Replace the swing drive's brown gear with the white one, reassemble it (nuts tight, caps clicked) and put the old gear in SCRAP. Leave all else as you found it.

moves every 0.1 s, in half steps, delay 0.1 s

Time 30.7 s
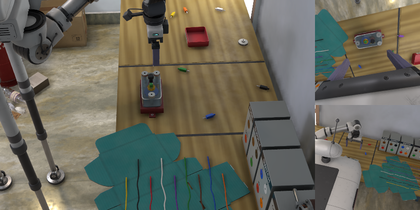C545 R494726536500600500493500600110e449696610

hold
B500501500
B502505500
B504511500
B506517500
B507522500
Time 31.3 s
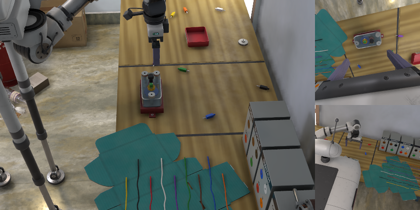C545 R494726539500600500493500600110e450696614

B509527501
B510531501
B511535500
B512538500
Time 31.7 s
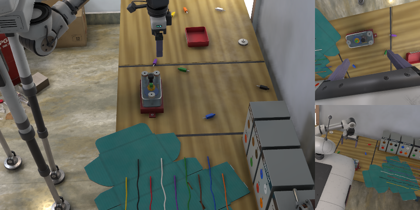C545 R497726552500600500493500600110e453696627

B514540500
B515542501
B515544501
B514544501
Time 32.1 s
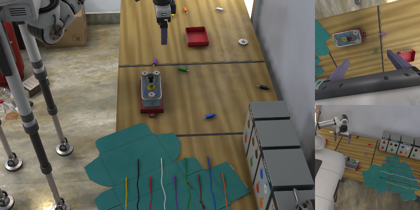C545 R501726567500600500493500600110e456696640

B514544500
B514543500
B514542500
B513539501
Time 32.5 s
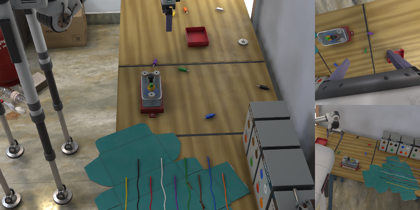C545 R506726588500600500492500600110e461696664

B512536501
B511533501
B510529500
B508524500
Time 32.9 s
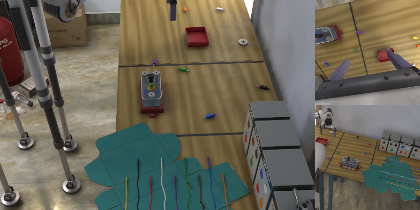C545 R510726604500600500492500600110e465696678

B506519500
B505514500
B503509500
hold
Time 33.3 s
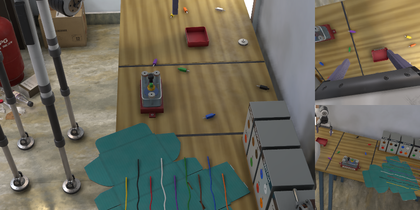C545 R511726611500600500492500600110e466696684

hold
hold
hold
hold
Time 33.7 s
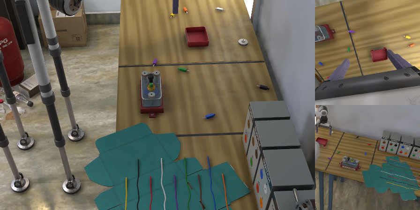C545 R512726612500600500492500600110e466696685

hold
R499500496500498500460
R491500476500486500460
R484500450500472500460
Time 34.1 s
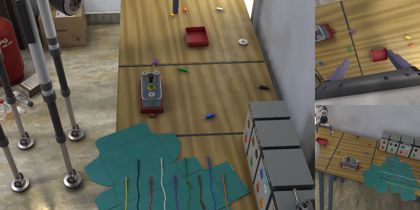C545 R511726610500600500488500599110e467695684

R477500423500458500500
R471500406500448500500
R466500399500444500460e529470439
R466502398498442501460e536484434
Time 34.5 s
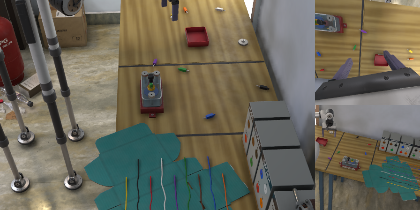C545 R506726595500600501460499591085e470690677

R468506397498442501460e543498430
R468510397500440500465e543504425
R468514397500440500500e546514420
R468518399499442498500e539510418
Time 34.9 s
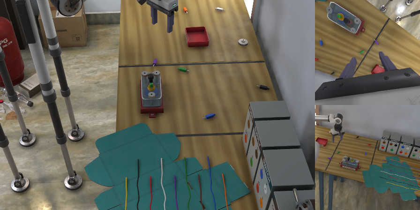C545 R498728571500600501422499563052e481688657

R469526401497442499500e536516417
R468534405498442501500e527512420
R471548413498440501500e520510425
R475560424500442500500e523528432
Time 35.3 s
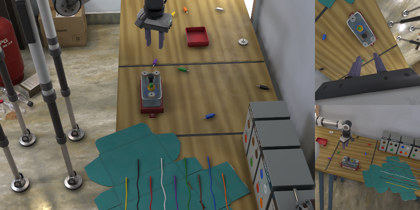C545 R492735551500600500403500525035e487690640

R482566449500450500500e522536454
R492562473500462500500e513528478
R497538491499478498500
hold
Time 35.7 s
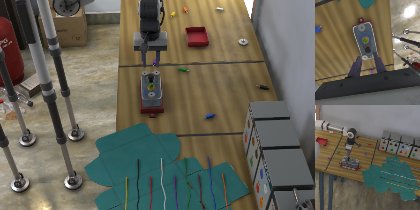C545 R490747544500600501400500498035e490695634

R500500500
R501500502498500501500
R500500500
R500502500
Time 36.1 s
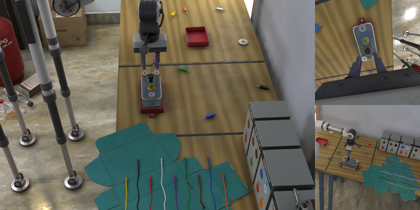C545 R489747544500600500400500497035e490696634

R500520500
R499540503
R499548503
R500546500
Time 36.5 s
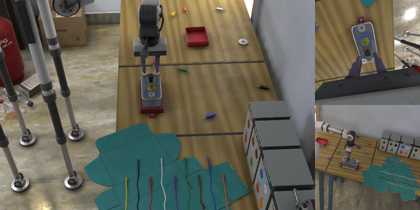C545 R489754544500600500400500497035e491699634

R500538500
R500528500
hold
hold
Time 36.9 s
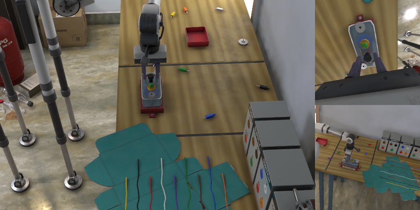C545 R489760544500600500400500497035e492702634

R500500500
R500500500501500502465
hold
hold
hold
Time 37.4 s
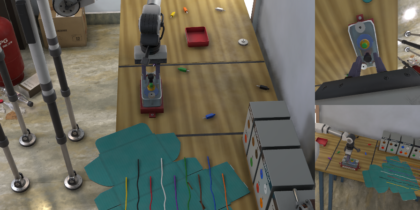C545 R489760544499600500400499497034e492702634

hold
hold
R500494500
R500484500
R500470500
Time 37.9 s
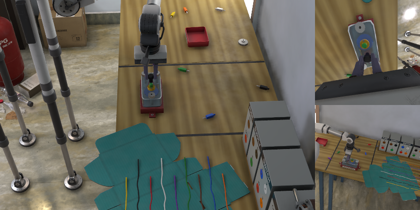C545 R489760544499600500400499497021e492702634

R500454500
R486456507
R460470519
R435490532
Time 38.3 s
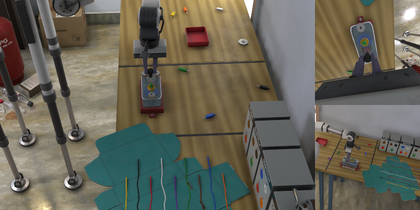C545 R487752545499600500400499497021e490697636

R416516538
R422552536
R440584528
R464598517
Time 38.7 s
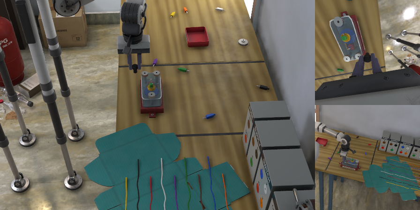C545 R472758552500600500400500497021e490698641

R482590509
R492570503
R498546501
R500526500
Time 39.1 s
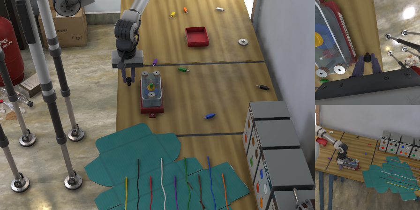C545 R468775554499600500400499497021e492705640

hold
hold
R501508502500500500513
hold
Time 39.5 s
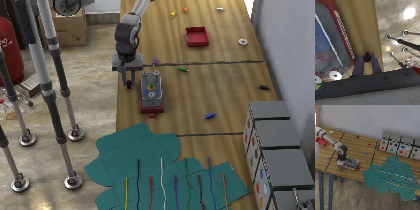C545 R468776554500600500400500497021e492705640

hold
hold
R499494498
R499476498
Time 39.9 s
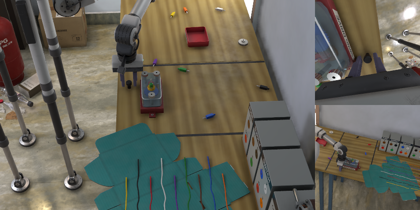C545 R468777554499600500400499497034e492705640

R502454499500500500492
R507434495
R513420489
R532420472
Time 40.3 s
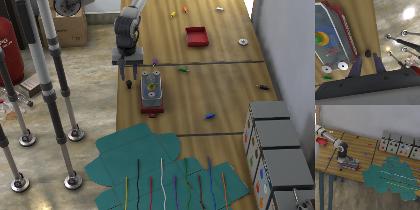C545 R469767553499600500400499497034e491701641

R552430454
R570454439
R576480433
R568502442
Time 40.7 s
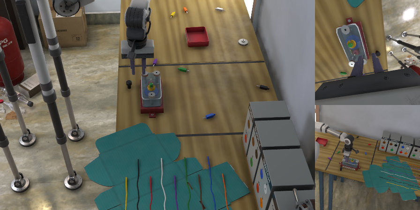C545 R480754543499600500400499497026e490697635

R553514453
R531514474
hold
hold
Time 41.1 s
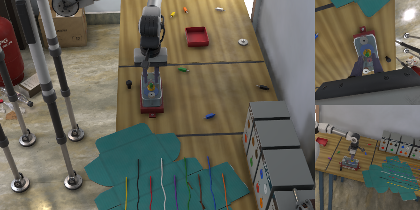C545 R490756535499600500400499497026e491699625

hold
R500514500
R500526500
R498530501
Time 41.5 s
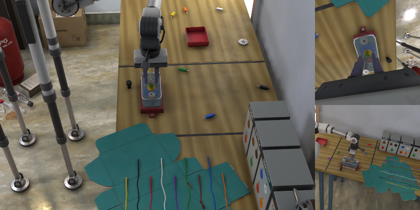C545 R490758535499600500400499497026e492700625

R498522501
R500512500
hold
hold
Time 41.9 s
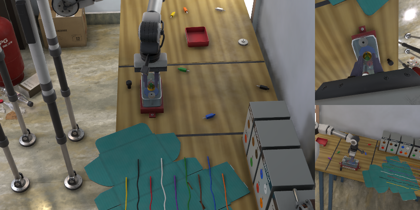C545 R490761535499600500400499497026e492702625

R500500500500502500475
hold
hold
hold
hold
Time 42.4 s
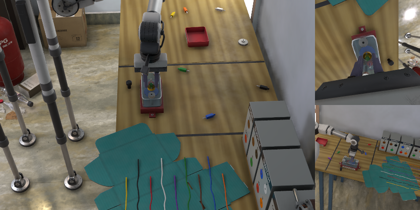C545 R490761535499600500400499498015e492702625

hold
R500498500
R500492500
R500482500
R500470500
R496456499
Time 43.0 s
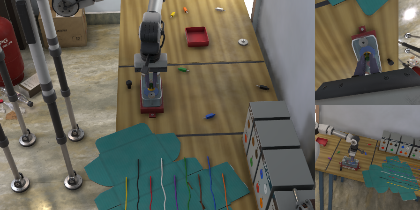C545 R490761535499600500400499498013e492702625

R475462501
R451482498
R429510498e501502491
R418540497500498500500
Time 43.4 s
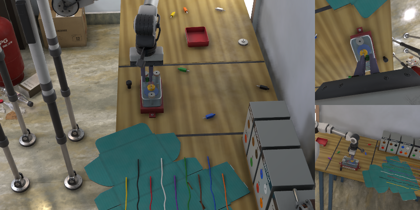C545 R483754535500600500400500498013e491698625

R435574498
R460594500
R479594501
R490580501
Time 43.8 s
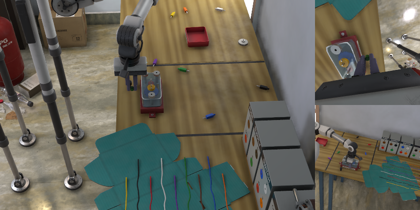C545 R471770534500600500400500497013e493705622

R497556499
R500534500
R500516500
hold
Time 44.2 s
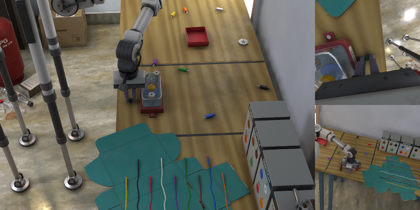C545 R470780534499600500400499497013e494708621

hold
R500506500500500500510
hold
hold
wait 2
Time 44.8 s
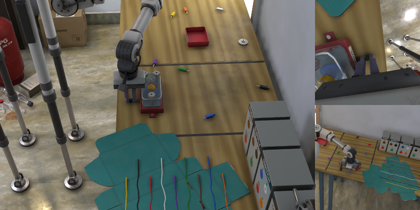C545 R470780534500600500400500497013e494708621

hold
R500490500
R500472500
R500450500500488500500
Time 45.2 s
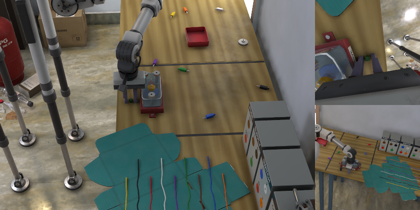C545 R470779534500600500400500497023e494707621

R504438501500470500500
R513426500501450502500
R526416501501436502500
R545422501500430500512e489468512
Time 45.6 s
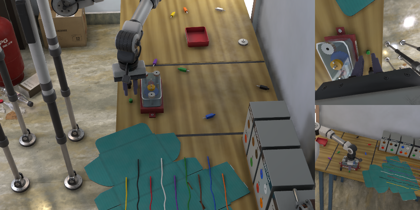C545 R472766534499600500404499471023e491699623

R566444502500428500500e500500513
R577474502500434500500e508524510
R569500503502446499500e506520506
R545510501502464499500
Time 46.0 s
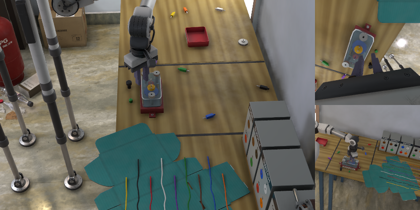C545 R486756535499600499429499429032e492700625

R522508501500484500500
hold
R500500500
hold
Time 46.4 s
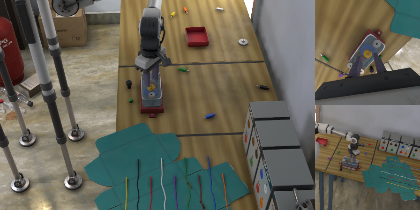C545 R490757535499600500438499422035e492701626

hold
hold
R500518500500498500500
R500536500
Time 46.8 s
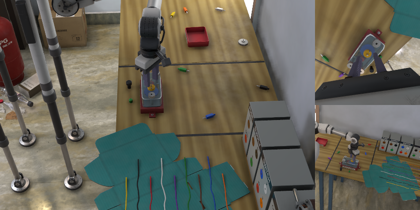C545 R490757535499600499438499422035e492701626

R500538500
R498526501500500500465
R498512501
R500504500
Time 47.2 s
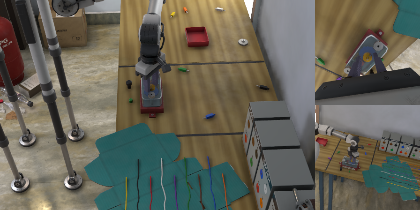C545 R489764535499600500438499421035e493704626

hold
hold
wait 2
R500490500
R500480500
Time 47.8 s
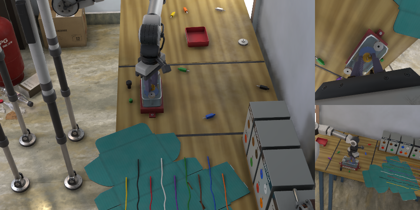C545 R490764535499600500438499421026e493704626

R500470500
R497468497500508500500
R483470489500542500500
R464478477500582500500
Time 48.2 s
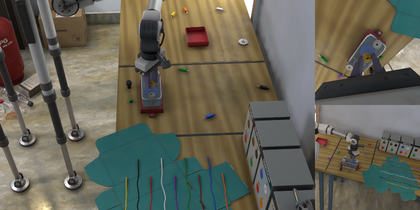C545 R489758534499600499434499425026e492701625

R445488464502602499500
R431498456500606500500
R435526460500606500500
R448554468500606500500
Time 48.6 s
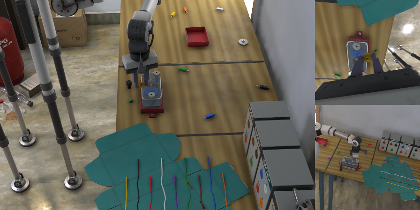C545 R477756527500600500401500487026e492705615

R465576479500606500500
R481586490500606500500
R492578496500606500500
R497564499500598500500
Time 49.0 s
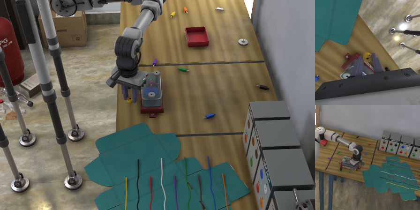C545 R471772523500600501420500559026e494716610

R499546498500564500500
R500532500
R500514500
hold
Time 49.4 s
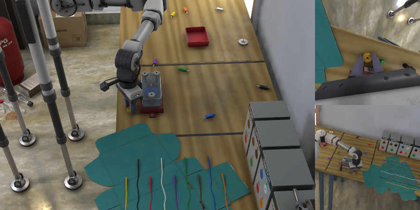C545 R471780523500600501447500585026e494720610

hold
R500506500501500502510
R500506500501500502508
hold
hold
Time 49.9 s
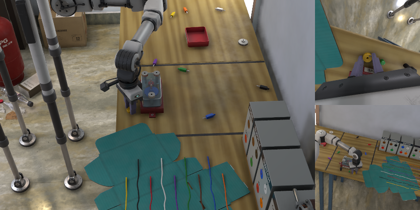C545 R471780523500600501448499585031e494720610

R500502500
hold
R500492500
R500474500
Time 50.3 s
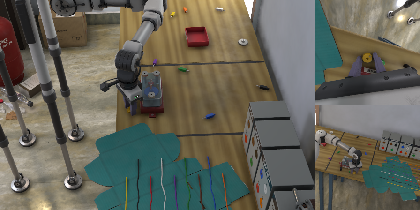C545 R471781523500600501448499585034e494720610

R502456499500520500500e499486504
R502448499500560500500e499486504
R507442502500590500500e499484503
R513434500500602500500e498480501
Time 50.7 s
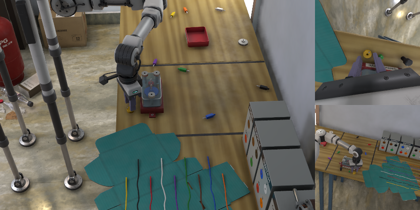C545 R471773523500600500464499593034e494718610

R524432502500602500500e498484501
R539438501500602500500
R556454501500602500500
R567474504500604500500
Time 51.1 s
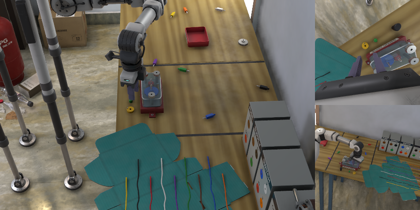C545 R477758523500600500544500590034e494714611

R563494505500604500500e500486511
R552508503500602500500e500486511
R532508501499580498500
R513506500499542498500
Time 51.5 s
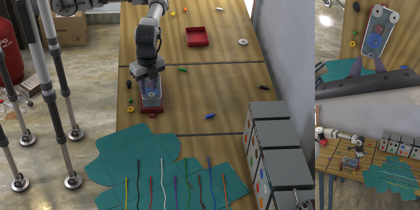C545 R489757524500600500593500538034e494713613

hold
R500500500
hold
R500508500
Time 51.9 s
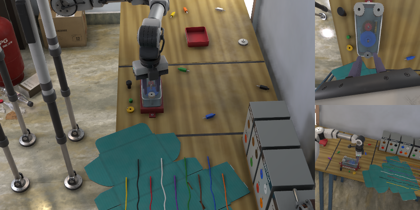C545 R490758524500600500596500527034e494713613

R500522500
R500530500
R500528500
R500518500
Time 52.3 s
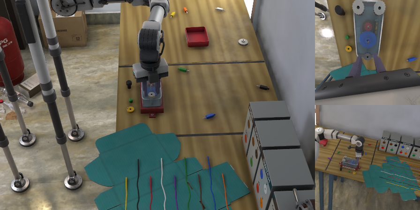C545 R490761524501600500596499528034e494715613

hold
R500502500
R500502500500500500467
hold
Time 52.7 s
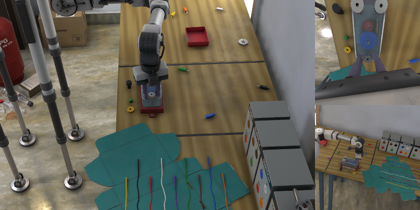C545 R490764524501600500596499528034e494716614

hold
hold
hold
hold
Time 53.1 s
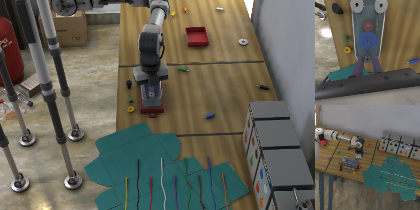C545 R490764524501600500596499528024e494716614

R500498500500494500500
R500498500500454500500
R500498500500410500500
R500498500500388500500
R500498500500384500500
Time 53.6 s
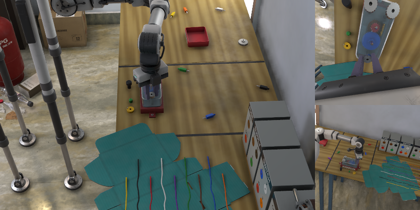C545 R490764524501600500577499564024e494714614

R500498500500384500500
R500498500500384500500
R500498500500384500500
R500498500500382500500
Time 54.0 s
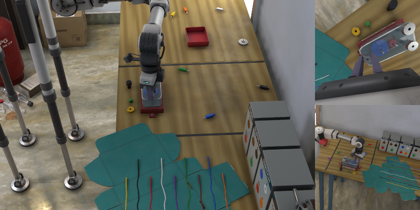C545 R490764524500600501514499599024e494712614

R500498500500382500500
R500498500500384500500
R500498500500384500500
R500498500500384500500
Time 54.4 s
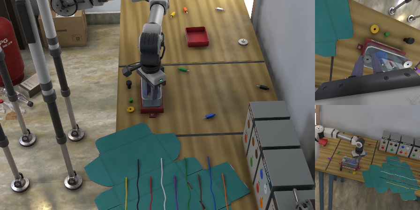C545 R490764524500600501428499569024e493708614

R501498502500384500500
R501498502500384500500
R500498500500384500500
R500498500500384500500
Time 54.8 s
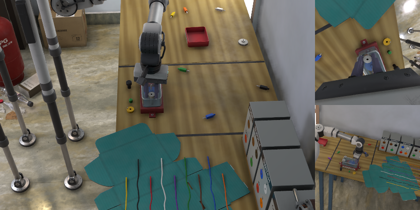C545 R490764524499600500400499504024e492704614

R500498500500384500500
R500498500500382500500
R500498500500382500500e494482500
R500498500500384500500e501502502
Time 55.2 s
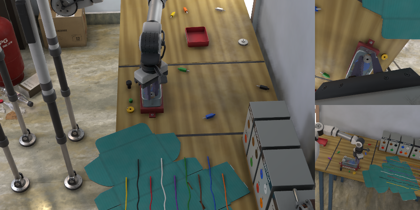C545 R490764524499600500439499421024e490699614

R500498500500384500500e501504502
R500498500500384500500
R500500500500384500500e500500500
R500500500500384500500e502504499
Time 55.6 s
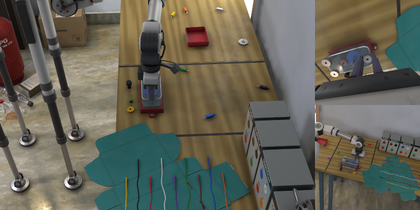C545 R490764524500600499517499402024e490699614

R500500500500384500500
R500500500500390500500
R500500500500430500500
R500500500500472500500
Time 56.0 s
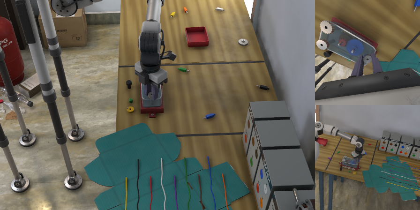C545 R490764524500600500582500443024e489696614

hold
hold
R500500500500500500510
R500500500500500500508
hold
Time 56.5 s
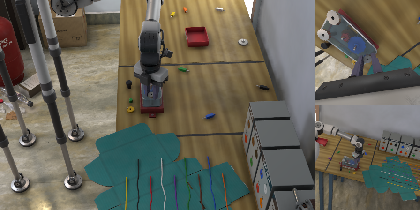C545 R490764524500600500585500447024e489696614

hold
R500500500500508500500
R500500500500548500500
R500500500500590500500
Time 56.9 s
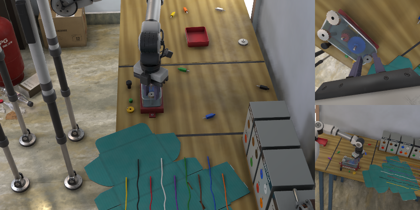C545 R490764524500600500582499443032e490696614

R500500500500610500500
R500500500500614500500
R500500500500616500500
R500500500500618500500
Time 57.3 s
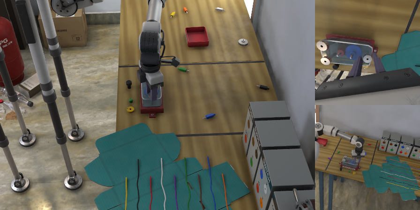C545 R490764524500600499517500402032e491702615

R500500500500616500500
R500500500500616500500
R500500500500616500500e507528495
R500500500500616500500
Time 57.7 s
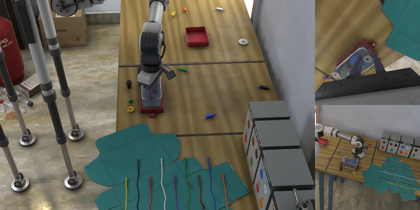C545 R490764524499600500447499415032e492705614

R500500500500616500500
R500500500500616500500
R500500500500618500500
R500502500500618500500
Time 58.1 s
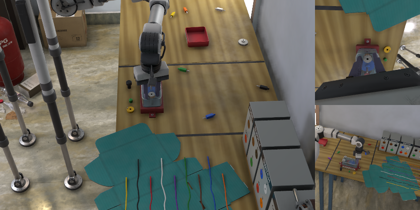C545 R490763524499600500400499493032e494711614

R500502500500616500500
R500500500500616500500
R498500501500616500500
R500500500500616500500
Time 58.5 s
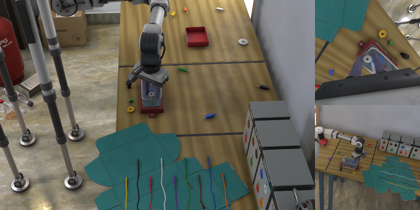C545 R490764524500600500428500570032e494714614

R500500500500616500500
R500500500500616500500
R500500500500616500500
R500500500500616500500e502516499
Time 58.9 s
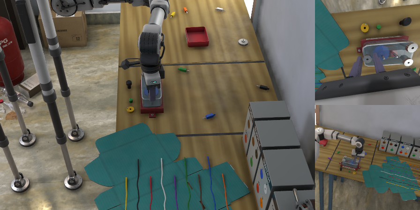C545 R490764524500600500493500600032e494715613

R500500500500616500500
R500500500500610500500
R500500500500570500500
R500500500502528499500
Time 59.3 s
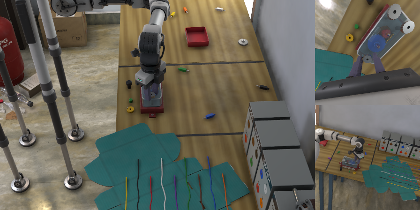C545 R490764524500600500574500568032e495718613

hold
R500500500500500500469
hold
hold
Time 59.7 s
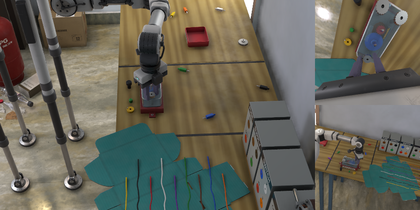C545 R490764524500600500577499564032e495718613

hold
hold
hold
R500500500500492500500
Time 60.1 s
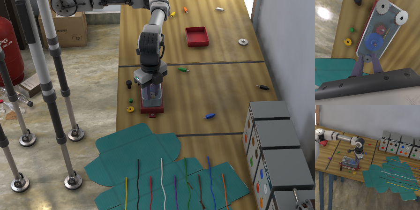C545 R490764524500600500577500564024e495718613

R500500500500452500500
R500500500500410500500
R500500500500388500500
R500500500500384500500
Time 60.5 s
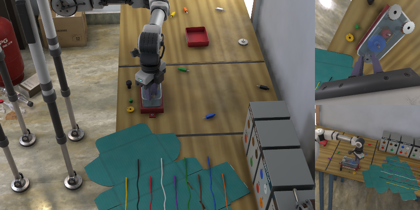C545 R490764524500600500543500590024e494716613

R500500500500384500500e500498500
R500500500500384500500
R500500500500384500500
R500500500500384500500
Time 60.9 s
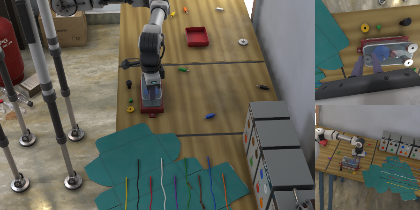C545 R490764524500600500462500593024e494715613

R500500500500384500500
R501500502500384500500
R501500502500384500500
R501500502500382500500
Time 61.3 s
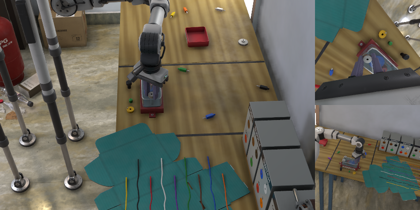C545 R490764524500600500406499534024e494712614

R500500500500382500500
R500500500500384500500
R500500500500384500500
R501498502500384500500
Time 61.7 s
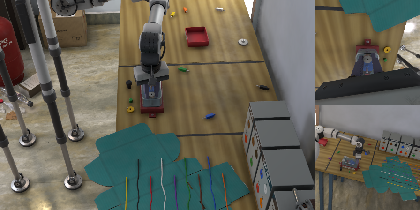C545 R490764524499600500412499453024e493708614

R498498501500384500500
R498498501500384500500
R498498501500384500500
R500498500500384500500
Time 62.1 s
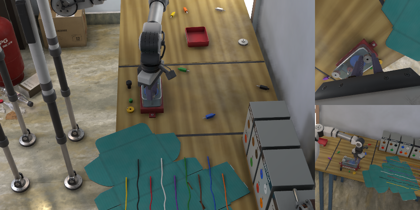C545 R490764524500600500466499406024e492704614

R500498500500384500500
R500498500500384500500e493480498
R500498500500384500500
R500498500500390500500
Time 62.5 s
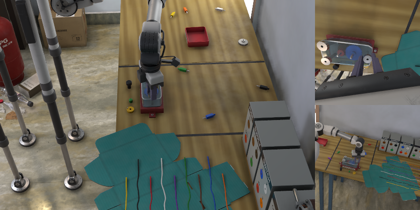C545 R490764524500600500556500417024e490699614

R500498500500428500500
hold
hold
hold
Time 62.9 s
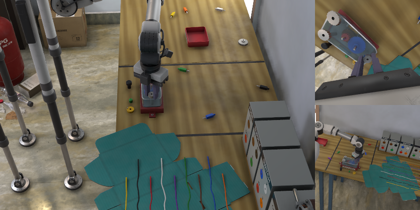C545 R490764524500600500585500447024e489696614

R500498500500500500510
R500498500500500500507
hold
hold
R500500500500526500500
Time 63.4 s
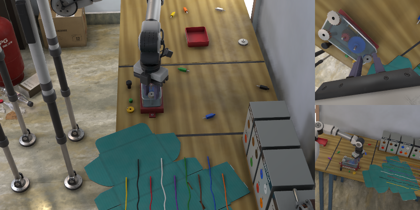C545 R490763524500600500585500447031e489696614

R500502500500570500500
R500502500500602500500
R500500500500614500500
R500500500500616500500
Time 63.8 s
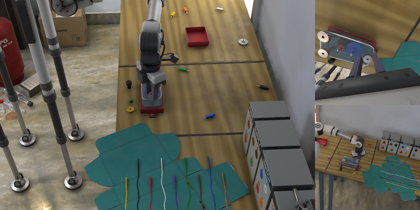C545 R490763524500600499537500407031e491700614

R500500500500616500500
R500500500500616500500
R500500500500616500500
R500500500500616500500
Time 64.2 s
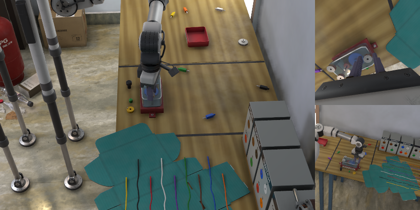C545 R490763524499600500456499410031e492705614

R500500500500616500500
R499500498500618500500
R498502501500618500500
R498502501500616500500e506528498
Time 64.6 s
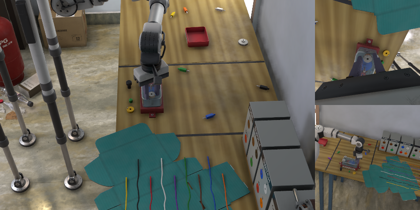C545 R490763524499600500404499473031e493709614

R500500500500616500500
R500500500500616500500
R500500500500616500500
R500500500500616500500
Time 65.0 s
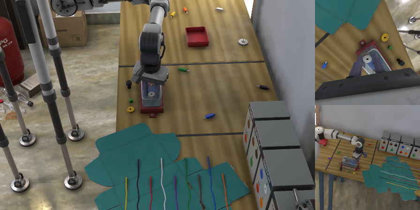C545 R490763524500600500415500553031e494713614

R500500500500616500500
R500500500500616500500
R500500500500616500500
R500500500500616500500
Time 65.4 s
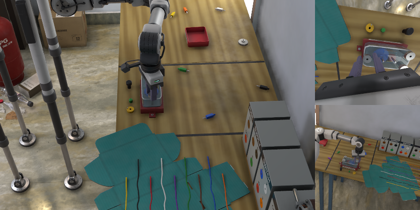C545 R490763524500600500483500598031e494716613

R500500500500616500500
R500500500500616500500
R500500500500616500500
R500500500500592500500
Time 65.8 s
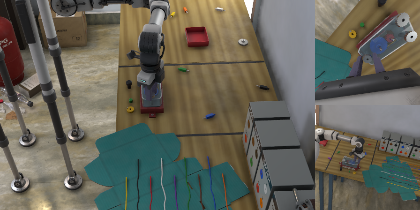C545 R490763524500600500553500585031e494717613

R500500500500548500500
hold
hold
R500500500500500500469
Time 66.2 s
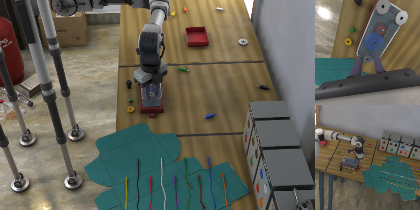C545 R490763524500600500577500564031e495718613

hold
hold
hold
hold
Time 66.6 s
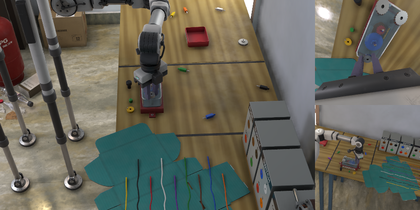C545 R490763524500600500577500564024e495718613

hold
R500500500500474500500
R500500500500430500500e500500500
R500500500500396500500
R500500500500386500500
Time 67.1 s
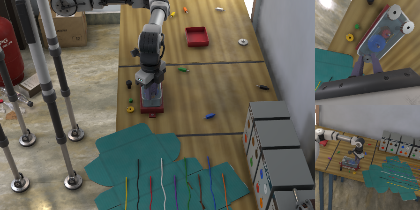C545 R490763524500600500544500590024e494717613

R500500500500384500500
R500500500500384500500
R500500500500382500500
R500500500500382500500
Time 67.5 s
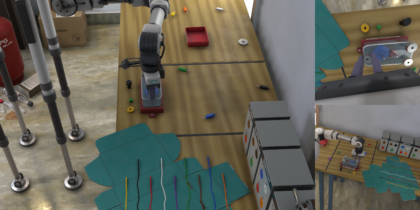C545 R490763524500600500462500593024e494715613

R500500500500384500500
R500500500500384500500e499492503
R501500502500384500500
R500500500500384500500
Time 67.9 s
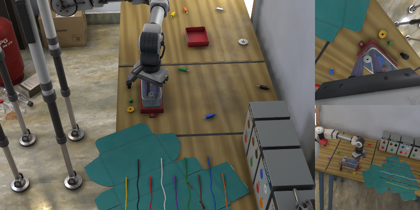C545 R490763524500600500410500544024e494713614

R500500500500384500500
R500500500500384500500
R501500502500384500500
R500500500500384500500
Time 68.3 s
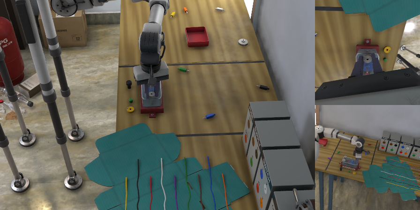C545 R490763524500600500412500453024e493709614

R498500501500382500500
R498500501500382500500
R498498501500384500500
R500498500500384500500
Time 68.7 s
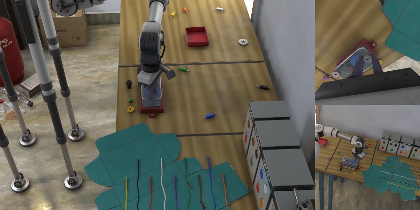C545 R490763524500600500476500403024e492704614

R500498500500384500500e495482504
R500498500500384500500
R500498500500384500500
R500498500500384500500
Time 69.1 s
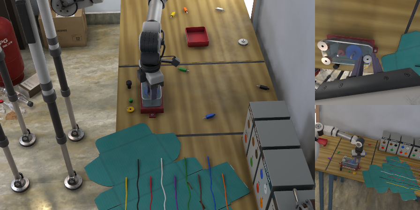C545 R490763524500600500556500417024e491699614

R500498500500408500500
R500498500500452500500
hold
hold
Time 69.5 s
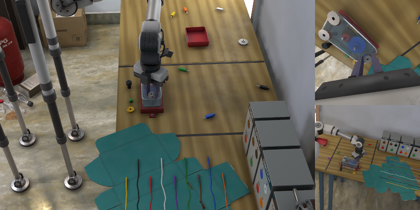C545 R490763524500600500585500447024e490696614

R500498500500500500510
R500498500500500500507
hold
hold
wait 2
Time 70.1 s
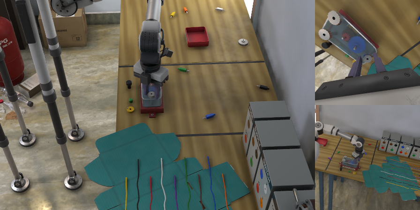C545 R490763524500600500585500447032e490696614

R500502500500508500500
R500502500500548500500
R500500500500590500500
R500500500500610500500
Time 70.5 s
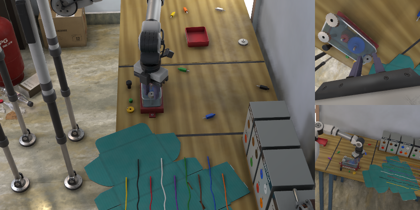C545 R490763524500600500577500436031e490697614

R500500500500614500500
R500500500500616500500
R500500500500618500500
R500500500500618500500
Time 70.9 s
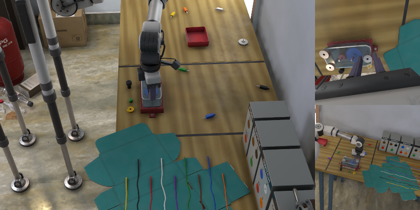C545 R490763524500600500496500400031e492703614

R499500498500616500500
R500500500500616500500e506526500
R500500500500616500500
R500502500500616500500
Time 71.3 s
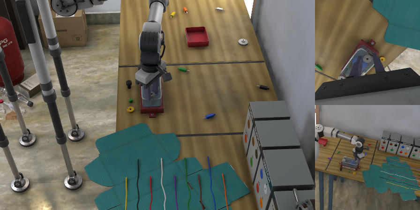C545 R490763524500600500423500436031e493708614

R499500498500616500500
R498500501500616500500
R500500500500616500500
R500500500500616500500
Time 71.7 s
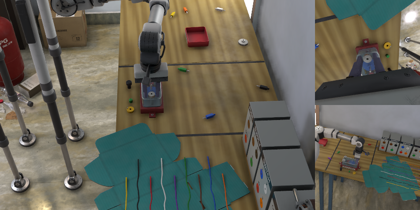C545 R490763524500600500400500504031e494711614

R500500500500616500500
R500502500500616500500
R500502500500616500500
R500500500500616500500e502518495
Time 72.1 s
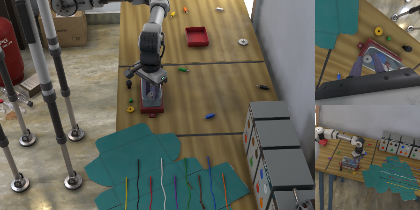C545 R490763524500600500444500583031e494714614

R500498500502618499500
R500500500502618499500
R500500500500616500500
R500500500500616500500
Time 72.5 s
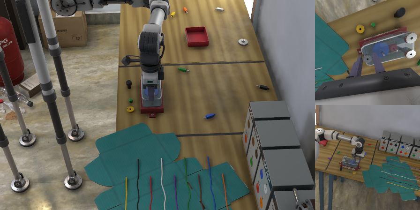C545 R490763524500600500525499597031e494717613

R500500500500608500500
R500500500500570500500
R500500500500528500500
hold
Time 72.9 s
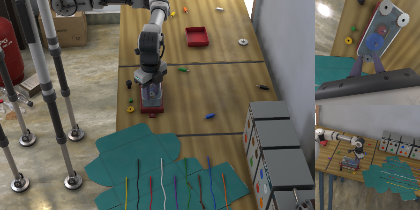C545 R490763524500600500576500564031e495718613

R500500500500500500469
hold
hold
hold
hold
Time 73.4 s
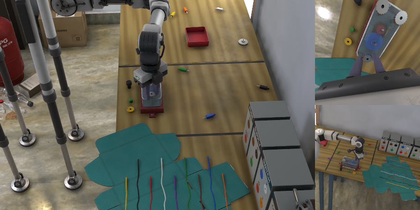C545 R490763524501600500577500564025e495718613

hold
R500500500500492500500
R500500500500452500500
R500500500500410500500e499498498
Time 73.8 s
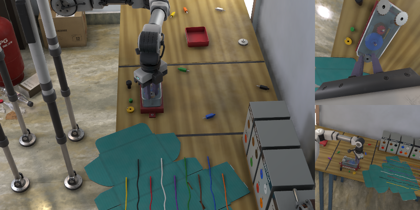C545 R490763524500600500573500568024e495718613

R500500500500388500500
R500500500500384500500
R500500500500384500500
R500500500500384500500
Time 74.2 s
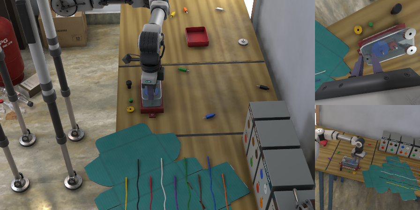C545 R490763524500600500503500600024e494717613

R500500500500384500500
R500500500500384500500
R500500500500384500500
R500500500500384500500
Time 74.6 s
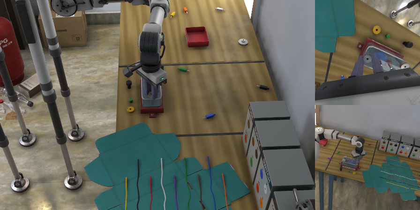C545 R490763524500600500421500562024e494713613

R500500500500384500500e499492503
R500500500500384500500
R500500500500382500500
R500500500500382500500
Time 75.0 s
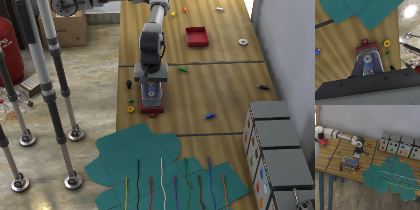C545 R490763524499600500400500493024e494711614

R500500500500384500500
R500500500500384500500
R500500500500384500500
R500500500500384500500
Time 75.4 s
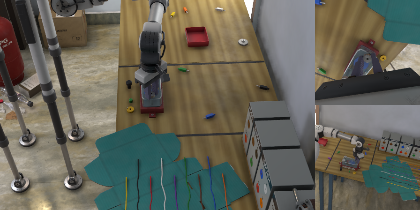C545 R490763524499600500439499421024e493707614

R500500500500384500500
R500500500500384500500e496482499
R500500500500384500500
R500500500500384500500
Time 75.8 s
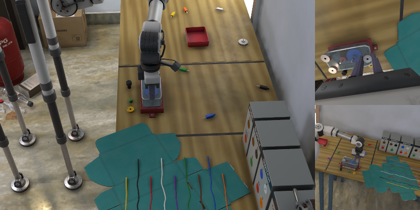C545 R490763524500600499527500404024e491702614

R500498500500382500500
R500498500500390500500
R500498500500430500500
hold
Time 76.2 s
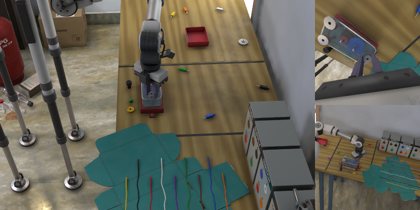C545 R490763524500600499584500445024e490697614

R500498500500496500500
hold
R500498500500500500510
R500498500500500500508
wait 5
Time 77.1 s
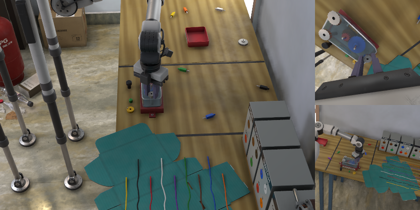C545 R490763524500600499585500447026e490697614

R500500500
R500502500500508500500
R500502500500546500500
R500500500500588500500
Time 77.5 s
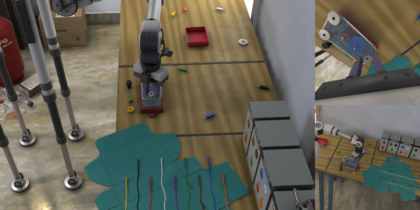C545 R490763524500600499582500442032e490697614

R500500500500610500500
R500502500500616500500
R500500500500618500500
R500500500500616500500
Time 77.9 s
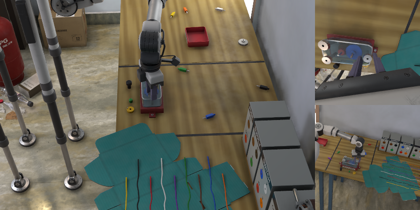C545 R490763524500600499517500401032e492703614

R500500500500616500500e508530497
R500502500500616500500
R500502500500616500500
R500500500500616500500
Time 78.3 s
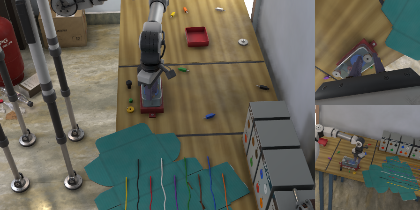C545 R490763524499600500447499415032e493707614

R498500501500616500500
R500500500500616500500
R500500500500616500500
R500500500500616500500
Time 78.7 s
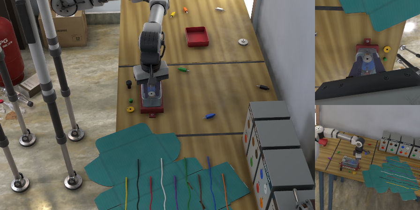C545 R490763524500600500400500493032e494711614

R500500500500618500500
R500502500500618500500
R500502500500616500500
R500500500500616500500
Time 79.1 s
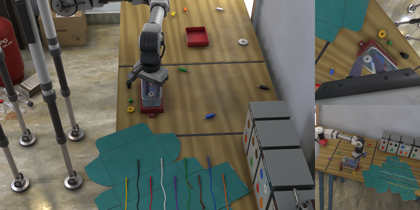C545 R490763524500600500428500570032e494714613

R500500500500616500500
R500500500500616500500e502516499
R500500500500616500500
R500500500500616500500
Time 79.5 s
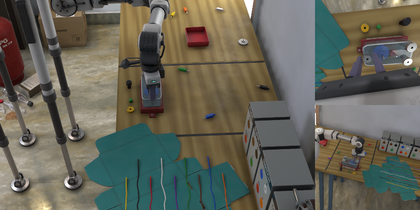C545 R490763524500600500504500600032e494717613

R500500500502616499500
R500500500502616499500
R500500500500616500500
R500502500500608500500
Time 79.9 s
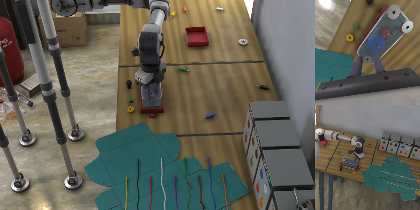C545 R490763524501600500570499572032e494718613

R500502500500570500500
R500500500500528500500
hold
R500500500500500500469
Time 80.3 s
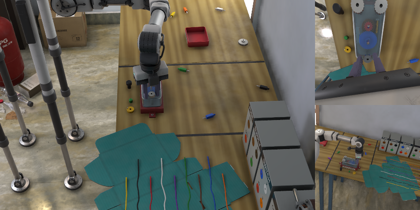C545 R490763524501600500596500527032e495719613

hold
hold
hold
hold
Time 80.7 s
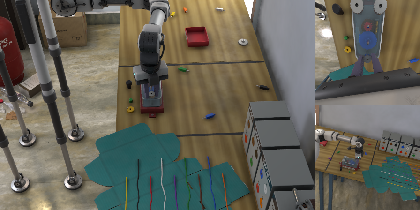C545 R490763524501600500596500527024e495719613

hold
R500500500500492500500
R500500500500454500500e500502500
R500500500500410500500
R500500500500388500500
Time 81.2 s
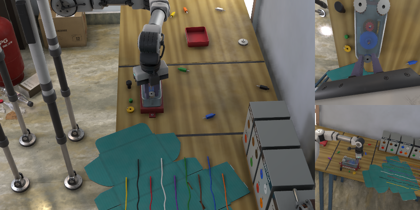C545 R490763524501600500588500548024e495719613

R500500500500384500500
R500500500500384500500
R500500500500384500500
R500500500500384500500e500496500
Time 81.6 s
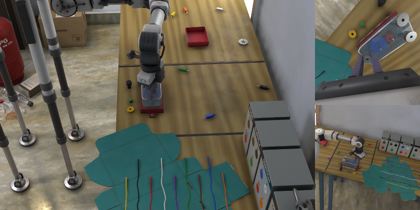C545 R490763524500600500524500597024e494716613

R500498500500384500500
R500498500500384500500
R500498500500384500500
R500498500500382500500
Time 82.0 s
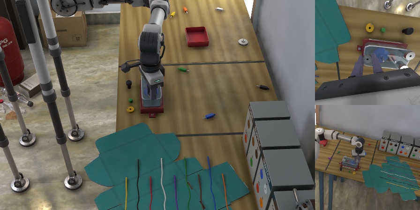C545 R490763524500600501453500588024e494715613

R500498500500382500500
R500498500500384500500
R500498500500384500500
R500498500500384500500
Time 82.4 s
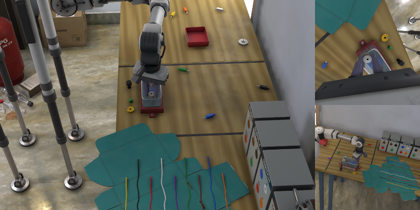C545 R490763524499600500401499514024e494711614

R500498500500384500500
R500498500500384500500e498486505
R500498500500384500500
R500498500500384500500
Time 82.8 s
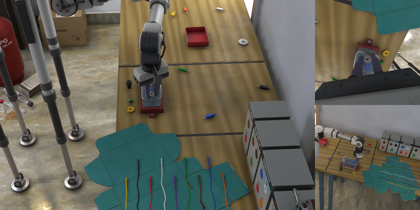C545 R490763524499600500423499436024e493708614

R500498500500382500500
R500496500500382500500
R500496500500384500500
R500494500500384500500
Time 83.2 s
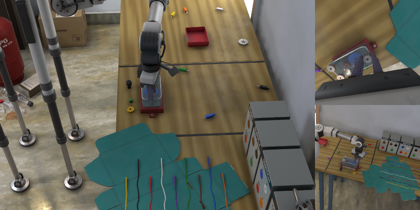C545 R490763524500600499497499400024e492703614

R500492500500384500500e493476498
R500494500500384500500e491474499
R500498500500392500500
R500498500500430500500
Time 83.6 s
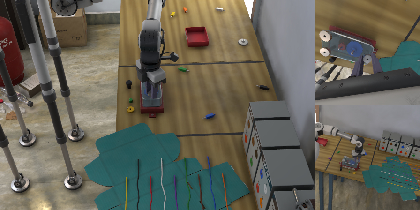C545 R490762524500600499572499430024e490697614

R500498500500472500500
hold
hold
R500492500
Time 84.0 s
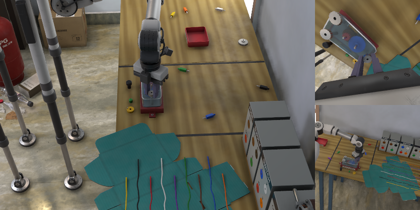C545 R490762524500600499585499447024e490697614

R500484500500506500500
R507482495500540500500
R513488489502578499500
R520496480502598499500
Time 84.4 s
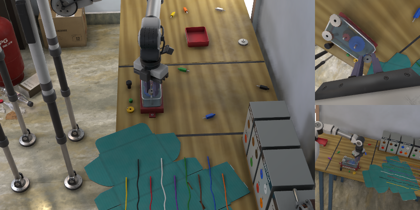C545 R491759523500600499573499432024e490697613

R528498471500600500500
R532502465500600500500
R536510464500600500500
R531524468500602500500
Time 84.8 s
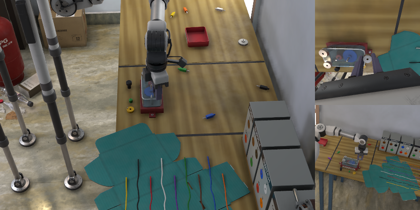C545 R497759517500600500510500401024e490704606

R527538474500602500500
R519546483499602498500
R513552489499602498500
R506552494500602500500
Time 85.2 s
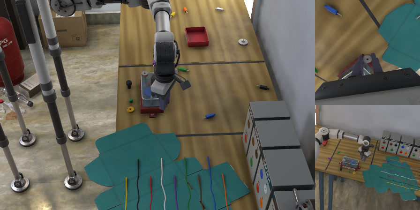C545 R502767512500600500441500419024e491711601

R502548495500600500500
R501540497500600500500
R500532500500594500500
R500526500498560501500
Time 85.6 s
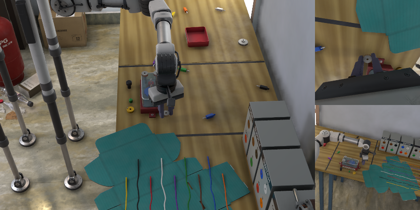C545 R503776511500600500402500478024e492717601

R500524500500524500500
R500514500
hold
R500502500
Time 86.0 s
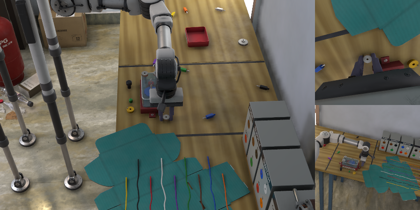C545 R503780511500600500400500497024e492719601

hold
R500502500501500502510
R500502500500500500507
R498502501500500500500
hold
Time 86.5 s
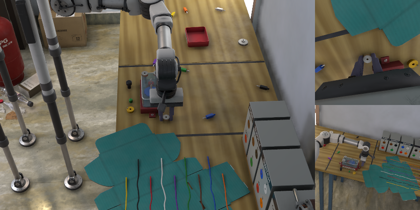C545 R503780511500600500400500497034e492719601

R500498500
R502482499
R500464500500506500500
R500452500500540500500
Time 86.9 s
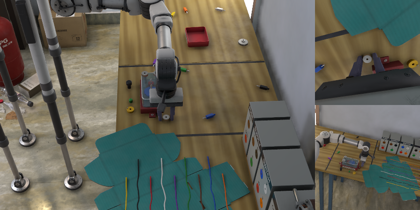C545 R503778511500600500400500497031e492717601

R499446503500578500500
R497438510500598500503e500484506
R492430518500602500500
R485432531501602502500
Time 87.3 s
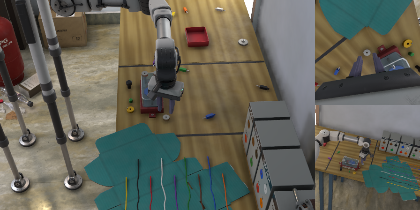C545 R502766512500600500413500550033e492713602

R479440543501602502500
R476458557500602500500
R471476568500602500500
R466490572501602502500
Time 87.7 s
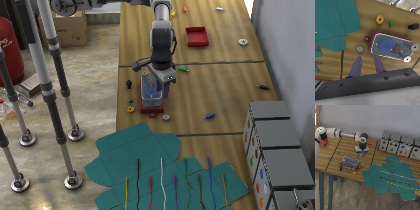C545 R498755522501600500469500595034e493710614

R464498572501602502500
R467502573502602499500e504502571
R467502573502602499500e499490575
R466504572501602502500e498500571
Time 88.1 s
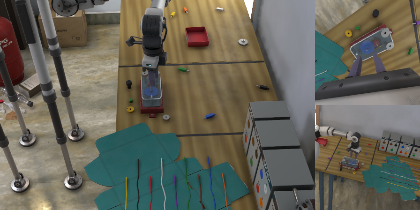C545 R490754538501600500541500591034e494710629

R469508568501602502500e499518562
R475514556501602502500e500532549
R482514540502594499500
R490510520502560499500
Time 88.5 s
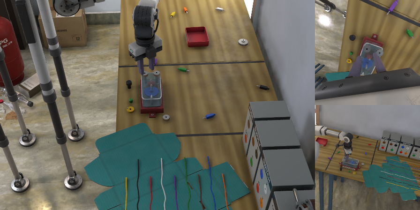C545 R485756551500600500592500540034e494715640

R496504506500524500500
hold
R500500500
R500504500
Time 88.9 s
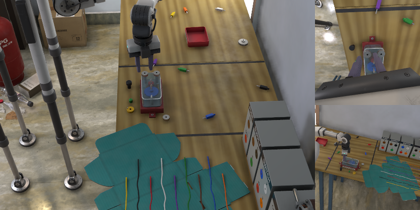C545 R484757552501600500597499522034e494716641

R500518500
R498530501
R498532501
R500524500
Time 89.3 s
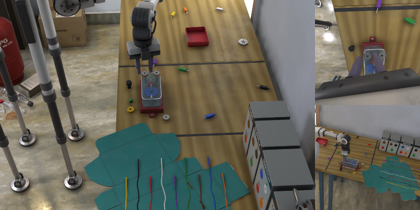C545 R483761552501600500597499523034e494719641

R500514500
R500504500
hold
R500498500500500500466
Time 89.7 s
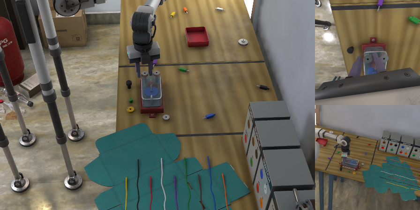C545 R483764552501600500597499523034e494719641

hold
hold
hold
hold
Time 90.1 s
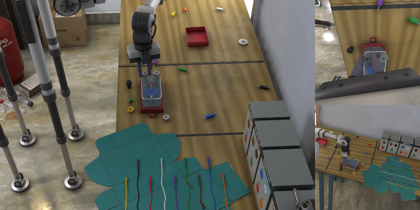C545 R484764552501600500597499523024e494719641

R500500500
R500500500500492500500
R500500500500454500500
R500500500500410500500
R500500500500388500500
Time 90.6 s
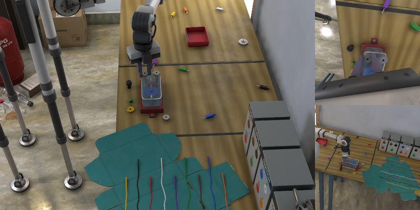C545 R484764552501600500585499552024e494718641

R500500500500384500500
R500500500500384500500
R500500500500384500500
R500500500500384500500
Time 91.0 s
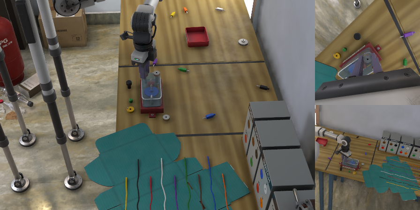C545 R484764552501600501519499598024e493713642

R500500500500382500500
R500500500500382500500
R500500500498384501500
R500500500498384501500
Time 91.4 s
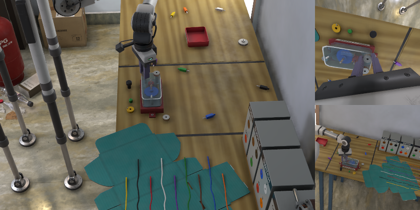C545 R484764552500600501448499585024e493709642

R500500500500384500500
R500500500500384500500
R500500500500384500500
R500500500500384500500
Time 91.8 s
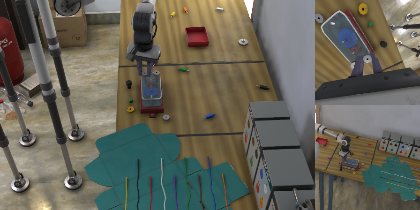C545 R484764552500600500400500508024e490701642

R500500500500384500500e494480500
R500500500500384500500e501504502
R500500500500384500500
R500500500500382500500e503510501
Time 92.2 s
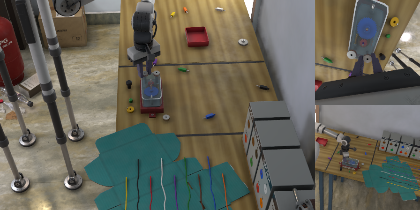C545 R484764552500600500420500440024e490699643

R500500500500382500500e503508501
R500500500500384500500e500498500
R500500500500384500500e501502504
R500500500500384500500
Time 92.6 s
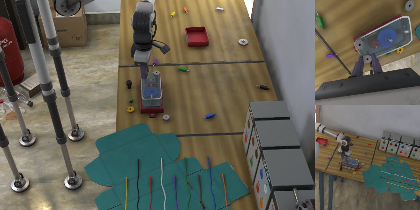C545 R484764552500600500492500400024e490699643

R500500500500384500500e500500500
R500502500500384500500e503506501
R500502500500390500500
R500502500500430500500
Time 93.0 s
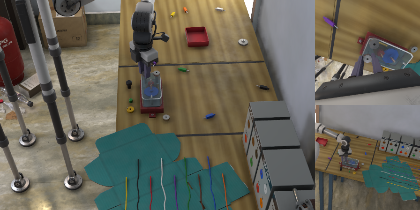C545 R484764552500600500575500433024e490698642

R500502500498472501500
hold
R500502500500500500500
R500502500500502500510
R500502500500502500508
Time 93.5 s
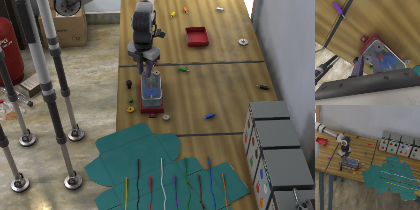C545 R484764552500600500582500443024e489697643

hold
hold
R500500500500508500500
R500498500500546500500
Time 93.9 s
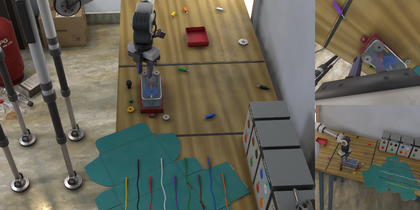C545 R484764552500600500582500443032e489697642

R500498500500590500500e510532503
R500500500500612500500
R500502500500616500500
R500500500500616500500
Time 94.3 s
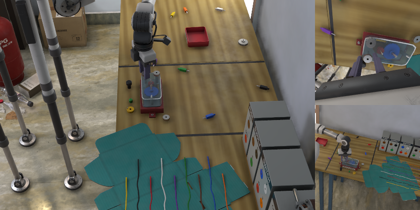C545 R484764552500600500533500405032e491702643

R500500500500616500500
R500500500500616500500
R499500498500616500500e509534495
R500502500500616500500
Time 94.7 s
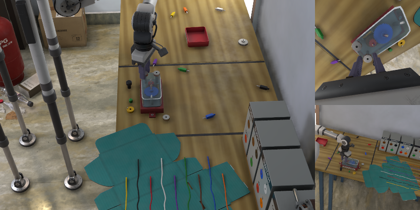C545 R484764552500600500443500418032e493710642

R500502500500616500500
R500500500500616500500
R498500501500616500500
R500500500500616500500
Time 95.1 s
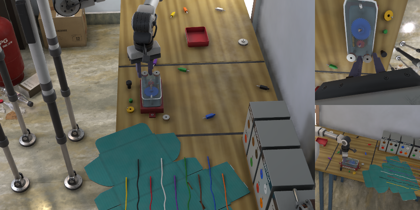C545 R484764552500600500401500487032e494715642

R500500500500616500500e504526494
R500500500500616500500
R500500500500618500500
R500500500500618500500e498486501
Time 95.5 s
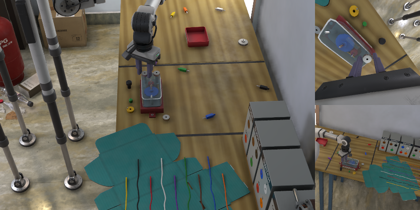C545 R484764552500600500425500566032e494720641

R500500500500616500500
R500500500500616500500
R500500500500616500500
R500500500500616500500e499496498
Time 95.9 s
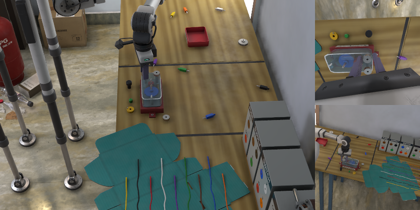C545 R484764552500600500498500600032e494719641

R500500500500616500500e498482505
R500500500500616500500
R500500500500608500500
R500500500500570500500
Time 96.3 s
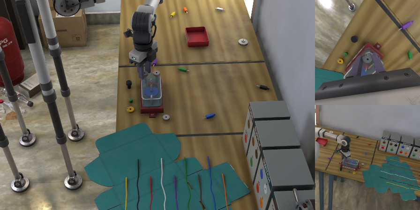C545 R484764552500600500572500570032e494719641

R500500500500528500500
hold
R500500500500500500469
hold
hold
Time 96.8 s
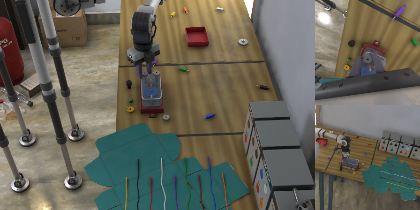C545 R483764552500600500580500560032e494719641

hold
hold
hold
R500500500500492500500
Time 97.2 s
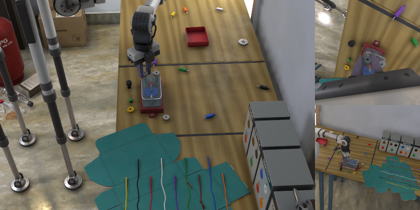C545 R484764553500600500580500560024e494719641

R500500500500452500500
R500500500500410500500
R500500500500388500500
R500500500500384500500
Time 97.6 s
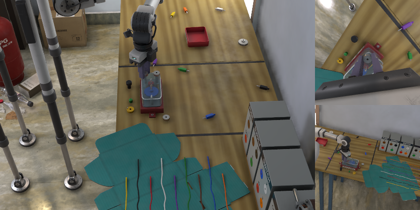C545 R484764552500600500548500588024e494717641

R500500500500384500500
R500500500500384500500
R500500500500384500500
R501500502500384500500
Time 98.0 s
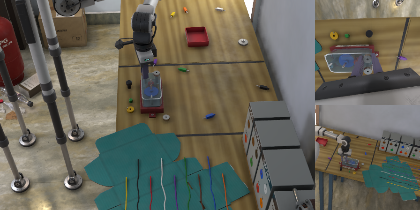C545 R483764552500600500457500590024e493711642

R501500502500384500500
R501498502500384500500
R501498502500384500500
R501498502500384500500
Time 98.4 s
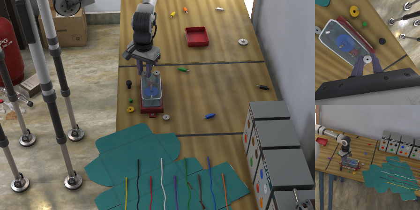C545 R484764552500600500404500529024e492705642

R501498502500382500500
R501498502500382500500
R499498503500384500500e490472501
R499498503500384500500e499500503
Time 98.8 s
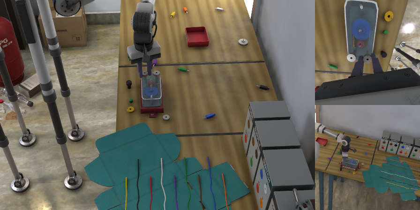C545 R484764552500600500415500448024e489698642

R499498503500384500500e501504502
R498498501500384500500e503506501
R498498501500384500500e503504501
R498498501500384500500
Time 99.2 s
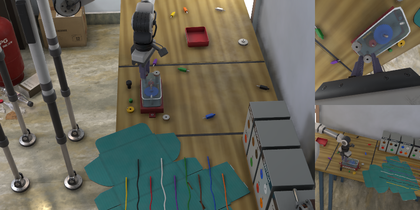C545 R484764552500600500471500404024e490699643

R498498501498384501500e501504502
R498498501498384501500e501506502
R498498501498384501500
R500498500500392500500
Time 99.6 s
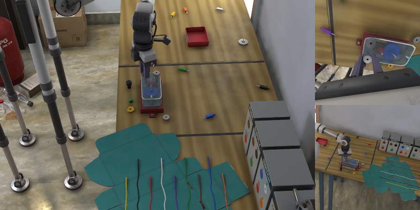C545 R484764552500600500560500420024e489698643

R500498500500430500500
R500498500500472500500
hold
hold
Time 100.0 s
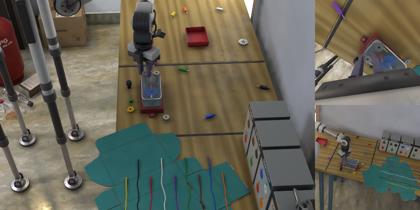C545 R484764552500600500582500443024e488695642

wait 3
R499496498
hold
hold
R499496498500500500510
R499496498500500500507
hold
hold
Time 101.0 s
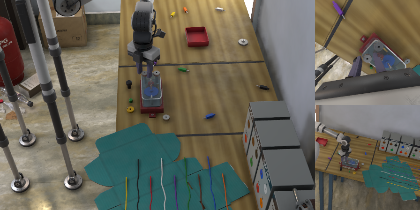C545 R484763552501600500582499443034e488694642

R501502502500524500500
R501502502500570500500
R500500500500604500500
R500500500500614500500e513542502
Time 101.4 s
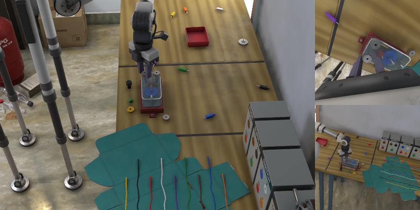C545 R484763552500600500551500414031e489698643

R500500500500616500500
R498500501500616500500
R500500500500616500500
R500500500500616500500
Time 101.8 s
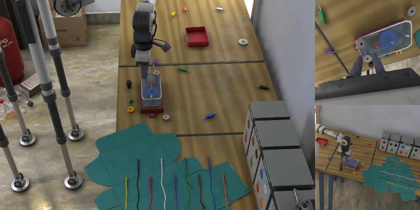C545 R484763552500600500471500404031e492706643

R500500500500616500500
R500500500500616500500e508534493
R499500498500616500500
R500502500500616500500
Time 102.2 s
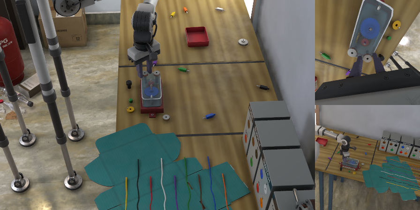C545 R484763552499600500409499457031e493712642

R500502500500616500500
R498500501500616500500
R500498500500616500500
R500500500500618500500
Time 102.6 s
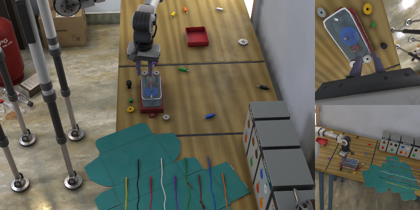C545 R483763552500600500408499539031e494716641

R500500500500618500500
R500500500500616500500e499494498
R500500500500616500500
R500500500500616500500
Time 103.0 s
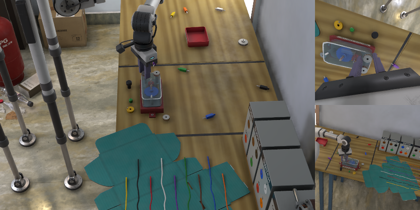C545 R484763552500600500467500595031e494717641

R500502500500616500500
R500500500500616500500e500500500
R500498500500616500500e497478503
R500500500500616500500
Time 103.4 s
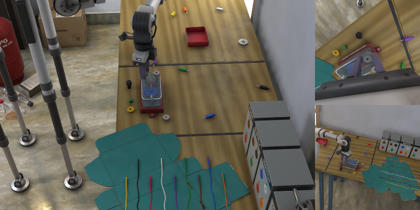C545 R484763552500600500548500588031e494717641

R500500500500592500500
R500500500500548500500
R500500500
hold
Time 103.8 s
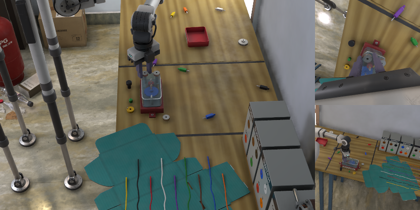C545 R484763552500600500580500560031e494718641

R500500500500498500469
hold
hold
hold
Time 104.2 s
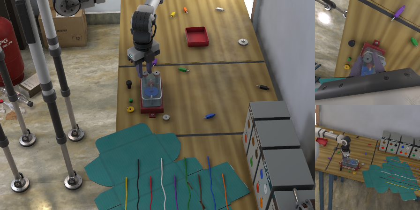C545 R484763552500600500580500561026e494718641

hold
hold
R500500500500476500500
R500500500500432500500
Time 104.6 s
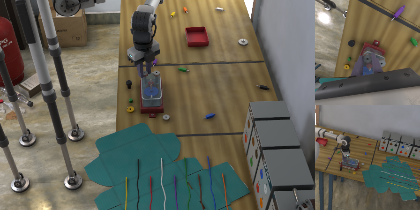C545 R484763552500600500576499565024e494718641

R500500500500398500500
R500500500500384500500
R500500500500384500500
R500500500500384500500
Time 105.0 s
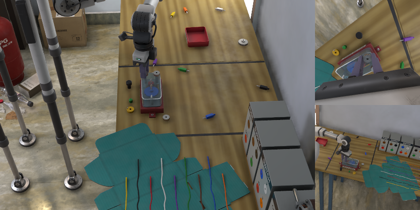C545 R484763552500600501508499600024e493713642

R500500500500384500500
R500500500500382500500
R500500500500384500500
R500500500500384500500
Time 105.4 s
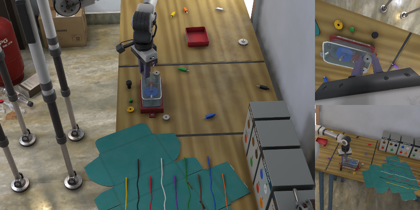C545 R484763552500600500431499573024e492707642

R500500500500384500500
R500500500500384500500
R500500500500384500500
R500500500500384500500
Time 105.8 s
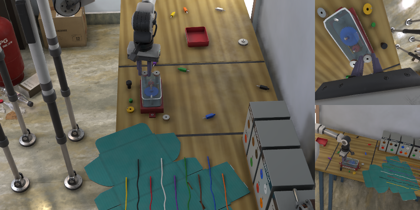C545 R484763552499600500400499509024e491702642

R500500500500384500500e498494501
R500500500500382500500e503508501
R500498500500382500500
R500498500500384500500e500502500
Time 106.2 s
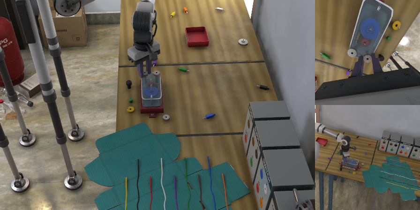C545 R484763552500600500435500424024e490698643

R500498500500384500500
R500498500500384500500e500500500
R500498500500384500500e503506501
R500498500500384500500
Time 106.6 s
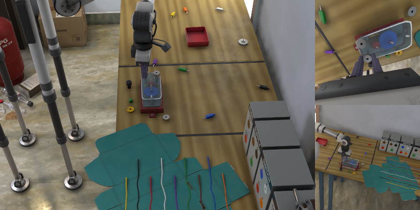C545 R484763552500600500512500401024e490699643

R500498500500382500500e500500500
R500498500500382500500e501502502
R500498500500408500500
R500498500500454500500
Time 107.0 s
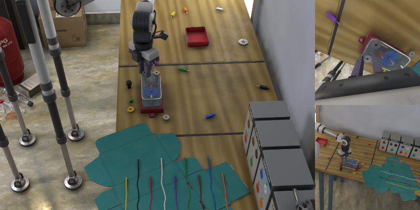C545 R484763552500600500579500438024e489698642

hold
hold
R500498500500500500510
R500498500500500500507
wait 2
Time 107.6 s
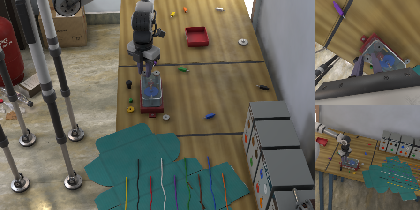C545 R484763552500600500582500443024e489697642

hold
hold
R500502500500508500500
R500502500500546500500
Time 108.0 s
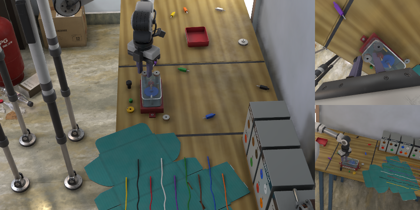C545 R484763552500600500581500441031e489698642

R500500500500588500500
R500500500500612500500e513540500
R499500498500616500500
R500500500500616500500
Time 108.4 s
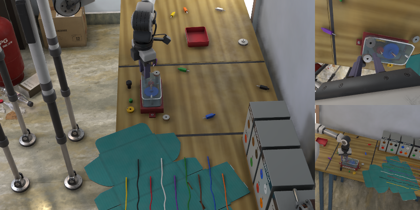C545 R484763552500600500522500403031e491704643

R498500501500616500500
R498500501500616500500
R500502500500616500500e508532497
R500500500500616500500
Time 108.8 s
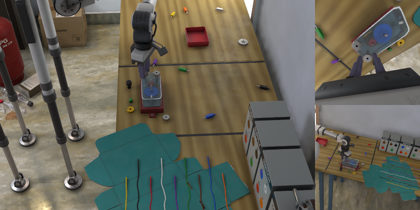C545 R483763552500600500452500412031e492708643

R500500500500616500500
R500500500500616500500
R499500498500616500500e505528496
R500500500500616500500
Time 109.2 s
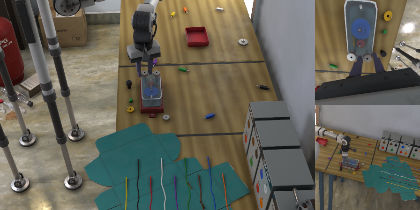C545 R484763552500600500401500487031e494716642

R500502500500618500500
R500500500500618500500
R500500500500616500500e498486501
R500500500500616500500
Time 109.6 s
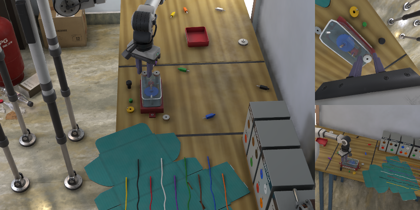C545 R484763552500600500425500566031e494718641

R500498500500616500500
R500500500500616500500
R500500500500616500500e499490503
R500500500500616500500
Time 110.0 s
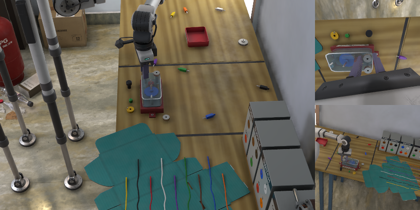C545 R484763552500600500498500600031e494718641

R500500500500616500500
R500502500500616500500
R500500500500610500500
R500498500500570500500
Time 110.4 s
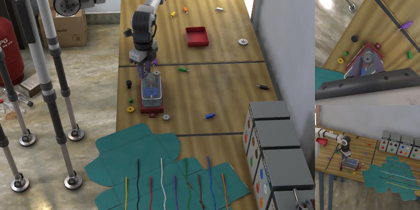C545 R484763552500600500572500569031e494720641

R500500500500528500500
hold
R500500500500500500469
R500500500
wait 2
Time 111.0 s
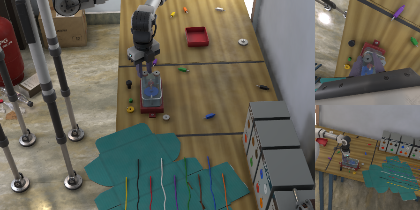C545 R484763552500600500580500560031e495720641

hold
hold
R500500500500492500500
R500500500500452500500
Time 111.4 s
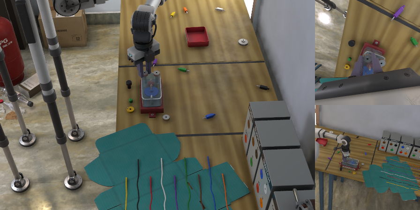C545 R484763552500600500580500560024e495720641

R500500500500410500500
R500500500500388500500
R500500500500384500500
R500500500500384500500
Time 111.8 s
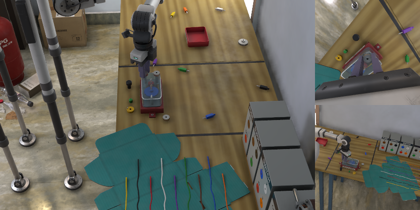C545 R484763552500600500528500596024e494716641

R500500500500384500500
R500500500500384500500
R500500500500384500500
R500500500500384500500
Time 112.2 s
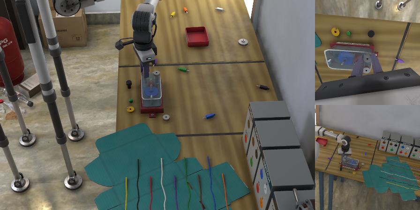C545 R484763552500600500448500585024e493711642

R500500500500384500500
R500500500500384500500
R500500500500384500500
R500500500500384500500
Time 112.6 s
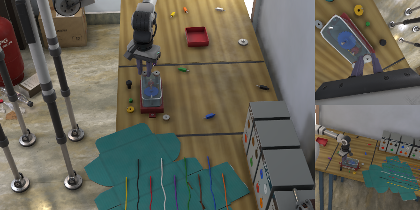C545 R484763552500600500404500529024e492706642

R500498500500382500500
R500498500500382500500
R500498500500384500500e496490501
R500498500500384500500e501504502
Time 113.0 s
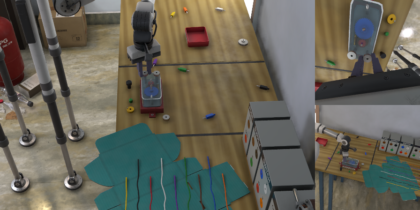C545 R484763552500600500415500448024e490699642

R500498500500384500500
R500498500500384500500e501502502
R500498500500384500500
R500498500498384501500e498496501
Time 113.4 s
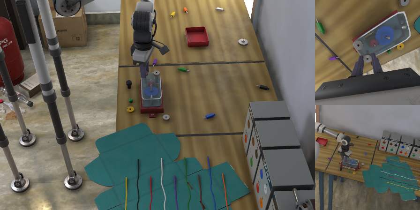C545 R484763552500600500492500400024e490699642

R500498500500384500500e503506501
R500498500500382500500
R500498500500390500500
R500498500500430500500e494482500
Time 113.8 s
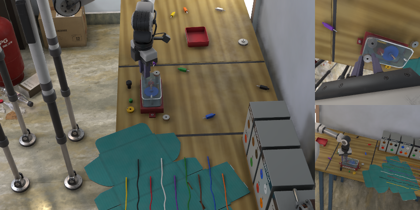C545 R484763552500600500568500427024e489696642

R500498500500472500500
hold
hold
R500498500500502500510
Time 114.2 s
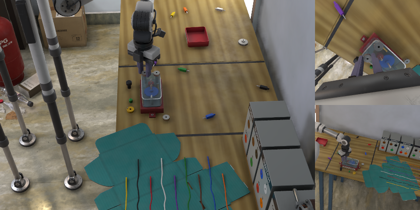C545 R484763552500600500582500443024e489696642

R500498500500500500508
hold
hold
R500500500500508500500
R500502500500548500500
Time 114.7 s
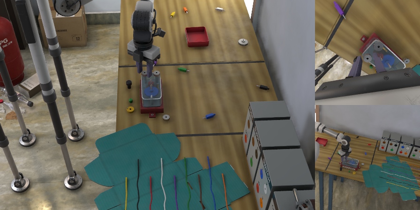C545 R484762552500600500582500443032e489696642

R500500500500590500500
R500500500500612500500
R500502500500616500500
R499502498500616500500e512540498
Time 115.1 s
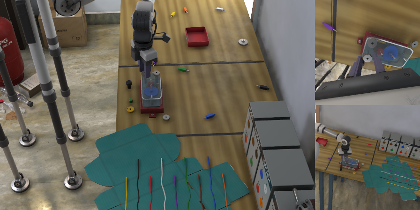C545 R484762552500600500532500405032e491702643

R500500500500616500500
R500500500500616500500
R498500501500616500500
R498502501500616500500
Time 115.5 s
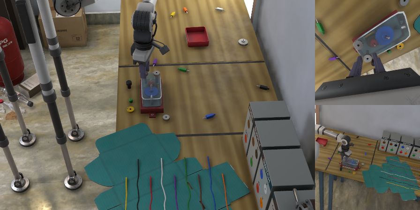C545 R484763552500600500452500413032e493709642

R500500500500616500500
R500500500500616500500e507534495
R500500500500616500500
R500502500500616500500
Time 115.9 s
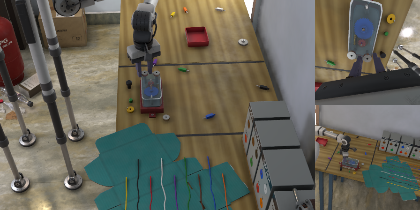C545 R483763552500600500403500477032e494715642

R500500500500616500500
R500500500500616500500
R500500500500616500500e500500500
R500500500500618500500e498488501
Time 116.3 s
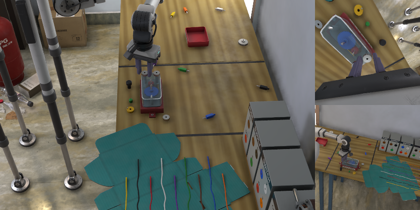C545 R484763552500600500418500557032e494718641

R500500500500618500500
R500500500500616500500
R500502500500616500500e501508497
R500500500500616500500e498486501
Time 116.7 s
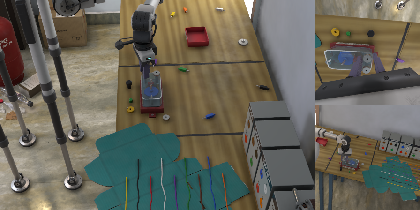C545 R484763552500600500478500597032e494718641

R500500500500616500500
R500500500500616500500
R500502500500616500500
R500500500500616500500
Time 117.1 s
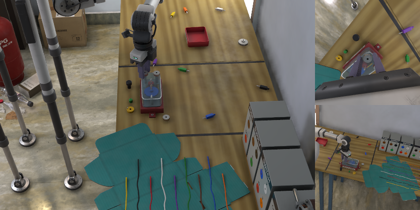C545 R484763552500600500566500576032e494719641

R500500500500608500500
R500500500500570500500
R500500500500528500500
hold
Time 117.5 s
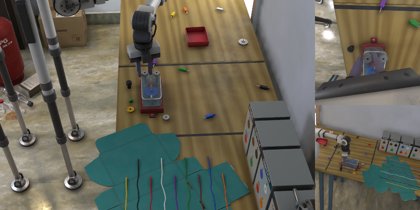C545 R484763552500600500597500525032e495721641

R500500500500500500469
hold
hold
hold
hold
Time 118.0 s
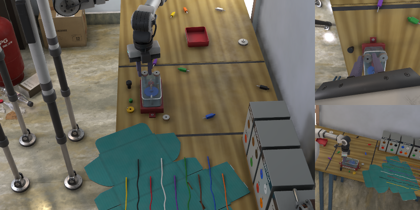C545 R484763552500600500597500523024e495721641

hold
R500500500500492500500
R500500500500454500500
R500500500500410500500
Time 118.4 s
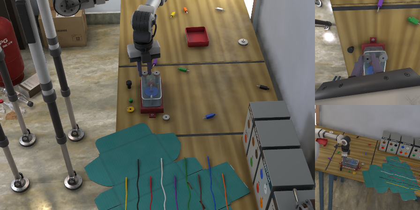C545 R484763552500600500596500528024e495720641

R500500500500388500500
R500500500500384500500
R500500500500384500500
R500500500500384500500
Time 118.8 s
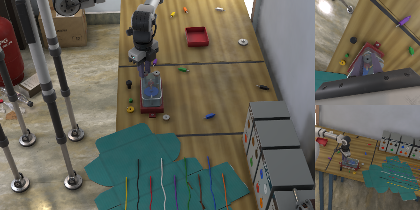C545 R484763552500600500548500588024e494716641

R500500500500384500500
R500500500500384500500
R500500500500384500500
R500500500501382502500
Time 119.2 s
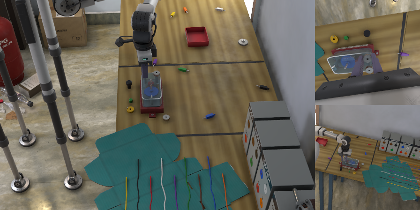C545 R484763552500600500477500597024e493712642

R500500500501382502500
R500500500500384500500
R500498500500384500500
R500498500500384500500e492474503
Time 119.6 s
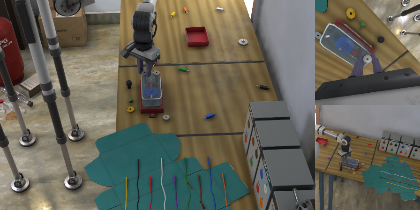C545 R484763552500600500412500548024e492706642

R500498500500384500500
R500498500500384500500
R500498500501384502500e491474499
R500498500501384502500e500498500
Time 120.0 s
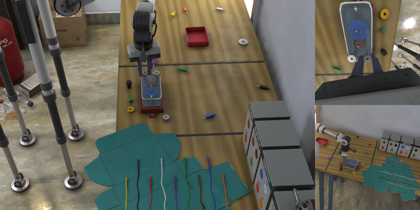C545 R484763552500600500406500467024e490700643

R500498500500384500500
R500498500500384500500e500502500
R500498500500382500500e501506502
R500496500500382500500e500500500
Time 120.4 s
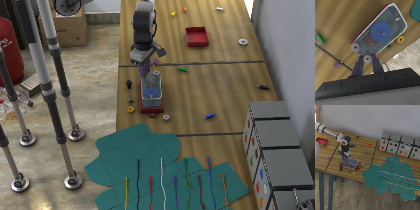C545 R484763552500600500471500404024e490699643

R500494500500384500500e502504499
R500492500500384500500
R500494500500384500500
R500496500500392500500e489468498
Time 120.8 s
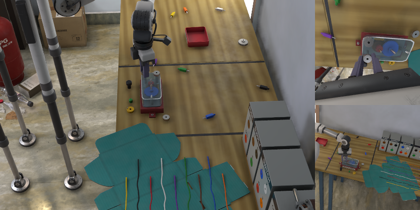C545 R484762552500600500552499415024e489696642

R500498500500430500500
R500498500500472500500
hold
hold
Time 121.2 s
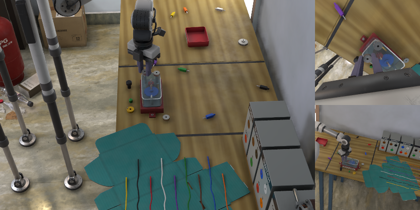C545 R484761552501600500582499443024e488694642

hold
hold
R500502500
hold
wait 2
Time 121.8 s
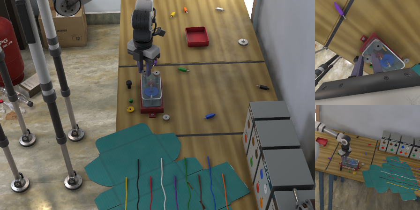C545 R484762552501600500582499443024e488694642

R500492500e501504504
R499482503500506500500e508522504
R496482506500540500500e513540508
R489488512500576500500
R481494519500594500500
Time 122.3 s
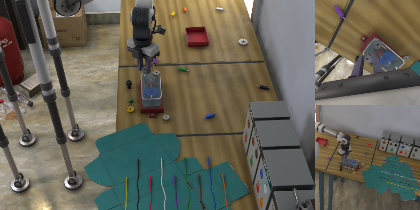C545 R483759553500600500570499428024e490700644

R475498526500598500500
R468506530500598500500
R468516535500598500500e497520529
R471528532500598500500e501530525
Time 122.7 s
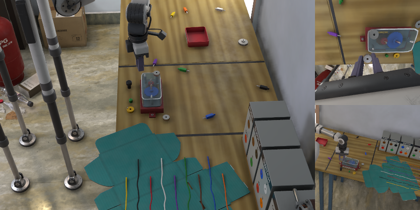C545 R477759559500600499507499400024e490705650

R477538525501600502500e505544520
R485548516501600502500e508552510
R489550510500598500500e507550508
R492548507499598498500e505544502
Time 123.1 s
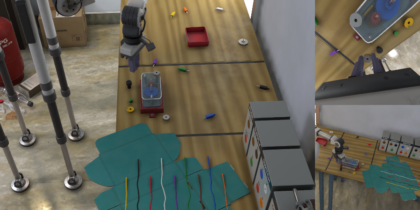C545 R473768563499600500440499420024e491715652

R496546506500598500500e504540499
R499538503500598500500e503536497
R498530501500592500500
R498526501500560500500
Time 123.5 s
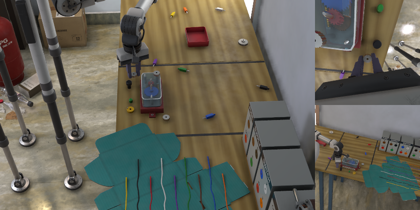C545 R472776564499600500402499478024e492722653

R498524501500524500500
R500514500
hold
hold
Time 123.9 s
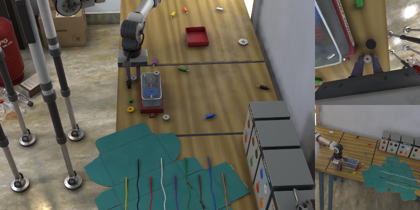C545 R472780564499600500400499497024e492724653

R500504500500500500510
R500504500500500500507
hold
hold
R500490500
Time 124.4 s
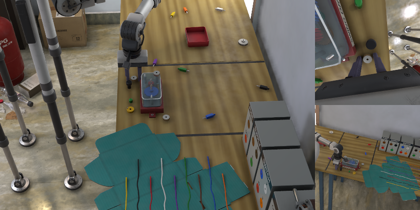C545 R472780564499600500400499497034e492724652

R500472500
R502460499500524500500
R502458499500566500500
R504458499500600500500e501498497
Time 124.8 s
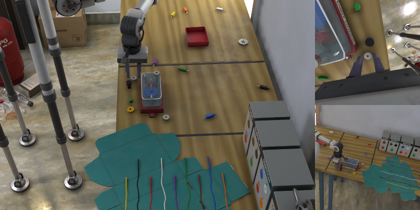C545 R472775564500600500400500509031e492722652

R509452495500612500500e503500490
R514446493500612500500e502484487
R523446488500612500500e499460492
R533452484500612500503e500466487
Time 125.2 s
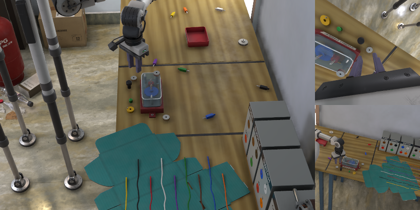C545 R475763563500600500444500583031e492717651

R539460480500614500500e498462484
R546470475500614500500e501476480
R552480473500612500500e501476478
R554490472500612500500e503486478
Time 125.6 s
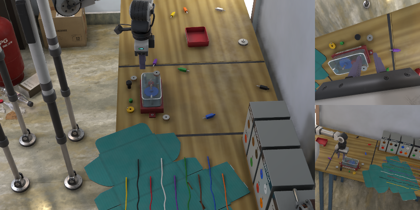C545 R485756558500600500522500598034e492712647

R553496475499612498500
R541502479499614498500
R530512483500614500500
R517512490500588500500
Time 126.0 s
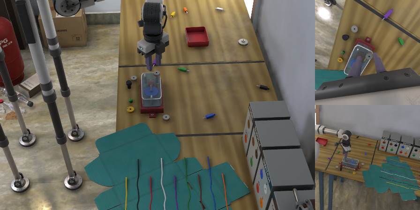C545 R493756554500600500580500559034e493713643

R507508495499546498500
hold
hold
hold
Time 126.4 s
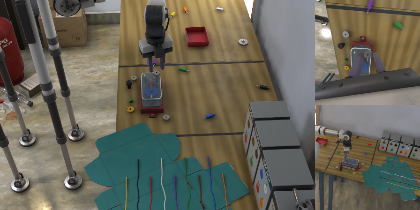C545 R494757553501600500595499532034e494716641

R500514500
R500530500
R501534502
R501524502
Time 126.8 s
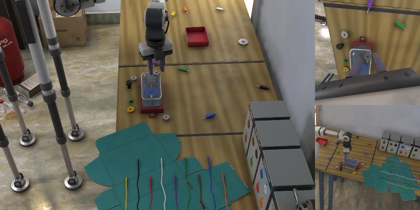C545 R495761553501600500595499533034e494718642

R500512500
hold
hold
R500500500500500500466
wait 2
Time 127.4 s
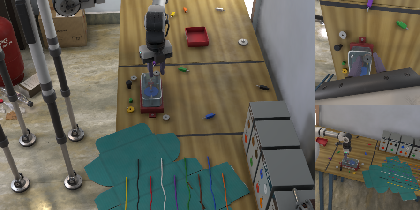C545 R495764553501600500594499533034e494719642

hold
hold
hold
R500500500500492500500
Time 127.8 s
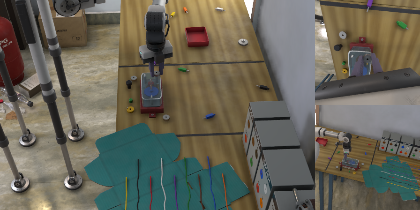C545 R495764553501600500594499533024e494719642

R500500500500454500500
R500500500500410500500
R500500500500388500500
R500500500500384500500
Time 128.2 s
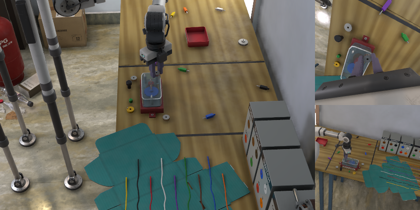C545 R495764553501600500565499576024e494717642

R500500500500384500500
R500500500500384500500
R500500500500384500500
R500500500500384500500
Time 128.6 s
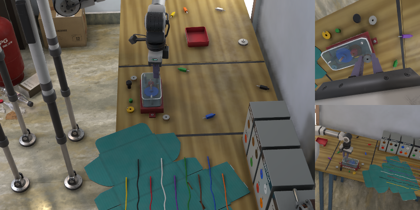C545 R495764553500600501488499599024e493713642

R501500502500382500500
R501500502500382500500e497486503
R501500502500384500500
R500500500500384500500
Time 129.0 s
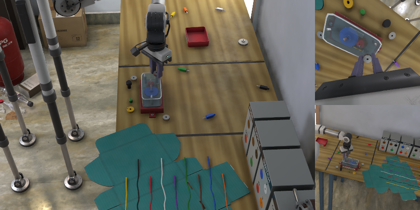C545 R495764553500600500418499557024e492709643

R501500502500384500500
R501500502500384500500
R501500502500384500500
R501500502500384500500
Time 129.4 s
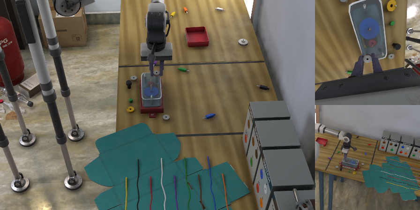C545 R495764553499600500403499477024e491703643

R501500502500384500500
R501500502500382500500e492476501
R499500503500382500500e498496501
R501500502500384500500
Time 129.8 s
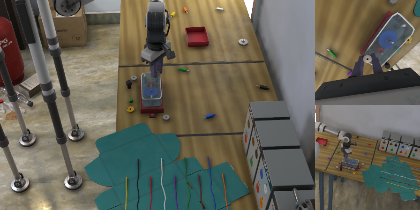C545 R495764553500600500452500412024e490699643

R498500501500384500500e501504502
R500500500500384500500e503510503
R500500500500384500500
R500500500500384500500e502504499
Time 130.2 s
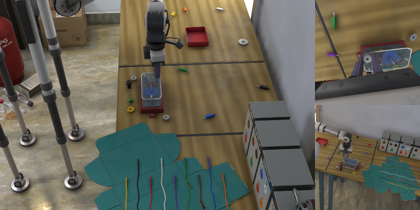C545 R495764553500600500523500403024e490699643

R500500500500384500500e503506501
R500500500500390500500
R500500500500430500500
R500500500500472500500
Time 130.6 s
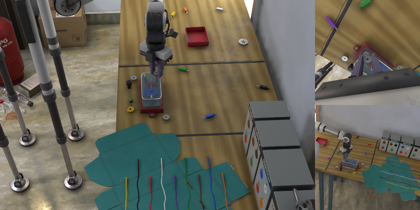C545 R495764553500600500587500450024e489697643

hold
hold
R500500500500500500510
R500500500500500500508
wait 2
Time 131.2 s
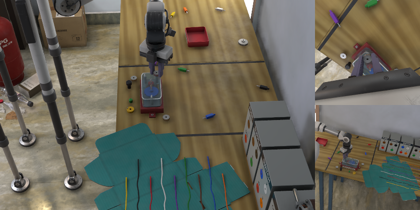C545 R495764553500600500588500452024e489697643

hold
hold
R500500500500508500500
R500500500500548500500
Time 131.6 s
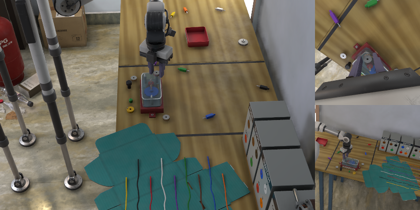C545 R495763553500600500588500452032e489697643

R500500500500590500500
R500500500500612500500
R500500500500616500500e510536503
R500502500500616500500
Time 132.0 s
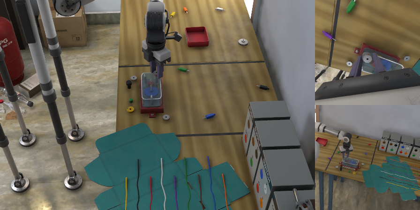C545 R495763553500600500551500414032e490701643

R500502500500616500500
R500500500500616500500
R500500500500616500500
R498500501500616500500
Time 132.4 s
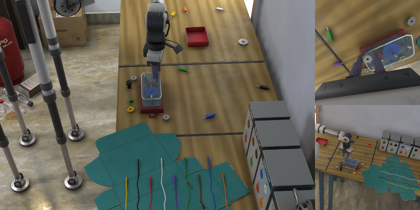C545 R495764553500600500461500408032e492709643

R500500500500616500500e506526498
R500500500500616500500
R500500500500616500500
R500500500500616500500
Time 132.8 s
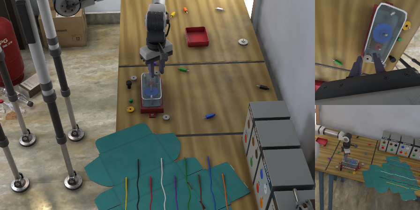C545 R495764553500600500409500458032e493713643

R499500498500616500500
R500500500500616500500e504524494
R500500500500616500500
R500500500500616500500
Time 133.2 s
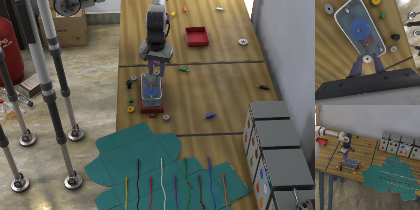C545 R495763553500600500408500539032e494717642

R500500500500618500500
R500502500500618500500e499494498
R500502500500616500500e498484501
R500500500500616500500
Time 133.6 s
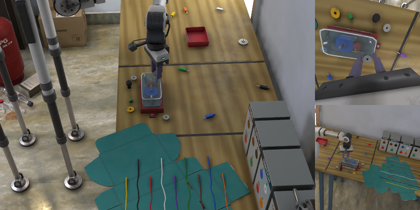C545 R495764553500600500478500598032e494718642

R500498500500616500500
R500500500500616500500
R500500500500608500500
R500500500500570500500
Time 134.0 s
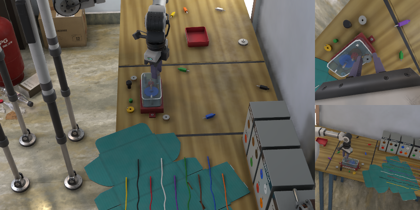C545 R495764553500600500548500587032e494719642

R500500500500528500500
hold
R500500500500500500469
hold
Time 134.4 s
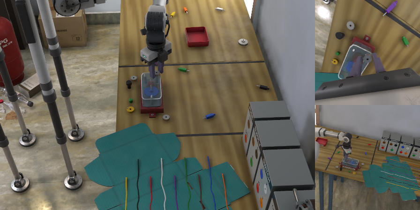C545 R495764553500600500573500568032e494720642

hold
hold
R500500500500492500500
R500500500500452500500
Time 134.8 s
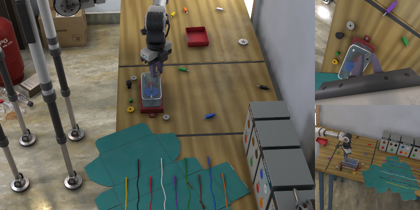C545 R495764553500600500573500568024e494720642

R500500500500410500500
R500500500500388500500
R500500500500384500500
R500500500500384500500
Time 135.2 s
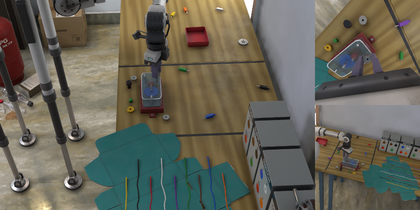C545 R495764553500600500518500598024e494717642

R500500500500384500500e498488501
R500500500500384500500
R501500502500384500500
R501500502500384500500
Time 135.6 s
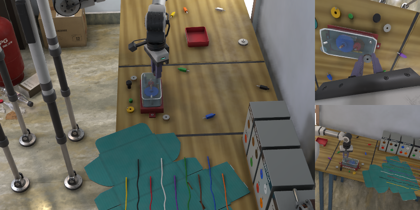C545 R495764553500600500440500580024e493713643

R501500502500384500500
R500500500500384500500
R500500500500382500500
R501500502500382500500
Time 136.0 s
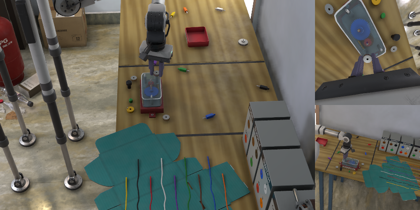C545 R495763553500600500400500509024e492708643

R501500502500384500500
R501498502500384500500
R500498500500384500500
R500498500500384500500
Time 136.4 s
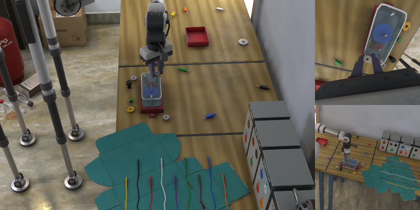C545 R495763553500600500420500440024e491704643

R500498500500384500500
R501498502500384500500e494482500
R501498502500384500500e501506504
R500498500498382501500
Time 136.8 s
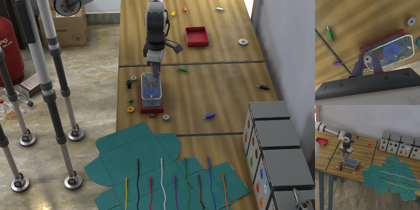C545 R495763553500600500502500400024e490699643

R500498500498382501500e499498503
R500498500500384500500e501504502
R500498500500392500500
R500498500500430500500
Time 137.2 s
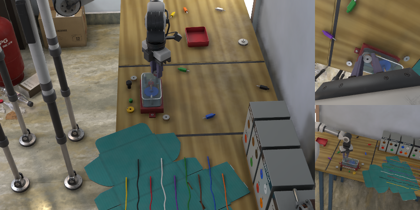C545 R495763553500600500575500434024e489698643

R500498500500472500500
hold
hold
R500498500500500500510
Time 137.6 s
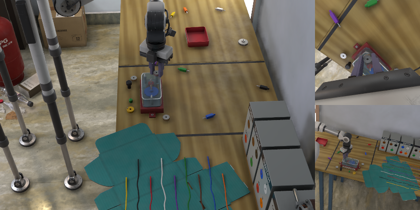C545 R495763553500600500588500452024e489697643

R500498500500500500507
hold
hold
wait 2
R500502500500508500500
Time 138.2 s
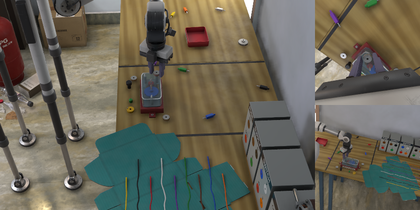C545 R495763553500600500588500452031e489697643

R500500500500546500500
R500500500500590500500
R500500500500612500500e512538504
R500502500500616500500
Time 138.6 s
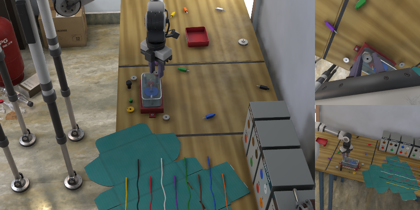C545 R495763553500600500568500427031e490700643

R500500500500616500500
R500500500500616500500
R498500501500616500500
R500500500500616500500
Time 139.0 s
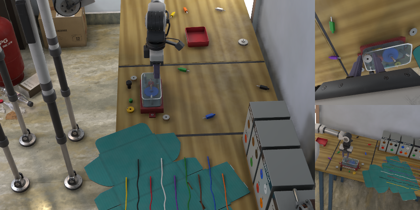C545 R495763553500600500481500402031e492708643

R500500500500616500500
R500500500500616500500e506530500
R500500500500616500500
R500502500500616500500
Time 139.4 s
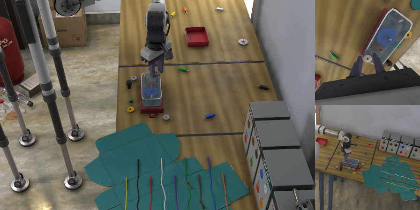C545 R495763553499600500414500448031e493713643

R500500500500616500500
R500500500500618500500
R500500500500618500500
R500500500500616500500
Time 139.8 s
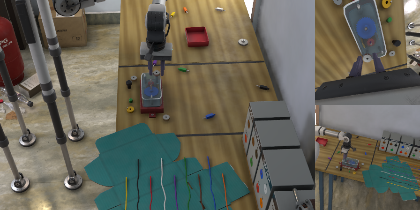C545 R495763553500600500402500519031e494716642

R500500500500616500500e503522497
R500500500500616500500
R500502500500616500500e498488501
R500500500500616500500
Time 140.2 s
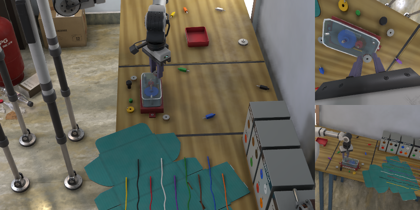C545 R495763553500600500458500591031e494718642

R500498500500616500500
R500500500500616500500
R500502500500616500500
R498500501500610500500
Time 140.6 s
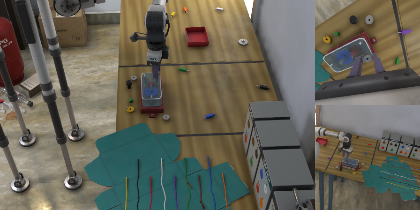C545 R495763553500600500529500596031e494719642

R500500500500570500500
R500500500500528500500
hold
R500500500500500500469
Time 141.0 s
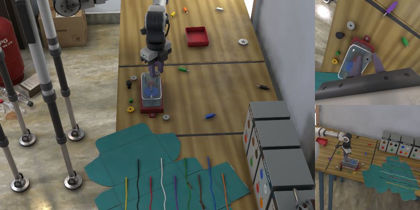C545 R495763553500600500573500568031e494721642

hold
hold
hold
hold
hold
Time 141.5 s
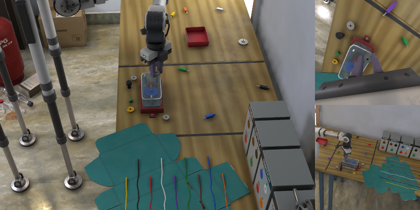C545 R495763553500600500573500568024e494721642

R500500500500492500500e499488503
R500500500500452500500e494456502
R500500500500410500500
R500500500500388500500
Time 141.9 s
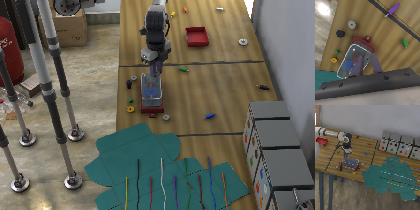C545 R494763553500600500556500583024e493715643

R500498500502384499500
R500498500500384500500
R501498502500384500500
R501498502500384500500
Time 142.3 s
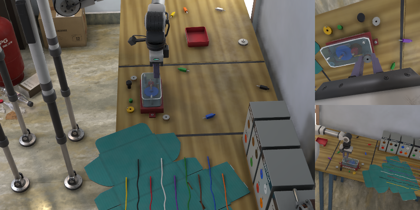C545 R494763553500600500477500597024e493710643

R501498502500384500500
R501498502500384500500e497488503
R501498502500384500500
R501498502500384500500
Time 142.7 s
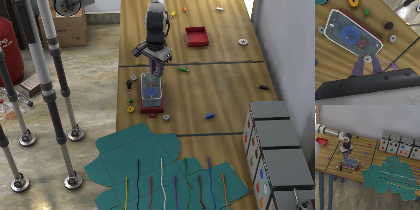C545 R494763552500600500412500548024e492706643

R501498502500382500500
R501498502500382500500
R499498503501384502500
R499498503501384502500
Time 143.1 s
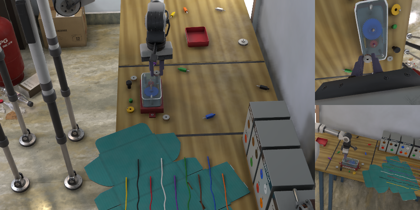C545 R495763552500600500403500477024e491702643

R499498503501384502500e494484500
R499498503500384500500e501504502
R499498503500384500500e504512501
R498498501501384502500
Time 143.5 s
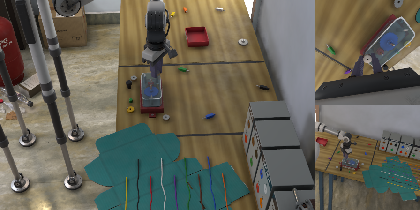C545 R495763553500600499461499408024e490699643

R498498501501384502500e502504499
R498498501500384500500e501504502
R498498501500384500500
R498498501500382500500e500500500
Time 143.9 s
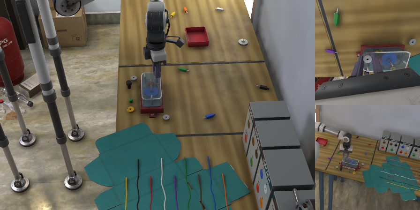C545 R495763553500600500533500405024e490699643

R500498500500390500500
R500498500500430500500e500502500
R500498500500472500500
hold
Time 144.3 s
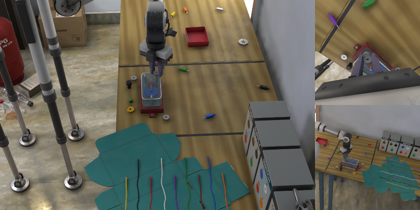C545 R495763553501600500587500450024e489698643

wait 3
R500496500
hold
hold
R500496500500500500510
R500496500500500500508
hold
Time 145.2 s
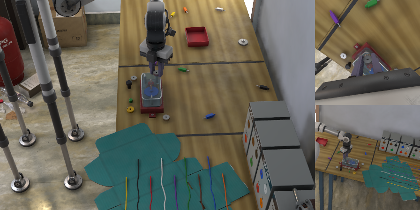C545 R495763553500600500588500452025e489698643

hold
R500500500500526500500
R500500500500570500500
R500502500500604500500
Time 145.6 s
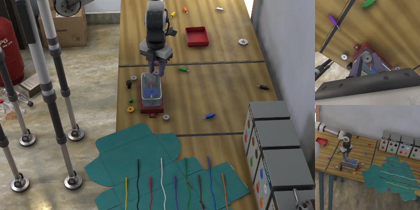C545 R495763553501600500575499434032e490700643

R500502500500614500500
R500500500500616500500
R498500501500616500500e510536499
R498500501500616500500
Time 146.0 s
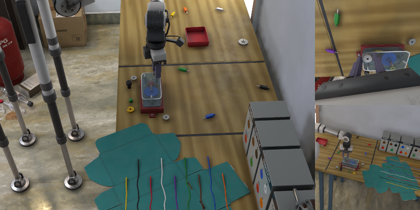C545 R495763553500600500502500400032e492706643

R500502500500616500500
R499500498500616500500
R500500500500616500500
R500500500500616500500
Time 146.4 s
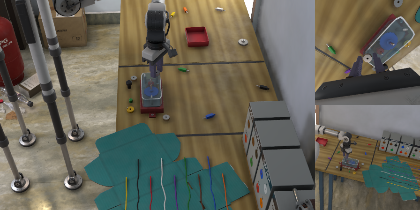C545 R495763553500600500427499432032e493711643

R500500500500618500500
R499500498500618500500
R500500500500616500500e504524494
R500500500500616500500
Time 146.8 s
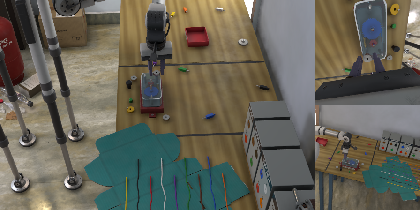C545 R495763553500600500400500499032e493714643

R500500500500616500500
R500500500500616500500
R500500500500616500500e501506497
R500500500500616500500e498486501
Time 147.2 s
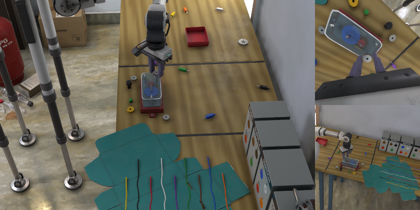C545 R494763553500600500432500573032e494718642

R500500500500616500500
R500500500500616500500
R500500500500616500500
R500502500500616500500
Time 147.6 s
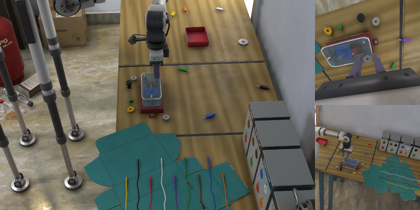C545 R495763553500600500509500600032e494718642

R500500500500616500500e498484505
R500500500500592500500
R501498502500548500500
hold
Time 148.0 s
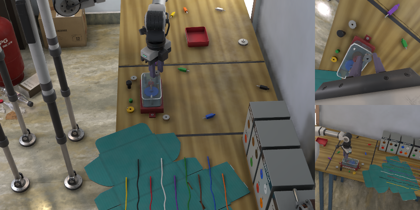C545 R494763553500600500573500569032e494717642

hold
R500500500500498500469
hold
hold
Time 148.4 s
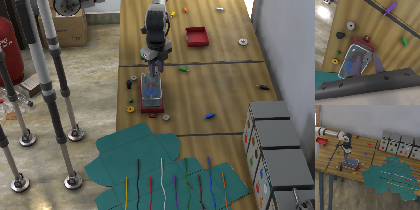C545 R495763553500600500573500568025e494717642

hold
hold
hold
R500500500500476500500
R500500500500432500500
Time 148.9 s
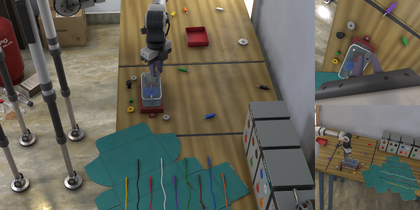C545 R495763553500600500569500573024e494717642

R500500500500398500500
R500500500502384499500
R500500500502384499500
R500500500500384500500
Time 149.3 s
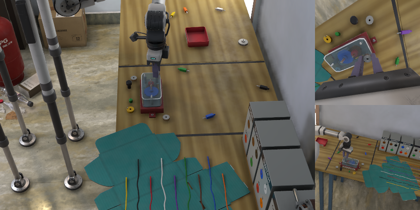C545 R494763553500600500508500600024e493714643

R501500502500384500500
R501500502500384500500
R501500502500384500500
R501500502500382500500
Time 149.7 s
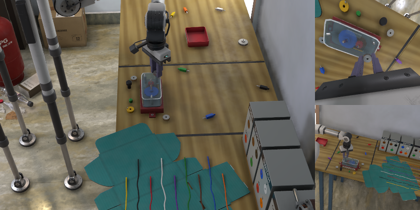C545 R494763553500600500432500573024e492709643

R501500502500382500500
R501500502500384500500
R501500502501384502500
R501500502501384502500
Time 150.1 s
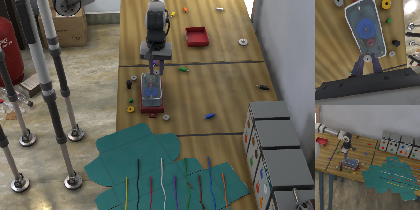C545 R495763553500600500401500488024e490702643

R501500502500384500500e493478498
R501498502500384500500e498496501
R499498503501382502500
R499498503501382502500e500500500
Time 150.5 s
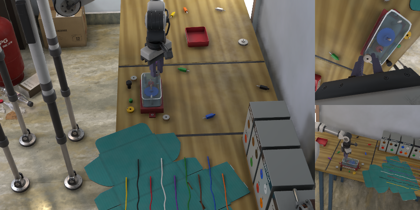C545 R495763553500600499434500425024e490699643

R498498501500384500500e502504499
R498498501500384500500
R498498501500384500500e502504499
R500498500500384500500
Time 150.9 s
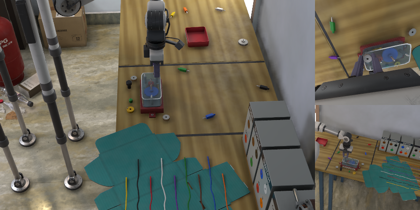C545 R495763553500600500513500401024e489698643

R500498500500384500500e496488499
R500498500500384500500e495486498
R500498500500408500500e503508501
R500498500500452500500
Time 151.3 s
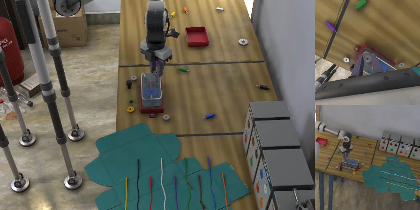C545 R495763553500600500581500442024e489697643

hold
hold
R500498500500500500510
R500498500500500500507
hold
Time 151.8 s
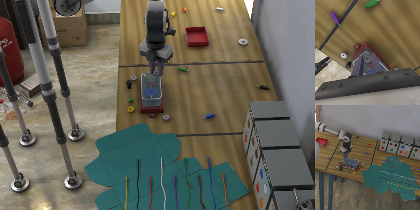C545 R495763553500600500588500452024e489698643

hold
hold
hold
R500502500500508500500
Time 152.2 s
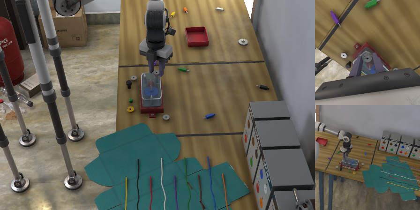C545 R495762553500600500588500452031e489698643

R500502500500546500500
R500500500500588500500
R500500500500612500500
R500500500500616500500e511538500
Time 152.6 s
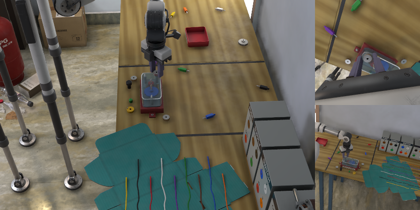C545 R495762553500600500552500414031e491702643

R500502500500616500500
R498502501500616500500
R498500501500616500500
R499500498500616500500
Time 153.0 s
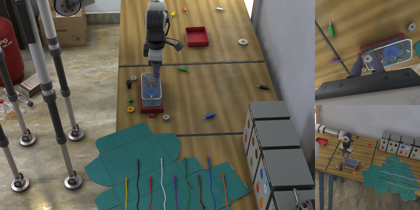C545 R494763553500600500471500404031e492709643

R500500500500618500500
R500500500500618500500
R500500500500616500500e506530498
R500500500500616500500
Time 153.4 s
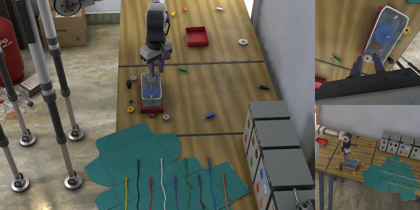C545 R495762553500600500414500449031e493712643

R500502500500616500500
R500500500500616500500
R499500498500616500500
R500500500500616500500
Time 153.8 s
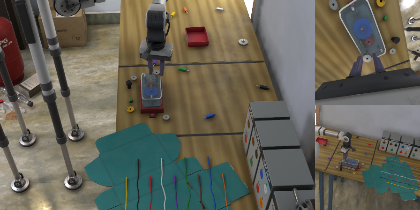C545 R495762553500600500408500539031e494718642

R500502500500616500500e500498500
R500500500500616500500e498486501
R500500500500616500500
R500500500500616500500
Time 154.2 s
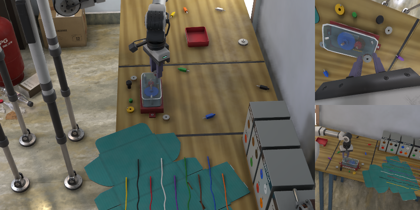C545 R494763553500600500467500594031e494717642

R500500500500616500500
R500500500500616500500
R500500500500618500500e498484505
R500500500500618500500
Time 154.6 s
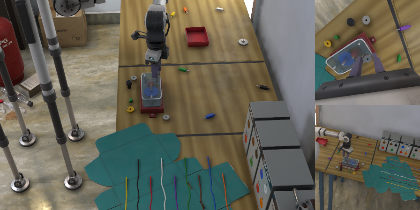C545 R495763553500600500549500587031e494718642

R501500502499616498500
R500502500500608500500
R500500500500570500500
hold
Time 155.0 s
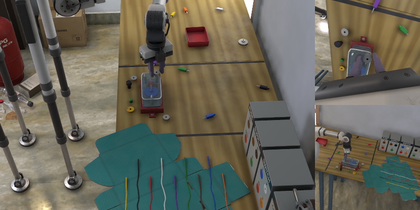C545 R495763553500600500594500535031e494719642

R500500500
R500500500500500500469
hold
R500500500
hold
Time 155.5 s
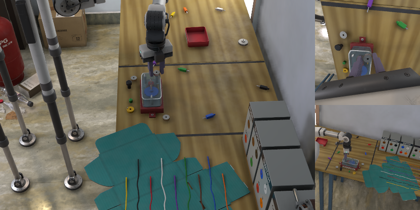C545 R495763553500600500595500533024e494719642

hold
hold
R500500500500492500500
R500500500500454500500
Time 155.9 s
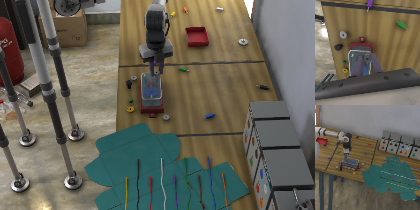C545 R495763553500600500594500534024e494719642

R500500500500412500500
R500500500500388500500
R500500500500384500500
R500500500500384500500
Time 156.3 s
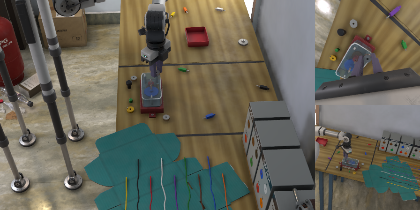C545 R495763553500600500548500588024e494715642

R500500500500384500500
R500500500500382500500
R500500500500382500500
R500500500500384500500
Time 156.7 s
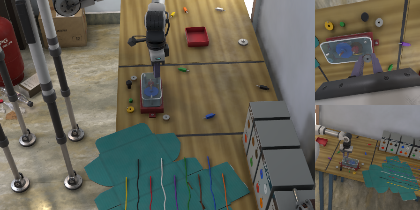C545 R495763553500600500477500597024e493712643

R501500502500384500500
R501500502500384500500
R501500502500384500500
R500500500500384500500
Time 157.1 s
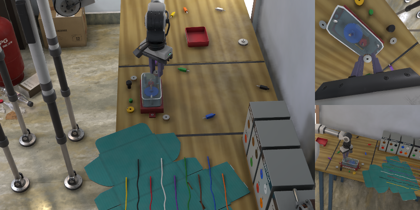C545 R495763553500600500408500539024e492705643

R501500502500384500500
R501500502500384500500
R501500502500382500500
R501498502500382500500e494480500
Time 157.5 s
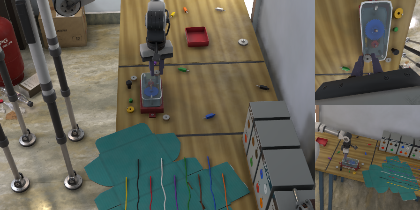C545 R495763553500600500410500457024e490699643

R500498500500384500500e501502502
R500498500500384500500
R500498500500384500500e500502500
R500498500500384500500e503508501
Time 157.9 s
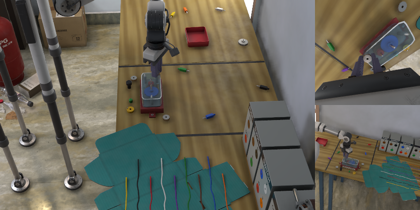C545 R495763553500600500461500408024e489698643

R500496500500384500500
R500494500500384500500e500498500
R500494500500382500500e500500500
R501494502500382500500
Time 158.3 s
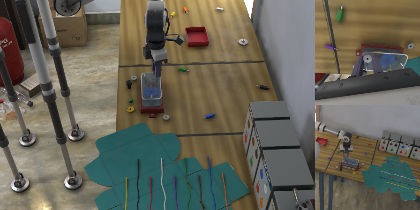C545 R495762553500600500552500415024e490699643

R500496500500392500500
R500496500500430500500
hold
hold
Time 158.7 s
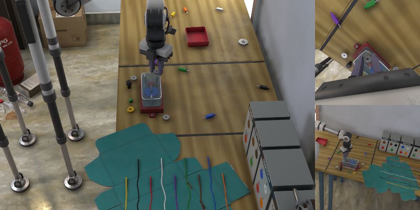C545 R495761553501600500588499452024e488694643

hold
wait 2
R498502501
hold
hold
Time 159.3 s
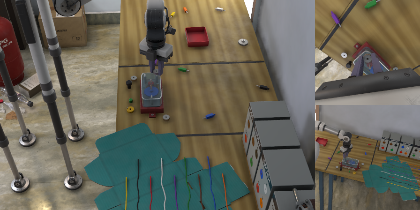C545 R494762553500600500587500451024e488694643

hold
R500492500e503508503
R503482501500502500500e506518506
R512482515500518500500e507528519
R524488532500540500500e504532530
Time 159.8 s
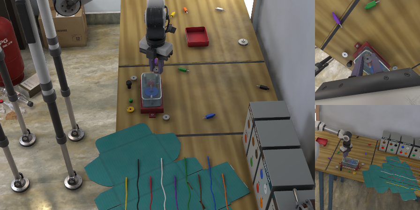C545 R495759553500600500587499450024e489696643

R538508546500564500500
R544530552500580500500
R535560545500588500500
R523578528500588500500
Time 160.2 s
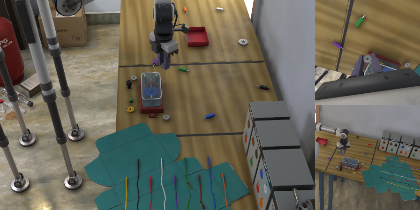C545 R503763563500600499554500416024e489704651

R509576514500578500500
R502562506500562500500
R501544502499536498500
R500530500
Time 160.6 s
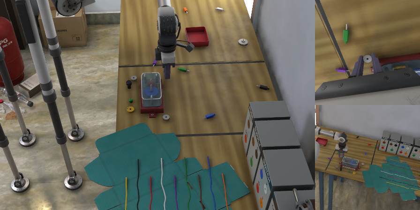C545 R505777565499600499505499400024e490714655

R500516500
hold
hold
R500504500501500502510
R500504500501500502508
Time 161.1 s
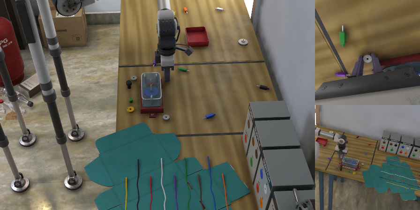C545 R505780565500600499503499400024e491716655

hold
hold
R500490500
R500472500
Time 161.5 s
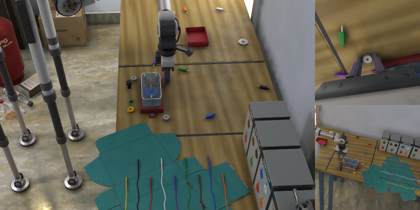C545 R505780565499600500503500400032e491716655

R500452500499514498500
R499438498499542498500
R493428487500570500500e500482489
R488418477501588502500e505482473
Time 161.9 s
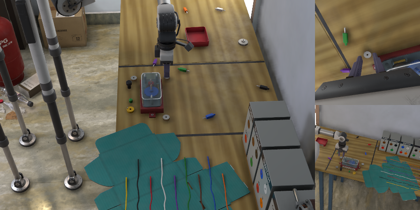C545 R504770565500600499483499401032e490711654

R476422457500598500540e509482454
R465440438500600500540e513486436
R455466422500600500540e517498422
R453488415500600500540e517508416
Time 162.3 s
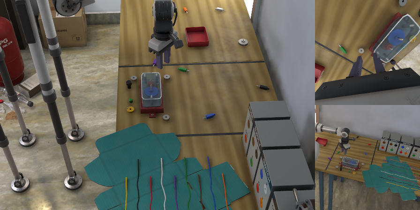C545 R499755555500600500424499435032e493709642

R455504422500592500540
R463514437500578500540
R474514458500552500528
R489508481500524500500
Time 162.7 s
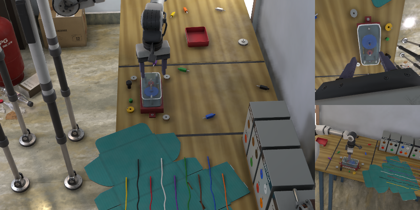C545 R490756540499600500400499491072e494711628

hold
hold
hold
hold
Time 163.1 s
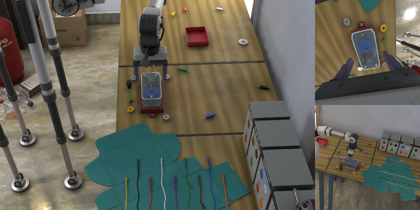C545 R489757539499600500400499497087e495712628

hold
R500518500
R502536499500502500500
R502546499
R500544500
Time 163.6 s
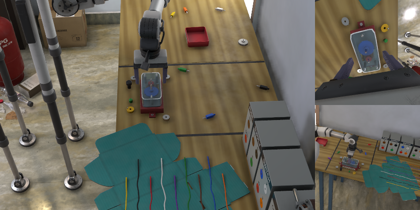C545 R490761539499600500400499497087e495713628

R498536501
R500524500
R500512500
R500504500
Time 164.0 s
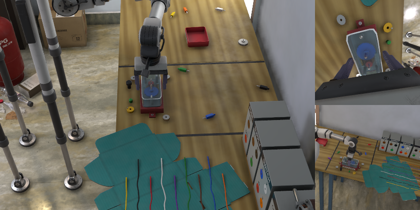C545 R490768539499600500400499497087e495717629

hold
R500500500500500500460
R500500500500500500460
R500500500500500500460
R500500500500500500460
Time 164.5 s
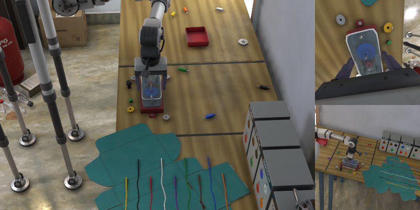C545 R490768539499600500400499497076e495717629

R500500500500500500460
R500500500500500500490
R500496500500500500490
R500484500500500500490
R500470500
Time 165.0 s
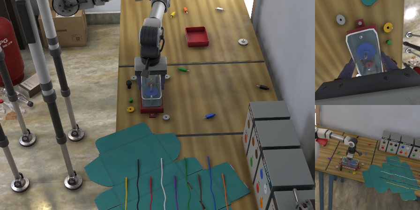C545 R490767539499600500400499497072e495717629

R500458500
R500450500
R500446500
R504446499
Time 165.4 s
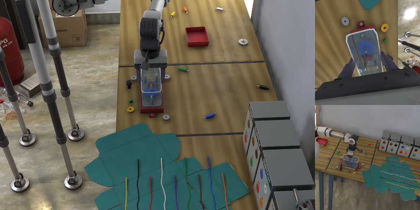C545 R490757539500600500400500497072e495712628

R523456500
R549470502
R573490502e501508497
R584510502
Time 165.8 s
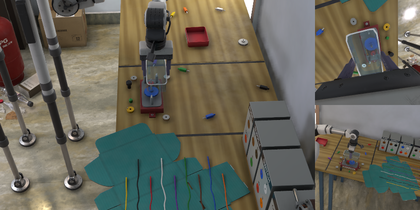C545 R498751539499600500400499497072e494709627

R584534502
R575552503499498498500
R558570501
R539580501
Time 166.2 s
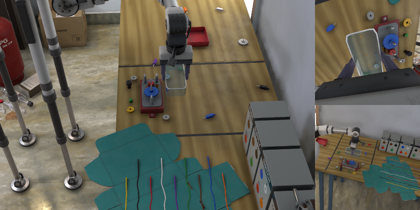C545 R514761539499600500400499496072e495715627

R521576499
R509564501
R503546501
R500530500
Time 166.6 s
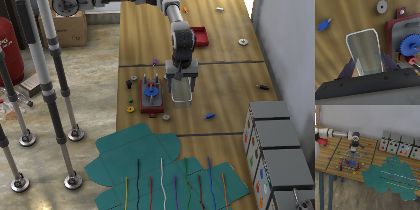C545 R517774539500600500400500497072e496722627

R500514500
hold
R500504500
hold
R500504500500500500513
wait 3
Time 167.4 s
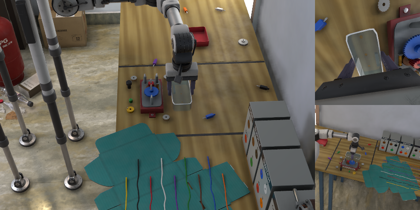C545 R517776539500600500400500497072e496723627

hold
hold
R500496500
R500486500
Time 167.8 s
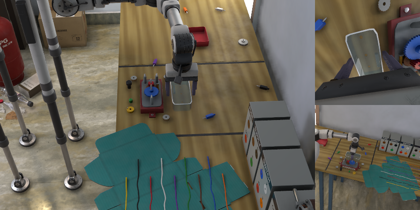C545 R517776539499600500400499497085e496723627

R500472500
R500460500
R498452501500500500460
R491442499500500500460
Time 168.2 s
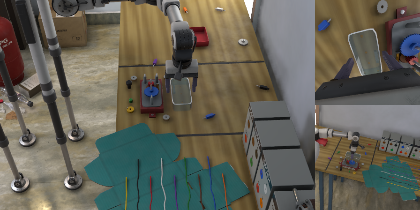C545 R517770539500600500400500497085e496719627

R480436497500500500460
R452440491
R427450486500500500460
R409470484500500500463
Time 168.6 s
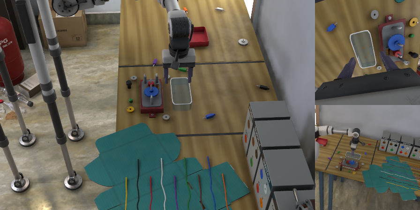C545 R512759539500600500400500497065e495714627

R407490484e500496487
R421506486501502502500
R441514489
R466512495
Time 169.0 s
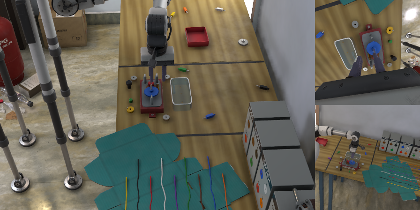C545 R494755535500600500400500497028e495712625

hold
hold
hold
hold
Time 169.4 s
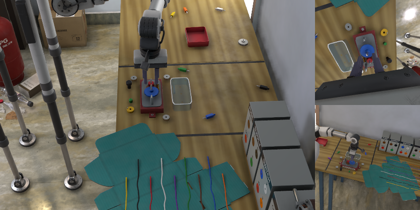C545 R490757535499600500400499497028e495712624

hold
R500516500
R500532500
R500540500
R500538500
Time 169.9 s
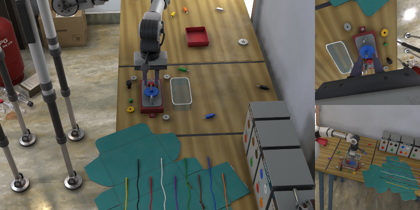C545 R490761535499600500400499497028e495715624

R500532500
R503524501
R501514502
R500504500
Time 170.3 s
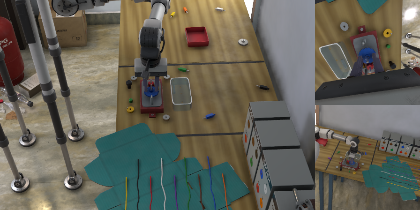C545 R490767535499600500400499497028e495717625

hold
R500498500500498500472
R500500500
hold
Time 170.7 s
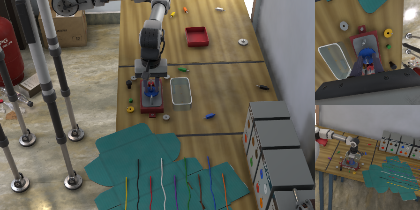C545 R490767535499600500400499497028e495717625

hold
hold
hold
R500496500
R500482500
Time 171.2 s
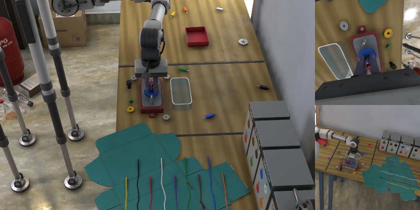C545 R490767535499600500400499496015e495717625

R500466500
R500450500
R505444496
R524448479
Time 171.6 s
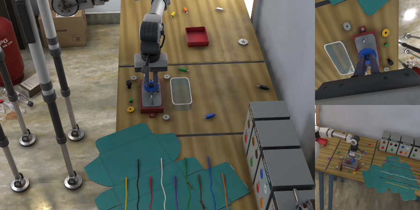C545 R490760535499600500400499497015e495714625

R550462457
R570484439
R581506431
R583528430
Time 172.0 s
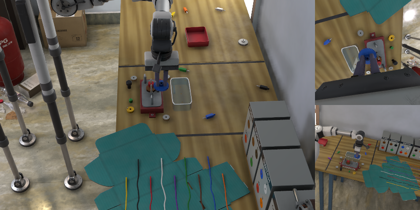C545 R501753525498600500400498497015e494710616

R580544433
R567566444
R552584456
R534590471
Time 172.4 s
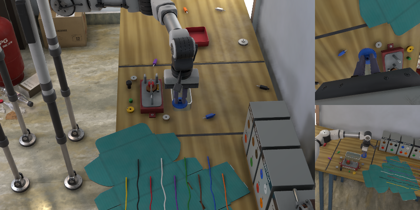C545 R517766511498600500400498496015e490717597

R518582485
R507560495
R500538500
R500518500
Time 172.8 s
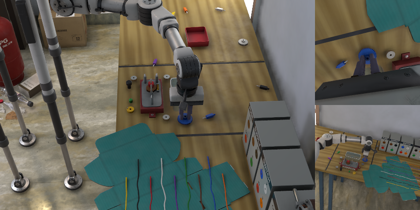C545 R519778509499600500400499496015e490722595

hold
R500504500
hold
R500504500502500499511
hold
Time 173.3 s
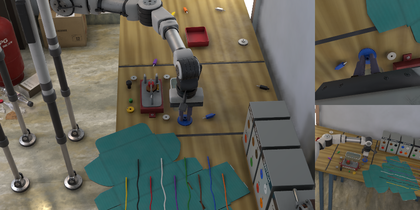C545 R519779509499600500400499496015e490723595

hold
hold
R500504500500500500500
hold
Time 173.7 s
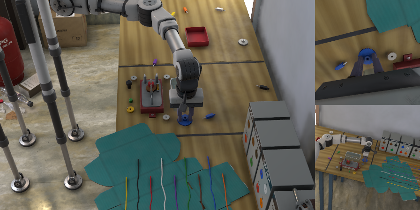C545 R519779509499600500400499496026e490723595

R500498500
R500484500
R498468501500500500506
R495450504
R491438510
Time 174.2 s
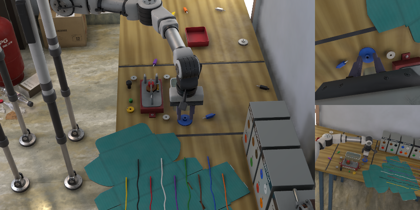C545 R519775510499600500400499497032e490720595

R480428526
R464428542e512472553
R451438558e516478569
R439454568e516482579
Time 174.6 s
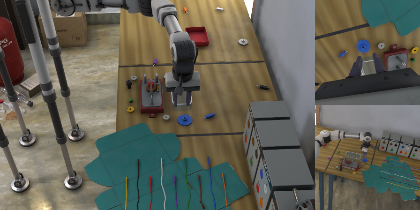C545 R514760516500600500400500497032e492714605

R435470574e512482587
R432482577
R431492580
R434498577
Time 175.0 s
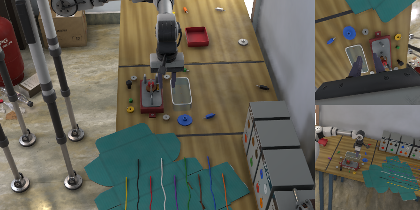C545 R500755531500600500400500497032e494711623

R446510562
R459520546
R477518525
hold
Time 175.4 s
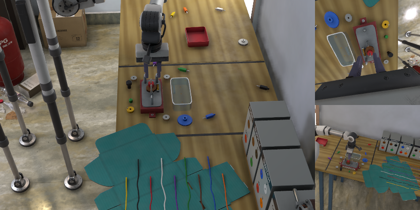C545 R491756543500600500400500497032e494712632

hold
hold
R500518500498502501500
R498534501
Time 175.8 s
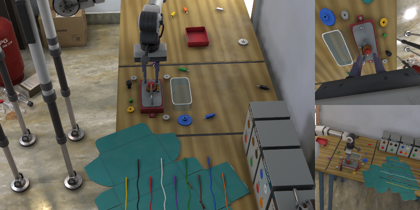C545 R490758544500600500400500497032e494713633

R498544501
R500540500
R500534500
R500526500
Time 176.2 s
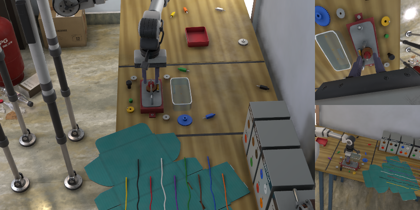C545 R489765544500600500400500497032e495716634

hold
R500504500
hold
R500500500500500500468
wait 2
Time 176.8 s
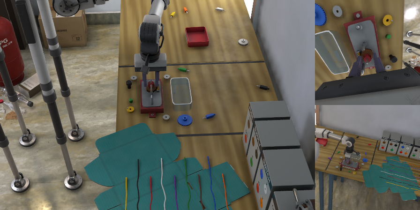C545 R489769544500600500400500497032e495718634

hold
hold
hold
R500492500
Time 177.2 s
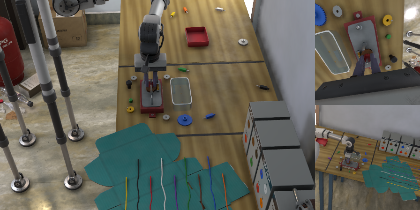C545 R489769544500600500400500497018e495718634

R500476500
R500460500
R500448500
R497450516
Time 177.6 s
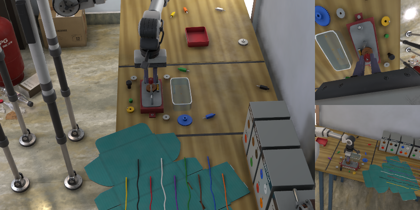C545 R489763544500600499400500497018e495715634

R490460548e493488541
R484484580e490506574
R480512598
R480544594
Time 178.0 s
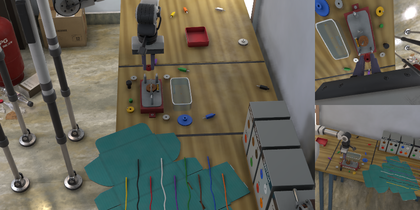C545 R486758558500600499400500497018e492714648

R483572578
R487588553
R494586530
R498570511
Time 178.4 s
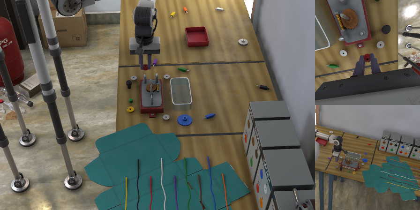C545 R484774570500600500400500497018e489723660

R499546503500498500500
R500526500
R500510500
hold
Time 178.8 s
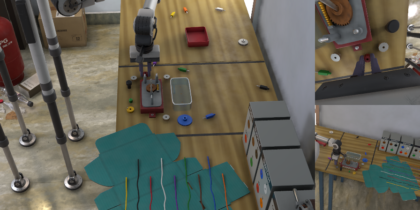C545 R484780571500600500400500496018e489726661

hold
R500504500500500500513
hold
hold
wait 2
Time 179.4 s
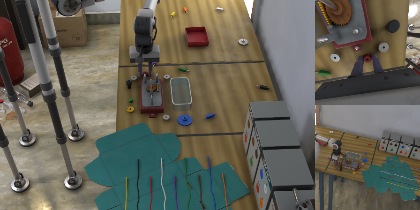C545 R484780571500600500400500496031e489726661

hold
R500490500
R500472500
R501448497500500500496
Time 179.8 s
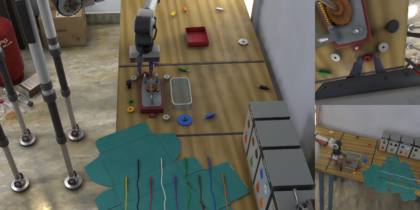C545 R483779571500600500400500497031e489726661

R504430492
R506420475e508462469
R510416450e516462443
R516430424
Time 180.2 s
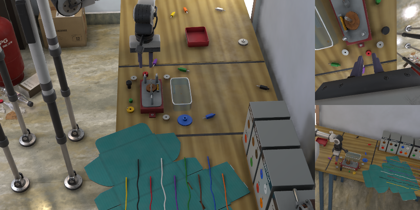C545 R485762565500600499400500496027e491717655

R521454405502502499500
R521480405
R516504420
R511514447
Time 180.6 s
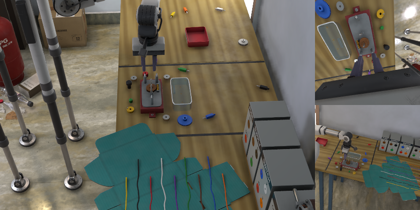C545 R489756547500600501400500497027e494712636

R506510475
hold
hold
hold
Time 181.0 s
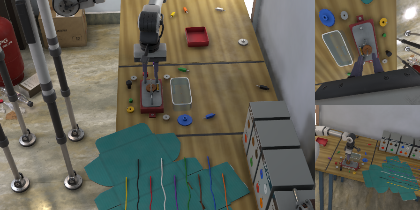C545 R489757544500600500400500497027e494712633

R500522500
R500544500
R501556502
R501552502
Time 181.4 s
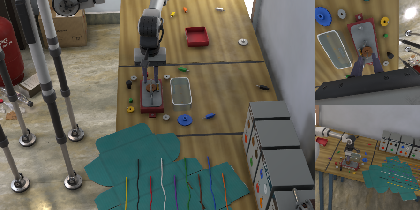C545 R489763544500600500400500497027e495714633

R500540500
R500526500
R500514500
hold
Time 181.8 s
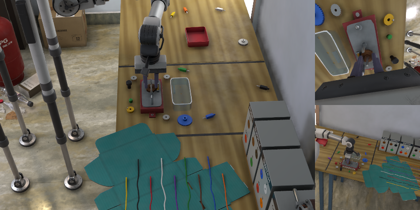C545 R489771544500600500400500497027e495719634

R500500500
R500498500500500500474
hold
R500500500
hold
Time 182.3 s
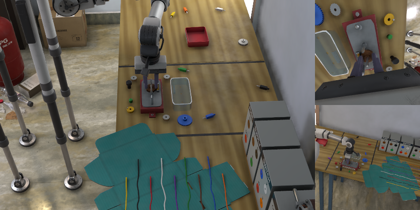C545 R489771544500600500400500497016e495719634

hold
hold
R500498500
R500488500
R500472500
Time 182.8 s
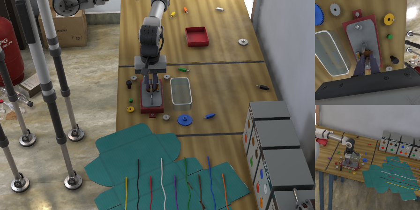C545 R489770544500600500400500497015e495718634

R500458500
R500452500
R500450500
R503450503
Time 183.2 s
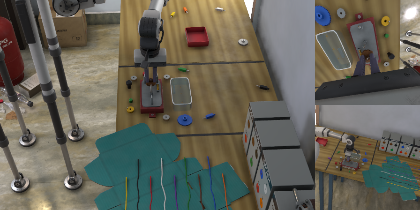C545 R489762544500600500400500497015e495715634

R514452521500502500500
R527458546501506502500e490474544
R540470571500508500500e483470572
R548480587500510500500e480482586
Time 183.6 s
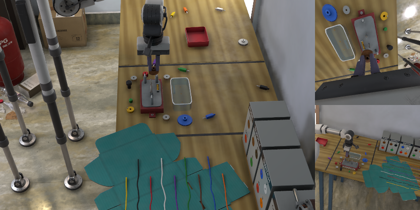C545 R494752552500600500400500501015e492708642

R553490594500510500500
R553496594501510502500
R553498594500510500500e471494578
R553498594502510499500e464480577
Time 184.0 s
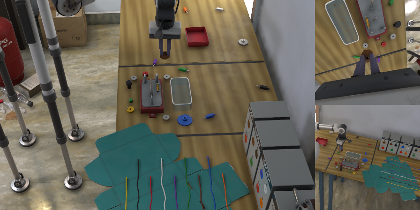C545 R505751572499600500400499508015e487708659

R553500594502510499500e463486570
R554504593500510500500e469506562
R554506593500510500500e470518559
R553506594500510500500
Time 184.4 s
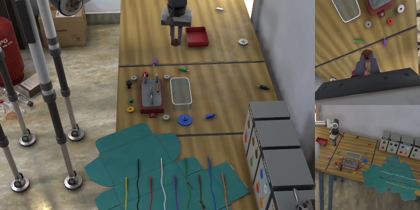C545 R517751591499600500401499516015e480708673

R553508594502510499500
R553512594502510499500
R552518592500510500500
R552524592500510500500
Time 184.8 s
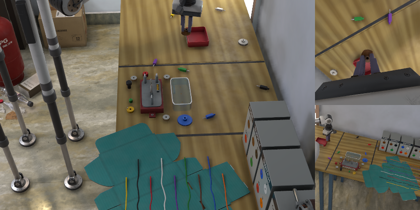C545 R527754611499600500403499523015e475712682

R551534588502510499500
R546542581502510499500
R532550559500508500500
R519552536500506500500
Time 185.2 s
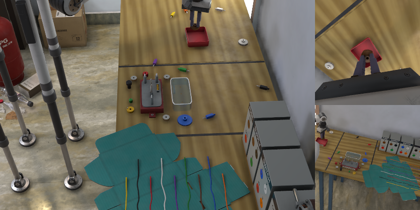C545 R536760626499600500404499529015e472715687

R509534514
R504512505
hold
hold
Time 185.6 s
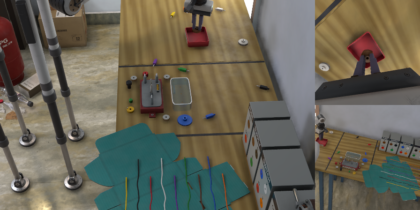C545 R538766629499600500405499531015e471719688

R499516498
R499534498
R500542500
R500540500
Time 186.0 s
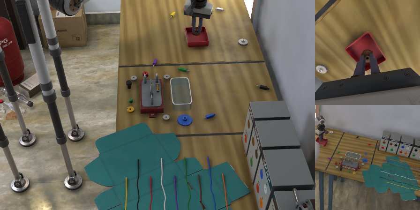C545 R538771629499600500405499531015e471721688

R498534501
R500528500
R500516500499500498500
hold
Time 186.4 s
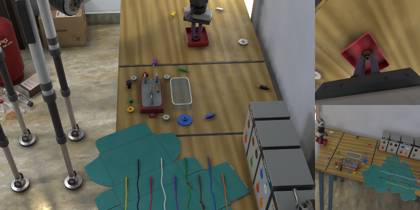C545 R538777629500600500405500531015e471724689

hold
hold
R500504500500500500510
R500504500500500500509
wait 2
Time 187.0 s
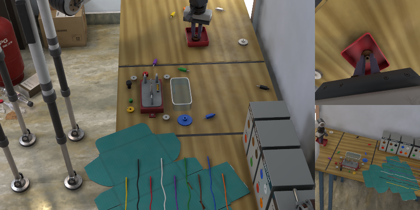C545 R538777629500600500405500531016e470725689

hold
hold
R500496500
R500484500
R500472500
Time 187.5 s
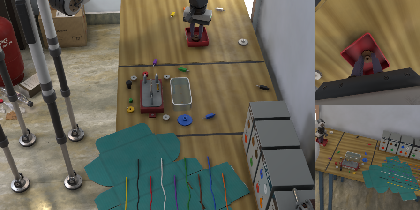C545 R538777629500600500405500531024e470725689

R500464500
R516462497504502499503
R542464493508508497500
R570472488511512496500
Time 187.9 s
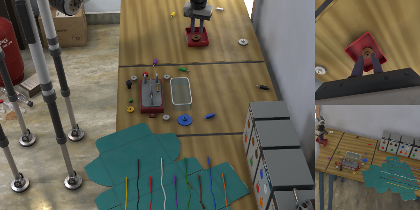C545 R540770629501600502405500532024e473719686

R595484485515514495500
R608494483515516495500
R613498483514516493500
R613502483514516493500
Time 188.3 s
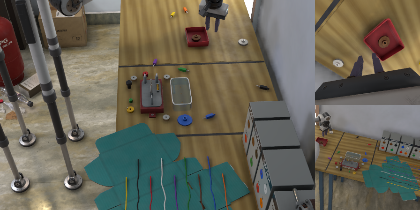C545 R560766626504599511409499542027e485716668

R615504482514518491500
R605512484514516491500
R583520488514514491500
R554520491510510492500
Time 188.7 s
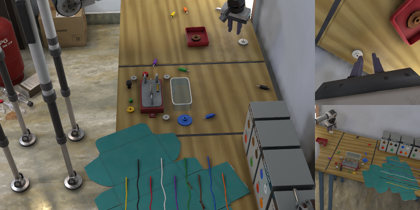C545 R582768622510598519414499552027e493717645

R527512497
hold
hold
hold
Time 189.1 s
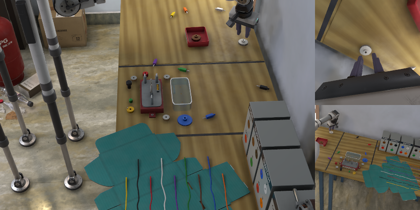C545 R587770621513597522416500554027e494718641

R506504498
R508510497
R508524497
R504534499
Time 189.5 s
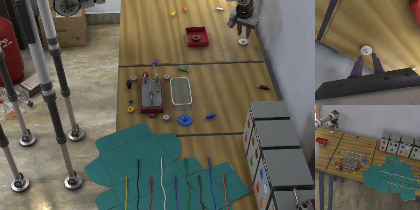C545 R588771621514597522416500554027e495720639

R500534500
R498526501
R500512500
hold
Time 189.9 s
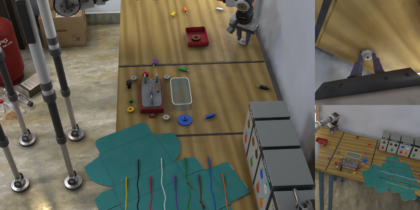C545 R588778621514597522416500554027e495722639

hold
R500500500500500500473
hold
hold
hold
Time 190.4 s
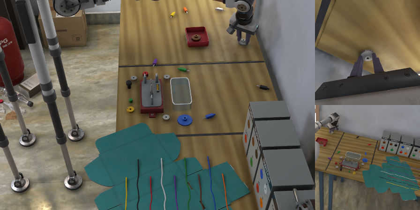C545 R588778621514597522416500554026e495722639

hold
hold
R500498500
R500484500
R497468499
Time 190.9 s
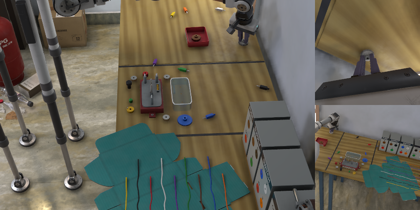C545 R588777621514597522416500554015e495722639

R491448493500496500500
R480434486500492500500
R459430468500488500500
R438434452500486500500
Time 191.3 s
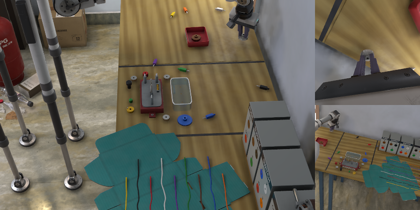C545 R585766619513597522414500551015e494715642

R423444438501486502500
R417456434501486502500e490478525
R414468431501484502500
R411474430498484501500
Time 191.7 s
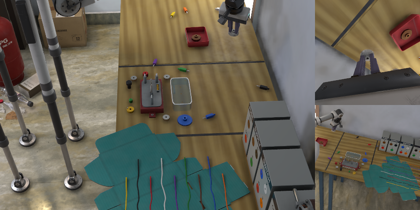C545 R571756608511596524410500544015e492710647

R411478428498484501500e491464503
R409484428501484502500e492462494
R409488428501484502500e496472489
R410490426498486501500
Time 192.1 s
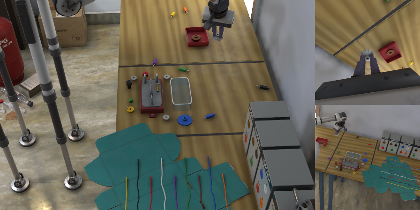C545 R550751592508596525405500532015e490703648

R410492426498486501500
R408494427499486503500
R408494427499484503500
R408496427501484502500
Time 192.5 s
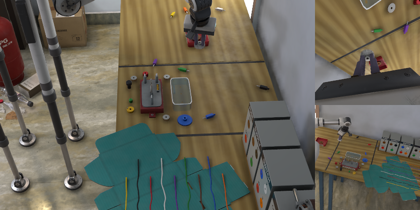C545 R534749579506597525403500523015e490701644

R409496428500486500500
R411498428500486500500
R411500428498484501500
R408504427499484503500
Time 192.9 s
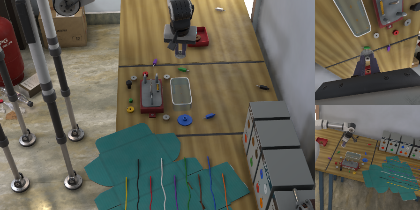C545 R512748562503596526401500511015e491699633

R409508428500486500500
R414516431500486500500
R432530446500488500500
R452538462499490503500
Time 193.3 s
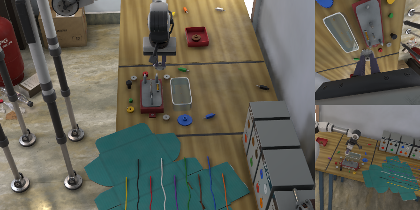C545 R494751547500596526400500500015e491699621

R476528481
hold
hold
hold
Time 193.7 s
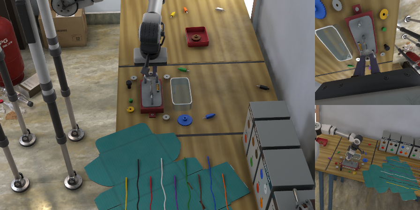C545 R489756544498597526400499497015e492701619

hold
R500504500
R500510500
R500516500
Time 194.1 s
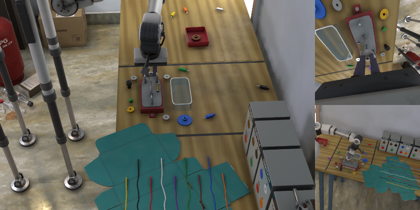C545 R489756544498597526400499497015e492701619

R500518500
R500520500
R500520500
R500512500
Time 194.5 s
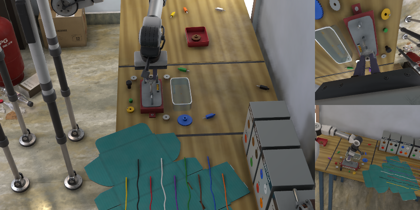C545 R489760544498597526400499497015e492703619

R500504500
hold
hold
R500516500
R500532500
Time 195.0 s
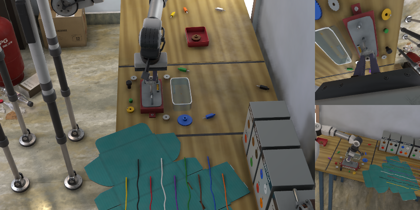C545 R489762544498597526400499497015e493704619

R500540500
R500538500
R500530500
R500520500
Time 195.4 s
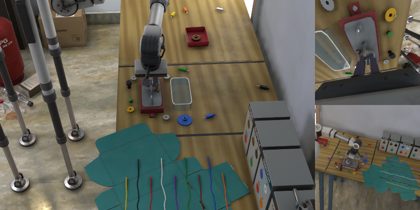C545 R489770544498597526400499497015e493707619

R500510500
hold
hold
R500504500500500500510
hold
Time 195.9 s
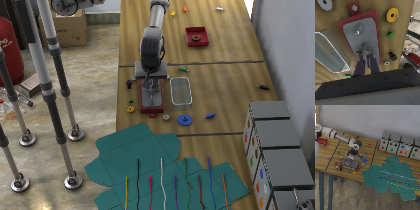C545 R490771544498597526400499497015e494708619

hold
hold
R500492500
R500474500
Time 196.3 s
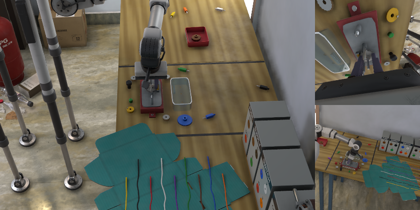C545 R489770544499597526400499497025e493708619

R500452500
R500436500
R498438518497500499507
R490454548489498500500
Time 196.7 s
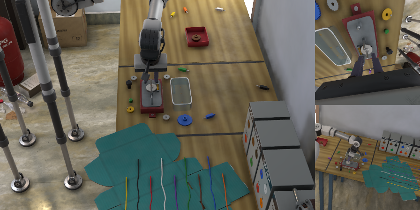C545 R489759545499597525400500497025e492702621

R483480578483498500500
R480504594481500500500
R480532592483500500500
R481560579483500500500
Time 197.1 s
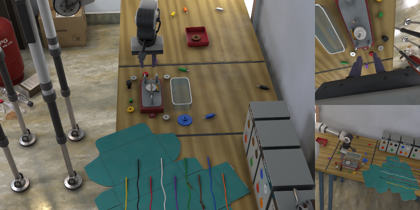C545 R485759563500599513400500497032e490702645

R486574556483500500500
R492572531483500500500e490558567
R496552512485500501500
R499526504
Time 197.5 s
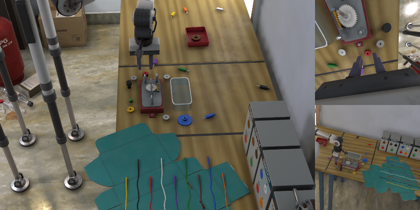C545 R483773570500600501400500497032e488713660

hold
hold
R499514498
R499528498
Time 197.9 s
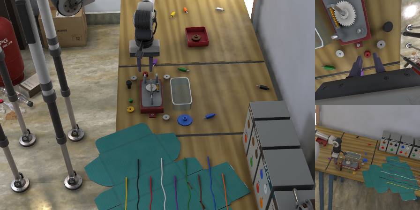C545 R484775571499600500400499497032e488714661

R499530498
R500524500
hold
hold
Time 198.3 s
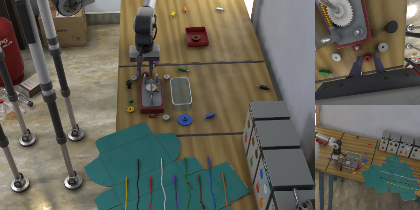C545 R483779570499600500400499497032e488716661

R500500500
R500500500500500500468
hold
hold
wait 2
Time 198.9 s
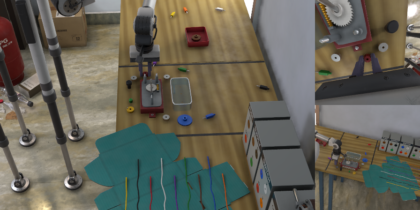C545 R483780570499600500400499497018e488716661

hold
R500492500
R500478500
R501456497
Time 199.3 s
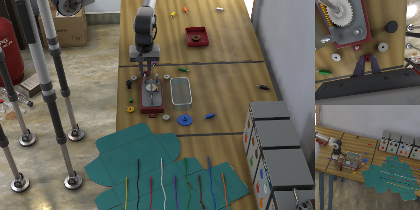C545 R483778570499600500400499497018e488715661

R502436493
R505422477
R511416454
R517426428
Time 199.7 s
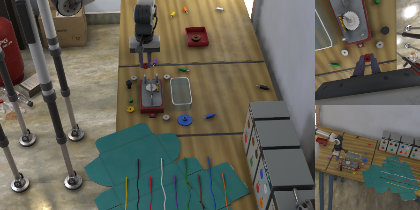C545 R485762566499600500400499497018e489708656

R520450406
R521478403
R519504417
R512514445
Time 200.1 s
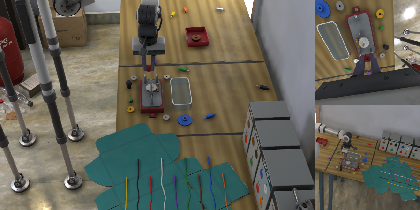C545 R489756547499600500400499497018e492704637

R506510475
hold
hold
hold
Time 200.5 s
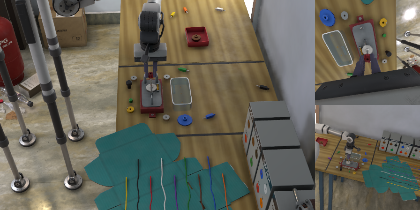C545 R489757544499600500400499497018e493705634

R500506500
R501512502
R501518502
R500520500
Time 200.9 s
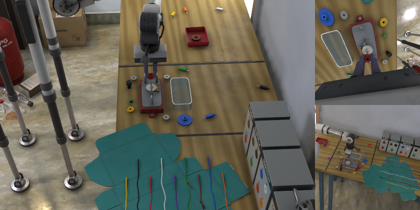C545 R489759544499600500400499497018e493706634

R500522500
R500528500
R501530502
R500530500
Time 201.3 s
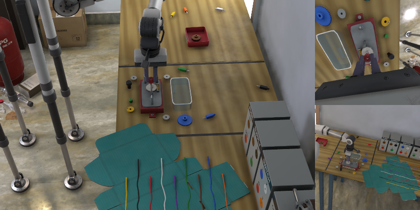C545 R489765544499600500400499497018e493708634

R501526502
R500520500
R501510502
hold
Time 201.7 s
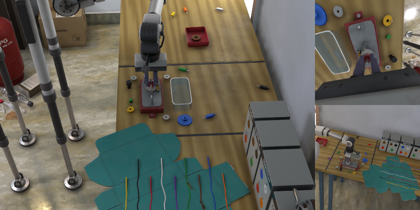C545 R489768544499600500400499497018e494710634

hold
R501506502502500499513
hold
hold
hold
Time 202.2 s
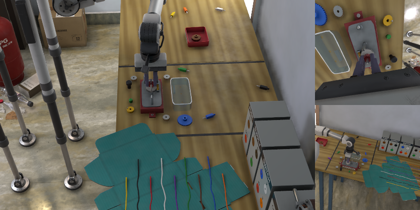C545 R490769544500600500400500497031e494710634

hold
hold
R499490498
R499474498
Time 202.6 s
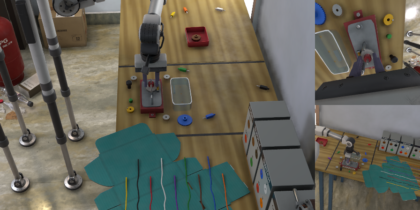C545 R490769544500600500400500497031e494710634

R500458500e498490501
R500448500e496484501
R509448490500500500497
R526454472
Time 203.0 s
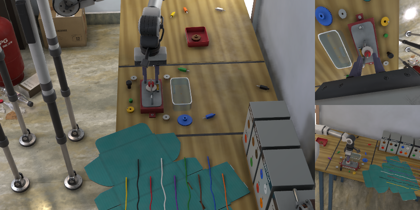C545 R490759543500600500400500497031e493706633

R544470450
R556488436
R563502427
R566510423
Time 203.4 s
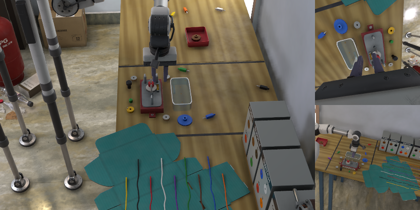C545 R501755531499600500400499497028e493705620

R565520426
R564528428
R559542434
R553558441
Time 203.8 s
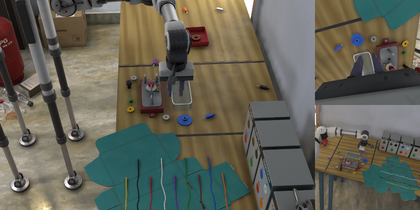C545 R514760516499600500400499497028e491710603

R539566454
R523566475
R511548490
R503524497
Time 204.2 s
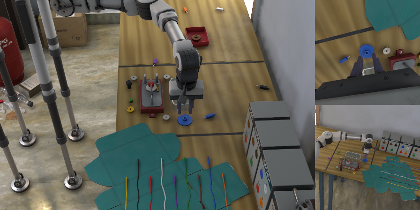C545 R519772510499600500400499497028e490717595

hold
hold
hold
R502514499
R502526499
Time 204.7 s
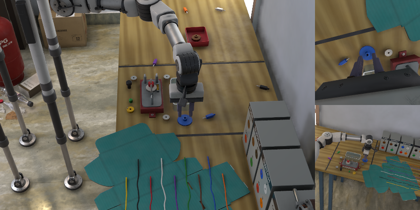C545 R519773509500600500400500497028e490718595

R500530500
R500522500
R500512500
hold
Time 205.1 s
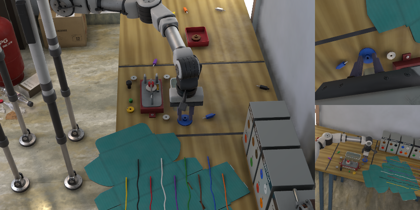C545 R519779509500600500400500497028e490720595

hold
R500500500500500500473
hold
hold
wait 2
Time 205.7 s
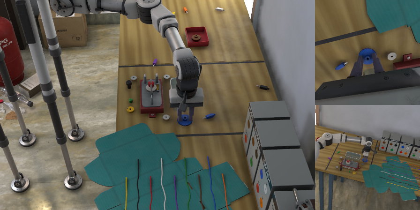C545 R519779509500600500400500497016e490720595

hold
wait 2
R500492500
R500476500
R496456501
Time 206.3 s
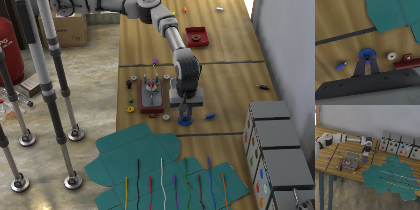C545 R519778509500600500400500497015e490720595

R493436505
R482422515
R463416532
R443424550
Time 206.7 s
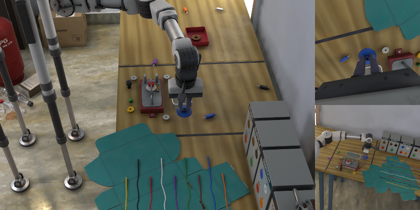C545 R517764511500600500400500497015e490711599

R429442562
R419464569
R414482573
R420498569
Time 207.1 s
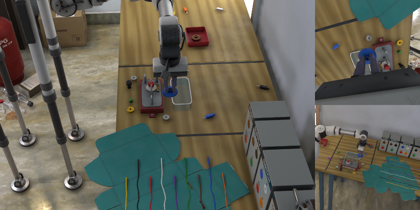C545 R504754523501600500400501497015e492705612

R435512555
R458518536
R481512517
R495504504
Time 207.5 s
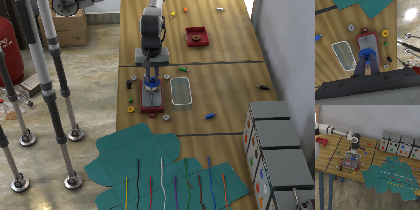C545 R490755534500600500400500497015e493704624

hold
hold
R500506500
R499510498
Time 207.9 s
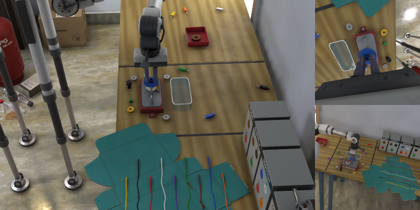C545 R490756535500600500400500497015e493704625

R499516498
R498520501
R498526501
R500530500
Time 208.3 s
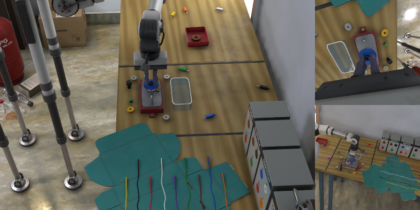C545 R490760535500600500400500497015e493706625

R500534500
R500534500
R500528500
R500520500
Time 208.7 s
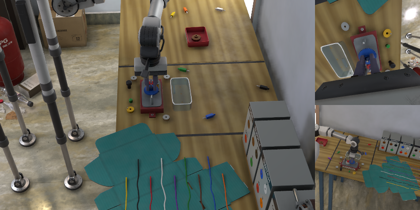C545 R490767535500600500400500497015e494709625

hold
hold
R500502500500500500511
hold
hold
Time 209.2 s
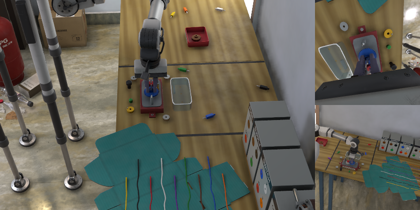C545 R490768535500600500400500497019e494709625

R500502500
R500498500
R500486500
R500470500
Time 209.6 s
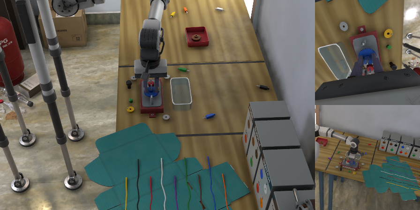C545 R490767535500600500400500497026e494709625

R500456500
R504450501500500500540
R525458504500500500540
R552470509500500500540
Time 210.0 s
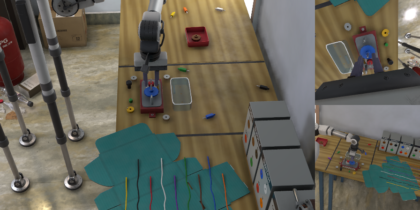C545 R490758535500600500400500497026e493706625

R575486514501500502540
R588500515500500500540
R591520516500500500540
R582534515500500500535
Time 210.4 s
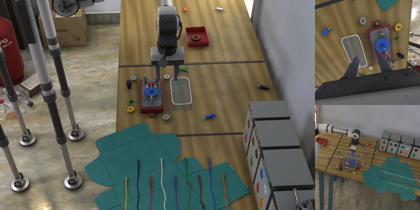C545 R506756537499600500400499497059e493705626

R556544510
R532546506
R513532502
hold
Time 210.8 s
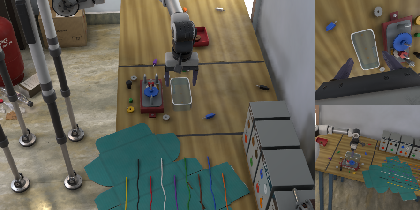C545 R517765539499600500400499497087e494710627

hold
hold
R499514498
R499530498500498500500e504520499
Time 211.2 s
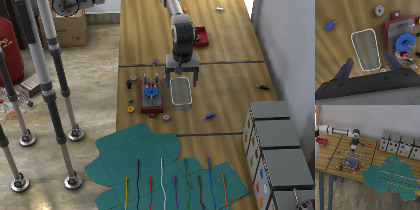C545 R517767539499600500400499497087e495712627

R498538501e504524501
R498536501e503520503
R500530500e503516501
R500522500
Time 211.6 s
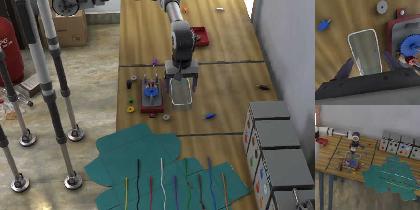C545 R517773539499600500400499496087e495715627

R500512500
hold
hold
R500500500500500500460
R500500500500500500460
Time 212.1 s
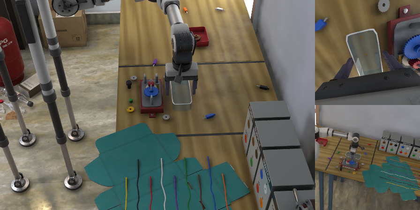C545 R517775539499600500400499496087e495717627

R500500500500500500460
R500500500500500500460
R500500500500500500490
R500500500500500500490
R500492500500500500490
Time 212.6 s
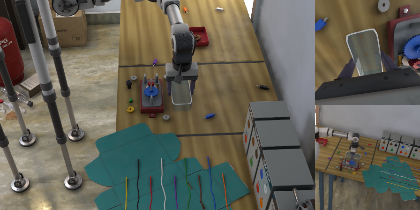C545 R517776539499600500400499496072e495717627

R500478500
R500460500
R497448499
R489436500
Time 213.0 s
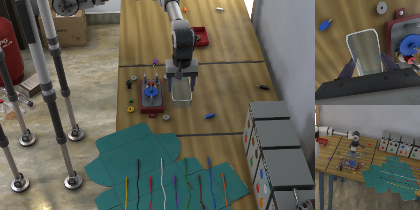C545 R517770539499600500400499496072e495715627

R474424499
R456424501
R438434499500502500500
R423454498
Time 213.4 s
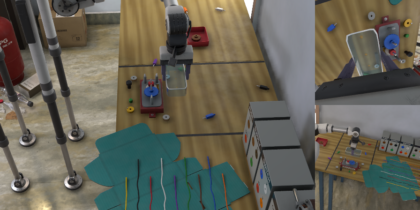C545 R510755539500600500400500496072e494707627

R412474497
R419492499
R436508499
R460512500
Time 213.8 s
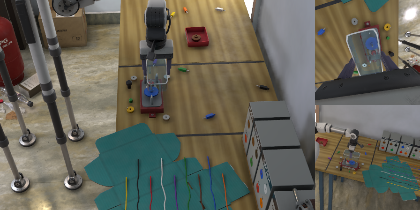C545 R492751539500600500400500497072e492702629

R480508499
R496502499
hold
hold
R502506499
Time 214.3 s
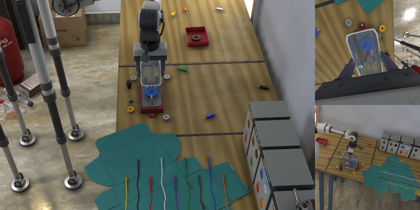C545 R489752539499600500400499497072e492702629

R500512500
R500516500
R500520500
R500526500
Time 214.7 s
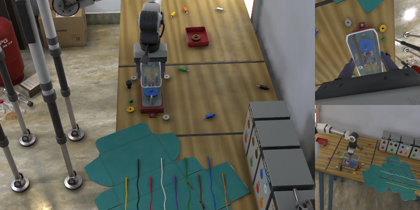C545 R490754539499600500400499497072e493703629

R500532500
R500534500
R500536500
R500536500
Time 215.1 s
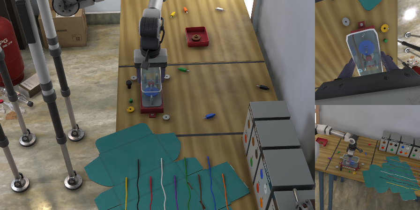C545 R490761539499600500400499497072e494707629

R500534500
R500528500
R500520500
R500510500
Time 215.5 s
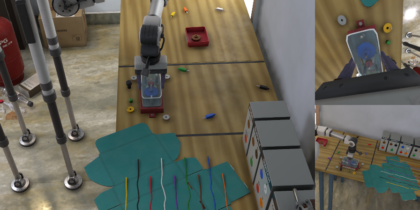C545 R490768539499600500400499497072e494709629

hold
hold
R500504500500500500513
hold
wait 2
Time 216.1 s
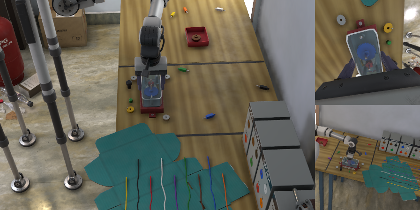C545 R490768539499600500400499497077e494710629

hold
hold
R500492500
R500476500
R500460500
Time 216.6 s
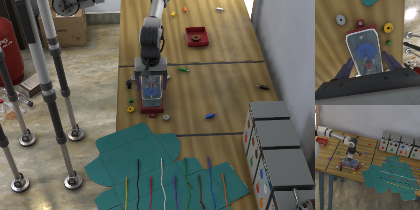C545 R490768539499600500400499497085e494709629

R500448500
R505444509500486500460
R515442524500462500460
R528452548500440500460
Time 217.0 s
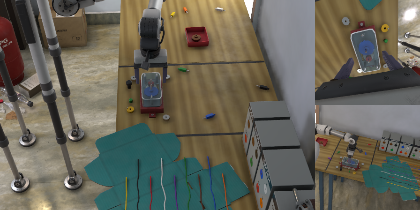C545 R490757540500600500400499490085e492703631

R539470569500426500460e486478567
R546486581500420500468e484488576
R547496585500420500500e479486579
R542512576500420500500
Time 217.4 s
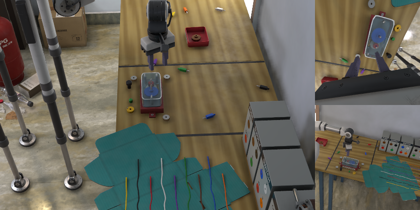C545 R497751552500600499415500447045e490700642

R532536559501420502500
R522562537501420502500
R510582517502420499500
R502586506502426499500
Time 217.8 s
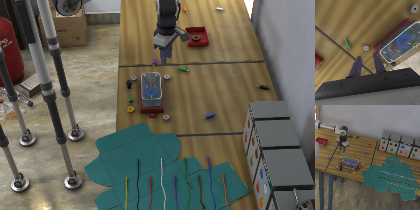C545 R505760565499600499465499406033e487699654

R500574500500440500500
R500550500500460500500
R500522500499480498500
hold
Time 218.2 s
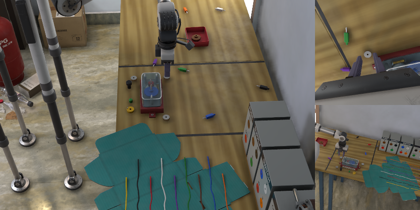C545 R505774565500600500503500400033e488702653

R500498500500500500500
R500500500
R500508500
R499522498
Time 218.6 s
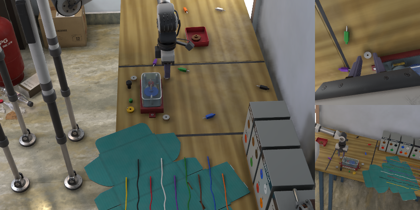C545 R505774565500600500504500400033e488702653

R499530498
R500528500
R498520501500500500467
hold
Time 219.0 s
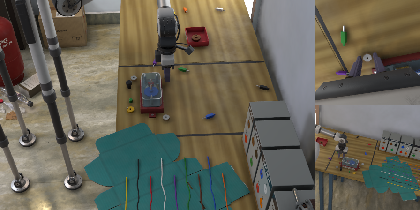C545 R505779565500600500503500400033e489704653

hold
hold
hold
hold
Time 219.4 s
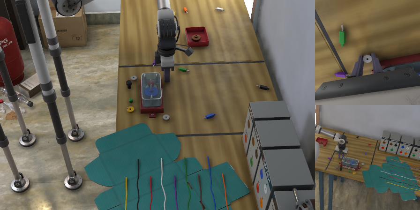C545 R504780565500600500503500400024e489704653

R500492500
R500476500
R500460500500488500500
R499450498500466500500
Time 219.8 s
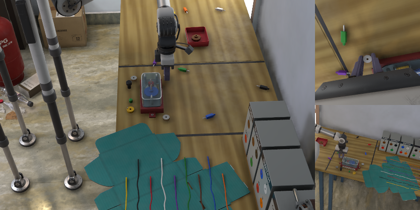C545 R504777565500600500504500400024e488703653

R496440495500440500500e490470497
R491426486500420500500e496486495
R479428471500408500500e507502483
R465444455500406500500e508490463
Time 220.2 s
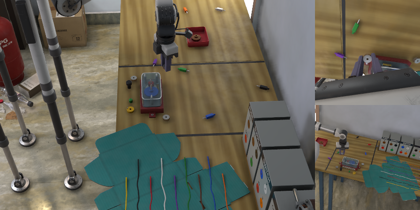C545 R502762562500600499556499417024e487699652

R460470448500414500500
R464494453500430500500
R476508468500452500500
R488506485
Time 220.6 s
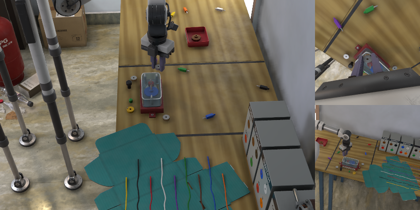C545 R495759553501600500589499455024e488694643

R497502497499494503500
hold
hold
R500506500
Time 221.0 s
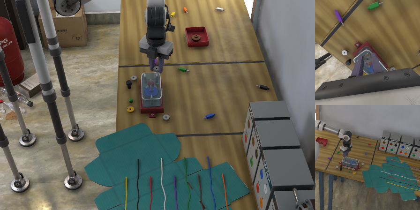C545 R495759553500600500590500457024e488694643

R498512501
R497518499
R499518498
R500516500
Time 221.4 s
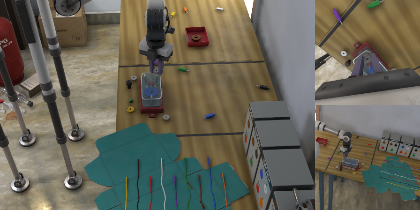C545 R494762552500600500590500457024e488695643

R501514502499508498500
R501508502499546498500
R500506500500588500500
R500506500502612499500
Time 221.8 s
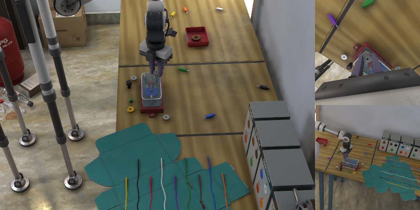C545 R494763553500600499573499432024e489698643

R500506500500618500500e511540502
R500506500500618500500
R500506500500618500500
R500506500500618500500
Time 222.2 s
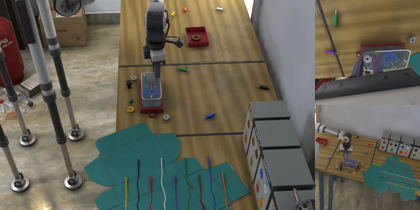C545 R494763553500600499498499400024e491705643

R500506500500618500500
R500506500500618500500
R500506500500618500500e508532497
R500506500500618500500
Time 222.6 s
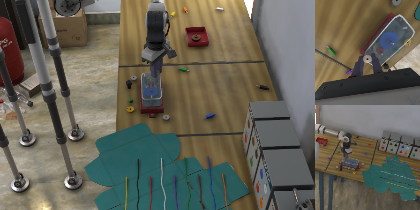C545 R495763553500600500432499427024e492708643

R500506500500618500500
R499506498500618500500
R499506498500618500500
R499508498500618500500
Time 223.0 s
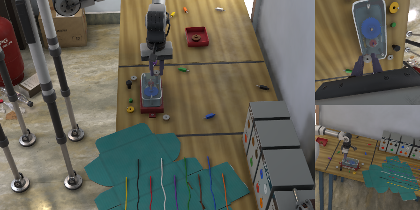C545 R495763553499600500401499512024e493714643

R498508501500618500500e504528494
R498508501500618500500
R497508499500618500500
R497508499500618500500
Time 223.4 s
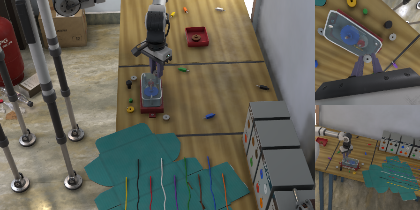C545 R495763553500600500443500582024e494718642

R497508499500618500500
R498508501501618502500e499492503
R498508501501618502500e498486501
R498508501500618500500
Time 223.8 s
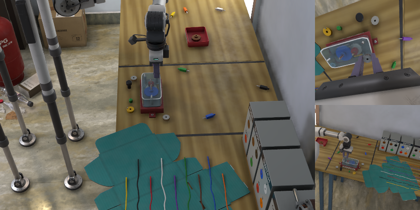C545 R495763553500600500522500598024e494717642

R498508501500618500500
R498508501502618499500
R498508501502612499500
R498508501503572501500
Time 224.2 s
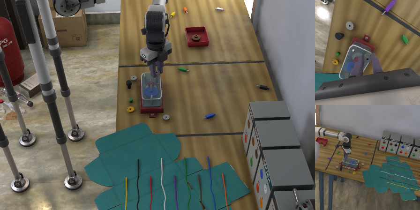C545 R495763553501600500581499558024e494719642

R498508501501530502500
hold
hold
R498508501500500500510
R498508501500500500508
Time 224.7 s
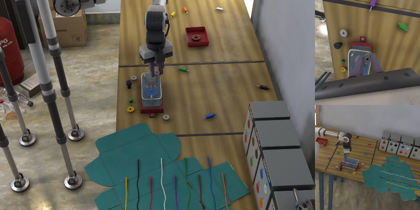C545 R495763553501600500592500539024e494720642

hold
hold
hold
hold
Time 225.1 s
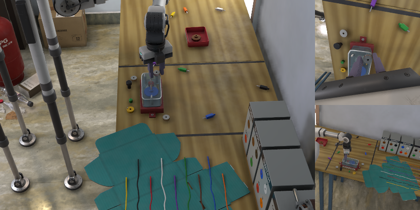C545 R494764553501600500592500539032e494721642

R500498500500492500500
R500500500500454500500
R500500500500412500500
R500500500500388500500
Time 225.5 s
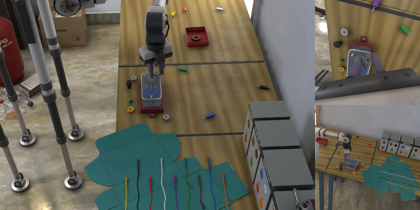C545 R494764553501600500582500558032e494719642

R500498500500384500500e499490498
R500500500501384502500
R500500500501384502500
R500500500500384500500
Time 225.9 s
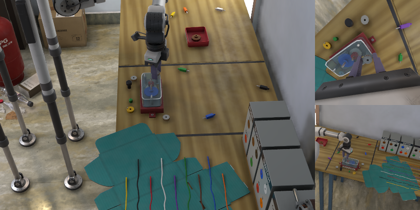C545 R494764553500600500513500599032e494717642

R500500500500384500500
R500500500500384500500
R500500500500384500500
R500498500500384500500
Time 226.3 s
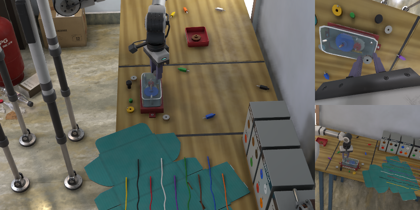C545 R494764553499600501443499582032e493713642

R500500500500384500500
R500500500500382500500
R500500500500382500500
R500500500500384500500
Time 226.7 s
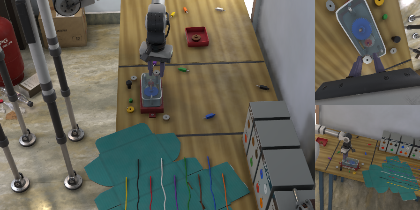C545 R494764553499600500401499512032e492708643

R500500500500384500500
R502498499500384500500
R500500500500384500500
R500500500500384500500e492474501
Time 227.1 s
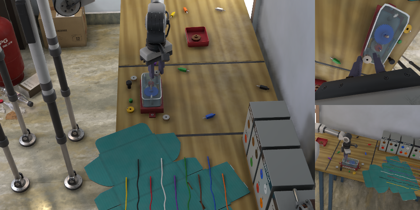C545 R494764553499600500424499435032e491702643

R500500500500384500500e494482500
R500498500500384500500e500502500
R500498500500384500500
R500500500500384500500e502506499
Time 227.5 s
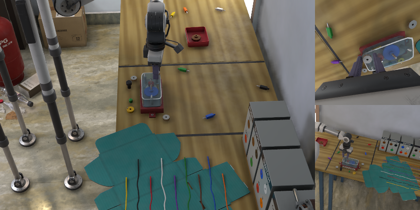C545 R494764552500600499508499400032e490699643

R500500500500384500500e502506499
R500500500500384500500
R501500502500390500500
R500500500500430500500e495484498
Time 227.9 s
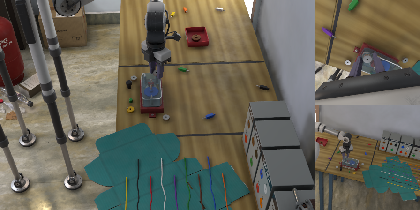C545 R494764553500600499579499439032e489696643

R500500500500472500500
hold
R500500500500500500469
hold
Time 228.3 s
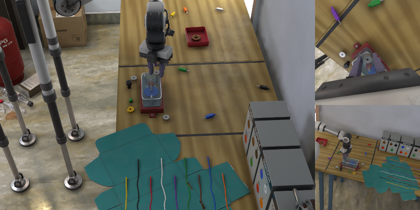C545 R494764553501600499591499458032e489696643

hold
hold
hold
hold
R500500500500508500500
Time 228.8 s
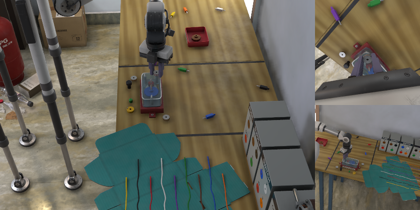C545 R495764553500600499591499458024e489696643

R500500500500548500500
R500500500500590500500
R500500500500610500500
R500500500500614500500
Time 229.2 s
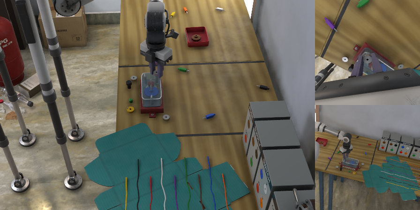C545 R495764553500600499565499424024e490700643

R500500500500616500500
R500500500500618500500e510536499
R500500500500618500500
R500500500500616500500
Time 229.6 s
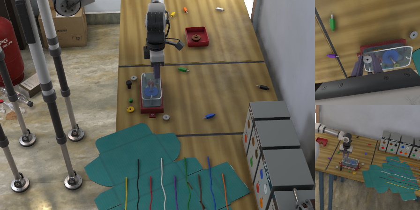C545 R495764553499600500487499401024e492707643

R500500500500616500500
R500500500500616500500
R500500500500616500500
R500502500500616500500
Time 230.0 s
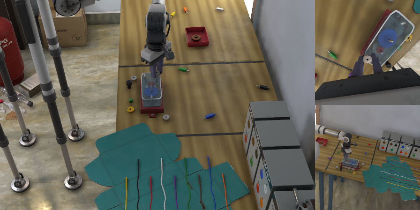C545 R495764553499600500424499435024e493710643

R500502500500616500500
R498502501500616500500e505528496
R498502501500618500500
R498502501500618500500
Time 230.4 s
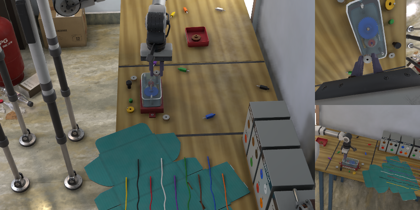C545 R495764553500600500401499512024e494715642

R498502501500616500500
R498502501500616500500
R498502501500616500500
R498502501500618500500
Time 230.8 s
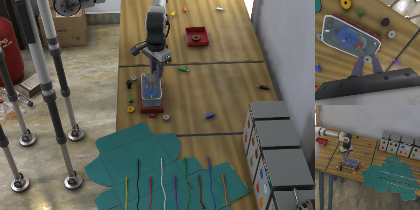C545 R495764553500600501452499588024e494719642

R498502501500618500500e498486501
R498502501500616500500
R498502501501616502500
R498502501501616502500
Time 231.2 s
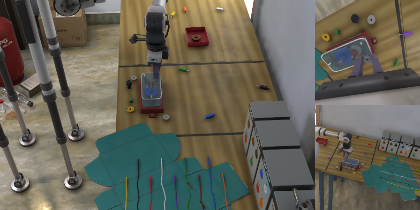C545 R495764553501600500533499594024e494718642

R498502501500616500500
R498502501500610500500
R498502501500572500500
hold
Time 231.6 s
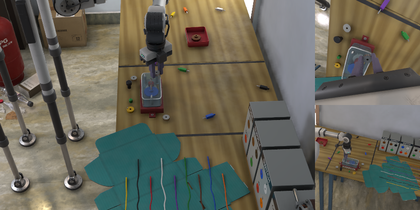C545 R495764553501600500590499543024e494721642

hold
hold
R498502501501500502510
R498502501501500502507
hold
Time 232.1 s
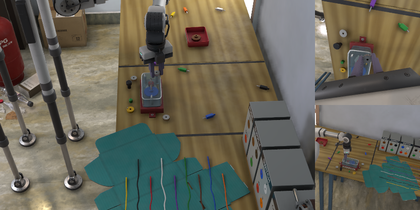C545 R495764553500600500592500538024e494721642

hold
hold
hold
R500500500500474500500
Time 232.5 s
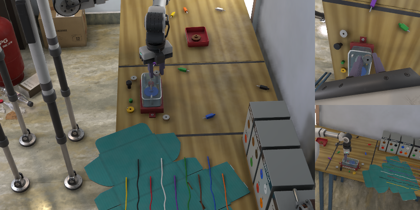C545 R494764553500600500592500538031e494721642

R500500500500430500500
R500500500500396500500
R500500500500386500500
R502498499500384500500
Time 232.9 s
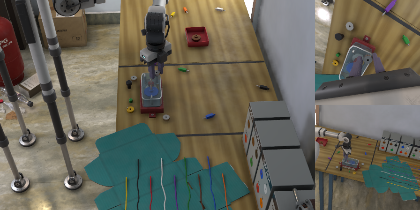C545 R494764553500600500568500573031e494719642

R500498500500384500500e498488501
R500500500500384500500
R500500500500384500500
R500500500500382500500
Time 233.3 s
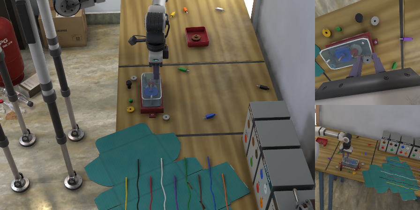C545 R494764553500600500492500600031e494716642

R500500500500382500500
R500500500500384500500
R500498500500384500500
R500498500500384500500
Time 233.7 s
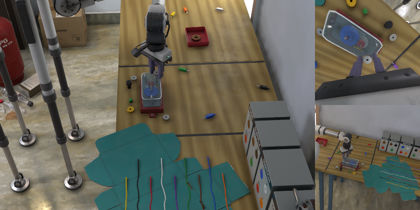C545 R494764553500600500414499552031e493710643

R500500500500384500500
R500500500500384500500
R500500500500384500500e495480504
R500498500500384500500
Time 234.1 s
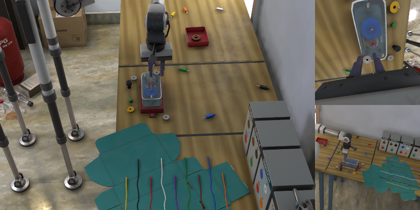C545 R494764553500600500404500471031e491705643

R500500500500384500500
R500500500500384500500
R500500500500384500500
R500500500500384500500e494484502
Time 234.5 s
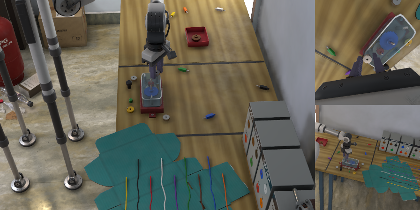C545 R494764553500600500457500410031e490699643

R500500500500384500500e501502502
R502500499500384500500
R502500499500384500500e500502500
R500498500500408500500e503512503
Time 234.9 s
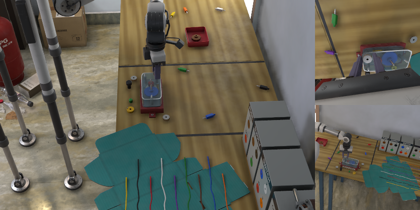C545 R495764553500600500539500408031e489698643

R500500500500452500500
hold
hold
R500500500500500500469
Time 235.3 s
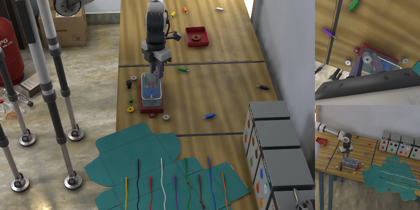C545 R495764553500600499565499424031e490700643

hold
hold
hold
R500500500
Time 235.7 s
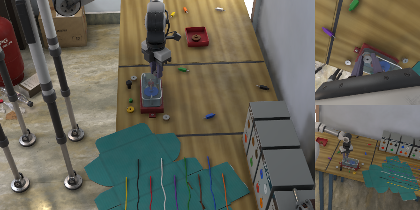C545 R495764553500600500566500425024e490699643

hold
R500500500500526500500
R500500500500570500500
R500500500500604500500
R500500500500614500500e510534503
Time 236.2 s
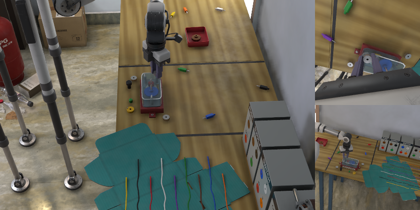C545 R495764553500600500538500408024e491702643

R500500500500616500500
R500500500500616500500
R500500500500616500500
R500502500500616500500
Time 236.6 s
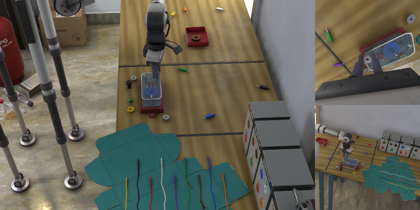C545 R495764553500600500457500410024e492709643

R500502500500618500500
R500502500500618500500e506528498
R498502501500616500500
R498502501500616500500
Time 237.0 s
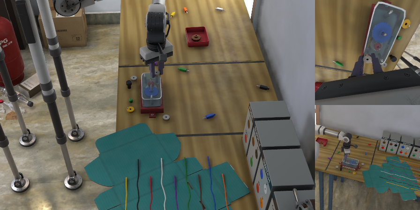C545 R495764553499600500404500472024e493714643

R498502501500616500500
R498502501500616500500
R498502501500616500500
R498502501500618500500e503522497
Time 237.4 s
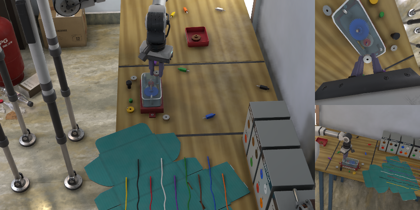C545 R495764553500600500414500552024e494717642

R498502501500618500500
R498502501500616500500
R498502501500616500500e499492503
R498502501500616500500e498484505
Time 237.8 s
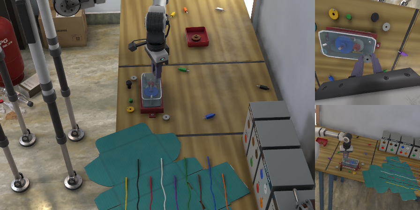C545 R495764553500600501471500596024e494720642

R498502501500618500500
R498502501500618500500
R498502501500616500500
R498502501500616500500
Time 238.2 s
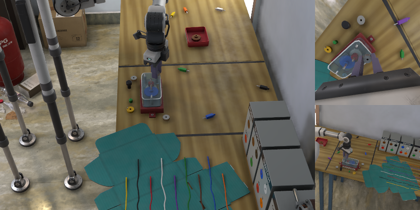C545 R495764553501600500561500579024e494720642

R498502501500592500500
R498502501500548500500
hold
hold
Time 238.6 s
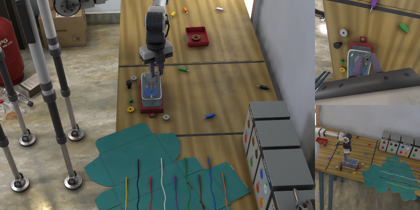C545 R495764553501600500592500538024e494721642

R498502501500500500510
R498502501500500500508
hold
hold
hold
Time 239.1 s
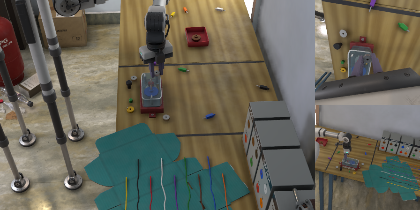C545 R494764553500600500593500538032e494721642

hold
R500500500500490500500
R500500500500452500500
R500500500500410500500
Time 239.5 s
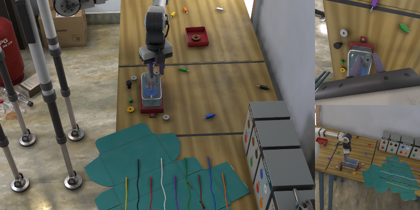C545 R494764553500600500590500543032e494721642

R500500500500388500500
R502500499500384500500
R500500500500384500500e499486496
R500498500501384502500
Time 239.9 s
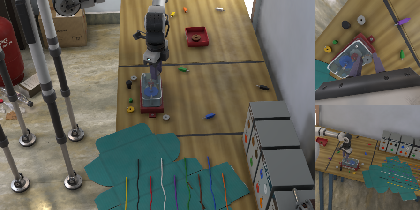C545 R495764553501600500533500595032e494718642

R500498500500384500500
R500500500500384500500
R500500500500384500500
R500500500500384500500
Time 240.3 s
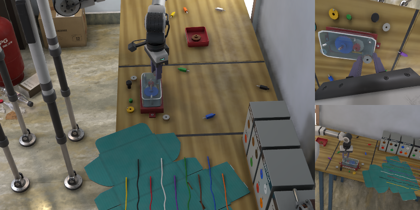C545 R494764553500600501443499582032e493713642

R500500500500384500500
R500500500500384500500
R500498500500384500500e496484501
R500500500500384500500
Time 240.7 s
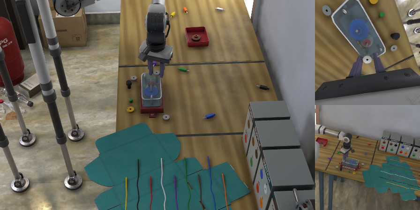C545 R494764553499600501403499523032e493709643

R500500500500384500500
R500500500499384498500
R500498500499384498500
R500500500500384500500
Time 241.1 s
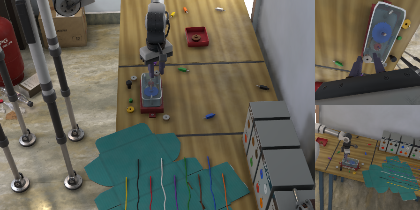C545 R494764553500600500424500435032e491703643

R500500500500382500500
R500500500500382500500
R500498500500384500500e499498503
R502498499500384500500e503508501
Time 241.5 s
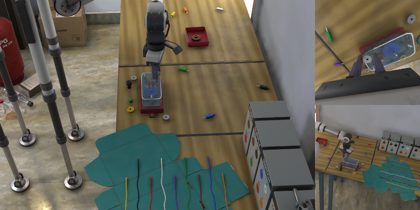C545 R494764553500600500498500400032e489698643

R502502499500384500500e501500502
R500500500500392500500e501504504
R498500501500430500500
R500500500500472500500
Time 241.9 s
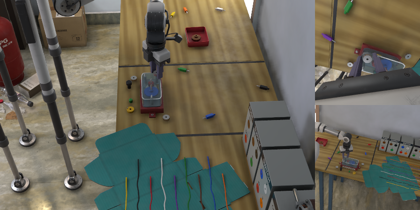C545 R494764553500600499561500421032e490699643

R500500500
R500500500500500500469
hold
R500500500
hold
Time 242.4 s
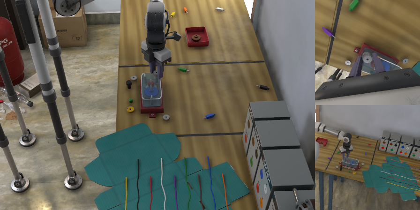C545 R495764553500600500566500425031e490699643

hold
hold
R500500500500508500500
R500500500500548500500
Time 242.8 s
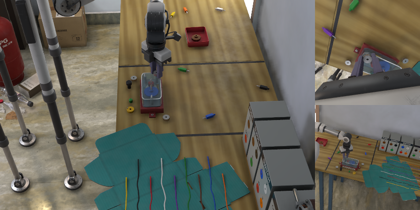C545 R495764553500600500565500424024e490700643

R500500500500590500500e509530501
R500500500500612500500
R500500500500616500500
R500500500500616500500
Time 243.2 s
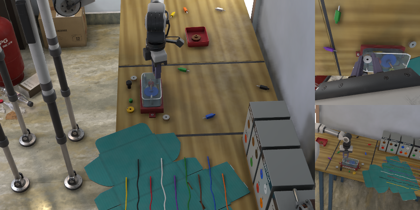C545 R495764553500600500508500400024e492705643

R498500501500616500500
R498500501500616500500
R498500501500616500500
R498500501500616500500e506530500
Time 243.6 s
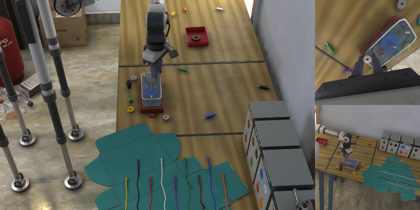C545 R495764553500600500431500427024e493710643

R498500501500616500500
R498500501500616500500
R498500501500618500500
R498500501500618500500
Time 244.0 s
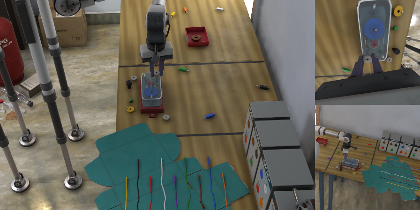C545 R495764553500600500400500502024e494715642

R498500501500616500500
R498500501500616500500
R498502501500616500500e503524497
R498502501500618500500
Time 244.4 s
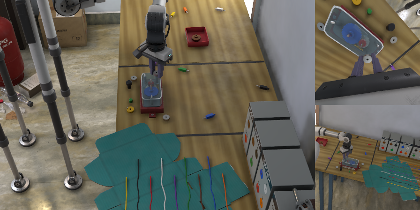C545 R495764553500600500435500576024e494719642

R498502501500618500500
R498502501500616500500e498484505
R500502500500616500500
R500502500500616500500
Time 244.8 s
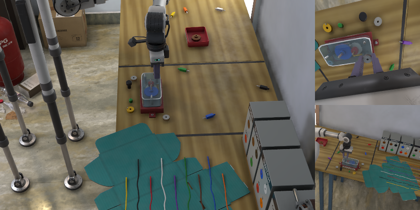C545 R495764553500600500502500600024e494719642

R500502500500616500500
R498502501500616500500
R498502501500610500500
R500502500500572500500
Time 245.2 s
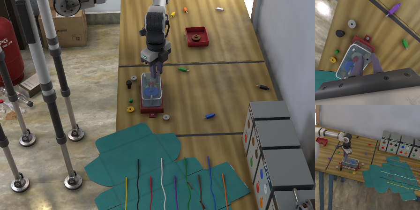C545 R495764553501600500576500565024e494720642

hold
hold
hold
R498502501500500500510
R498502501500500500507
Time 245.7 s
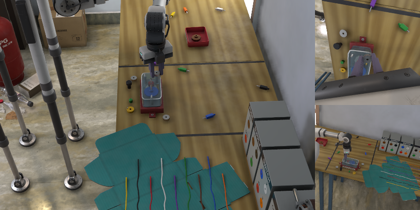C545 R495764553501600500592499538024e494721642

hold
R500500500
R502500499500474500500
R500500500500430500500
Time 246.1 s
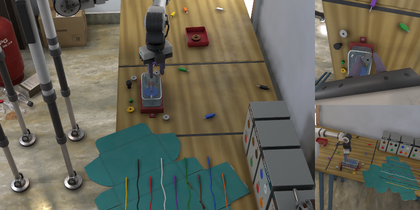C545 R494764553501600500592500540031e494721642

R500500500500396500500
R500498500500386500500
R500498500500384500500
R500500500500384500500
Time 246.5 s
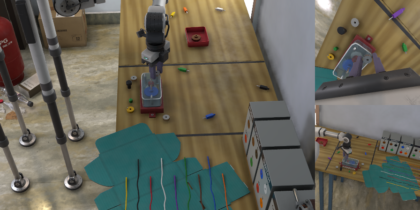C545 R495764553501600500552499586031e494718642

R500500500500384500500
R500500500500384500500
R500500500500384500500e498488501
R500500500500384500500
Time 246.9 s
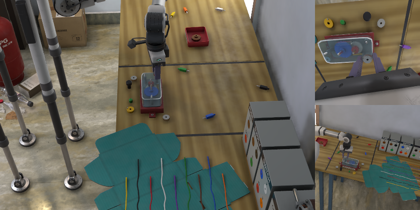C545 R494764553500600501461499592031e493714642

R500500500498384501500
R500498500498382501500
R500500500500382500500
R499500498500384500500
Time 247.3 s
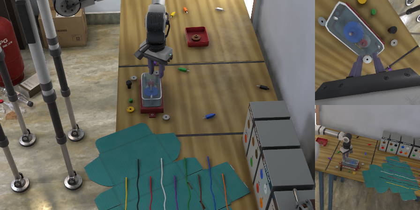C545 R494764553500600500409500543031e493711643

R500500500500384500500
R500498500500384500500
R500498500500384500500
R500500500500384500500
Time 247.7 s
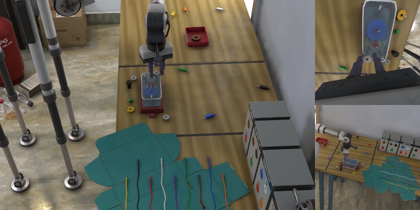C545 R494764553500600500412500452031e491704643

R501500502500384500500
R502500499500384500500
R500500500500384500500e496488501
R500500500500384500500e503506501
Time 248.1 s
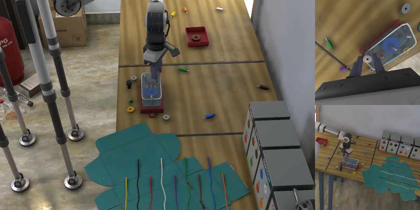C545 R494764553500600500467500406031e490699643

R500500500500384500500
R500498500500384500500e500502500
R500498500500384500500e502506499
R500500500500384500500
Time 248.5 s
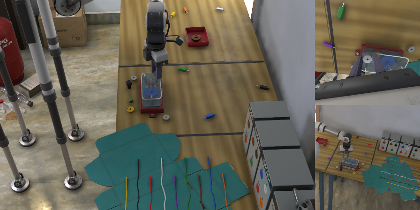C545 R494764553500600500557500418031e490699643

R500500500500408500500
R500500500500452500500
hold
hold
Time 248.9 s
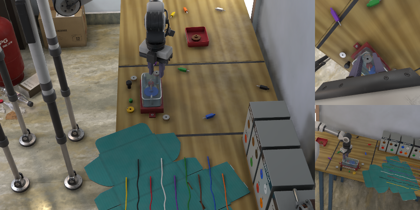C545 R495764553500600500591500458031e489696643

R500500500500500500469
hold
hold
hold
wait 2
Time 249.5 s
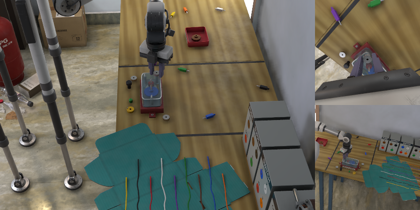C545 R495764553500600500591500458024e489696643

hold
hold
R500500500500526500500
R499500498500570500500
R499500498500604500500e511534502
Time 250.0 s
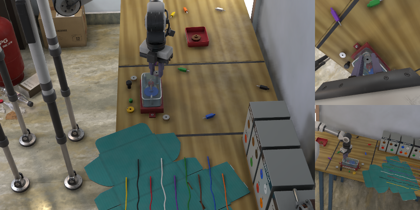C545 R495764553500600500584500446024e489698643

R499500498500614500500
R500500500500616500500
R498500501500616500500
R498500501500618500500
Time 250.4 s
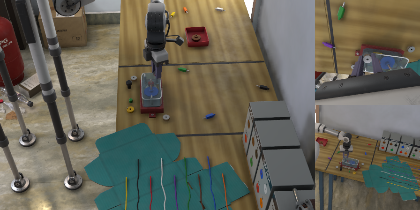C545 R495764553500600500519500402024e491704643

R497500499500618500500e508534499
R497500499500616500500
R498500501500616500500
R498500501500616500500
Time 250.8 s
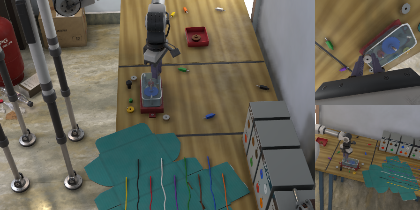C545 R495764553500600500439500420024e493710643

R498500501500616500500
R498500501500618500500
R498500501500618500500
R498500501500616500500
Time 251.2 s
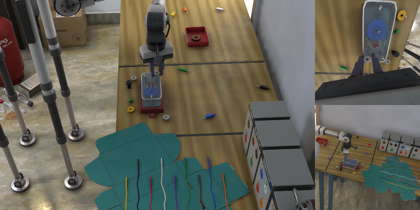C545 R495764553500600500402500482024e493713643

R498500501500616500500e504524499
R498500501500616500500
R498500501500616500500
R498500501500616500500
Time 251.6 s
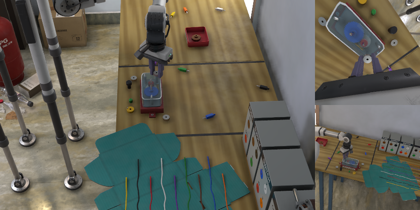C545 R495764553500600500427500568024e494718642

R500502500500618500500
R500500500500618500500e498486501
R500502500500618500500
R500502500500612500500
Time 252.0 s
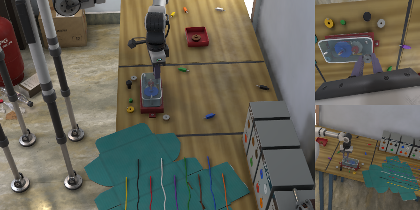C545 R495764553500600500502500600024e494718642

R500500500500602500500
R500500500500592500500
R500500500500588500500
R500500500500572500500
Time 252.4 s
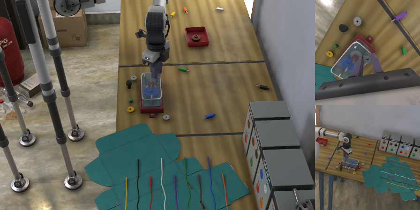C545 R495764553500600500566500575025e494720642

R500500500500538500500
hold
hold
R500500500500524500500
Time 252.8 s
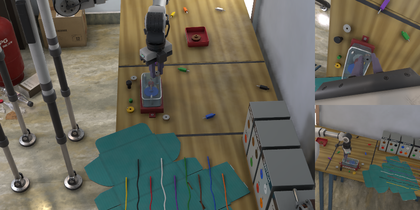C545 R495764553500600500582500557024e494720642

R500500500500544500500
R500500500500536500500
hold
hold
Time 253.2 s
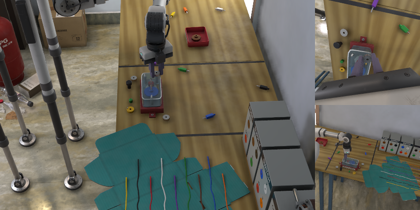C545 R495764553500600500592500540024e494721642

hold
R499500498500502500510
R499500498500502500508
hold
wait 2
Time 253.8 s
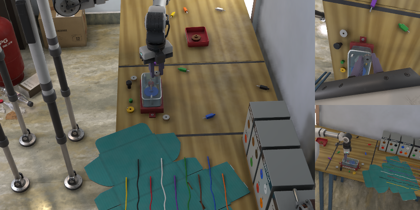C545 R495764553500600500592500539032e494721642

hold
R501492502
R501476502
R495466504500476500500e494454506
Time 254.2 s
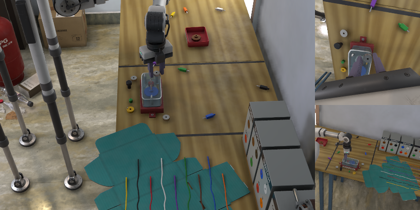C545 R495762553500600500592500538032e494720642

R486470507500434500500e489438512
R473480514500402500500e488446519
R461488520500392500500
R452494526500390500500
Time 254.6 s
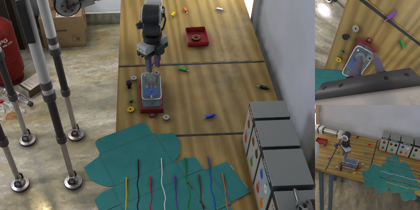C545 R491757555500600500563500578032e493711644

R446498528500390500500
R446506528501390502500e488478526
R450518526501390502500e490488527
R457532524501388502500e491488522
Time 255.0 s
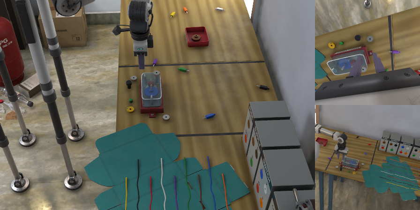C545 R478759561500600500479500598032e489704651

R464544519500388500500
R475550513500390500500
R484552508500390500500
R492548503498390501500
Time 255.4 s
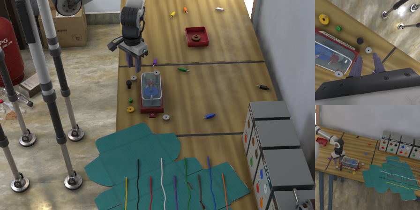C545 R473769564500600501415500553032e488700652

R496538501498390501500
R498524501500414500500
R500510500500456500500
hold
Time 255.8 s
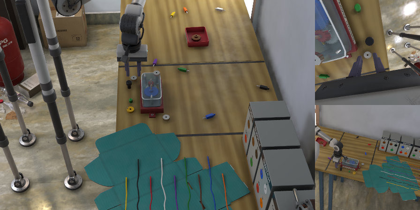C545 R472774564500600500400500497032e487698652

R501500502500498500500
hold
R500500500
R500508500
R499522498
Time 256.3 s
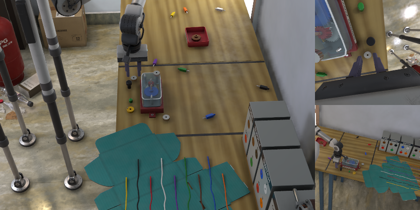C545 R472774564500600500400500496032e487698652

R497528499
R498526501
R500518500500500500468
hold
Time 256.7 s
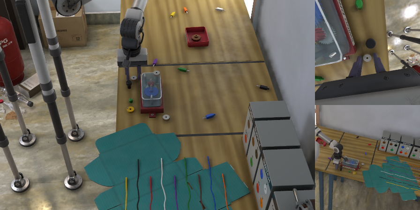C545 R472780564500600500400500496032e488700651

R500502500
hold
hold
hold
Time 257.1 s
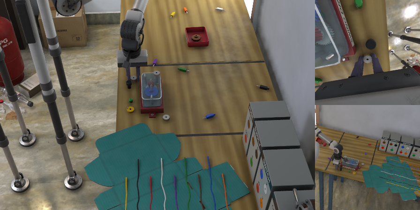C545 R472780564500600500400500496024e488700651

R500492500
R500476500
R502468499500478500500e496498508
R502468499500440500500e499506509
R502470499500412500500e498498507
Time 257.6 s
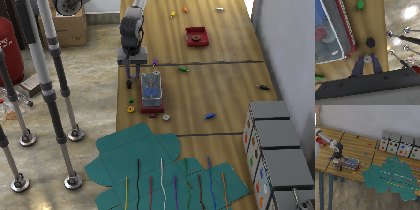C545 R472776564500600500401500485024e488700652

R501464497500402500500e500504506
R504456494500400500500e497492503
R506452494500398500500e498496501
R513452489500398500500e496484495
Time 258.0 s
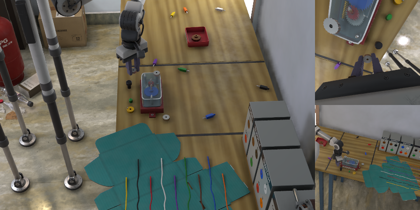C545 R473767564500600500434500425024e487699653

R517456481500400500500e504500488
R523462475500400500500e505496479
R527474469500400500500e511508473
R533486467500398500500e510504469
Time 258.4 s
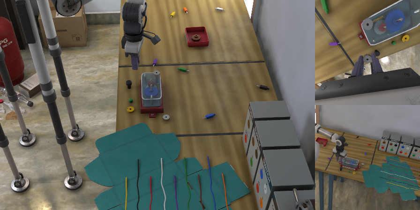C545 R477759560500600500501500400024e488698649

R531498468500400500500e504492471
R527504474500400500500
R519508481500400500500
R511508490500420500500
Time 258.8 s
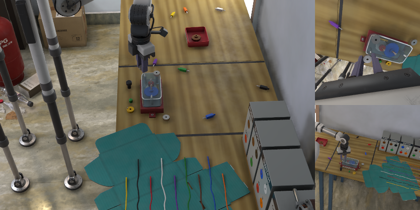C545 R483758553500600500567500426024e488695643

R505504496500460500500
hold
R500500500
R500500500500500500500
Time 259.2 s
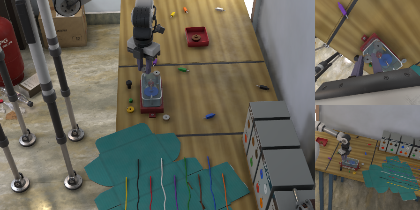C545 R484759552500600500585500447024e487693643

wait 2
R500506500
R500512500
R500518500
R500518500
R498516501
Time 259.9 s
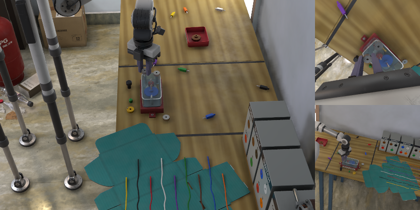C545 R484762552500600500584500446024e488694642

R500512500500508500500
R500508500500546500500
R500506500500588500500
R500508500500612500500e514542504
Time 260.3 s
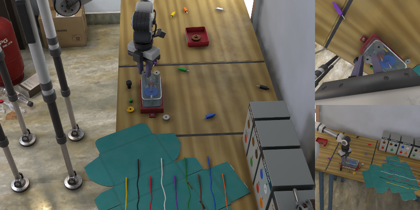C545 R484763552500600500577500436024e489696642

R500508500500618500500e515546505
R498508501500618500500
R498508501500618500500
R498508501500618500500
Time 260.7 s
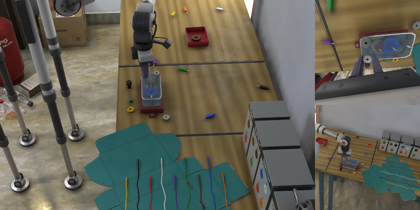C545 R484763552500600500507500400024e491703643

R498508501501618502500
R498508501501618502500
R498508501500618500500e508536497
R498508501500618500500e508538497
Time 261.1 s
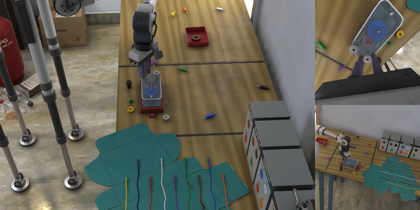C545 R484763552500600500430500428024e493709642

R498508501501618502500
R498508501501618502500
R498508501500618500500
R499508503502618499500
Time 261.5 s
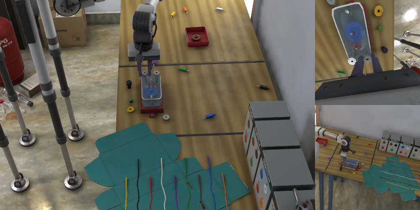C545 R484763552500600500400500504024e494715642

R499508503502618499500
R498508501503618501500e504528494
R498508501501618502500e501508497
R500508500501618502500e499490503
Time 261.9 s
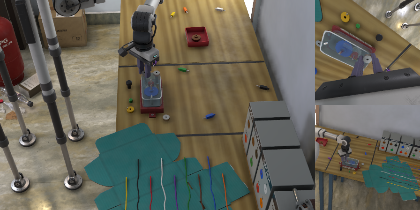C545 R484763552500600500436500577024e494719641

R501508502500618500500
R501508502500618500500
R500508500502618499500
R500508500502618499500e501500502
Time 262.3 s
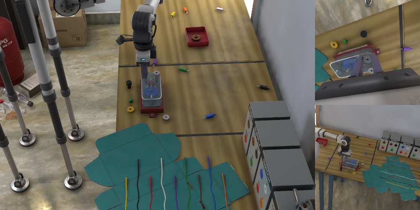C545 R484763552500600500524500597024e494719641

R500508500500618500500e498490501
R500508500500618500500e499496503
R500508500500610500500e501510502
R500508500500570500500e501512497
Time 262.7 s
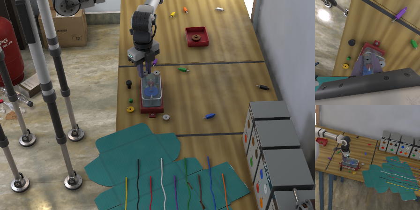C545 R484763552500600500588500547024e494718641

R500508500502528499500e502510499
Re501506497
R500508500500502500500
hold
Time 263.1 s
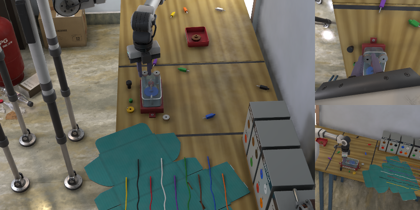C545 R484763552501600500596499527024e494719641

hold
R500508500500500500510
R500508500500500500508
hold
hold
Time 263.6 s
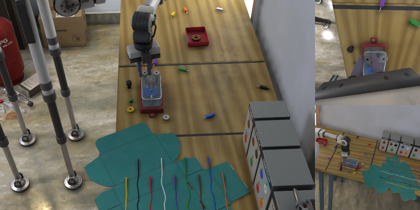C545 R484764552501600500596499527031e494720641

R500500500500492500500
R500500500500454500500
R500500500500412500500
R500500500500388500500
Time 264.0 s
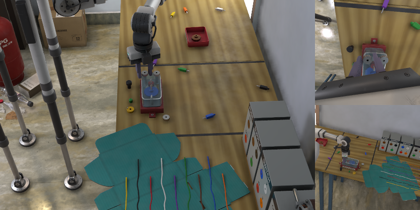C545 R484764552500600500588500547032e494718641

R500498500500384500500
R500498500500384500500
R500500500500384500500
R500500500500382500500
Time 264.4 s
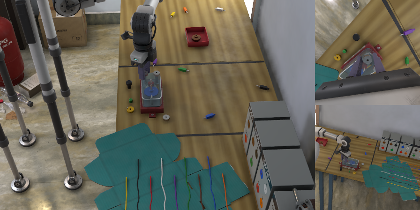C545 R483764552501600501525499597032e493713642

R500500500500382500500
R500500500500384500500
R500500500498384501500
R500500500498384501500
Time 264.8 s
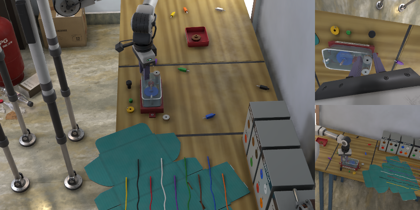C545 R484764552500600501444499583032e492708642

R500498500500384500500
R500498500500384500500
R500500500500384500500
R500500500500384500500
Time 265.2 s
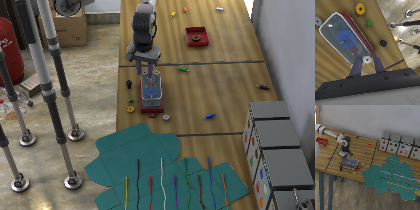C545 R483764552500600500401500514032e490701642

R500498500500384500500e492476501
R500500500500384500500e501500502
R500500500498384501500
R500500500500384500500e503510503
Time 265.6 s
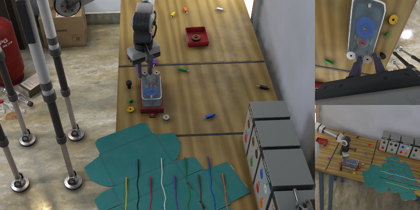C545 R483764552499600500423500436032e490698643

R500498500500384500500e502508499
R501500497500384500500e500498500
R502500499500384500500e500500500
R500500500500384500500
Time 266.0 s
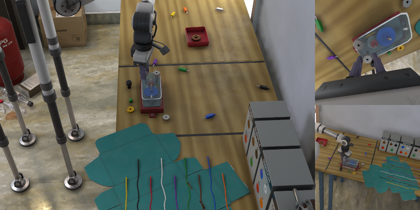C545 R484764552500600500496500400032e490699643

R500500500500382500500e500502500
R500498500500382500500e502506499
R500500500500392500500
R501500502500430500500
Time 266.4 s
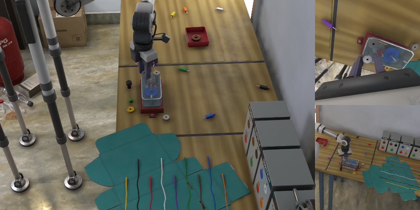C545 R484764552500600499572499430032e489698643

hold
hold
R500500500500500500468
hold
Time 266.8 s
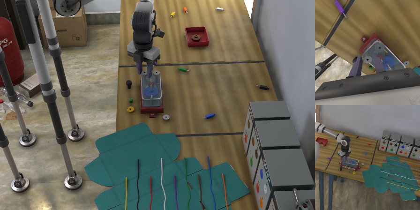C545 R484764552501600499585499447032e489697643

hold
hold
hold
hold
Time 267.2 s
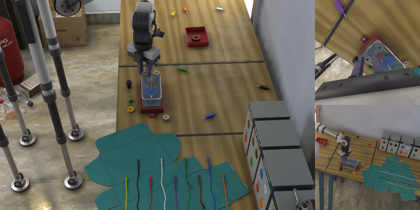C545 R484764552501600499585499447024e489697643

R500502500500508500500
R500502500500548500500
R500502500500590500500
R500502500500612500500e513540500
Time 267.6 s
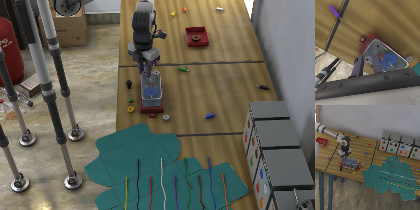C545 R484764552500600499564499423024e490700643

R500502500500616500500
R498502501500616500500
R498502501500616500500
R498502501500616500500
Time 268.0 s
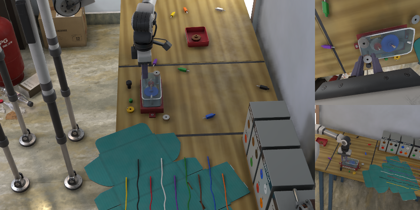C545 R484764552500600499486499401024e492707643

R498502501500616500500e508534497
R498502501500618500500
R498502501500618500500
R498502501500616500500
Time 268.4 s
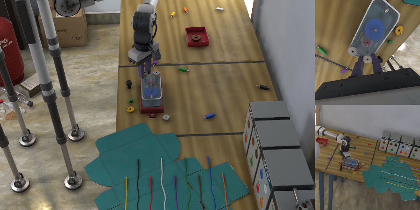C545 R484764552500600500417499445024e493713642

R498502501500616500500
R498502501500616500500
R498502501500618500500e504526494
R498502501500618500500
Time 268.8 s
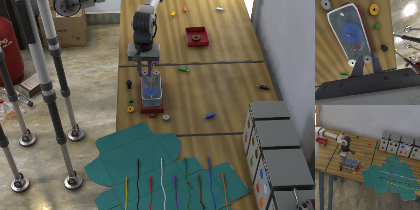C545 R484764552500600500403500525024e494717641

R498502501500616500500
R498502501500616500500e499494498
R500502500500616500500
R500502500500616500500
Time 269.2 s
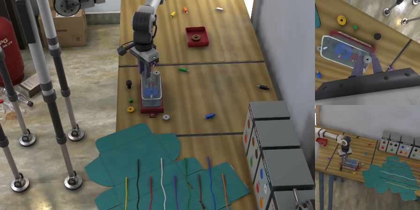C545 R484764552500600500445500583024e494719641

R500502500500616500500
R500502500500618500500e500500500
R500502500500618500500e497478503
R500502500500616500500
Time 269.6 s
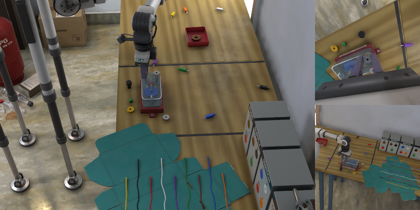C545 R484764552500600500535500594024e494718641

R500502500500616500500
R500502500500616500500
R500504500500610500500
R500502500500570500500
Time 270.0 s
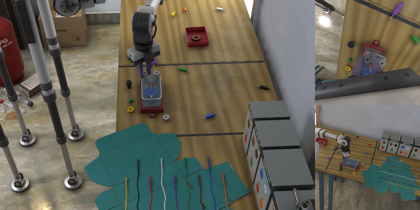C545 R484764552500600500588500547024e494719641

R500502500500528500500
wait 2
R500502500500498500510
R500502500500498500508
hold
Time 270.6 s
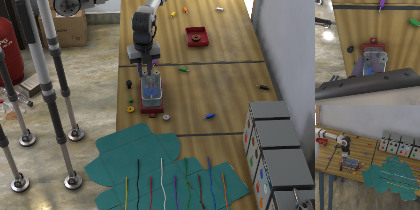C545 R484764552500600500596500527024e495720641

hold
R500502500500492500500
R500500500500454500500
R500500500500412500500
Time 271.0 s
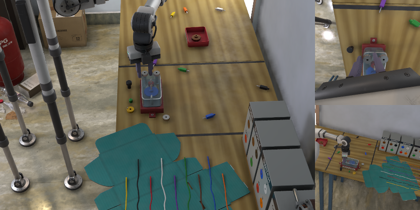C545 R484764552500600500596500529032e495721641

R500498500500388500500
R500498500499384498500
R500500500500384500500
R500500500500384500500
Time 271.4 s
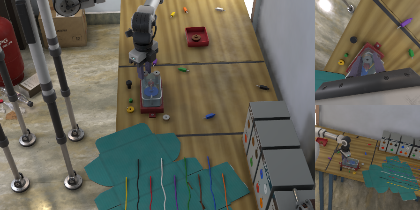C545 R484764552500600500553499585032e494717641

R500500500500382500500
R500500500500382500500
R500500500500384500500e497484503
R500500500500384500500
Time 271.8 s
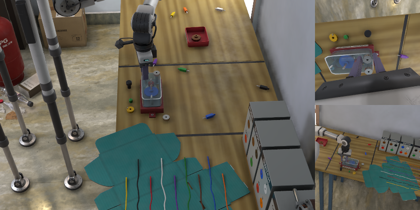C545 R483764552500600501462499593032e493711642

R500500500500384500500
R500498500500384500500
R500498500500384500500
R500500500500384500500
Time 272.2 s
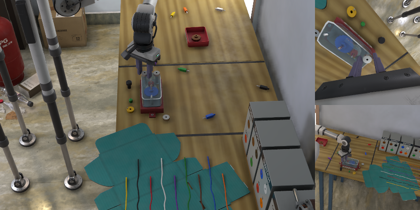C545 R484764552499600501410499544032e492707642

R500500500500384500500
R500500500499384498500
R500500500499384498500e492476501
R500500500500384500500e501502502
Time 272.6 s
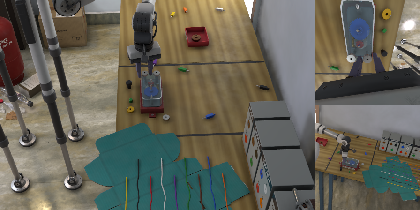C545 R483764552500600500412500453032e490699642

R500500500498384501500
R500500500500384500500e501500502
R500498500500384500500e502506499
R501500497500384500500
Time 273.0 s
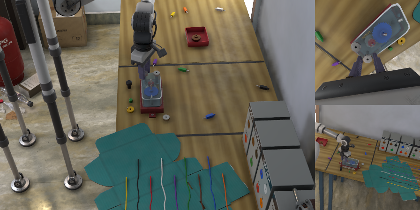C545 R483764553500600500465500406032e490699643

R500500500500382500500e500502500
R500498500500390500500
R500500500500430500500e501502502
hold
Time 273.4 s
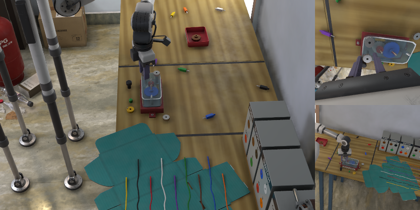C545 R483764552500600499545499411032e490699643

R500500500500496500500
R500500500500500500469
hold
hold
hold
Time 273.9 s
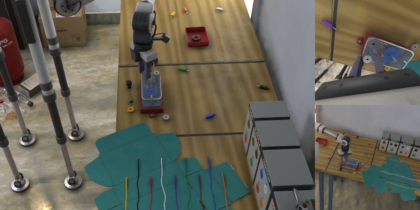C545 R484764552500600500556499417032e490699643

hold
hold
R500500500500508500500
R500500500500546500500
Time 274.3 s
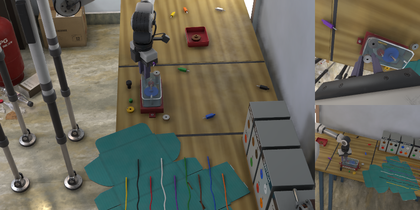C545 R484764552500600500554499416024e490699643

R500500500500588500500
R500500500500612500500
R500500500500616500500
R500500500500616500500
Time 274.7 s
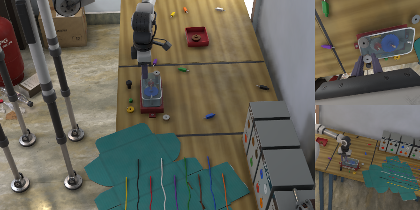C545 R484764552500600499496499400024e491703643

R500502500500616500500
R500502500500616500500e509536495
R500502500500616500500
R500502500500618500500
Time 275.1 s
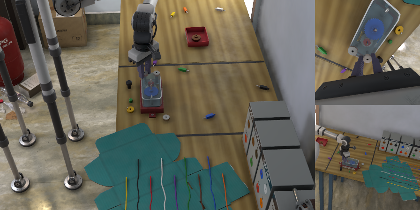C545 R484764552500600500417499444024e493711642

R500502500500618500500
R500502500500616500500
R500502500500616500500
R498502501500616500500e504528494
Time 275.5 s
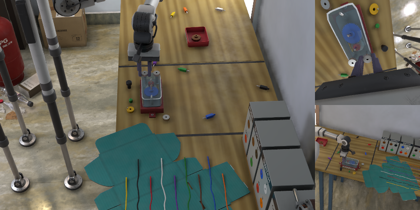C545 R484764552499600500403499525024e494716642

R498502501500616500500
R498502501500616500500
R498502501500618500500e500500500
R498502501500618500500e498486501
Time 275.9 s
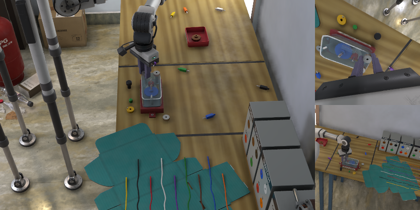C545 R484764552500600501444499583024e494719641

R498502501500616500500
R498502501500616500500
R498502501500616500500
R498502501500618500500e498488501
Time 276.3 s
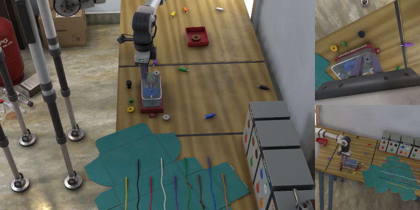C545 R484764552500600501534499594024e494720641

R498502501500618500500e498482505
R498502501500616500500
R498502501500608500500
R498502501500570500500
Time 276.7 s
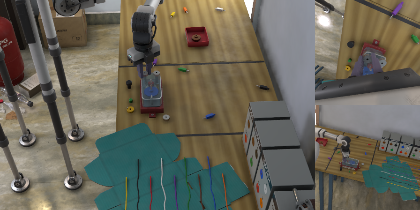C545 R484764552501600500592499539024e494719641

R498502501500528500500
hold
hold
R498502501500500500510
R498502501500500500507
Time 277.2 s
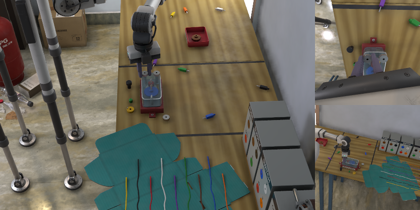C545 R484764552501600500596499527024e494719641

hold
hold
R500500500500490500500
R500500500500452500500
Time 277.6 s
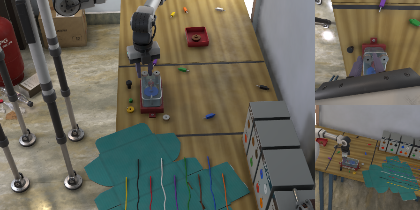C545 R483764552501600500596499529031e494719641

R500500500500412500500
R502500499500388500500
R503500501500384500500
R500500500500384500500
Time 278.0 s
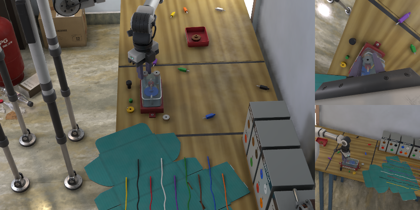C545 R484764552501600500562499579031e494717641

R498498501500384500500
R500498500500384500500
R500500500498384501500
R500500500498384501500
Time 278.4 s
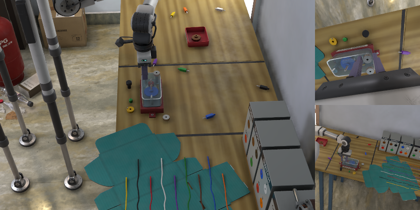C545 R483764552500600501473500596031e493710642

R500500500500384500500
R500500500500384500500
R500500500500384500500
R500498500500382500500
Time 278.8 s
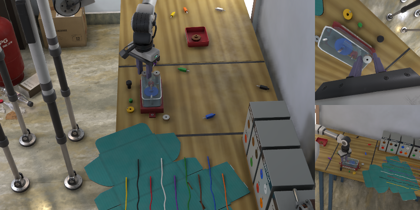C545 R483764552500600500416500554031e492706642

R500500500500382500500
R500500500498384501500
R500500500498384501500e492480503
R500498500500384500500e501504502
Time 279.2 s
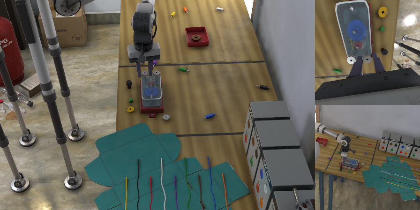C545 R483764552499600500404499473031e490699642

R500498500500384500500
R500500500500384500500e503510501
R500500500500384500500e502504499
R502500499500384500500e500498500
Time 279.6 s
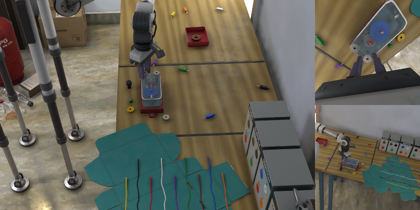C545 R483764552500600499466499406031e490700643

R500500500500384500500e502504499
R500500500500384500500
R500500500500390500500e497494499
R500500500500430500500
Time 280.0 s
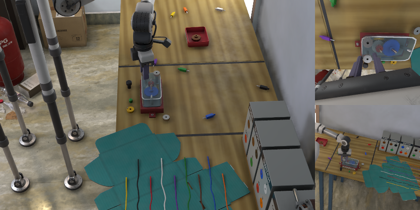C545 R484764552500600500545500411031e489698643

R500500500500472500500
hold
R500500500500500500469
hold
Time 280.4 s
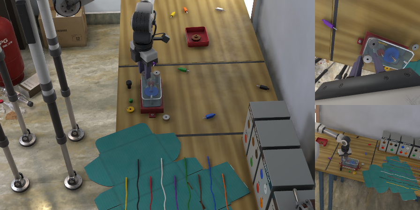C545 R484764552500600500556499417031e489698643

hold
hold
hold
hold
R500500500500508500500
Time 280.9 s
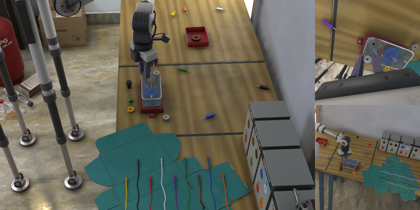C545 R484764552500600500556499417024e489698643

R500500500500546500500
R500500500500590500500e511532500
R500500500500612500500
R500500500500616500500
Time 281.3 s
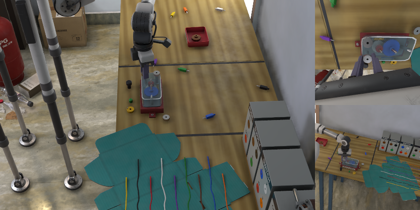C545 R484764552500600499516499401024e490701643

R500500500500616500500
R500500500500616500500
R500500500500616500500e508532497
R498500501500616500500
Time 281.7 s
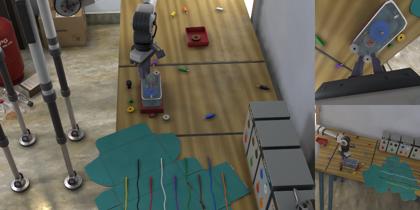C545 R484764552500600499438499422024e492708643

R498500501500616500500
R498500501500618500500
R498500501500618500500
R498502501500616500500e505528496
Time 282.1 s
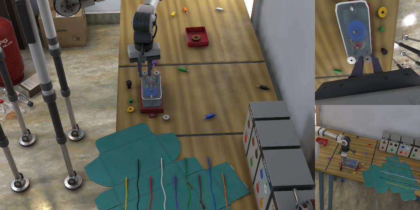C545 R484764552499600500400499494024e493713642

R498502501500616500500
R498502501500616500500
R498502501500616500500
R498502501500616500500e501504502
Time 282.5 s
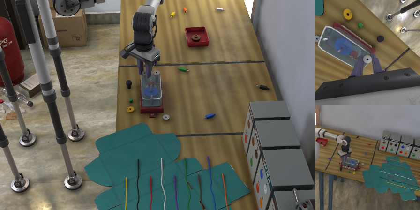C545 R484764552499600501436499577024e494719641

R498502501500618500500e499490503
R498502501500618500500
R498502501500616500500
R498502501500616500500
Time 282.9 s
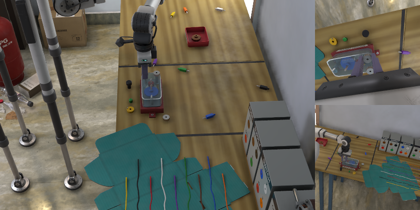C545 R484764552500600501504499600024e494718641

R498502501500616500500e498488507
R500502500498618501500
R498502501500618500500
R498502501500608500500
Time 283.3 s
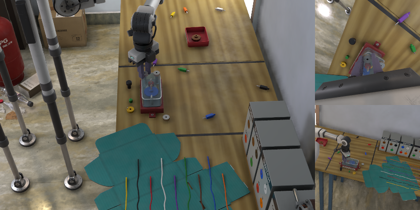C545 R484764552501600500577499564024e494718641

R498502501500570500500
R498502501500528500500
hold
hold
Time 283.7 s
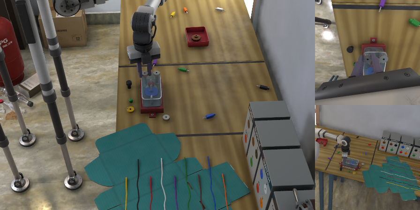C545 R484764552501600500596499527024e494720641

R498502501500500500510
R500502500500500500507
hold
R498502501500498500500
R498500501500490500500
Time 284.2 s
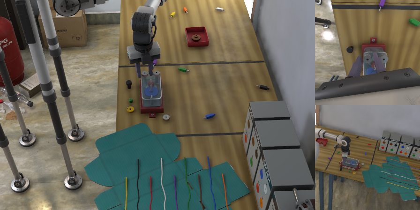C545 R484764552501600500596499527031e494720641

R500498500500452500500
R502500499500412500500
R500500500500390500500
R500500500500384500500
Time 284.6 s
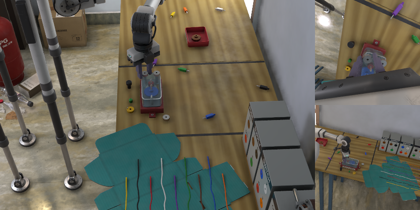C545 R484764552501600500570499571031e494717641

R501500502500382500500
R500498500500384500500
R500498500500384500500
R500500500500384500500
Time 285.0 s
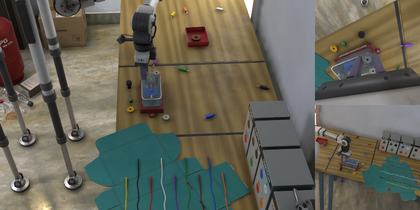C545 R483764552500600501504499600031e494714642

R500500500498384501500
R500500500498384501500
R500500500500384500500
R500500500500384500500
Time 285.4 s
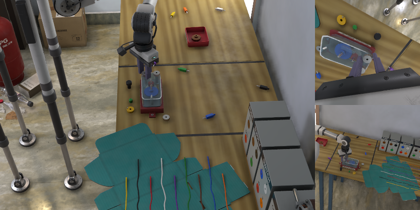C545 R483764552500600500428500570031e492708642

R500498500500384500500
R500500500500384500500
R500500500500382500500
R500500500500382500500e494482502
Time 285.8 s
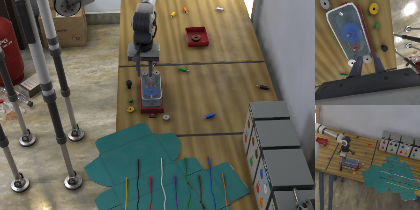C545 R483764552500600500401500483031e490700642

R500498500500384500500e501500502
R502500499500384500500
R500500500500384500500e501504502
R500500500500384500500e501502502
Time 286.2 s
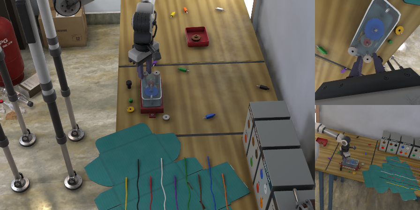C545 R484764552500600500447500415031e490699643

R500500500500384500500e498496501
R500500500500384500500e500502500
R500500500500384500500
R502500499500384500500e500500500
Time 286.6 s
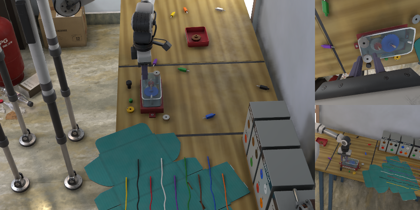C545 R483764552500600500527500404031e490699643

R500498500500384500500e502504499
R500500500500392500500
R500500500500430500500
R500500500500472500500
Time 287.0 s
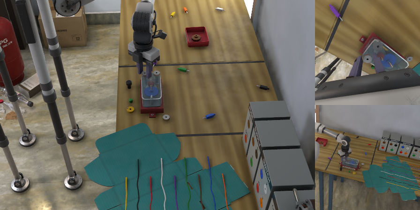C545 R484764552500600500583499445031e489697643

hold
R500500500500500500469
hold
hold
hold
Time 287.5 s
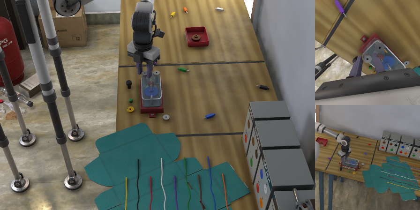C545 R484764552500600500585499447031e489697643

hold
hold
R500500500500508500500
R500500500500546500500
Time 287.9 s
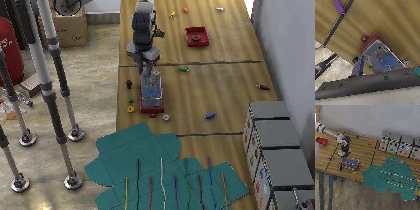C545 R484764552500600500584499445024e489697643

R500500500500588500500e511534502
R500500500500612500500
R500500500500616500500
R500500500500616500500
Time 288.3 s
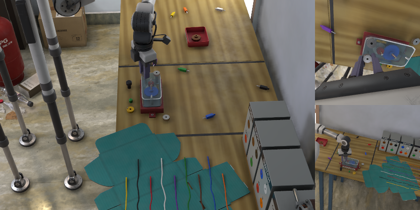C545 R484764552500600499537499407024e491702643

R500502500500616500500
R500502500500616500500e508534499
R500502500500616500500
R500502500500616500500
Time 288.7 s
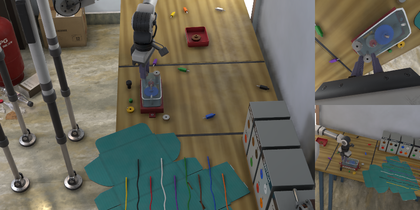C545 R484764552500600500447499415024e493710642

R500502500500618500500
R500502500500618500500
R500502500500616500500e505528496
R500502500500616500500
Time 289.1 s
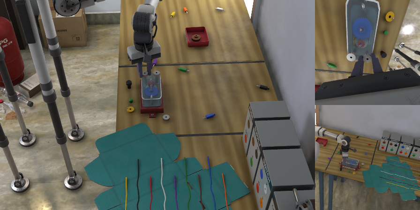C545 R484764552499600500401499483024e494715642

R498502501500616500500
R498502501500616500500
R498502501500616500500
R498502501500618500500e500498500
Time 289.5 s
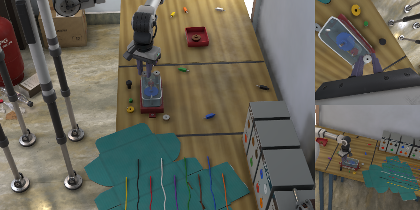C545 R484764552500600501415499553024e494718641

R498502501500618500500e499488503
R498502501500616500500
R498502501500616500500
R498502501500616500500
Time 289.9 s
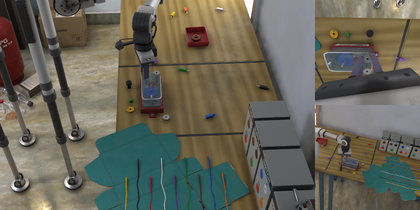C545 R484764552500600501493499600024e494719641

R498502501500616500500e498486505
R498502501501606502500
R498502501501596502500
R500502500500590500500
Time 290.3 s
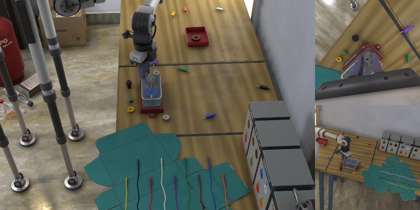C545 R483764552500600501557499582025e494717641

R500502500500584500500
R500502500500556500500
hold
hold
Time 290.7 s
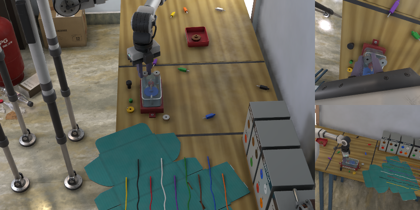C545 R484764553500600500588500547024e494720641

hold
R500500500500502500510
R500500500500502500507
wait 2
R500492500
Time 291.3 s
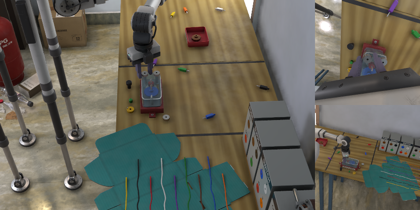C545 R484764553500600500589500547031e494720641

R500476500
R505464490500476500500e494446496
R512464474500436500500e491426482
R522472454500406500500
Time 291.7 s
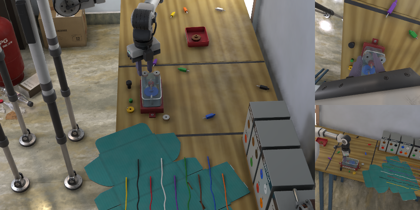C545 R484759551500600500582500557031e493711639

R530484434500396500503
R536494421500394500500
R538498416499392498500
R538500416499392498500
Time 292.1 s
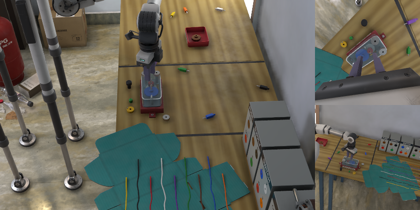C545 R491756537500600501522499598031e493704625

R538500416500394500500e494500417
R539510418500394500500e492510418
R536526423499394498500e490514423
R530548436499394498500
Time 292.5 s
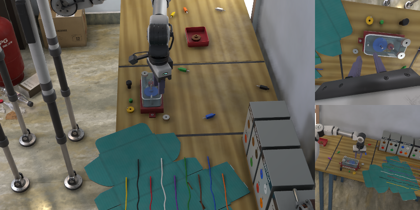C545 R499757520499600501447499585034e491705607

R522568454499394498500
R514576474499394498500
R506566487499394498500
R501544496497416499500
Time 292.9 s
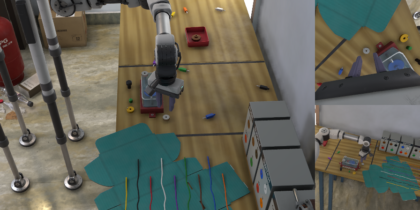C545 R503770511500600501403499525034e490710600

R500520500498456501500
R501506502500488500500
R500500500
hold
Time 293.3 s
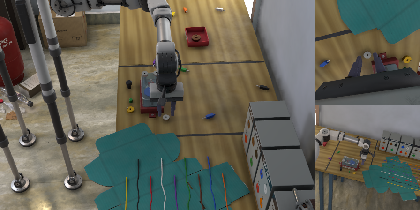C545 R503774511499600500400499496034e491711600

R500508500
R500522500
R500530500
R500528500
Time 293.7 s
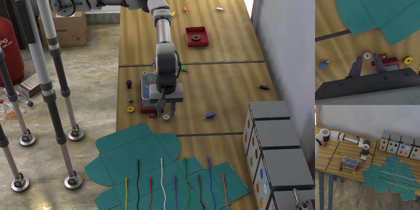C545 R503777511500600500400500497034e491712600

R500520500500500500466
hold
hold
hold
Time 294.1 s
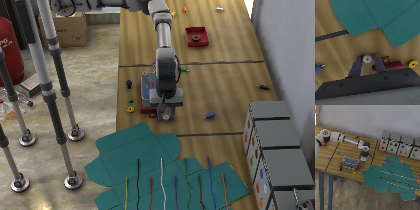C545 R503780511500600500400500497034e491714600

hold
hold
R500490500
R500476500
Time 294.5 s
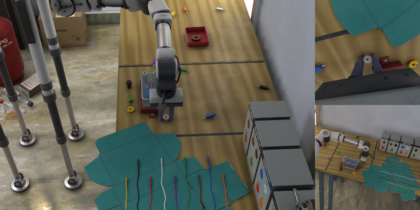C545 R503780511500600500400500497024e491713600

R500468500500478500500
R500468500500438500500
R500468500500410500500
R499462503500400500500
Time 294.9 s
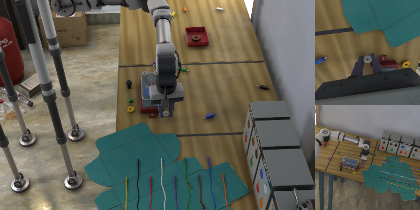C545 R503775511499600500403500477024e490710600

R496456506500398500500
R493450509500398500500
R486450514500398500500
R479454518500398500500
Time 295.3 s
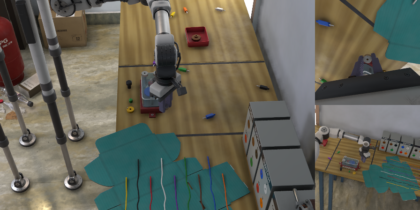C545 R501764512500600500450500413024e489701603

R473464525500398500500e500476530
R469476532500398500500e509498537
R468488535500396500500e510502539
R467496533500396500500e510510535
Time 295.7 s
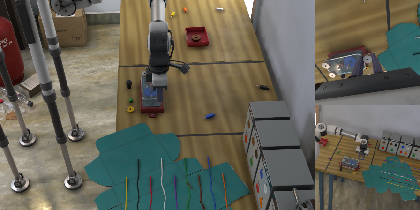C545 R496758517500600499512499401024e489698608

R471502527501398502500e505502526
R480510520501398502500e500492517
R489508512500418500500
R496504506500458500500
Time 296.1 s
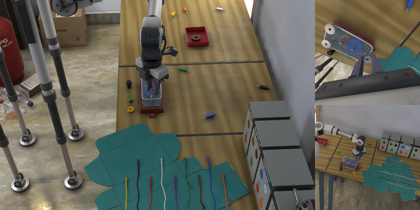C545 R491758523500600500576500435024e490697614

hold
hold
R499508498
R500514500500500500500
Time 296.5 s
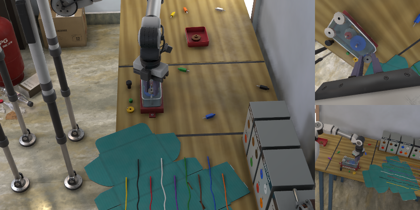C545 R490759524500600500587500450024e490696614

R500518500
R500518500
R500516500
R500514500500508500500
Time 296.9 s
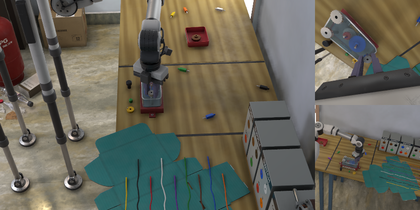C545 R490762524500600500587500450024e490698614

R500508500500546500500
R500506500500588500500
R500506500500612500500
R500506500500618500500
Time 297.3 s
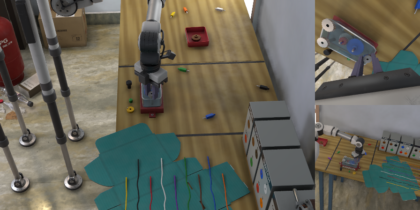C545 R490763524500600500559500419024e491701614

R500506500500618500500
R500506500500618500500
R500506500500618500500
R500506500500618500500
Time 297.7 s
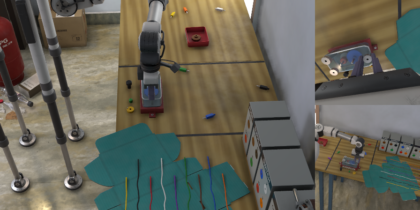C545 R490763524500600500480500402024e492706614

R500506500500618500500
R500506500500618500500e506528498
R500506500500618500500
R500506500500618500500
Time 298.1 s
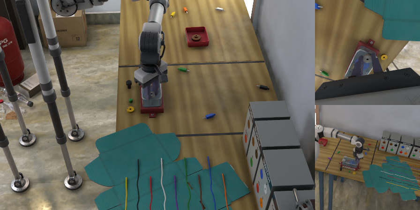C545 R490763524500600500414500450024e493710614

R500506500500618500500
R500508500500618500500
R500508500502618499500
R500508500502618499500
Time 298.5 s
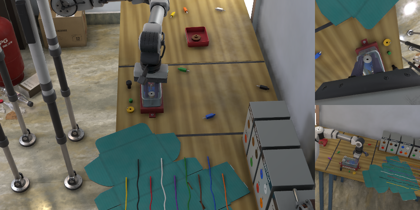C545 R490763524500600500402500520024e494713614

R500508500500616500500
R500508500501616502500
R500508500501618502500
R500508500500618500500
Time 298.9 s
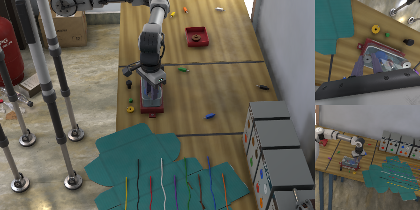C545 R490763524500600500449500586024e494715613

R500508500500618500500e502520495
R500508500500618500500e502522495
R500508500500618500500
R500508500502618499500
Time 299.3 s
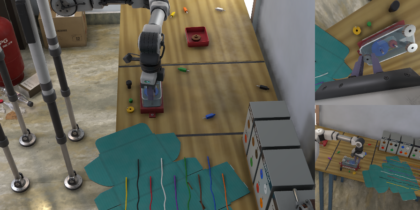C545 R490763524500600500540500592024e495718613

R500508500502618499500
R500508500500610500500
R500508500500572500500
hold
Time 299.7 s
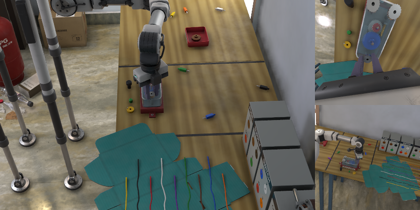C545 R490763524501600500590500543024e495719613

hold
R500508500502502499500
hold
hold
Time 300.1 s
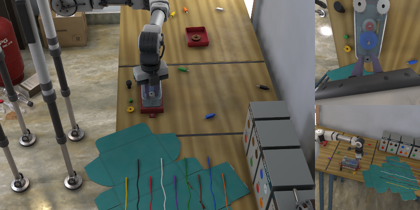C545 R490763524501600500595499531024e495719613

R500508500501500502510
R500508500501500502508
hold
hold
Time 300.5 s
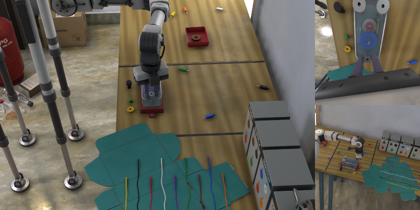C545 R490764524500600500595500531032e495720613

R500500500499492498500
R500500500499454498500
R500500500500412500500
R500500500500388500500
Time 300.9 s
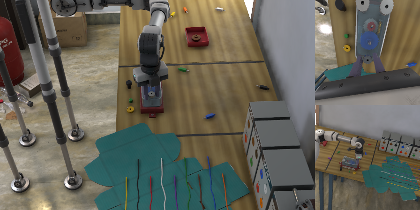C545 R490764524501600500586499551032e495719613

R500500500500384500500e499496498
R500500500500384500500
R500500500500384500500
R500498500500384500500
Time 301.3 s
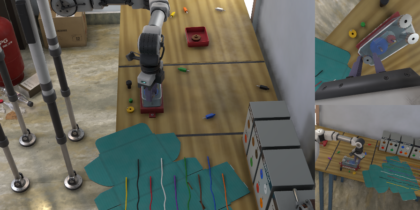C545 R490764524500600501521499598032e494717613

R500498500500384500500
R500500500500382500500
R500500500498382501500
R500500500498384501500
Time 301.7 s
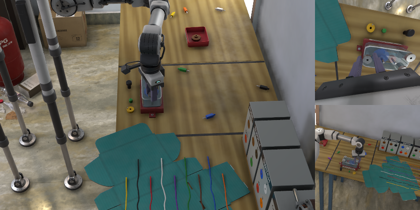C545 R490764524500600501441499580032e494715613

R500498500500384500500e499490503
R500500500500384500500
R500500500500384500500
R500500500500384500500
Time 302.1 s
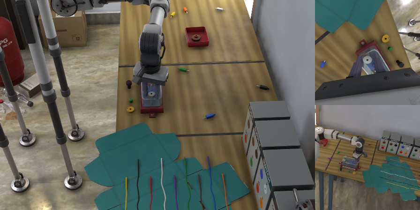C545 R490764524499600500401499510032e494712614

R500498500500384500500
R500500500500384500500
R500500500500384500500
R500498500500384500500e497488499
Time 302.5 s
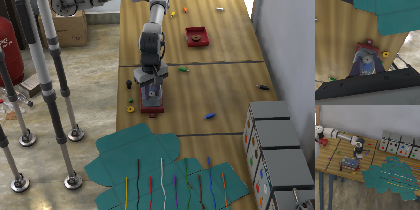C545 R490764524499600500426499433032e493708614

R500498500500384500500
R500500500500384500500
R500500500500384500500
R500500500500384500500
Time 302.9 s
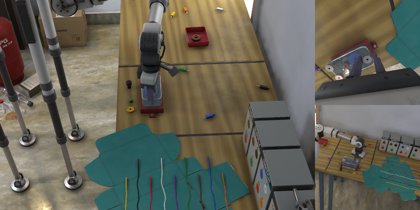C545 R490764524500600500490500401032e493706614

R500500500500382500500
R500498500500382500500
R500498500500392500500
R500500500500430500500
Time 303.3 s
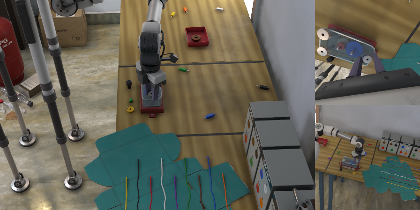C545 R490764524500600500575500433032e490699614

hold
hold
R500500500500500500469
hold
hold
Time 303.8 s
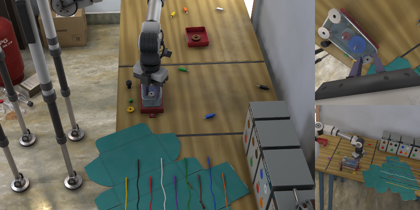C545 R490764524500600500587500450032e490698614

hold
hold
hold
R500500500500508500500
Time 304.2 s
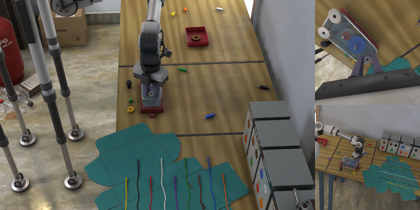C545 R490764524500600500587500451024e490698614

R500500500500548500500
R500500500500590500500
R500500500500612500500
R500500500500616500500
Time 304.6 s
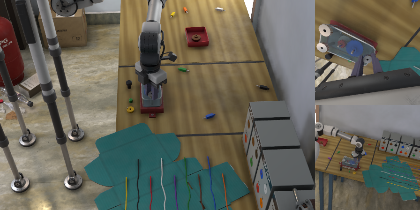C545 R490764524500600500559500419024e491700614

R500500500500616500500e509530501
R500500500500616500500
R500500500500616500500
R498500501500616500500
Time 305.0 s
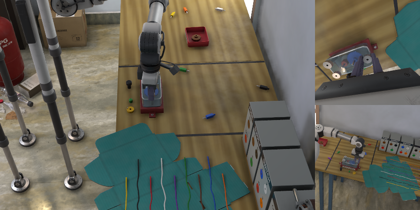C545 R490764524500600499479499402024e493706614

R498500501500616500500
R498500501500616500500
R498500501500616500500
R498500501500616500500
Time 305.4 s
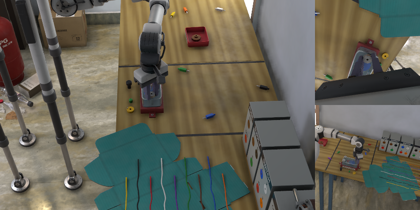C545 R490764524500600499409499459024e494710614

R498500501502618499500
R498500501502618499500
R498502501500616500500e503520497
R500502500500616500500
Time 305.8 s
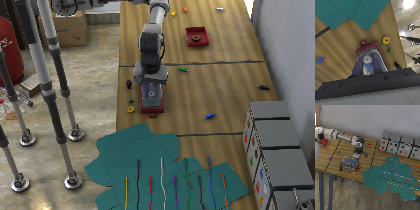C545 R490764524500600500409500540024e494714614

R500502500500616500500
R500502500500616500500
R500502500500616500500
R500502500500618500500
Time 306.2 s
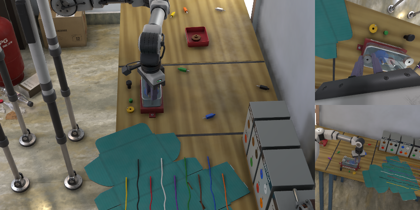C545 R490764524500600500459500591024e494716613

R500502500500618500500
R500502500500616500500e501516497
R500502500500616500500
R500502500500616500500
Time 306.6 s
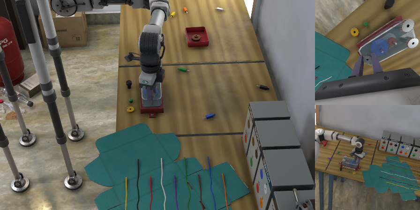C545 R490764524500600500550500587024e495719613

R500502500500616500500
R500502500500608500500
R500502500500570500500
R500502500500528500500
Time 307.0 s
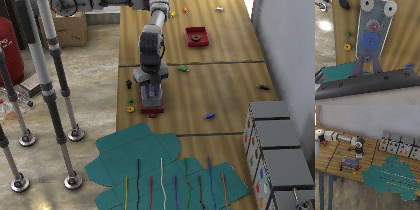C545 R490764524500600500594500533024e495720613

hold
hold
R500502500500500500510
R500502500500500500507
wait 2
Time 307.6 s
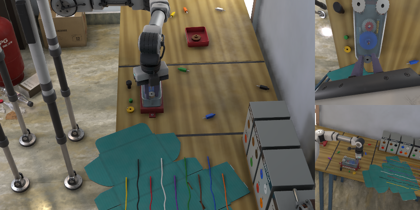C545 R490764524500600500595500530029e495720613

hold
hold
R500498500500492500500
R500500500500452500500
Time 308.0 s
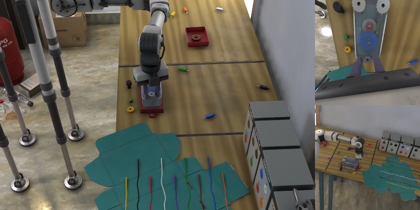C545 R490764524500600500595500533031e495720613

R500500500500410500500
R500500500500388500500e500498500
R500500500500384500500
R500500500500384500500
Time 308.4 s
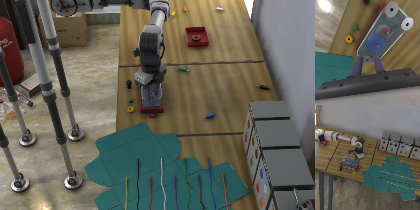C545 R490764524500600500549500587031e495719613

R500498500500384500500
R500500500500384500500
R500500500500384500500
R500500500500384500500
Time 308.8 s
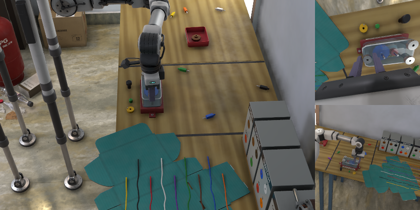C545 R490764524500600500469500595031e494716613

R500500500500384500500
R500500500500384500500
R500498500500384500500e499494504
R500498500500382500500
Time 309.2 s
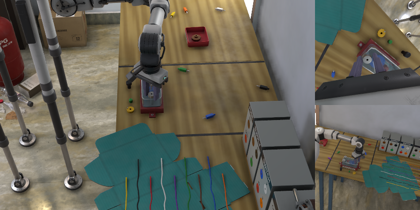C545 R490764524500600500409500541031e494714613

R500500500500382500500
R500500500500384500500
R500500500500384500500
R500500500500384500500
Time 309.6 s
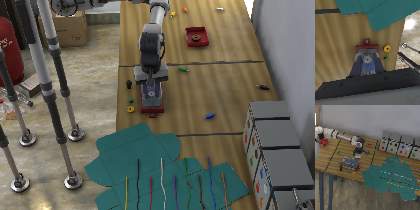C545 R490764524499600500409499459031e494711614

R500500500499384498500
R500500500500384500500
R500498500500384500500
R500500500500384500500
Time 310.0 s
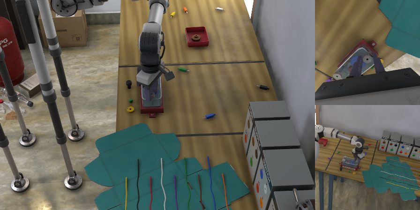C545 R490764524500600500470500405031e493707614

R500500500500384500500e496484501
R500500500500384500500
R500500500500392500500
R500498500500430500500
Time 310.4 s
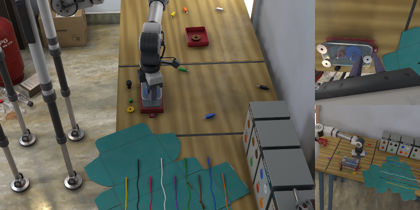C545 R490764524500600500549500413031e492703614

R500500500500472500500
hold
R500500500500500500469
hold
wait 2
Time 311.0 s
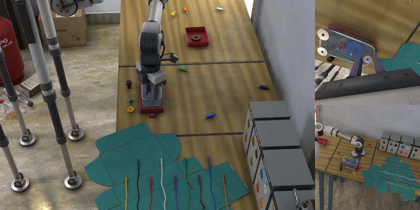C545 R490764524500600500559500419031e491702614

hold
hold
hold
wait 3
R500500500500508500500
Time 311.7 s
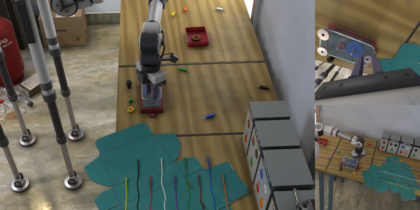C545 R490764524500600500559500419024e491702614

R500500500500546500500
R500500500500590500500
R500500500500612500500
R500500500500616500500
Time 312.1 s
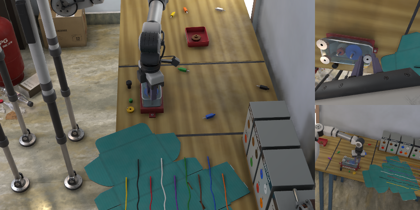C545 R490764524500600500521500402024e492705614

R500500500500616500500
R500500500500616500500
R500500500500616500500
R500502500500616500500e506528498
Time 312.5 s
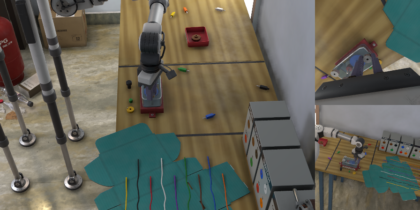C545 R490764524500600500441500419024e493709614

R500502500500616500500
R500502500500616500500
R500502500500618500500
R500502500500618500500
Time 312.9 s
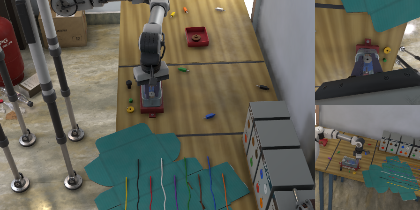C545 R490764524500600500402500479024e494712614

R500502500500616500500
R500502500500616500500
R500502500500616500500
R500502500500616500500
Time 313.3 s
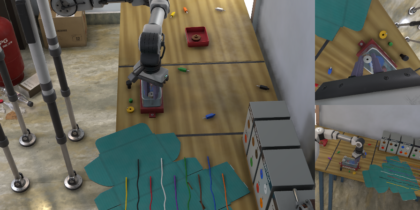C545 R490764524500600500426500567024e494715613

R500502500500616500500
R500502500500616500500
R500502500500618500500e502518499
R500502500500618500500
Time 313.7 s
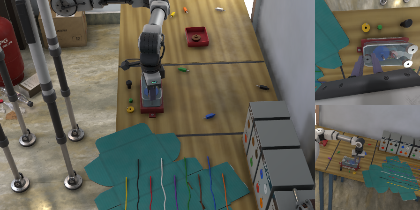C545 R490764524500600500500500600024e494718613

R500502500500616500500
R500502500500616500500
R500502500500616500500
R500502500502608499500
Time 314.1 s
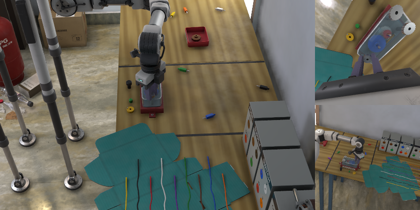C545 R490764524500600500574500567024e495719613

R500502500502570499500
R500502500500528500500
hold
hold
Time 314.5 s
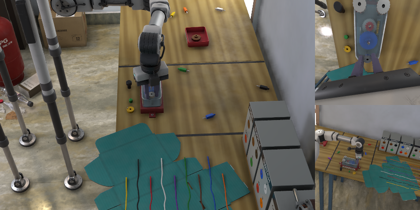C545 R490764524500600500595500531024e495720613

R500502500500500500510
R500502500500500500508
hold
hold
R500500500500490500500
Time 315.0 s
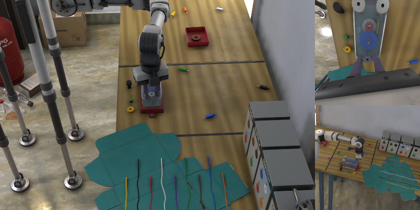C545 R490764524500600500595500530032e495720613

R500500500500452500500
R500500500500410500500e500500500
R500498500500388500500
R500498500500384500500
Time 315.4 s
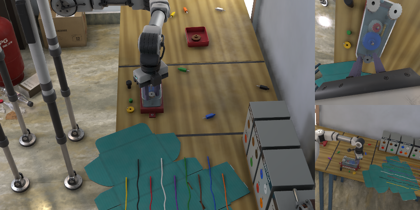C545 R490764524500600500574500567032e495720613

R500500500500384500500
R500500500500384500500
R500500500500384500500
R500500500500384500500
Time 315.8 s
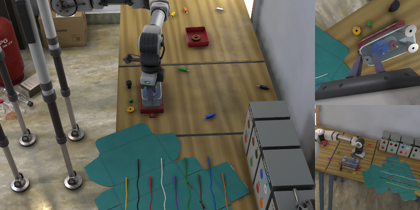C545 R490764524500600500500500600032e494717613

R500500500500384500500
R500500500500384500500
R500500500500384500500e499494504
R500500500500384500500
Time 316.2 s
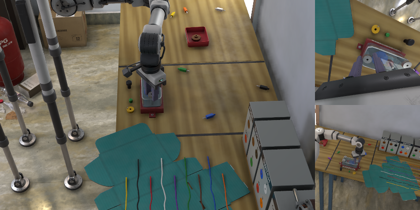C545 R490764524500600501426499567032e494715613

R500498500500384500500
R500498500500384500500
R500500500500382500500
R500502500500382500500
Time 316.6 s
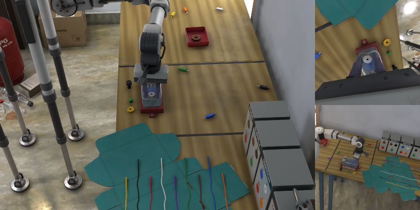C545 R490764524499600500401499489032e494712614

R500500500499384498500
R500498500499384498500
R500498500500384500500e498490501
R500500500500384500500
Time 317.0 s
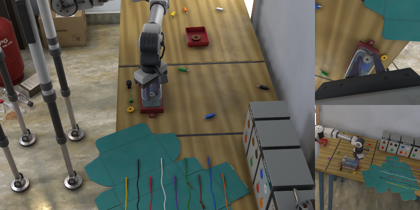C545 R490764524500600500442500419032e493708614

R500502500500384500500
R500500500500384500500
R500498500500384500500
R500498500500392500500
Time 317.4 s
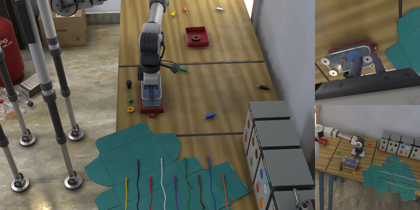C545 R490764524500600500521500402032e492704614

R500500500500430500500
R500500500500472500500
hold
R500500500500500500469
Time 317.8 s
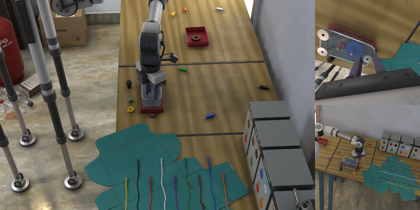C545 R490764524500600500559500419032e492702614

hold
hold
hold
hold
hold
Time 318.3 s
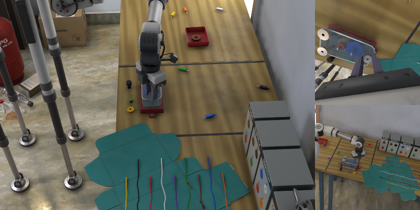C545 R490764524500600500559500419024e492702614

R500500500500508500500
R500500500500546500500
R500500500500590500500
R500500500500612500500
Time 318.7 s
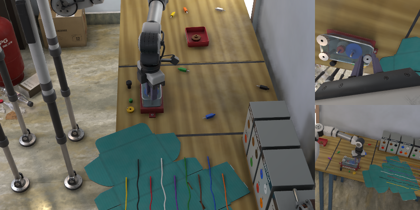C545 R490764524500600500531500405024e492704614

R500500500500616500500
R500500500500616500500
R500500500500616500500
R500500500500616500500
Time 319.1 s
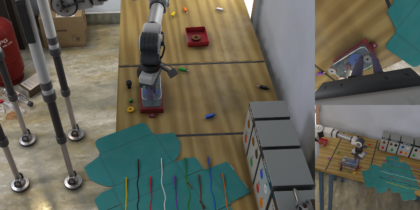C545 R490764524500600500450500413024e493708614

R500500500500616500500
R500500500500616500500e504524494
R500502500500616500500
R500502500500618500500
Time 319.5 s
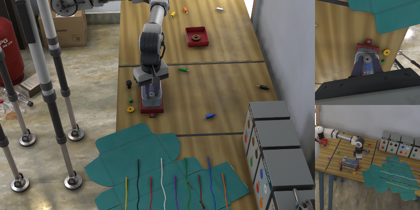C545 R490764524500600500405500469024e494711614

R500502500500618500500
R500502500500616500500
R500502500500616500500
R500502500500616500500
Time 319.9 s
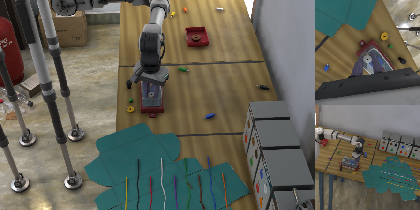C545 R490764524500600500419500559024e494715614

R498502501500616500500
R498502501500616500500
R498502501500618500500e501514497
R500502500500618500500
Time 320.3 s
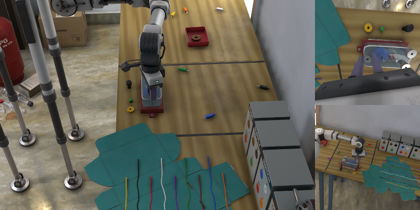C545 R490764524500600500489500599024e494717613

R500502500500616500500
R498502501500616500500
R498502501500616500500
R498502501500616500500
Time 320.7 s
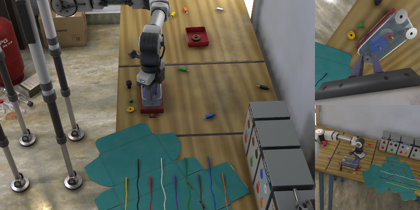C545 R490764524500600500567500575024e495719613

R498502501500610500500e501514497
R500502500500572500500
hold
hold
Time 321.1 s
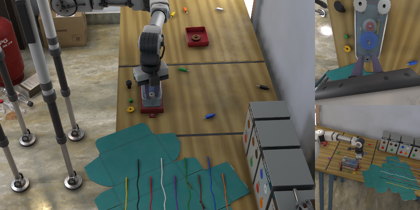C545 R490764524500600500595500531024e495721613

hold
R498502501500500500510
R498502501500500500507
hold
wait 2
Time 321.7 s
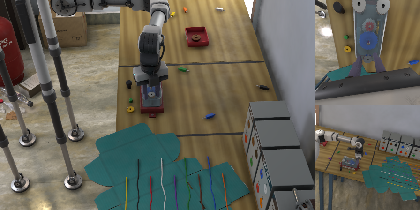C545 R490764524500600500595500531031e495721613

hold
R502500499500474500500
R502500499500430500500
R500500500500398500500
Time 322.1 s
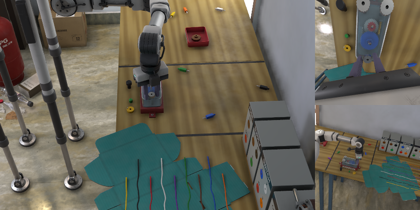C545 R490764524500600500586500551031e495720613

R500498500500386500500
R500498500500384500500
R500500500500382500500
R500500500500382500500
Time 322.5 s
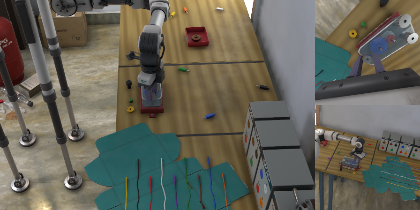C545 R490764524500600500520500598031e495718613

R500500500500384500500e499496498
R500500500500384500500
R500500500500384500500
R500498500500384500500
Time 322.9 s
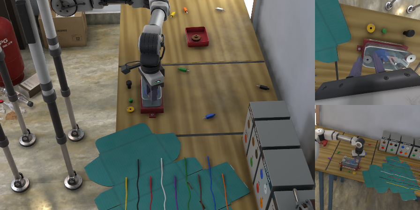C545 R490764524500600500450500586031e494717613

R500500500500384500500
R500500500500384500500
R500500500500384500500
R500498500500384500500
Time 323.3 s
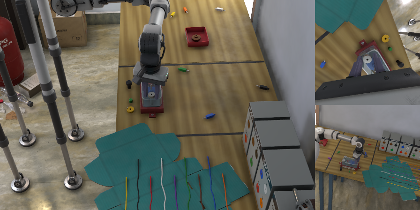C545 R490764524500600500401499510031e494713613

R500500500500384500500e499490503
R500500500500384500500
R500500500499384498500
R500500500499382498500
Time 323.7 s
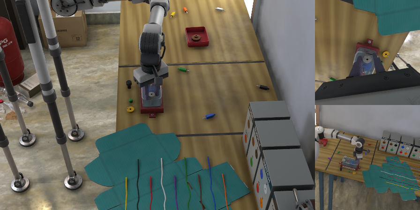C545 R490764524500600500426500433031e493710614

R500500500500382500500
R500498500500384500500
R500498500500384500500
R500500500500384500500
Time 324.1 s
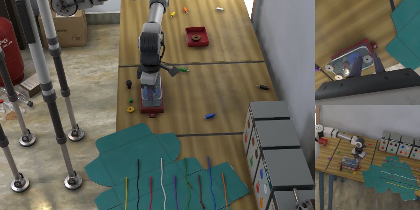C545 R490764524500600500490500400031e493707614

R500500500500384500500e496484499
R500500500500384500500
R500500500500384500500
R500500500500408500500
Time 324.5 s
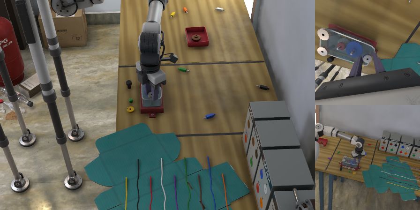C545 R490764524500600500575500433031e491702614

R500500500500452500500
hold
hold
R500500500500502500469
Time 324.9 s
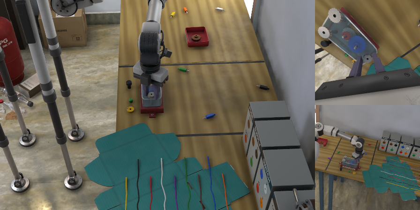C545 R490764524500600500587500451031e491700614

hold
hold
hold
hold
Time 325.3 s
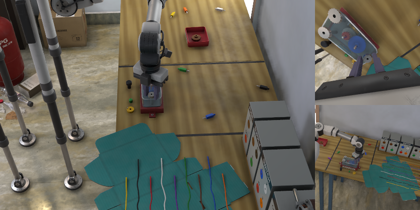C545 R490764524500600500587500450025e491700614

hold
R500500500500524500500
R500500500500570500500
R500500500500604500500
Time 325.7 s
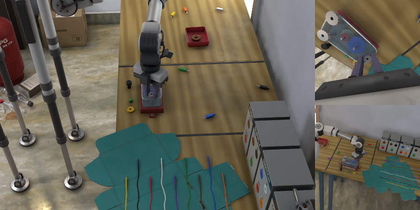C545 R490764524500600500574500432024e491701614

R500500500500614500500
R500500500500616500500
R500500500500616500500
R500500500500616500500e506528500
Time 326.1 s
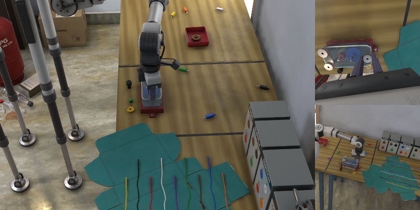C545 R490764524500600500510500401024e492705614

R500500500500616500500
R500500500500616500500
R500500500500616500500
R500500500500616500500
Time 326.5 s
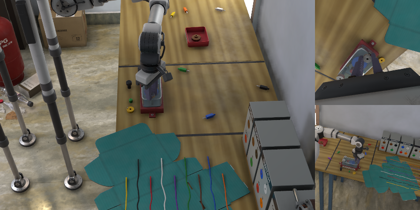C545 R490764524500600500426499433024e494711614

R500500500500618500500
R500500500500618500500
R499500498500616500500
R499500498500616500500
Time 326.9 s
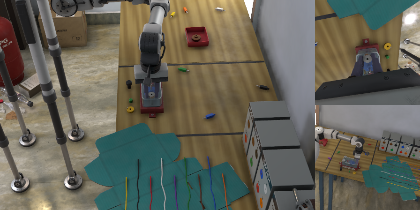C545 R490764524500600500401500510024e494713614

R499502498500616500500
R500502500500616500500
R498502501500616500500e502520495
R498502501500618500500
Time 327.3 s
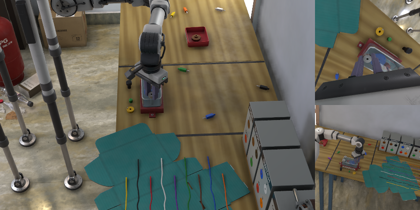C545 R490764524500600500441500581024e494716613

R497502499500618500500
R497502499500616500500
R498502501500616500500
R498502501500612500500
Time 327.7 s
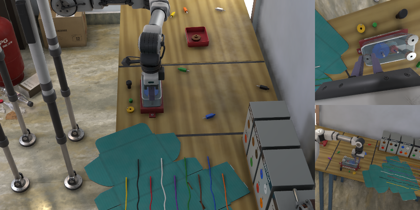C545 R490764524500600500510500600024e495718613

R498502501500602500500
R498502501500594500500
R500502500500590500500
R500502500502570499500
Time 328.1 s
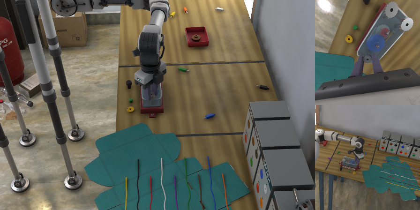C545 R490764524500600500577500563024e495720613

R499500498502536499500
R499500498500512500500
hold
hold
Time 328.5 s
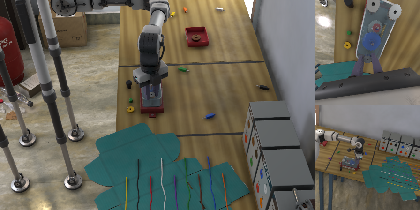C545 R490764524501600500586499551024e495720613

R499500498500502500510
R499500498500502500507
hold
hold
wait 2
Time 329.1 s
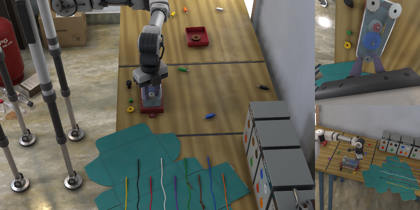C545 R490764524501600500587499550031e495719613

R501492502
R501474502
R489464500500476500504e496464499
R469468496500434500500e492450496
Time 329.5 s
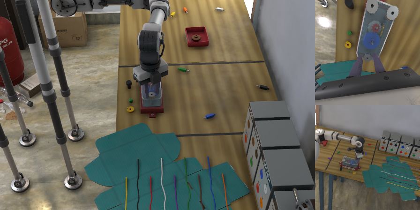C545 R489760524501600500584499555031e494716613

R444486497500402500500e492458496
R424508495500390500500
R424534495500388500500
R439560496498388501500
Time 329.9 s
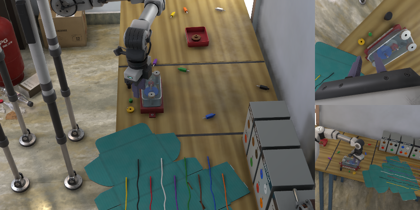C545 R477759523501600501534499594035e493710612

R463572498498388501500
R483568500499388503500
R494546500501412502500
R498522501500454500500
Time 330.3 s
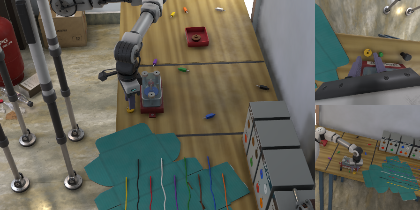C545 R471774523500600501452499588035e493712610

hold
hold
hold
R500512500
R500524500
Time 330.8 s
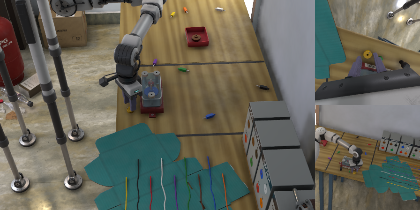C545 R470774523500600500447500585035e493712610

R500528500
R500522500500500500465
R500514500
hold
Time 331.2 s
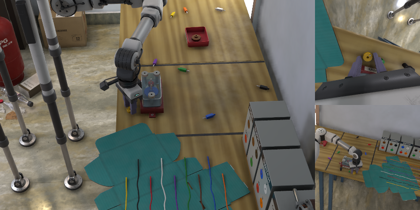C545 R470780523500600500447500585035e494715610

R500500500
hold
hold
R500498500
R500484500
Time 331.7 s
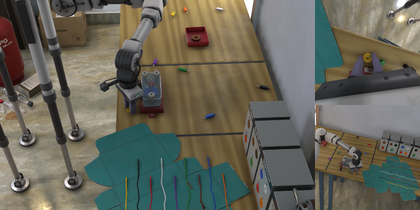C545 R470780523500600500447500585026e494715610

R500468500500494500500
R500456500500458500500
R503448501500418500500
R508432506500398500500
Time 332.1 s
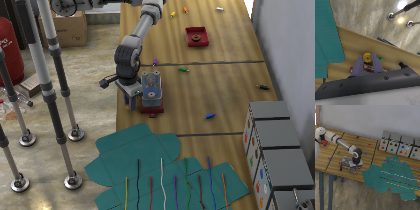C545 R470774523500600500437500578026e493712610

R517422511500394500500
R532424518500394500500
R546440528500394500500
R560464538500394500500e498476547
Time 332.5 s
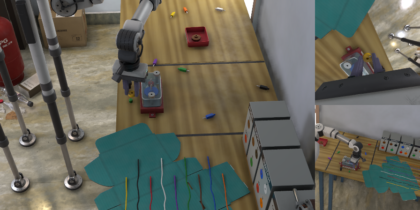C545 R475758526500600500400500505026e490698616

R566488542500394500500e507508549
R560506538500394500500e507510542
R546514528500402500500
R524508515500438500500
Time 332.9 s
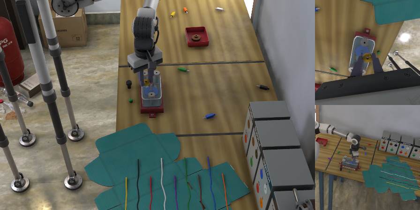C545 R488756534500600500424499435026e491698625

R508504506500476500500
hold
hold
R497506499
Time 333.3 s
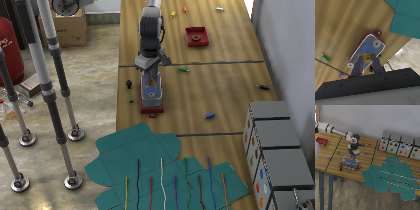C545 R490757535500600500438499421026e491698626

R497512499500500500500
R500516500
R500518500
R500520500
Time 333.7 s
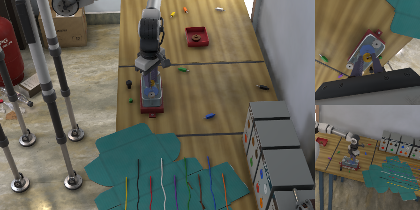C545 R490759535500600500438500421026e491699625

R500522500
R500522500
R500518500
R500510500
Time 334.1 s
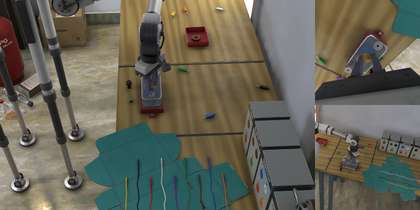C545 R490763535500600500438500421026e492701625

hold
hold
R500504500500500500510
R500504500500500500508
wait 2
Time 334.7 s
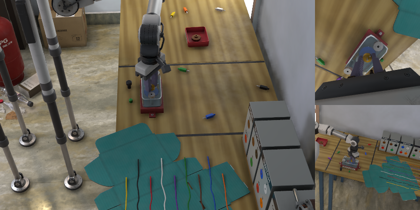C545 R490764535500600500438500422034e492701625

hold
hold
R500488500
R500466500
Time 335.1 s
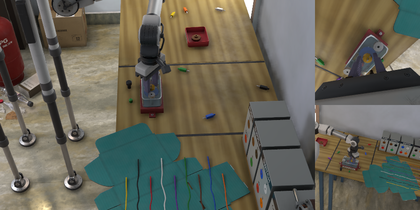C545 R490764535500600500438500422034e492701625

R485452499500512500492
R457456498500534500500
R427472496500552500500
R408488497500564500500
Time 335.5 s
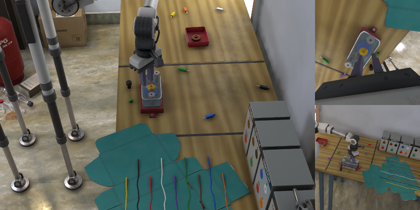C545 R481755534500600499423500436026e491697625

R419522499500568500500
R455568499500570500500
R485592499501564502500
R497586499501554502500
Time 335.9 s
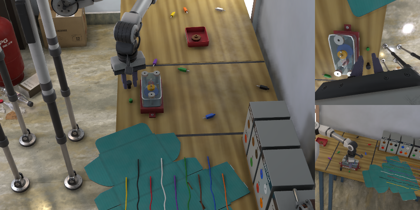C545 R471764534500600500403500475026e492701622

R500556500500536500500
R501526502500518500500
hold
hold
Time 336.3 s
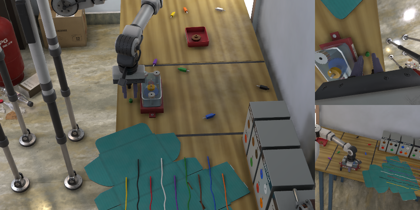C545 R470774534499600500400499497026e494709621

hold
R500514500
R499528498
R499530498
R500522500
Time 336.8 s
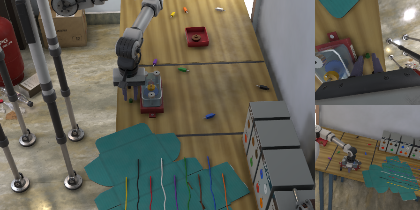C545 R470777534499600500400499497026e494710621

R500514500
R500506500
hold
R500498500500500500475
hold
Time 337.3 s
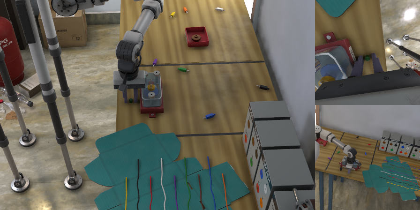C545 R470780534499600500400499497026e494712621

hold
hold
hold
hold
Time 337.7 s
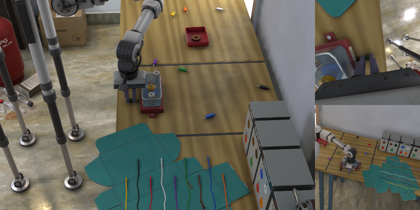C545 R470780534499600500400499497013e494712621

R500498500
R500486500
R500468500
R502450499
R504438501
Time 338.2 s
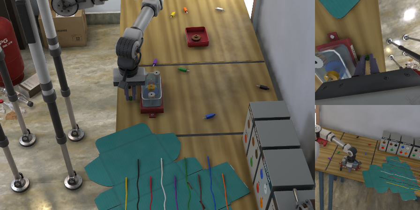C545 R470774534499600500400499497013e494709621

R517422500e494474508
R532414501
R556428501
R575454503
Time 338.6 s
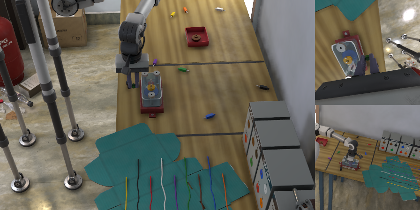C545 R475759534499600500400499497013e493705623

R575484503
R561504504
R535510502
hold
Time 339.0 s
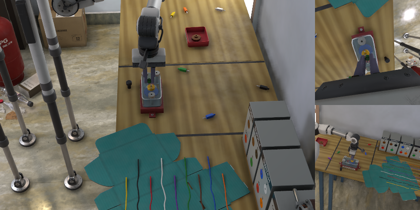C545 R490756535499600500400499497013e493704625

hold
hold
hold
R499506498
R499510498
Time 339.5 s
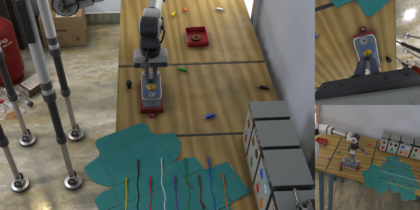C545 R490756535499600500400499497013e493704625

R499516498
R500518500
R500520500
R500518500
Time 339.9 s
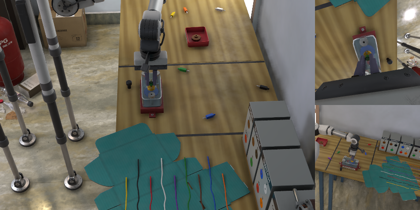C545 R490760535499600500400499497013e493706625

R500518500
R500522500
R500528500
R500534500
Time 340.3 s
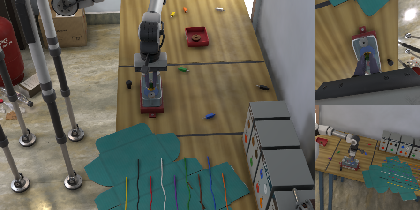C545 R490761535500600500400500497013e493706625

hold
hold
hold
R500518500
R500510500
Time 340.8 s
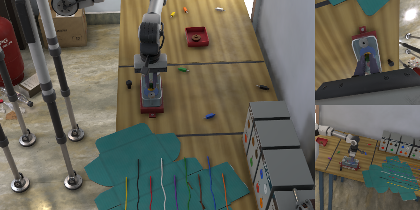C545 R490762535500600500400500497013e494707625

R500502500
R500496500
R500494500
hold
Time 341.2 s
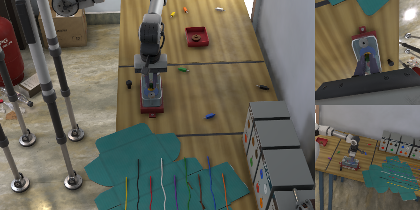C545 R490762535499600500400499497013e493707625

hold
R500494500500500500510
hold
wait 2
R500492500
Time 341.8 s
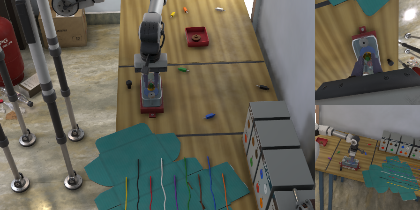C545 R490761535499600500400499497023e493706625

R500478500
R490468508
R472468523
R450480543
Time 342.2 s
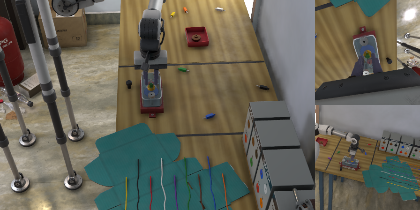C545 R488756536499600500400499497023e493703627

R432496560
R424522567
R427544564
R443560550500500500512
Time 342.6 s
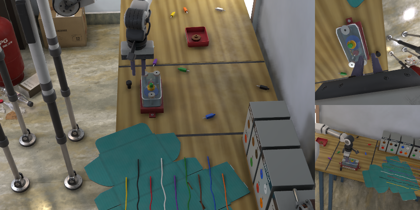C545 R474757548500600500400500497023e492702638

R466566529
R483554512
R493528505
hold
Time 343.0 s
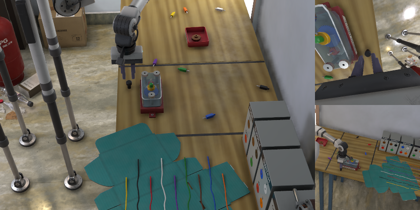C545 R468769553500600500400500497027e492706641

hold
hold
hold
hold
R502518499
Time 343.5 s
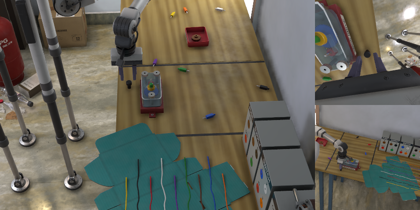C545 R468769554500600500400500497035e492706641

R502534499
R500536500
R498524501
R500512500
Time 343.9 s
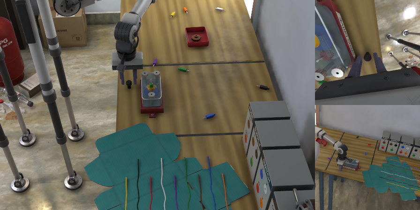C545 R468775554500600500400500497035e493709640

hold
hold
R500500500500500500465
hold
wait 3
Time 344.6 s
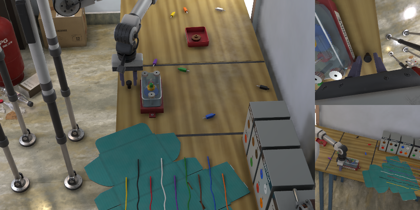C545 R468776554500600500400500497035e493709640

hold
R500498500
R500484500
R500468500
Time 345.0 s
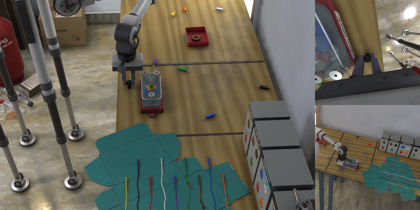C545 R468776554500600500400500497021e493709640

R502448499e496482506
R508432497e494478502
R524418489
R542414481
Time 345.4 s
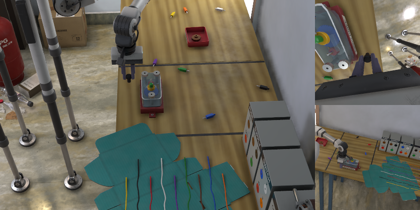C545 R469764553500600500400500497021e492704641

R563434469
R580462463
R578492464
R562510472
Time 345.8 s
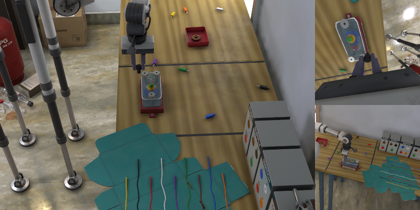C545 R481752548499600500400499497021e491701637

R534512483
hold
hold
R500500500
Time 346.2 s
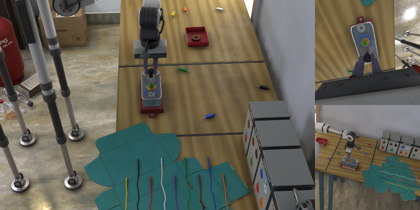C545 R489753544500600500400500497021e492702634

R500502500
R500506500
R500512500
R500516500
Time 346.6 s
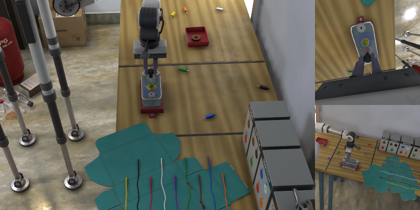C545 R489754544500600500400500497021e492703634

R500518500
R500522500
R500528500
R500528500
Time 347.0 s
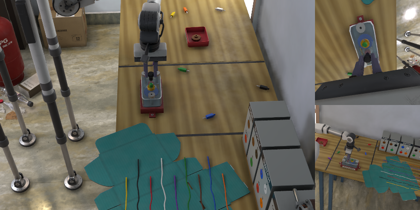C545 R489758544500600500400500497021e493705634

R500522500
R500526500
R500530500
R500532500
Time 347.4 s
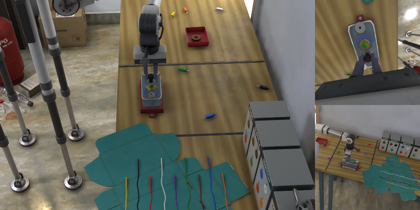C545 R489760544501600499400501497021e493705634

hold
hold
hold
R500518500
R500510500
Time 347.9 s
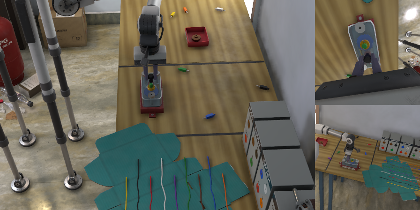C545 R489760544501600499400500497021e493706634

R500502500
R500496500
R500494500
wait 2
R500494500501502502513
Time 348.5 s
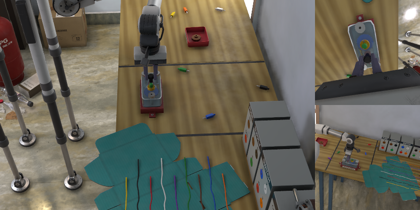C545 R489760544500600500400500497021e493705634

hold
hold
hold
hold
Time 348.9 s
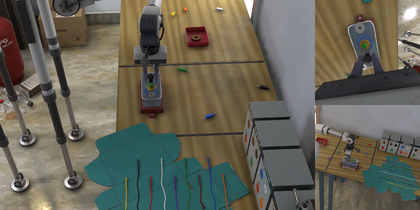C545 R489759544500600500400500498034e493705634

hold
R500492500
R498474501
R498454501500500500527
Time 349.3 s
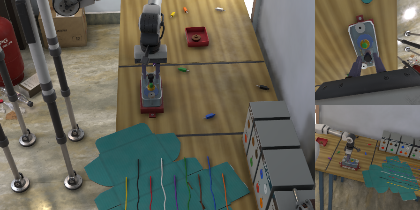C545 R489757544499600500400499498034e493704634

R497438503
R492426507
R482420515
R466424525
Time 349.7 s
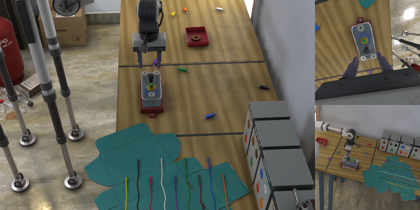C545 R487742545499600500400499498061e490697635

R451436536
R448456540
R453478536e491490529
R466494525e496500518
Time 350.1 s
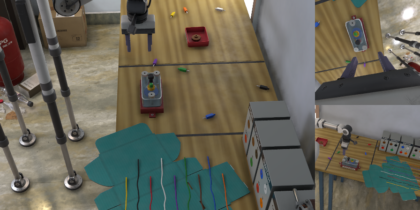C545 R477733553500600500400500498061e487692641

R483500510
R494500502
hold
hold
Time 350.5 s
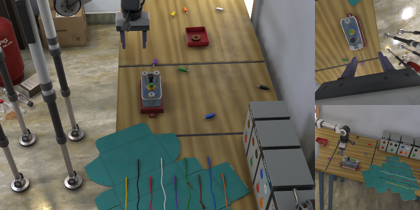C545 R475732554499600500400499498061e487692642

hold
hold
hold
hold
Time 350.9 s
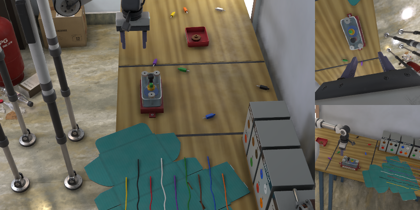C545 R475732554499600500400499498061e487692642

hold
hold
hold
hold
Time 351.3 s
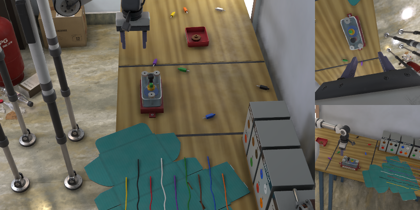C545 R475732554499600500400499498061e487692642

done
